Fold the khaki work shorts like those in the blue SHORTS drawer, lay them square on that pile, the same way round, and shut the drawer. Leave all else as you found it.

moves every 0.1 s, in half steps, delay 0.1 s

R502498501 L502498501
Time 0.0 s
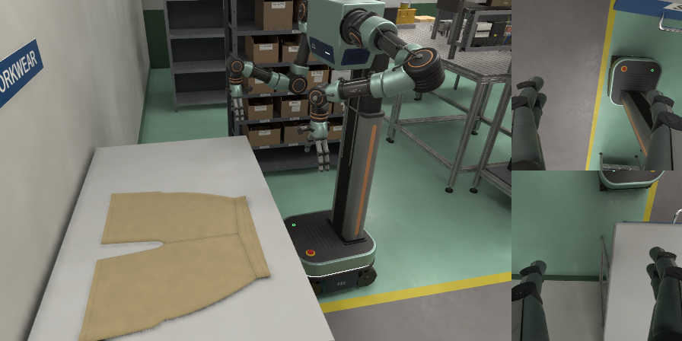C530 R479675680500600500526500403126t500425646i512574647m488574647e551644700 L554666548500600500474500597126t500575645i512426647m488426647e619578513

B499502500
B498509499
B496518498
R504498498 B494528497
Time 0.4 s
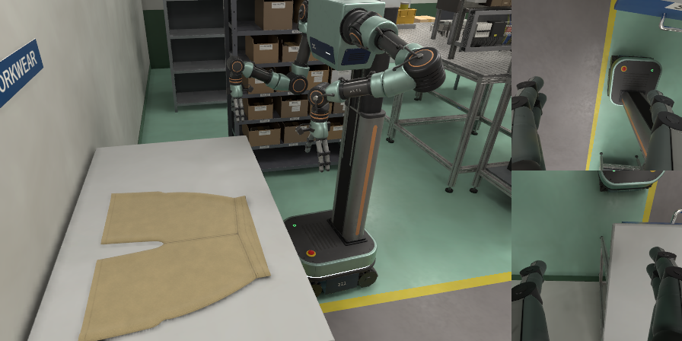C530 R480676678500600500526500403126t500425646i512574647m488574647e553644696 L555666546500600500474500597126t500575645i512426647m488426647e620578509

B491536497
B490544496
B488551495
B487556495
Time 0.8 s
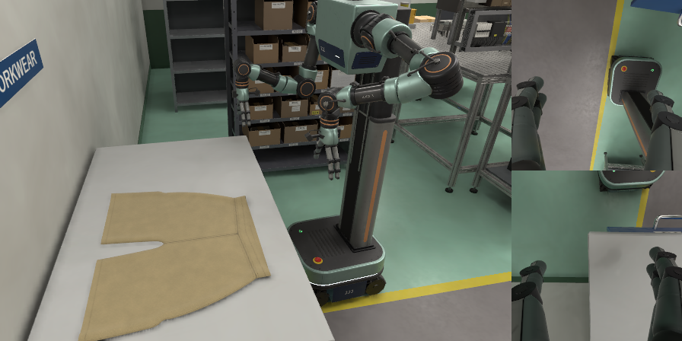C530 R490675663500600500525500403126t500425646i512574647m488574647e563644681 L563666530500600500475500597126t500575645i512426647m488426647e627578493

B486561495
B485566494
B484567493
B484568493
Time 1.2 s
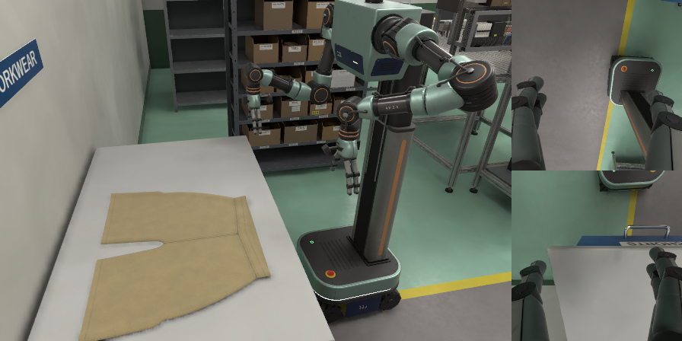C530 R503675640500600500523500403126t500425646i512574647m488574647e576644657 L574667505500600500477500597126t500575645i512426647m488426647e638578468

B484570493
B485569494
B485567494
B485563494
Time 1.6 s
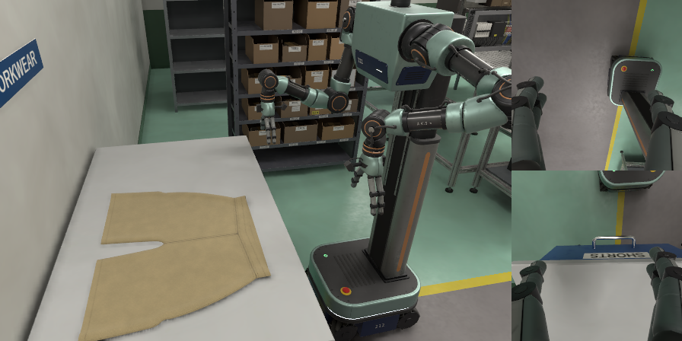C530 R517675615500600500521500402126t500425646i512574647m488574647e590644631 L585666479500600500479500598126t500575645i512426647m488426647e648578441

B486558495
B488552495
B490544496
B491538496
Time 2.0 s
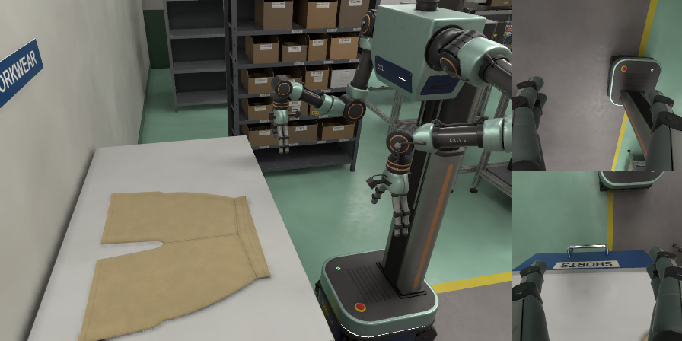C530 R528675595500600500520500402126t500425646i512574647m488574647e601644611 L594666459500600500480500598126t500575645i512426647m488426647e656578420

B493530497
B495520498
B497511499
hold
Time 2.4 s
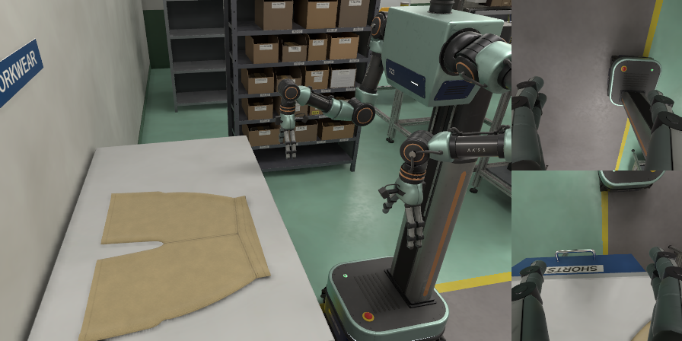C530 R532675587500600500519500402126t500425646i512574647m488574647e605644602 L597667450500600501481499598126t500575645i512426647m488426647e659578411

hold
hold
hold
hold
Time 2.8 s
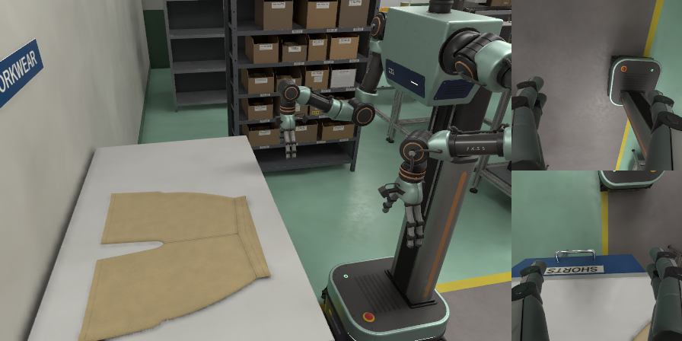C530 R532675588500600500519500402126t500425646i512574647m488574647e605644602 L597666451500600500481500598126t500575645i512426647m488426647e659578411

hold
hold
hold
hold
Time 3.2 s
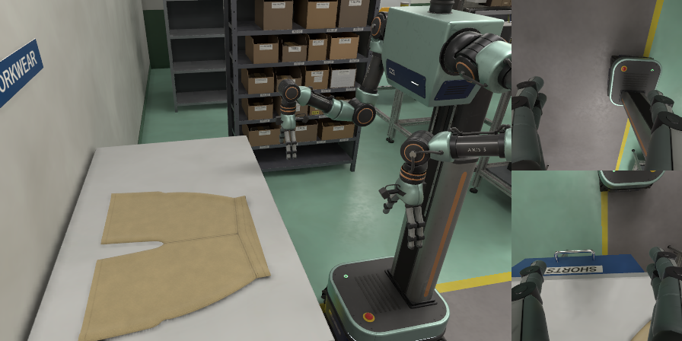C530 R532675587500600500519500402126t500425646i512574647m488574647e605644602 L597667451500600500481500598126t500575645i512426647m488426647e659578411

R501502503 L502500501e500504500
R502510501e500512500 L502510501e500512500
R502524501e500528500 L502524501e500528500
R502540501e500540500 L502540504e510556506
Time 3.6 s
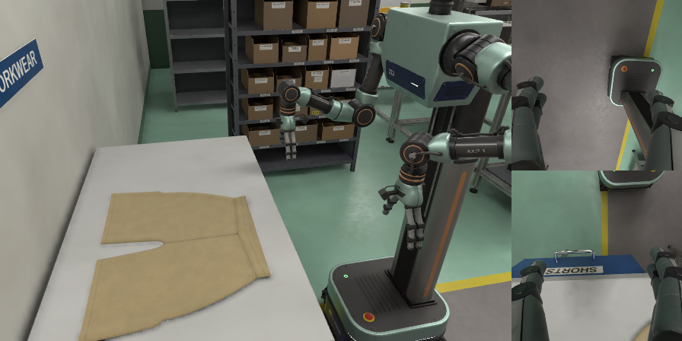C530 R532678587500600500519500402126t500425646i512574647m488574647e605646602 L597669451500600500481500598126t500575645i512426647m488426647e659581411

R501552503e502546501 L501550503e528596519
R502554504e502546501 L501552503e531604523
R503548502e502544501 L502548501e517580515
R502542501e500544500 L503542502e503550502
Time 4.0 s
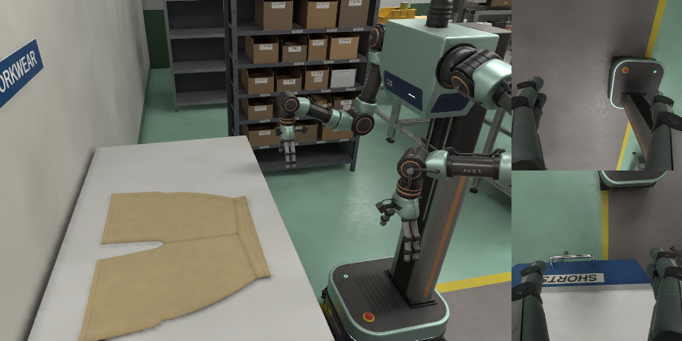C530 R532689588500600500519500402126t500425646i512574647m488574647e606656602 L597680451500600500481500598126t500575645i512426647m488426647e664599414

R500540500e498542499 L502540501e497538498
R499540502e498542499 L501540503e498540499
R501544503e500544500 L502544501e503550502
R503542502e500542500 L502540501e502546501
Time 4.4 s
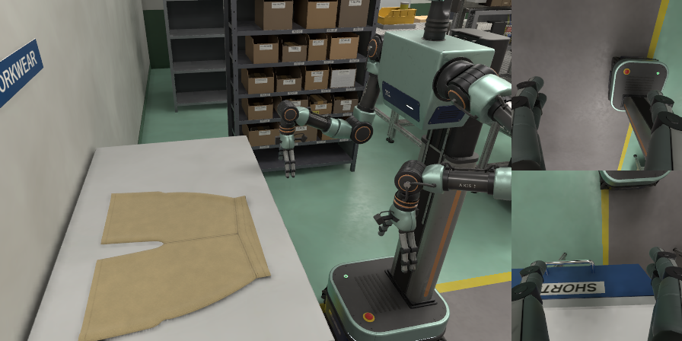C530 R532698588500600500519500402126t500425646i512574647m488574647e606665602 L597690451500600500481500598126t500575645i512426647m488426647e664608414

R503540502e500542500 L502538501e498540499
R502532501e496542500 L501530503e481506484
R499518502e494534499 L502518504e461464475
hold
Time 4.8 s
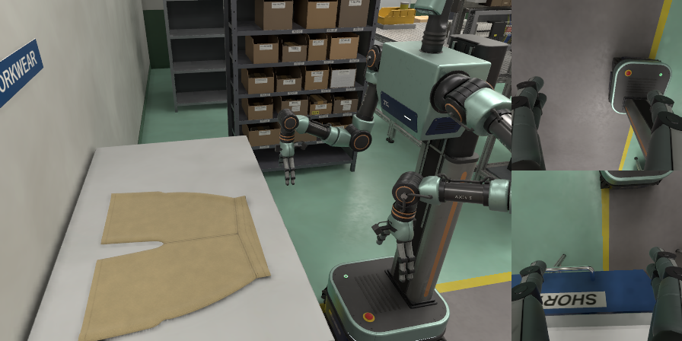C530 R532705588500600500519500402126t500425646i512574647m488574647e605674602 L597696451500600500481500598126t500575645i512426647m488426647e660610411

L502498501
hold
R503500502
hold
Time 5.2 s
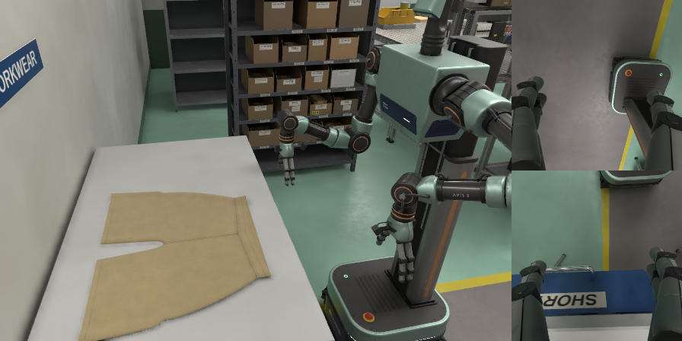C530 R532705588500600500519500402126t500425646i512574647m488574647e605674602 L597696451500600500481500598126t500575645i512426647m488426647e658607410

R500502504497506501500t500507500i500493500m500493500
R497506510494516503500t500512500i500488500m500488500
R496510514491524507500t500511500i500489500m500489500
R497510517489526507500t500509499i500490499m500490499
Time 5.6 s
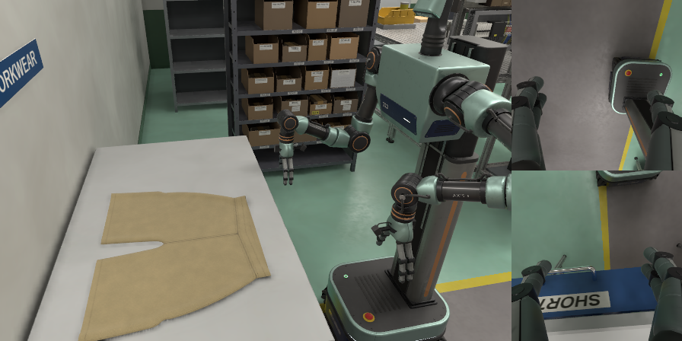C530 R531706589497600497509497400110t500436646i512563647m488563647e606674606 L597696451500600500481500598126t500575645i512426647m488426647e658607410

R497508517488528509500t500507500i500489500m500489500
R496508514488528509500t500506500i500489500m500489500
R496510514489526507500t500506500i500488500m500488500
R496510514489526507500t500507500i500489500m500489500
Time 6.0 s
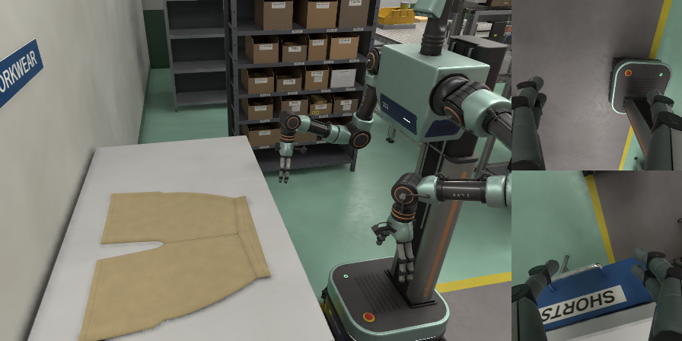C530 R530709592490599490490489401089t500444646i512550647m488550647e609674616 L597696451500600500481500598126t500575645i512426647m488426647e658607410

R495510516488528509500t500507500i500489500m500489500
R498510515488528509500t500508500i500488500m500488500
R498510515489526507500t500509500i500488500m500488500
R496510514489526507500t500509500i500488500m500488500
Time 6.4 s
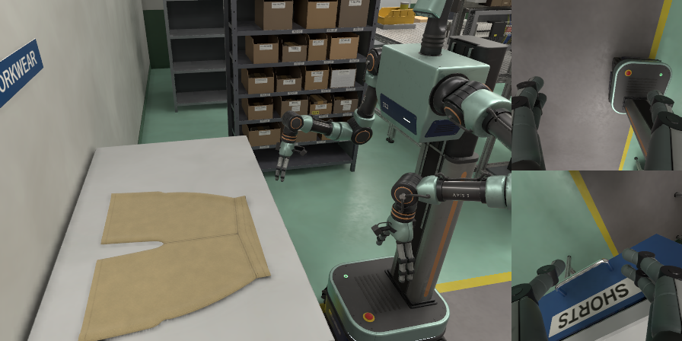C530 R529711594482597484471480406066t500453646i512536647m488536647e614673624 L597696451500600500481500598126t500575645i512426647m488426647e658607410

R495510516489528507500t500509500i500495500m500495500
R496510514489528507500t500510500i500495500m500495500
R496510514488528509500t500512500
R496510514488526509500t500503499i500495499m500495499
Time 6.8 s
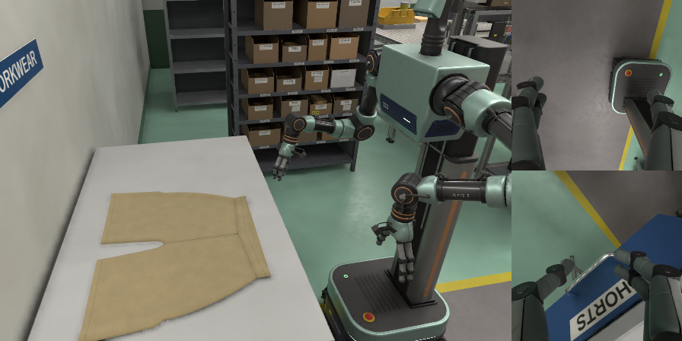C530 R527713597473594481454470416047t500465646i512529647m488529647e618671631 L597696451500600500481500598126t500575645i512426647m488426647e658607410

R496510514489526507500t500513497i500488497m500488497
R496508514489528507500t500503499i500498499m500498499
R496510514489528507500t500512498i500494499m500494499
R496510514489528507500t500498501i500506501m500506501
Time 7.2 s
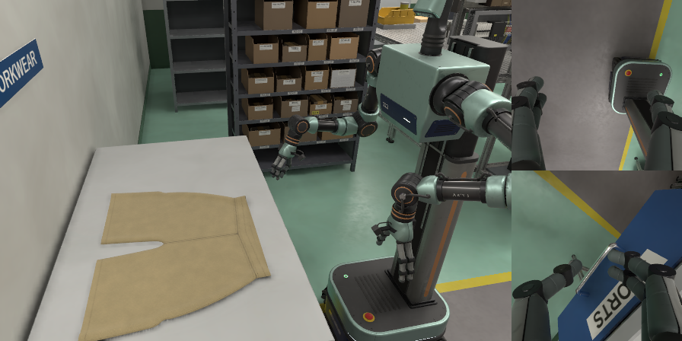C530 R526715600464591480441461430032t500474644i512523645m488523645e622669636 L597696451500600500481500598126t500575645i512426647m488426647e658607410

R497510512489528507500
R497510512489526510500i500506501m500506501
R496510514489526510500
R496510514489528507500
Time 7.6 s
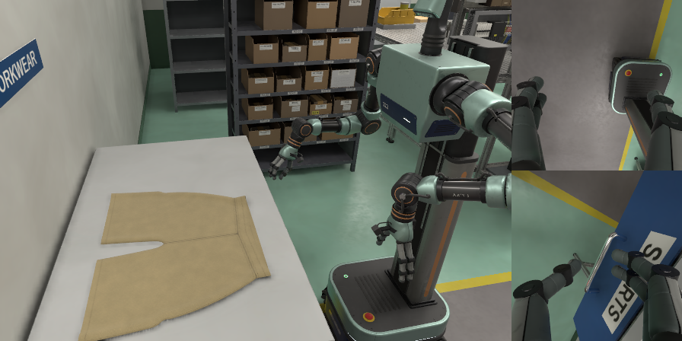C530 R525718602455587480431452446039t500471645i512527646m488527646e627668638 L597696451500600500481500598126t500575645i512426647m488426647e658607410

R496508514489528507500
R497510512489526507500
R497510512489526507500
R496510511489528507500
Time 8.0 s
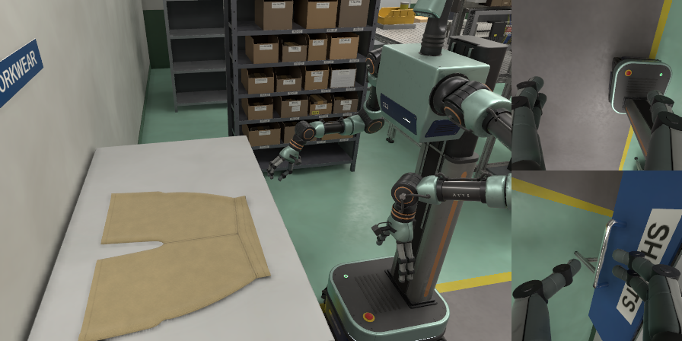C530 R524720605447583483424445465040t500471645i512528646m488528646e630667639 L597696451500600500481500598126t500575645i512426647m488426647e658607410

R497510512490528508500
R497510512489528510500
R497508510491522507500
R499504506495512504500
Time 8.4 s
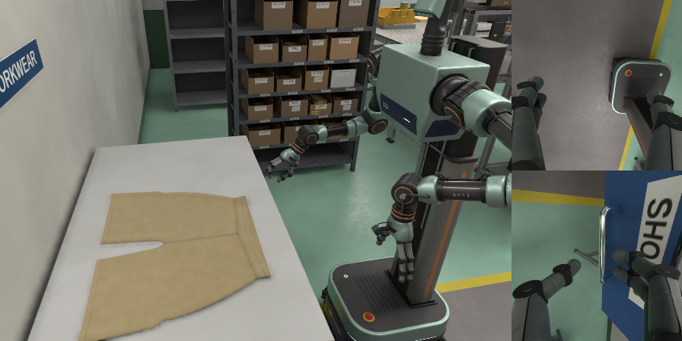C530 R522722607440579488422439484040t500471645i512528646m488528646e633668637 L597696451500600500481500598126t500575645i512426647m488426647e658607410

hold
R502498501500500500500
hold
hold
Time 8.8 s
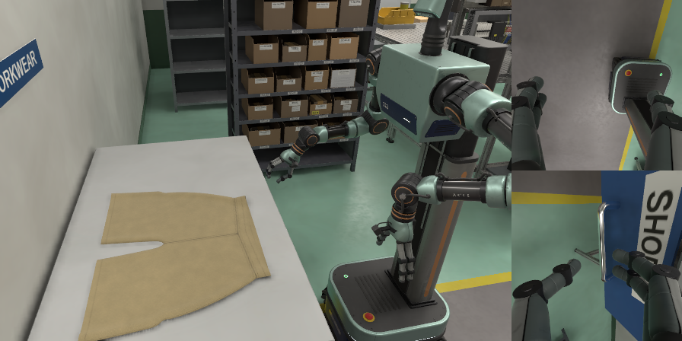C530 R522722607439579489423438486040t500471645i512528646m488528646e634668636 L597696451500600500481500598126t500575645i512426647m488426647e658607410

hold
hold
R502498504
hold
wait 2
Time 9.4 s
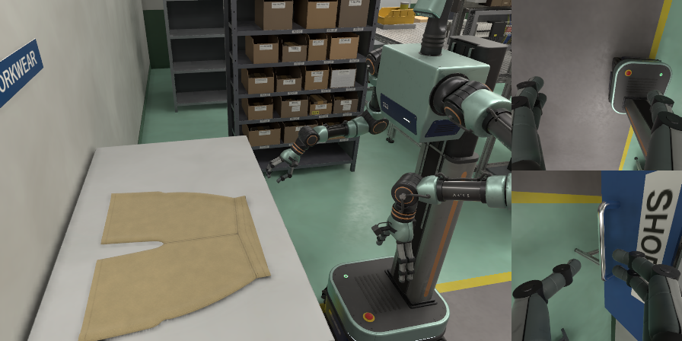C530 R522722608439579489423438485040t500471645i512528646m488528646e634668637 L597696451500600500481500598126t500575645i512426647m488426647e658607410

R492506498
R484512495t500509498i500494499m500494499
R480516495t500503500i500497500m500497500
R480518495t500508498i500493499m500493499
R480518495t500519493i500484495m500484495
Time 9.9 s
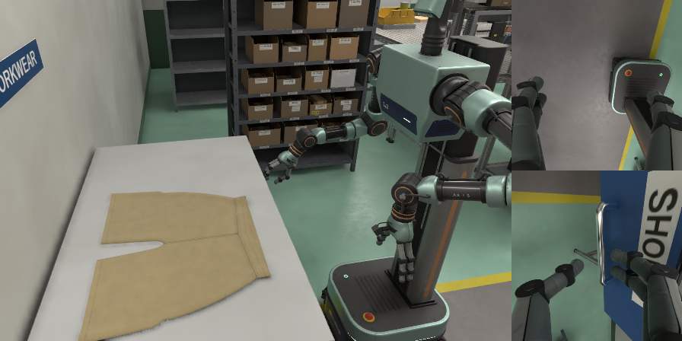C530 R519725607439579489423438486032t500476644i512524646m488524646e630670633 L597696451500600500481500598126t500575645i512426647m488426647e658607410

R480516495t500504500i500497500m500497500
R480520495t500494503i500504502m500504502
R479524497
R480526498t500493502
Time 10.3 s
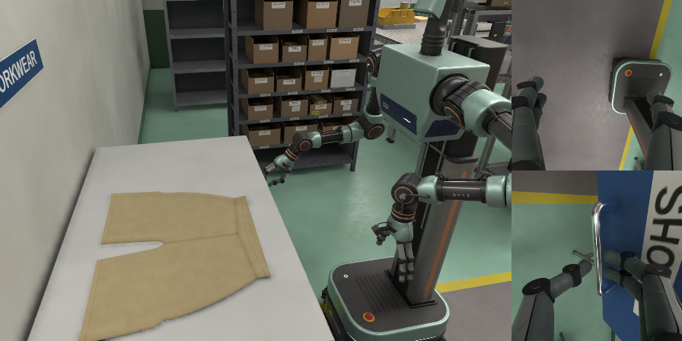C530 R514729606439579489423438485023t500480644i512520646m488520646e626672629 L597696451500600500481500598126t500575645i512426647m488426647e658607410

R483524497
R489514498
hold
hold
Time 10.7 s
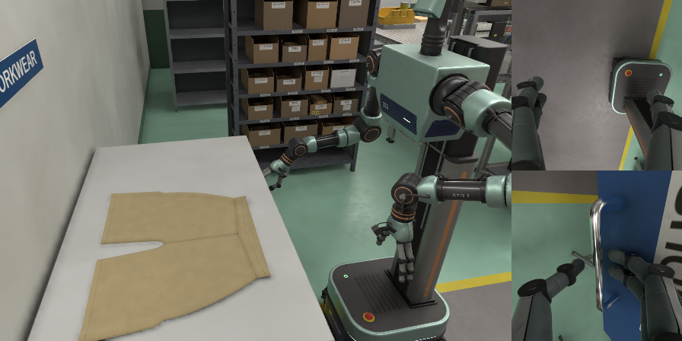C530 R511734605439579488423438486030t500476645i512523647m488523647e623672626 L597696451500600500481500598126t500575645i512426647m488426647e658607410

hold
Rt500505500i500495500m500495500
R501500503
Rt500505500i500495500m500495500
Rt500505500i500495500m500495500
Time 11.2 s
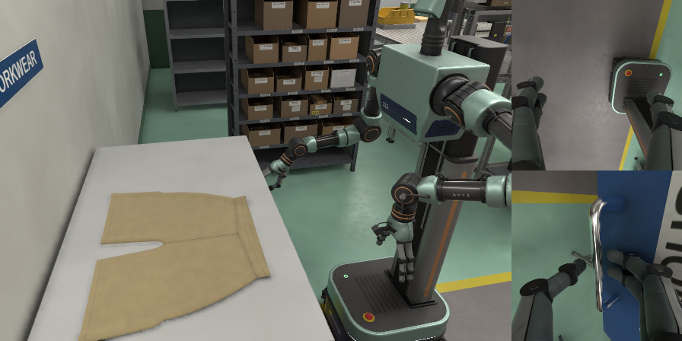C530 R511734605439579489423438486023t500480645i512519647m488519647e623672627 L597696451500600500481500598126t500575645i512426647m488426647e658607410

R502498501t500505500i500495500m500495500
Rt500505500i500495500m500495500
Rt500505500i500495500m500495500
Rt500505500i500495500m500495500
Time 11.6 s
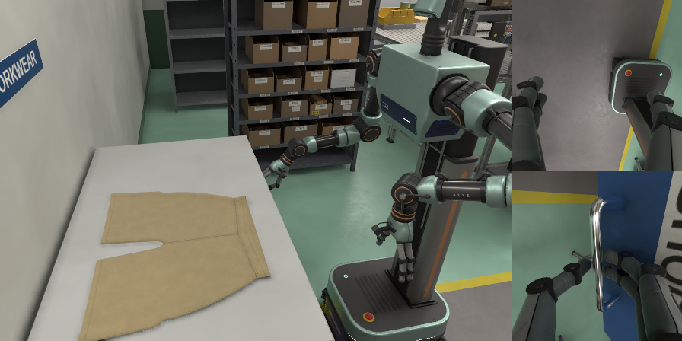C530 R511734605439579489423438486012t500485645i512514647m488514647e623672627 L597696451500600500481500598126t500575645i512426647m488426647e658607410

Rt500505500i500495500m500495500
Rt500505500i500494500m500494500
Rt500505500i500494500m500494500
R510498503t500501499i500498499m500498499
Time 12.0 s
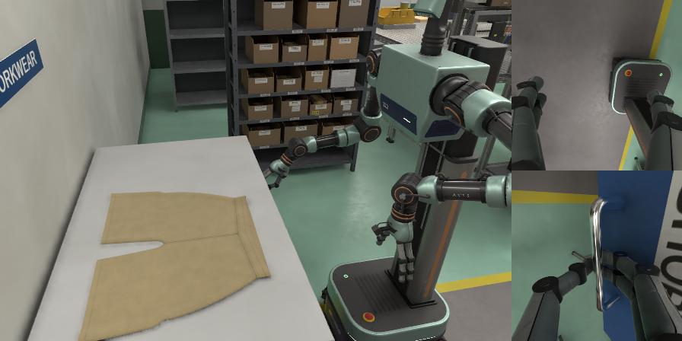C530 R511734605439579489423438485000t500491645i512509647m488509647e623672627 L597696451500600500481500598126t500575645i512426647m488426647e658607410

R522498506t500512494i500490495m500490495
R533498508t500523485i500480488m500480488
R542498508t500529480i500471483m500471483
R546496509500500500500t500526482i500473484
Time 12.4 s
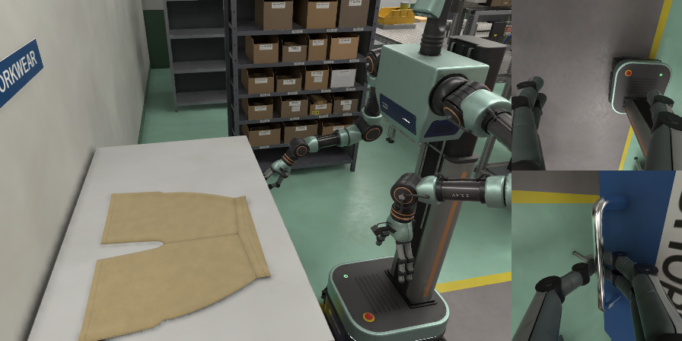C530 R515734606440579489422439485000t500496643i512507646m488507646e628671629 L597697451500600500481500598126t500575645i512426647m488426647e658607410

R545490510t500525483i500478487m500477487
R543488509m500480488
R548488510i500480488
R552488510m500479488
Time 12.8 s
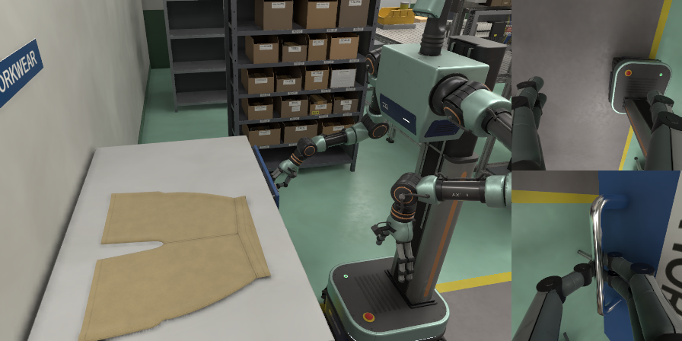C530 R524735608440579489422439485000t500498642i512502644m488502644e636669632 L597696451500600500481500598126t500575645i512426647m488426647e658607410

R554488511
R556488512m500479487
R557486510i500479488
R557486510t500524484
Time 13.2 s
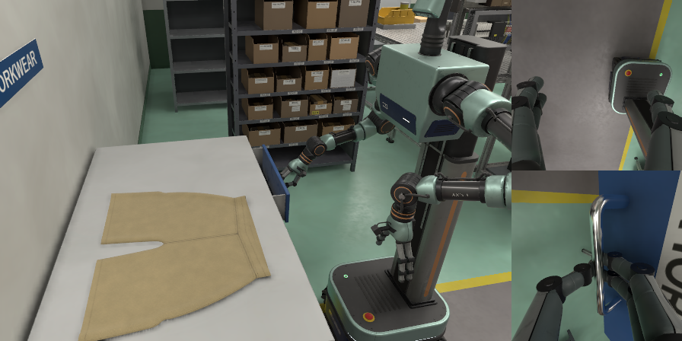C530 R535735610440579489422439485000t500498642i512502644m488502644e645665636 L597696451500600500481500598126t500575645i512426647m488426647e658607410

R558488511m500479487
R558488511
R558488511
R558488511
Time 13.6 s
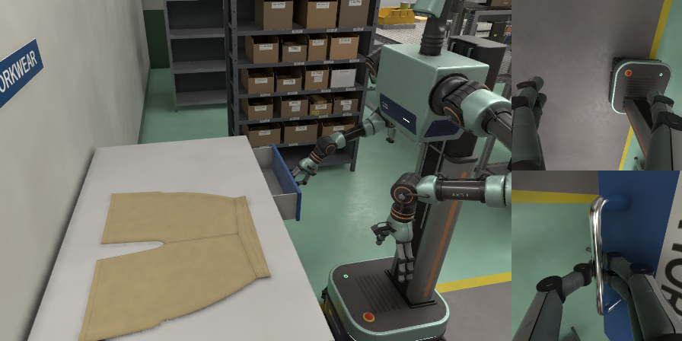C530 R547735612440579489422439486000t500497642i512502644m488502644e654659641 L597696451500600500481500598126t500575645i512426647m488426647e658607410

R557488510
R554488511i500479486m500478486
R556488512
R554488511
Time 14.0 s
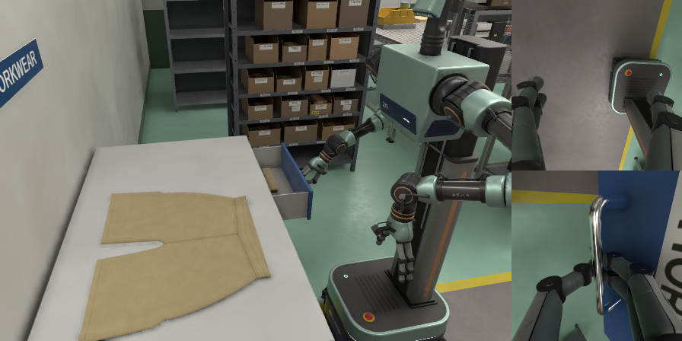C530 R558735614440579489422439486000t500497643i512501644m488502644e661652644 L597696451500600500481500598126t500575645i512426647m488426647e658607410

R552488510
R548488510
R546486509
R542488508t500526482i500480488m500480488
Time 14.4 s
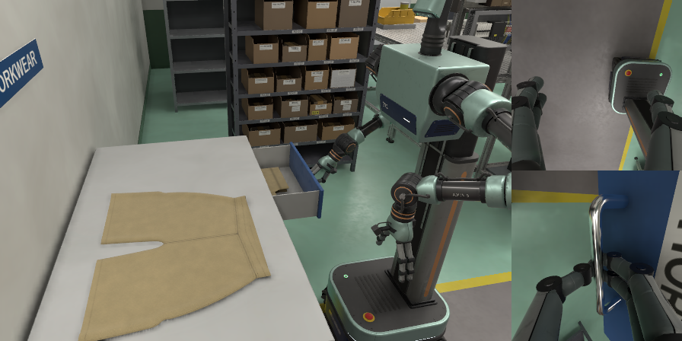C530 R568735616440579489422439485000t500497643i512501644m488502644e667646647 L597696451500600500481500598126t500575645i512426647m488426647e658607410

R540488507
R535486507
R534486506
R521486503
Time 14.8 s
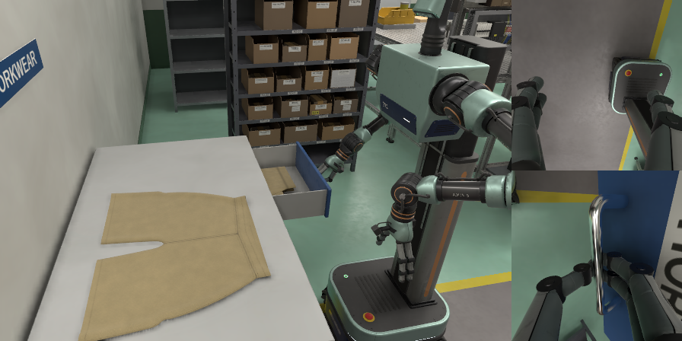C530 R576735618440579489422439485000t500497643i512501644m488502644e671641648 L597696451500600500481500598126t500575645i512426647m488426647e658607410

hold
hold
hold
R500488500 Le507508504
L502492501e507504504
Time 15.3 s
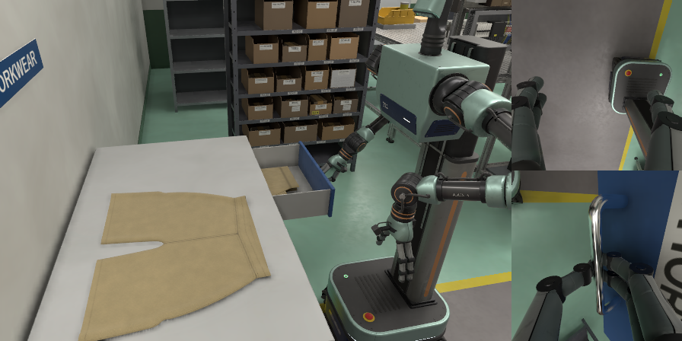C530 R577735618440579489422439486000t500497643i512501644m488502644e671640648 L597696451500600500481500598126t500575645i512426647m488426647e659608411

Re498488496 L502484501e503490502
R500490500t500527481e500486488 L503476499e500476500
Re499484486 L503470499e500470500
Re497482482 L503464499e500464500
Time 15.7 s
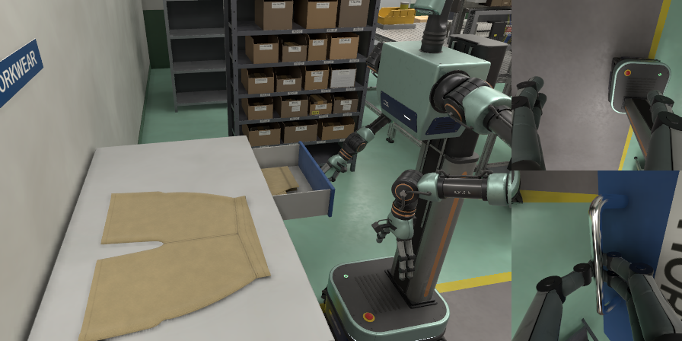C530 R577735618440579489422439486000t500497643i512501644m488502644e671639645 L597693451500600500481500598126t500575645i512426647m488426647e659604411

Re495480481 L502460501e500462500
Re494478483 L503460499e502462501
R500488500e493478484 L503462499e502464501
Re494480487 L503466499e500466500
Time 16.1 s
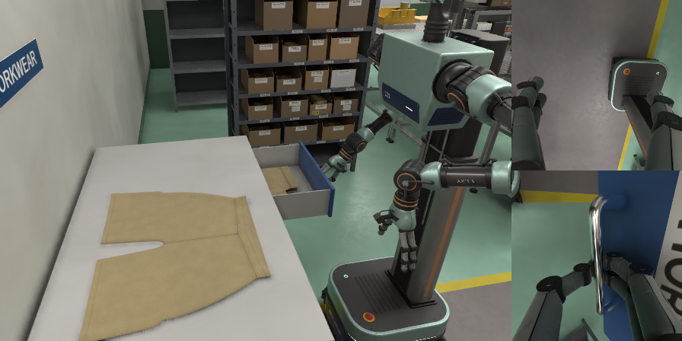C530 R577735618440579489422439486000t500497643i512501644m488502644e670635640 L597685451500600500481500598126t500575645i512426647m488426647e659596411

Re494482490 L503470502e500472500
R500486500 L503476502e500478500
L502484501e500488500
hold
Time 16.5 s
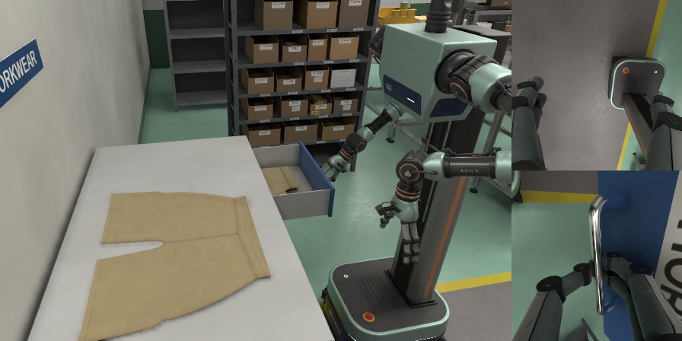C530 R577735618440579489422439485000t500497643i512501644m488502644e669633637 L597679451500600500481500598126t500575645i512426647m488426647e659591411

hold
hold
R514486504500500500500
R527486505501500498500
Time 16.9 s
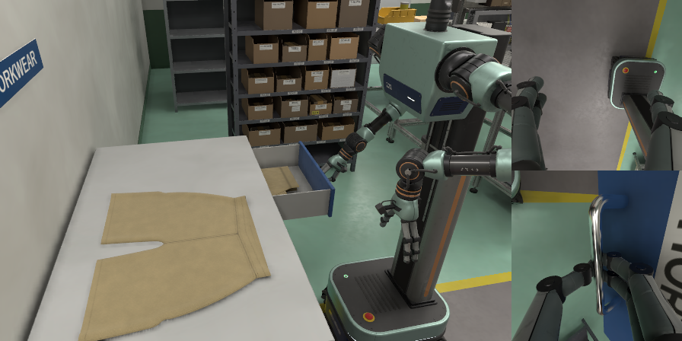C530 R578735618440579489422439485000t500497643i512501644m488502644e669633637 L597679451500600500481500598126t500575645i512426647m488426647e659591411

R538484506
R538484506500498500500 L504498500
R535482507500498500500
R532482505
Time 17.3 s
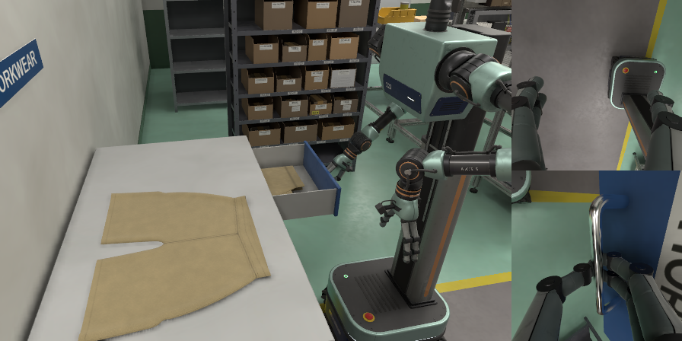C530 R586735619442581489421441485000t500497643i512501644m488501644e672629638 L597679451500600500481500598126t500575645i512426647m488426647e659591411

R520482502500500500500
R509482501
hold
hold
R511482502498500499500
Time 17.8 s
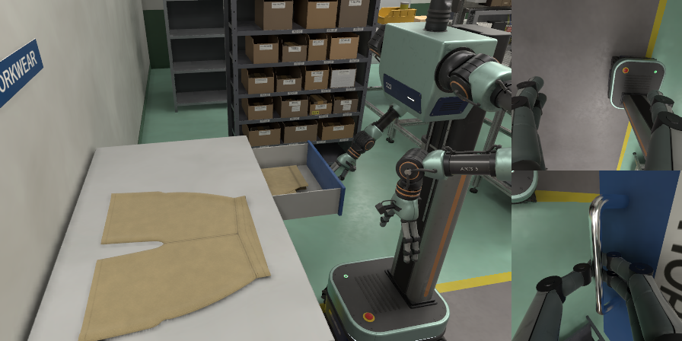C530 R588735620442581490420441485000t500497643i512501644m488501644e674628639 L597679451500600500481500598126t500575645i512426647m488426647e659590411

R521482503
R530480504
R530480504501498498500
R530480504499498497500
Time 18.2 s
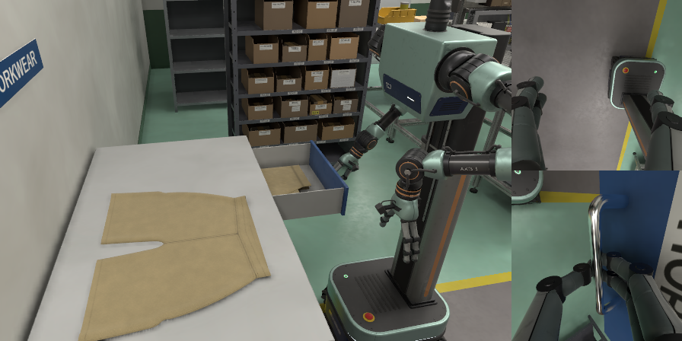C530 R593735621444582490419443485000t500496643i512501644m488501645e676625639 L597679451500600500481500598126t500575645i512426647m488426647e659590410

R524480503498500499500
R518480501
hold
hold
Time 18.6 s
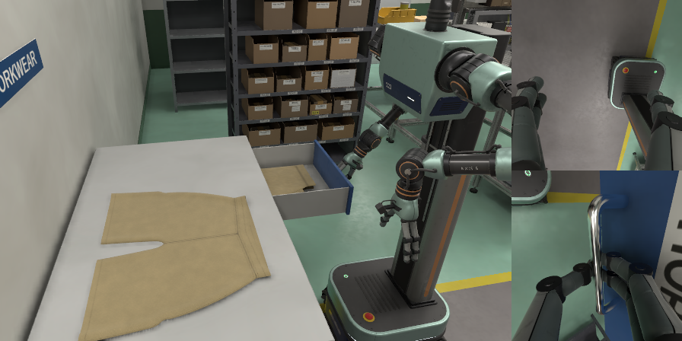C530 R597735622445583490418444485000t500496643i512501644m488501645e677624640 L597679451500600500481500598126t500575645i512426647m488426647e659590410

hold
R510478499500498500500
R521478501
R528478503
R528478503500500500500
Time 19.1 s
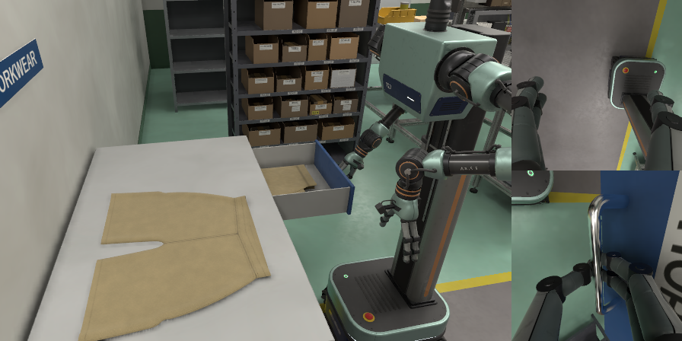C530 R600735622446583490418445484000t500496643i512501645m488501645e678622640 L597679451500600500481500598126t500575645i512426647m488426647e659590410

R527478502
R525476501
R516476500
R514478499
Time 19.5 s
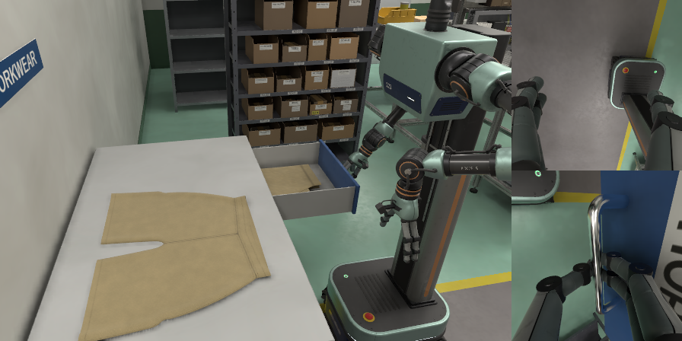C530 R604734623446583490418445484000t500496644i512501645m488502645e679620640 L597679451500600500481500598126t500575645i512426647m488426647e659590410

hold
hold
Rt500522486i500484491m500484491
Rt500508496i500494497m500494497
Rt500499500i500501500m500501500
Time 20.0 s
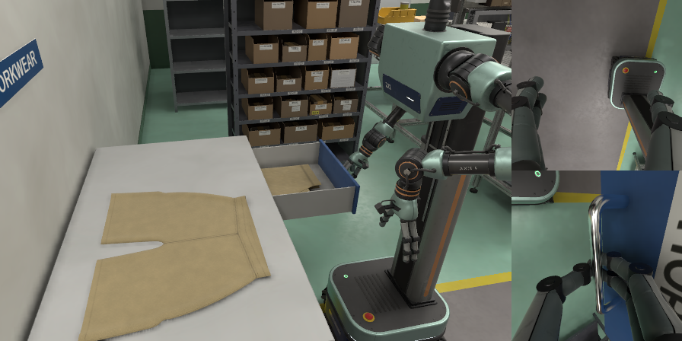C530 R604734623446583490418445484000t500496644i512502645m488502645e679620640 L597679451500600500481500598126t500575645i512426647m488426647e659590410

Rt500498499i500502499m500502499
Rt500499499i500502499m500502499
Rt500500498i500501498m500501498
Rt500491498i500510498m500510498
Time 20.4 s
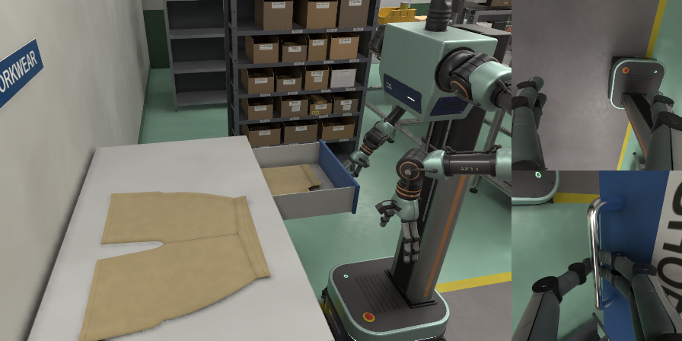C530 R605732623445583490418445484004t500488646i512509647m488510647e680618641 L597679451500600500481500598126t500575645i512426647m488426647e659590411

Rt500483499i500517498m500517498
Rt500481499i500518498m500518498
Rt500492500i500511500m500510500
Rt500500501i500502501m500502501
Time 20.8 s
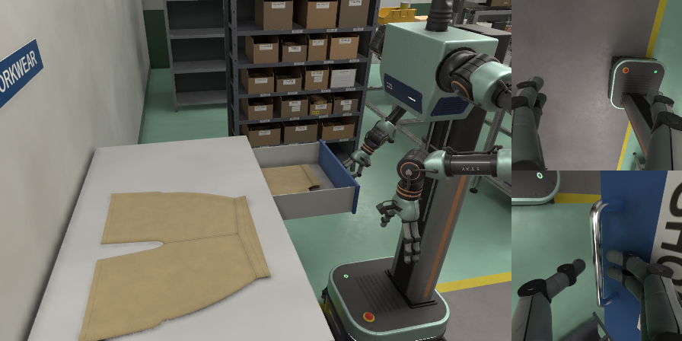C530 R606732623446583490418445484037t500471645i512526645m488526645e681618641 L598679451500600500481500598126t500575645i512426647m488426647e659590411

hold
Rm500498501
hold
hold
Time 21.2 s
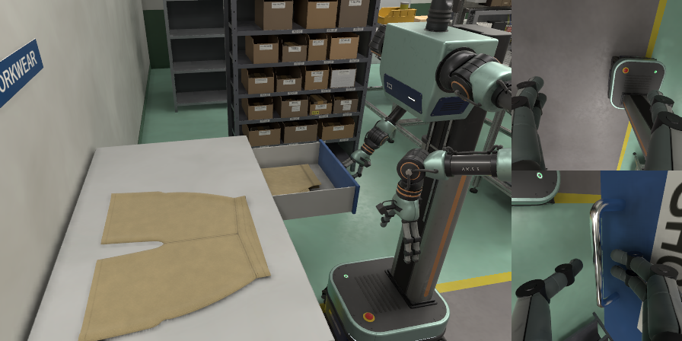C530 R605732623446583490418445484035t500474646i512525646m488525647e680618641 L598679451500600500481500598126t500575645i512426647m488426647e659590411

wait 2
R499494502 L499494502e503500502
R499480502e498482503 L499480502e503486502
R500464500e499464502 L500464500e497460498
R500454500e501454503 L500452500e487436495
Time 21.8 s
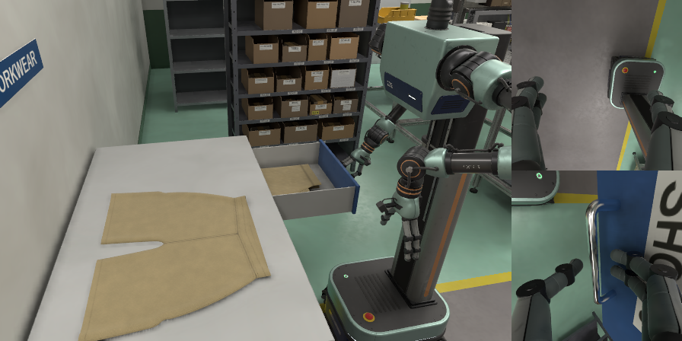C530 R605728623446583490418445484035t500474646i512525646m488525647e680614641 L597675451500600500481500598126t500575645i512426647m488426647e659587410

R500450500e501452503 L502450501e485432494
R500458500e497458501 L502458501e507466504
R500472500e498470499 L500472500e517492507
Le511502504
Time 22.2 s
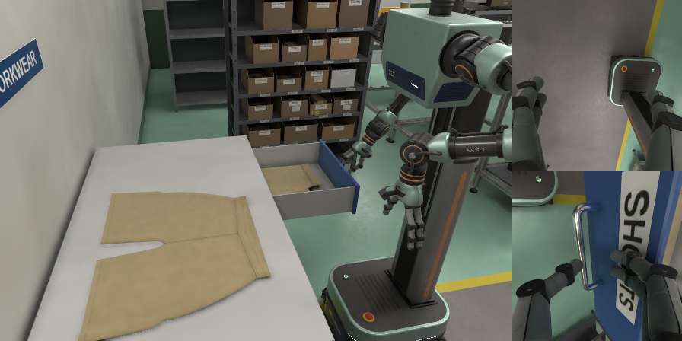C530 R605719623446583490418445484035t500474646i512525646m488525647e680605641 L597667451500600500481500598126t500575645i512426647m488426647e659578411

hold
L499498502
hold
hold
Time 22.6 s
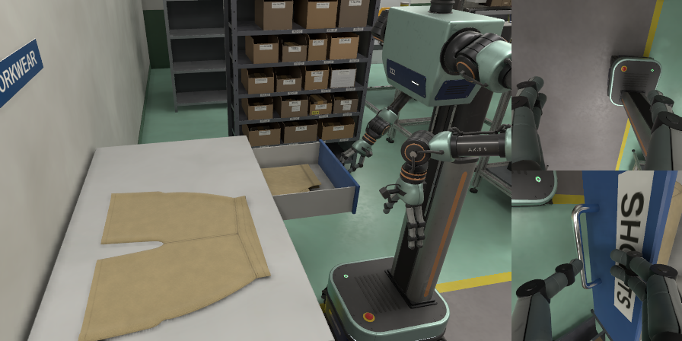C530 R605719623446583490418445484035t500474646i512525646m488525647e680605641 L597666451500600500481500598126t500575645i512426647m488426647e659578411

R506500513505502487500t500495500i500505500m500505500 L487498490496500502500t500493500i500507500m500507500
R511502520512504475500 L475496479494500506500t500488500i500512500m500512500
R513496517512504468500 L471496474494500506500t500489500i500511500m500511500
R510488511509504466500 L471498471492500505500t500491500i500511500m500511500
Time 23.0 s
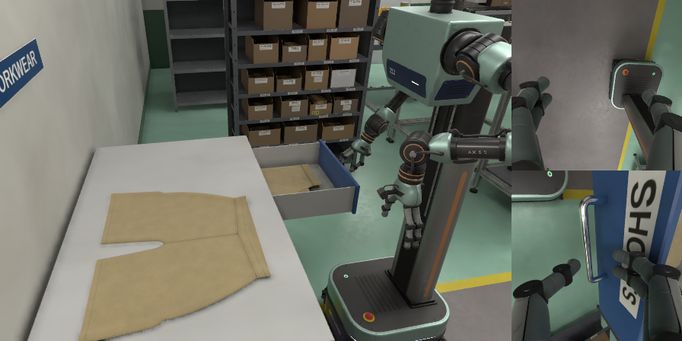C530 R608719626459591496411459483043t500469646i512530646m488529647e679605644 L593666447497600497481502598111t500564646i512437647m488437647e662584413

R509478501505502464500m500501500 L470500473494500506500t500493500i500511500m500511500
R509468493501500463500 L471498471494498506500t500494500i500511500m500511500
R505454487500496465500 L471498471492498505500t500494500i500511500m500511500
R498442483500496465500 L470498473492496505500t500494500i500511500m500511500
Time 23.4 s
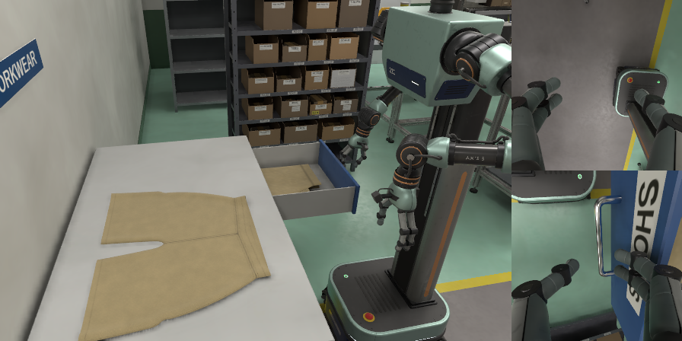C530 R610713625483599498403483482044t500469646i512530646m488530647e674604651 L587666440494600493480506598090t500556646i512450647m488450647e663594416

R484430479500498472500 L469500475495494504500t500493500i500511500m500511500
R468422479502498480500 L470500473495494504500t500492500i500511500m500511500
R461428484507492483500 L469502475495494504500t500491500i500512500m500512500
R459444490511484485500 L467502474496492502500t500491500i500510500m500510500
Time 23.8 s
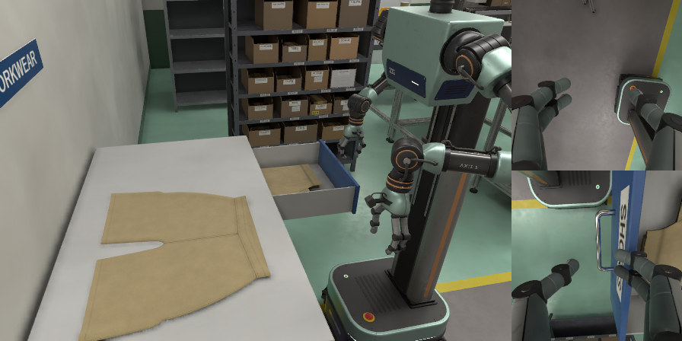C530 R605698620500600500402500479045t500469646i512530646m488530647e665604659 L580666435491599489476508597068t500547646i512463647m488463647e662605421

R459460487508476491500 L466504475496490502500t500491500i500505500m500505500
R457472479503470495500 L467506478499490502500t500491500i500503500m500503500
R455480474498466499500 L466506482499488502500t500497500
R454480471496464502500 L465506484501488503500t500492498i500509498m500509498
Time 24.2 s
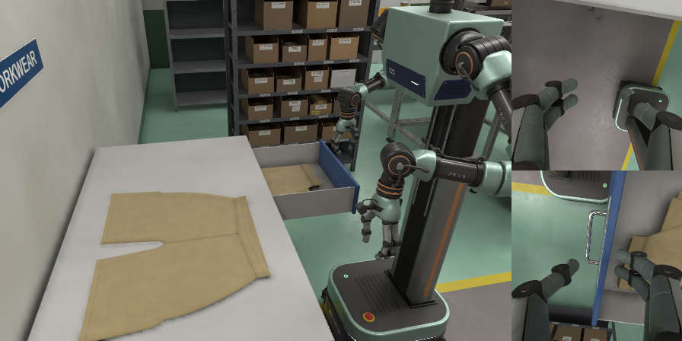C530 R596691617504600503409505459045t500469646i512530646m488530647e660615654 L573668430491599488468509594052t500538646i512468647m488468647e657616428

R457480470494464503500 L462508489501488503500t500496500i500501500m500501500
R455480469494464503500 L460508493502488501500t500497500i500501500m500501500
R456482472494466506500 L460508497503488502500t500498500i500497500m500497500
R454482471494466506500 L461508500503490502500t500498500i500498500m500498500
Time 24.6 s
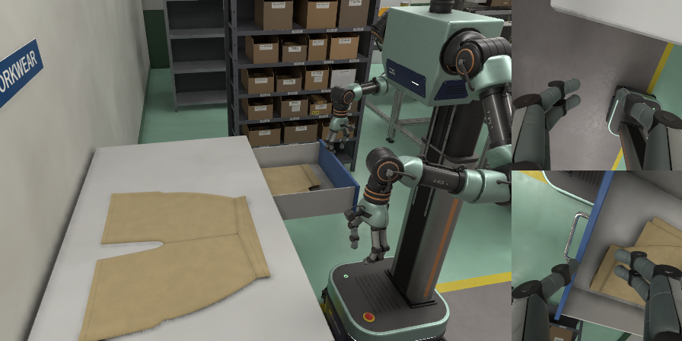C530 R586687610500600499422500437045t500469646i512530646m488530647e657624647 L564670428491599489460506591046t500534646i512471647m488471647e648625435

R454480471493466508500 L461508503503490502500
R453480473495468509500 L462506505503490502500
R452480474497468510500 L461506507503490502500
R453482477497466510500 L461506507503490502500
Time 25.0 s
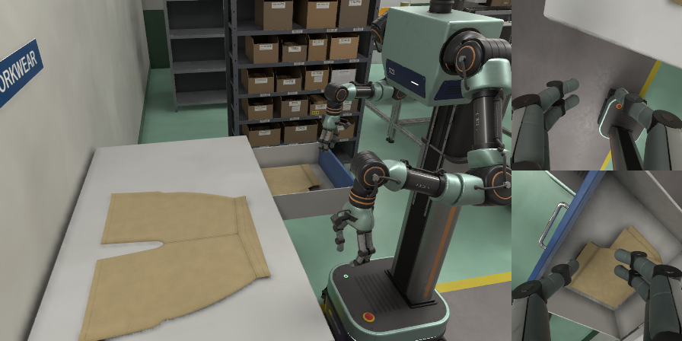C530 R576683604495600495440493420045t500469646i512530646m488530647e651631638 L556672429491599492453503588045t500532646i512470646m488470646e638630442

R455484478498466508500 L462504510505492503500
R457484479498466508500 L462502513505492503500
R457484479498466508500 L462502513503492502500
R457486482500466507500 L462502513503492502500
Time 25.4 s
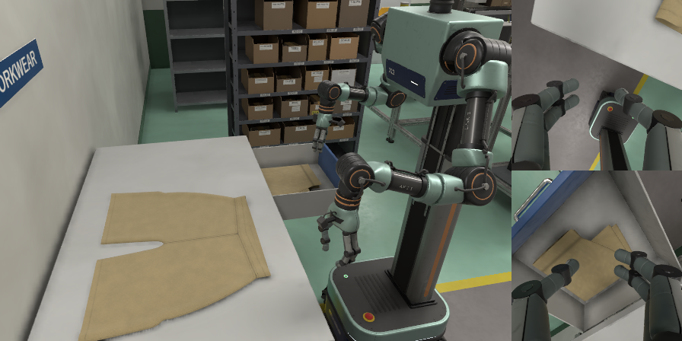C530 R566680599491599492463489408045t500469646i512530646m488530647e644637632 L547673431490599495448499585045t500532646i512470646m488470646e629633448

R459490483500466507500 L463504515503492502500
R459490483500466507500 L465504516503490502500
R459492483501464505500 L464504518503490499500
R461492484503464506500 L464502518503490499500
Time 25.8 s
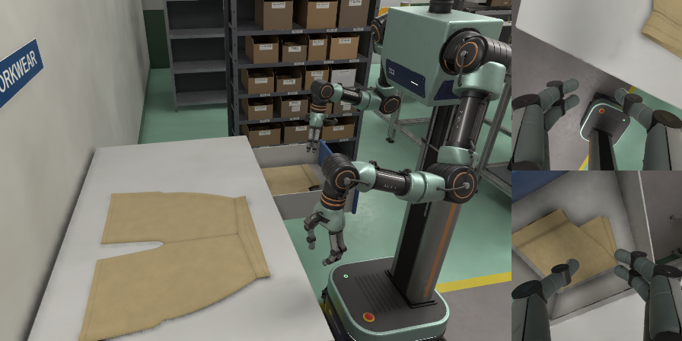C530 R557678595489599490488489401045t500469646i512530646m488530647e636641625 L539674434490599497442497582045t500532646i512470646m488470646e621634453

R461494484504466505500 L465504521503490499500
R462496485504466505500 L466504522504490498500
R464496486502464504500 L466504522504490498500
R463498483502464504500 L466502522504490498500
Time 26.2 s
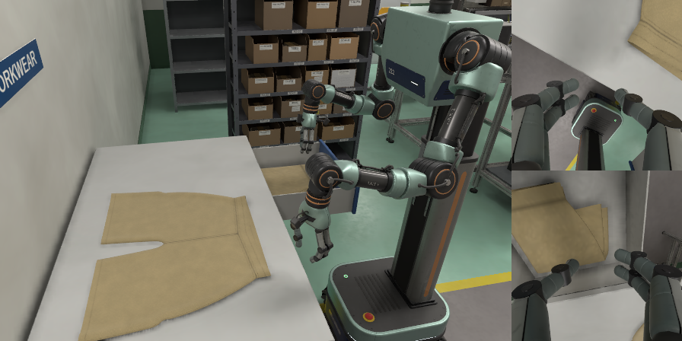C530 R548678592489599490514491401045t500469646i512530646m488530647e628644618 L531676439492600499436496577045t500532646i512470646m488470646e612633459

R465498484503466502500 L469502526504488498500
R467498485505466503500 L469502526504488498500
R467500485505464503500 L468502527502490497500
R466502482503464502500 L470502527500490496500
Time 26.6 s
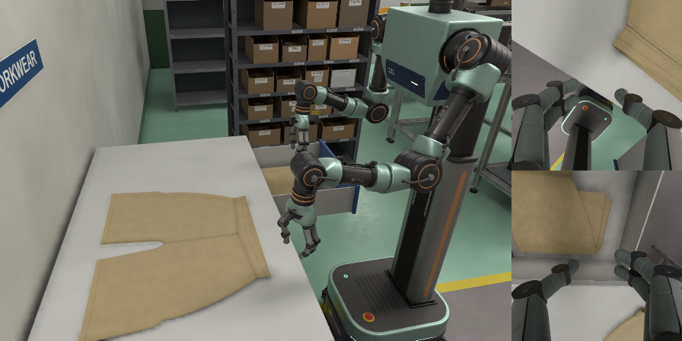C530 R540678588490599490539495408045t500469646i512530646m488530647e620645611 L524677444494600501430495572045t500532646i512470646m488470646e604630464

R468502483504466500500 L471502529500488496500
R470502484504466500500 L471502529501488498500
R472502484504464500500 L471500529499490497500
R474502485504466500500 L473500530500490496500
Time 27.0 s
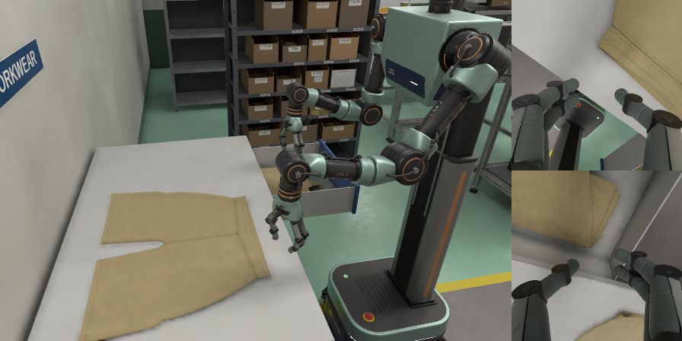C530 R534679585492599491562497421045t500469646i512530646m488530647e613645605 L518678450497600501425497566045t500532646i512470646m488470646e596627469

R474502485504466500500 L472498532500488496500
R476502486504468500500 L476498530498490496500
R484502491503480499500 L486498520498494499500
hold
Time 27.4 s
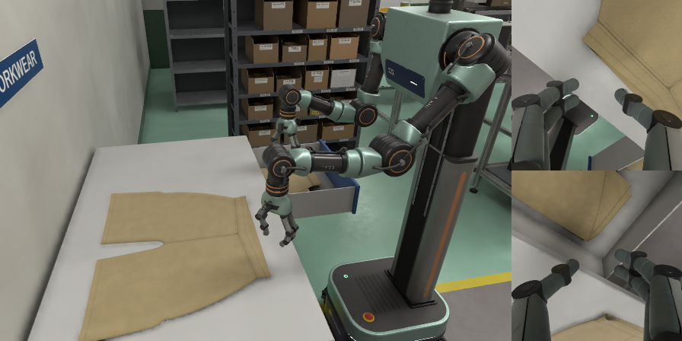C530 R528680582495600492577499436045t500469646i512530646m488530647e607644601 L512678456500600500420500560045t500532646i512470646m488470646e590623473

L503496499
hold
hold
R502498501
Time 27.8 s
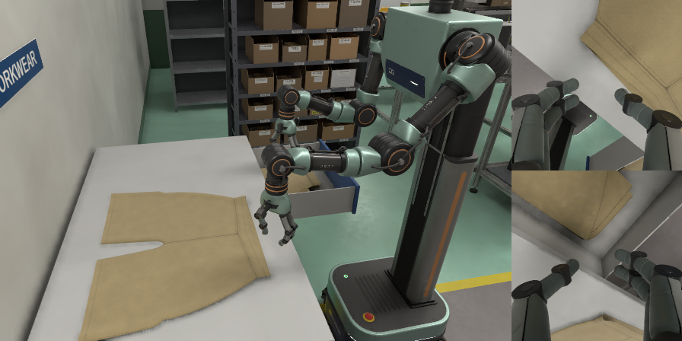C530 R529680582495600492577499436045t500469646i512530646m488530647e607644601 L513678456500600500420500560045t500532646i512470646m488470646e591624473

hold
L504496500
L504496500
hold
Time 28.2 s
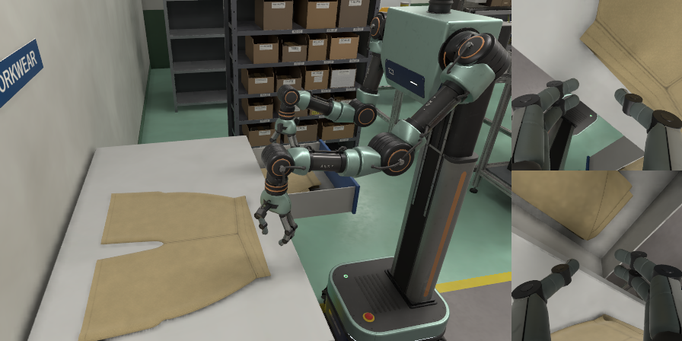C530 R529680582495600492577499436045t500469646i512530646m488530647e607644601 L513678456500600500420500560045t500532646i512470646m488470646e591624473

hold
hold
B502501498
B507504492
B516508483
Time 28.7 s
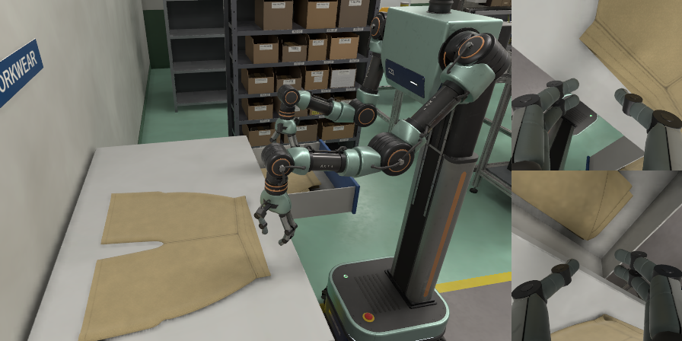C530 R528679583495600492576499436045t500469646i512530646m488530647e606644601 L511677456500600500421500561045t500532646i512470646m488470646e589624473

B525512474
B533516466
B541519457
B547522450
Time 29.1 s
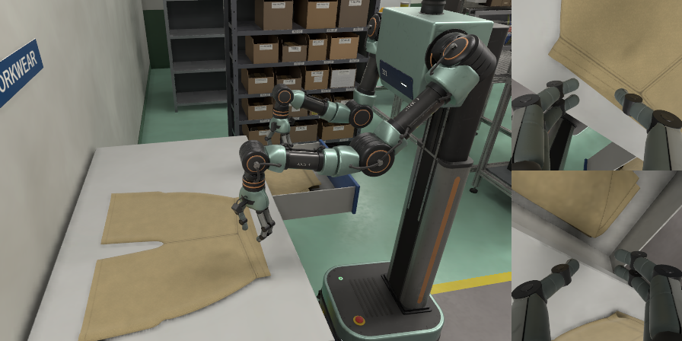C530 R520680585494600493570499428045t500469646i512530646m488530647e599644596 L491677462499600500427499568045t500532646i512470646m488470646e569623471

B553524445
B557525440
B562527435
B564528433
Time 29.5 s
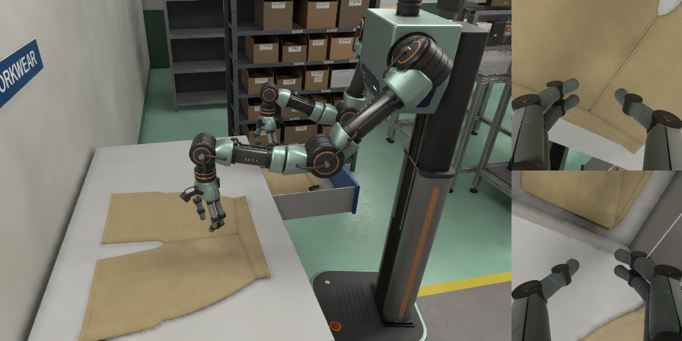C530 R506680593493600494556499417045t500469646i512530646m488530647e586644590 L456678476500600500440500580045t500532646i512470646m488470646e536623472

B567529431
B566528431
B565528432
B560527436
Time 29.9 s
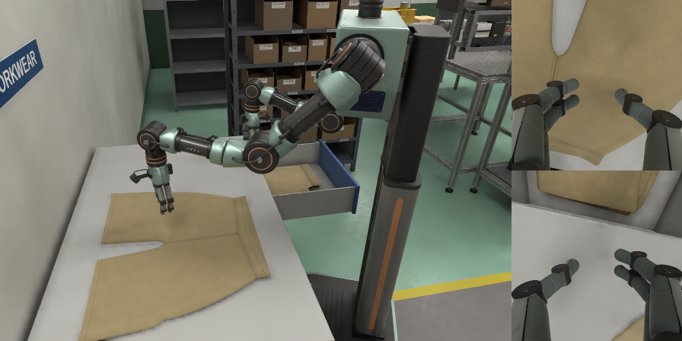C530 R491680605492600496539499408045t500469646i512530646m488530647e570644585 L419678500500600500457500590045t500532646i512470646m488470646e496624480

B558526439
B552523445
B547521451
B540518458
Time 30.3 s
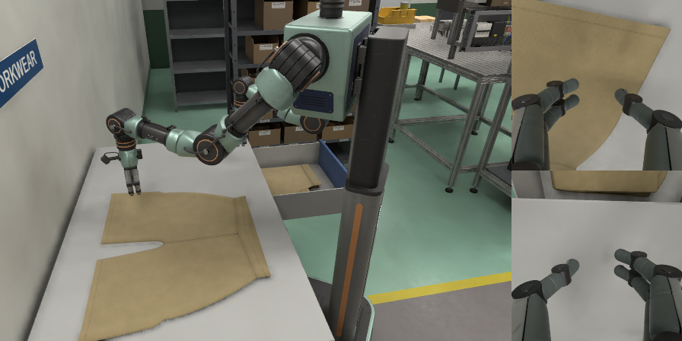C530 R482680616491600497523499403045t500469646i512530646m488530647e556644584 L393678525500600500473500596045t500532646i512470646m488470646e466624492

B534516464
B525512472
B516508482
B508504491
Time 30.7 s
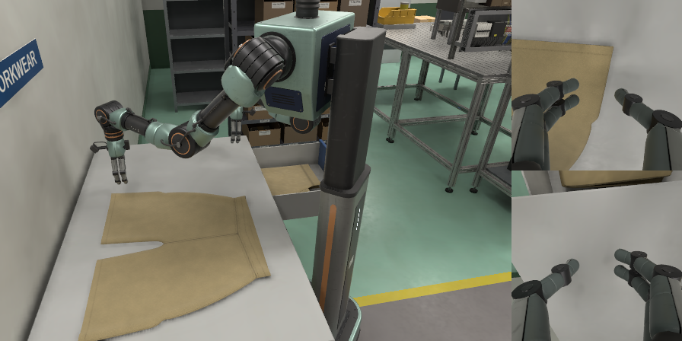C530 R478680623491600498514499401045t500469646i512530646m488530647e549644585 L381678540500600500481500598045t500532646i512470646m488470646e452624501

hold
hold
hold
hold
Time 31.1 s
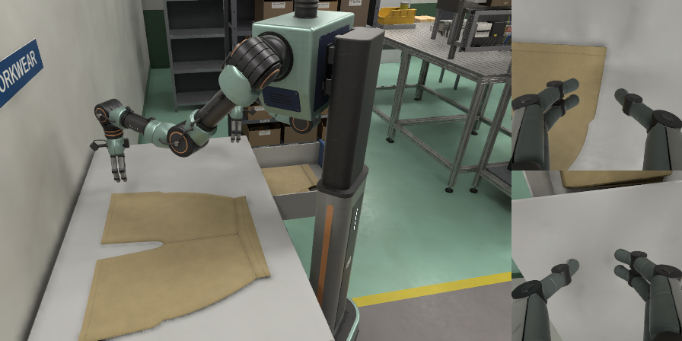C530 R479679623491600498514499401045t500469646i512530646m488530647e549644585 L382677541500600500482500598045t500532646i512470646m488470646e451624501

hold
hold
hold
hold
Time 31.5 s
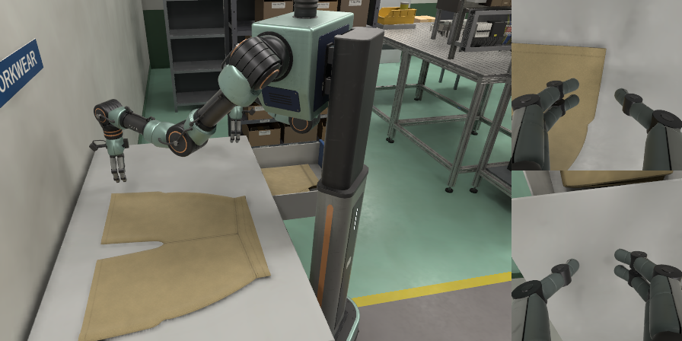C530 R478680624491600498514499401045t500469646i512530646m488530647e549644585 L381678541500600500481500598045t500532646i512470646m488470646e451624501

hold
hold
L498510500
L497524503
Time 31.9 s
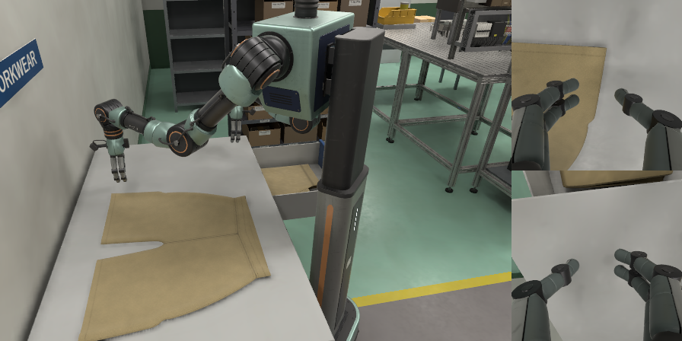C530 R478680624491600498514499401045t500469646i512530646m488530647e549644585 L381678541500600500481500598045t500532646i512470646m488470646e451623501

L495536503
L493540504
L493542504
L493540504
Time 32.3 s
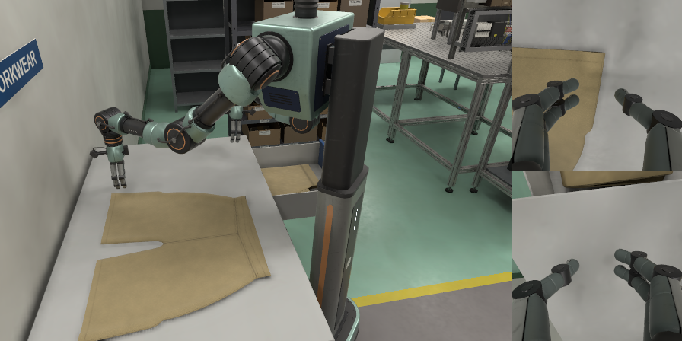C530 R478680624491600498514499401045t500469646i512530646m488530647e549644585 L379687542500600500482500598045t500532646i512470646m488470646e449621503

L495536503
L495528503
L498516502
hold
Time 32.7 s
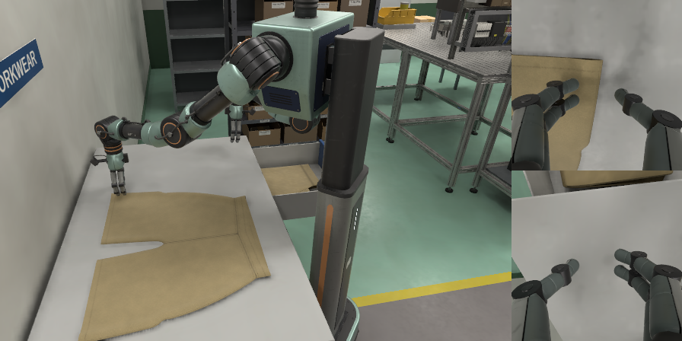C530 R478680624491600498514499401045t500469646i512530646m488530647e549644585 L378694543500600500482500598045t500532646i512470646m488470646e446618505

hold
hold
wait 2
L502506498
L502514498
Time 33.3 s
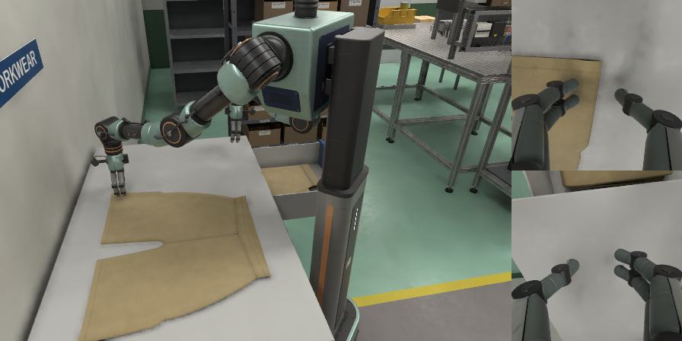C530 R478680624491600498514499401045t500469646i512530646m488530647e549644585 L378694543500600500482500598045t500532646i512470646m488470646e446618505

L502516498
L502516498
L502516498
L503520497500500500500
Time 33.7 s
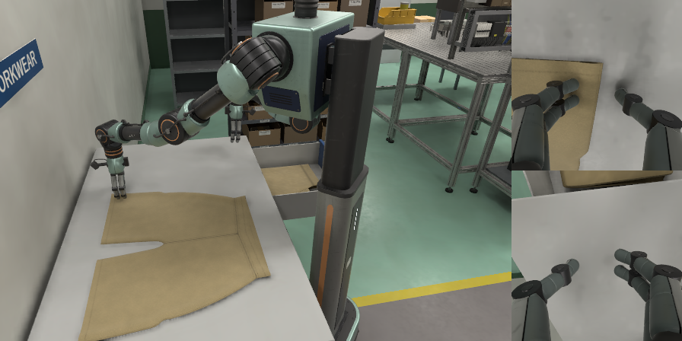C530 R479679624491600498514499401045t500469646i512530646m488530647e549644585 L378697543500600500481500598045t500532646i512470646m488470646e444615506

L503522497
hold
Lm500499502
Li500499502
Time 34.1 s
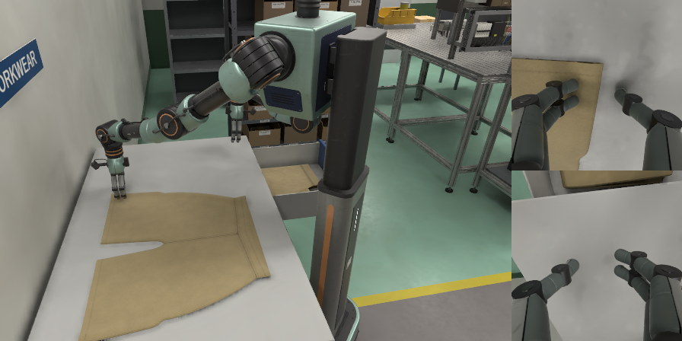C530 R479680624491600498514499401045t500469646i512530646m488530647e549644585 L378697543500600499481501598045t500531645i512470646m488469645e443613507

L503520495502500500500
L503516495498500498500
L503514495493500497500
L503510495491500498500
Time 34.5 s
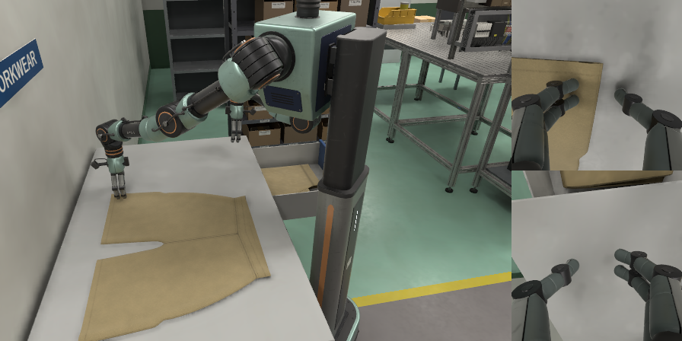C530 R479680624491600498514499401045t500469646i512530646m488530647e549644585 L377697543501600496481504598045t500531645i512469647m488469647e441610509

L505506493491502498500m500500501e472440524
L506506491493502497500t500502501
L508506490496500499500e490478508
Lt500502501i500501499m500501499e498498502
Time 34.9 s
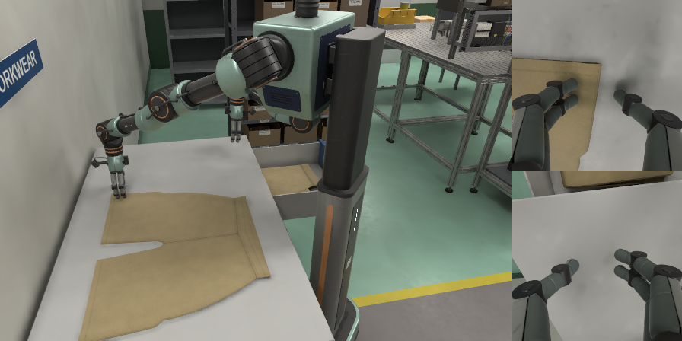C530 R479680624491600498514499401045t500469646i512530646m488530647e549644585 L377697543501600493482507598045t500531645i512469648m488469648e438601513

hold
Lt500498501i500506499m500506499
L506508491t500496501e509522494
L508508488i500505500m500505500e516538490
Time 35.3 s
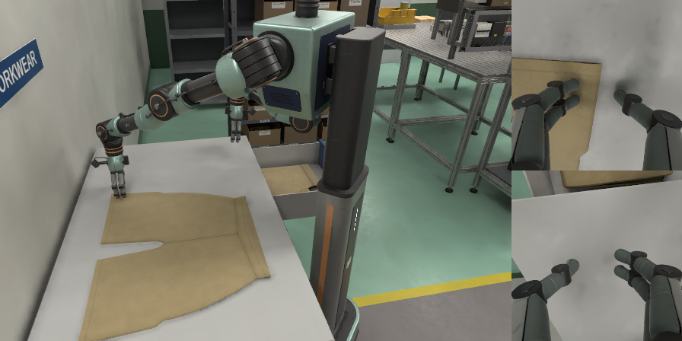C530 R479680624491600498514499401045t500469646i512530646m488530647e549644585 L377696544501600493482507598040t500529645i512473647m488473647e438602512

L509508486t500496500i500505500m500505500e516534490
Lt500495500i500505500m500505500e511522494
L511508485i500505500m500505500
L511508485t500495500i500505500m500505500
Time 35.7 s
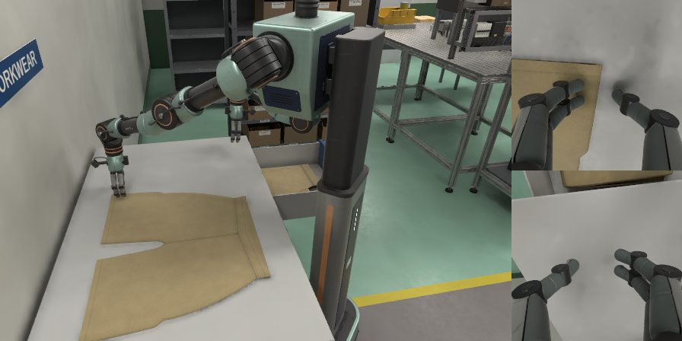C530 R478680624491600498514499401045t500469646i512530646m488530647e549644585 L377697543501600493482507598031t500526645i512478647m488478647e441608510

L511508485t500495500i500505500m500505500
Li500505500m500505500
L510508488t500496500i500505500m500505500
L510508488t500496500i500505500m500505500
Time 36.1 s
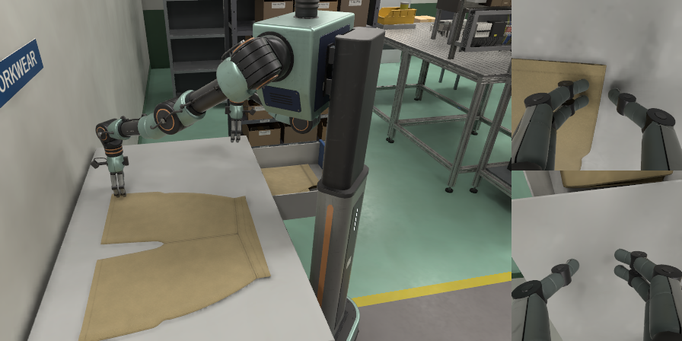C530 R478680624491600498514499401045t500469646i512530646m488530647e549644585 L377697542501600493482507598022t500523645i512484647m488484647e442610509

L510508488t500496500i500505500m500506500
Lt500496501i500505500m500506500
L508508490t500496501i500505500m500506500
L508508490t500496501i500505500m500506500
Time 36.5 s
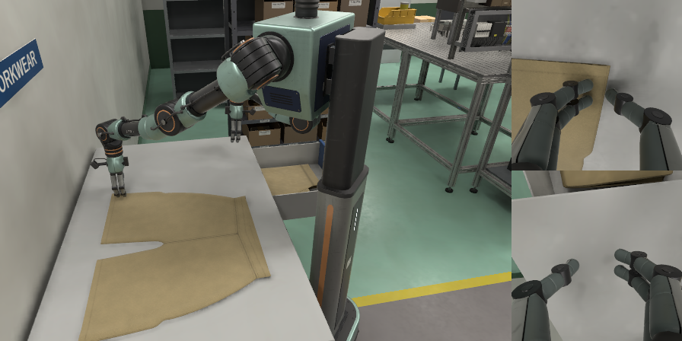C530 R479680624491600498514499401045t500469646i512530646m488530647e549644585 L378697541501600492482508598013t500519646i512489647m488489647e442611509

Lt500495500i500506500m500507499
L508510490t500495500i500506500m500507499
Lt500495500i500506500m500506500
Lt500495500i500506500m500506500
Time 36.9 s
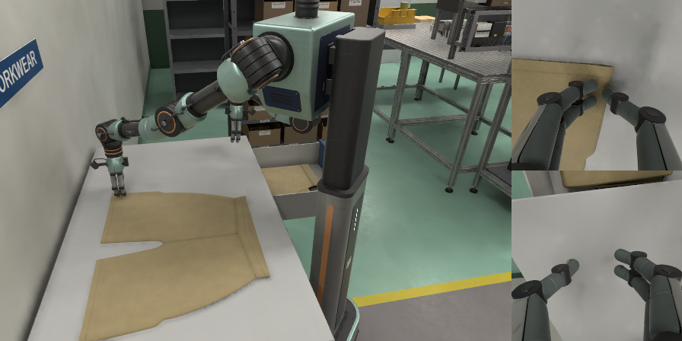C530 R479680624491600498514499401045t500469646i512530646m488530647e549644585 L378697540501600492482508598003t500514646i512494647m488495647e442611508

Lt500495500i500506500m500505500
Lt500494499
L509510494t500492497i500507497m500507497
Lt500478489i500518491m500517491
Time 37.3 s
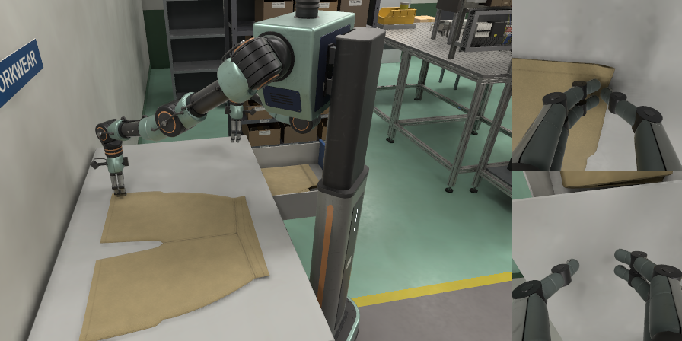C530 R479680624491600498514499401045t500469646i512530646m488530647e549644585 L378696540501600492481508598000t500513647i512497648m488497648e443612508

Lt500467480i500526484m500526485
Lt500468478i500526483m500524484
Lt500473481i500520486m500523485
Lt500476483i500518488m500519487
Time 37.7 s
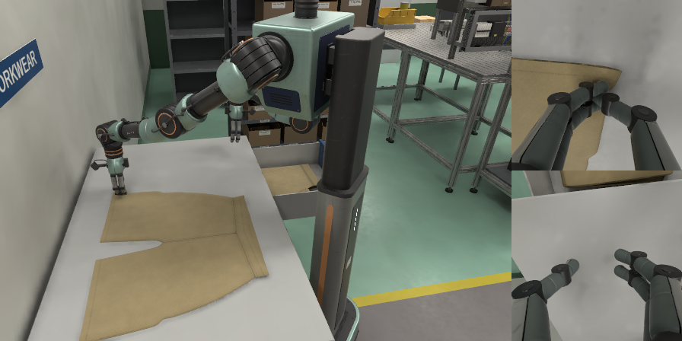C530 R478680624491600498514499401045t500469646i512530646m488530647e549644585 L378698540501600492481509598000t500501641i512507642m488507642e443612508

Lt500478484
L504498499
L505488495502500502500
L507478492506500501500
L506474489506500501500
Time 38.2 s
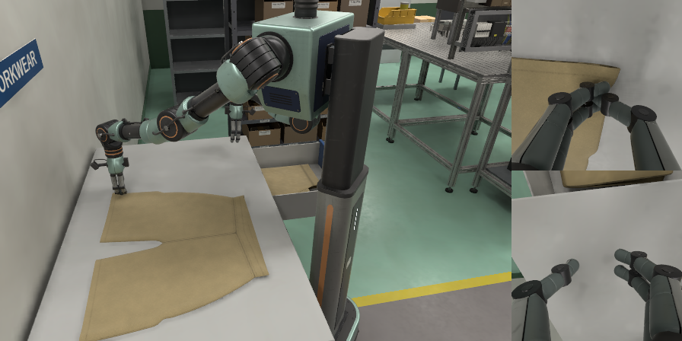C530 R478680624491600498514499401045t500469646i512530646m488530647e549644585 L379696539501600493481507598000t500501641i512508642m488507642e446617506

L504470491506500501500
L504472491506500501500
L504474491506500501500
L504474491506500501500t500484490i500507494m500509493
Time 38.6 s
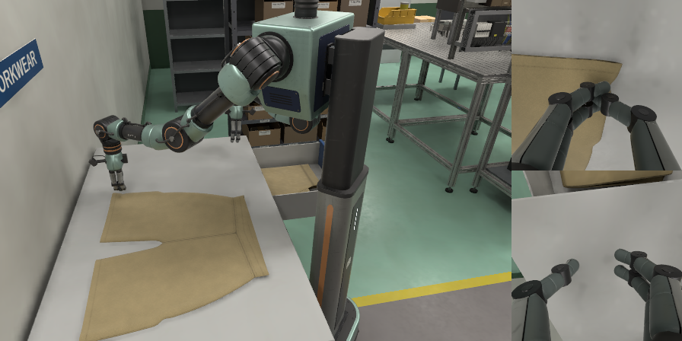C530 R478680623491600498514499401045t500469646i512530646m488530647e549644585 L379690538500600498481502598000t500501641i512508642m488507642e449622501

L505476493506500501500
L503484495504500501500t500483489i500508494m500510493
Lt500484489m500510493
Lt500490493i500505497m500506496
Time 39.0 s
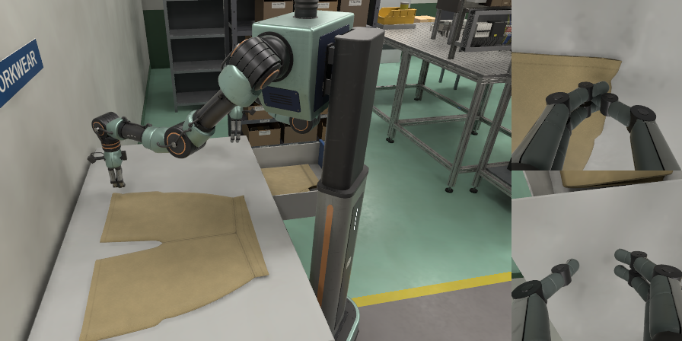C530 R478680624491600498514499401045t500469646i512530646m488530647e549644585 L379687537500600501482499598000t500500641i512506641m488505642e450624499

Lt500496497i500501500m500502499
L502498500500502500500t500499498i500497501m500499500
L502498500500510500500t500513502i500482505m500484504
L504498501500518500500t500532505i500460507m500464506
L506500501500522502500t500546504i500455506m500451505
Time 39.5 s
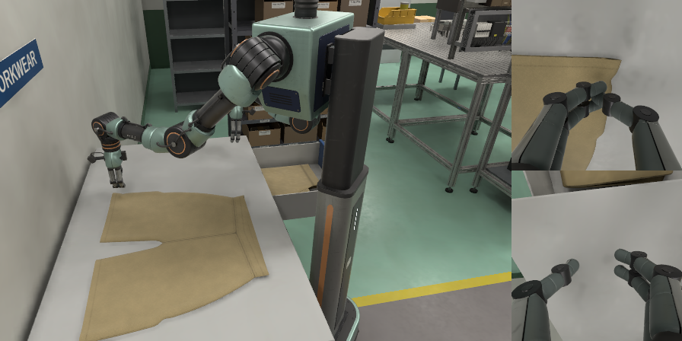C530 R478680624491600498514499401045t500469646i512530646m488530647e549644585 L379687537500600501488499599000t500508641i512496645m488494645e450624499

L506500501500526502500t500541504m500460503
L506500501500528500500i500477499m500477499
L506500501500532500500t500507499i500488498
L506502501500534500500t500502500m500497499
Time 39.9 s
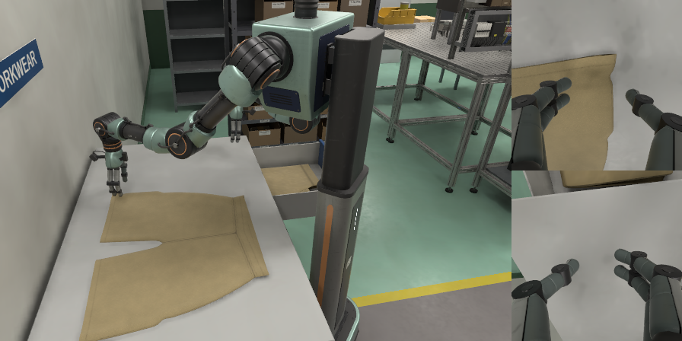C530 R478680624491600498514499401045t500469646i512530646m488530647e549644585 L380688537500600501509499600076t500548645i512456648m488454648e451624499

L508502500500536500500i500498499
L508502500500538500500t500499500
L508502500500538502500t500499500
L506500501500538502500
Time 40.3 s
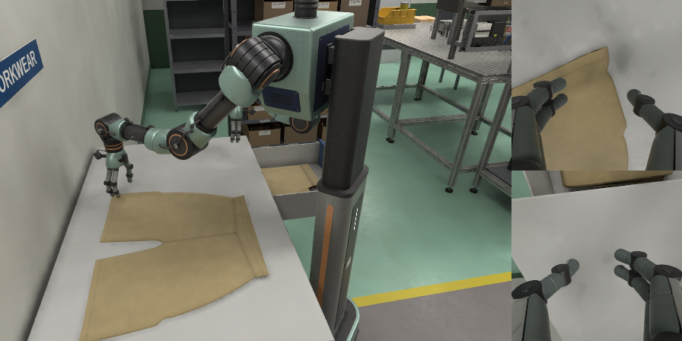C530 R478680624491600498514499401045t500469646i512530646m488530647e549644585 L381689538500600501535499594077t500547645i512454647m488454647e452625499

L508500500500540500500m500501499
L508500500500542500500
L508502500500540500500i500501500
L508502500500540500500
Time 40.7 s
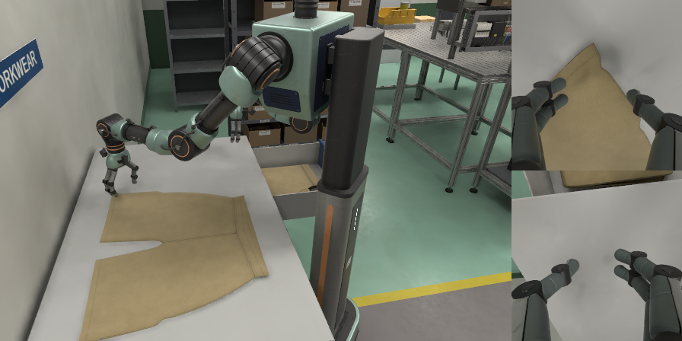C530 R478680624491600498514499401045t500469646i512530646m488530647e549644585 L383689538500600501561499579076t500547645i512454647m488455646e453626499

L508502500500540500500
L506500501500538502500
L507500503500538502500
L509500502500538500500
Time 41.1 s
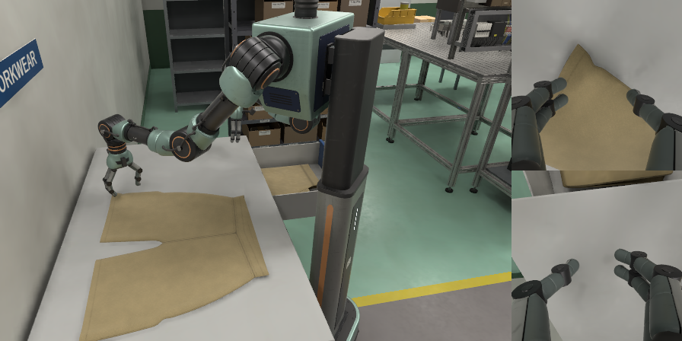C530 R478680624491600498514499401045t500469646i512530646m488530647e549644585 L384690538500600501581499558076t500547645i512455647m488455646e454627499

L508500500500536500500
L506502501500534500500
L506502501500532502500
L506500501500530502500
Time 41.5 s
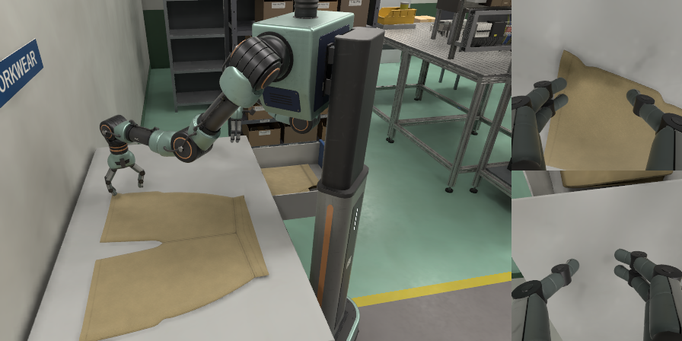C530 R478680624491600498514499401045t500469646i512530646m488530647e549644585 L385691539500600501593500536076t500547645i512455647m488455646e454627499

L506500501500526500500
L506500501500522500500
L504500501500518500500
L504506499
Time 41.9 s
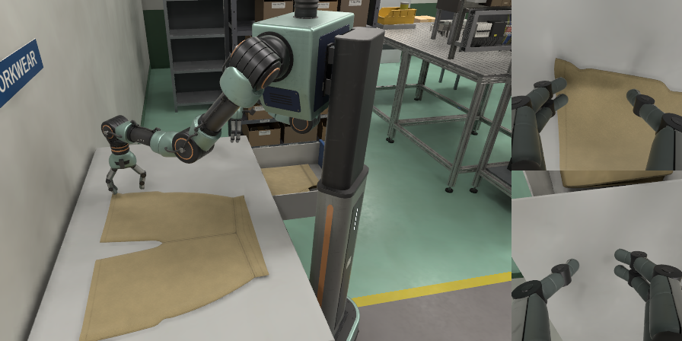C530 R478680624491600498514499401045t500469646i512530646m488530647e549644585 L386691539500600501598500520076t500547645i512455647m488455646e455628499

L502512500
L502516498
L502514500
L502512500
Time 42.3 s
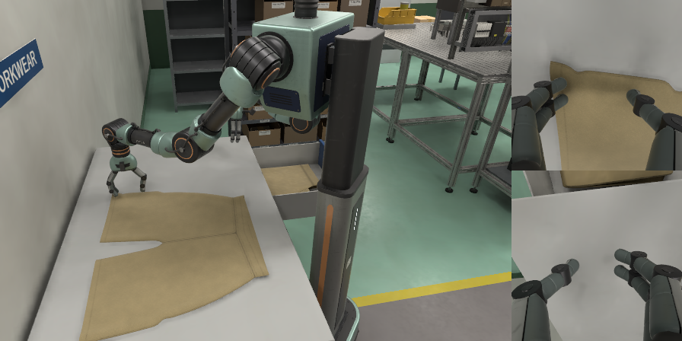C530 R478680624491600498514499401045t500469646i512530646m488530647e549644585 L386694539500600501598500519076t500547645i512455647m488455646e455628499

L502512500
hold
hold
hold
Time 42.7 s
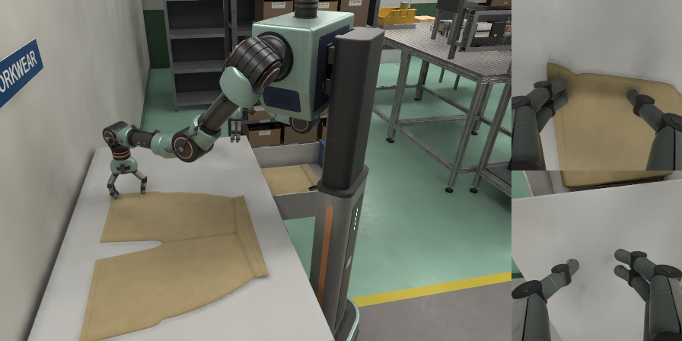C530 R478680624491600498514499401045t500469646i512530646m488530647e549644585 L386696539500600501598500519076t500547645i512455647m488455646e455627499

hold
L502504500
L502508500
L502506500
hold
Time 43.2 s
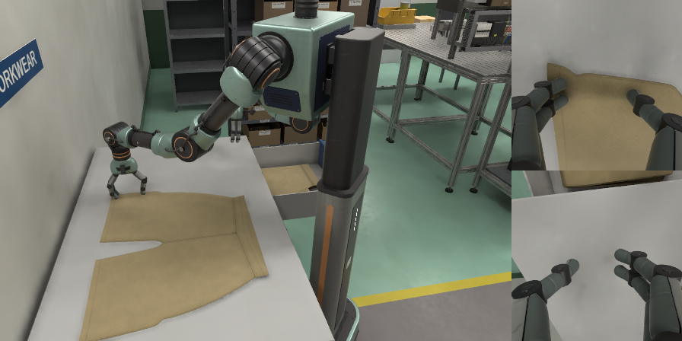C530 R479680623491600498514499401045t500469646i512530646m488530647e549644585 L385697539499600501598500519075t500547645i512455647m488455646e455627500

Li500499500
Lt500499501m500499501
Lt500496501i500504500m500504501
L503506497t500495500i500505500m500505500
L504508499m500505500
L508510498t500496500i500505500m500505500
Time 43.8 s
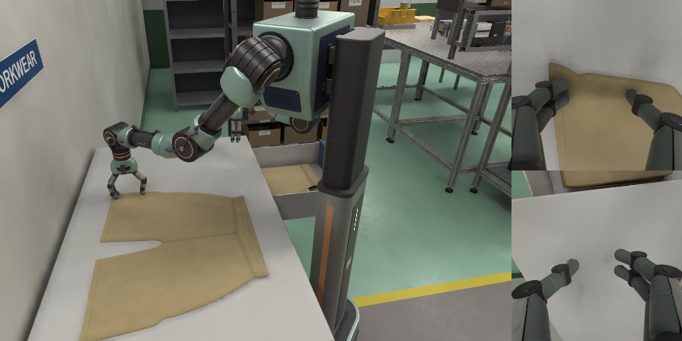C530 R478680624491600498514499401045t500469646i512530646m488530647e549644585 L385697539499600501598501519070t500545645i512458646m488458646e455627500

L510508500t500495500i500505500m500505500
L512508499t500495500i500505500m500505500
L512510499t500495500i500505500m500505500
L512510499t500495500i500505500m500505500
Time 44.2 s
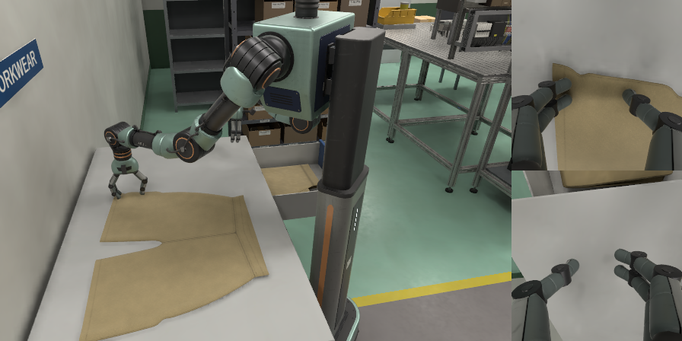C530 R478680624491600498514499401045t500469646i512530646m488530647e549644585 L386697540499600502598501519063t500541645i512461646m488461646e456628500

L512508499t500495500i500505500
L512510499t500495500i500505500m500505500
L512510499t500495500i500505500
L514510499m500505501
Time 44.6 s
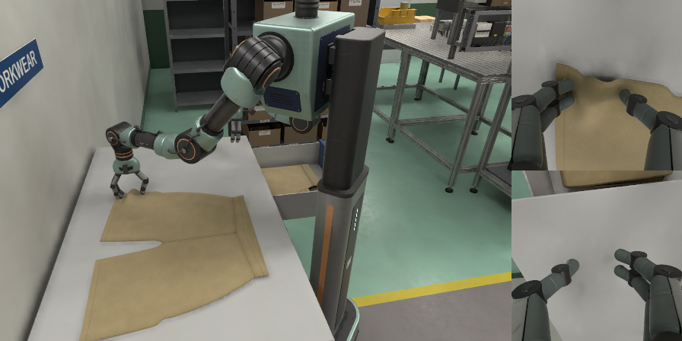C530 R478680624491600498514499401045t500469646i512530646m488530647e549644585 L388697540499600502598500519054t500536645i512466646m488464646e457629499

L512510499t500495501i500505501
L512510499t500496501m500504501
L514510499t500495500i500505500m500505500
L514510499t500494500i500505500
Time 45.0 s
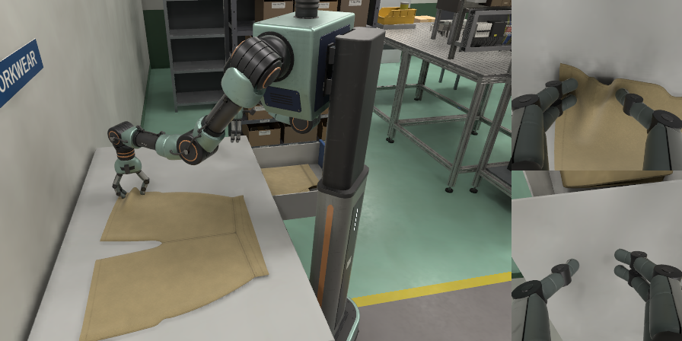C530 R478680624491600498514499401045t500469646i512530646m488530647e549644585 L389697540499600502598501519046t500531646i512469647m488467646e458630499

L514510499t500494500i500505500m500505500
L514510499t500495500i500505500
L512510499t500494500i500505500m500504501
L512510499t500494500m500504501
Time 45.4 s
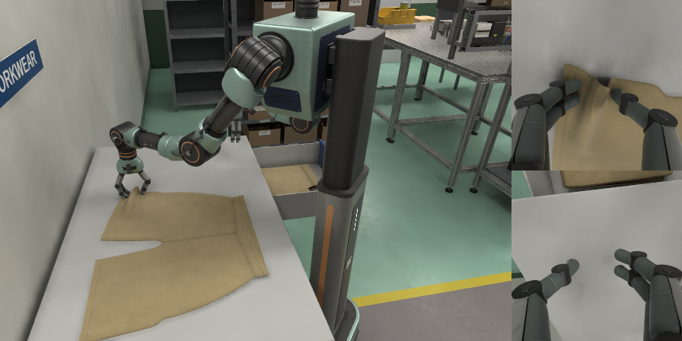C530 R479680624491600498514499401045t500469646i512530646m488530647e549644585 L390697540499600502598501519036t500526646i512474646m488471646e459631499

L514510499i500504501m500504501
L514510499t500494499i500504500m500505500
L514512499t500494500i500505500m500505500
Lt500495500i500505500m500505500
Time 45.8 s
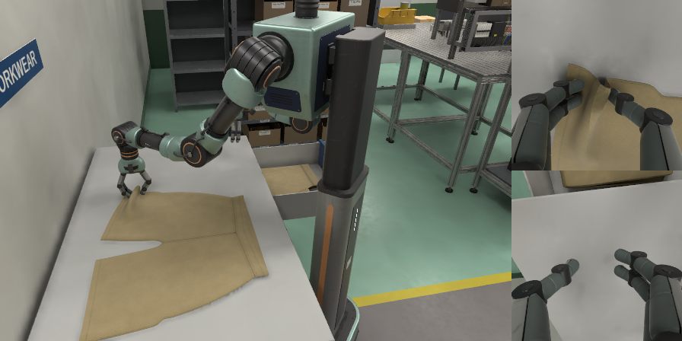C530 R478680624491600498514499401045t500469646i512530646m488530647e549644585 L392697541499600502598501519026t500520645i512478646m488475646e461631499

L512510498t500495500i500505500
L512512498t500495500i500504500m500504500
L514512499t500495500i500504500m500504500
L514510499t500495500i500504501
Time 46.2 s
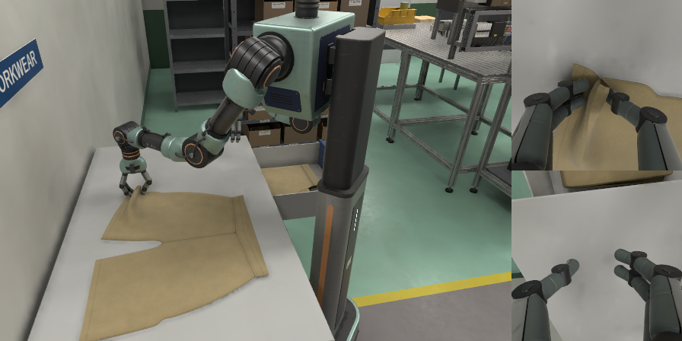C530 R479680624491600498514499401045t500469646i512530646m488530647e549644585 L393697541499600502598501519016t500514645i512483646m488479646e462632499

L512510498t500495500i500504501m500503501
Lt500495500i500504500m500503501
Lt500495500i500505500m500504501
Lt500495500i500505500m500504500
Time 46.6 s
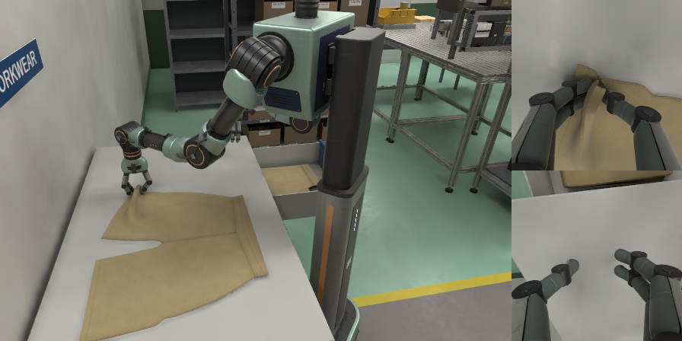C530 R478680624491600498514499401045t500469646i512530646m488530647e549644585 L394697541499600502598501519007t500509646i512488646m488483646e462633499

Lt500495500m500504500
Lt500497500i500505500m500504501
L505512497t500500499i500505500
Lt500500499i500501500m500505500
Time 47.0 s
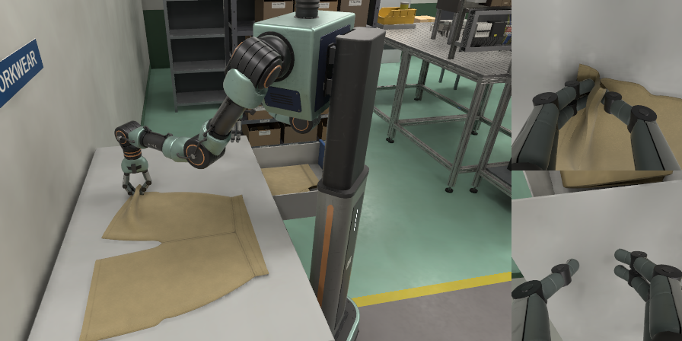C530 R479680624491600498514499401045t500469646i512530646m488530647e549644585 L394696541499600502598501519003t500508646i512490647m488486647e462633499

Lm500506500
hold
Lt500493497i500506498m500504498
Lt500480489i500516493m500514493
Lt500469480i500525487m500522488
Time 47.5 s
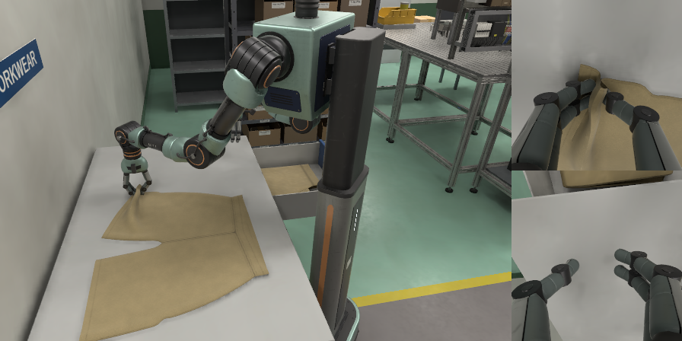C530 R478680624491600498514499401045t500469646i512530646m488530647e549644585 L394697541499600502598501519001t500509646i512491646m488490646e462633499

Lt500466477i500527485m500525487
Lt500467477m500525487
hold
L505506495500500500500
L507498492504500499500
L506490489506500501500
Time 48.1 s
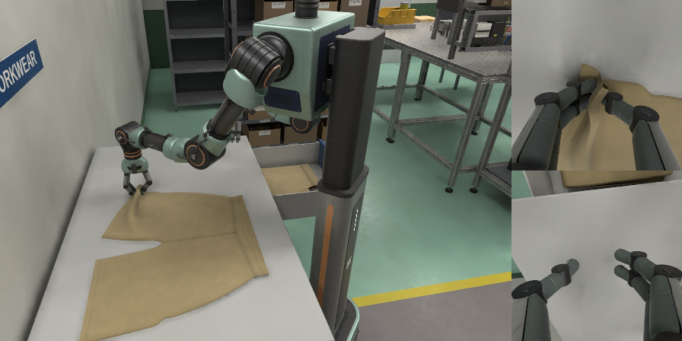C530 R478680624491600498514499401045t500469646i512530646m488530647e549644585 L395697541499600503598500519000t500508645i512492646m488490646e463633498

L505482487506502501500
L506480489506502501500
L504478491509500502500
L507476484511498502500
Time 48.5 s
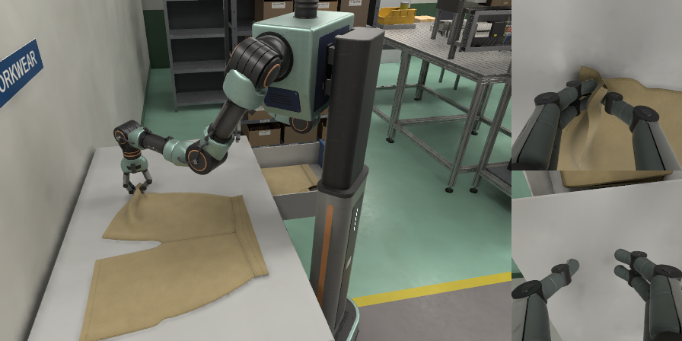C530 R478680623491600498514499401045t500469646i512530646m488530647e549644585 L395693539498600508598500518000t500508645i512492646m488491645e465635494

L509472474515498503500
L509470467520500506500
L511470465522500506500
L511468465522500506500
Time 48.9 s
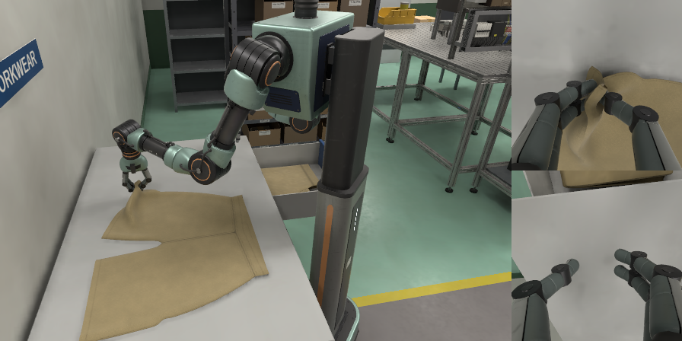C530 R478680624491600498514499401045t500469646i512530646m488530647e549644585 L397687533495598521598501519000t500507644i512492646m488492645e469639481

L511468467522500506500
L512468469522500506500
L511468467521500504500
L511472467521500504500
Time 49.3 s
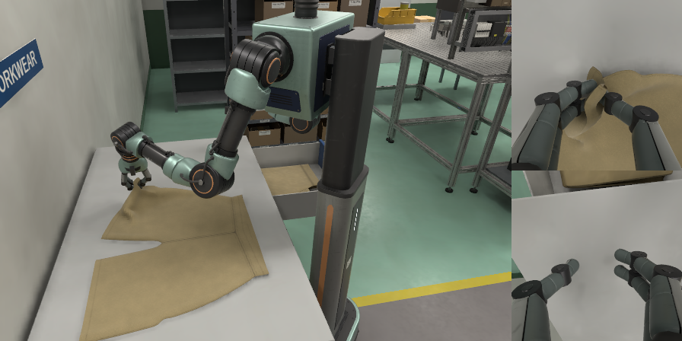C530 R478680624491600498514499401045t500469646i512530646m488530647e549644585 L399680527491593535598502519000t500507644i512492646m488492645e471639464

L513478467519500504500
L515480464519500504500
L516476462522500506500
L520474457524500505500
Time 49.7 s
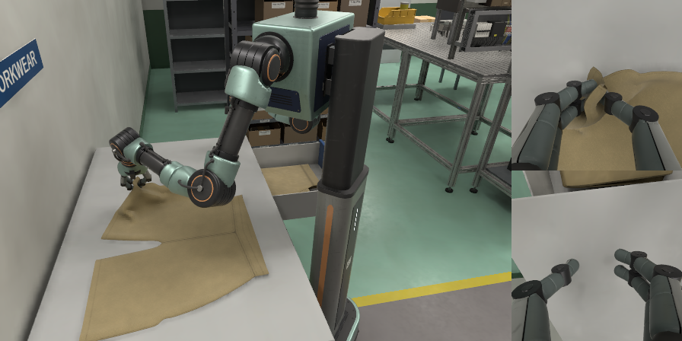C530 R478680623491600498514499401045t500469646i512530646m488530647e549644585 L401676519488587548598502520000t500507644i512492646m488492645e473633445

L521474455526500505500
L518476459524500505500
L515480466519500504500
L512486477513500501500
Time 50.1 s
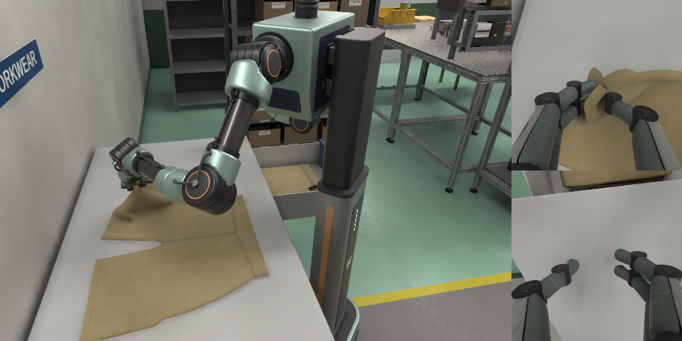C530 R478679623491600498514499401045t500469646i512530646m488530647e549644585 L405671511485577562598502521000t500507644i512492646m488492645e473619423

hold
hold
L502498502
hold
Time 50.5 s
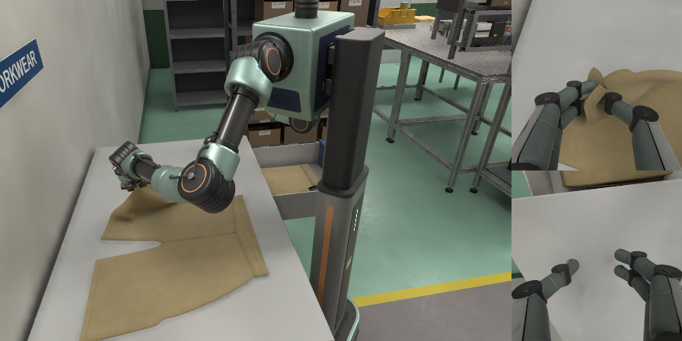C530 R478680623491600498514499401045t500469646i512530646m488530647e549644585 L405670510485576564598502521000t500507644i512492646m488492645e473616421

L504496499500500502500
hold
L504498499
hold
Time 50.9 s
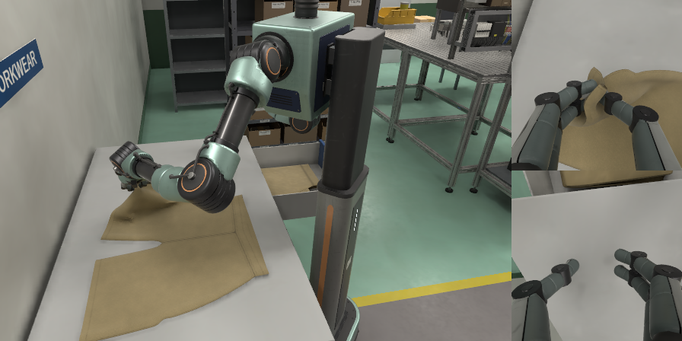C530 R478680623491600498514499401045t500469646i512530646m488530647e549644585 L405670510485576564598502521000t500507644i512492646m488492645e473615420

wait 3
L502498502
L503498503 B499501500
L501498504
L501496504 B498502500
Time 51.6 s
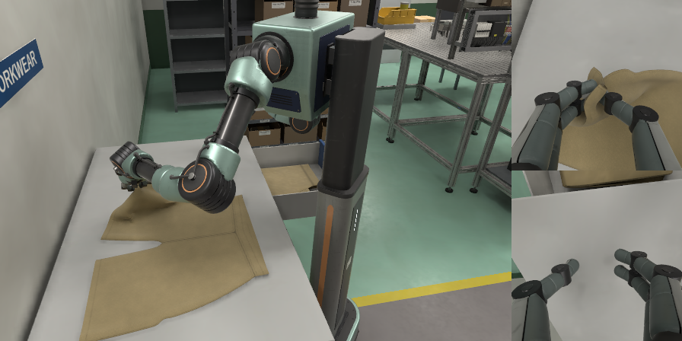C530 R478680623491600498514499401045t500469646i512530646m488530647e549644585 L405670510485576564598502521000t500507644i512492646m488492645e473616420

L501498506 B498502500
L502498508 B497503500
L502498508 B497503500
L500496508 B496504499
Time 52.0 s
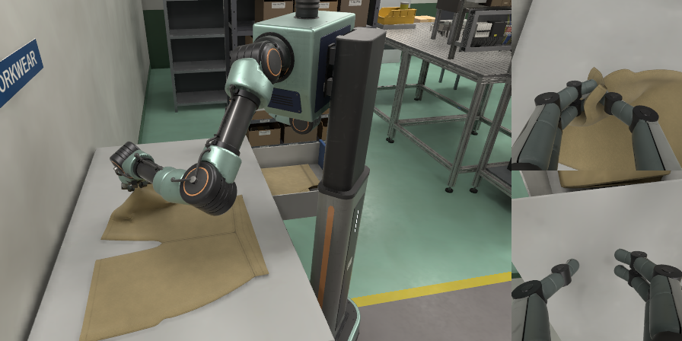C530 R479680622491600498514499401045t500469646i512530646m488530647e549644583 L405670510485576564598502521000t500507644i512492646m488492645e474618421

L500496510 B496504499
L501498512 B496505500
L501498512 B495505500
L499498515 B495505500
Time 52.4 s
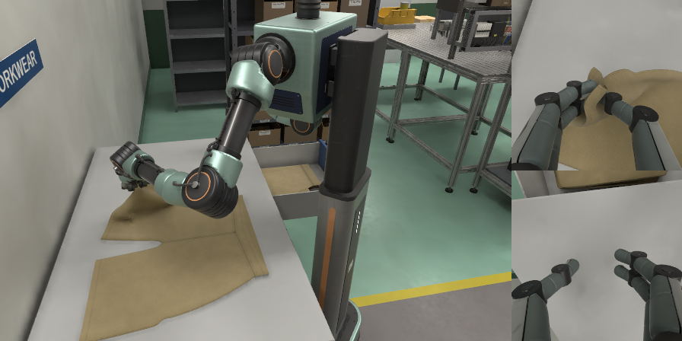C530 R479680619491600498514499401045t500469646i512530646m488530647e550644580 L405670510485576564598502520000t500507644i512492646m488492645e475621421

L499498515 B494506499
L499498516 B494506499
L497496517 B493507499
L499498516 B493507500
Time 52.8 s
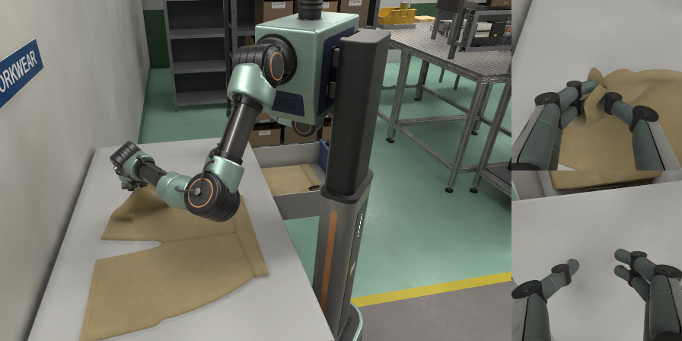C530 R481680616491600498513499401045t500469646i512530646m488530647e551644577 L406670510485576564598502520000t500506644i512492646m488492645e476625422

L498498519 B493508500
L498498521 B493508500
L496496521 B492508499
L497496523 B491508499
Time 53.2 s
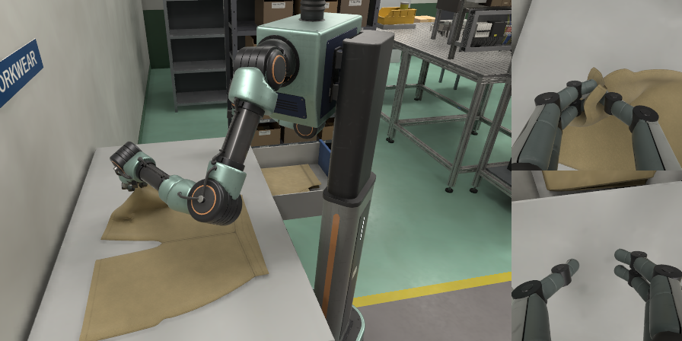C530 R481680611491600498513499401045t500469646i512530646m488530647e552644572 L405670510485576564598502520000t500506644i512492646m488492645e477629424

L499498523 B491509499
L499498525500498500500 B491510500
L495498524 B491510500
L495498524 B491510499
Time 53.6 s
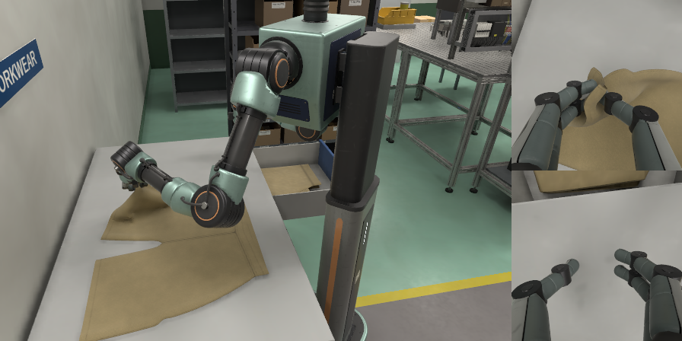C530 R483680606491600498513499401045t500469646i512530646m488530647e553644567 L406670510485576564598502521000t500506644i512492646m488492645e478633425

L495498526 B490510499
L496496529 B489511499
L496496529 B489511499
L498498527 B489511499
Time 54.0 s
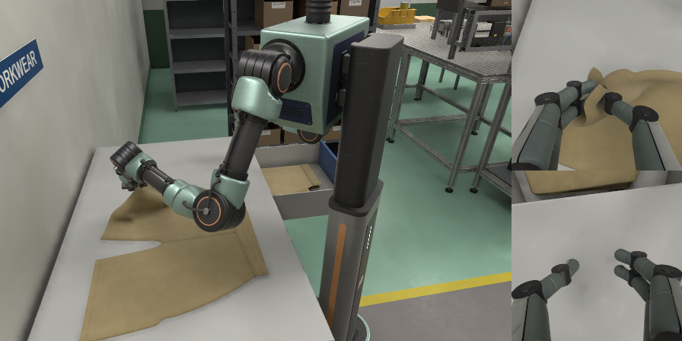C530 R485680600491600498513499401045t500469646i512530646m488530647e555644561 L406670510485576564598502520000t500506644i512492646m488492645e479636427

L496498528 B489511500
L494496530 B489511500
L494498530 B489512499
L494498530 B488512499
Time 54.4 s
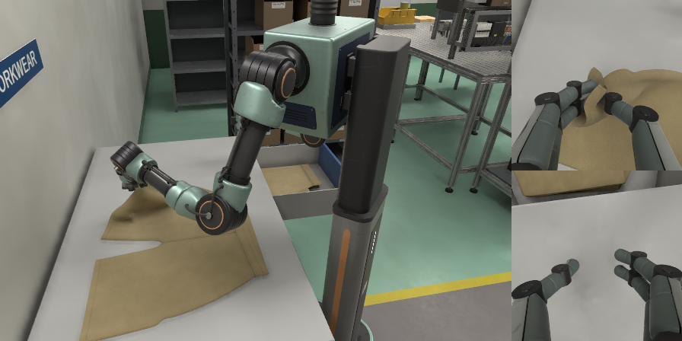C530 R486680594491600498513499401045t500469646i512530646m488530647e556644554 L406670510485576564598502520000t500506644i512492646m488492645e480639429

L496498530 B488512499
L496498530 B488512499
L497496531 B488513499
L495496532500498500500 B488513499
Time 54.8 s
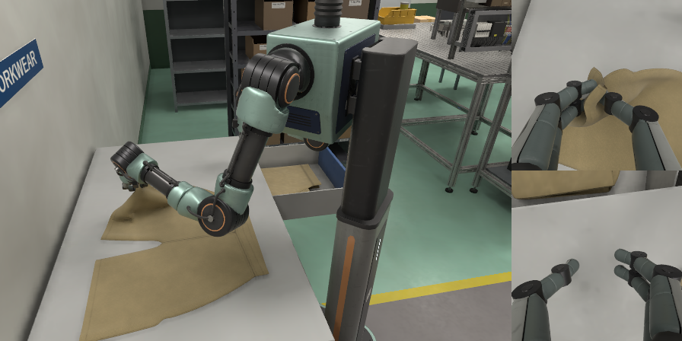C530 R488680587491600498513499401045t500469646i512530646m488530647e558644547 L406670510485576564598502520000t500506644i512492646m488492645e481640430

L493498532 B488513499
L495498532 B488512499
L495498534 B487513499
L495496532 B487513499
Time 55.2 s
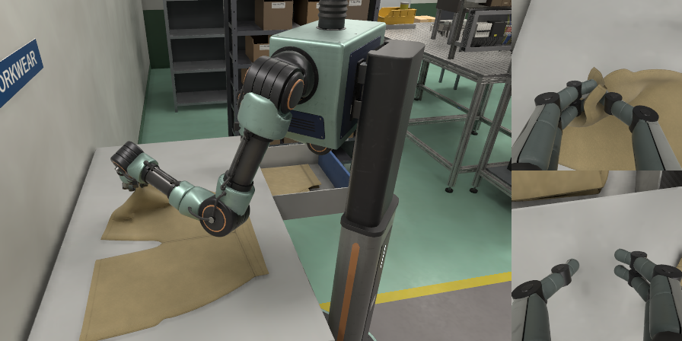C530 R490680580491600498512499401045t500469646i512530646m488530647e560644540 L406670510485576564598502521000t500506644i512492646m488492645e481640431

L495496532 B487513499
L495498532 B488513499
L494498534 B487513499
L493498532 B487513499
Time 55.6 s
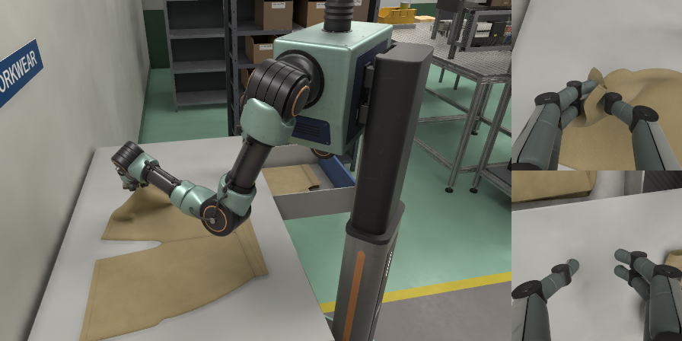C530 R492680572491600498512499401045t500469646i512530646m488530647e562644532 L406670510485576564598502520000t500506644i512492646m488492645e482640432

L495498532 B487513499
L495496532 B488513499
L495496532 B488513499
L493498532500498502500 B487513499
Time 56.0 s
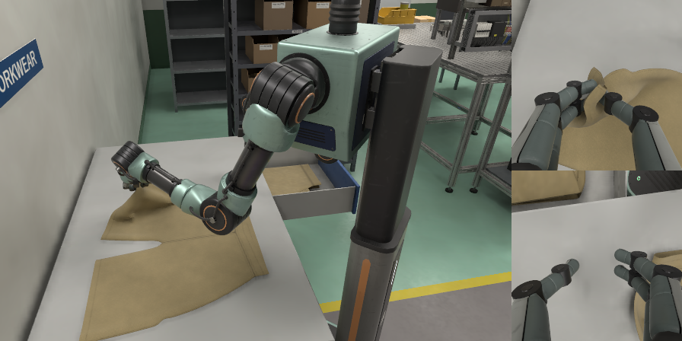C530 R494680565491600498512499401045t500469646i512530646m488530647e563644525 L407670510485576564598502520000t500506644i512492646m488492645e482638431

L495498532 B487513499
L495496530 B488512500
L495496532500500500500 B488512500
L495498530 B488512499
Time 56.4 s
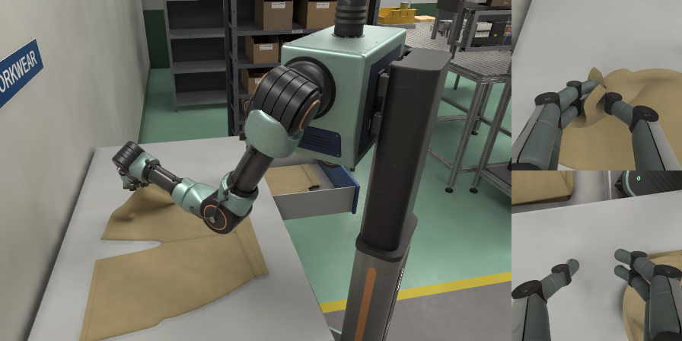C530 R495680558491600498512499401045t500469646i512530646m488530647e565644517 L407670510485576564598502521000t500506644i512492646m488492645e482636430

L495498532 B488513499
L495498530 B488512499
L494496526 B489512499
L496496528 B489511499
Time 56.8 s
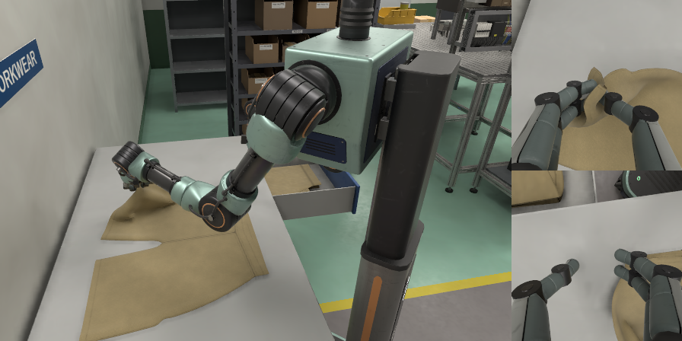C530 R497680551491600498511499401045t500469646i512530646m488530647e567644510 L407670510485576564598502520000t500506644i512492646m488492645e482634429

L496498528 B489511499
L494498528 B489511499
L496496528 B490511499
L496498526500498500500 B490511499
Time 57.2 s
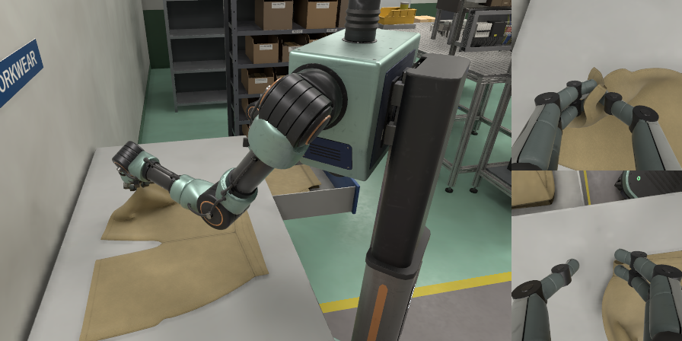C530 R499680545491600498511499401045t500469646i512530646m488530647e568644504 L407670511485576564598502520000t500506644i512492646m488492645e481631428

L497498521 B490510500
L495496524 B490510500
L497496523 B491509499
L497498523 B491509499
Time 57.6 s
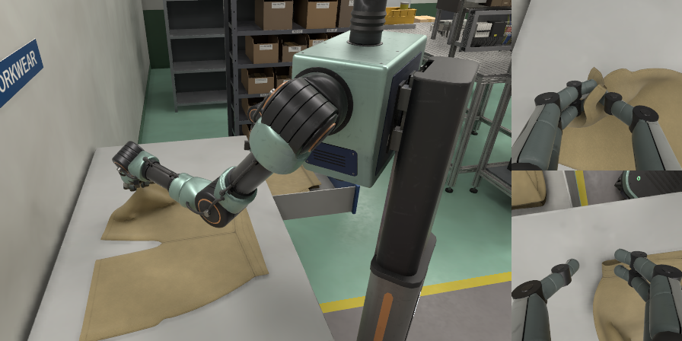C530 R500680539491600498511499401045t500469646i512530646m488530647e569644498 L407670510485576564598502521000t500506644i512492646m488492645e480628426

L497498521 B492509499
L497498519 B492509500
L497496519 B492508500
L498498517 B492508499
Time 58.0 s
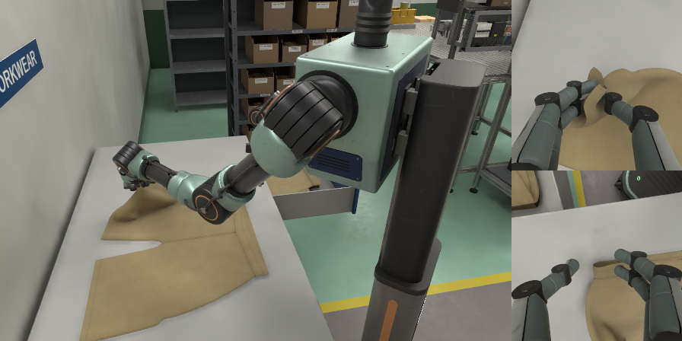C530 R501680534491600498511499401045t500469646i512530646m488530647e570644493 L407671510485576564598502521000t500506644i512492646m488492645e479625424

L498496517 B493507499
L498496517 B493507499
L498496515 B494506500
L499498515 B494506500
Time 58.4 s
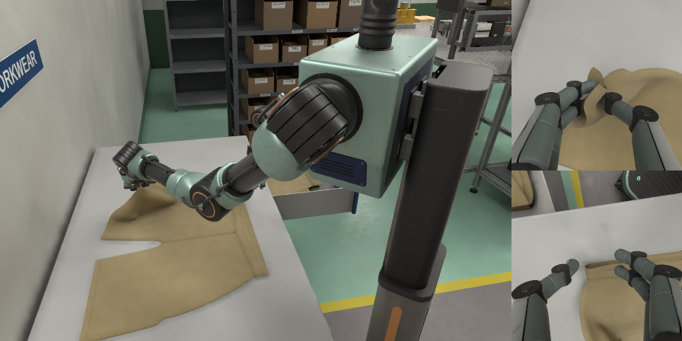C530 R502680530491600498510499401045t500469646i512530646m488530647e571644489 L407670510485576564598502520000t500506644i512492646m488492645e478622423

L499498513 B495506500
L499498511 B495506499
L499498511 B495505499
L498496509 B495504500
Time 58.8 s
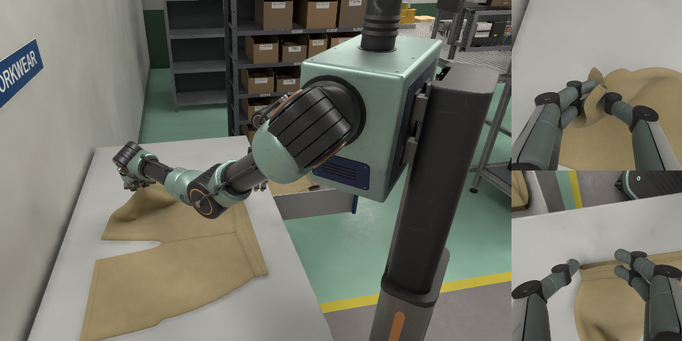C530 R503680527491600498510499401045t500469646i512530646m488530647e572644486 L407671510485576564598502520000t500506644i512492646m488492645e477619422

L502496508 B496504500
L502496508 B497503500
L500496506 B497503500
L499498504 B498502500
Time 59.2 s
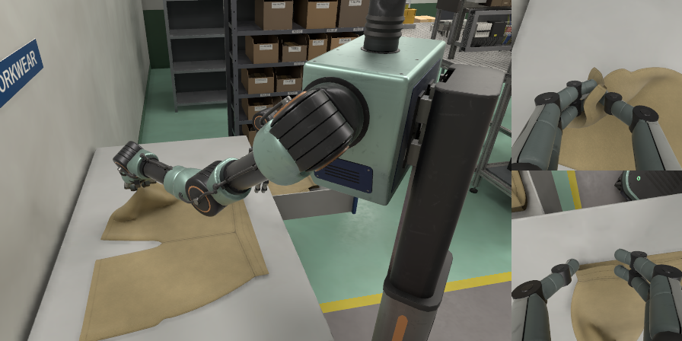C530 R503680525491600498510499401045t500469646i512530646m488530647e572644484 L407670510485576564598502520000t500506644i512492646m488492645e476617421

L501498504 B498502500
hold
B499502500
L502496500
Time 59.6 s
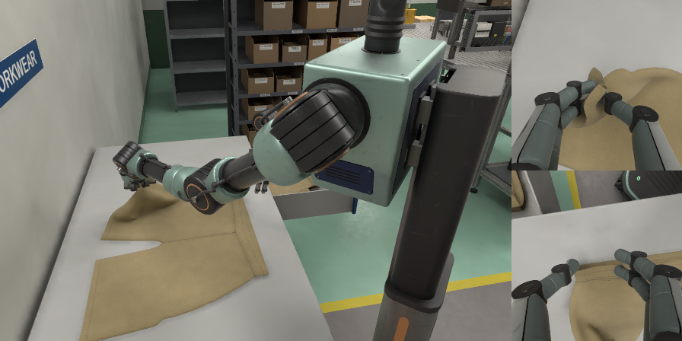C530 R503680524491600498510499401045t500469646i512530646m488530647e572644483 L407670510485576564598502520000t500506644i512492646m488492645e476616421

hold
hold
hold
hold
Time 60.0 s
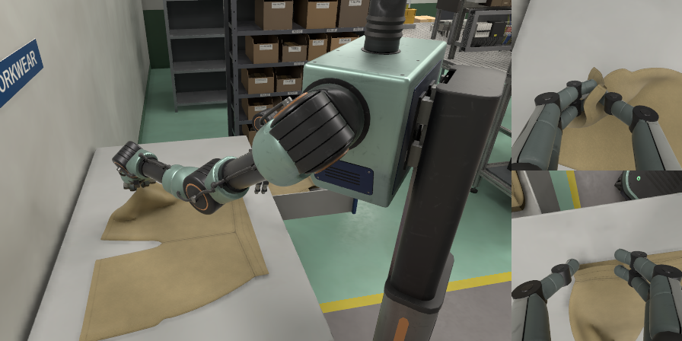C530 R503680524491600498510499401045t500469646i512530646m488530647e572644483 L407670510485576564598502520000t500506644i512492646m488492645e476616421

hold
hold
R494500500500514500500t500492500i500507500m500507500
R488504503500530498500t500491500i500509500m500509500
R484506504500536498500
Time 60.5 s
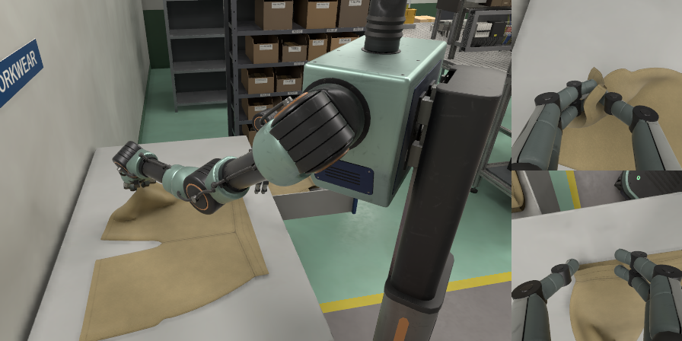C530 R502680524491600498504499400051t500465646i512533646m488533647e571644482 L407670510485576564598502520000t500506644i512492646m488492645e476616421

R484506504498536499500 Lt500469479
R484504504498536499500
R484504504500536498500
R484504504500536498500
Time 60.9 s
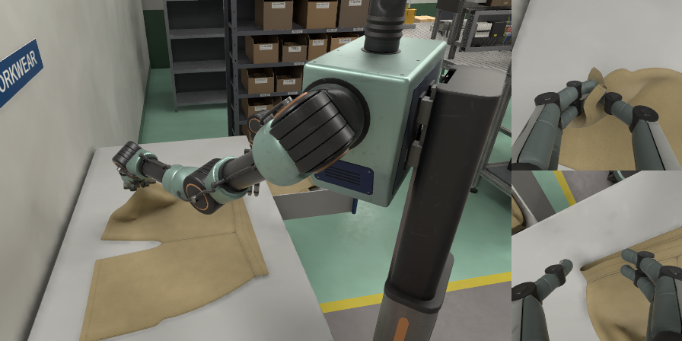C530 R499682525492600499477497403062t500460646i512539646m488539647e567643483 L407670510485576564598502520000t500506644i512492646m488492645e476616421

R484504504498536499500
R484504504498536499500
R484506504500534498500
R483506504500534498500
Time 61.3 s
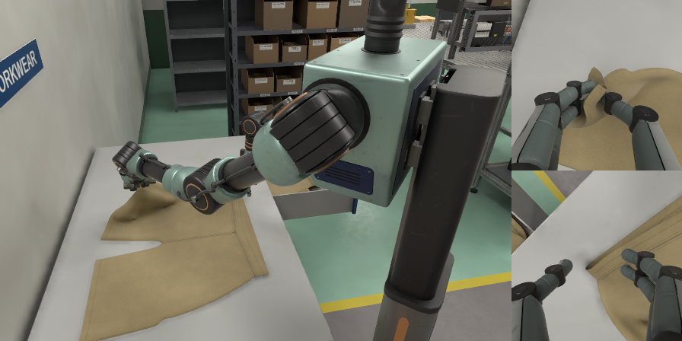C530 R495683527494600500452497412062t500460646i512539646m488539647e563642484 L407670510485576564598502520000t500506644i512492646m488492645e476616421

R484504504500534498500
R487504505500536498500
R485504506498536499500
R484506504498536499500
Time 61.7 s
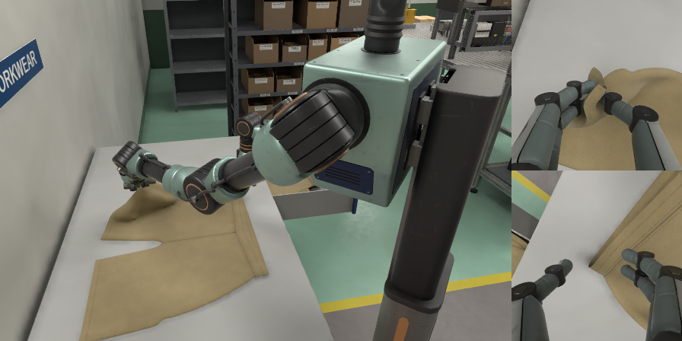C530 R492685528496600501431497427062t500460646i512539646m488539647e560641485 L407670510485576564598502520000t500506644i512492646m488492645e476616421

R484504504500534498500
R486504503500534498500
R484504504498536499500
R484506504498536499500
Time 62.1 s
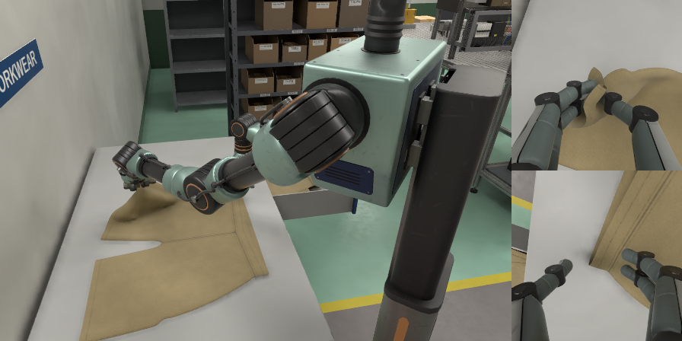C530 R488686529497600500415498447062t500460646i512539646m488539647e556639486 L407670510485576564598502520000t500506644i512492646m488492645e476616421

R485506506500536498500
R484504504500536498500
R484504504500534498500
R484504504498534499500
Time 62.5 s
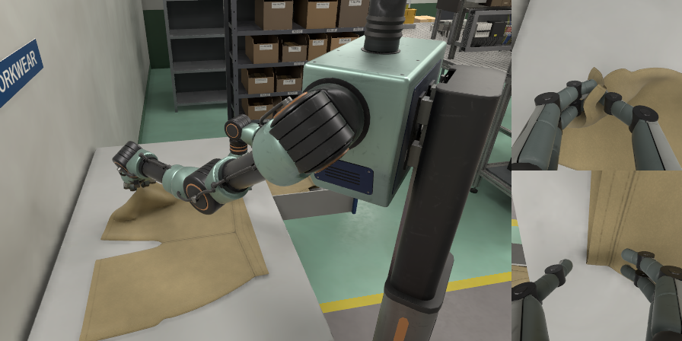C530 R485688530499600499404499472062t500460646i512539646m488539647e552637488 L407670510485576564598502520000t500506644i512492646m488492645e476616421

R484504504498536499500
R485504506500536498500
R486506503500532498500
R488510503500520500500
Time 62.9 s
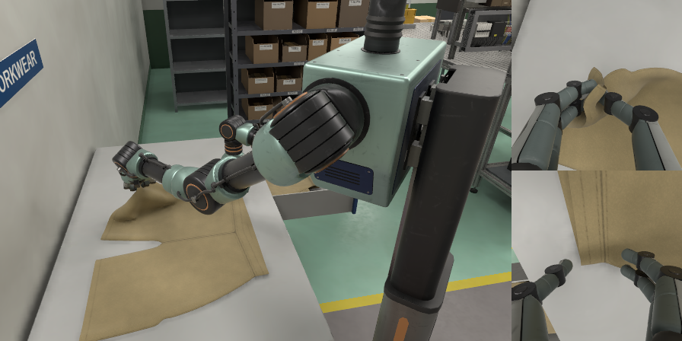C530 R481689532501600498400500498062t500460646i512539646m488539647e549635491 L407670510485576564598502520000t500506644i512492646m488492645e476616421

R492514500
R494518500
R494518500500500500500
R494518500
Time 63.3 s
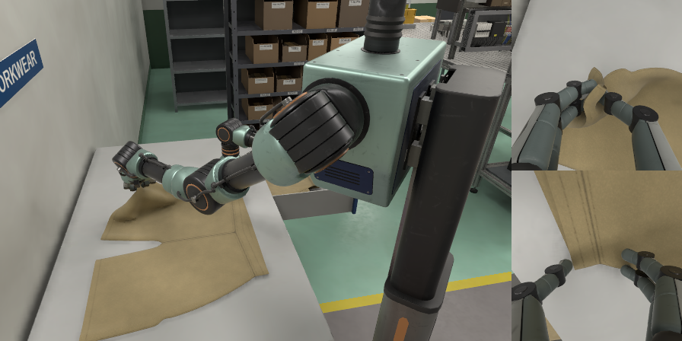C530 R479693532500600498400500503062t500460646i512539646m488539647e547634492 L407670510485576564598502520000t500506644i512492646m488492645e476616421

R494516500
R498510499
hold
hold
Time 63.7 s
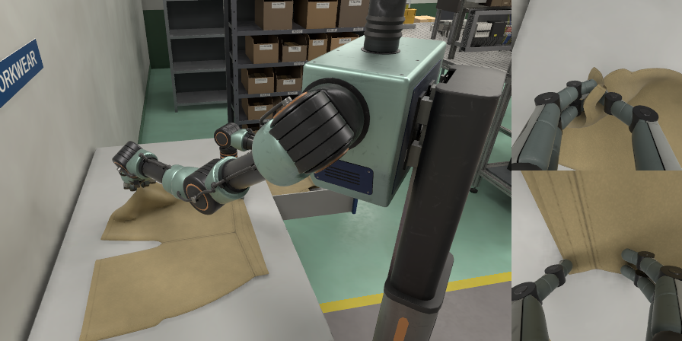C530 R478696532501600498400501503062t500460646i512539646m488539647e546633492 L407670510485576564598502520000t500506644i512492646m488492645e476616421

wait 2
R501496498
hold
R501498498
hold
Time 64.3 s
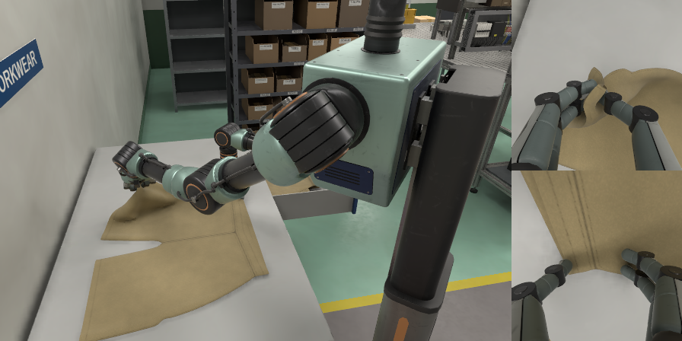C530 R478696532501600498400501503062t500460646i512539646m488539647e546633492 L407670510485576564598502520000t500506644i512492646m488492645e476616421

R501498498
hold
R500498498
R497502497
R495504497
R495506497
R497504497
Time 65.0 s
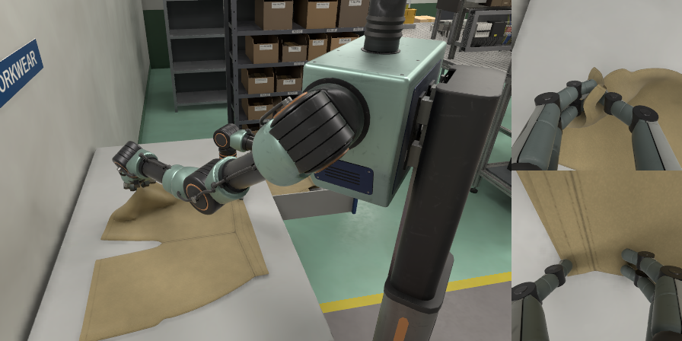C530 R477696532500600498400501503062t500460646i512539646m488539646e545633492 L407670510485576564598502520000t500506644i512492646m488492645e476616421

hold
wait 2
R501504498t500505500i500495501m500495501
R501506498i500495500m500495500
R500506498t500505500i500495500m500495500
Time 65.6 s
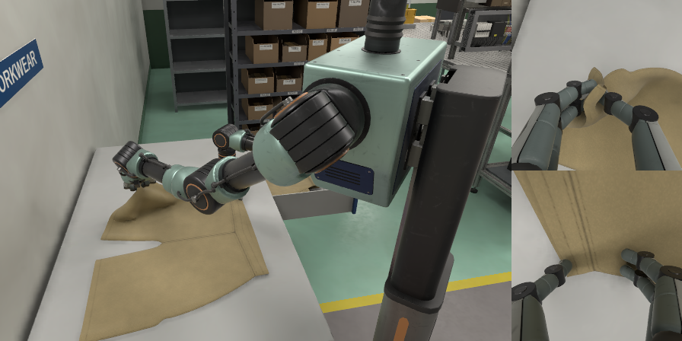C530 R476696532500600498400500503058t500461646i512537647m488536647e545632492 L407670510485576564598502520000t500506644i512492646m488492645e476616421

R500506498t500505500i500495500m500495500
R500506498t500505500i500495500m500495500
R500506498t500505500i500495500
R498506499t500505500i500495500m500495500
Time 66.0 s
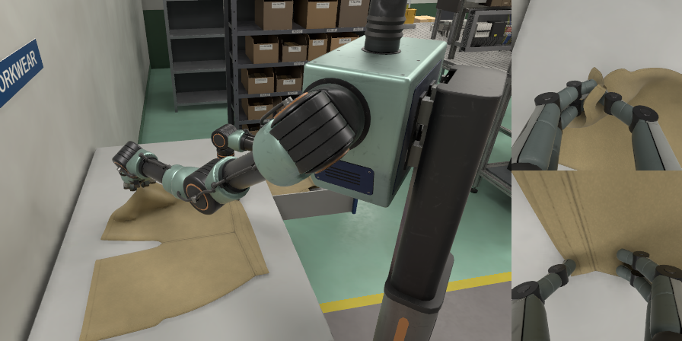C530 R475696532500600498400500503049t500466646i512532646m488532646e544632493 L407670510485576564598502520000t500506644i512492646m488492645e476616421

R498506499t500505500i500495500
R498506499t500505500i500495500m500496500
R498506499t500505500i500495500m500496500
R498506499t500505500m500496501
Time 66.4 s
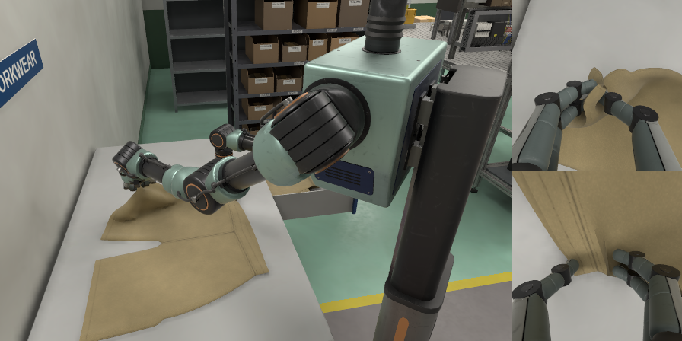C530 R474696532500600498400500503040t500470646i512527646m488527646e542631493 L407670510485576564598502520000t500506644i512492646m488492645e476616421

R498506499t500505500i500496501m500496501
R498506499t500505500i500496501m500496501
R498506499t500505500i500495500m500495500
R498506499t500506500i500494500m500495500
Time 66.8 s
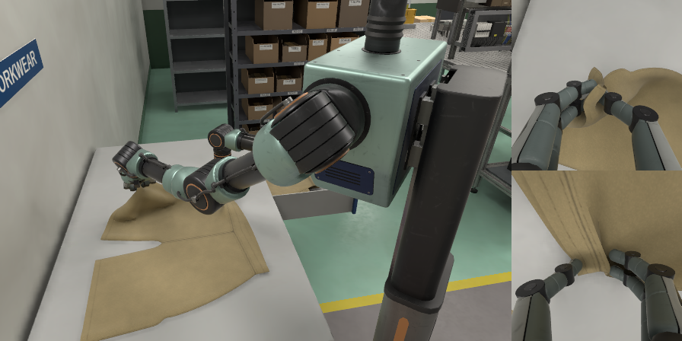C530 R472696532500600498400500503031t500474646i512522647m488522647e541630494 L407670510485576564598502520000t500506644i512492646m488492645e476616421

R496506499t500506500i500494500m500495500
R496506499t500506500i500495500m500495500
R498506499t500506500i500495500m500496500
R498506499t500505500i500495500m500496500
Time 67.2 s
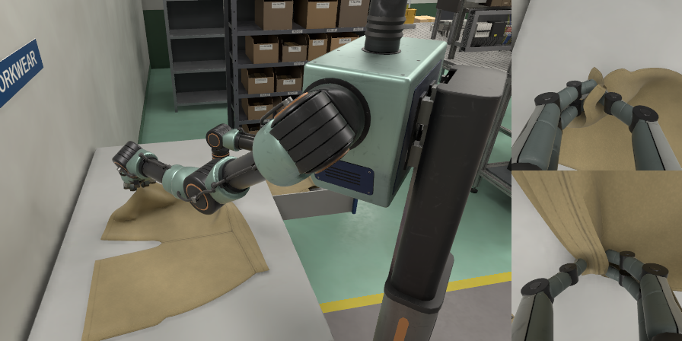C530 R471696532500600498400501503019t500480646i512516647m488516646e540629494 L407670510485576564598502520000t500506644i512492646m488492645e476616421

R497506497t500505500i500495500m500496500
R497506497t500505500i500495500m500496501
R498506499t500505500i500495500m500496501
R498506499t500505500i500495500m500496500
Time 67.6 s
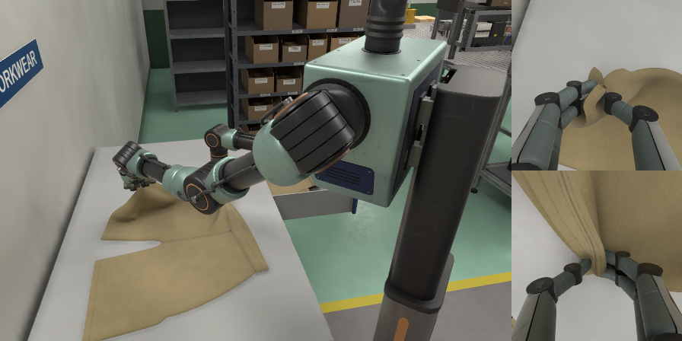C530 R469696532501600498400501503009t500485646i512511647m488511646e538628495 L407670510485576564598502520000t500506644i512492646m488492645e476616421

R498506499t500506500i500494500m500495500
Rt500501500i500494500m500495500
R500508498i500494499m500495500
R501508498t500500499i500493499m500494499
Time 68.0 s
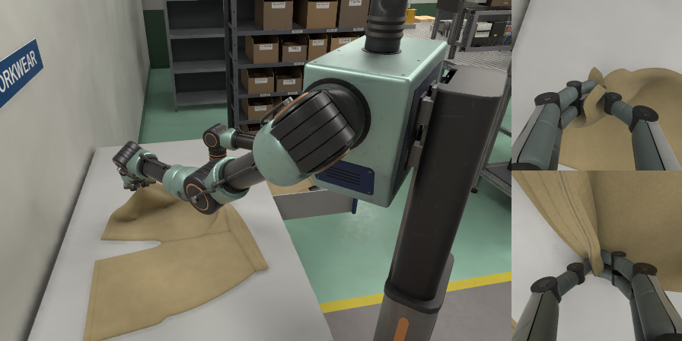C530 R469696532501600498400501503005t500486647i512507648m488508647e538627495 L407670510485576564598502520000t500506644i512492646m488492645e476616421

Ri500493499m500493499
Rt500504499i500497499m500498499
Rt500517493i500489494m500489495
Rt500529485i500479488m500480489
Rt500536477i500473483m500474484
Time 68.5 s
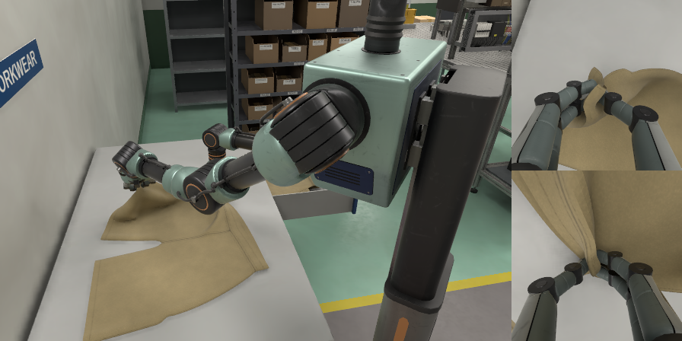C530 R468696532500600498400501503000t500487646i512504647m488504646e538627495 L407670510485576564598502520000t500506644i512492646m488492645e476616421

Rt500534478
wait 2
R507494494497498505500 L501488496502500501500
R508480490496498509500 L500480494506500500500
R508470490497498511500 L501474489509500502500
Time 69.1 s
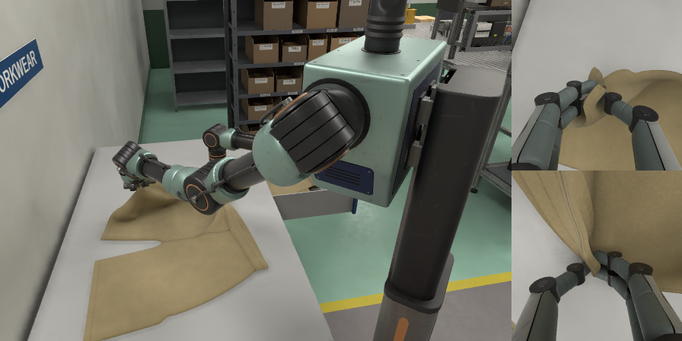C530 R469695531498600497400498503000t500488645i512503646m488503646e540629494 L407669510485575565598502520000t500506644i512492646m488492645e477617420

R505466488497496511500 L503470487511502501500
R505466488496496509500 L500466485513502501500
R505468488496496509500 L498462484513500503500
R505470488497496511500 L498462484513500503500
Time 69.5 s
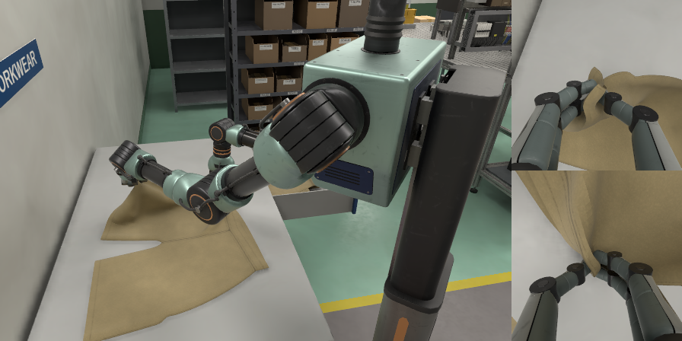C530 R469689529491599495400491500000t500488645i512503646m488503646e544632491 L407663508485569571598502520000t500506644i512492646m488492645e479622416

R507476486497498511500 L498462484515502502500
R508474482495496512500 L498458484515502502500
R509470479495496514500 L500458484515500502500
R509466479494496516500 L500460484515500500500
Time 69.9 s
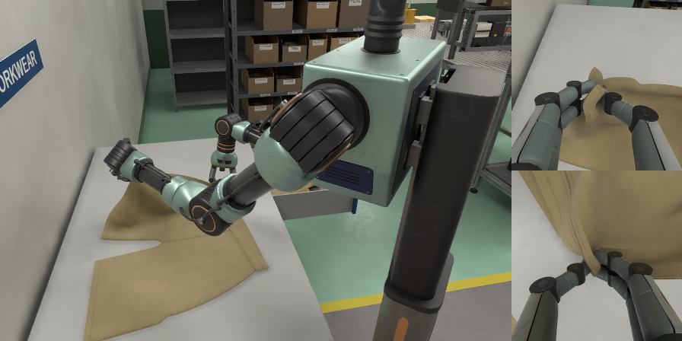C530 R470683526482598491402482498000t500488645i512503646m488503646e549635489 L406655505484562577598502519000t500506644i512492646m488492645e480625412

R511464477494494518500 L499460486515502500500
R510464475494494518500 L499460486515502502500
R510466475494494518500 L499464486513500503500
R509468477494494516500 L499466486513500501500
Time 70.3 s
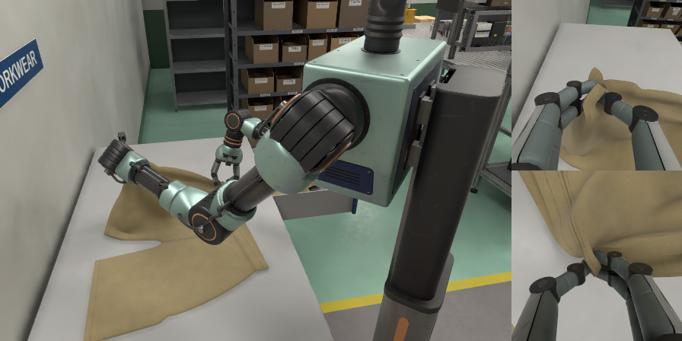C530 R471676521470595487405469495000t500488645i512503646m488503646e555639486 L405647502484553583598500519000t500506644i512492646m488492645e480627408

R509468479494496516500 L499466488511500501500
R508472482495496514500 L500472490509502502500
R506478484497496511500 L500478492509502502500
R504486491 L500486494
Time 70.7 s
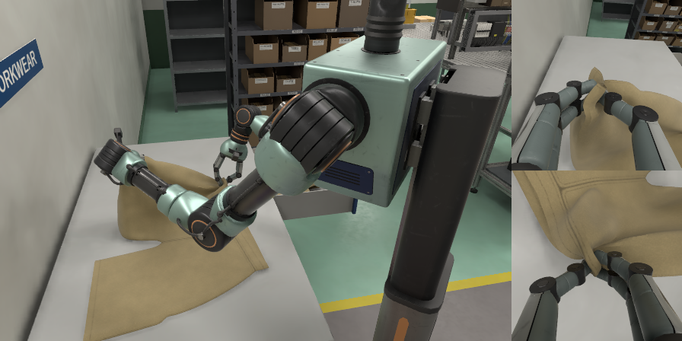C530 R473670517461590483409459493000t500489644i512503646m488503646e559641484 L405640500484547587598500518000t500506644i512492646m488492645e479628405

hold
R502498500498500500500
hold
hold
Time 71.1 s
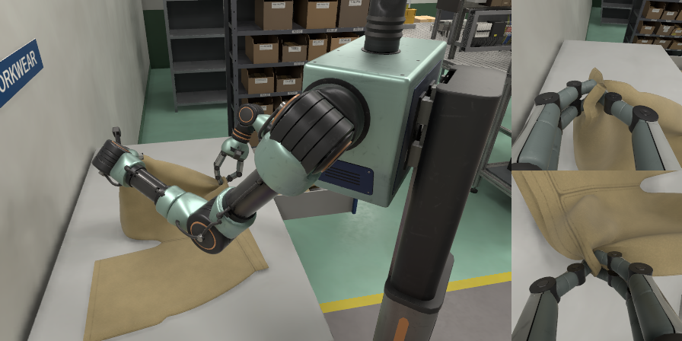C530 R473669516459589481410457493000t500489644i512503646m488503646e560641484 L405640499484545588598500518000t500506644i512492646m488492645e479629405

hold
hold
hold
hold
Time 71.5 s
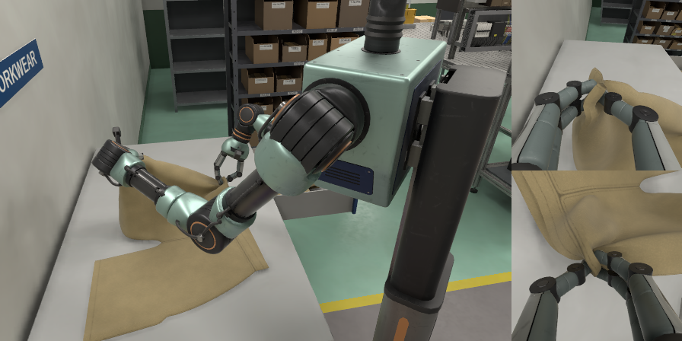C530 R473669516459589481410457493000t500489644i512503646m488503646e560641484 L405640499484545588598500518000t500506644i512492646m488492645e479629405

B494503504
B482507512
B467513522
B455517531
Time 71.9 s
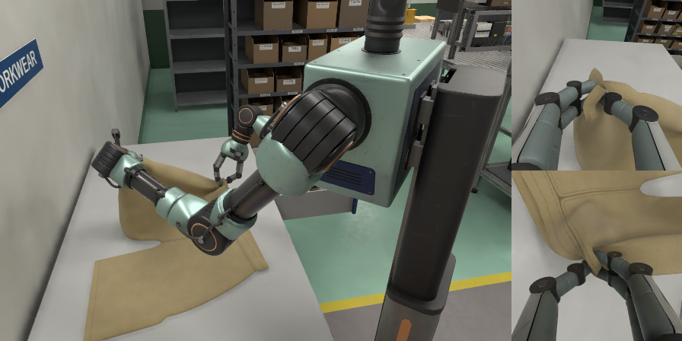C530 R473670511460589480410458492000t500489644i512503646m488503646e562641478 L405641493482546587598500520000t500506644i512492646m488492645e484629396

B447520536
B445520537
B449519534
B458515529
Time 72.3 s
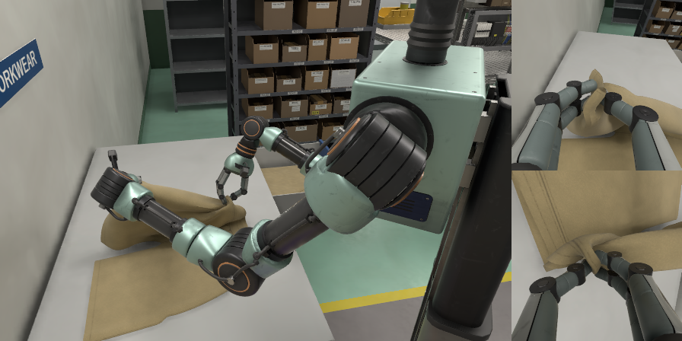C530 R479668480462589477411457482000t500489644i512503646m488503646e570641458 L413639455473545585595500530000t500506644i512492646m488492645e501629368

B470511521
B485506511
hold
hold
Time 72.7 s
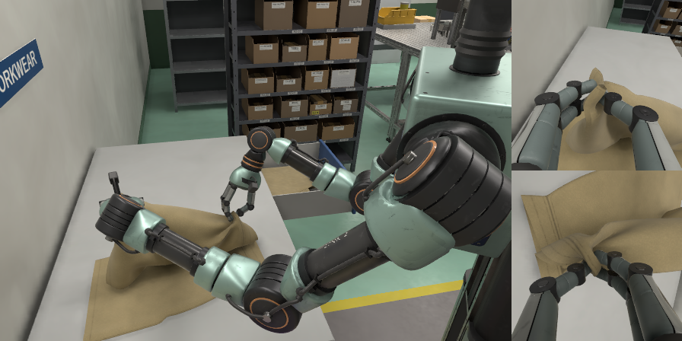C530 R483669466463589475412457477000t500489644i512503646m488503646e573641452 L418639438469545584594500535000t500506644i512492646m488492645e507628359

hold
hold
hold
hold
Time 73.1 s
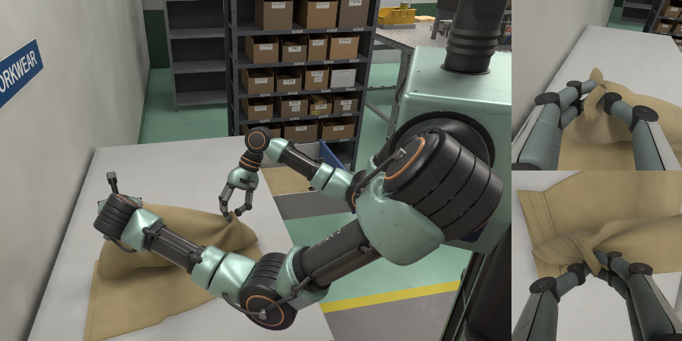C530 R481669468463589474412457478000t500489644i512503646m488503646e573641452 L417640440469546583594500535000t500506644i512492646m488492645e508629359

hold
hold
hold
hold
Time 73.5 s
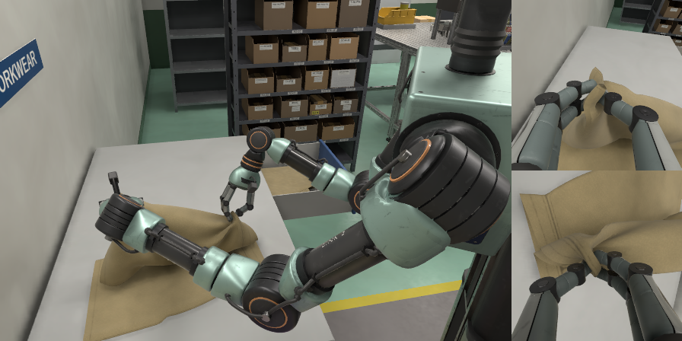C530 R482669467463589474412457478000t500489644i512503646m488503646e573641452 L417640439469545583594500535000t500506644i512492646m488492645e508628359

hold
hold
hold
hold
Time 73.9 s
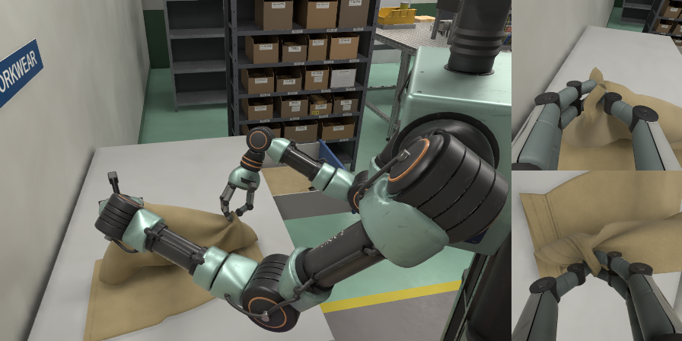C530 R482669467463589474412457478000t500489644i512503646m488503646e573641452 L418640439469545583594500535000t500506644i512492646m488492645e508629359

hold
hold
hold
hold
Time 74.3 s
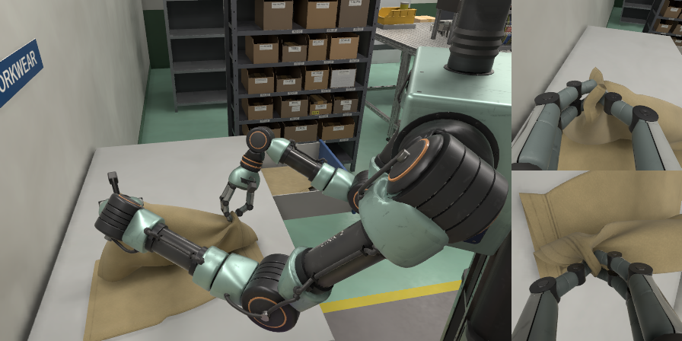C530 R482669467463589474412457478000t500489644i512503646m488503646e573641452 L417640439469545583594500535000t500506644i512492646m488492645e508629359

hold
hold
hold
hold
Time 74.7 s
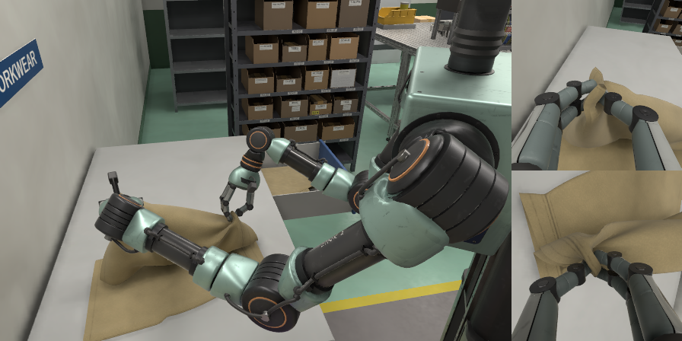C530 R482669467463589474412457478000t500489644i512503646m488503646e573641452 L418640439469545583594500535000t500506644i512492646m488492645e508629359

hold
hold
hold
hold
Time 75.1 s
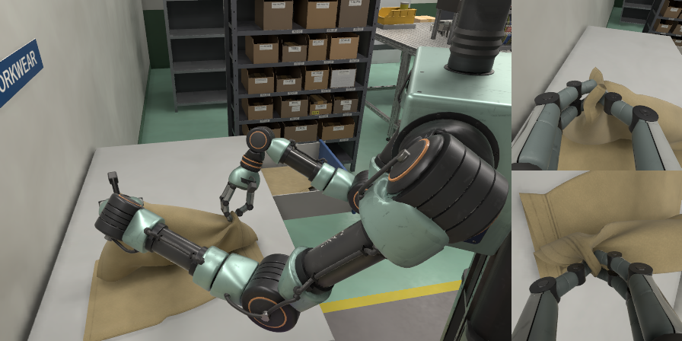C530 R482669467463589474412457478000t500489644i512503646m488503646e573641452 L418640439469545583594500535000t500506644i512492646m488492645e508629359

R504498502 L504498502
R504498506 L505498508 B499502501
R507498514 L507498516 B499505503
R509498517500502500500 L507496522500502500500 B499507504
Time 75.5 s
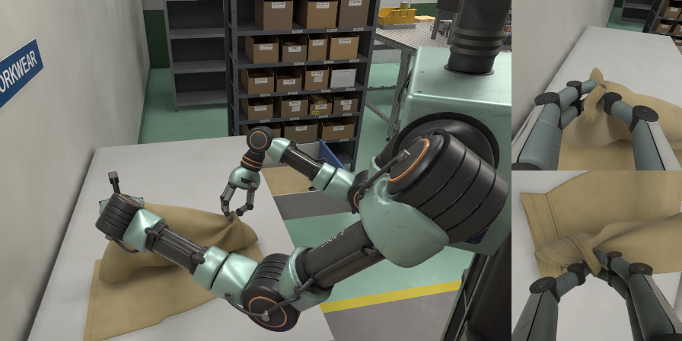C530 R482669468463589474412457478000t500489644i512503646m488503646e573641452 L418640440469546583594500535000t500506644i512492646m488492645e508628359

R512498523 L510496525 B498509504
R512498529500502500500 L510498533500502500500 B498511505
R514496533500504500500 L512498539500502500500 B498513506
R516496537 L512496543500504500500 B497514507
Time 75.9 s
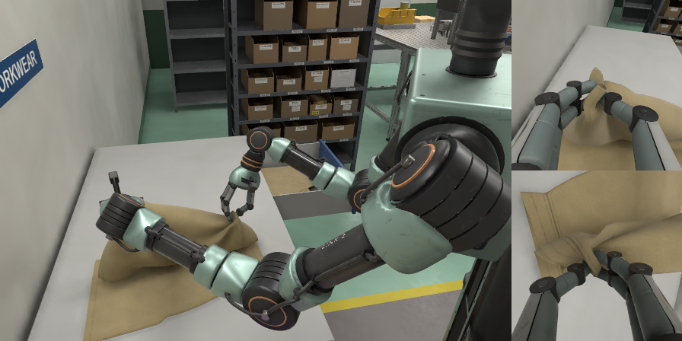C530 R482669468463589474412457478000t500489644i512503646m488503646e574641454 L418640440469546583594500535000t500506644i512492646m488492645e508627358

R516498539500502500500 L512496545 B496515508
R518498539500502500500 L516496545500504502500 B497515508
R520498541500504500500 L516496547 B497516508
R519498543500504500500 L514498550500502500500 B497516508
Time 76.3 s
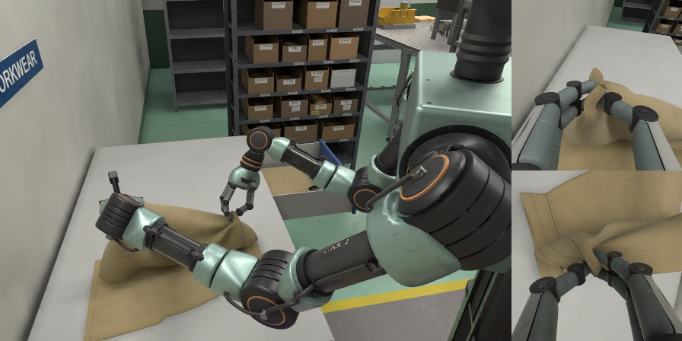C530 R482669468463589474412458478000t500489644i512503646m488503646e575640456 L418640440469545584594500535000t500506644i512492646m488492645e507624357

R517498542 L513498548500502500500 B497516508
R517498538500502500500 L515496544500504500500 B497514508
R517498536500504500500 L513496540 B497513507
R514498530 L512496536500502500500 B498512506
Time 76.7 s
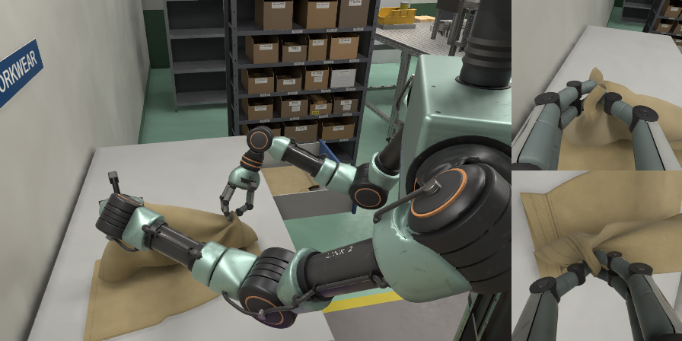C530 R482669467464589474412458478000t500489644i512503646m488503646e576639458 L417640439469546583594500535000t500506644i512492646m488492645e507620354

R512498526 L512496532 B498510505
R508498520500502500500 L508498522502502500500 B498508504
R508498516 L506498516 B499506503
R508498508 L506496510 B500504502
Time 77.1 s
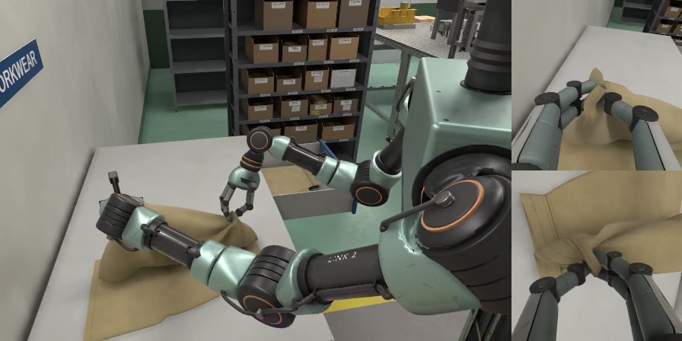C530 R482669467463589474412458478000t500489644i512503646m488503646e577637458 L418640439469545584594500535000t500506644i512492646m488492645e506618352

R504498502
hold
hold
hold
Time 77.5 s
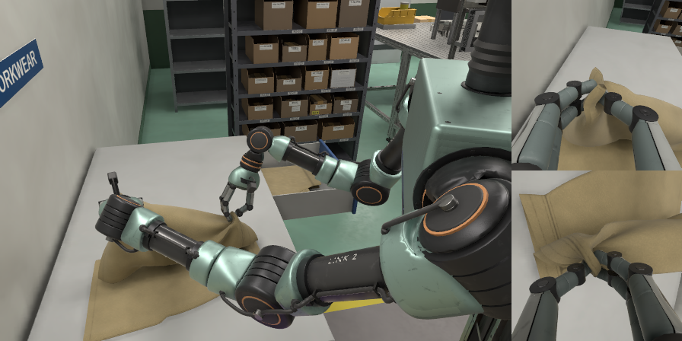C530 R482669467463589474412458478000t500489644i512503646m488503646e577637458 L417640439469545584594500535000t500506644i512492646m488492645e506618352

hold
hold
hold
hold
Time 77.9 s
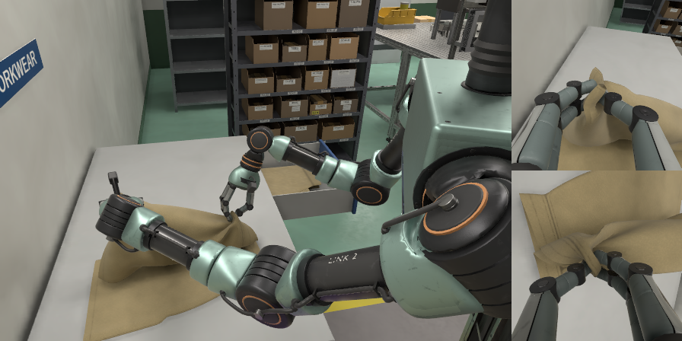C530 R482669467463589474412458478000t500489644i512503646m488503646e577637458 L418640439469545584594500535000t500506644i512492646m488492645e506618352

hold
hold
R504502492502500500500 L504506488
R506506486504500502500 L504518480500502500500
R506510482504502504500 L506526474500504498500
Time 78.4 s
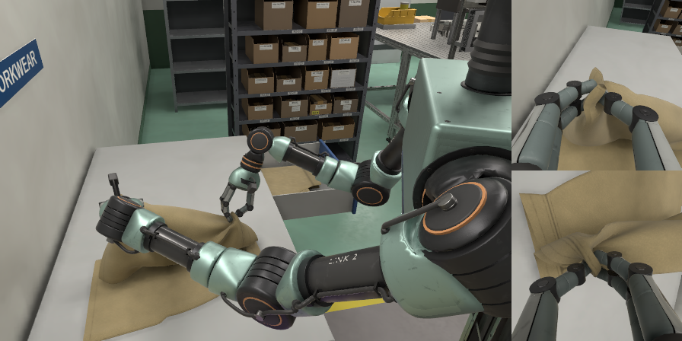C530 R482670466463590475412458477000t500489644i512503646m488503646e577638457 L418642438469545584594500535000t500506644i512492646m488492645e506619351

R506510480504502504500 L506528470500504498500
R506514476506502502500 L508534466498504498500
R508514476506502502500 L508536466498504500500
R508516474506502504500 L508540464500504500500
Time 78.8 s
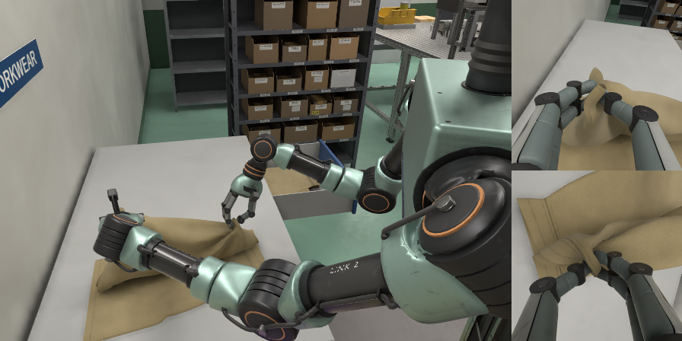C530 R483673462461590479413456477000t500489644i512503646m488503646e580640451 L419649432472547584595499532000t500506644i512492646m488492645e507622347

R508516474508502504500 L508540462500504498500
R510516472508502504500 L508542460498506498500
R510518472508502504500 L510544460498506498500
R510518472506502504500t500532480 L508544458500506498500
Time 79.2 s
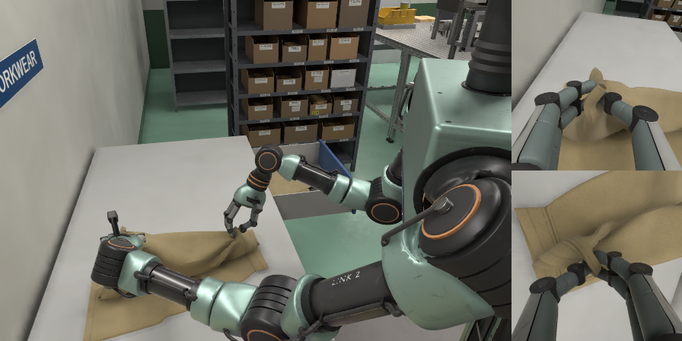C530 R485678457458589484414455476000t500489644i512503646m488503646e584643443 L420659424476548585596498528000t500506644i512492646m488492645e507625341

R508518472506502504500 L508542460500504498500
R508518474508502504500 L508544460498504498500
R508518474508502504500 L510542464498506498500
R510516476506502504500 L508538464
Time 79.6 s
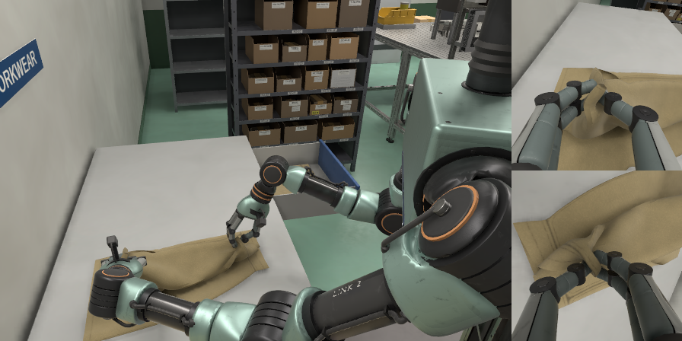C530 R486682452455589490415454475000t500489644i512503646m488503646e587645433 L422668416480548585597497525000t500506644i512492646m488492645e507627336

R508516476506502504500 L508538466500504498500
R508514478506502504500 L506536468498504498500
R508512480506500502500 L506532472498504500500
R508512482506500502500 L506528474498504500500
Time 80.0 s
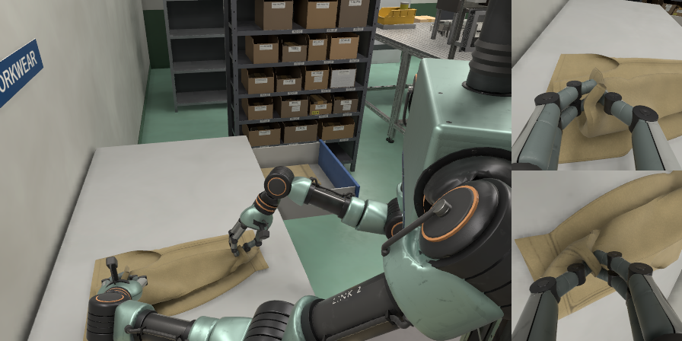C530 R487685447453588494416453474000t500489644i512503646m488503646e590645425 L423676410483549585597496522000t500506644i512492646m488492645e506628332

R506510486504502502500 L506522478
R504504492 L504510488
hold
hold
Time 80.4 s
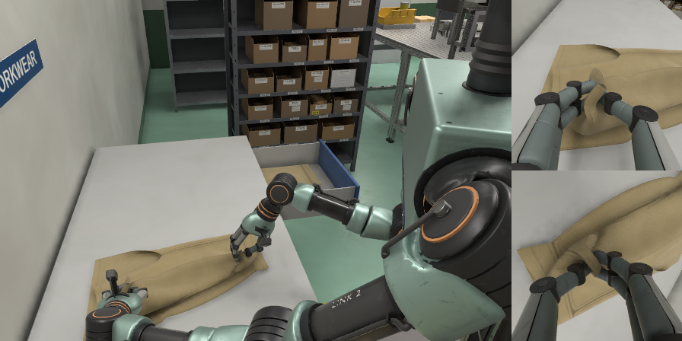C530 R488687445452588496416453474000t500489644i512503646m488503646e591645422 L424680407484550585598496521000t500506644i512492646m488492645e505628331

hold
hold
R502498498
L502496498
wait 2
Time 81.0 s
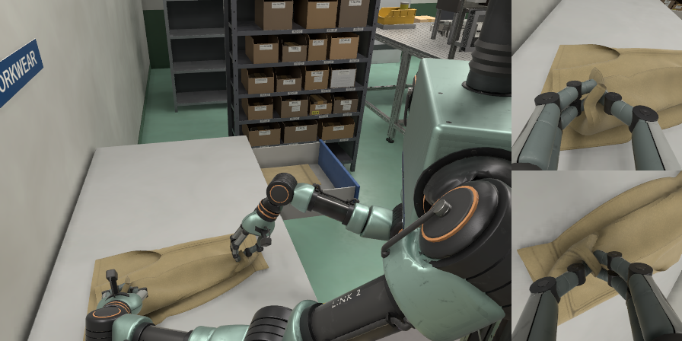C530 R488687445452588496416453474000t500489644i512503646m488503646e591645421 L424679407484550585598496521000t500506644i512492646m488492645e505628331

hold
R500486510502500514500 L500490504502500500500
R498474520506500526500 L500482508506500500500
R500470524508500528500 L500476514506500502500
R498468524508502528500 L500474516506500502500
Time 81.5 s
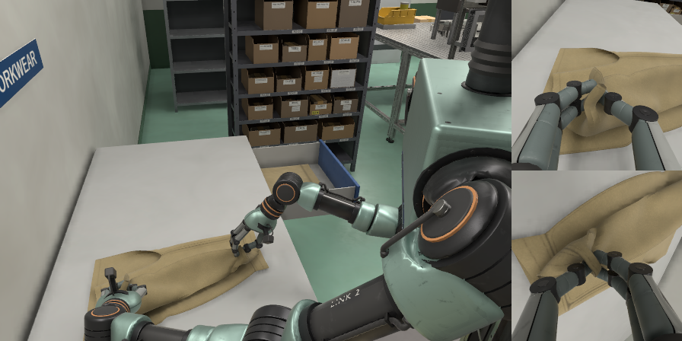C530 R487683449441580498423443472000t500489644i512503646m488503646e597645424 L423677408484547587598496521000t500506644i512492646m488492645e505628331

R496470524508502528500 L498470516508500502500
R498472522508502526500 L498470516508500502500
R498472522510504524500 L498468520508500502500
R498474520510504524500 L498464522510500502500
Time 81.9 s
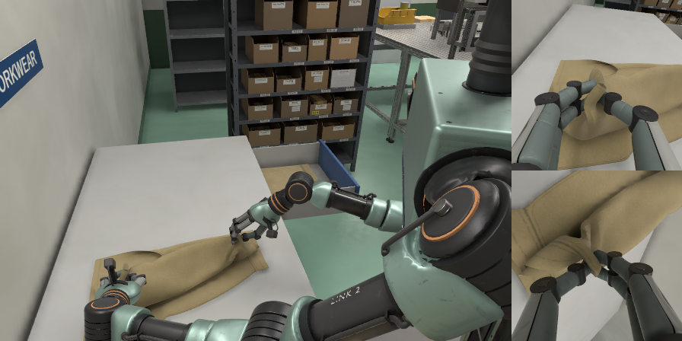C530 R486676454427568504434431470000t500489644i512503646m488503646e605644428 L422671412483542589598496521000t500506644i512492646m488492645e505627333

R498476520510504522500 L498464520510500502500
R498476520510504522500 L498464520510500502500
R498478518512506522500 L496464522510500502500
R498480518514506522500 L496462522510500502500
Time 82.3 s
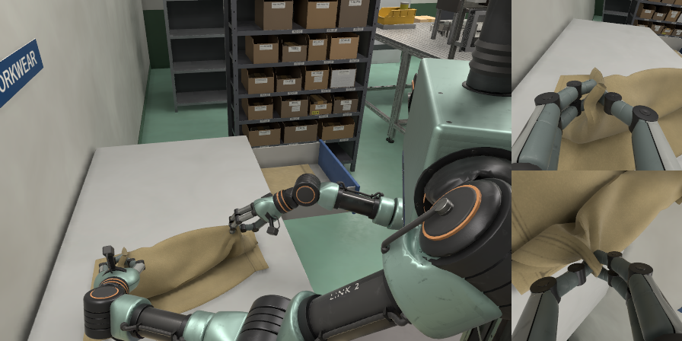C530 R485671459417555511445424466000t500490644i512503646m488504646e610643429 L421664417482536592598495520000t500506644i512492646m488492645e504626335

R496480518516508520500 L498460522510500502500
R496480518520508518500 L498460524510500502500
R496480516522508516500 L496462524512500502500
R498482516524508516500 L496462522512500502500
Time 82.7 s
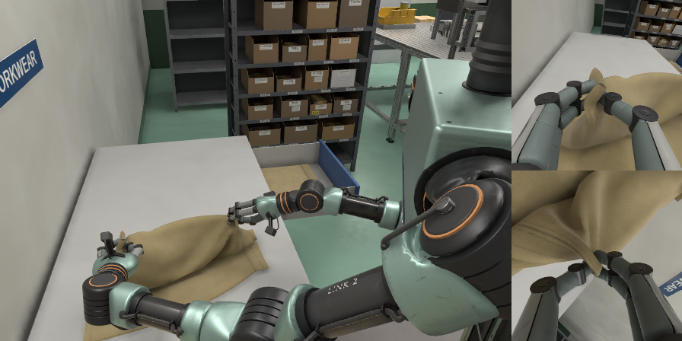C530 R483667463412541522453422458000t500490644i512503646m488504646e611643426 L420656422482528594598495520000t500506644i512492646m488492645e503624337

R498484514524506516500 L496462522510500502500
R498484514524504516500 L498462522510500502500
R500486512522502516500 L500464522510500502500
R500488510518500516500 L498464520510500502500
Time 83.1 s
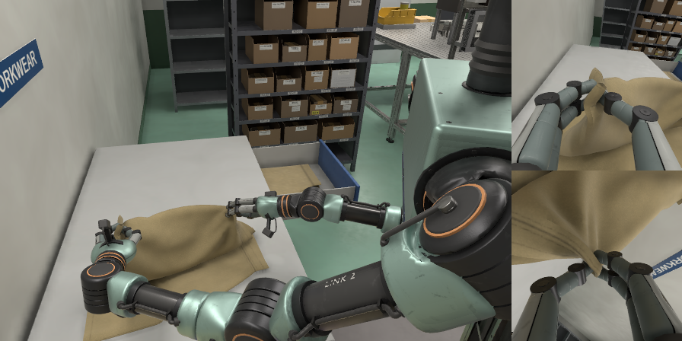C530 R482664466408526531461425447000t500490644i512503646m488504646e612642424 L419648427482521596598495520000t500506644i512492646m488492645e502622340

R500488508518498516500 L498466518508500502500
R500488508518496516500 L498470516508500502500
R500492508516496514500 L500476514506500502500
R500494504514498510500 L500482510504500502500
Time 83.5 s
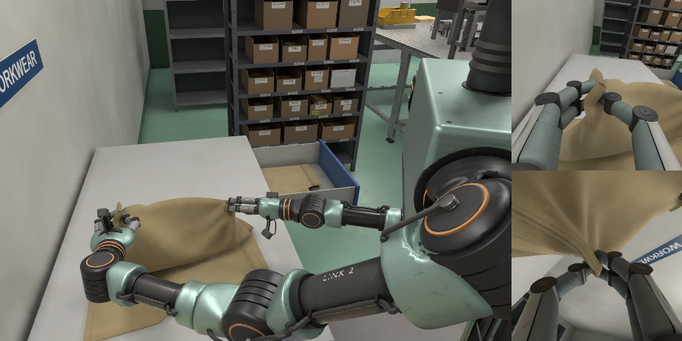C530 R482662468406512531470428437000t500490644i512503647m488504646e612642426 L418643431482516597598495519000t500506644i512492646m488492645e500620342

R500494500512496508500 L502484506504500500500
R502494500512498508500 L502486504504500500500
R502494504516500510500 L500484506504500502500
R502494506518500512500 L500482510504500502500
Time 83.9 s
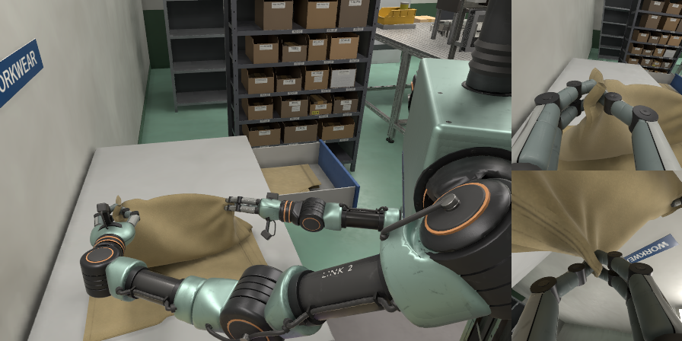C530 R482661469405503530476433430000t500490644i512503647m488504646e612642427 L418640433482513597598495519000t500506644i512492646m488492645e500619343

R502496504516500512500 L500486506
R502498500512498512500 L502492500502500500500
R502498498512496510500 L502496498
R502498500516494508500
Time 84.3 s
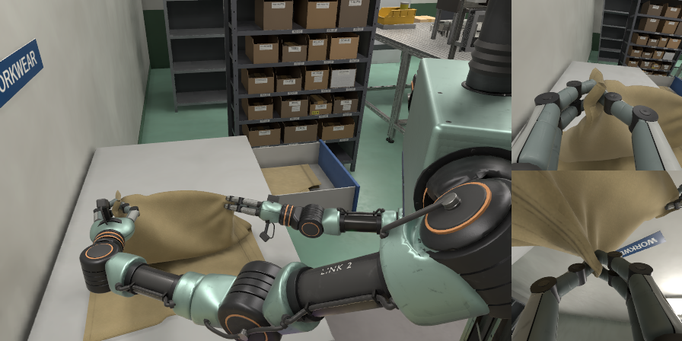C530 R482661469404493528482439423000t500490644i512504647m488504647e611643428 L418638434482512598598495519000t500506644i512492646m488492645e500618343

R502498502524490506500
R502500500528486502500
R502500500528486498500
R502498500526488496500
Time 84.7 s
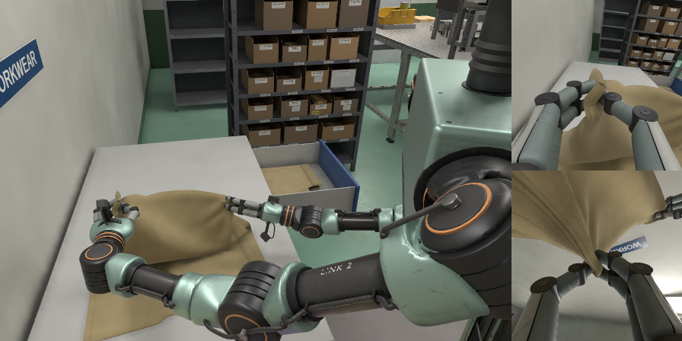C530 R482661470403487518490454412000t500491644i512504647m488504647e610643434 L418638434482512598598495519000t500506644i512492646m488492645e499618343

R502496500524488496500
R502498500522486496500
R502498502524486496500
R502498502524486494500
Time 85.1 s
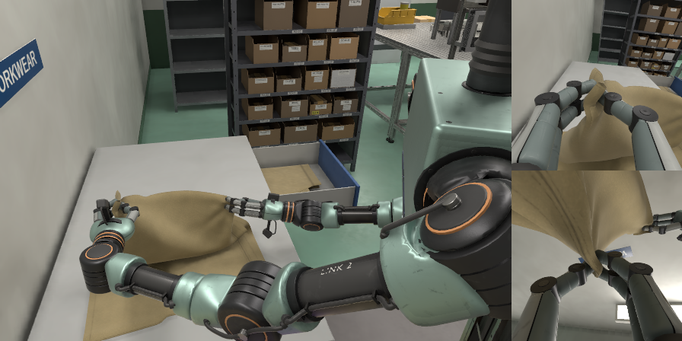C530 R482661470401487506498470405000t500491644i512504647m488504647e611641440 L418638434482512598598495519000t500506644i512492646m488492645e499618343

R502498500524486494500
R502496500526484494500
R502498500526484492500
R502498500526486492500
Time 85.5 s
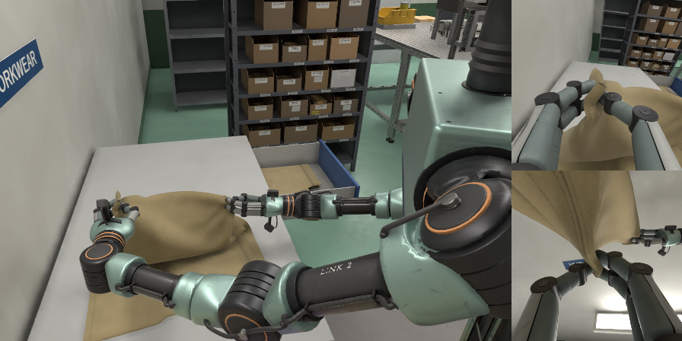C530 R482661470400493494507488401000t500491644i512504647m488504647e611640447 L418638434482512598598495519000t500506644i512492646m488492645e499618343

R502496500524486492500
R502496500524486492500
R500498500516490494500
hold
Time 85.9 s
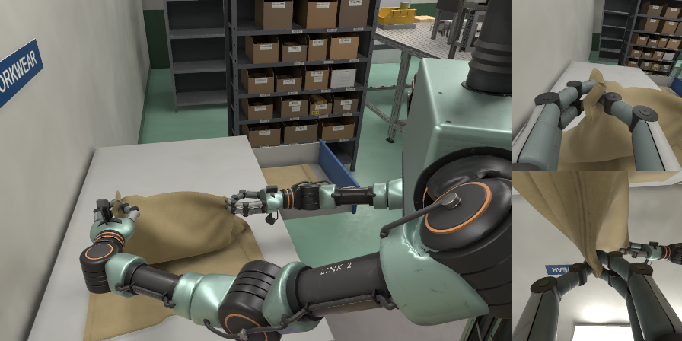C530 R482661470401500484516503401000t500491644i512504647m488504647e611638453 L418638434482512598598495519000t500506644i512492646m488492645e499618343

hold
hold
hold
hold
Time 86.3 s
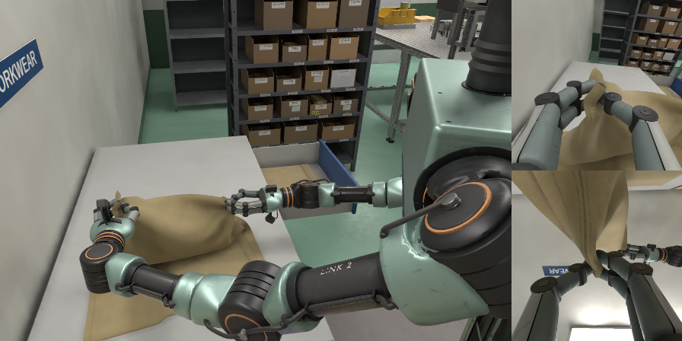C530 R482661470401500484516503401000t500491644i512504647m488504647e611638453 L418638434482512598598495519000t500506644i512492646m488492645e499618343

R502496496 L502496496
hold
R502496496
hold
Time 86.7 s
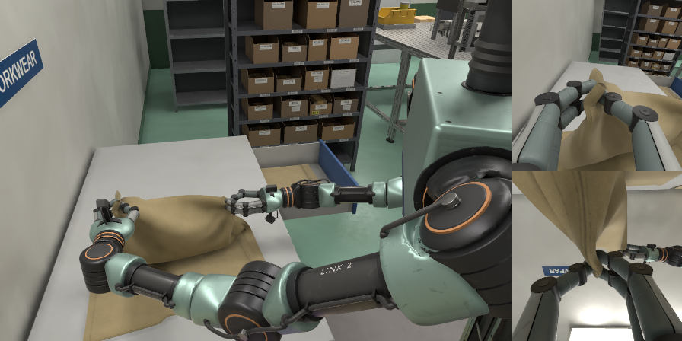C530 R482661470401500484516503401000t500491644i512504647m488504647e611638453 L418638434482512598598495519000t500506644i512492646m488492645e499618343

hold
hold
hold
hold
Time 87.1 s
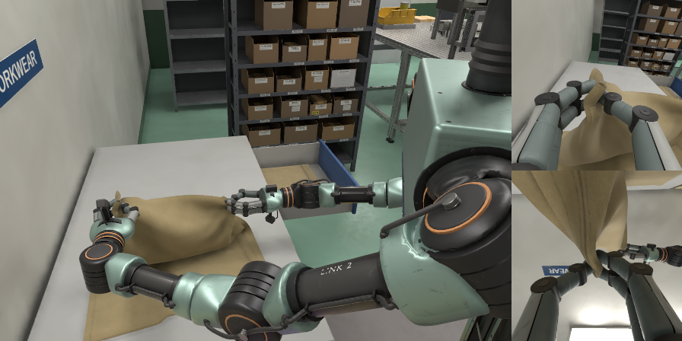C530 R482661470401500484516503401000t500491644i512504647m488504647e611638453 L418638434482512598598495519000t500506644i512492646m488492645e499618343

hold
hold
hold
hold
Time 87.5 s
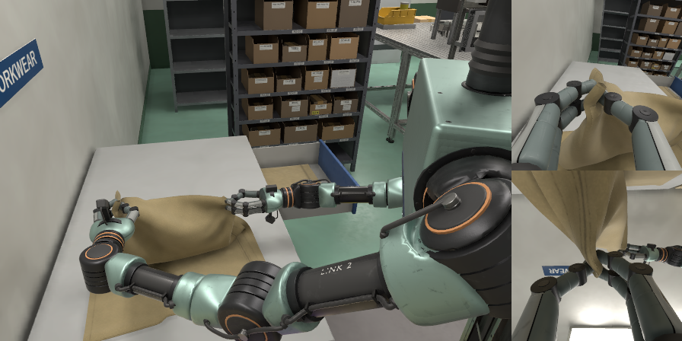C530 R482661470401500484516503401000t500491644i512504647m488504647e611638453 L418638434482512598598495519000t500506644i512492646m488492645e499618343

L502498494
R502498494 L502498490 B501499499
R500498486 L502496484500498500500 B502498497
R498498480500498500500 L502496476 B504497495
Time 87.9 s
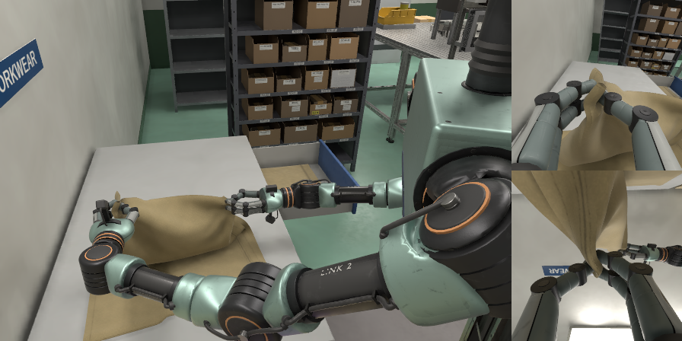C530 R482661469401500484516503401000t500491644i512504647m488504647e611638452 L417638434481512598598495519000t500506644i512492646m488492645e500619343

R496498476500496500500 L504498468500498500500 B505496493
R496498470502494500500 L502498460500496500500 B506495490
R496498464502494500500 L502498454500494500500 B508493488
R495498458500494500500 L503496448502494500500 B509492487
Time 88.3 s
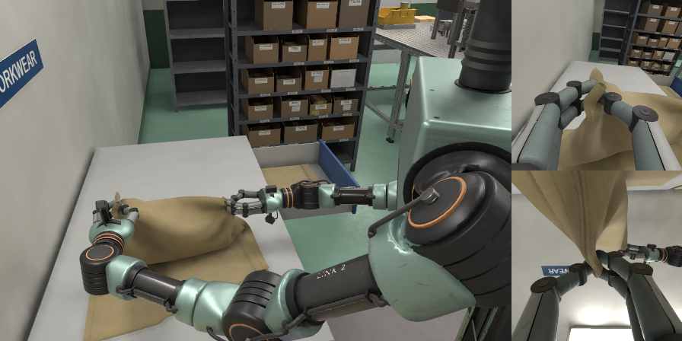C530 R482661469401500483517503401000t500491644i512504647m488504647e611639451 L417638433481512597598495519000t500506644i512492646m488492645e501624344

R493498454500494500500 L503498442502494500500 B510491486
R493498452500494500500 L502498436500494500500 B511491484
R494496448500492500500 L503496430500494500500 B512490483
R493498444500492500500 L502498428500494500500 B512489483
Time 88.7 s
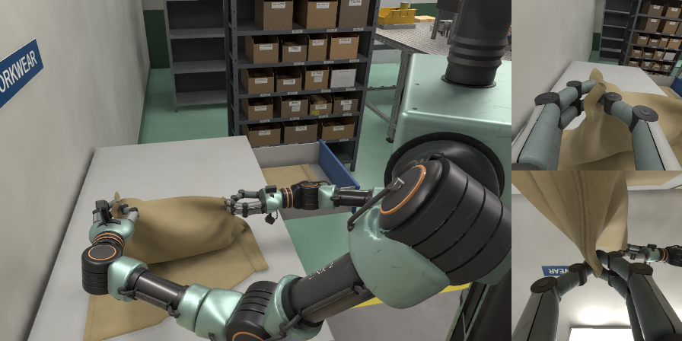C530 R481661469401500484516503401000t500491644i512504647m488504647e610642448 L417638433481512597598495519000t500506644i512492646m488492645e501631344

R492498442500492500500 L503498428502494500500 B512489482
R494498444500492500500 L504496427502492502500 B512489481
R493496444502492500500 L503496427500492502500 B512489482
R492498445502492500500 L502498427500492500500 B513489482
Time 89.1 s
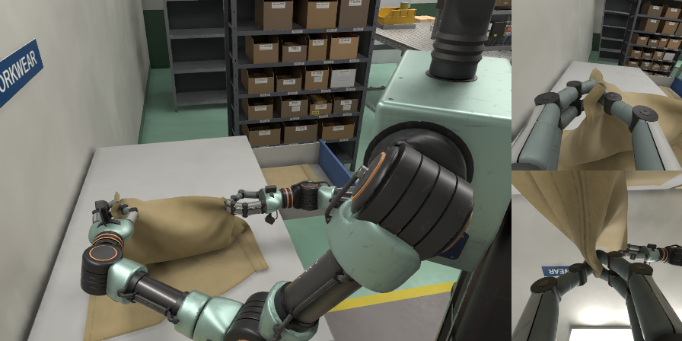C530 R481661469401500484516503401000t500491644i512504647m488504647e609643445 L417638433481512597598495520000t500506644i512492646m488492645e501635343

R492498447500492500500 L502498429502494500500 B512490483
R493500450500492500500 L502498437500494500500 B511491484
R495498452500494500500 L503498439500494500500 B510491485
R497496456500494502500 L503496445502494500500 B510492486
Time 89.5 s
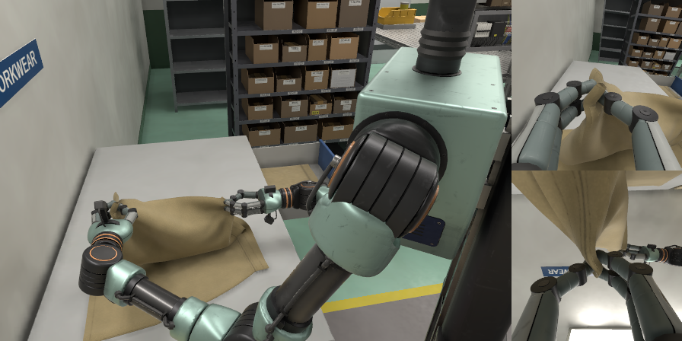C530 R481661469401500484516503401000t500491644i512504647m488504647e607644441 L417638433481512597598495520000t500506644i512492646m488492645e499638340

R496496464500494502500 L502498453 B508493488
R497498470500494500500 L503498459500496502500 B507494489
R497500474 L502498465 B506495491
R498498480 L503496475500498500500 B505496494
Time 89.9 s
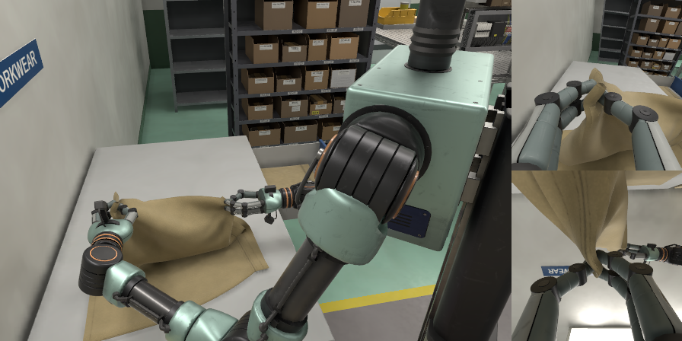C530 R481661469401500483517503401000t500491644i512504647m488504647e605644439 L417638433481512598598495519000t500506644i512492646m488492645e498638338

R500498488502498500500 L503498485 B503497496
R501498494 L502498491
hold
hold
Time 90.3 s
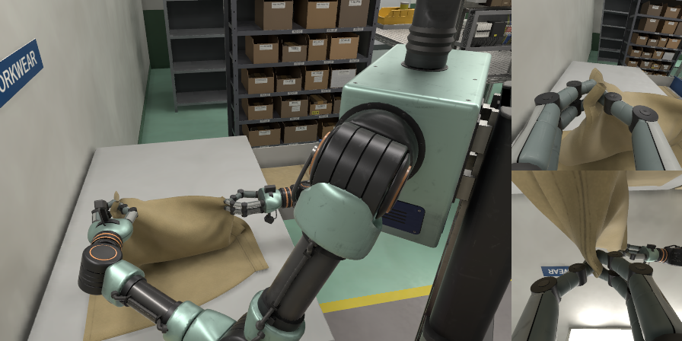C530 R481661469401500483517503401000t500491644i512504647m488504647e605643438 L417638433482512598598495519000t500506644i512492646m488492645e497637338

hold
R502498500
hold
hold
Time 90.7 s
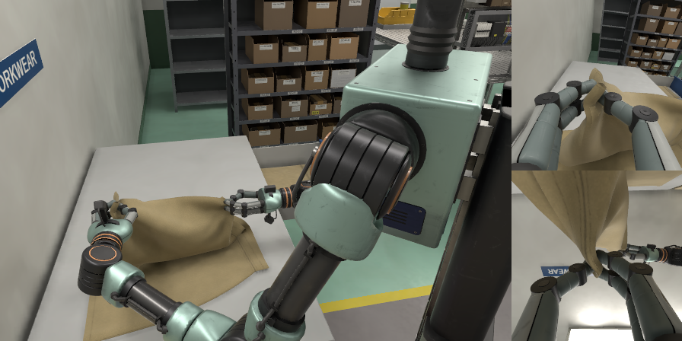C530 R481661469401500483517503401000t500491644i512504647m488504647e605643438 L417638433482512598598495519000t500506644i512492646m488492645e497637338

hold
hold
R501496504506498501500 L502496508504500501500
R500494510515496503500 L499494516509498502500
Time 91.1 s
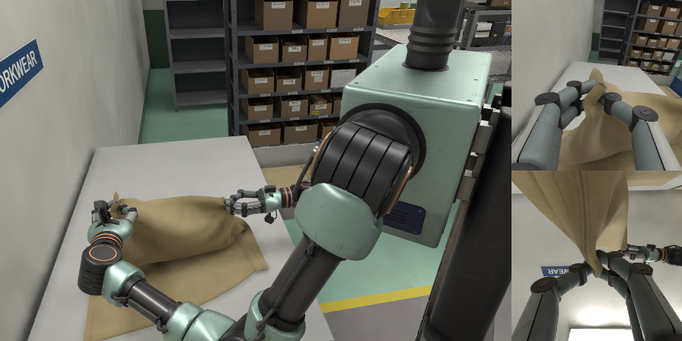C530 R481661469401500483517505402000t500491644i512504647m488504647e605644439 L417638434482511598598495519000t500506644i512492646m488492645e497637338

R501494514521496504500 L497492525513498503500
R501492516524496505500 L496492531515496505500
R499492516526494505500 L497492533515496505500
R499490516528492504500 L497492533517496505500
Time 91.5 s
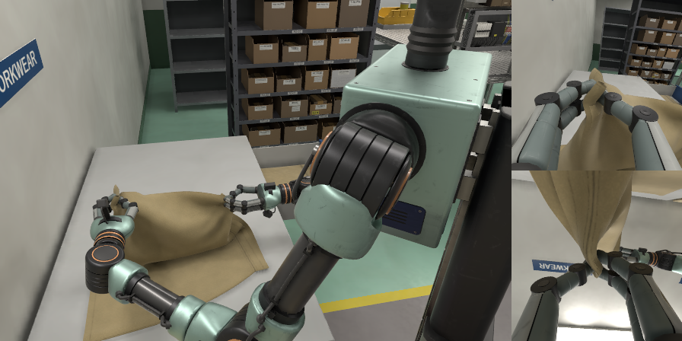C530 R481660472402500479520521404000t500491643i512504647m488504647e605644444 L416637440480500598598495520000t500506644i512492646m488492645e498638345

R500490518529492504500 L495490536519496504500
R500490520532494506500 L496490538519496504500
R498490521534494507500 L496490540522496506500
R498488521532492507500 L496488540522496506500
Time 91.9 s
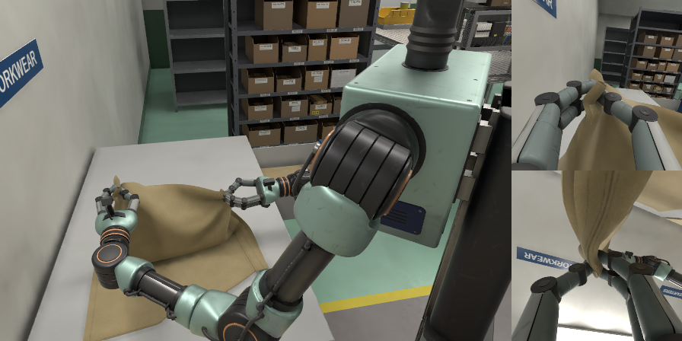C530 R480658477403502475524543413000t500491643i512504647m488504646e604644451 L414635448477485596597496522000t500506644i512492646m488492645e498638354

R498488521534492505500 L495490542522496506500
R498488521534492505500 L495490542520496506500
R498490521532492506500 L494490540520496506500
R500490520532494506500 L496488538519496504500
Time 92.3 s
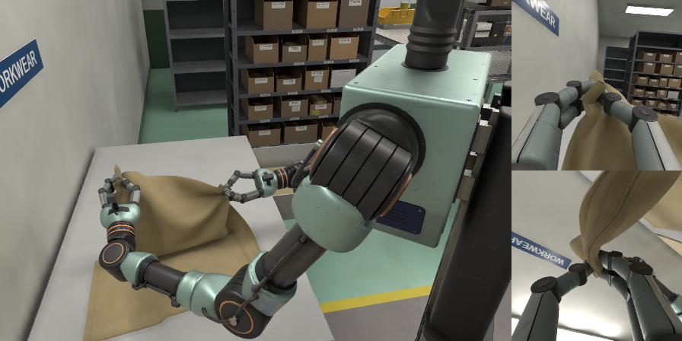C530 R479656481405505470527563427000t500491643i512504647m488504646e603644458 L413633457476470592597496524000t500506644i512492646m488492645e495635364

R500490518530494506500 L495490536519496504500
R499488516530494506500 L497490533517496505500
R499488515528494504500 L497490533517496505500
R499490515523494503500 L496492529515498503500
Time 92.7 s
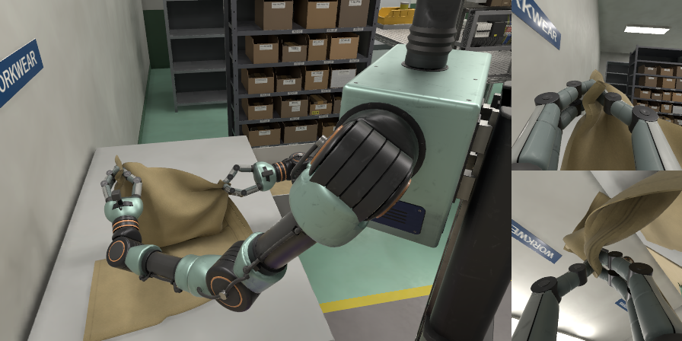C530 R479654485406509467527578444000t500491643i512504647m488504646e602643463 L411631464474457587596495526000t500506644i512492646m488492645e490630374

R499492513521496504500 L495494526513498503500
R500494508517496505500 L498494519511498504500
R501494504511498502500 L500492510
hold
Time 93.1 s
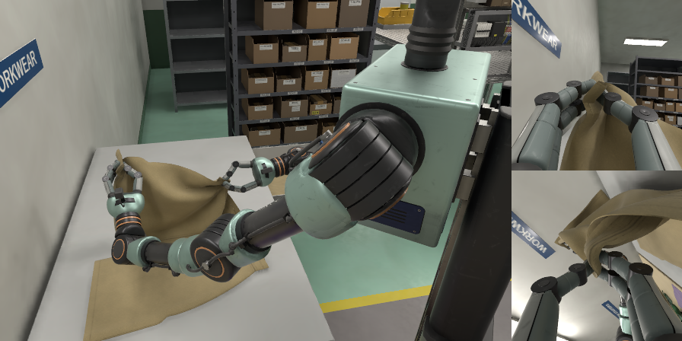C530 R478654487407511466527585454000t500491643i512504647m488504646e602643466 L410630469474450583596495527000t500505644i512492646m488492645e484622381

hold
hold
hold
hold
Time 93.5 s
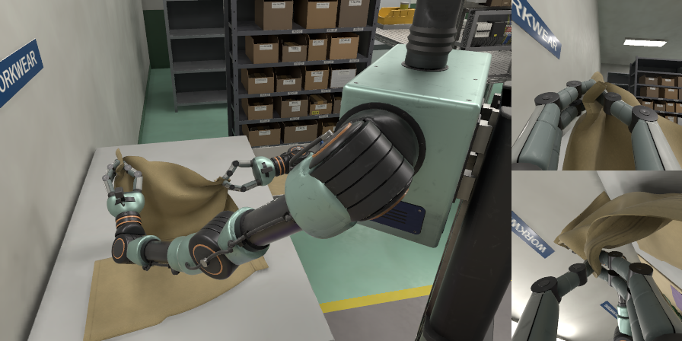C530 R478653487407511466527585454000t500491643i512504647m488504646e602643466 L410630469474450583596495527000t500505644i512492646m488492645e484622381

hold
hold
L503496497
hold
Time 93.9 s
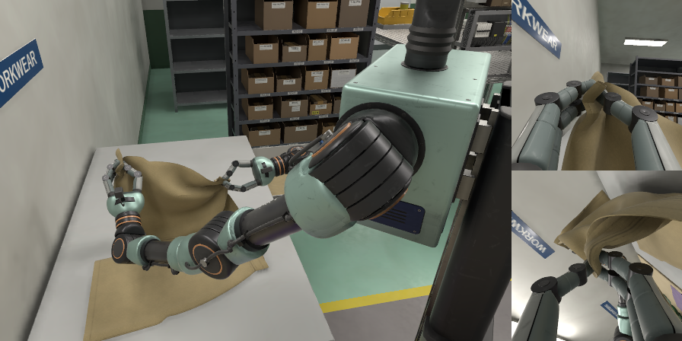C530 R478653487407511466527585454000t500491643i512504647m488504646e602643466 L410630469474450583596495527000t500505644i512492646m488492645e484622381

hold
hold
hold
hold
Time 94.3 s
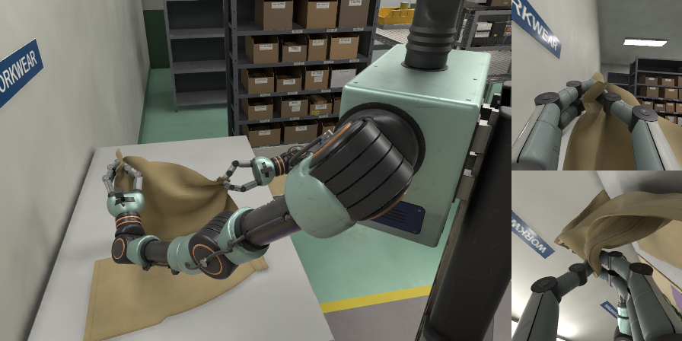C530 R478653487407511466527585454000t500491643i512504647m488504646e602643466 L410630469474450583596495527000t500505644i512492646m488492645e484622381

hold
hold
hold
hold
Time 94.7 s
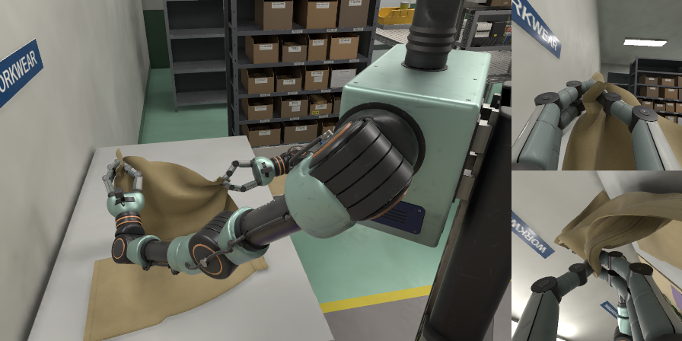C530 R478653487407511466527585454000t500491643i512504647m488504646e602643466 L410630469474450583596495527000t500505644i512492646m488492645e484622381

hold
hold
hold
hold
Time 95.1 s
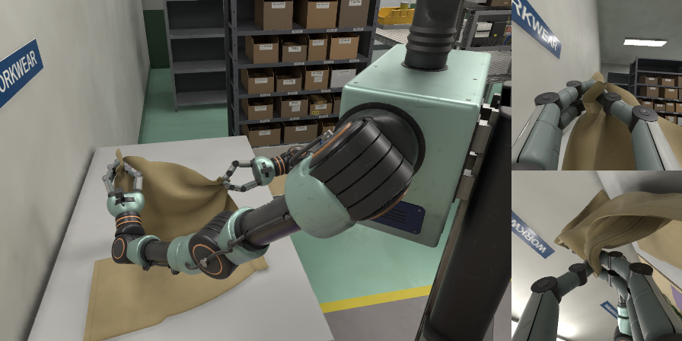C530 R478653487407511466527585454000t500491643i512504647m488504646e602643466 L410630469474450583596495527000t500505644i512492646m488492645e484622381

hold
hold
hold
hold
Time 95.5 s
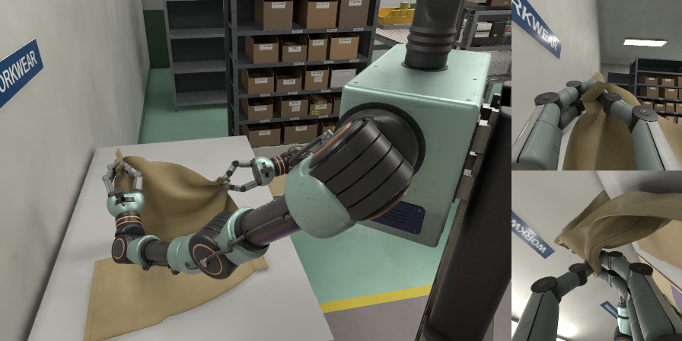C530 R478653487407511466527585454000t500491643i512504647m488504646e602643466 L410630469474450583596495527000t500505644i512492646m488492645e484622381

hold
hold
hold
hold
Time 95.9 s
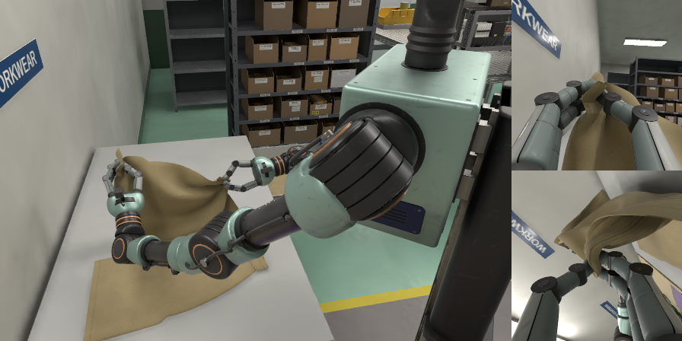C530 R478653487407511466527585454000t500491643i512504647m488504646e602643466 L410630469474450583596495527000t500505644i512492646m488492645e484622381

hold
hold
hold
hold
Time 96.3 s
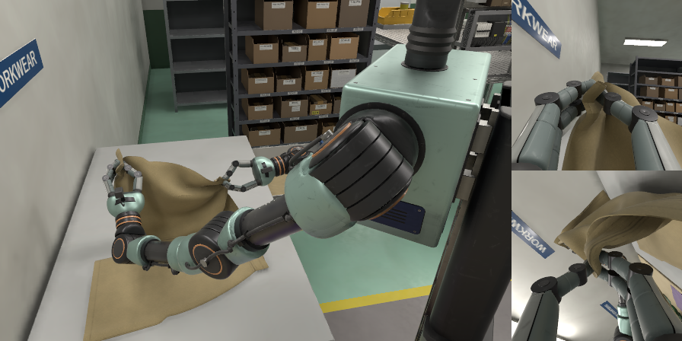C530 R478653487407511466527585454000t500491643i512504647m488504646e602643466 L410630469474450583596495527000t500505644i512492646m488492645e484622381

R505502485502498500500 L507502476
R508508472502496500500 L513508454
R511510465503494497500 L514512442
R511510467503494497500 L515510444502500500500
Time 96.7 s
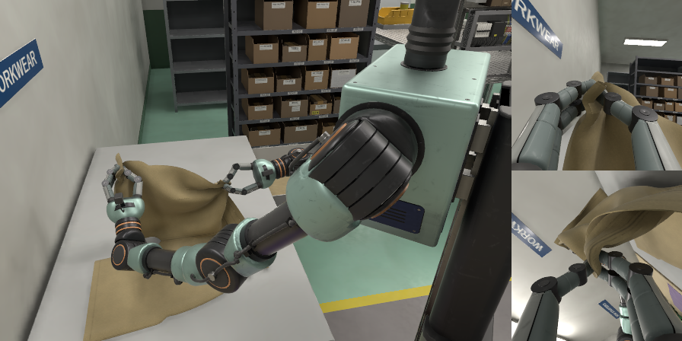C530 R480655483408512464529585456000t500491643i512504647m488504646e602643463 L412632462474450583596495527000t500505644i512492646m488492645e489629375

R510512469 L513514446502500498500
R508514472502496498500 L514516452
R508514472503494497500 L512518452
R508514472503494497500 L512520450
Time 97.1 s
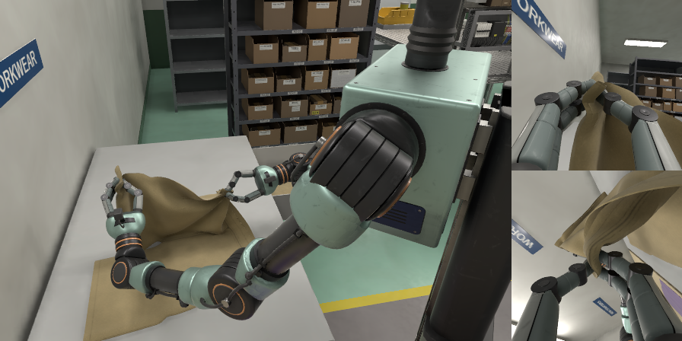C530 R481658477409515461532585458000t500491643i512504647m488504646e603644459 L414636451474451583596494527000t500505644i512492646m488492645e494634366

R509514474502494498500 L512520452500500498500
R509516474502496498500 L513522454
R509516476503496497500 L511524457
R509516476503494497500 L511524457
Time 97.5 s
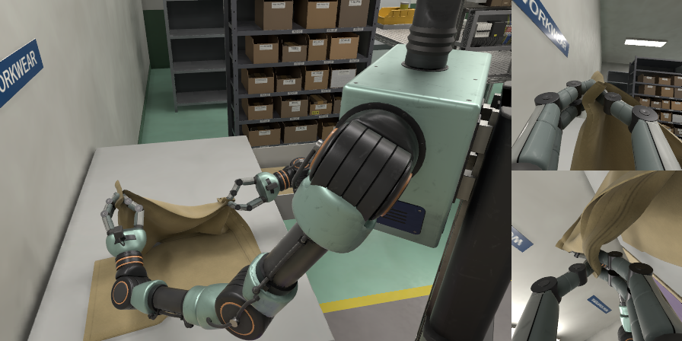C530 R483662471411517458535585461000t500491643i512504647m488504646e603644455 L416641442473451583596493527000t500505644i512492646m488492645e497637360

R507516476502494498500 L511526457500498498500
R507518476502496498500 L512528459497498497500
R508516478503496497500 L510526459491500498500
R508516478503494497500 L510528461487500497500
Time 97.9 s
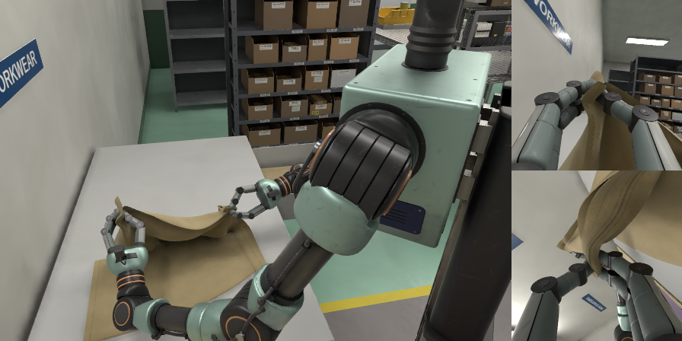C530 R484666467413519455538585463000t500491643i512504647m488504647e603645452 L418647433472454584596492528000t500505644i512492646m488492645e499639353

R508516478502494498500 L510530461485500495500
R508516478502496498500 L511530463485500495500
R508518480503496497500 L511530463483498495500
R508518480503494497500 L511530463483498495500
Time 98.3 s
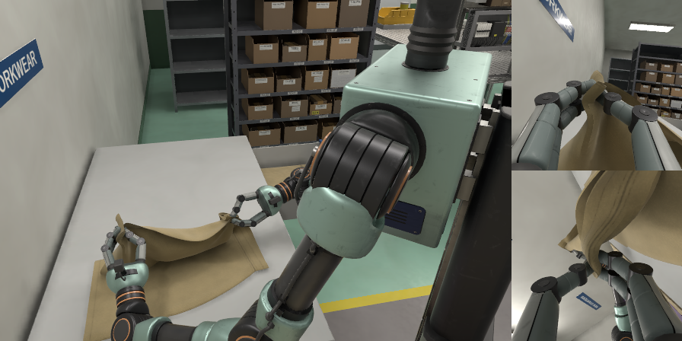C530 R485670462415522453541585466000t500491643i512504647m488504647e602645449 L420655425470466589595492529000t500505644i512492646m488492645e504641344

R508518480 L509532465483500495500
R508520480502496498500 L507534468483500495500
R508520482502494498500 L510536469485500497500
R508520482503494497500 L510536469485498495500
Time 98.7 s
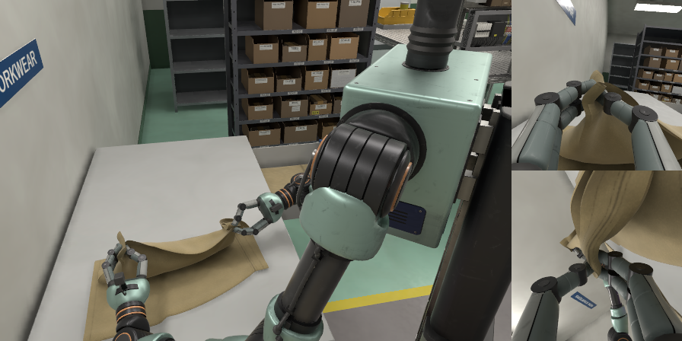C530 R487675458417524450543584468000t500491643i512504647m488504647e602645447 L421662418469478592595493531000t500505644i512492646m488492645e506641338

R506520482503496497500 L508538470483498495500
R506520482502496498500 L508536472483500495500
R507522484502494498500 L509540474483500495500
R507522486502494498500 L508538478483500497500
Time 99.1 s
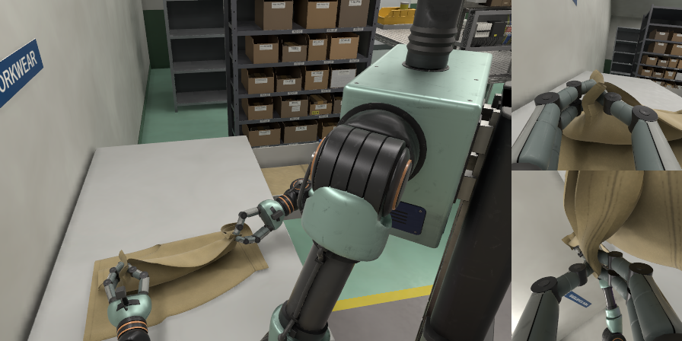C530 R488679454419526447546584471000t500491643i512504647m488504647e601645445 L423671412467491594595494532000t500505644i512492646m488492645e508640332

R504512491 L505524487489500498500
hold
hold
hold
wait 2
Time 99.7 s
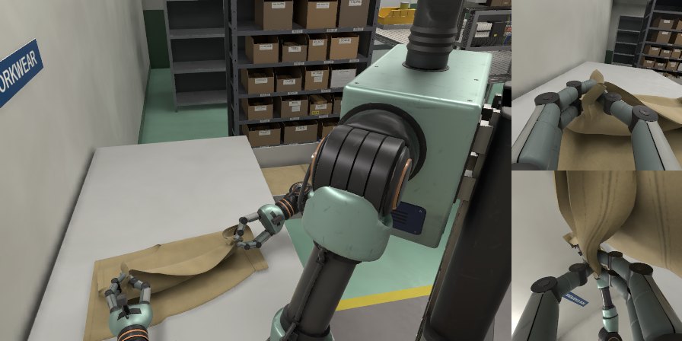C530 R488681453420527446547584472000t500492643i512504647m488504647e600645444 L423675411467495594594494532000t500505644i512492646m488492645e508640331

R503500503 L502498502
hold
hold
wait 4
L502498502
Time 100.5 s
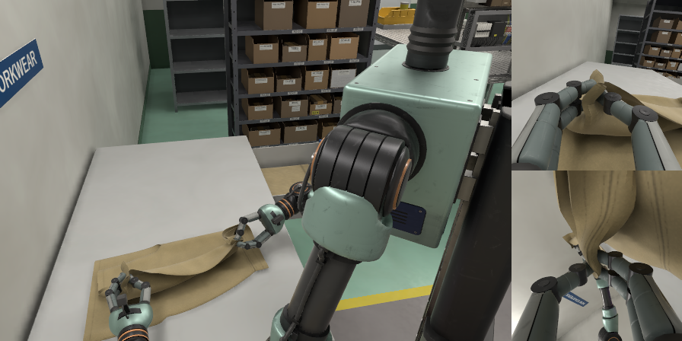C530 R488681453420527446547584472000t500492643i512504647m488504647e601645445 L423675411467495594594494532000t500505644i512492646m488492645e508640331

L500496502
R501494506500502502500 L498488511507500503500
R499488513 L497478523515500505500
R497484517500502502500 L493470536520500506500
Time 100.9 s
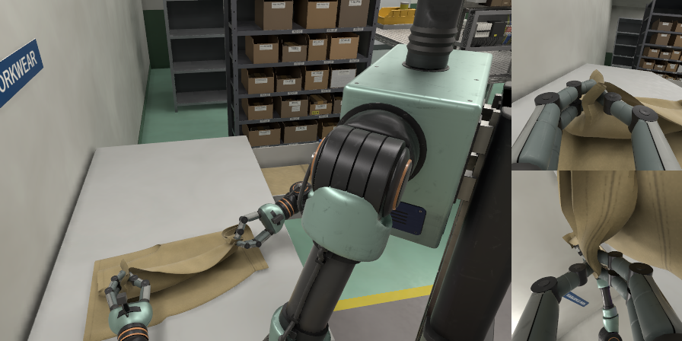C530 R488680454419526447546584472000t500492643i512504647m488504647e601645445 L422673413468490594595494532000t500505644i512492646m488492645e507641334

R496482521498504502500 L491464545522500506500
R495480524499506504500 L490458549522502506500
R495476526499506504500 L490456551524502505500
R495474526499506504500 L489452555526502507500
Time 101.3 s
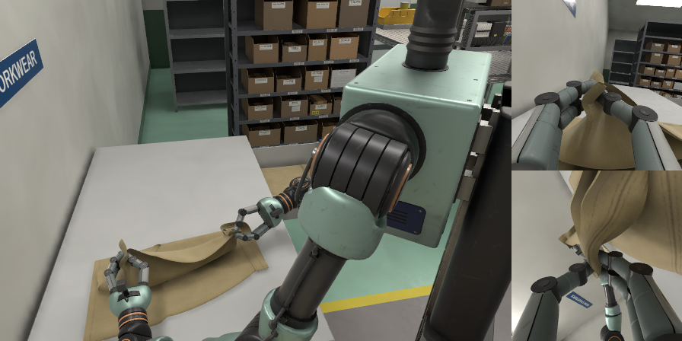C530 R486676459417524450543585469000t500492643i512504647m488504647e601645448 L420665423469473591595493530000t500505644i512492646m488492645e502640345

R494474528499506504500 L488450558526500509500
R494476530499506504500 L488448560526500509500
R494474530499506504500 L487448562526502507500
R494474530499506504500 L487446564520502506500
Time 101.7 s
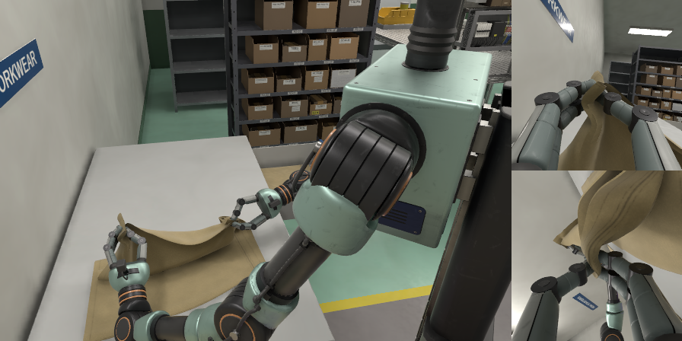C530 R485671466414521453539586466000t500491643i512504647m488504647e602645452 L417654436472454584596492528000t500505644i512492646m488492645e493635360

R494474528499506504500 L488446560513500505500
R495474526499506504500 L490446557507500505500
R495476526499504504500 L491450553503500503500
R495478524499504504500 L490452549503500503500
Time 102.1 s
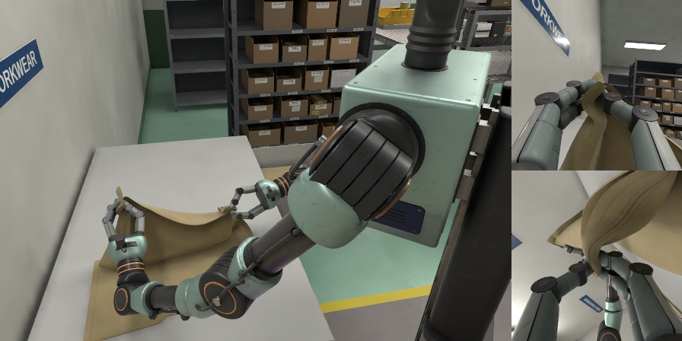C530 R483666472412518456535586464000t500491643i512504647m488504647e602644456 L414643449474448581596494527000t500505644i512492646m488492645e489631369

R496480521499506504500 L491458545
R496482519 L492460540502500502500
R497484515500504502500 L494468532502500502500
R498488509500502502500 L496476519
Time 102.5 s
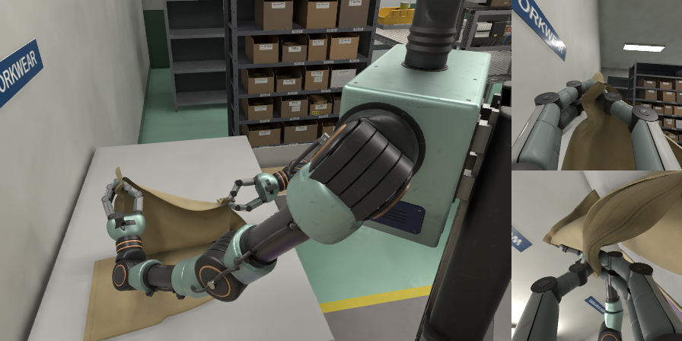C530 R482663476410516459533587462000t500491643i512504647m488504647e602644459 L412635458474446580596495527000t500505644i512492646m488492645e486626375

hold
hold
hold
hold
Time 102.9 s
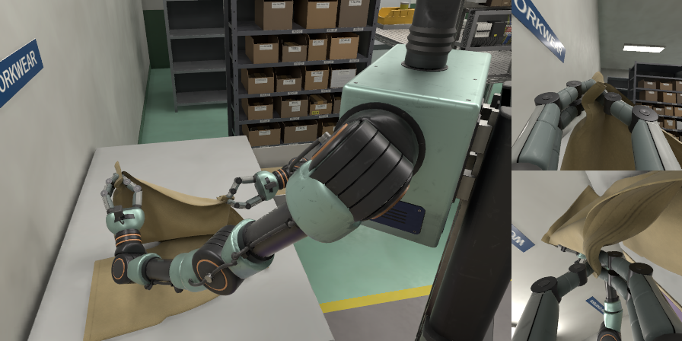C530 R482662477410516459532587462000t500491643i512504647m488504647e602644460 L412634459475446580596495527000t500505644i512492646m488492645e486626376

hold
hold
hold
hold
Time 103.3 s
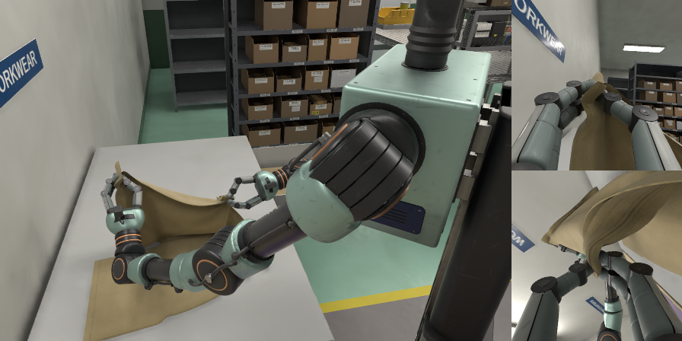C530 R482662477410516459532587462000t500491643i512504647m488504647e602644459 L412635459474446580596495527000t500505644i512492646m488492645e486626375

hold
hold
hold
hold
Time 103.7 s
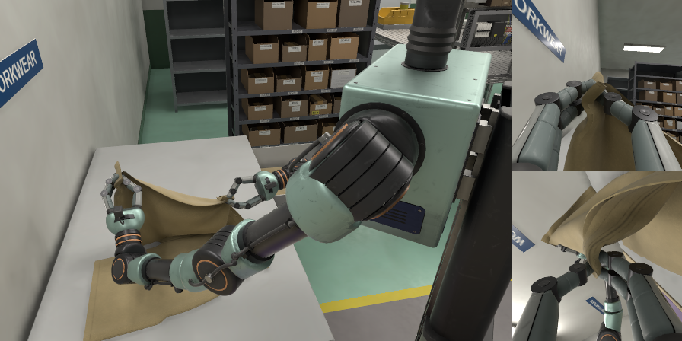C530 R482662477410516459532587462000t500491643i512504647m488504647e602644459 L412635459474446580596495527000t500505644i512492646m488492645e486626375

hold
L503496497
R503498497 L505500493
R506504491500498500500 L506512482
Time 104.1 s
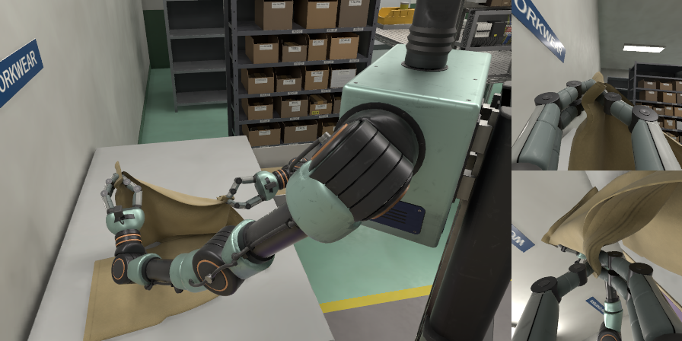C530 R482662477410516459532587462000t500491643i512504647m488504647e602644459 L412635458475446580596495527000t500505644i512492646m488492645e486626375

R506508482502498498500 L506522472500500498500
R506510480502496498500 L507528468
R508510480502496498500 L507526468498500498500
R508512480 L507526468
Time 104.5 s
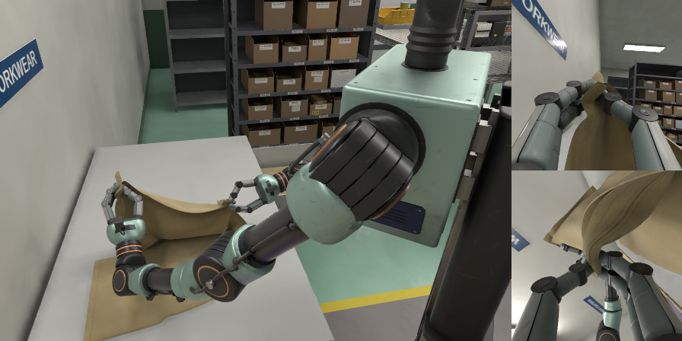C530 R483665473411517457534586463000t500491643i512504647m488504647e602644457 L413641452474447581596494527000t500505644i512492646m488492645e486628372

R508512480502496498500 L510526469498500498500
R506512482 L510526469
R507512484502496498500 L509528467498500498500
R506512482502496498500 L507526468498500498500
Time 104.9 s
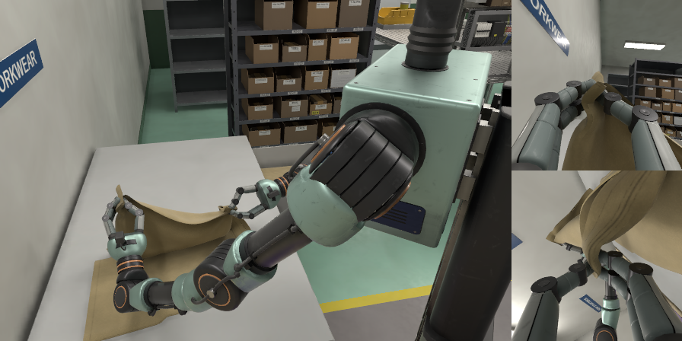C530 R484668470412519456537586465000t500491643i512504647m488504647e603644455 L414647446473449582596493527000t500505644i512492646m488492645e487629369

R506512482502496498500 L508526470497500497500
R506512482 L508526470493498497500
R507512484502496498500 L510526469489498496500
R506510482 L509524467485500497500
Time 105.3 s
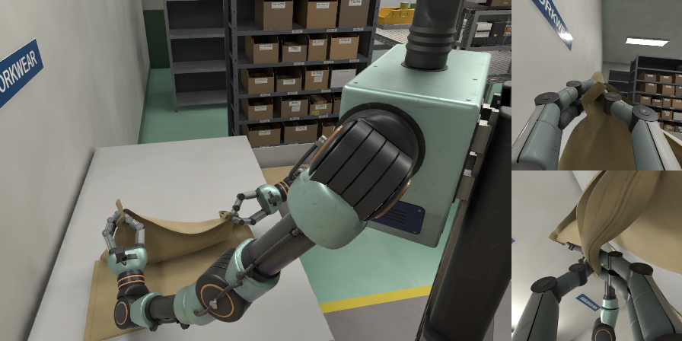C530 R485671466414521454539586466000t500491643i512504647m488504647e602645452 L415654440472453584596492528000t500505644i512492646m488492645e490633364

R506510482502496498500 L509526467485500495500
R508512482502496498500 L507526468485500495500
R507512484502496498500 L508526470485498495500
R507512484 L508526470483498495500
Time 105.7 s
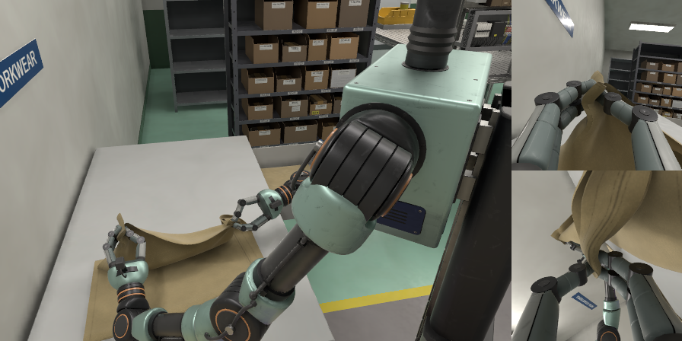C530 R486674462416523451541585468000t500492643i512504647m488504647e602645450 L417660433470464589595492529000t500505644i512492646m488492645e496637355

R506512482502496498500 L508526470483500495500
R508512480 L507526468485500497500
R506512482502496498500 L507526468485498497500
R506512482 L508526470485498495500
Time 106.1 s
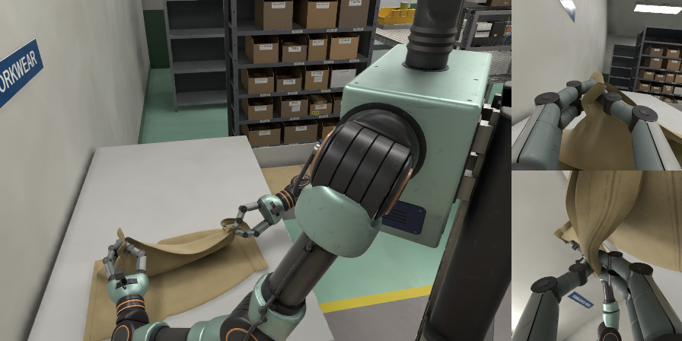C530 R487677459417524450543585470000t500492643i512504647m488504647e602645448 L418666427469476592595493531000t500505644i512492646m488492645e500639348

R506512482502496498500 L508526470485500495500
R508514482 L508526470485500495500
R508514482502496498500 L508526470485500497500
R508516482502496498500 L508528470483498497500
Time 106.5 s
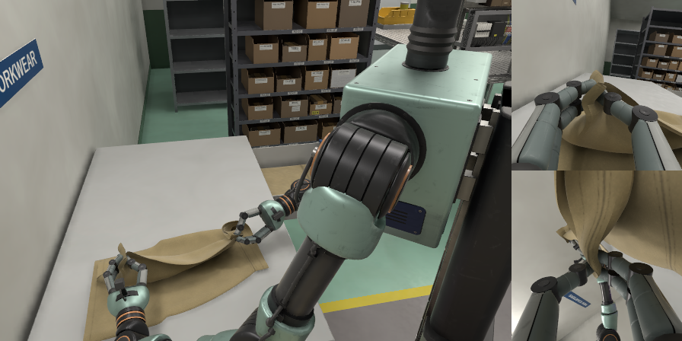C530 R488680455419526448545584471000t500492643i512504647m488504647e602645445 L419672421468488594595494532000t500505644i512492646m488492645e503640341

R507512484 L507524474485498497500
R504506491500498500500 L505512485
L503502495498500498500
hold
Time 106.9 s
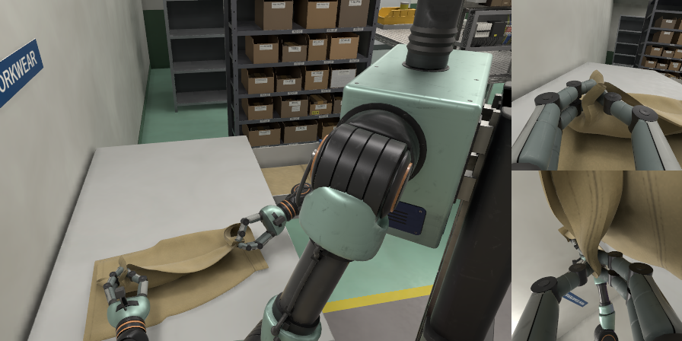C530 R489682453420527447546584472000t500492643i512504647m488504647e601645444 L420676417467495594594494533000t500505644i512492646m488492645e504640338

R502500502
L502496500
hold
hold
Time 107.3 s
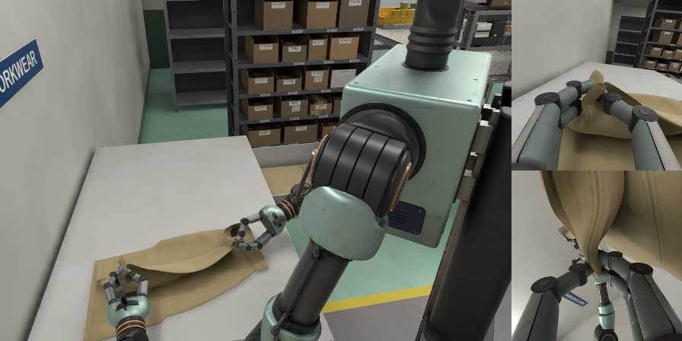C530 R489682453420527447546584472000t500492643i512504647m488504647e601645444 L420676417467495594594494533000t500505644i512492646m488492645e505640338

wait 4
L503504493496502501500
R503498497 L505510487492502500500
R505498495502498502500 L506514480489502498500
R505500493504498501500 L507518476489502498500
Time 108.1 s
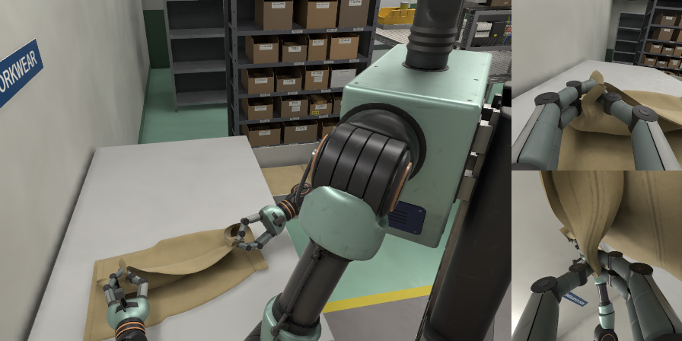C530 R489682452420527447546584472000t500492643i512504647m488504647e602645444 L420678415468498595595495532000t500505644i512492646m488492645e505640336

R505500493504498501500 L509522474487504497500
R505500493 L509522476487504497500
R505500493502498502500 L507522476487504497500
R505500495505498503500 L505520476487504499500
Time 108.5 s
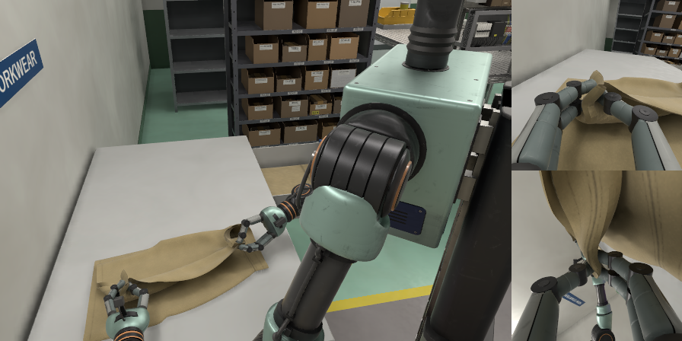C530 R490682451420527446546585475000t500492643i512504647m488504647e602644443 L421683410470508595595496530000t500505644i512492646m488492645e505639332

R505500495 L506516478489502498500
L506512482491502498500
R503498497
L503500497
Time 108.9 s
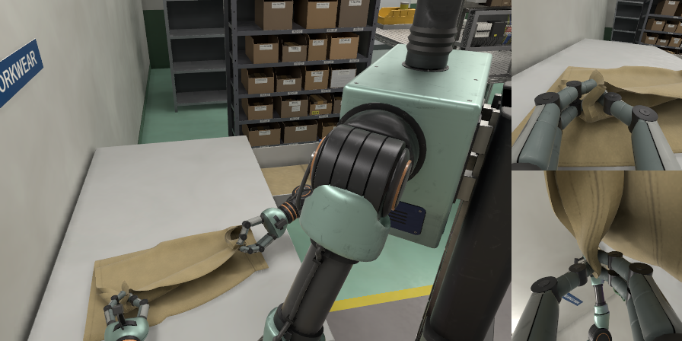C530 R490683450420527446545586477000t500492643i512504647m488504647e602644442 L422687406472515595596496529000t500505644i512492646m488492645e505639330

hold
hold
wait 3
L500498502
hold
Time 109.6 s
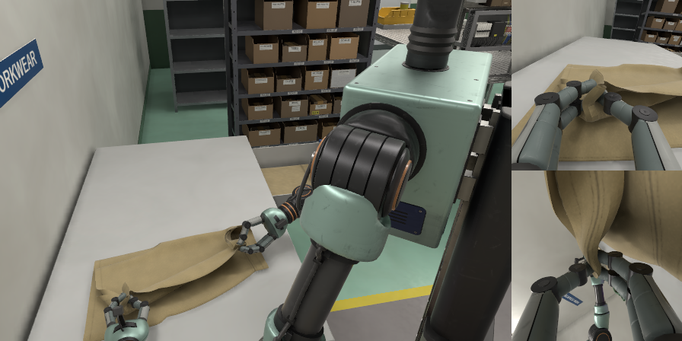C530 R490683450420527446545586477000t500492643i512504647m488504647e602644442 L422687406472515595596496529000t500505644i512492646m488492645e505639330

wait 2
Rt500528482i500473483 Lt500471480i500526486m500522488
Rt500519489i500484489m500485490 Lt500483488i500515492m500512493
Rt500498499i500505497m500506498 Lt500508499i500493499m500492500
Rt500483502i500519499m500520500 Lt500526501i500477500m500477501
Rt500480503i500521500m500521500 Lt500530502i500474501m500475502
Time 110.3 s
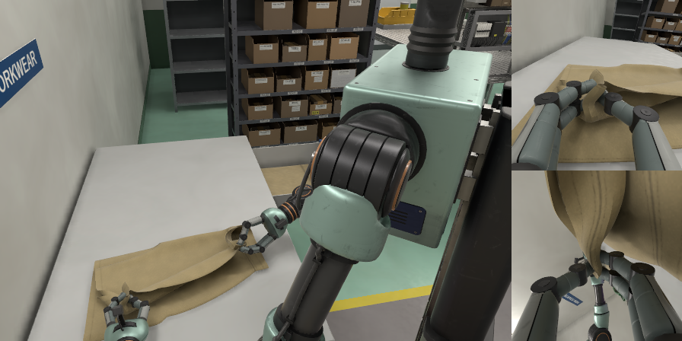C530 R490683450420527446545586477000t500491642i512508646m488508646e602644442 L422687406472515595596496529003t500509643i512490645m488488645e505639330

Rt500482503i500520501m500519501
Rt500493501i500509500m500508500 Lt500509500i500491500m500492500
Ri500501500m500502500 Lt500502500i500498500
Rt500501500m500499500
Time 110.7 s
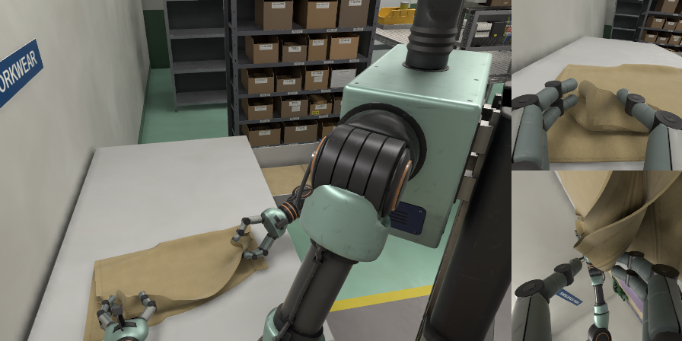C530 R490683450420527446545586477039t500472646i512528646m488527646e602644442 L422687406472515595596496529051t500535645i512467646m488467647e505639330

hold
hold
hold
hold
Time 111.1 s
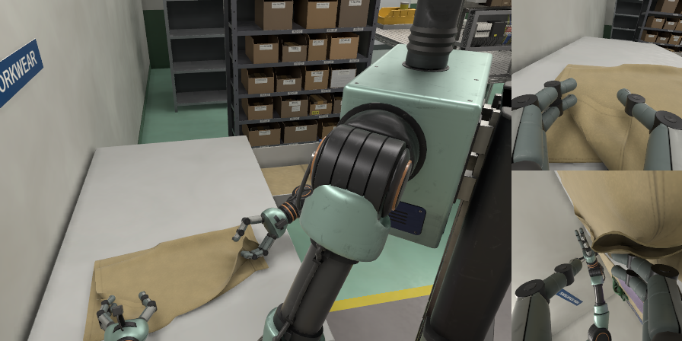C530 R490683450420527446545586477037t500473646i512526646m488526646e602644442 L422687406472515595596496529051t500535645i512467646m488467646e505639330

hold
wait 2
R518498496 L503486495494500499500
R532498495 L505474493487500499500
R540498494 L506468491485500497500
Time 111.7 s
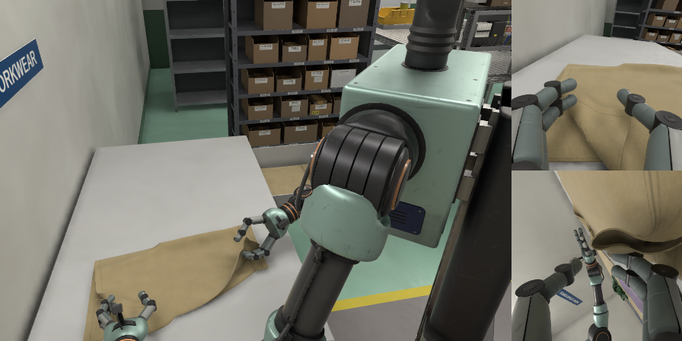C530 R493683449420528446545586477037t500473646i512526646m488526646e605644441 L422685406472520594596497529051t500535645i512467646m488467646e506639327

R540498494 L504468491485500497500
R540496494 L502468491485500497500
R540498496 L502468491485500497500
R540498494 L507468492479500496500
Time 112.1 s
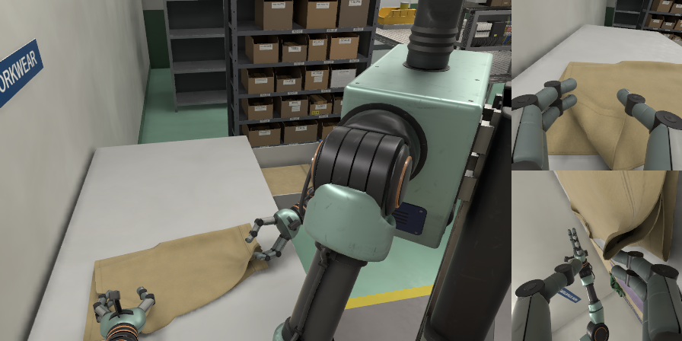C530 R501682448420528446545586477037t500473646i512526646m488526646e613642440 L423679404473531591596498529051t500535645i512467646m488467646e508637320

R538494494498502500500 L509466494474500495500
R529484502488508501500 L509468494472500496500
R522474510478514501500 L509466494471500496500
R517470515471518500500 L509468496470500494500
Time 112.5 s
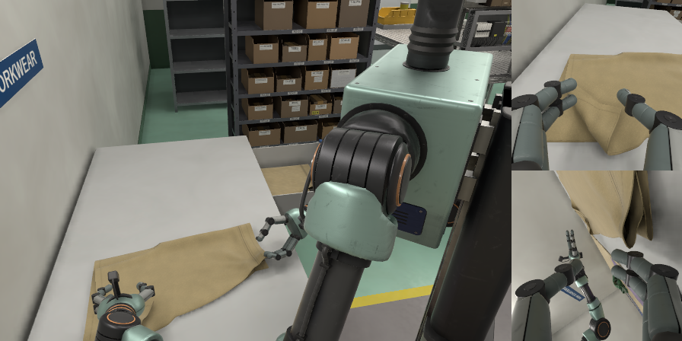C530 R507679448417523449544584468037t500473646i512526646m488526646e620640440 L424673402474549583596501529051t500535645i512467646m488467646e508634314

R519468514471518500500 L509468496470500494500
R519468512471518500500 L509468494470500494500
R519468512471520500500 L509466494470500494500
R517468513471520500500 L507466494470500494500
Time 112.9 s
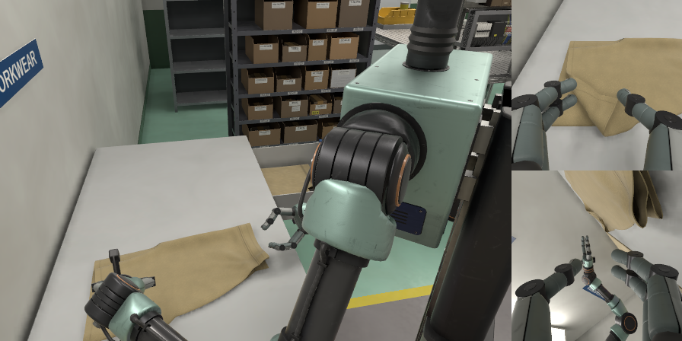C530 R511673452411514456538574445037t500473646i512526646m488526646e627637440 L426667401476567571596503529051t500535645i512467646m488467646e504632313

R517470511471518500500 L507470494472500494500
R512480508482510500500 L505480497483500495500
R505492503
hold
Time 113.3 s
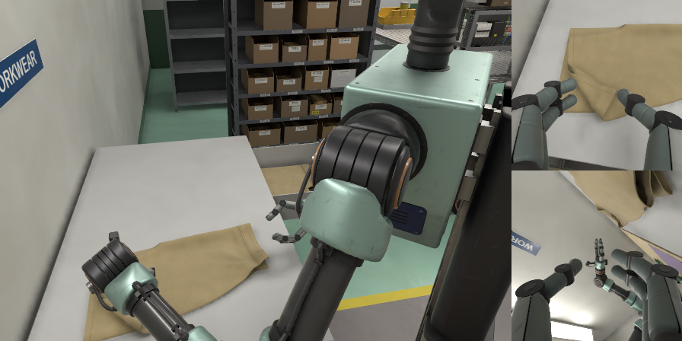C530 R513669453408509462534566433037t500473646i512526646m488526646e631635439 L427663400478576561596504529051t500535645i512467646m488467646e501633316

hold
hold
hold
R491480514487508505500t500492500i500508500m500508500 L503498505498502500500t500509500i500491500m500491500
R478460531473516510500t500483500i500517500m500517500 L502498510498504500500t500514500i500485500m500485500
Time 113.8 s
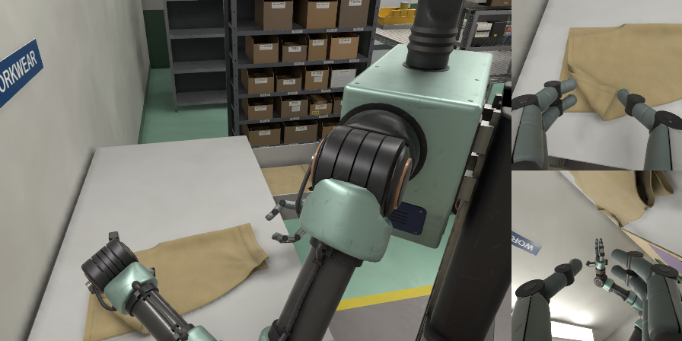C530 R512668454408508463533566432037t500473646i512526646m488526646e631635439 L427663400479576561596504528051t500535645i512467646m488466646e501633317

R474452540468518511500t500479500i500521500m500520500 L501498512496504501500m500487500
R476454540470518511500i500515500m500515500 L502498512496506501500
R479456543468518511500 L502496512496506501500t500503500
R479458543468516511500 L502496512494506501500
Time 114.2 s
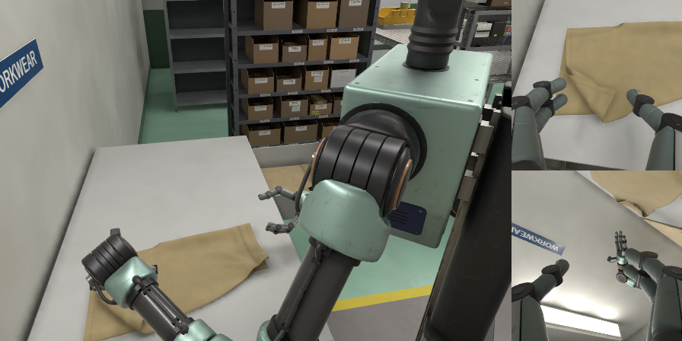C530 R507659462403494475519550416077t500452646i512546647m488546647e628636440 L427663402481578560597505525078t500548645i512453646m488453647e500634321

R481462545468516511500 L503496514494506501500
R481462547466516511500 L503498514494506499500
R485466546465514509500 L501498514494506499500
R485468546465514509500 L501496514494508501500
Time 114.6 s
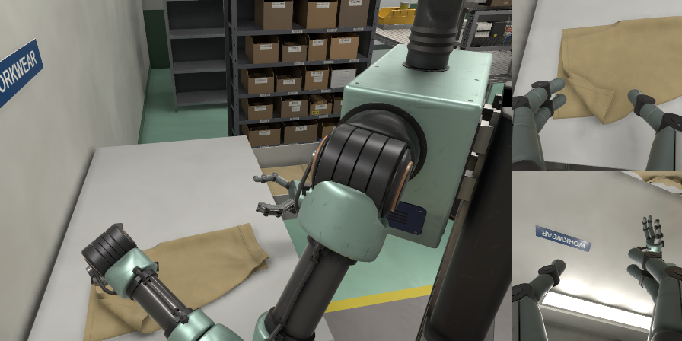C530 R502650472402482488506529404080t500451646i512547647m488548647e625638442 L427663405483580557598506520080t500549645i512453646m488453646e499636328

R486470548465514509500 L503496516494508501500
R487472546467512509500 L503498516494508501500
R488474548467512509500 L502498518494508501500
R488478548465512509500 L502496518494508501500
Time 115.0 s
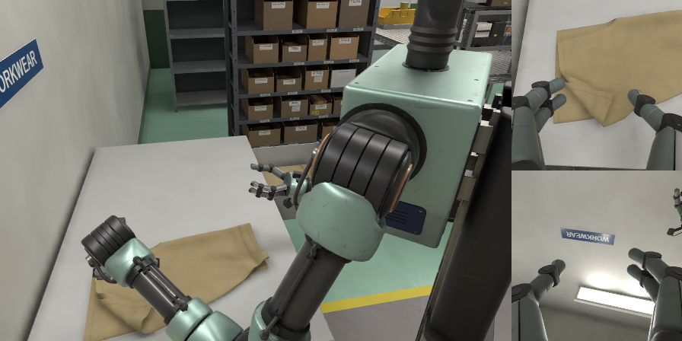C530 R499644483403474503496504400080t500451646i512548647m488548647e622639443 L427663408486582555599508514080t500549645i512452646m488452646e498637334

R486480548463510510500 L502496518494508499500
R487482546465510509500 L502498518492508500500
R488484548465510509500 L502498518492508502500
R488486548465510509500 L502496520492510502500
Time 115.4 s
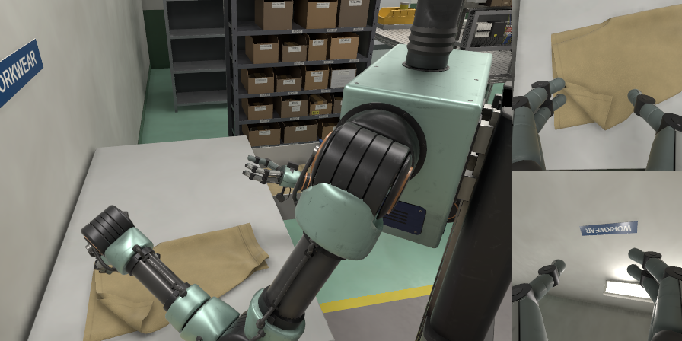C530 R496641493406470517489478403080t500451646i512548647m488548647e618641445 L427663412489585551599508508080t500549645i512452646m488452646e497638342

R487488546465508507500 L502496520492510500500
R488490541463506508500 L502496520492510500500
R488492541463506510500 L502498520492508502500
R486496542463506510500 L502498520492510502500
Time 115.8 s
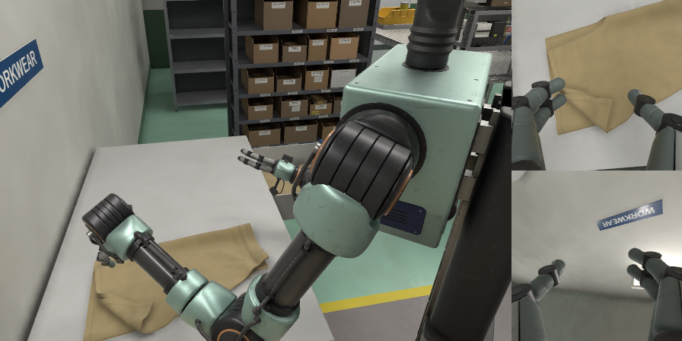C530 R493639503409471530487452413080t500451646i512548647m488548647e613642447 L427663416492588547600509500080t500549645i512452646m488452646e495637350

R484500540465506507500 L502496520492510500500
R482500539462506506500 L503496522492510500500
R478504539462506504500 L503496522492510502500
R472508543464506502500 L503498522492510502500
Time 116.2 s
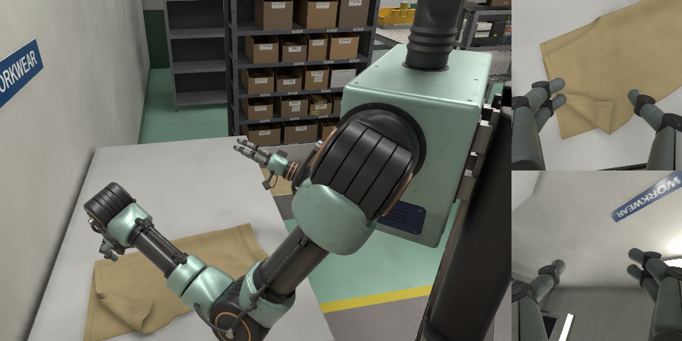C530 R489639513412475541487430429080t500451646i512548647m488548647e608644449 L427663421495591542599509492080t500549645i512452646m488452646e494636358

R463516547464508495500 L500496520492510502500
R459522548467508489500 L502498520492508500500
R466516532477506488500 L503496514494506499500
R480510521486506491500 L502498508496504501500
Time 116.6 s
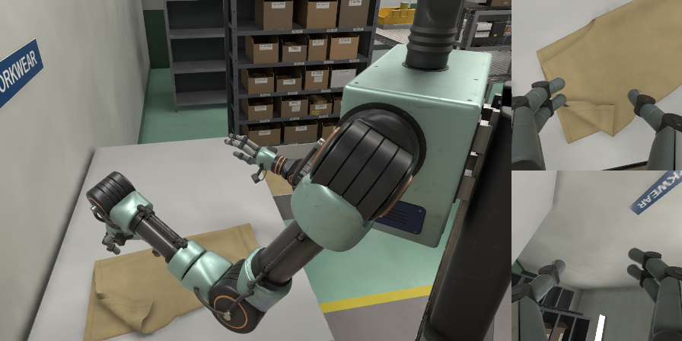C530 R481643523414490549481416449080t500451646i512548647m488548647e599645453 L427663425497593537599509485080t500549645i512452646m488452646e493634365

R491506514491506494500 L501496506498504500500
R493506514491506496500 L503498505498504500500
R491508514491504496500 L503498505
R487510515489504494500 L501498506498502500500
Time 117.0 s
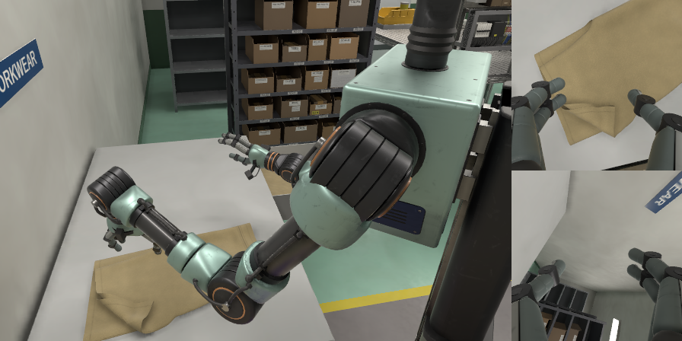C530 R478645526415498553475413457080t500451646i512548647m488548647e596645454 L427662427498593535598509482080t500549645i512452646m488452646e493633367

R480516521483506489500 L501496512496506501500
R471524529474510485500 L502496518492508502500
R463528530470512484500 L502498520492510502500
R465532526468512482500 L502498520492510500500
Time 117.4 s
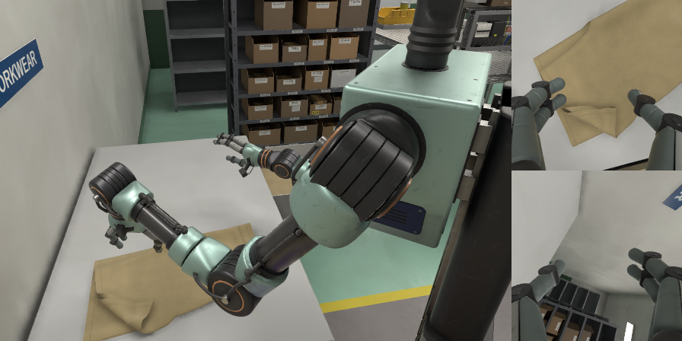C530 R473650531419512557466410471080t500451646i512548647m488548647e587645457 L427662430499595532597509478080t500549645i512452646m488452646e492632372

R467532517468510482500 L502498520492510500500
R470530511468508482500 L502496520492508502500
R472530502468508482500 L502496520492508502500
R473528498468508482500 L504496518494510501500
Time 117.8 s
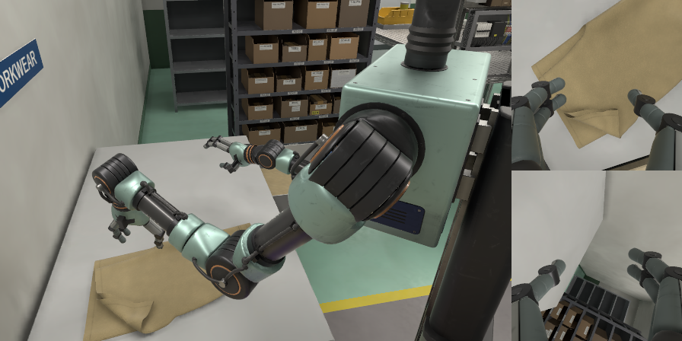C530 R465658535426536556454411495080t500451646i512548647m488548647e576643461 L427662434501596526595507471080t500549645i512452646m488452646e491628379

R472526492468508482500 L504496518494510501500
R472524485467506480500 L502498518492508500500
R475522479467506480500 L502498518492508500500
R478520474469504480500 L501498516494508501500
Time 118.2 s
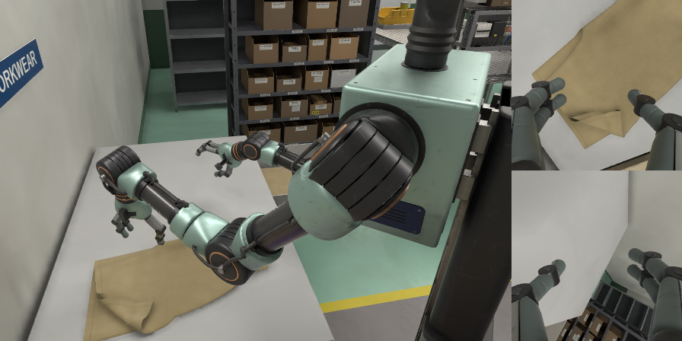C530 R460665533435558549443420518080t500451646i512548647m488548647e564639464 L428662438502598521593505464080t500549645i512452646m488452646e490625384

R479516468469504478500 L504496518494508501500
R482510465468504476500 L504496518494508501500
R485506460470504476500 L501496516494508501500
R489504455473502477500 L501498514494508501500
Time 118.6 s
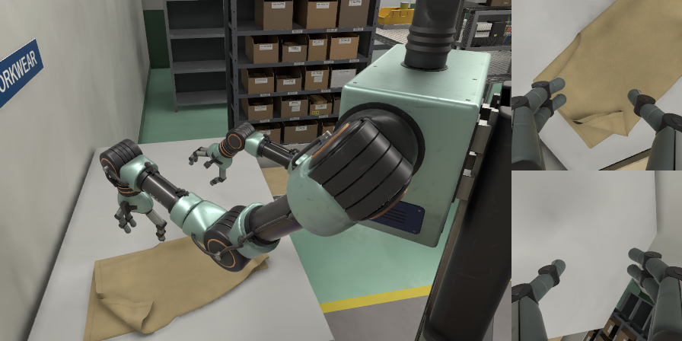C530 R455669526447577535432437537080t500451646i512548647m488548647e553633466 L428662442503599516591504458080t500549645i512452646m488452646e490622388

R492498453472502475500 L503498514494508501500
R493494448472502473500 L502496512494506501500
R496488444472500473500 L502496512496506499500
R500486441474498473500 L502496512496506499500
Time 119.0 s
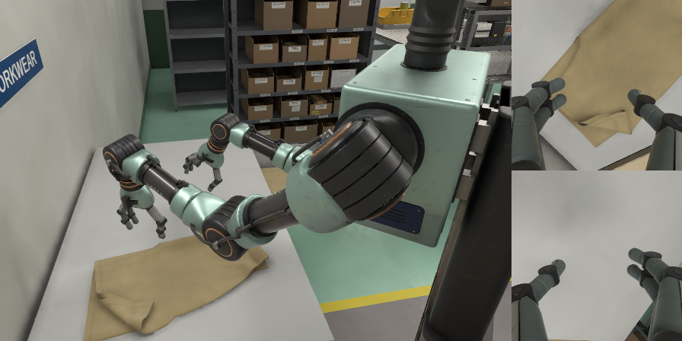C530 R454669515463591519423459549080t500451646i512548647m488548647e544627467 L428662445503599512588503453080t500549645i512452646m488452646e489618391

R504480440476498472500 L502498512496506501500
R508476439477498470500 L502498512496506501500
R511470438479498468500 L502498510496504501500
R514468440479496468500 L504498507496504501500
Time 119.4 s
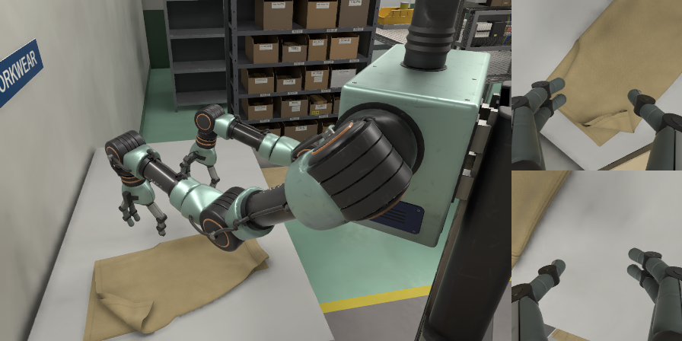C530 R455665502483598502417485553080t500451646i512548647m488548647e535618467 L428662448504600508586501449080t500549645i512452646m488452646e488615394

R512474459485498479500 L503496503
R508488482
hold
hold
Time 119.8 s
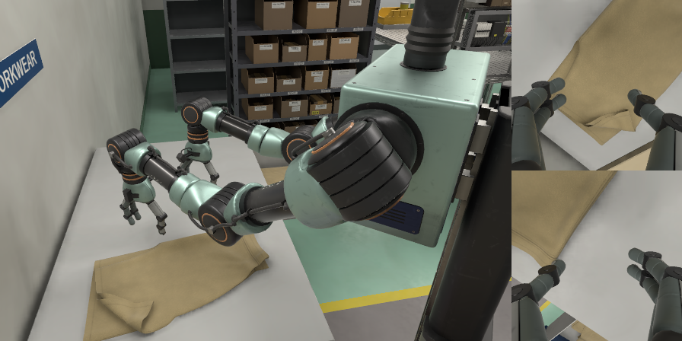C530 R456662495495600493415500553080t500451646i512548647m488548647e532615467 L428662449504600507586500448080t500549645i512452646m488452646e487615395

L502498500
hold
B500499502
B500494508
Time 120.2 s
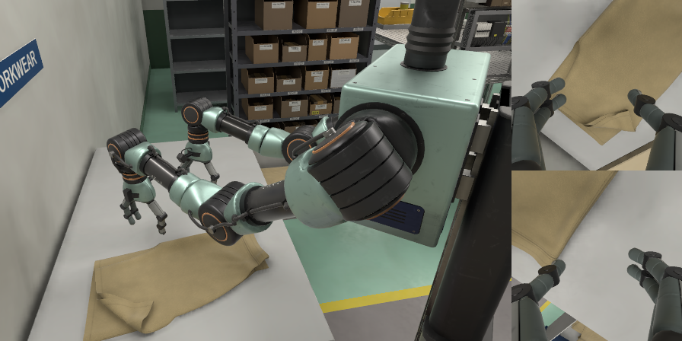C530 R456662495495600493415500552080t500451646i512548647m488548647e532615467 L428662449504600507586500448080t500549645i512452646m488452646e487614395

B500485518
B499476529
B499467540
B500460549
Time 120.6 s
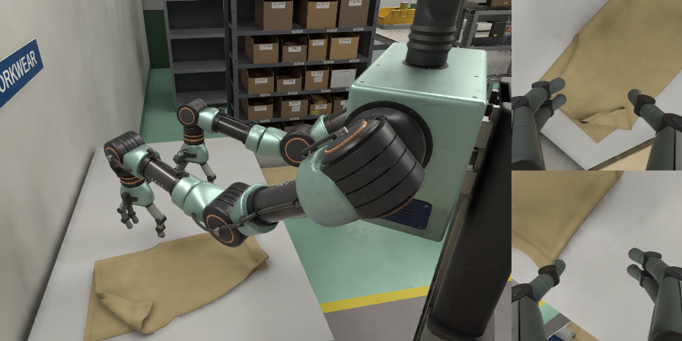C530 R453662493496600493411500546080t500451646i512548647m488548647e531615471 L428662444503600508589500455080t500549645i512452646m488452646e492614395

B501453558
B501447565
B501441573
B502439576
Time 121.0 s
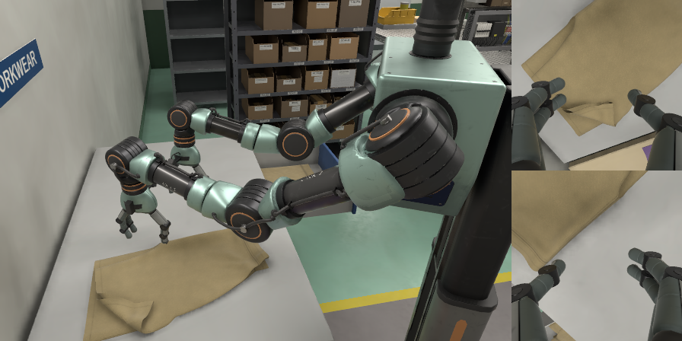C530 R447662487497600492404500528080t500451646i512548647m488548647e526615480 L431662435502600508596500473080t500549645i512452646m488452646e503614399

B502435580
B502433583
B502435582
B502435581
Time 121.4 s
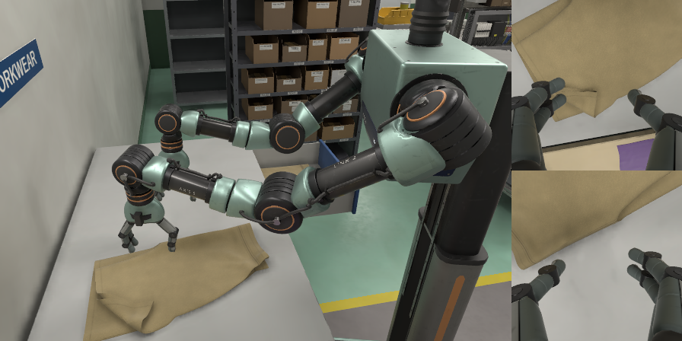C530 R440662479499600492400500505080t500451646i512548647m488548647e519615490 L438662424500600508600501496080t500549645i512452646m488452646e515614406

B502438577
B502441573
B501445568
B500452560
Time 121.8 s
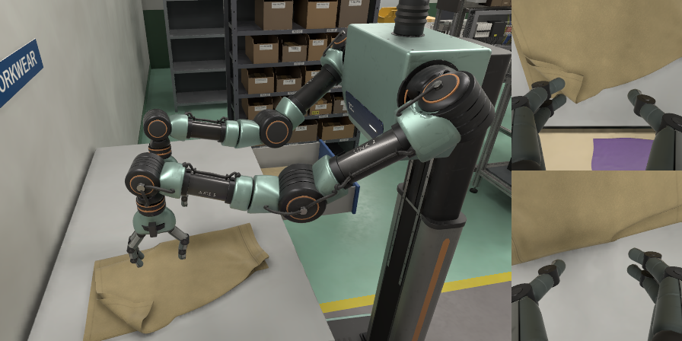C530 R435662470501600492401500483080t500451646i512548647m488548647e510615498 L445662416498600508598500518080t500549645i512452646m488452646e525614414

B500459552
B500466542
B500474532
B500484520
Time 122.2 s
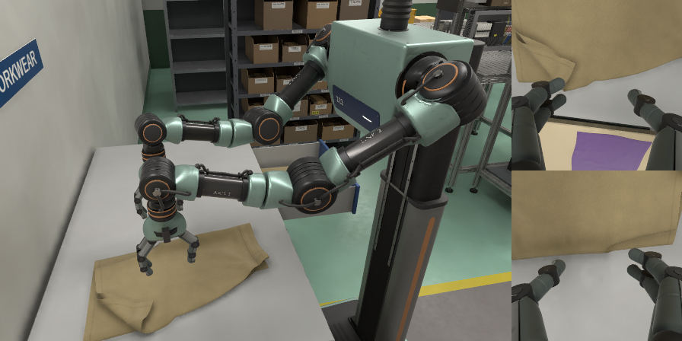C530 R434662464502600492404500471080t500451646i512548647m488548647e504615501 L450662412497600507595500530080t500549645i512452646m488452646e530614420

B500492510
hold
hold
hold
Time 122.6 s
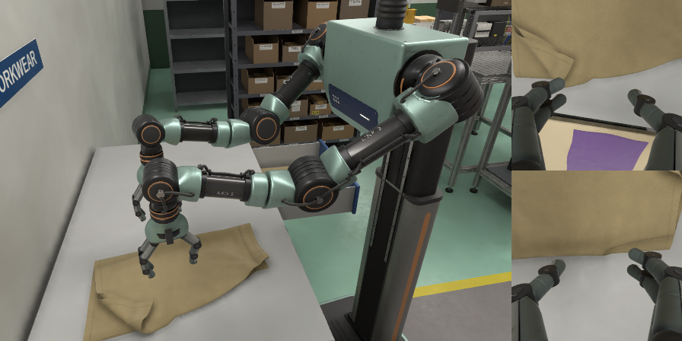C530 R433662462502600492405500469080t500451646i512548647m488548647e504615502 L451662411497600507595500532080t500549645i512452646m488452646e530614421

hold
hold
hold
hold
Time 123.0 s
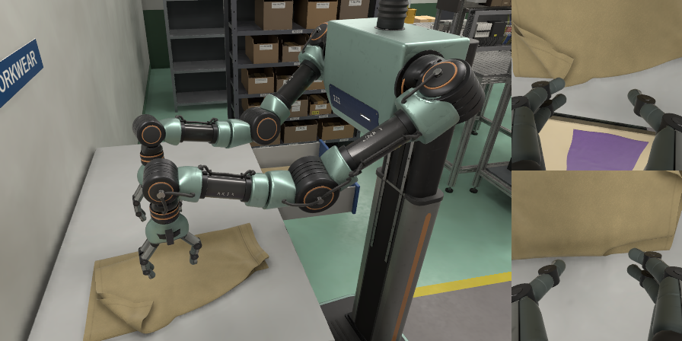C530 R433662463502600492405500469080t500451646i512548647m488548647e504615502 L451662411497600507595500532080t500549645i512452646m488452646e530614421

hold
hold
R502504501e496502499 L503504500e497502498
R502518501e496516499 L502518501e497516498
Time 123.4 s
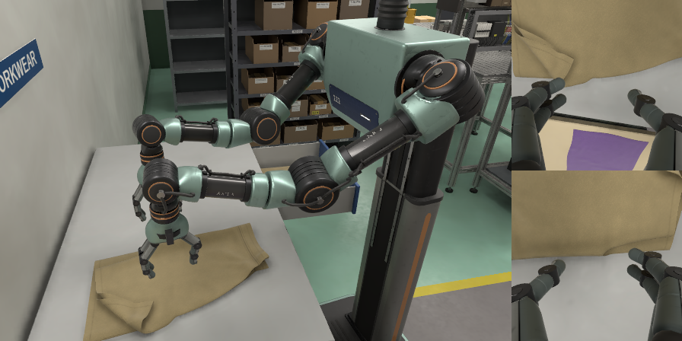C530 R433662463502600492405499469080t500451646i512548647m488548647e504615502 L451662411497600507595500532080t500549645i512452646m488452646e530615421

R503536502e497532500 L502536501e497532498
R503548500e497540500 L502548501e497540498
R503552500e497542500 L503552500e500542497
R502546501e497540500 L504546501e498540496
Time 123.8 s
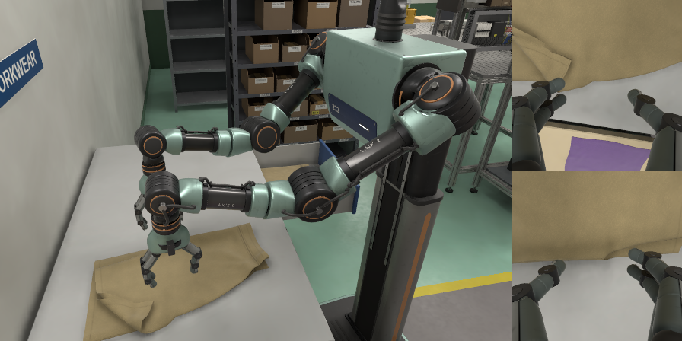C530 R433672462502600492405500469080t500451646i512548647m488548647e504624502 L450672411497600507595500532080t500549645i512452646m488452646e530623421

R503542502e497540500 L504544501e497540498
R503540502e496538499 L503540502e497538498
R503536500e496536499 L503536500e497536498
R503524500e494534498 L503524500e494534498
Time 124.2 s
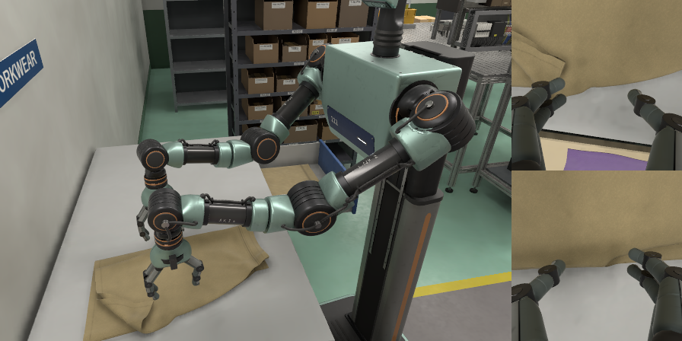C530 R434681463502600492405500469080t500451646i512548647m488548647e504633502 L451681411497600507595500532080t500549645i512452646m488452646e531632421

hold
hold
hold
hold
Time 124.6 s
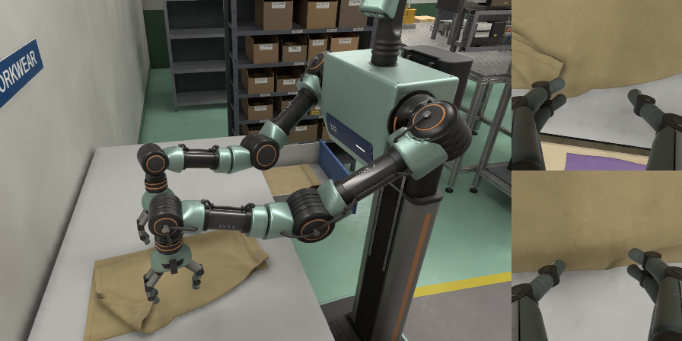C530 R434682463502600492405500469080t500451646i512548647m488548647e504635502 L451682411497600507595500532080t500549645i512452646m488452646e530635421

hold
R502510504 L500508503
R502520504 L502518504
R504528505 L502528507500502500500
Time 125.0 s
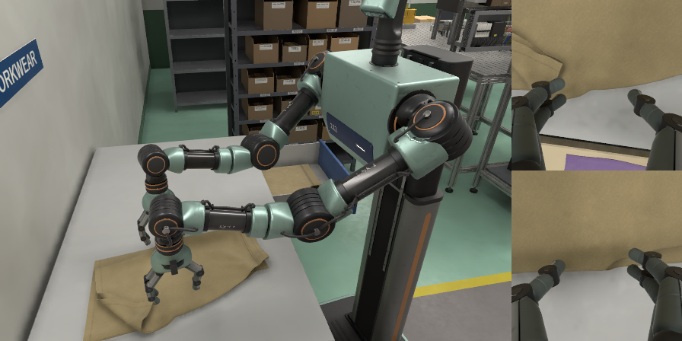C530 R434685463502600492405500469080t500451646i512548647m488548647e504636502 L451684411497600507595500532080t500549645i512452646m488452646e530635421

R505530506502502501500 L504530508
R505534506 L501532508498502499500
R505534506 L502532507
R504528505 L501526506
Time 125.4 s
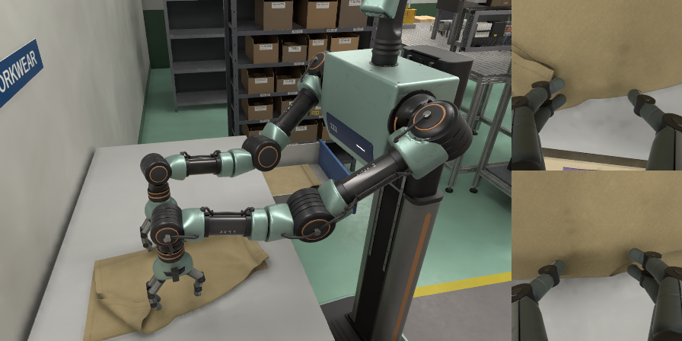C530 R434692464502600493405500470080t500451646i512548647m488548647e505638503 L451691412498600507595500531080t500549645i512452646m488452646e531635422

R505522504501500498500 L504524505
R503512502
L503504502
L502498501499502502500
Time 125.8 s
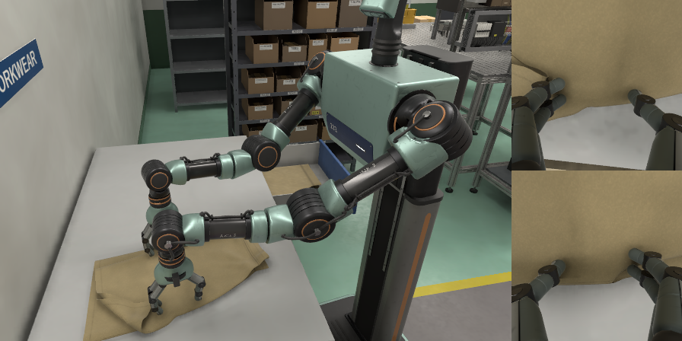C530 R434695464503600493405501470080t500451646i512548647m488548647e505638503 L451695413498600507595500531080t500549645i512452646m488452646e531636422

hold
L503496500500500500500
hold
L503498500
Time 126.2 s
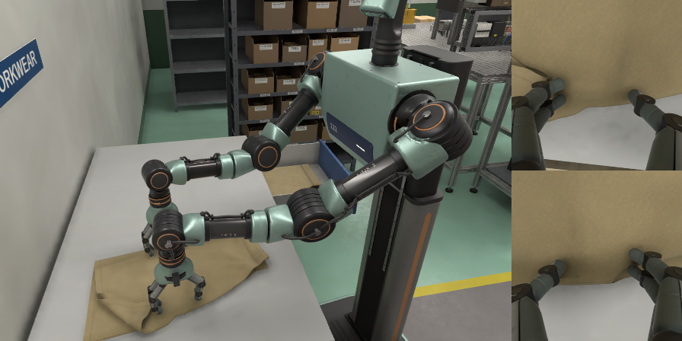C530 R434695464503600493405501470080t500451646i512548647m488548647e505638503 L451695413498600507595500530080t500549645i512452646m488452646e531636422

R503498500
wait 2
R504500501 L503500500
R504502501 L503502500
R503502500 L502502501
hold
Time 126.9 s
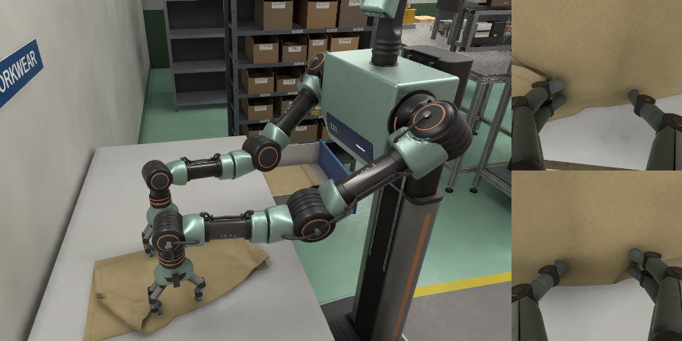C530 R435696464503600493405501470080t500451646i512548647m488548647e505638503 L451696413498600507595500530080t500549645i512452646m488452646e531636422

hold
hold
R502502501 L503500500
R502504501 L503504500m500499500
Rt500500499
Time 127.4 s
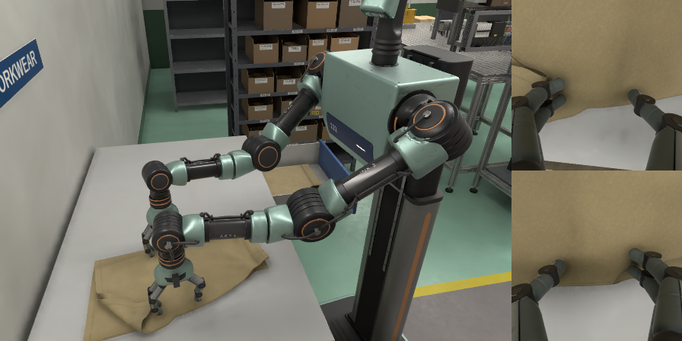C530 R434696464503600493405500470080t500451646i512548647m488548646e505638503 L450696413498600507595500530080t500549645i512452646m488452646e531636422

hold
Rt500501500
Rt500501500
R504502501i500501500m500501500
R504504501500500500500 L503504500i500499500
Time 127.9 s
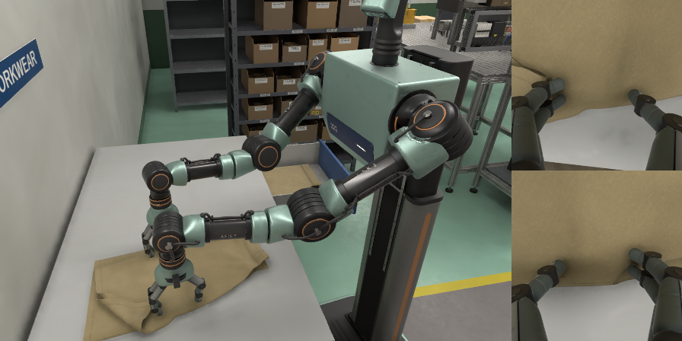C530 R434696464502600493405500470080t500451645i512548647m488548646e505638503 L450696413498600506595500530080t500549645i512452646m488452646e531636422

R502506501 L503506500
R502506501
Lt500500501m500498501
Rt500501501
Rm500501501
Rt500505500i500496500m500496500 Lt500496500i500504500m500504500
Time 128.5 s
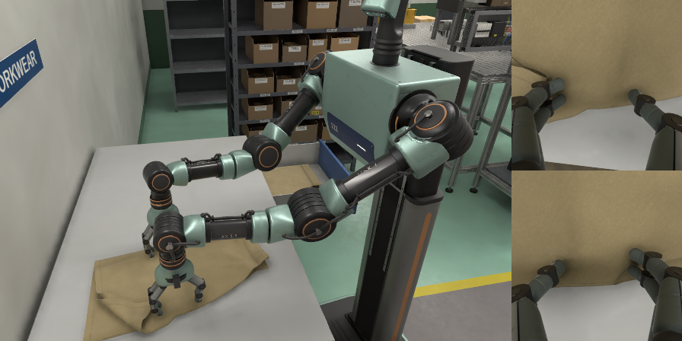C530 R434696464502600493405500470080t500451646i512548647m488548647e505638503 L450696413497600506595501530080t500549646i512452646m488453647e531636422

R502508501t500505500i500495500m500495500 Li500505500
Ri500495500m500495500 L503508500t500496499i500505500m500505500
Rt500504500i500495500m500495500 L504508501t500496500i500505500m500505500
Ri500495500m500494500 Li500505500m500505500
Rt500504500i500495500 Lt500497500i500505500m500506500
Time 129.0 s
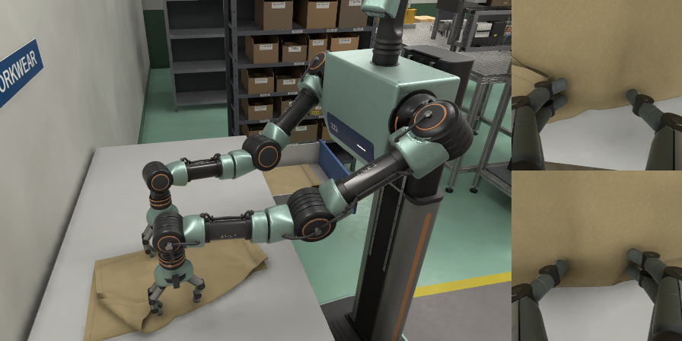C530 R434696464502600493405500470074t500453645i512544646m488544646e505638503 L450696413497600506595501530073t500546645i512457646m488455646e531636422

Rt500505500i500495500m500495500 Lt500495500i500505500
Rt500505500i500495500m500494500 Li500505500m500506501
Rt500505500i500495500 Lt500495500i500505500
Rt500505500i500495500m500495500 Lt500495500i500505500m500505501
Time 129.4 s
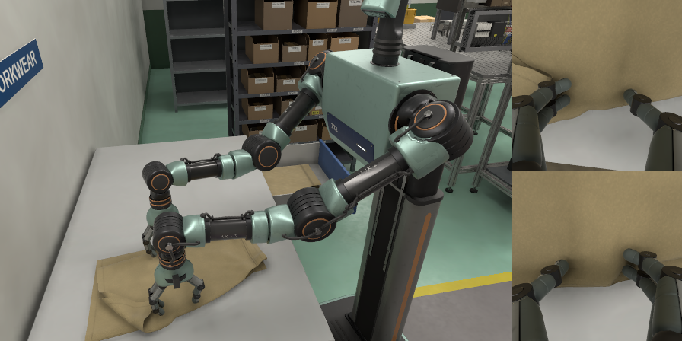C530 R434696464502600493405500470067t500456645i512540646m488540646e505638503 L450696413497600506595501530066t500542645i512461646m488458646e531636422

Rt500505501i500495501m500495501 Lt500495500i500505500m500505500
Rt500505501m500495501 Lt500495500i500505500
Rt500505500i500495500 Lt500495500i500505500m500505500
Rt500505500i500495500m500495500 Lt500495500i500505500m500505500
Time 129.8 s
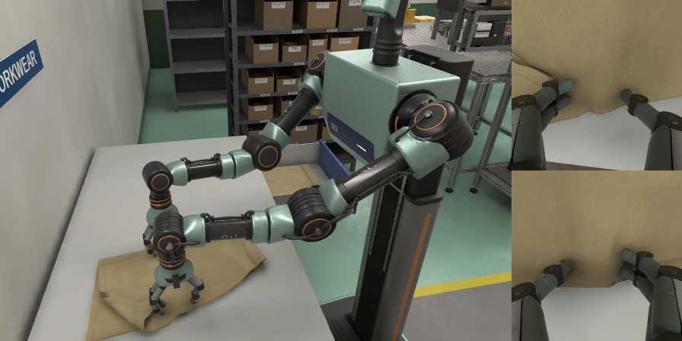C530 R434696464502600493405500470061t500458646i512537647m488536647e505637503 L450696413497600506595501530059t500539646i512465647m488460646e531636422

Rt500505500i500495500m500495500 Lt500495500i500505500
Rt500505500i500495500m500495500 Lt500495500i500505500m500505501
Rt500505500i500495500m500495500 Lt500495500i500505500m500505501
Rt500505500i500495500m500495500 Lt500495500i500505500
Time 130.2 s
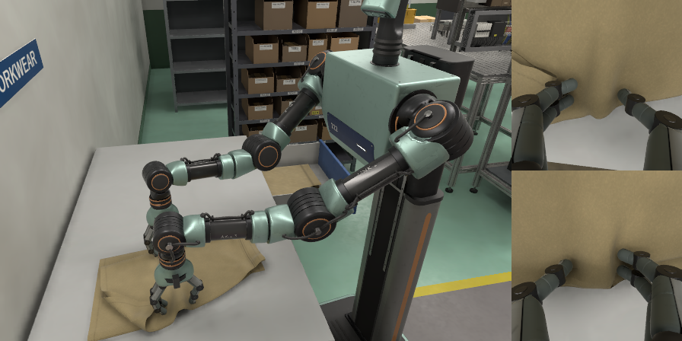C530 R434696464502600493405500470055t500461646i512533647m488533647e505637503 L450696413497600506595501530051t500534646i512469647m488464646e531635422

Rt500505500i500495500m500495500 Lt500495500i500505500m500505500
Rt500505500i500495500m500495500 Lt500495500i500505500m500505500
Rt500505500i500494500m500495500 Lt500495500i500505500m500505500
Rt500505500i500494500m500495500 Lt500494500i500506500
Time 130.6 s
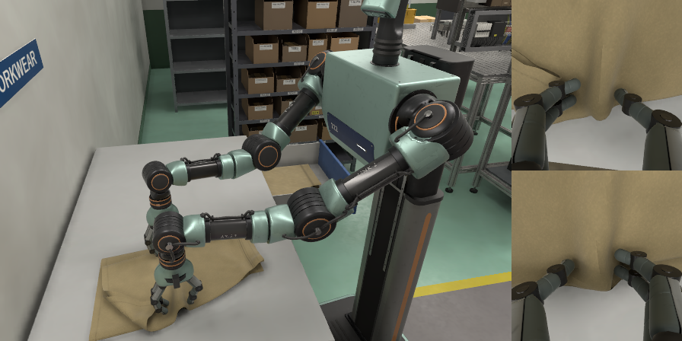C530 R434696464502600493405500470049t500463646i512529647m488529647e505637503 L450696413497600506595501530043t500530646i512473647m488467646e531635422

Rt500505500i500494500m500495500 Lt500494500i500506500m500505501
Rt500505500i500494500m500495500 Lt500494500i500506500
Rt500506500i500494500m500495500 Lt500494499i500506499m500504500
Ri500494500m500495500 Lt500494499i500506499m500505500
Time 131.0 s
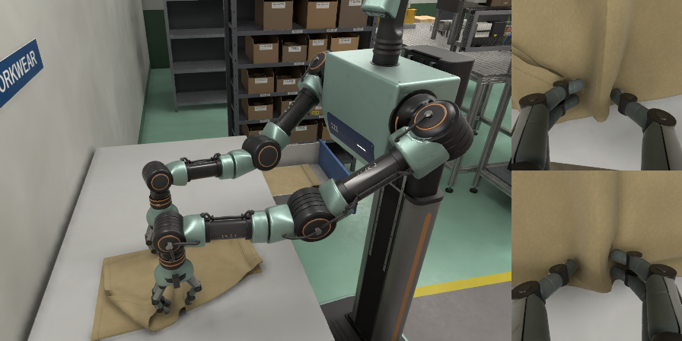C530 R434696464502600493405500470041t500466646i512524647m488524646e504637503 L450696413497600506595501530033t500524646i512478647m488471647e531635422

Rt500506499i500494499m500495500 Lt500494500i500506500m500505500
Rt500506499i500494499m500495500
Ri500494500m500495500 Lt500495500i500505500m500504501
Rt500505500m500496500 Lt500494500i500506500m500504501
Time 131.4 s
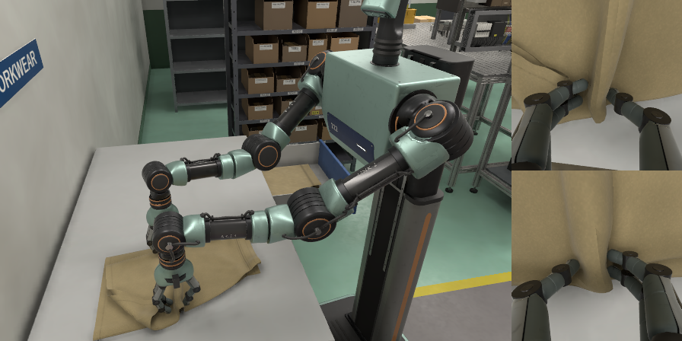C530 R434696464502600493405500470032t500470645i512519647m488519646e504637503 L450696413497600506595501530024t500519646i512482647m488475646e531635422

Ri500495500m500496500 Li500506499m500504500
Rt500505500i500494499m500496500 Lt500494499i500507499m500505500
Rt500501500i500494499m500495500 Lt500494499i500507499m500505500
Ri500494500 Lt500494499
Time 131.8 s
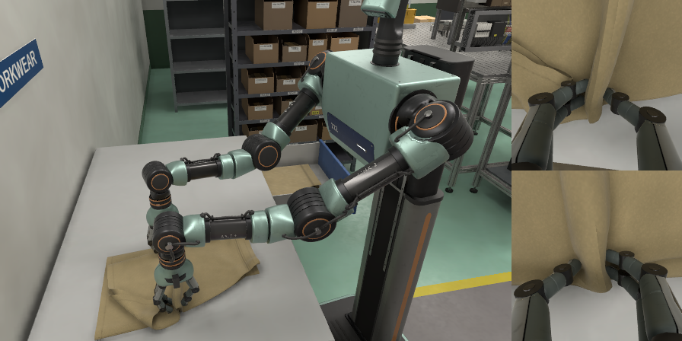C530 R434696464502600493405500470027t500472646i512516647m488515646e504637503 L450696413497600506595501530016t500515646i512486647m488479646e531635422

Rm500495500 Lt500499499i500506499m500505500
Ri500494500m500495500 Li500502499m500505500
Rt500501500i500493499m500495500 Lt500499499m500505500
R506510502t500501500i500493499m500495500 Lt500499500m500505500
Ri500493499m500495500 Lt500493498i500506498m500505499
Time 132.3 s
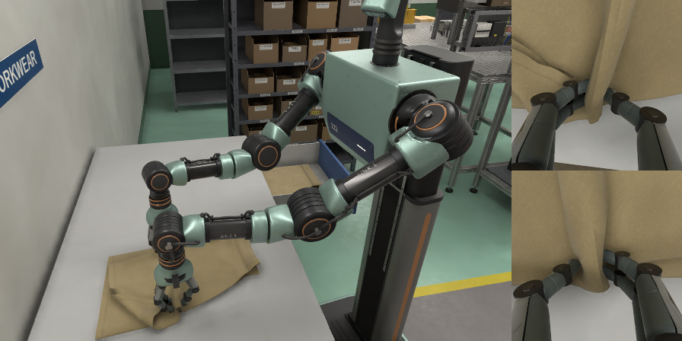C530 R434696464502600493405500470023t500470646i512511647m488510647e504637503 L450696413497600506595501530015t500516646i512487647m488481647e531635422

Rm500495500 Lt500480490i500516493m500515494
Rt500501500i500499500m500494500 Lt500468481i500525487m500524489
Rm500494500 Lt500468479i500526486m500524488
Rm500494500 Lt500470481m500520491
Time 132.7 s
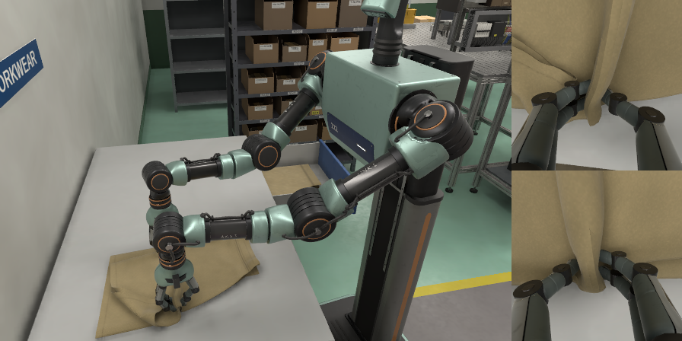C530 R434696464502600493405499470020t500470646i512509647m488506647e504637503 L450696413497600506595501530005t500511644i512490645m488489644e531636422

Rt500508498i500493497m500494497
Rt500522492i500483492m500485491
Rt500534485i500475486m500477485
Rt500534484i500477487m500477486
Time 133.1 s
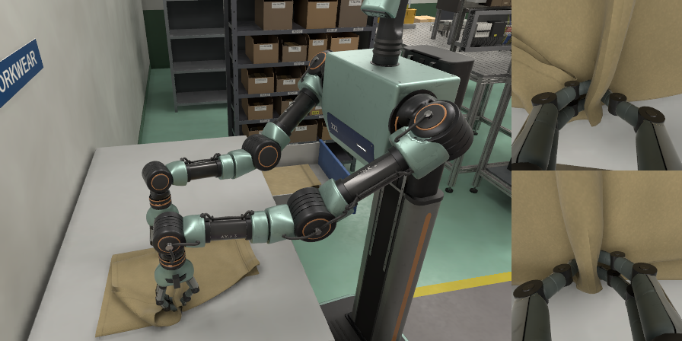C530 R434696464502600493405500470009t500475644i512502644m488501645e505637503 L450696413497600507595501530005t500511644i512490645m488489644e531636422

hold
hold
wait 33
R503500502 L504498501
R503492502 L504492501
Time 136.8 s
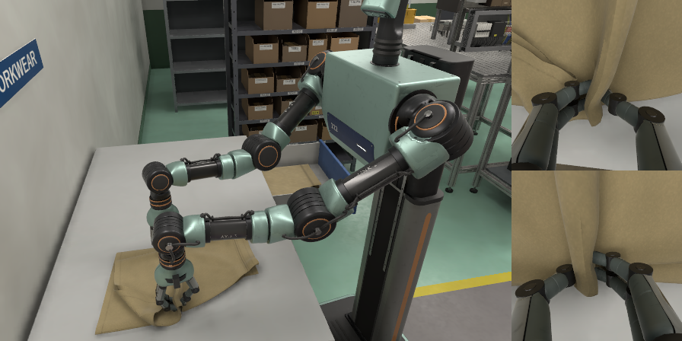C530 R435696464502600493405500470007t500476644i512500643m488500644e505638503 L450696413497600507595501530005t500511644i512490645m488489644e531636422

R502482501m500478487 L503484500
R502474501 L503474500
R503470502 L504468501
R503468502 L504468501
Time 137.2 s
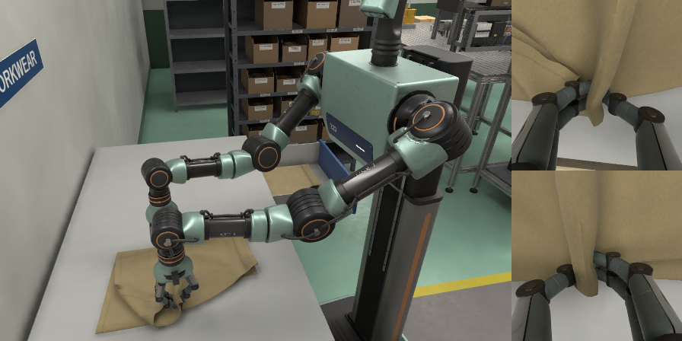C530 R435692464502600493405500470007t500477644i512500643m488500644e505638503 L450692413498600507595500530004t500511644i512491645m488490644e531636423

R502468501 L503468500
R502468501 L501468498
R502470501i500480488 L503470500
R502472501 L504472501
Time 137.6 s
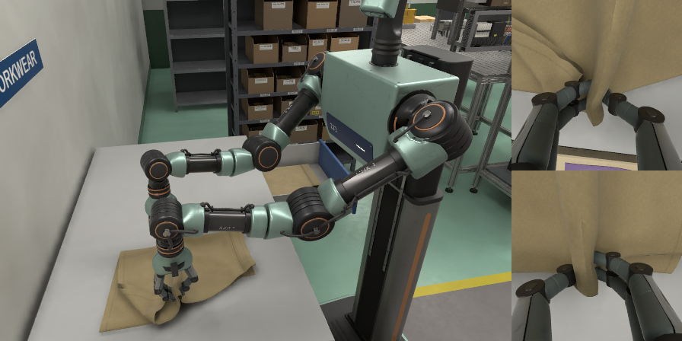C530 R434686464502600493405500470007t500477644i512500643m488500644e505637502 L450686413498600507595500530004t500511644i512491645m488490644e530635423

R503474502 L503476502
R503480502 L502480501
R502488501 L503488500
hold
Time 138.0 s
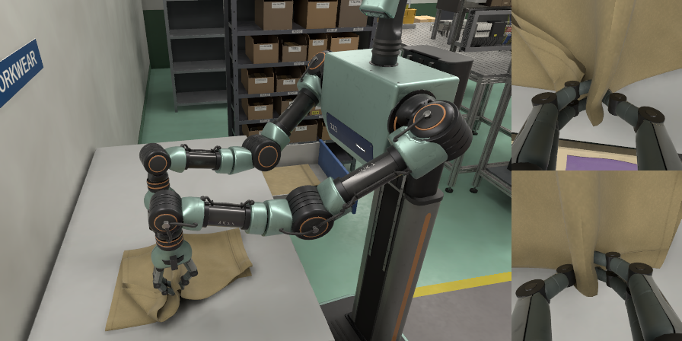C530 R435682464502600493405500470007t500477644i512500644m488500644e505637502 L451682413498600507595500530004t500511644i512491645m488490644e530635423

L503498500
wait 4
L504498498
hold
hold
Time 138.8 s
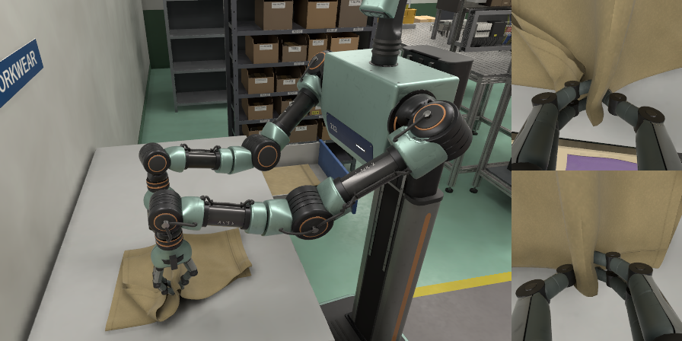C530 R434682464502600493405500470007t500477644i512500644m488500644e504637502 L451682413498600507595500530004t500511644i512491645m488490644e530635423

hold
R503494502 L503496500
R503486502e497488500 L503488500e497488498
R503476500e497476500 L503476500e497476498
R503466500e496462499 L504466501e497464498
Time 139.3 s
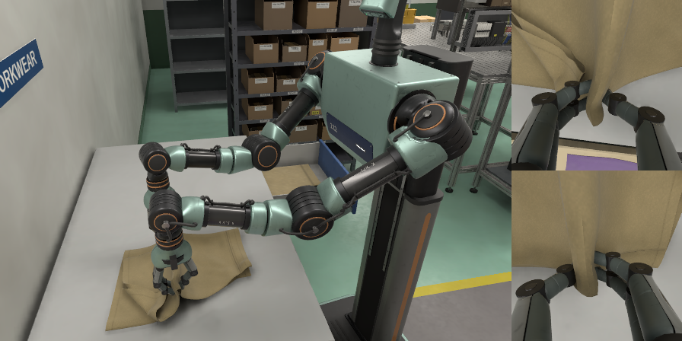C530 R435681464502600493405500470007t500477644i512500644m488500644e505635502 L451681413498600507595500530004t500511644i512491645m488490644e530633423

R502458501e494456501 L504458501e497456498
R503448502e494454501 L504448501e497452498
R503446502e496452499 L502446501e495452496
R502452501e496454499 L502452501e495452496
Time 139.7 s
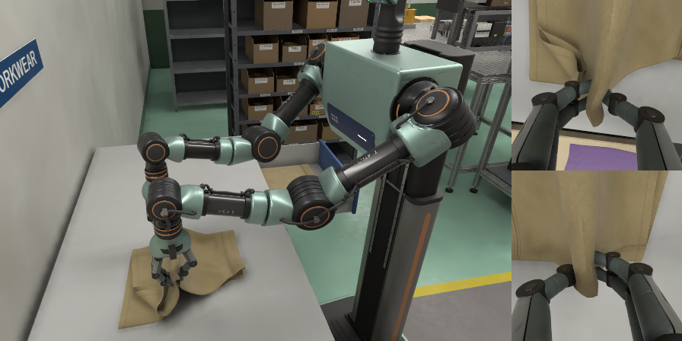C530 R435671464502600493405500470007t500477644i512500644m488500644e505626502 L451671413498600507595500530004t500511644i512491645m488490644e530624423

R502456501e494456501 L503458500e497454498
R502456501e496454499 L503456500e497454498
R503456502e497454500 L503458500e497454498
R503456502e497454500 L504458501e497454498
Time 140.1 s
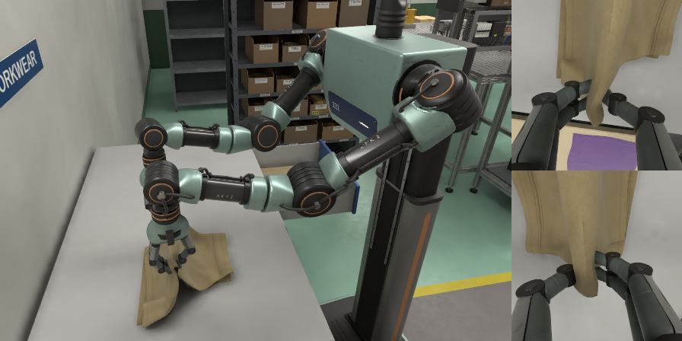C530 R434662464502600493405500470007t500477644i512500644m488500644e504617502 L451662413498600507595500530004t500511644i512491645m488490644e530615423

R503454502e496452499 L504454501e497452498
R502454501e496452499 L503452500e495452496
R502454501e496452499 L503454500e495452496
R503454500e496454499 L503456500e495454496
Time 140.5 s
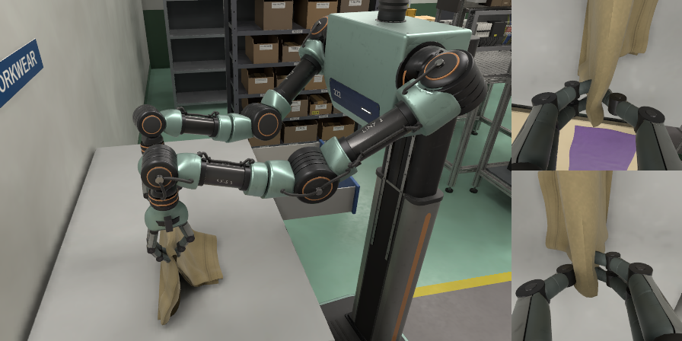C530 R434653464502600493405500470007t500477644i512500644m488500644e504608502 L451653413498600507595500530004t500511644i512491645m488490644e530606423

R504458501e497456500 L503458500e497456498
R503456502e497456500 L503456500e497454498
R503456502e494454501 L504456501e497454498
R502456501e494454501 L504458501e497454498
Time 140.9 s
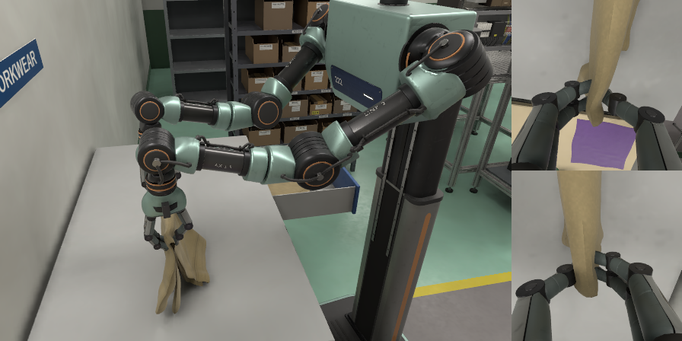C530 R434644464502600493405500470007t500477644i512500644m488500644e505599502 L451644413498600507595500530004t500511644i512491645m488490644e530598423

R502458501e494454501 L503458500e495454496
R503456502e494454501 L503456500e495454496
R503456502e497454500 L503454500e495452496
R504456501e496454499 L504456501e497454498
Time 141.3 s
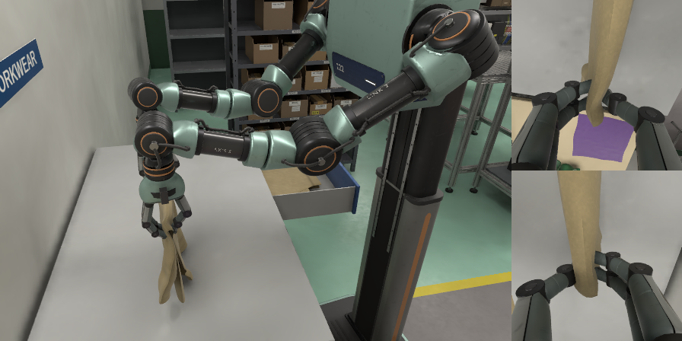C530 R434636464502600493405500470007t500477644i512500644m488500644e505591502 L451636413498600507595500530004t500511644i512491645m488490644e530589423

R504458501e494454501 L504460501e497454498
R503466502e496456502 L504468501e498456496
R503480502e496466502 L503480500e498466496
L503490500
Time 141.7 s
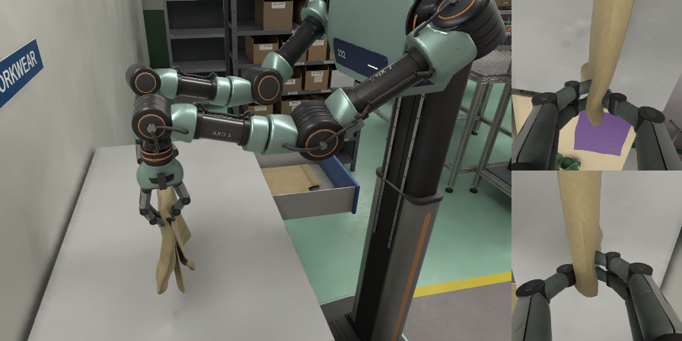C530 R435629464502600493405500470007t500477644i512500644m488500644e505583502 L451629413498600507595500530004t500511644i512491645m488490644e530581423

hold
R502496501
hold
hold
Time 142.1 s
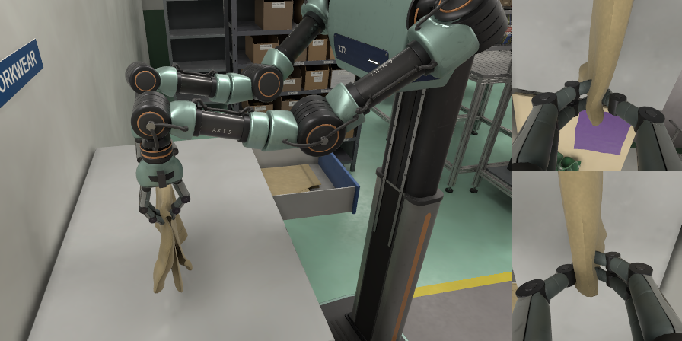C530 R434629464502600493405500470007t500477644i512500644m488500644e505583502 L451629413498600507595500530004t500511644i512491645m488490644e530581423

hold
hold
hold
hold
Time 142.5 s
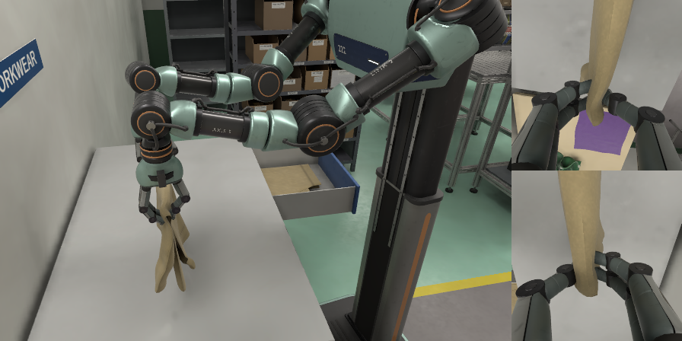C530 R434628464502600493405500470007t500477644i512500644m488500644e505583502 L451628413498600507595500530004t500511644i512491645m488490644e530581423

hold
hold
hold
hold
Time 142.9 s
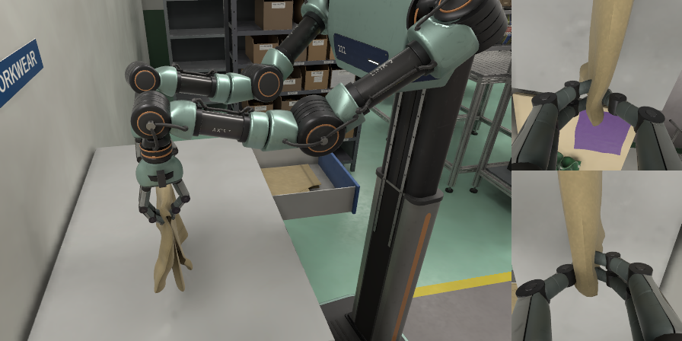C530 R434629464502600493405500470007t500477644i512500644m488500644e505583502 L451628413498600507595500530004t500511644i512491645m488490644e530581423

hold
hold
hold
hold
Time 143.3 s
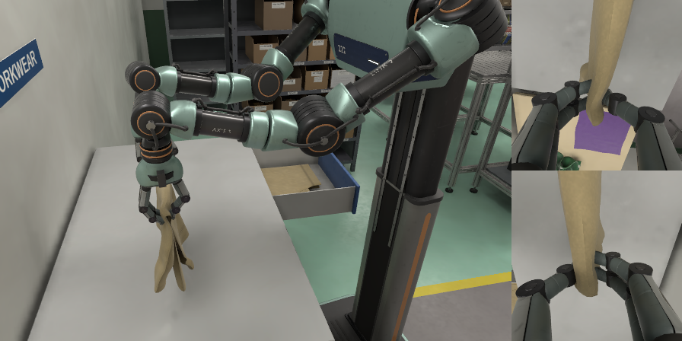C530 R434628464502600493405500470007t500477644i512500644m488500644e505583502 L451628413498600507595500530004t500511644i512491645m488490644e530581423

hold
B498498500
B494495499
B489491498
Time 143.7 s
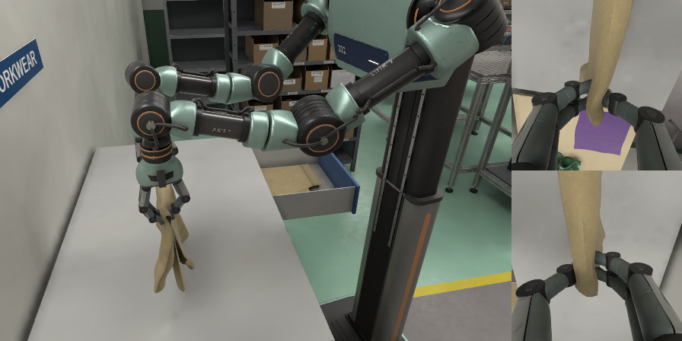C530 R435629464502600494405500470007t500477644i512500644m488500644e505583503 L451629413498600507595500530004t500511644i512491645m488490644e531581424

B485487498
B480483497
B475479496
B472476496
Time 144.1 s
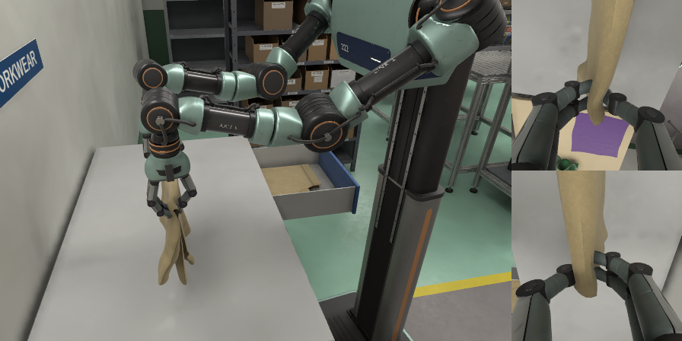C530 R439628473502600494404500471007t500477644i512500644m488500644e511583513 L455628422498600507595500530004t500511644i512491645m488490644e536582434

B467472496
B464469495
B460466494
B457463494
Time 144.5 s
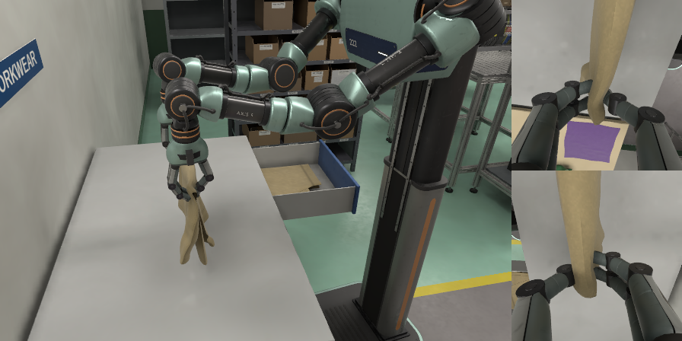C530 R449629491502600494404500472007t500477644i512500644m488500644e522583531 L464629440498600507596500528004t500511644i512491645m488490644e545581451

B453461493
B451459493
B449457492
B447455492
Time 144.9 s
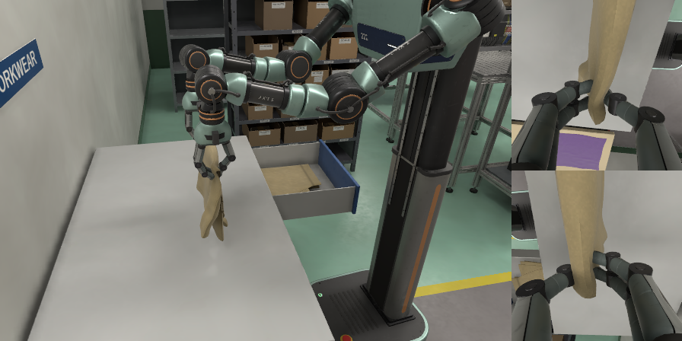C530 R463628517502600493403500474006t500477644i512500644m488500644e537583555 L477628465498600507596500526004t500511644i512491645m488490644e559581476

L503496502 B446455492
B443452492
B444452492
B442451492
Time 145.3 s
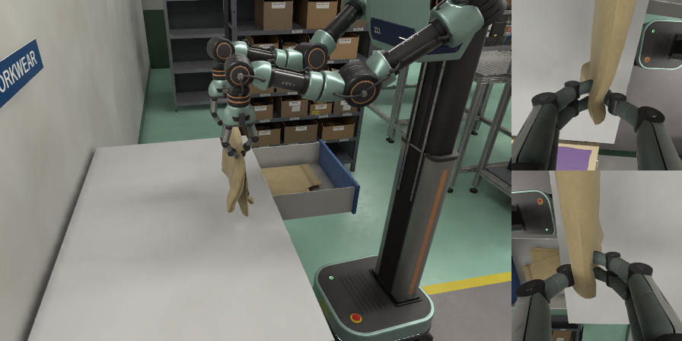C530 R479628546502600493403500476006t500477644i512500644m488500644e555583583 L492628494498600507597500524004t500511644i512491645m488490644e574581503

B442451492
B443452492
B443452492
B444453492
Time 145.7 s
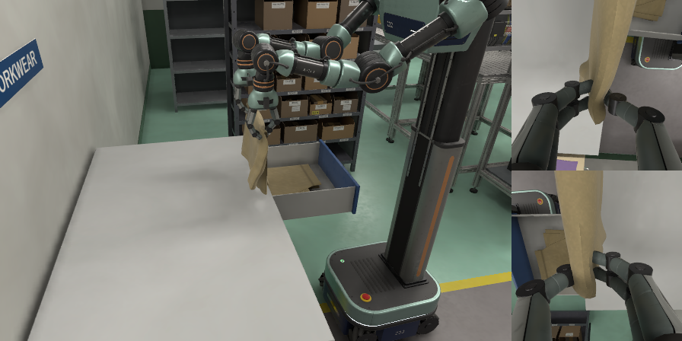C530 R498628576502600493402500478006t500477644i512500644m488500644e574583611 L510628524498600507598500522004t500511644i512491645m488490644e592581530

B445453492
B446455492
B449457492
B451459493
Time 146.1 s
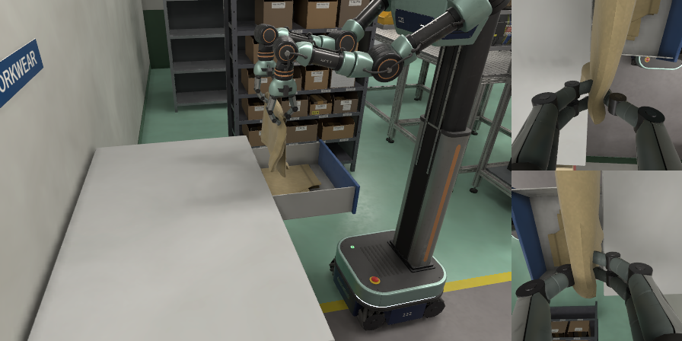C530 R516628604502600493402500481006t500477644i512500644m488500644e592583637 L526628551499600507598500520004t500511644i512491645m488490644e608581555

B455461494
B457463494
B461467494
B464470495
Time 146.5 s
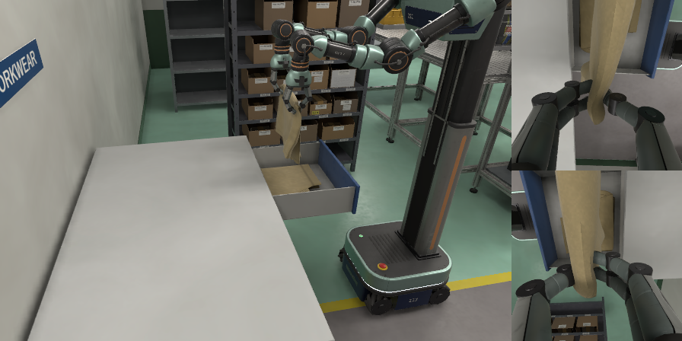C530 R531628627501600493402500482006t500477644i512500644m488500644e607583657 L540628574499600507598500518004t500511644i512491645m488490644e622581575

B467473495
B473477496
B477480496
B481483497
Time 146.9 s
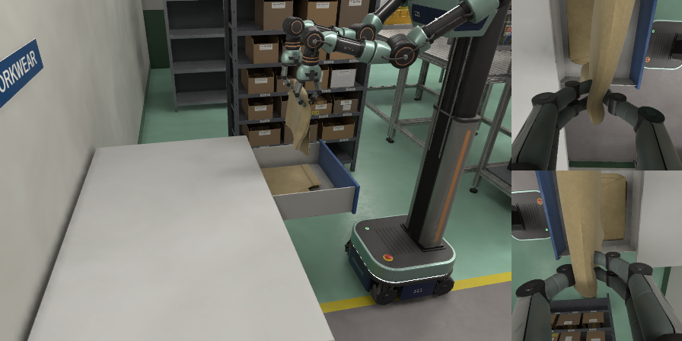C530 R542628642501600493401500484006t500477644i512500644m488500644e618583671 L551628589499600507599500516004t500511644i512491645m488490644e631581589

B485487498
B490492499
B495496499
hold
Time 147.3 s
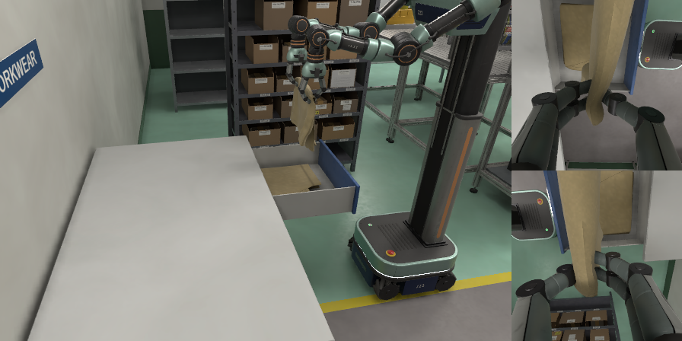C530 R547628649501600493401500484006t500477644i512500644m488500644e622583676 L555628596499600507599500516004t500511644i512491645m488490644e635581594

hold
hold
hold
hold
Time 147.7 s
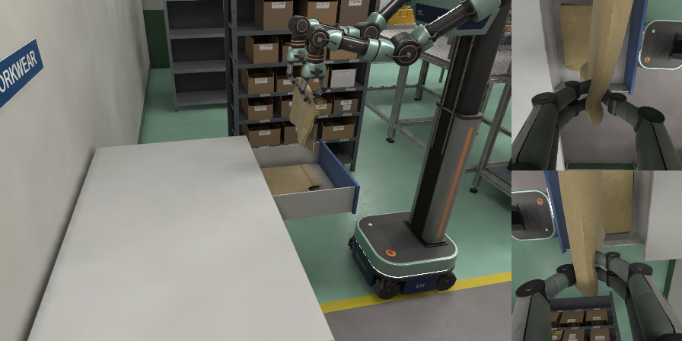C530 R546629648501600493401500484006t500477644i512500644m488500644e622583676 L554629595499600507599500516004t500511644i512491645m488490644e635581594

hold
hold
hold
hold
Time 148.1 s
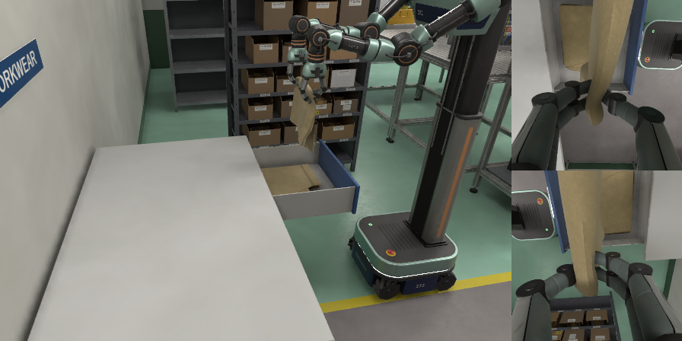C530 R547628649501600493401500484006t500477644i512500644m488500644e622583676 L555628596499600507599500516004t500511644i512491645m488490644e635581594

hold
hold
hold
hold
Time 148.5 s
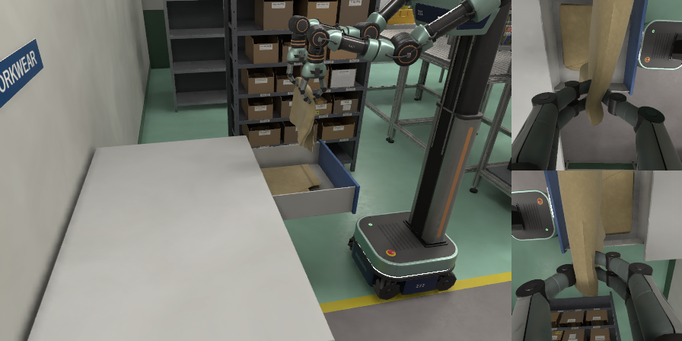C530 R546628649501600493401500484006t500477644i512500644m488500644e622583676 L555628596499600507599500516004t500511644i512491645m488490644e635581594

R504498500
L504498500
hold
hold
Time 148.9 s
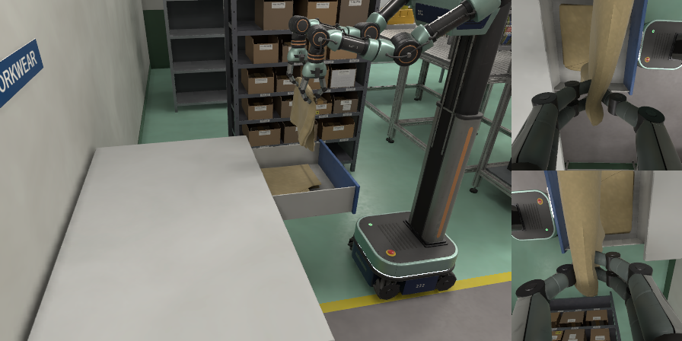C530 R547629649501600493401500484006t500477644i512500644m488500644e622583676 L555628596499600507599500516004t500511644i512491645m488490644e635581594

hold
hold
hold
hold
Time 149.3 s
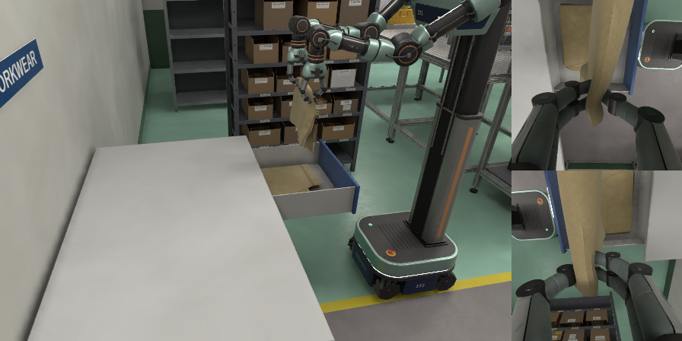C530 R547629649501600493401500484006t500477644i512500644m488500644e622583676 L555628596499600507599500516004t500511644i512491645m488490644e635581594

hold
hold
hold
hold
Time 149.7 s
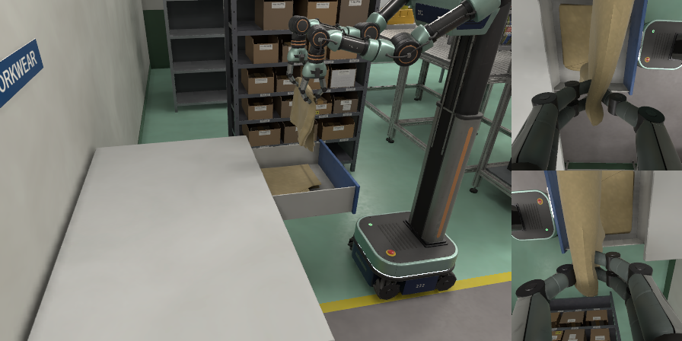C530 R547629649501600493401500484006t500477644i512500644m488500644e622583676 L555628596499600507599500516004t500511644i512491645m488490644e635581594

hold
hold
hold
hold
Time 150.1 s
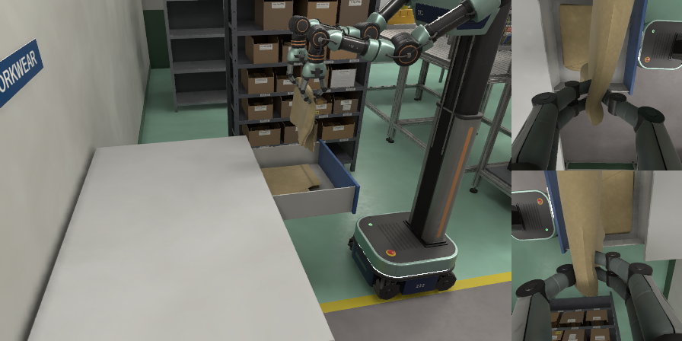C530 R547629649501600493401500484006t500477644i512500644m488500644e622583676 L555628596499600507599500516004t500511644i512491645m488490644e635581594

hold
hold
hold
hold
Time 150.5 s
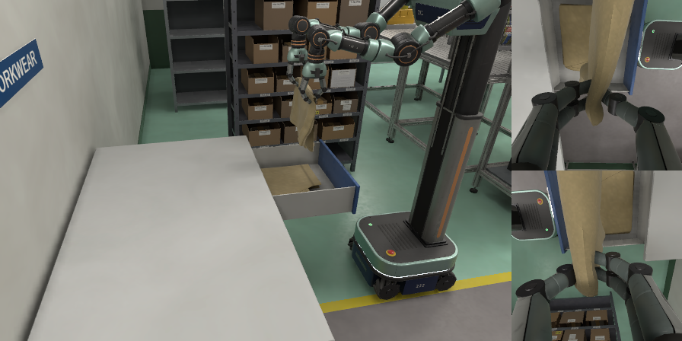C530 R547629649501600493401500484006t500477644i512500644m488500644e622583676 L555628596499600507599500516004t500511644i512491645m488490644e635581594

hold
hold
R508498502501500498500 L511498501501500498500
R514500503500498496500 L520500502500500496500
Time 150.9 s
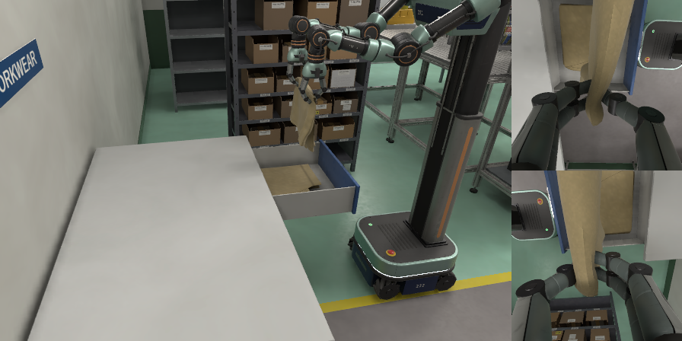C530 R547629649501600493401500484006t500477644i512500644m488500644e622583676 L555628596499600507599500516004t500511644i512491645m488490644e635582594

R520502502500498496500 L526502503501500494500
R523502504501498494500 L529504502501500494500
R526502503500498491500 L533506502501498494500
R526504503500498491500 L535506503502498492500
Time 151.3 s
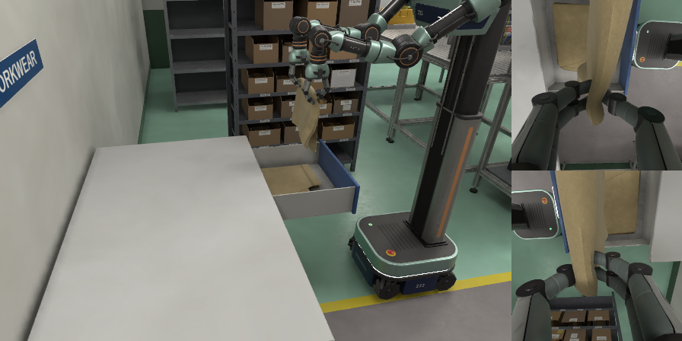C530 R550630649506600494402505483006t500477644i512500644m488500644e623584675 L560630596503600508599496516004t500511644i512491645m488490644e638585595

R526506503500498491500 L533504502502500492500
R523504504501498494500 L533504502502500492500
R523504504501498494500 L533506502502500492500
R523504504502498492500 L530506503502500492500
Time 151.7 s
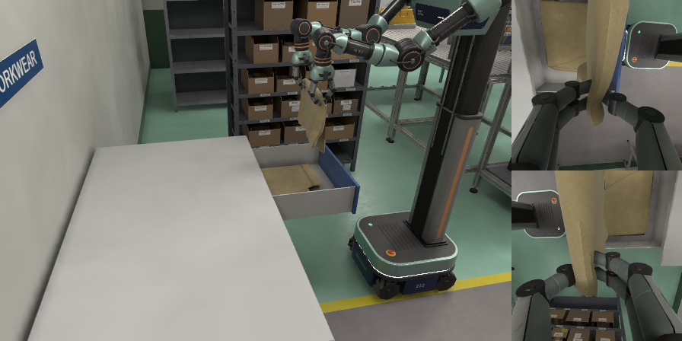C530 R555631650511599494402510482006t500477644i512500644m488500644e625586675 L567631597509599509598490517004t500511644i512491645m488490644e641588595

R520502502499498493500 L526502503501500494500
R517502503500498496500m500478487 L522502501501500494500
L515500502
R506498501501500498500
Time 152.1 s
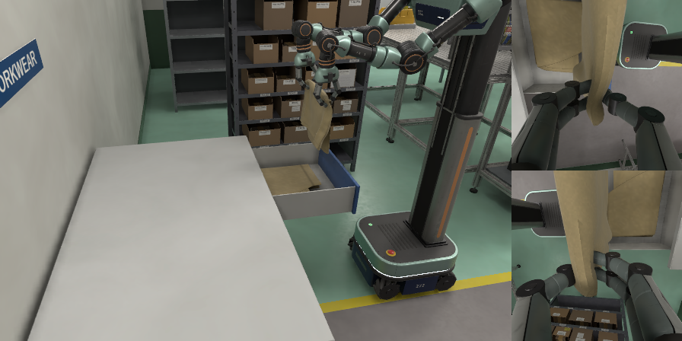C530 R559633650515599495403514480006t500477644i512500643m488500644e626587675 L571633597513599511597485517004t500511644i512491645m488490644e643589596

hold
hold
hold
R502500501 L503502499
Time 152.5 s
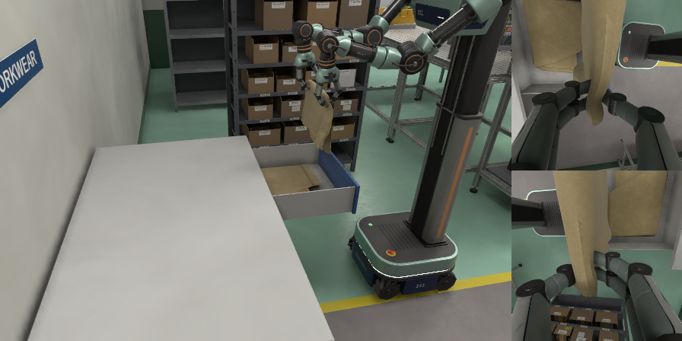C530 R559633650516599495403515481006t500477644i512500643m488500644e626587675 L571633598513599511597485517004t500511644i512491645m488490644e643589596

R503512502e494510503 L503512499e495510497
R503526502e495528502 L503526499e495528497
R503538502e495540502 L503538499e495540497
R502548501e495542502 L503548499e497542496
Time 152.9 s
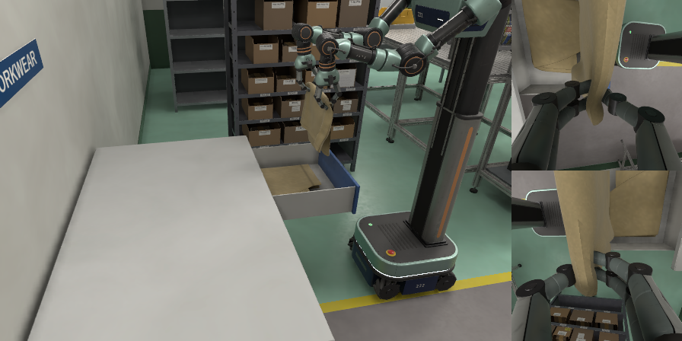C530 R559637650516599495403515481006t500477644i512500643m488500644e626592675 L572637598513599511597485517004t500511644i512491645m488490644e642595596

R502550501e495540504 L503552499e497540496
R502546501e494538503 L504546500e497540496
R503540502e495538502 L504540500e495540497
R503538502e495538502 L503538499e495538497
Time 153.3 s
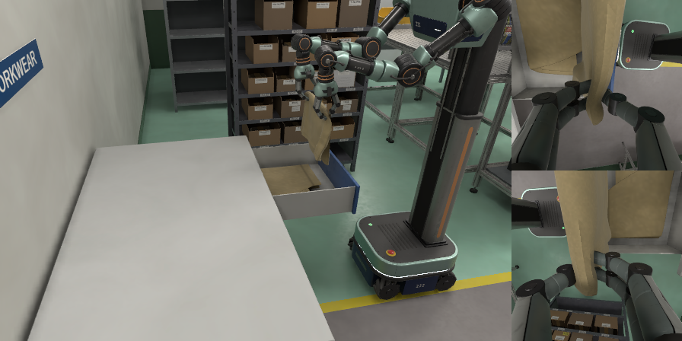C530 R559648650516599495403515481006t500477644i512500643m488500644e626601675 L571648597513599511597485517004t500511644i512491645m488490644e643604596

R503538502e495538502 L503540499e495538497
R502540501e495538502 L503542499e495540497
R502538501e495538502 L503538499e497540498
R503542502e495540502 L503540499e497540498
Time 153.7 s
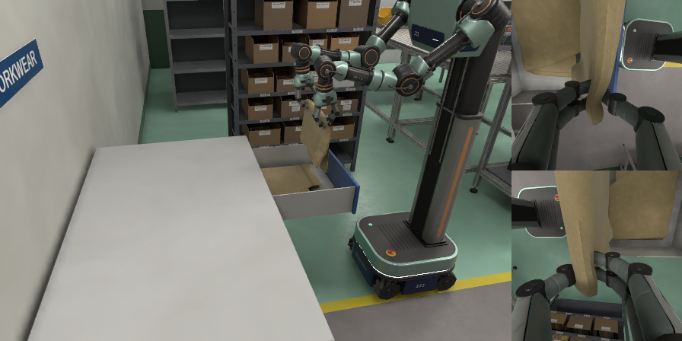C530 R559657650516599495403515481006t500477644i512500643m488500644e625611675 L571657598513599511597485517004t500511644i512491645m488490644e643613596

R503538502e496538503 L503538499e497538498
R503538502e495538502 L504538500e497538498
R503532502e495538502 L504534500e495538497
R502522501e493532501 L503522499e494532499
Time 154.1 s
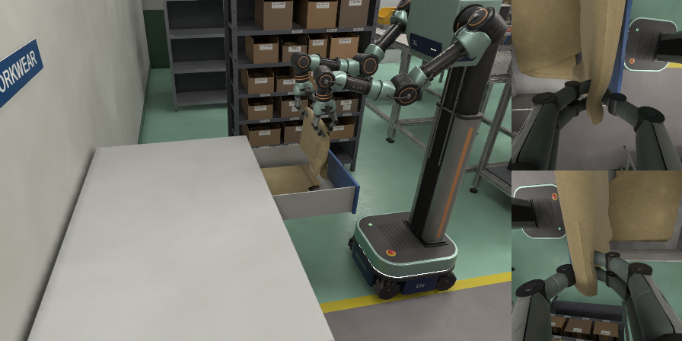C530 R559666650516599495403515481006t500477644i512500643m488500644e626619676 L572666598513599511597485517004t500511644i512491645m488490644e643622596

hold
hold
hold
hold
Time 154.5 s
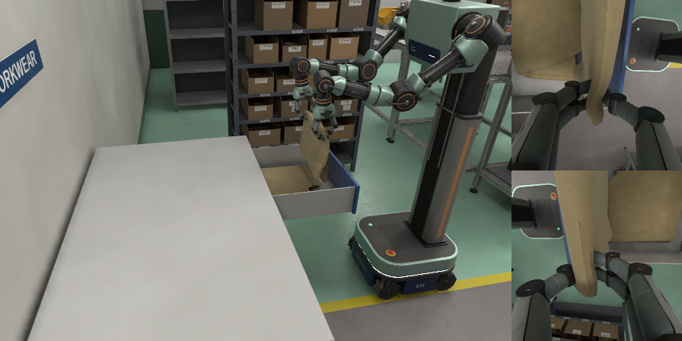C530 R559668650516599495403515481006t500476644i512500643m488500644e625622675 L571668597513599511597485517004t500511644i512491645m488490644e642624596

hold
hold
hold
hold
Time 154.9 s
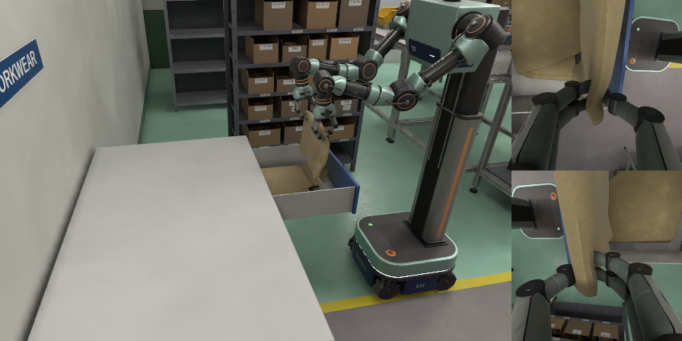C530 R559668650516599495403515481006t500476644i512500643m488500644e625622675 L571668597513599511597485517004t500511644i512491645m488490644e642624596

L503498499
hold
hold
hold
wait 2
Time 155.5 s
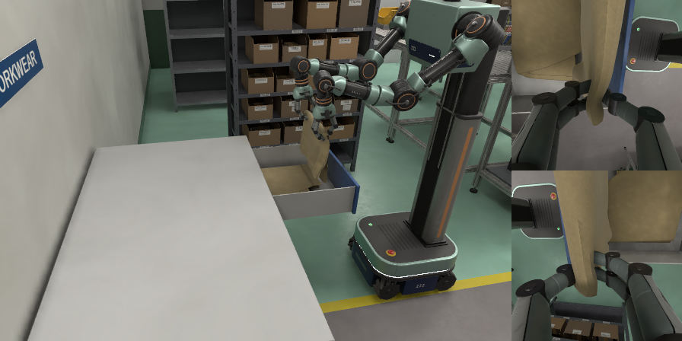C530 R559668650516599495403515481006t500476644i512500643m488500644e625622675 L571668597513599511597485517004t500511644i512491645m488490644e642624596

hold
hold
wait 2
R502498501 L503498499
R502506501499500502500 L500506500499500502500
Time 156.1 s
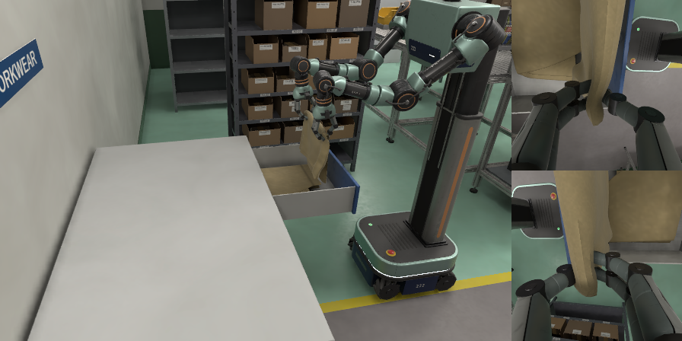C530 R559668650516599495403515481006t500476644i512500643m488500644e625622675 L571668597513599511597485517004t500511644i512491645m488490644e642624596

R500514500498500503500 L498514499
R497518501498500503500 L498518499500500504500
R497516501498500503500 L497518498
R497516501500500504500 L497518498500500504500
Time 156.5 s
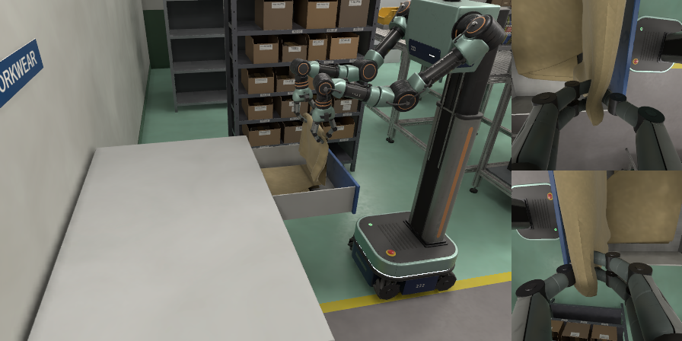C530 R558672650514599494403512481006t500477644i512500643m488500644e626623676 L570672597511599510598487517004t500511644i512491645m488490644e643625596

R498518499500500504500 L497518498498500503500
R497518498500500504500 L498520499498498503500
R496518500498500503500 L498520499500498504500
R495518502497500505500 L495520497499500506500
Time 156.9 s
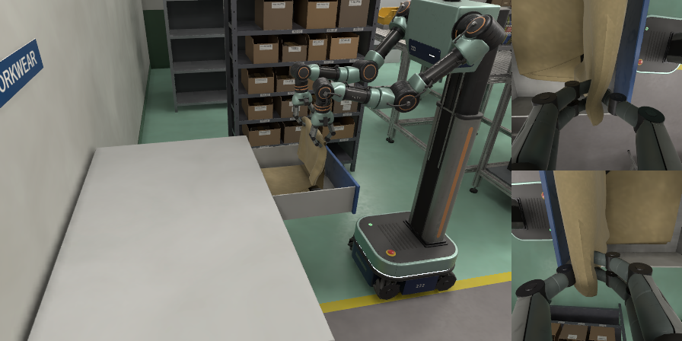C530 R556676649511599494402510481006t500477644i512500643m488500644e627623676 L569677597508599510598490518004t500511644i512491645m488490644e644626595

R491520500499500506500 L492518498499500506500
R489520499499502506500 L490518497499500506500
R491518500499502506500 L490520497499500506500
R491518500498500508500 L490520497499500506500
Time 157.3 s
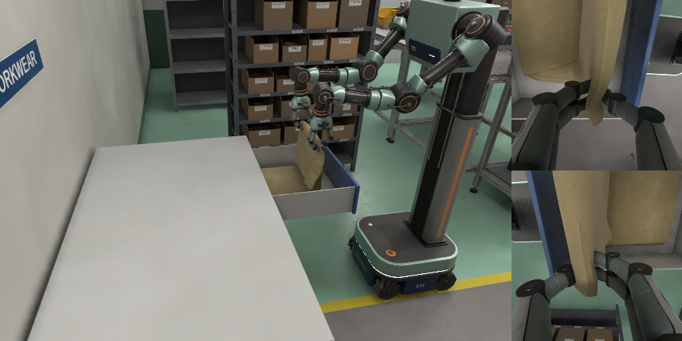C530 R554681649507600493402505481006t500477644i512500644m488500644e627624677 L567681597504600509598494518004t500511644i512491645m488490644e644626595

R491520500499500506500 L490520497498500508500
R491520500499500506500 L490518497498500508500
R489518499499500506500 L492520498499500506500
R489516499499500506500 L489516496499500506500
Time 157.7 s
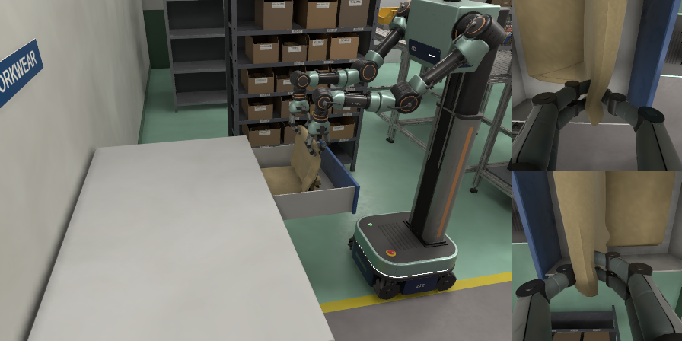C530 R551686649502600492402501481006t500477644i512500644m488500644e626624677 L564686596499600508598499519004t500511644i512491645m488490644e644626594

R488512498498502508500 L487514495499500506500
R485512498498502508500 L486512497498500508500
R485514498498500508500 L488512498498500508500
R485512498498500508500t500531485 L488512498499500506500
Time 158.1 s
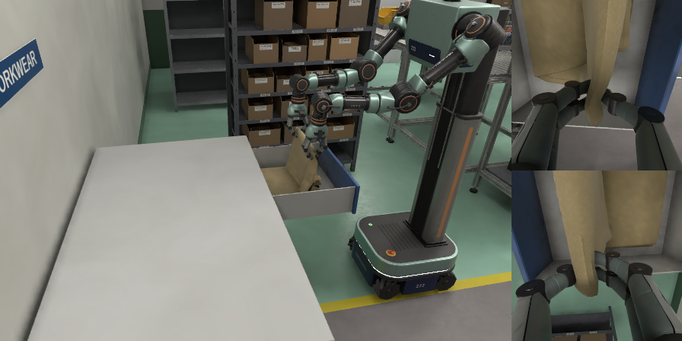C530 R548689648497600491402496482006t500477644i512500644m488500645e625623678 L560690595494600507598504519004t500511644i512490645m488490644e644626594

R488512498499500506500 L486512497499498506500
R488512498499500506500m500477486 L486514497498498508500
R486512497498500508500 L486514497498500508500
R486514497498502508500 L486514497500500509500
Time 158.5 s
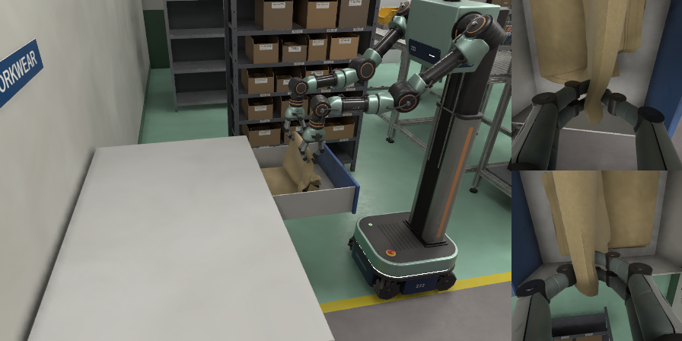C530 R544693647493599490402491482006t500477644i512500644m488500645e623621678 L557693595490599506598509519004t500511643i512490645m488489644e642625593

R485514498498502508500 L484512496500500509500
R485514498500500509500 L486514497498500508500
R483514497499500511500 L484514496498500508500
R486514497497500510500 L486516497500500509500
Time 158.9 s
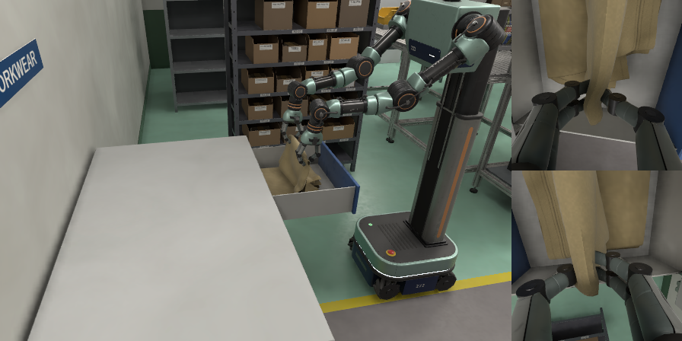C530 R540697646486599489403485483006t500477644i512500644m488501645e621619678 L553697594484599505597515520004t500510643i512490645m488489644e641623592

R486514497498500508500 L484514496500500509500
R485514498498500508500 L484514496498500508500
R487512499498502508500 L486512497498498508500
R493506501 L492508498
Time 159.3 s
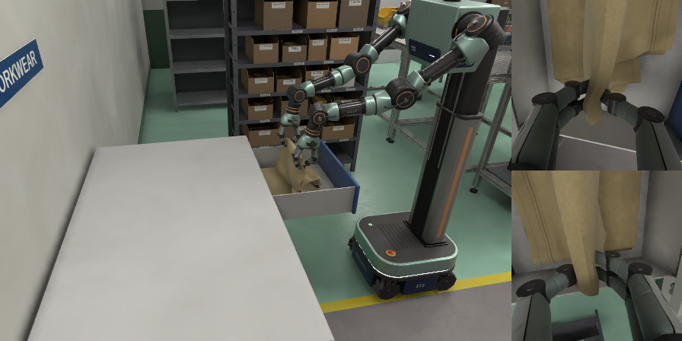C530 R536700646481597488404479484006t500477644i512500644m488501645e617614678 L548700593478598504596520520004t500510643i512490645m488489644e638621591

Rt500531485
hold
R506496501
Ri500479487
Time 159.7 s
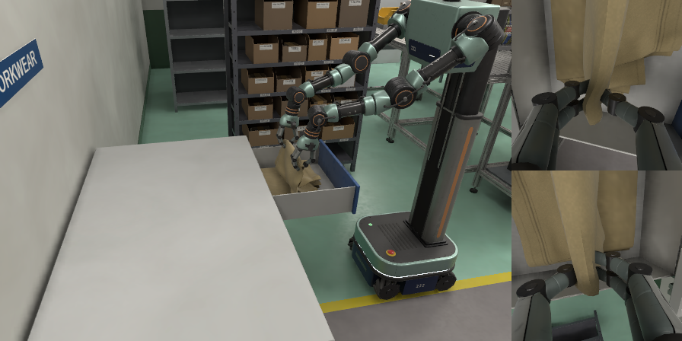C530 R535701645481597488404479484006t500477644i512500644m488501645e616613678 L548701593478597503596521520004t500510643i512490645m488489644e638620591

hold
hold
R505504503e500510500 L504504500e498508499
R505518503e502524501 L504518500e498522499
R505532503e500536500 L504532500e498534499
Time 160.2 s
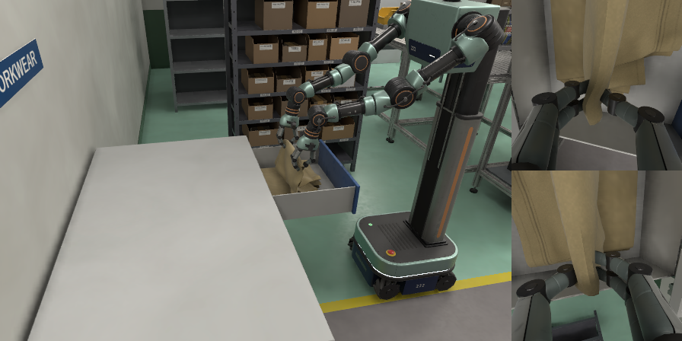C530 R535702645480597488404479484006t500477644i512500644m488501645e617616678 L548702593478597504596521520004t500510643i512490645m488489644e638623591

R503532502e497532501 L503532499e497532498
R503522502e496520500 L503522499e497522498
Re496504500
hold
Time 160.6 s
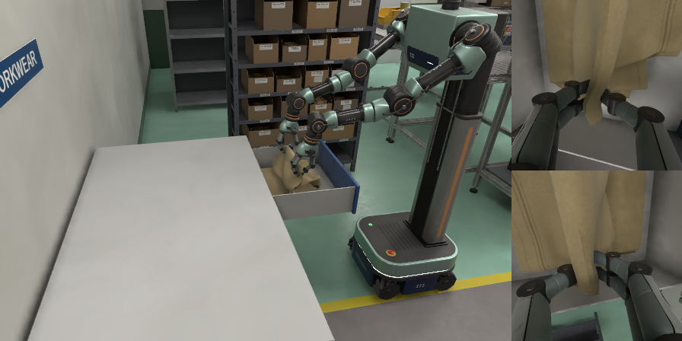C530 R535708645481597488404479484006t500477644i512500644m488501645e617621678 L548708593478597504596521520004t500510643i512490645m488489644e638629591

hold
hold
L503498499
B503500500
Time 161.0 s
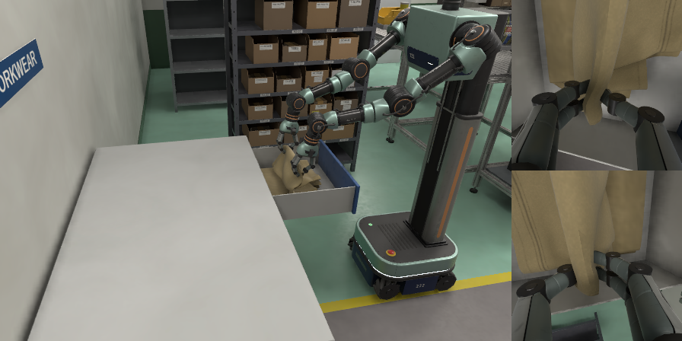C530 R535708645481597488404479484006t500477644i512500644m488501645e617621678 L548708593478597504596521520004t500510643i512490645m488489644e638628591

B512500500
B524500500
B533501500
B531501500
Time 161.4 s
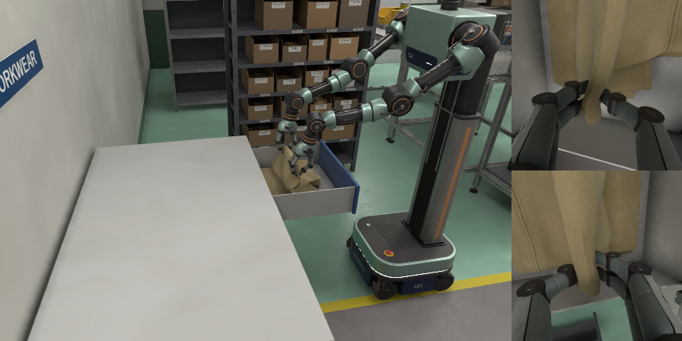C530 R530707645480597488404478484006t500477644i512500644m488501645e608621676 L543707592477597503595522520004t500510643i512490645m488489644e629628589

B519500500
hold
hold
hold
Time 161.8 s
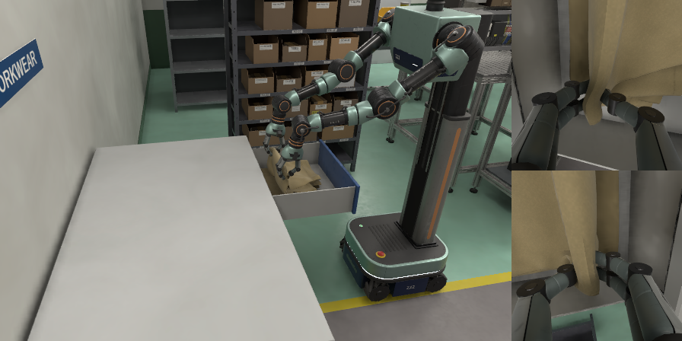C530 R521709643481597488403479484006t500477644i512500644m488501645e604622675 L534709590478598504596520520004t500510643i512490645m488489644e626629589

hold
hold
hold
hold
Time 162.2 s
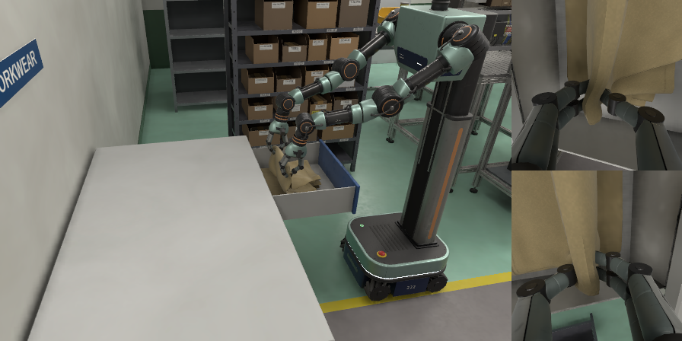C530 R522708643481597488404479484006t500477644i512500644m488501645e604621675 L535708591478597504596521520004t500510643i512490645m488489644e625628588

hold
hold
hold
R503496502
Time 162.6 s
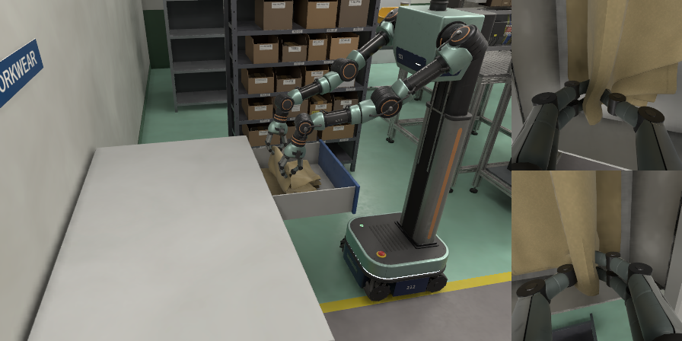C530 R523708643480597488404479484006t500477644i512500644m488501645e604621675 L535708591478597503596521520004t500510643i512490645m488489644e625628588

R502502501e496498500 L501504498e495500497
R503514502e496514500 L503516499e495514497
R505530503e496528500 L504532500e495528497
R505540503e493532501 L504540500e492534498
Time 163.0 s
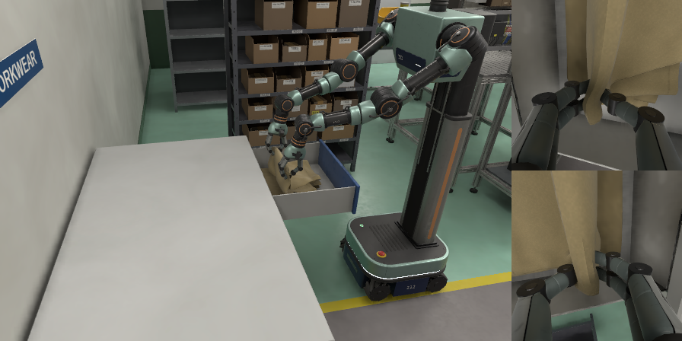C530 R522711643481597488404479484006t500477644i512500644m488501645e604625675 L535711591478597504596521520004t500510643i512490645m488489644e625632588

R503540502e491532500 L503540499e494534499
R503532502e500540500 L503532499e497536498
R503514502e500526500 L503516499e498522499
Re497504501
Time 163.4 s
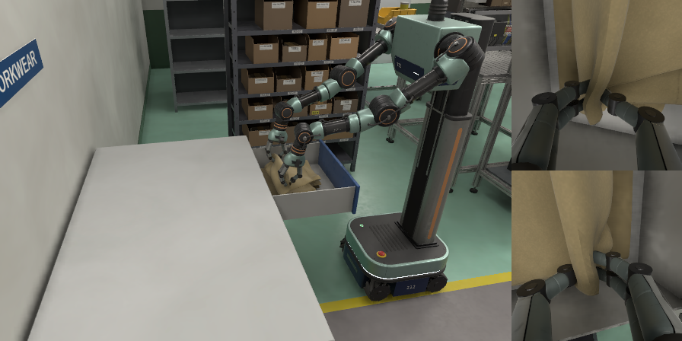C530 R522719643481597488404479484006t500477644i512500644m488501645e604633675 L535720591478597504596521520004t500510643i512490645m488489644e625640588

hold
hold
hold
hold
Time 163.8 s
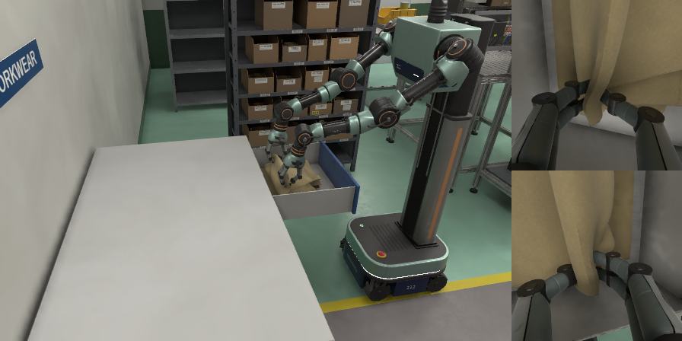C530 R522719643481597488404479484006t500477644i512500644m488501645e604632675 L535720591478597504596521520004t500510643i512490645m488489644e625639588

B506500500
B517500500
R502500501 B527500500
B527500500
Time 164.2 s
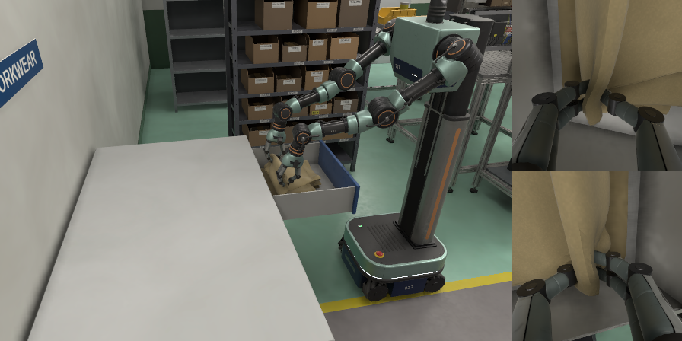C530 R517718642480597488404478484006t500477644i512500644m488501645e597632674 L530719590477597503596522520004t500510643i512490645m488489644e619639587

Rm500476485 B518500500
hold
hold
L514488503
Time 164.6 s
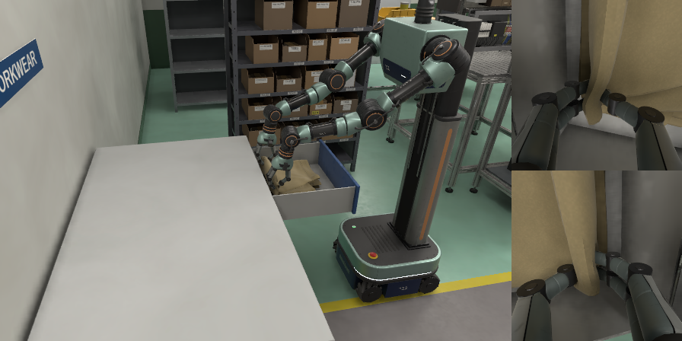C530 R511720641481597488404479484006t500477644i512500644m488501645e593633674 L524720589478597504596521520004t500510643i512490645m488489644e615640587

hold
hold
hold
hold
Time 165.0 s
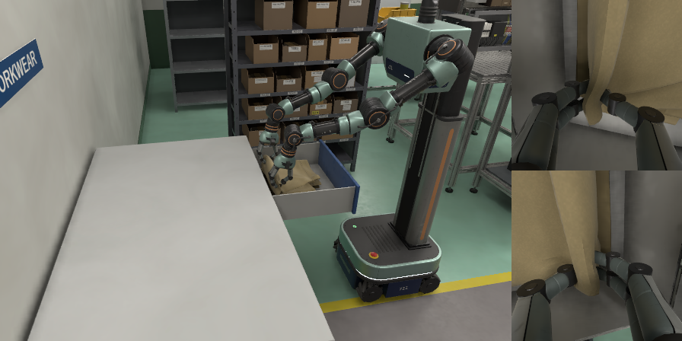C530 R512720641481597488404479484006t500477644i512500644m488501645e593632674 L525720589478597504596521520004t500510643i512490645m488489644e614639587

hold
hold
hold
R503496502
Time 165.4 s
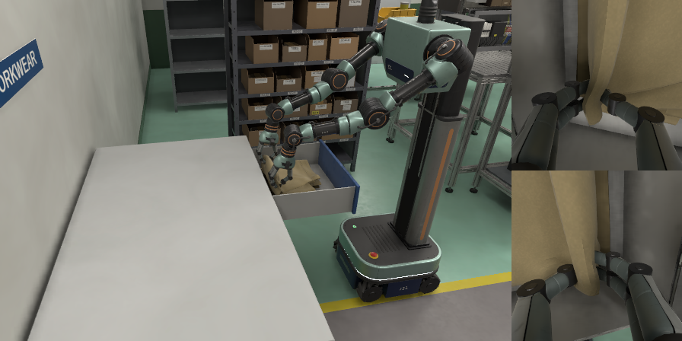C530 R512719641480597488404479484006t500477644i512500644m488501645e593632674 L525719589478597503596521520004t500510643i512490645m488489644e615639587

Rt500528487i500483490m500480488 Lt500475485i500522489m500516492
Rt500517495i500498497m500496496 Lt500489494i500509495m500505497
Rt500503501i500517502m500516501 Lt500508501i500492500m500492501
Rt500497502i500522502m500522501 Lt500515502i500486501m500488502
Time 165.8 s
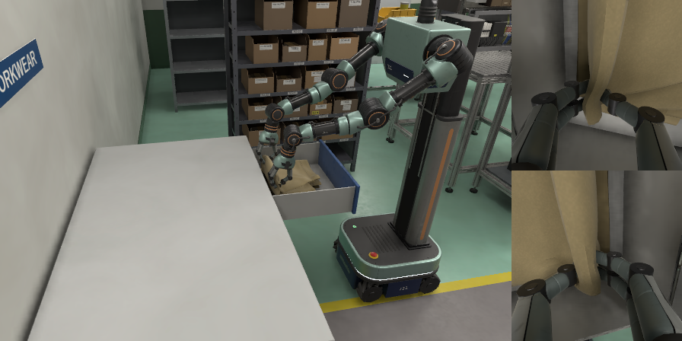C530 R512719641480597488404479484010t500479644i512506645m488507646e593632674 L525720589478597504596521520007t500511643i512488645m488487644e615639587

Rt500495502i500521502m500521501 Lt500516502i500485501m500487502
Rt500495501m500514500 Li500490501m500492502
Rt500498500i500505500m500504500 Lt500503501i500497501m500497501
Ri500499500
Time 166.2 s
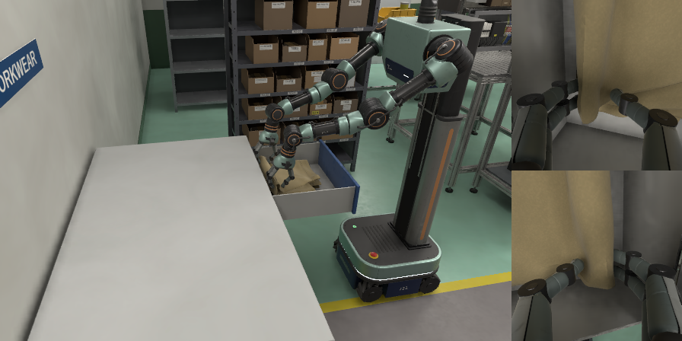C530 R512719641480597488404479484034t500474646i512526647m488526647e593632674 L525720589478597503596521520034t500526646i512475647m488475647e615639587

Ri500498500m500498500 Li500501500
Lt500499500
hold
Rm500499500
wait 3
R508494502
hold
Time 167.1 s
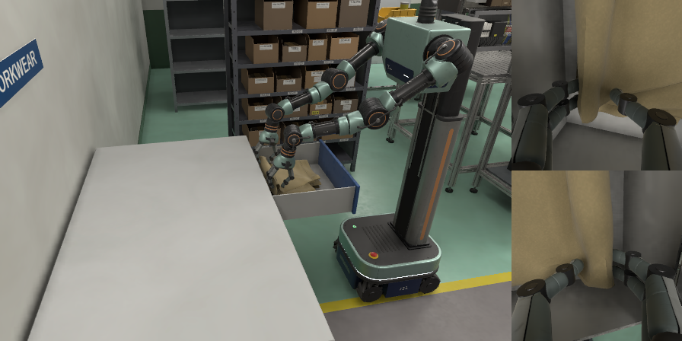C530 R512719641480597488404479484033t500475645i512524647m488524646e594633674 L525720589478597504596521520033t500525646i512476647m488476647e615639587

hold
hold
hold
R506484501 L506484501
R508472502 L509472500
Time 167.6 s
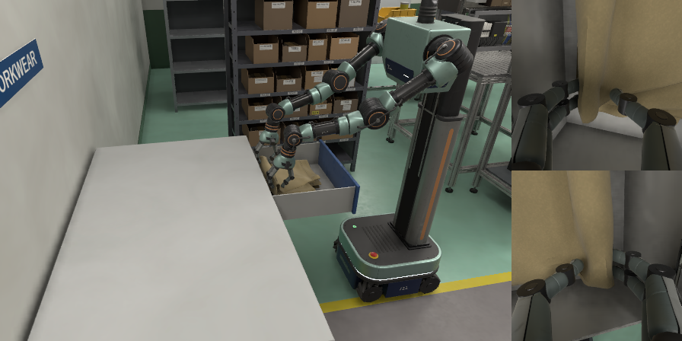C530 R512719641480597488404479484033t500475645i512524647m488524646e595635674 L525719589478597504596521520033t500525646i512476647m488476647e615640587

R512468502 L511466501
R512468502 L511468501
R512468502 L510468503
R509468500 L510470503
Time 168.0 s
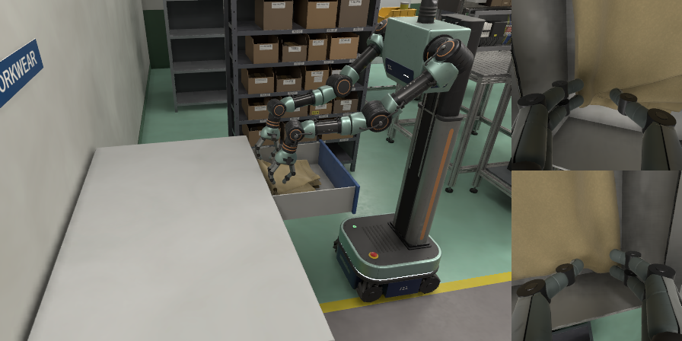C530 R514712642480597488404478484033t500475645i512524647m488524646e601641674 L526713589478597503596521520033t500525646i512476647m488476647e619644589

R509468500 L508468502
R510468503 L509468500
R515462506 L514460499
R517454507 L521454496
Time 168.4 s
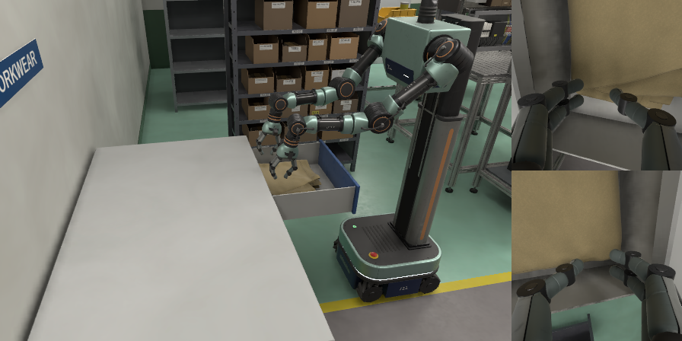C530 R516706642480597488404478484033t500475645i512524647m488524646e604643673 L528707589478597504596521520033t500525646i512476647m488476647e622646590

R519450506 L523450492
R519450506 L521452491
R518452508 L521452491
R517454507 L521454491
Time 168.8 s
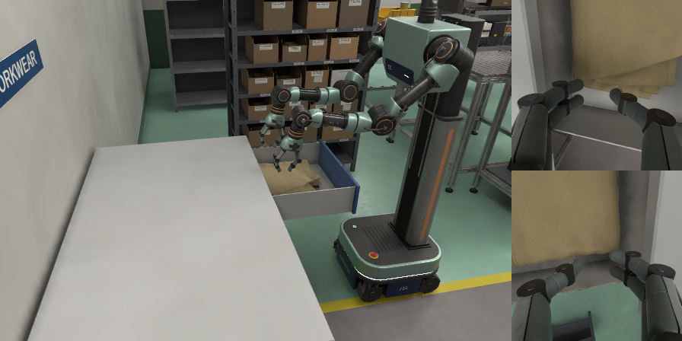C530 R519696644480597488404478484033t500475645i512524647m488524646e608646673 L532697588477597504596521520033t500525646i512476647m488476647e625649591

R513472505 L514472496
R506488501 L507488499
hold
hold
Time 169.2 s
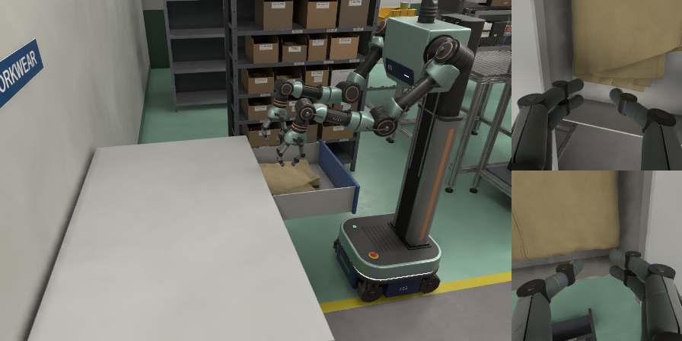C530 R521691644480597488404479484033t500475645i512524647m488524646e609647672 L534692587478597504596521520033t500525646i512476647m488476647e626649592

hold
hold
R500498500
hold
R500498500
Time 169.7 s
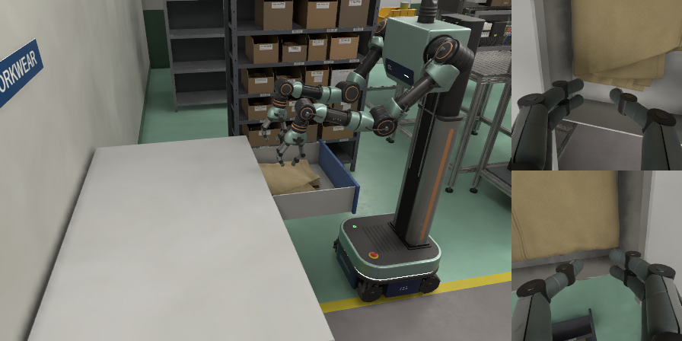C530 R521691644480597488404479484033t500475645i512524647m488524646e608647672 L534692587478597504596521520033t500525646i512476647m488476647e626649592

hold
hold
hold
R515514497496500495500 L507516495503500504500
R528532495493498492500 L514534487504500509500
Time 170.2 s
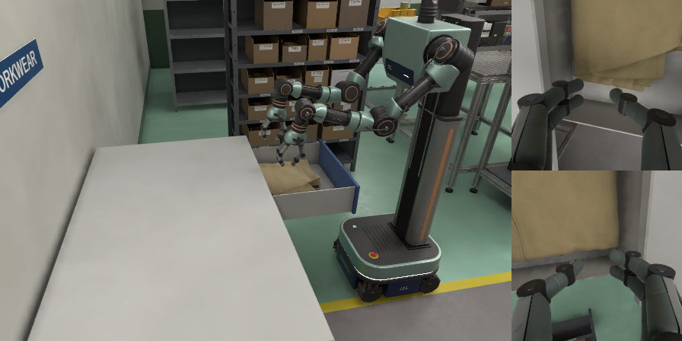C530 R521692644482597487403480484033t500475645i512524647m488524646e609647672 L535693587477597504595522520033t500525646i512476647m488476647e627650591

R535540494492498489500 L518542485503498511500
R534538492492498489500 L517540486505498512500
R533538494491498488500 L517542486506498510500
R533538494491498488500 L518542485506500510500
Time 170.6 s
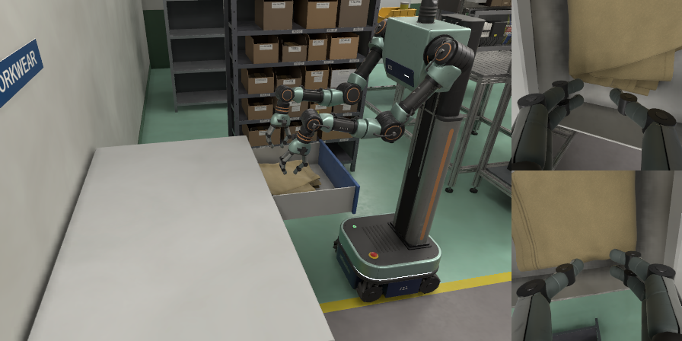C530 R528701642490598481402487484033t500475645i512524647m488524646e611649674 L538702583470595507593528522033t500525646i512476647m488476647e634655589

R533538494491498488500 L517542486504500509500
R533538494491498491500 L517542486503500511500
R535540494491498491500 L517542486505498512500
R533538494492498489500 L517540486506498510500
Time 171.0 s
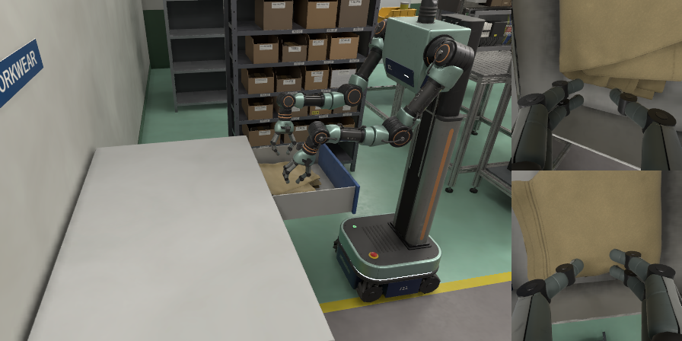C530 R536710641498597475402493483033t500475645i512524647m488524646e614652676 L541712580462592510591534524033t500525646i512476647m488476647e642659585

R519530495495498493500 L511532492503500506500
R507524499 L505526498
R501522503 L502522501
R501520503 L502522501
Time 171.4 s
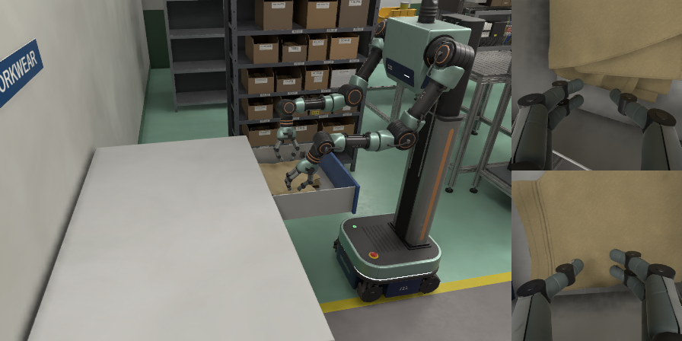C530 R538716640501596473402496482033t500475645i512524647m488524646e614652677 L542718580460591511590536524033t500525646i512476647m488476647e644660584

R502520501 L502520501
R502518501 L502518501
R502512501 L500510500
L502504501
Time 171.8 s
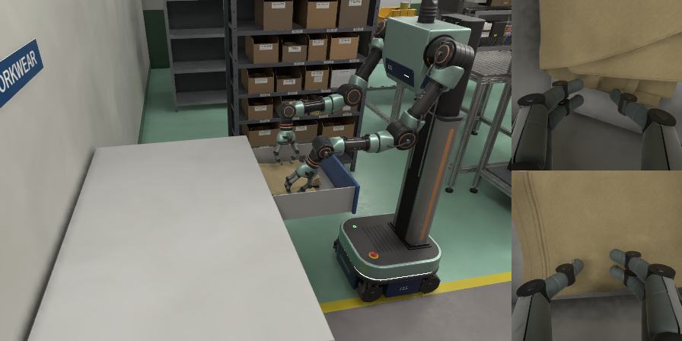C530 R538720640501596473402496482033t500475645i512524647m488524646e613652677 L542722579460591511590536524033t500525646i512476647m488476647e644660583

hold
hold
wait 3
L499498502
hold
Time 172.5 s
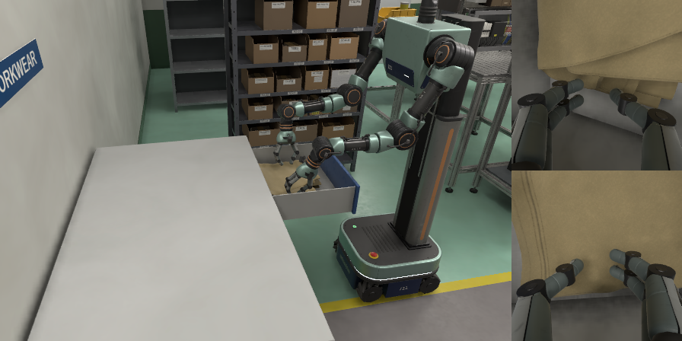C530 R538720640501596473402496482033t500475645i512524647m488524646e613652677 L542722580460591511590536524033t500525646i512476647m488476647e644660584

hold
hold
R503506499 L503502499
R503514499 L503506499
R502516501 L502510501
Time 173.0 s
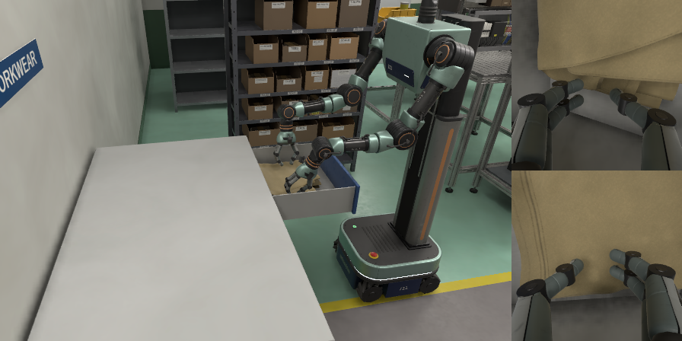C530 R538722640501596473402496482033t500475645i512524647m488524646e613652677 L542723580460591511590537524033t500525646i512476647m488476647e644660583

R501514503 L502510501
R502510501 L502506501
hold
hold
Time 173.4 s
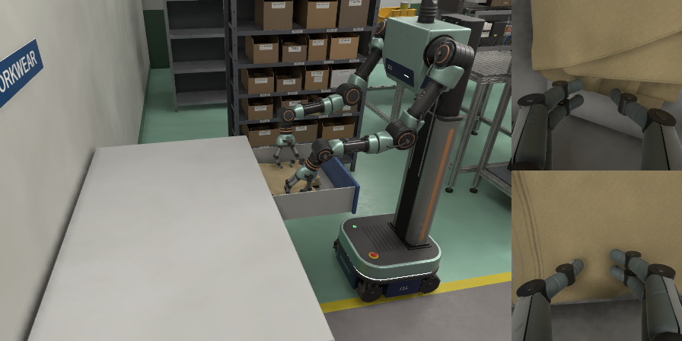C530 R538724640501596473402496482033t500475645i512524647m488524646e612651678 L541725580460591511590536524033t500525646i512476647m488476647e643660583

hold
R502500501 L502500501
R502502501 L502502501
L502502501
R502500501
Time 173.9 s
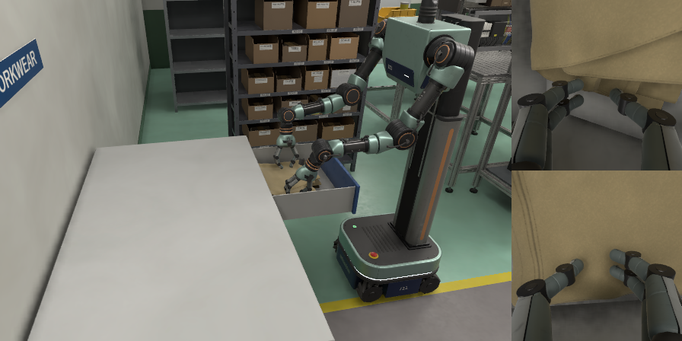C530 R538725640501596473402496482033t500475645i512524647m488524646e612651678 L541726580460591511590537524033t500525646i512476647m488476647e643660583

hold
hold
R502500501 L502500501
R502504501 L502504501
hold
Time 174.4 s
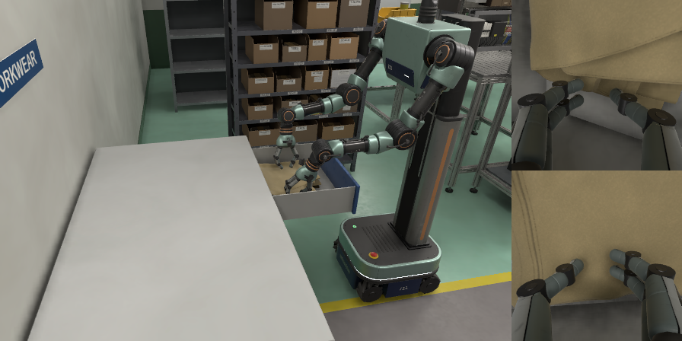C530 R538725640501596473402496482033t500475645i512524647m488524646e612651678 L542726580460591511590536524033t500525646i512476647m488476647e643660583

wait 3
Lt500501500
L501500498
R503502499 L501504498
R503504499
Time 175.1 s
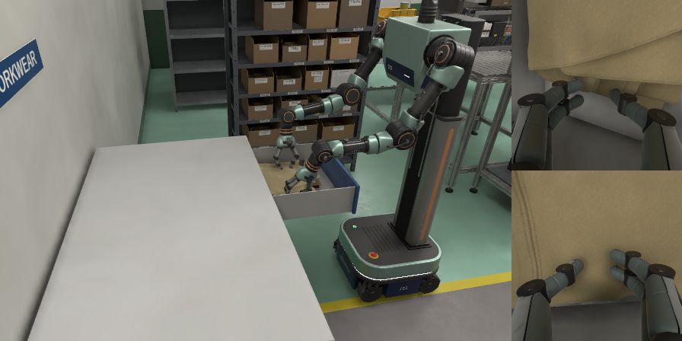C530 R538726640501596473402496482033t500475645i512524647m488524646e612651678 L542726580460591512590536524032t500524645i512476647m488476647e643660583

hold
L500504500
Lt500502501
hold
Rm500500501 L503502499
R500500500 L507502499t500503501
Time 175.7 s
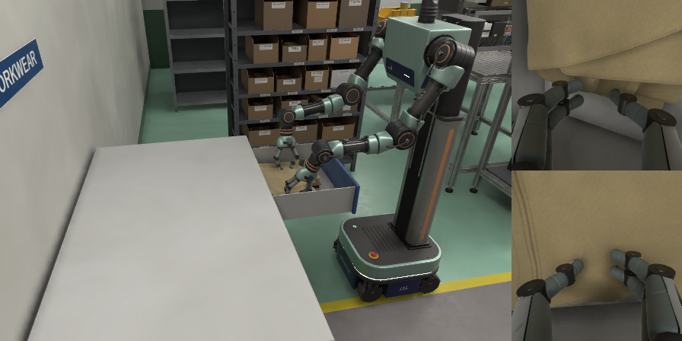C530 R538726640501596473402496482033t500475645i512524647m488524646e612651678 L542726580460591511590536524032t500524645i512476647m488476647e643660583

L511502501
L513500501
L515500502
L515502502t500504501
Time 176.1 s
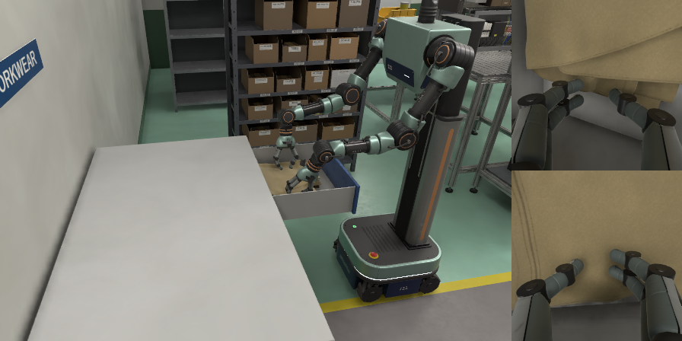C530 R538726640501596473402496482032t500474645i512524647m488523647e612651678 L543726580460591511590537524031t500524645i512476647m488476647e645661583

Rm500502500 L512502502
L512502502
L514502503t500505502
L515500502
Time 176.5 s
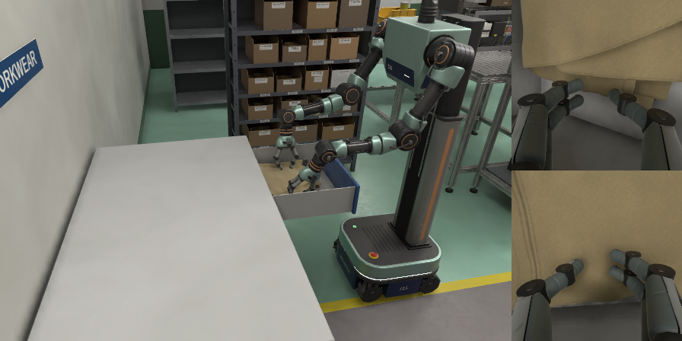C530 R538726640501596473402496482032t500474645i512524647m488523646e612651678 L545726580460591511590537524031t500524645i512476647m488476647e647662584

Rm500502501 L515500502
L512502502t500505501
L514502503t500505501
Rm500502501 L515502502
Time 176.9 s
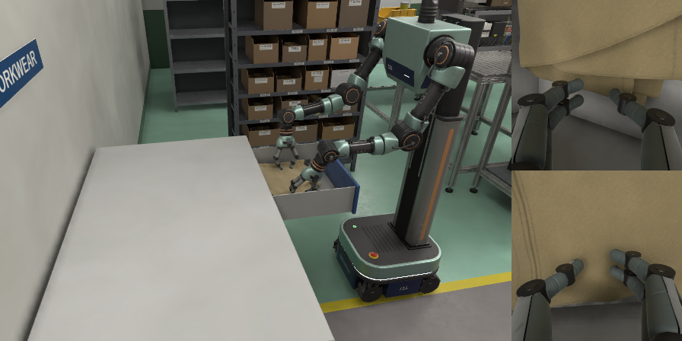C530 R538726640501596473402496482032t500474645i512524647m488524646e612651678 L548726580460591511590537524032t500524646i512476647m488476647e649662584

L512502502
Lt500506501
hold
hold
R506500501m500503501 L508502502
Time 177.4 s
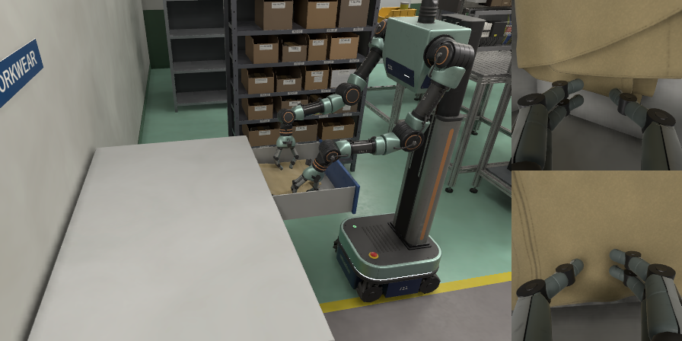C530 R538726640501596473402496482032t500474645i512524647m488524647e612651678 L549726580460591511590537524032t500525646i512476647m488476647e651663585

R511500501 L511502501
R513500501 L513502501t500506500
R513500501 L513502501
R512500500m500499500 L512502502
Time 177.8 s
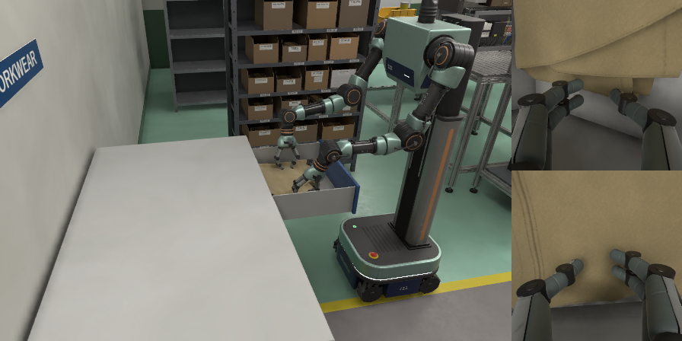C530 R539726640501596473402496482035t500474645i512524647m488528647e614652678 L550726580460591511590537524033t500526645i512476647m488476647e652663585

R512500500 L512502502t500505501
R513502501m500496500 L512502502
R513502501m500496499 L513502501
R513500501m500495499 L513502501
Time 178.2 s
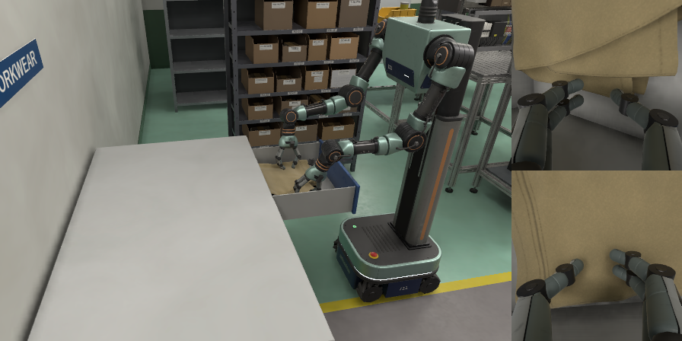C530 R541726640501596472402496482035t500474645i512524647m488528648e616653678 L552726581460591511590537524033t500526645i512476647m488476647e654663585

R515502502m500494499 L512502502t500504502
R513502501m500494499 L512502502
R512500502 L512502502
Rm500495499 L509502500
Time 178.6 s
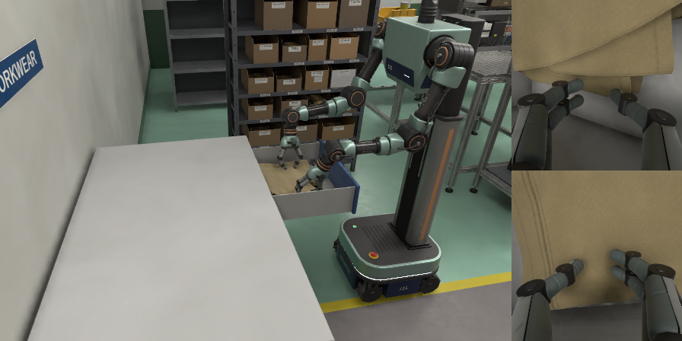C530 R543726640501596473402496482033t500474645i512524647m488525647e618655678 L553726581460591511590537524032t500525646i512476647m488476647e655664586

R504500500
Rm500496499
hold
R502496501 L504498500
R503484504 L504486500
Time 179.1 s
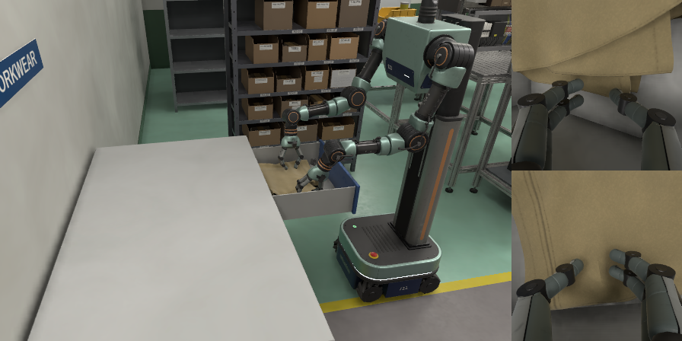C530 R543726640501596473402496482032t500474645i512524647m488523646e618655678 L554726581460591511590537524033t500525646i512476647m488476647e656664586

R503472504m500498500 L504474500
R502464505 L503464499t500501500
R500462504m500502501 L501462498t500497499
R500462504m500503501 L501462498t500496499
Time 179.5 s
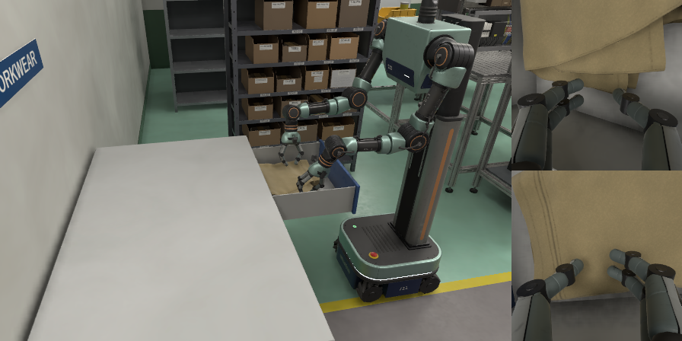C530 R544720641501596473402496482031t500474645i512524647m488521646e620655678 L554720580460591511590537524036t500528646i512476647m488476647e656664586

R500464504m500503500 L501464498
R501478503 L501478498
hold
L502498501
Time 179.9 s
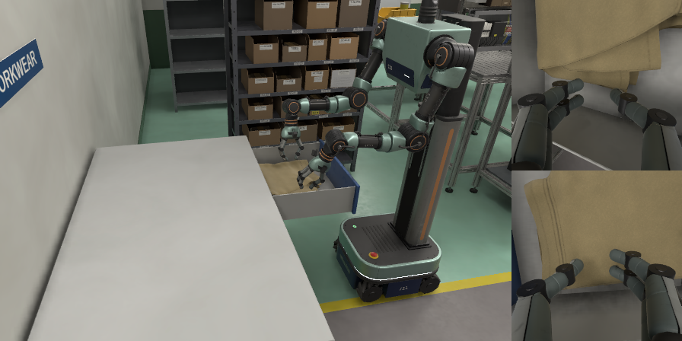C530 R543715642501596473402496482033t500474645i512524647m488524646e620656677 L554715580460591511590536524033t500525646i512476647m488476647e656664586

hold
R500500500 L502498501
R500514500
R499532502
R496542503
R496540503
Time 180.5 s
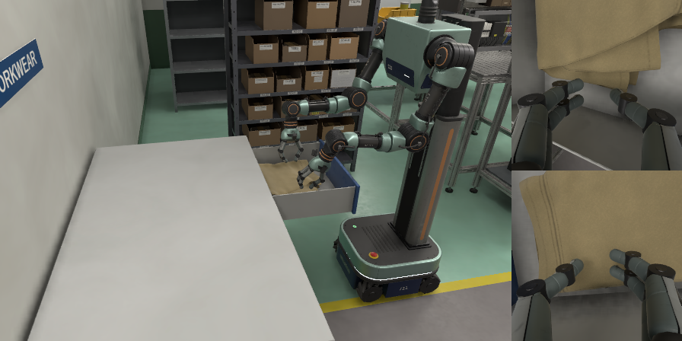C530 R543720642501596473402496482033t500474645i512524647m488524646e618655678 L554715580460591511590536524033t500525646i512476647m488476647e656664586

R499528502
R502516501
R502510501
R502510501
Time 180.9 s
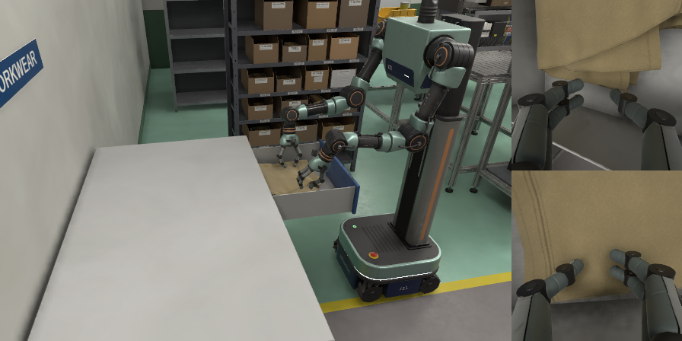C530 R542726642501596473402496482033t500474645i512524647m488524646e617654679 L554715580460591511590536524033t500525646i512476647m488476647e656664586

hold
hold
hold
R504502500m500501501
R507502499
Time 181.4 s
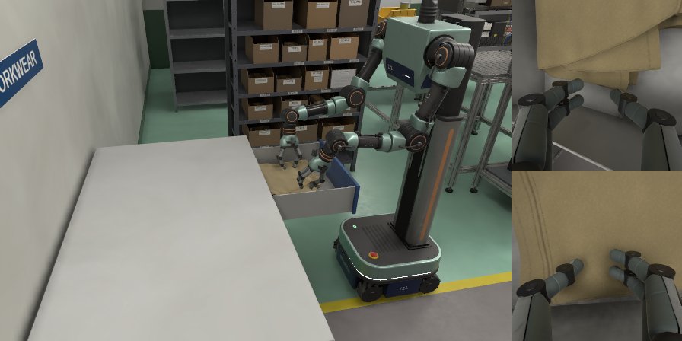C530 R542727642501596473402496482032t500474645i512524647m488524646e617654679 L554715580460591511590537524033t500525646i512476647m488476647e656664586

R512500500
R514500499
R515502497
R515502497
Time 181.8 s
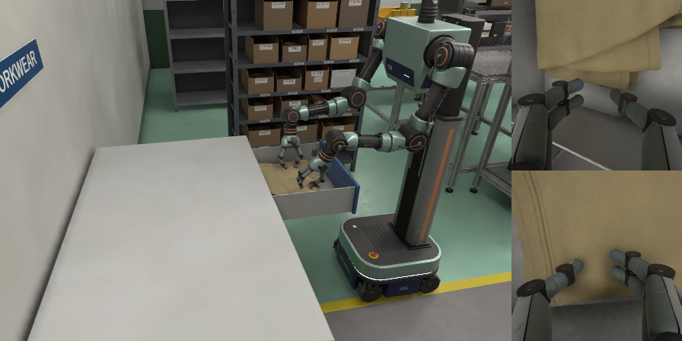C530 R544726641501596473402496482034t500474645i512524647m488526647e619655678 L554715580460591511590536524033t500525646i512476647m488476647e656664586

R515502497m500498500
R514502499m500497500
R514504499m500496500
R514504499
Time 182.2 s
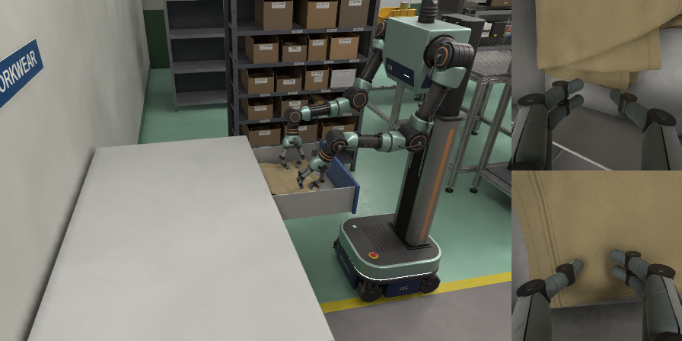C530 R546726641500596473402495482034t500474645i512524647m488527647e621656678 L554715580460591511590537524033t500525646i512476647m488476647e656664586

Rm500495500
R510502499m500494499
Rm500493499
hold
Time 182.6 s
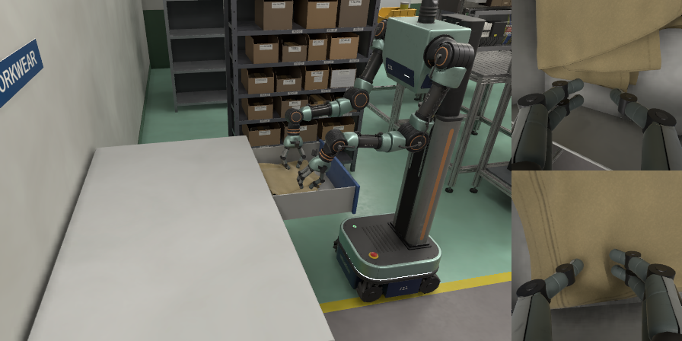C530 R546726641500596473402495482033t500475645i512524647m488525647e622657678 L554715580460591511590536524033t500525646i512476647m488476647e656664586

Rm500494499
hold
L502496501
L509486500
R504500500 L514478499499500502500
Rm500496499 L513482498
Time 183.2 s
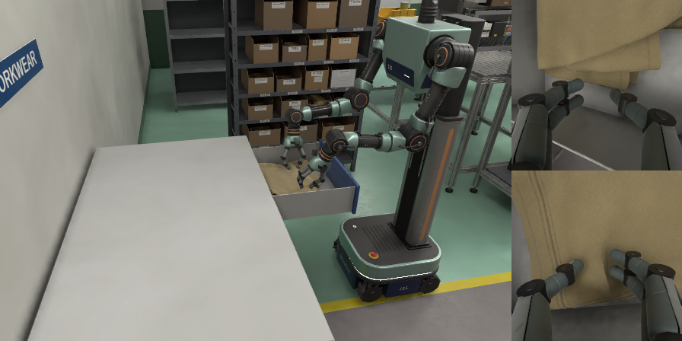C530 R546727641500596473402495482032t500474645i512524647m488524647e622657678 L555714580460591511590537524033t500525646i512476647m488476647e658664587

hold
hold
hold
hold
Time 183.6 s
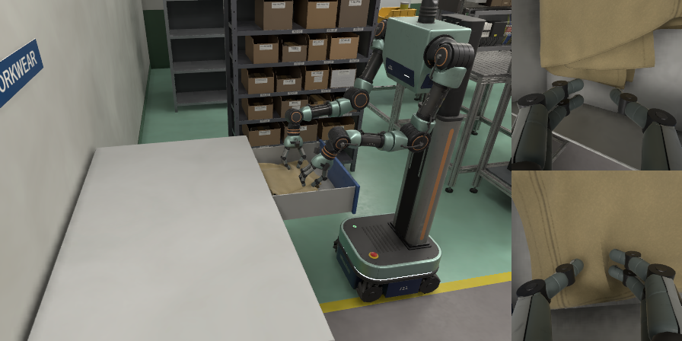C530 R547727641501596473402496482032t500475645i512524647m488522646e622657678 L556712580459591511590537524033t500525646i512476647m488476647e658664587

R503492504496500500500m500498499 L509488500
R500484504492500498500 L515478497501498503500
R498474508490500497500m500499500 L520468497
R495464509491500500500m500501501 L525464496501500503500
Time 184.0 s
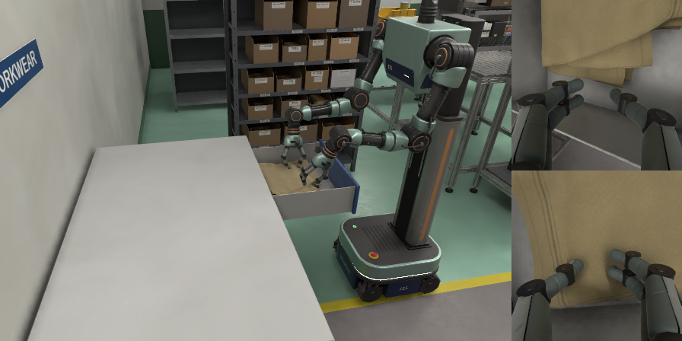C530 R547725641502595469402496482031t500474645i512524647m488521646e622657680 L558710579458590511589538525033t500525646i512476647m488476647e661665587

R500454516496502503500m500503501 L527460497501500503500
R502442524500502504500 L528458495501500503500
R504430534503502506500 L528458495501500503500
R504416541504502509500 L528456495500498504500
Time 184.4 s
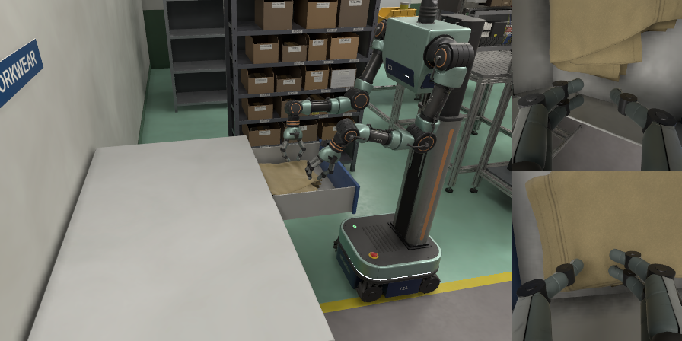C530 R546714645500594467402494483032t500474645i512524647m488523647e625659682 L563701578457589511588540525033t500525646i512476647m488476647e666666586

R504414541504502509500 L528460495
R504414541502502508500 L525462496501500503500
R504424534503502506500 L521470496501500503500
R504436530503502506500 L518474496
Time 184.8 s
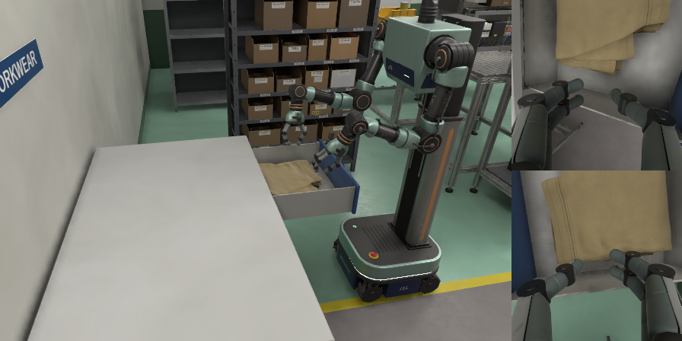C530 R547696654492595469402487485032t500474645i512524647m488524647e627661686 L569693577454588511587542526033t500525646i512476647m488476647e670666585

R502464517 L510484499
hold
R500496500
hold
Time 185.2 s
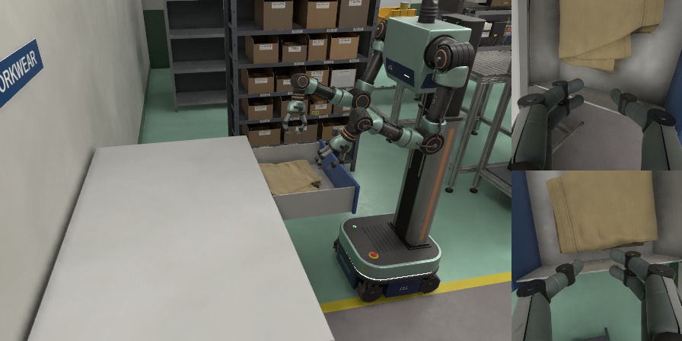C530 R547690657490595471402485486032t500474645i512524647m488524647e627661687 L570691577454588511587542526033t500525646i512476647m488476647e671666585

R503498502t500496500i500504500m500505500 L504498500t500495500i500504500m500505500
R509496512501500503500t500488500i500513500m500513500 L521498503498502503500t500494500i500505500m500506500
R517494523502502505500t500480500i500520500m500520500 L538496505496504507500t500494500i500505500m500506500
R521490532502502508500t500475500i500525500m500525500 L551496508495506509500t500494500i500505500m500506500
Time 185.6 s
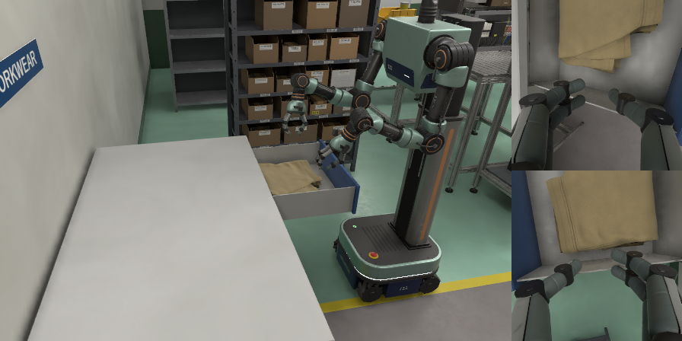C530 R548690659489595471402484486047t500467646i512531647m488531647e629662688 L572691577453587511586544525025t500521646i512479647m488480647e675666586

R525490537503502511500t500474500i500527500m500527500 L560496508495508509500t500494500i500505500m500506500
R526490540503502511500t500472500i500525500m500527500 L566498509492510509500t500494500i500505500m500506500
R527490545503502511500t500478500i500522499m500520500 L570498510491510511500t500494500i500505500m500506500
R528488548504502514500i500515499m500514499 L572498511491510511500t500494500i500505500m500506500
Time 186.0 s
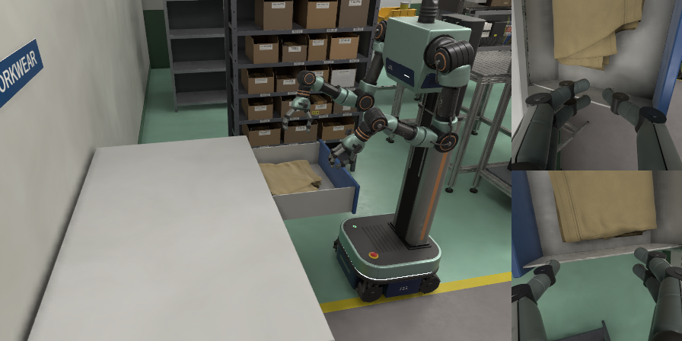C530 R553688666482595473403477487113t500434646i512563648m488564648e636664696 L585690579447585510585550518012t500514646i512485647m488487647e693664589

R532488550504502514500t500494499 L577500511491510511500t500494500i500505500m500506500
R533488551504502514500 L581506511493510512500t500494500i500506500m500506500
R531488552504502514500t500499500 L583514512493510512500i500506500m500505500
R532488553504502514500 L579526510490510513500i500506500
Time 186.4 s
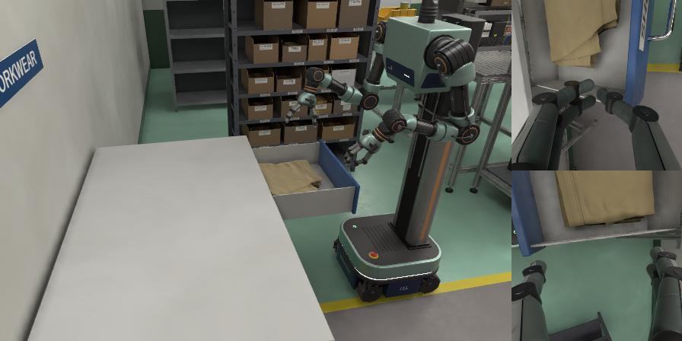C530 R559686677472593476406468488126t500425646i512574647m488574647e646665710 L601691581441580509581558508000t500507646i512491647m488493647e715654591

R531488552504502514500 L568534510490510513500t500495498i500503498m500504498
R532490550504504514500 L552544509491512511500t500491495i500507497m500508496
R529490546505502512500 L536548506494510510500t500485492i500510495m500512494
R527490542503502511500 L524556502494508510500t500482490i500513494m500515493
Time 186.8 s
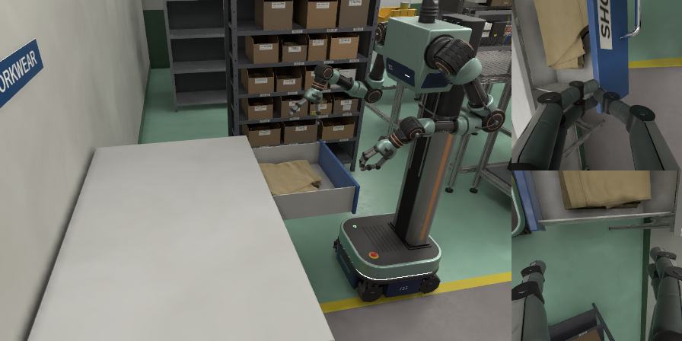C530 R565683688462590480409459489126t500424646i512574647m488574647e656659731 L614699583435575509576565498000t500503645i512495646m488496646e730644590

R522490538503502511500 L518558501494508510500t500488494i500509496m500510495
R521492532502502508500 L512558502493508508500t500496498i500502499m500504498
R518494526501500507500 L507550499494506506500t500502500i500498500m500501500
R510496515 L503530499m500501500
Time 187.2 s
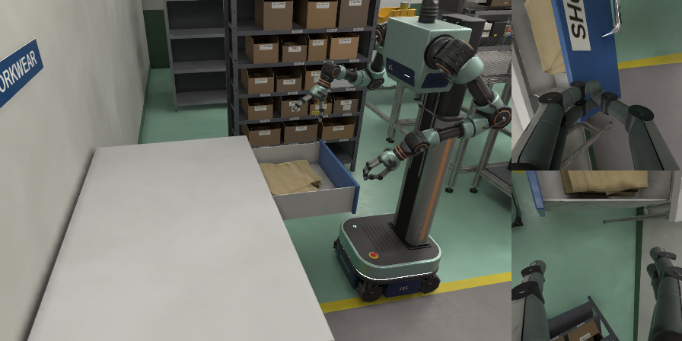C530 R570682696456588482412454489126t500424646i512574647m488574647e660646751 L617711583431571510571570491000t500503644i512496646m488497646e731643589

Lt500500499i500500501
Li500501500
L501500498500500500500
hold
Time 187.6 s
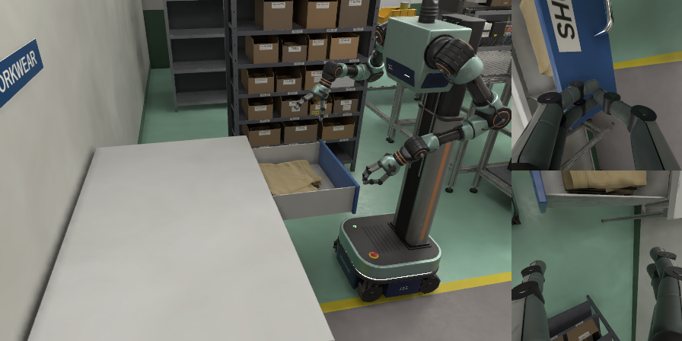C530 R570681697455587482413452488126t500424646i512574647m488574647e660644753 L617713583430571510570571490000t500504644i512495646m488496647e731643589

L500498500t500498500
L500498500
hold
L498500499
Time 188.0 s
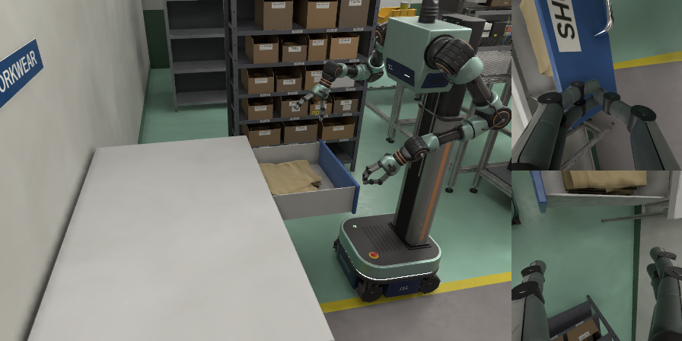C530 R570681697455587482413452488126t500424646i512574647m488574647e660644753 L617713583430571510570571490000t500504645i512495646m488496647e731643589

R501500498
Lt500499499
R500500500 L501500498m500501499
hold
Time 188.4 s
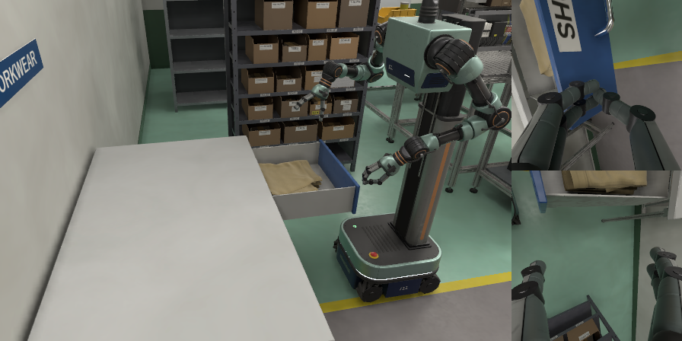C530 R570681697455587482413452488126t500424646i512574647m488574647e660645753 L617713583430571510570571490000t500504645i512495646m488496647e731643589

hold
R501502498 L500504500
R501514498e502522492 L500516500e500516500
R501532498e502538492 L500532500e500532500
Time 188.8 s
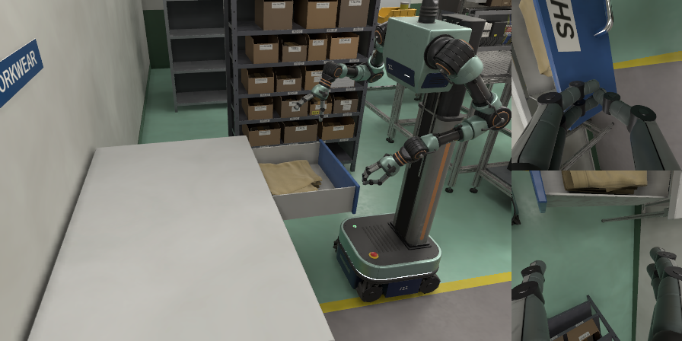C530 R570683697455587482413452488126t500424646i512574647m488574647e660646752 L617715583430571510570571490000t500504644i512495646m488496646e730644589

R500544500e504548493 L501544498e501542498
R500548500502500501500e507548492 L501548498e498544499
R500546500e503548495 L500546500e500544500
R501542498e501544498 L500542500e500544500
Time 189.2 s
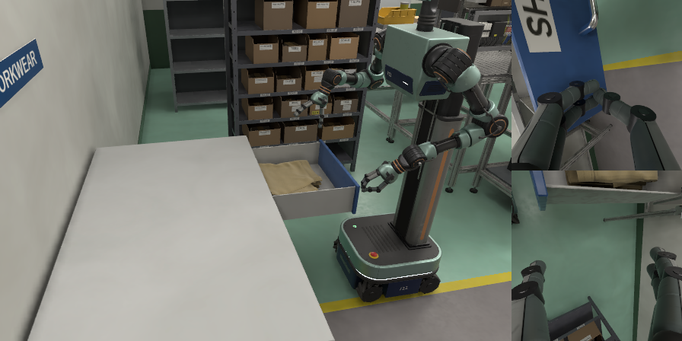C530 R570693697454587483413452488126t500424646i512574647m488574647e661656751 L617725583430571510570571490000t500504644i512495646m488496646e730653589

R501542498e500544500 L500542500e500544500
R501540498e500542500 L501542498e501542498
R501534498e494536506 L501534498e503540499
R500522500e490526513 L500522500e504532500
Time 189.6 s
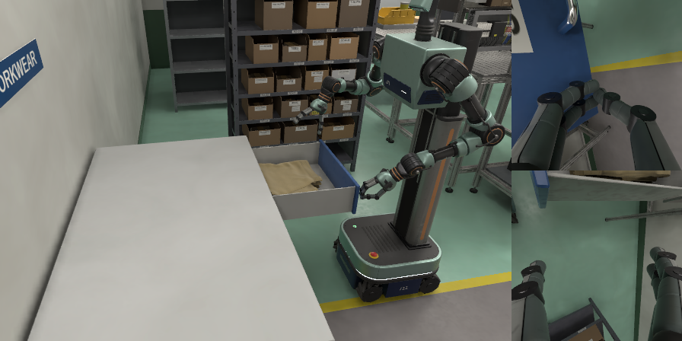C530 R570702697454587483413452488126t500424646i512574647m488574647e661665751 L617734583430571510570571490000t500504644i512495646m488496646e730662589

L500506500
R500498500
hold
R501500498
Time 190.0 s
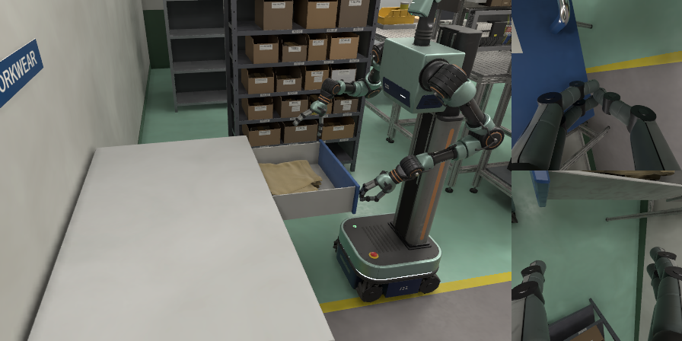C530 R570703697454587483413452488126t500424646i512574647m488574647e660667752 L617734583430571510570571490000t500504644i512495646m488496646e731664589

Lt500498500
L490500497
L470500492
L457500490m500502499
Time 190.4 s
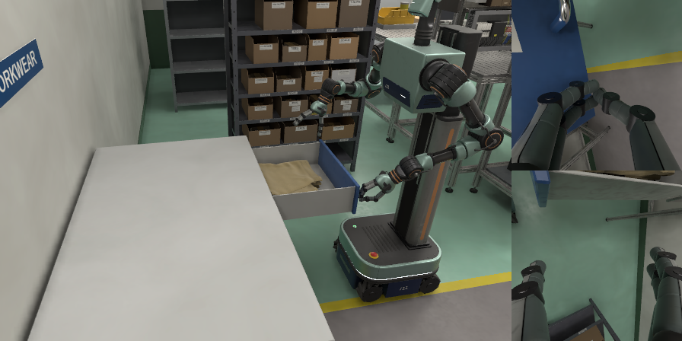C530 R570703697454587483413452488126t500424646i512574647m488574647e660667752 L614734583430571510570571490000t500504645i512495646m488496646e728666588

L457500490t500499499
L465500492
L470498492
L469498494
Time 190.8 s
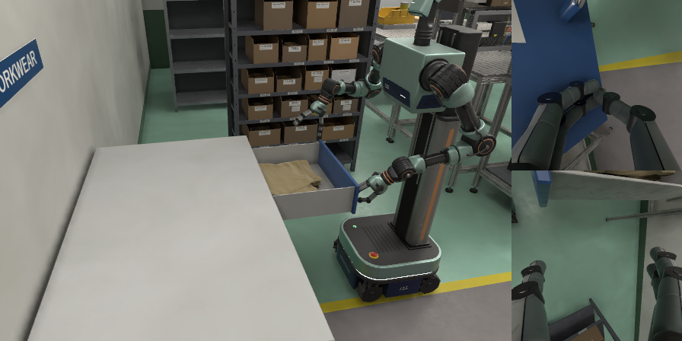C530 R570703697454587483413452488126t500424646i512574647m488574647e660667752 L606735581430571510570571490000t500504645i512495646m488498646e723671587

L464498491
L457498490
L450498491
L442498488
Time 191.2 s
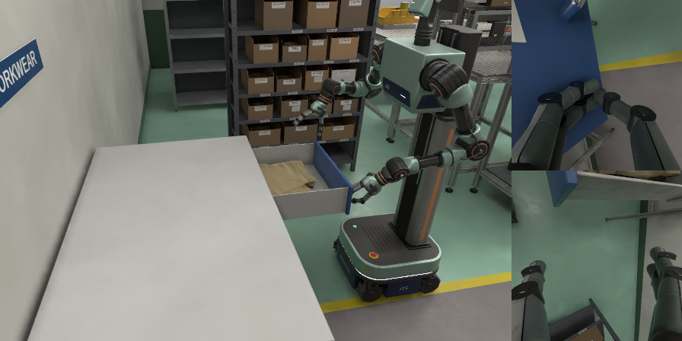C530 R570703697454587483413452488126t500424646i512574647m488574647e660667752 L598735580430571510570571490000t500505645i512495646m488498646e716676586

L436500487m500499500
L430500486
L426498484t500499499
L422498484
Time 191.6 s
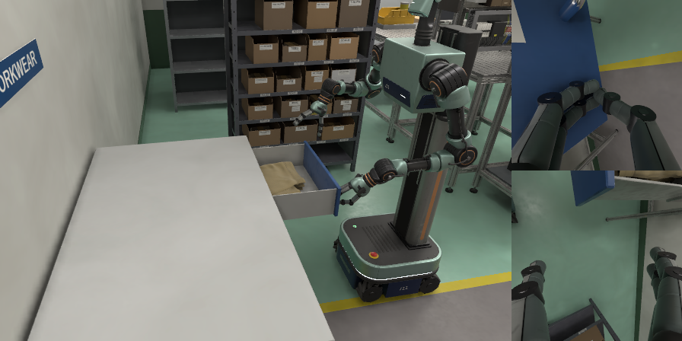C530 R570703697454587483413452488126t500424646i512574647m488574647e660667752 L585735577430571510570571490000t500505645i512495646m488498646e703682584

L417498484
L417498484
L416498483
L417498484
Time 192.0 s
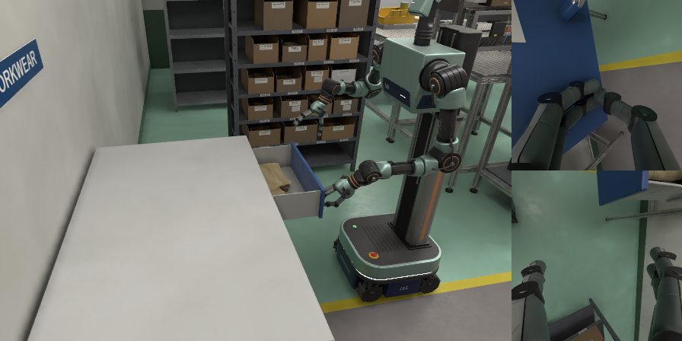C530 R570703697454587483413452488126t500424646i512574647m488574647e660667752 L568735574430571510570571490000t500505644i512495646m488498645e687687581

L416498483
L419498485m500498501
L421498486
L424498485
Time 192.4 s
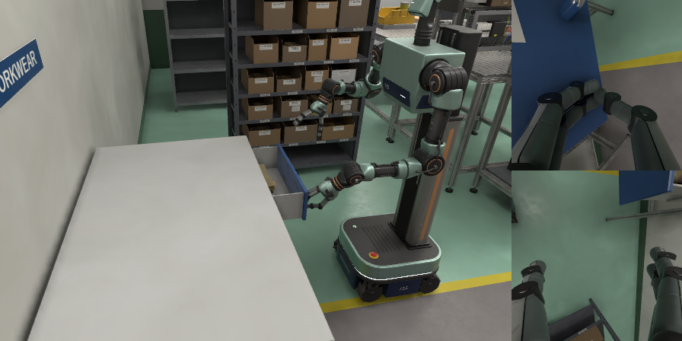C530 R570703697454587483413452488126t500424646i512574647m488574647e660667752 L551735571430571510570571490000t500505644i512495646m488498646e670687578

L425496486t500499499
L430496486
L439496486
L445498488
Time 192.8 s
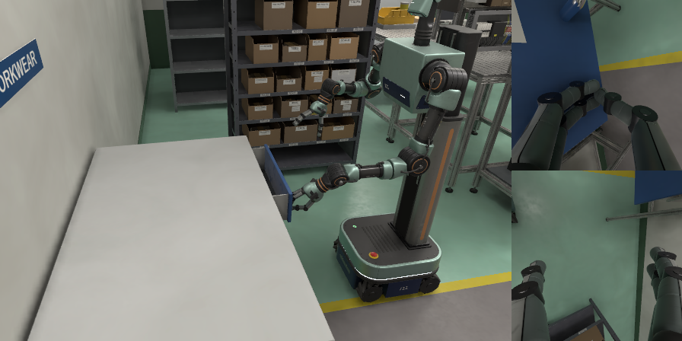C530 R570703697455587483413452488126t500424646i512574647m488574647e660667752 L536735568430571510570571490000t500505644i512495646m488498646e655685576

L451498489
L455498491
L461498492
L467498493t500499500
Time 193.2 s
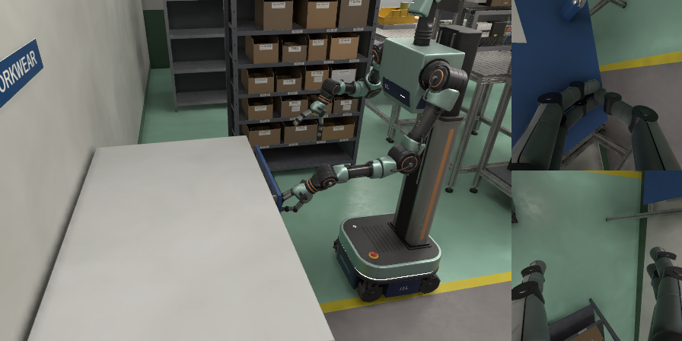C530 R570703697455587483413452488126t500424646i512574647m488574647e660667752 L526735566430571510570571490000t500505644i512495646m488498646e644681574

L472498493
L478498494
L482498495t500499499
L486498497
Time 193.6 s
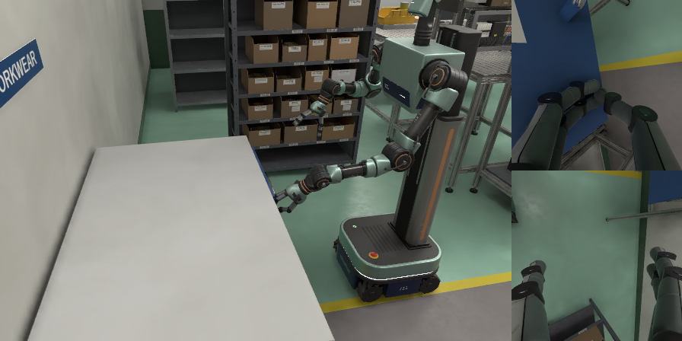C530 R570703697455587483413452488126t500424646i512574647m488574647e660667752 L521735565430571510570571490000t500505644i512495646m488498646e639679573

L490498497
L495498497
hold
hold
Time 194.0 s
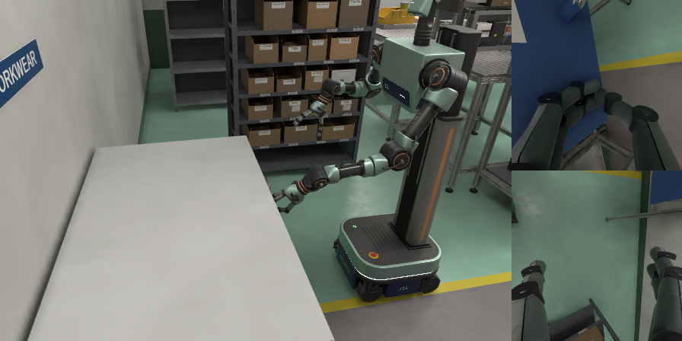C530 R570703697455587483413452488126t500424646i512574647m488574647e660667752 L519735565430571510570571490000t500506644i512495646m488498646e637678573

hold
L495498497
L490498497
L489498496
L489498496t500499500
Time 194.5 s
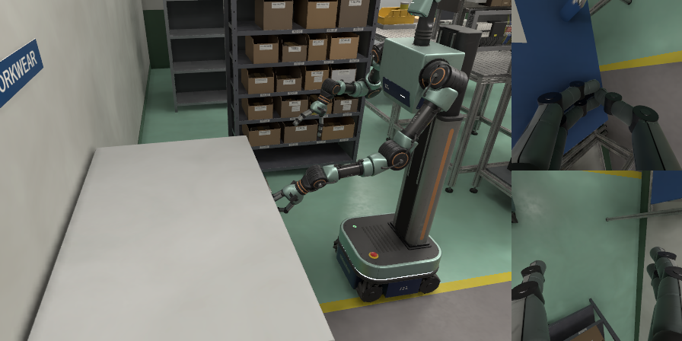C530 R570703697455587483413452488126t500424646i512574647m488574647e660667752 L518735564430571510570571490000t500506644i512495646m488498646e635677573

L490498497
L490498497m500497501
L492498498
L494498499m500498500
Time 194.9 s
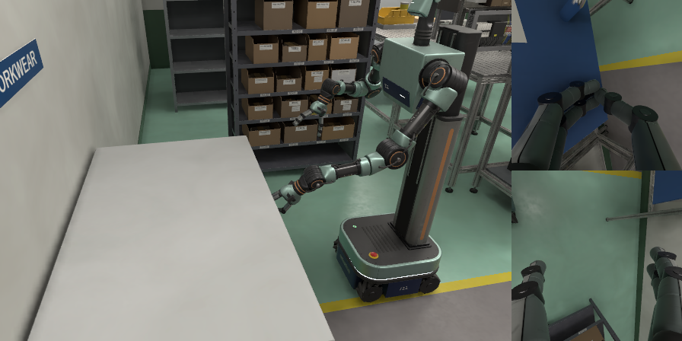C530 R570703697455587483413452488126t500424646i512574647m488574647e660667752 L515734564430571510570571490000t500505644i512495646m488496646e633675572

L497498498
L497500498
hold
hold
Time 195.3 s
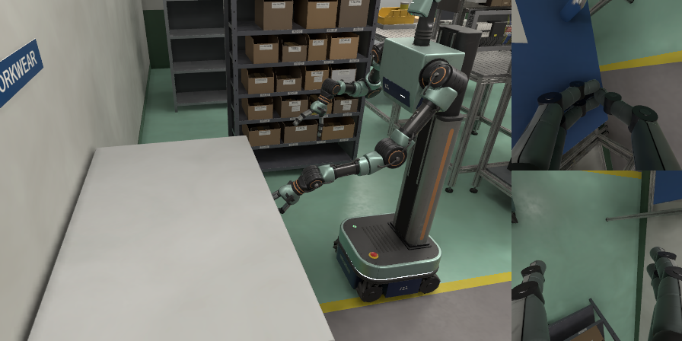C530 R570703697454587483413452488126t500424646i512574647m488574647e660667752 L515734564430571510570571490000t500505644i512495646m488497645e632675572

hold
L497500498
L493500496
L490498497
L490498497
L490500497t500499499
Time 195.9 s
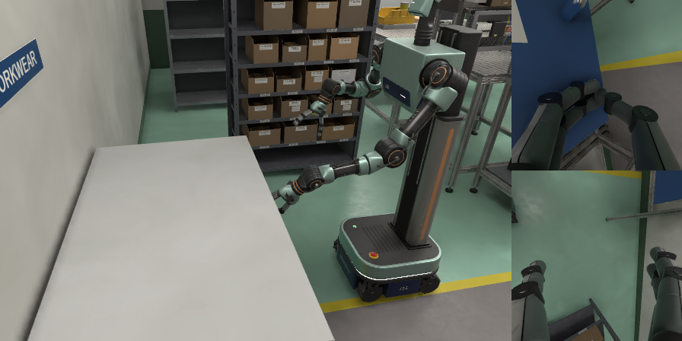C530 R570703697454587483413452488126t500424646i512574647m488574647e660667752 L514734564430571510570571490000t500506644i512495646m488499644e631674572

Lt500499499
Lm500495502
hold
L496500495t500500499m500494502
L513498498t500516505i500484505m500478507
L532496500501498498500t500543508i500454507m500450510
L554492502502496497500t500563502i500438501m500432503
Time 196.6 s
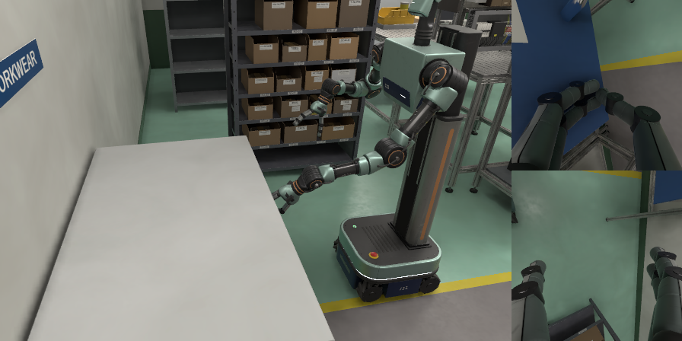C530 R570703697455587483413452488126t500424646i512574647m488574647e660667752 L516734564430571510570571490009t500515647i512488649m488491648e635677572

L563486503499496497500t500552496i500450496m500440497
L565482502499494497500t500532493i500463492m500447489
L571484503499494497500i500483495m500456483
L581486502500494496500t500504498i500494498m500482491
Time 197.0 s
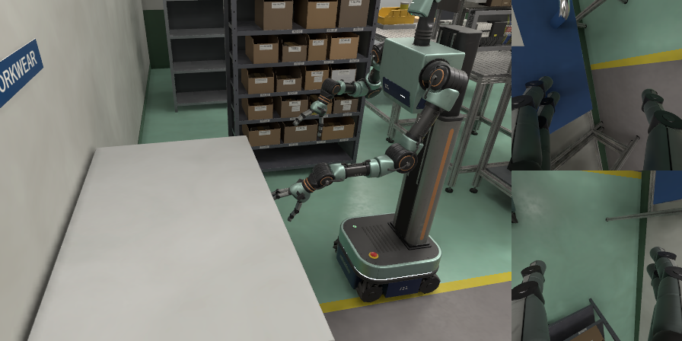C530 R570703697455587483413452488126t500424646i512574647m488574647e660667752 L529732564431572507572569493126t500575646i512427647m488425648e649683575

L582480500500494496500i500501500m500503501
L587476500500494496500m500511505
L588472499500492496500m500510504
L587470496500492496500
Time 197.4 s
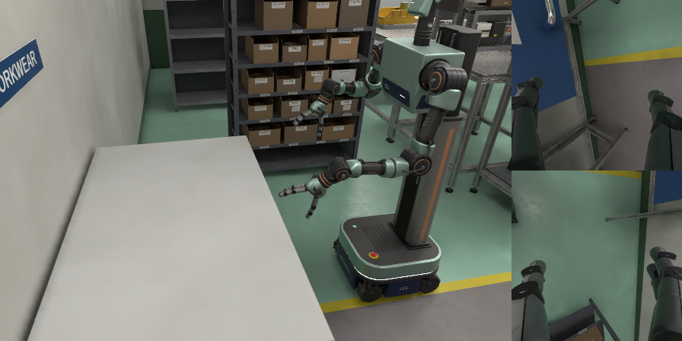C530 R570703697455587483413452488126t500424646i512574647m488574647e660667752 L547728564433575504574567496126t500576645i512426647m488422645e666687576

L584468494500494496500t500499501
L585464492500494496500t500499500m500501500
L580462492499494497500
L576462492499494497500
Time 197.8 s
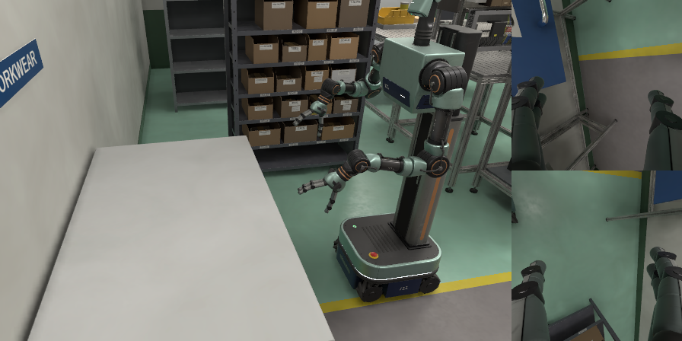C530 R570703697455587483413452488126t500424646i512574647m488574647e660667752 L565721563435576500576565500126t500575646i512426647m488426647e682687573

L572460490500494496500
L565460490502494497500
L559464489502494497500
L551468492499496497500
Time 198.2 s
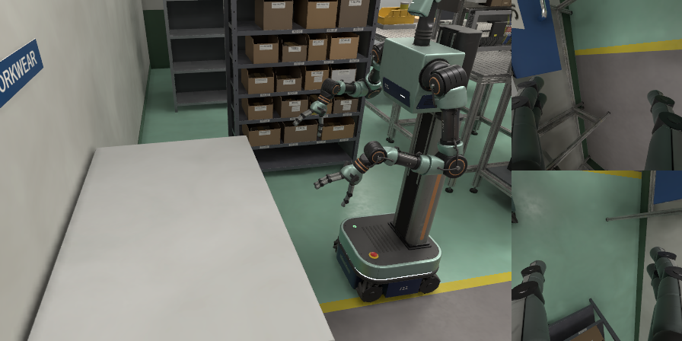C530 R570703697455587483413452488126t500424646i512574647m488574647e660667752 L579713561437578498578563504126t500575645i512426647m488426647e694683566

L543472492499496497500
L525482496
L508494498
hold
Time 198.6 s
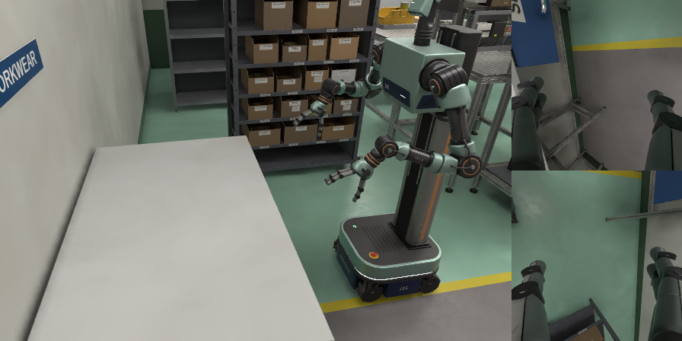C530 R570703697454587483413452488126t500424646i512574647m488574647e660667752 L586708560438579496579562505126t500575645i512426647m488426647e699681560

hold
hold
hold
hold
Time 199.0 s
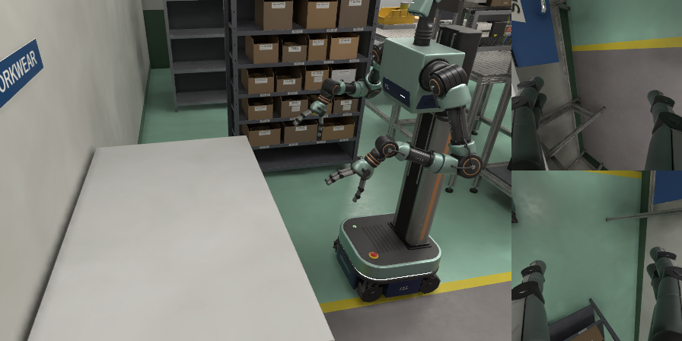C530 R570703697455587483413452488126t500424646i512574647m488574647e660667752 L586708559439579496579562505126t500575645i512426647m488426647e699681560

hold
hold
hold
hold
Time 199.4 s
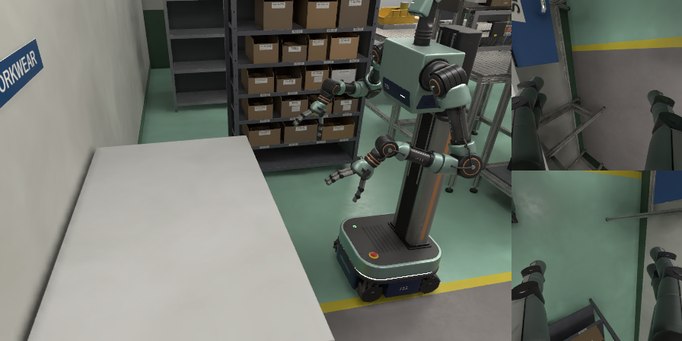C530 R570703697455587483413452488126t500424646i512574647m488574647e660667752 L586708559439579496579562505126t500575645i512426647m488426647e699681560

hold
hold
hold
hold
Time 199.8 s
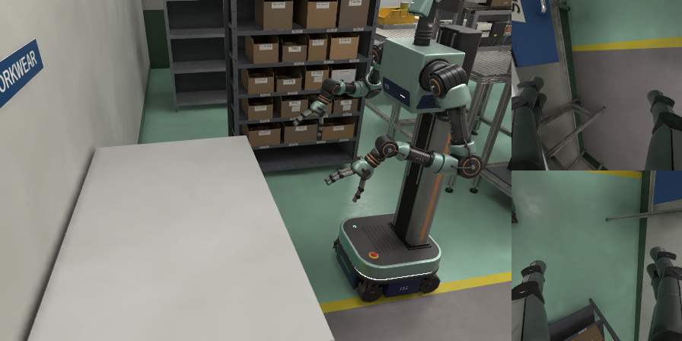C530 R570703697455587483413452488126t500424646i512574647m488574647e660667752 L586708559439579496579562505126t500575645i512426647m488426647e699681560

done
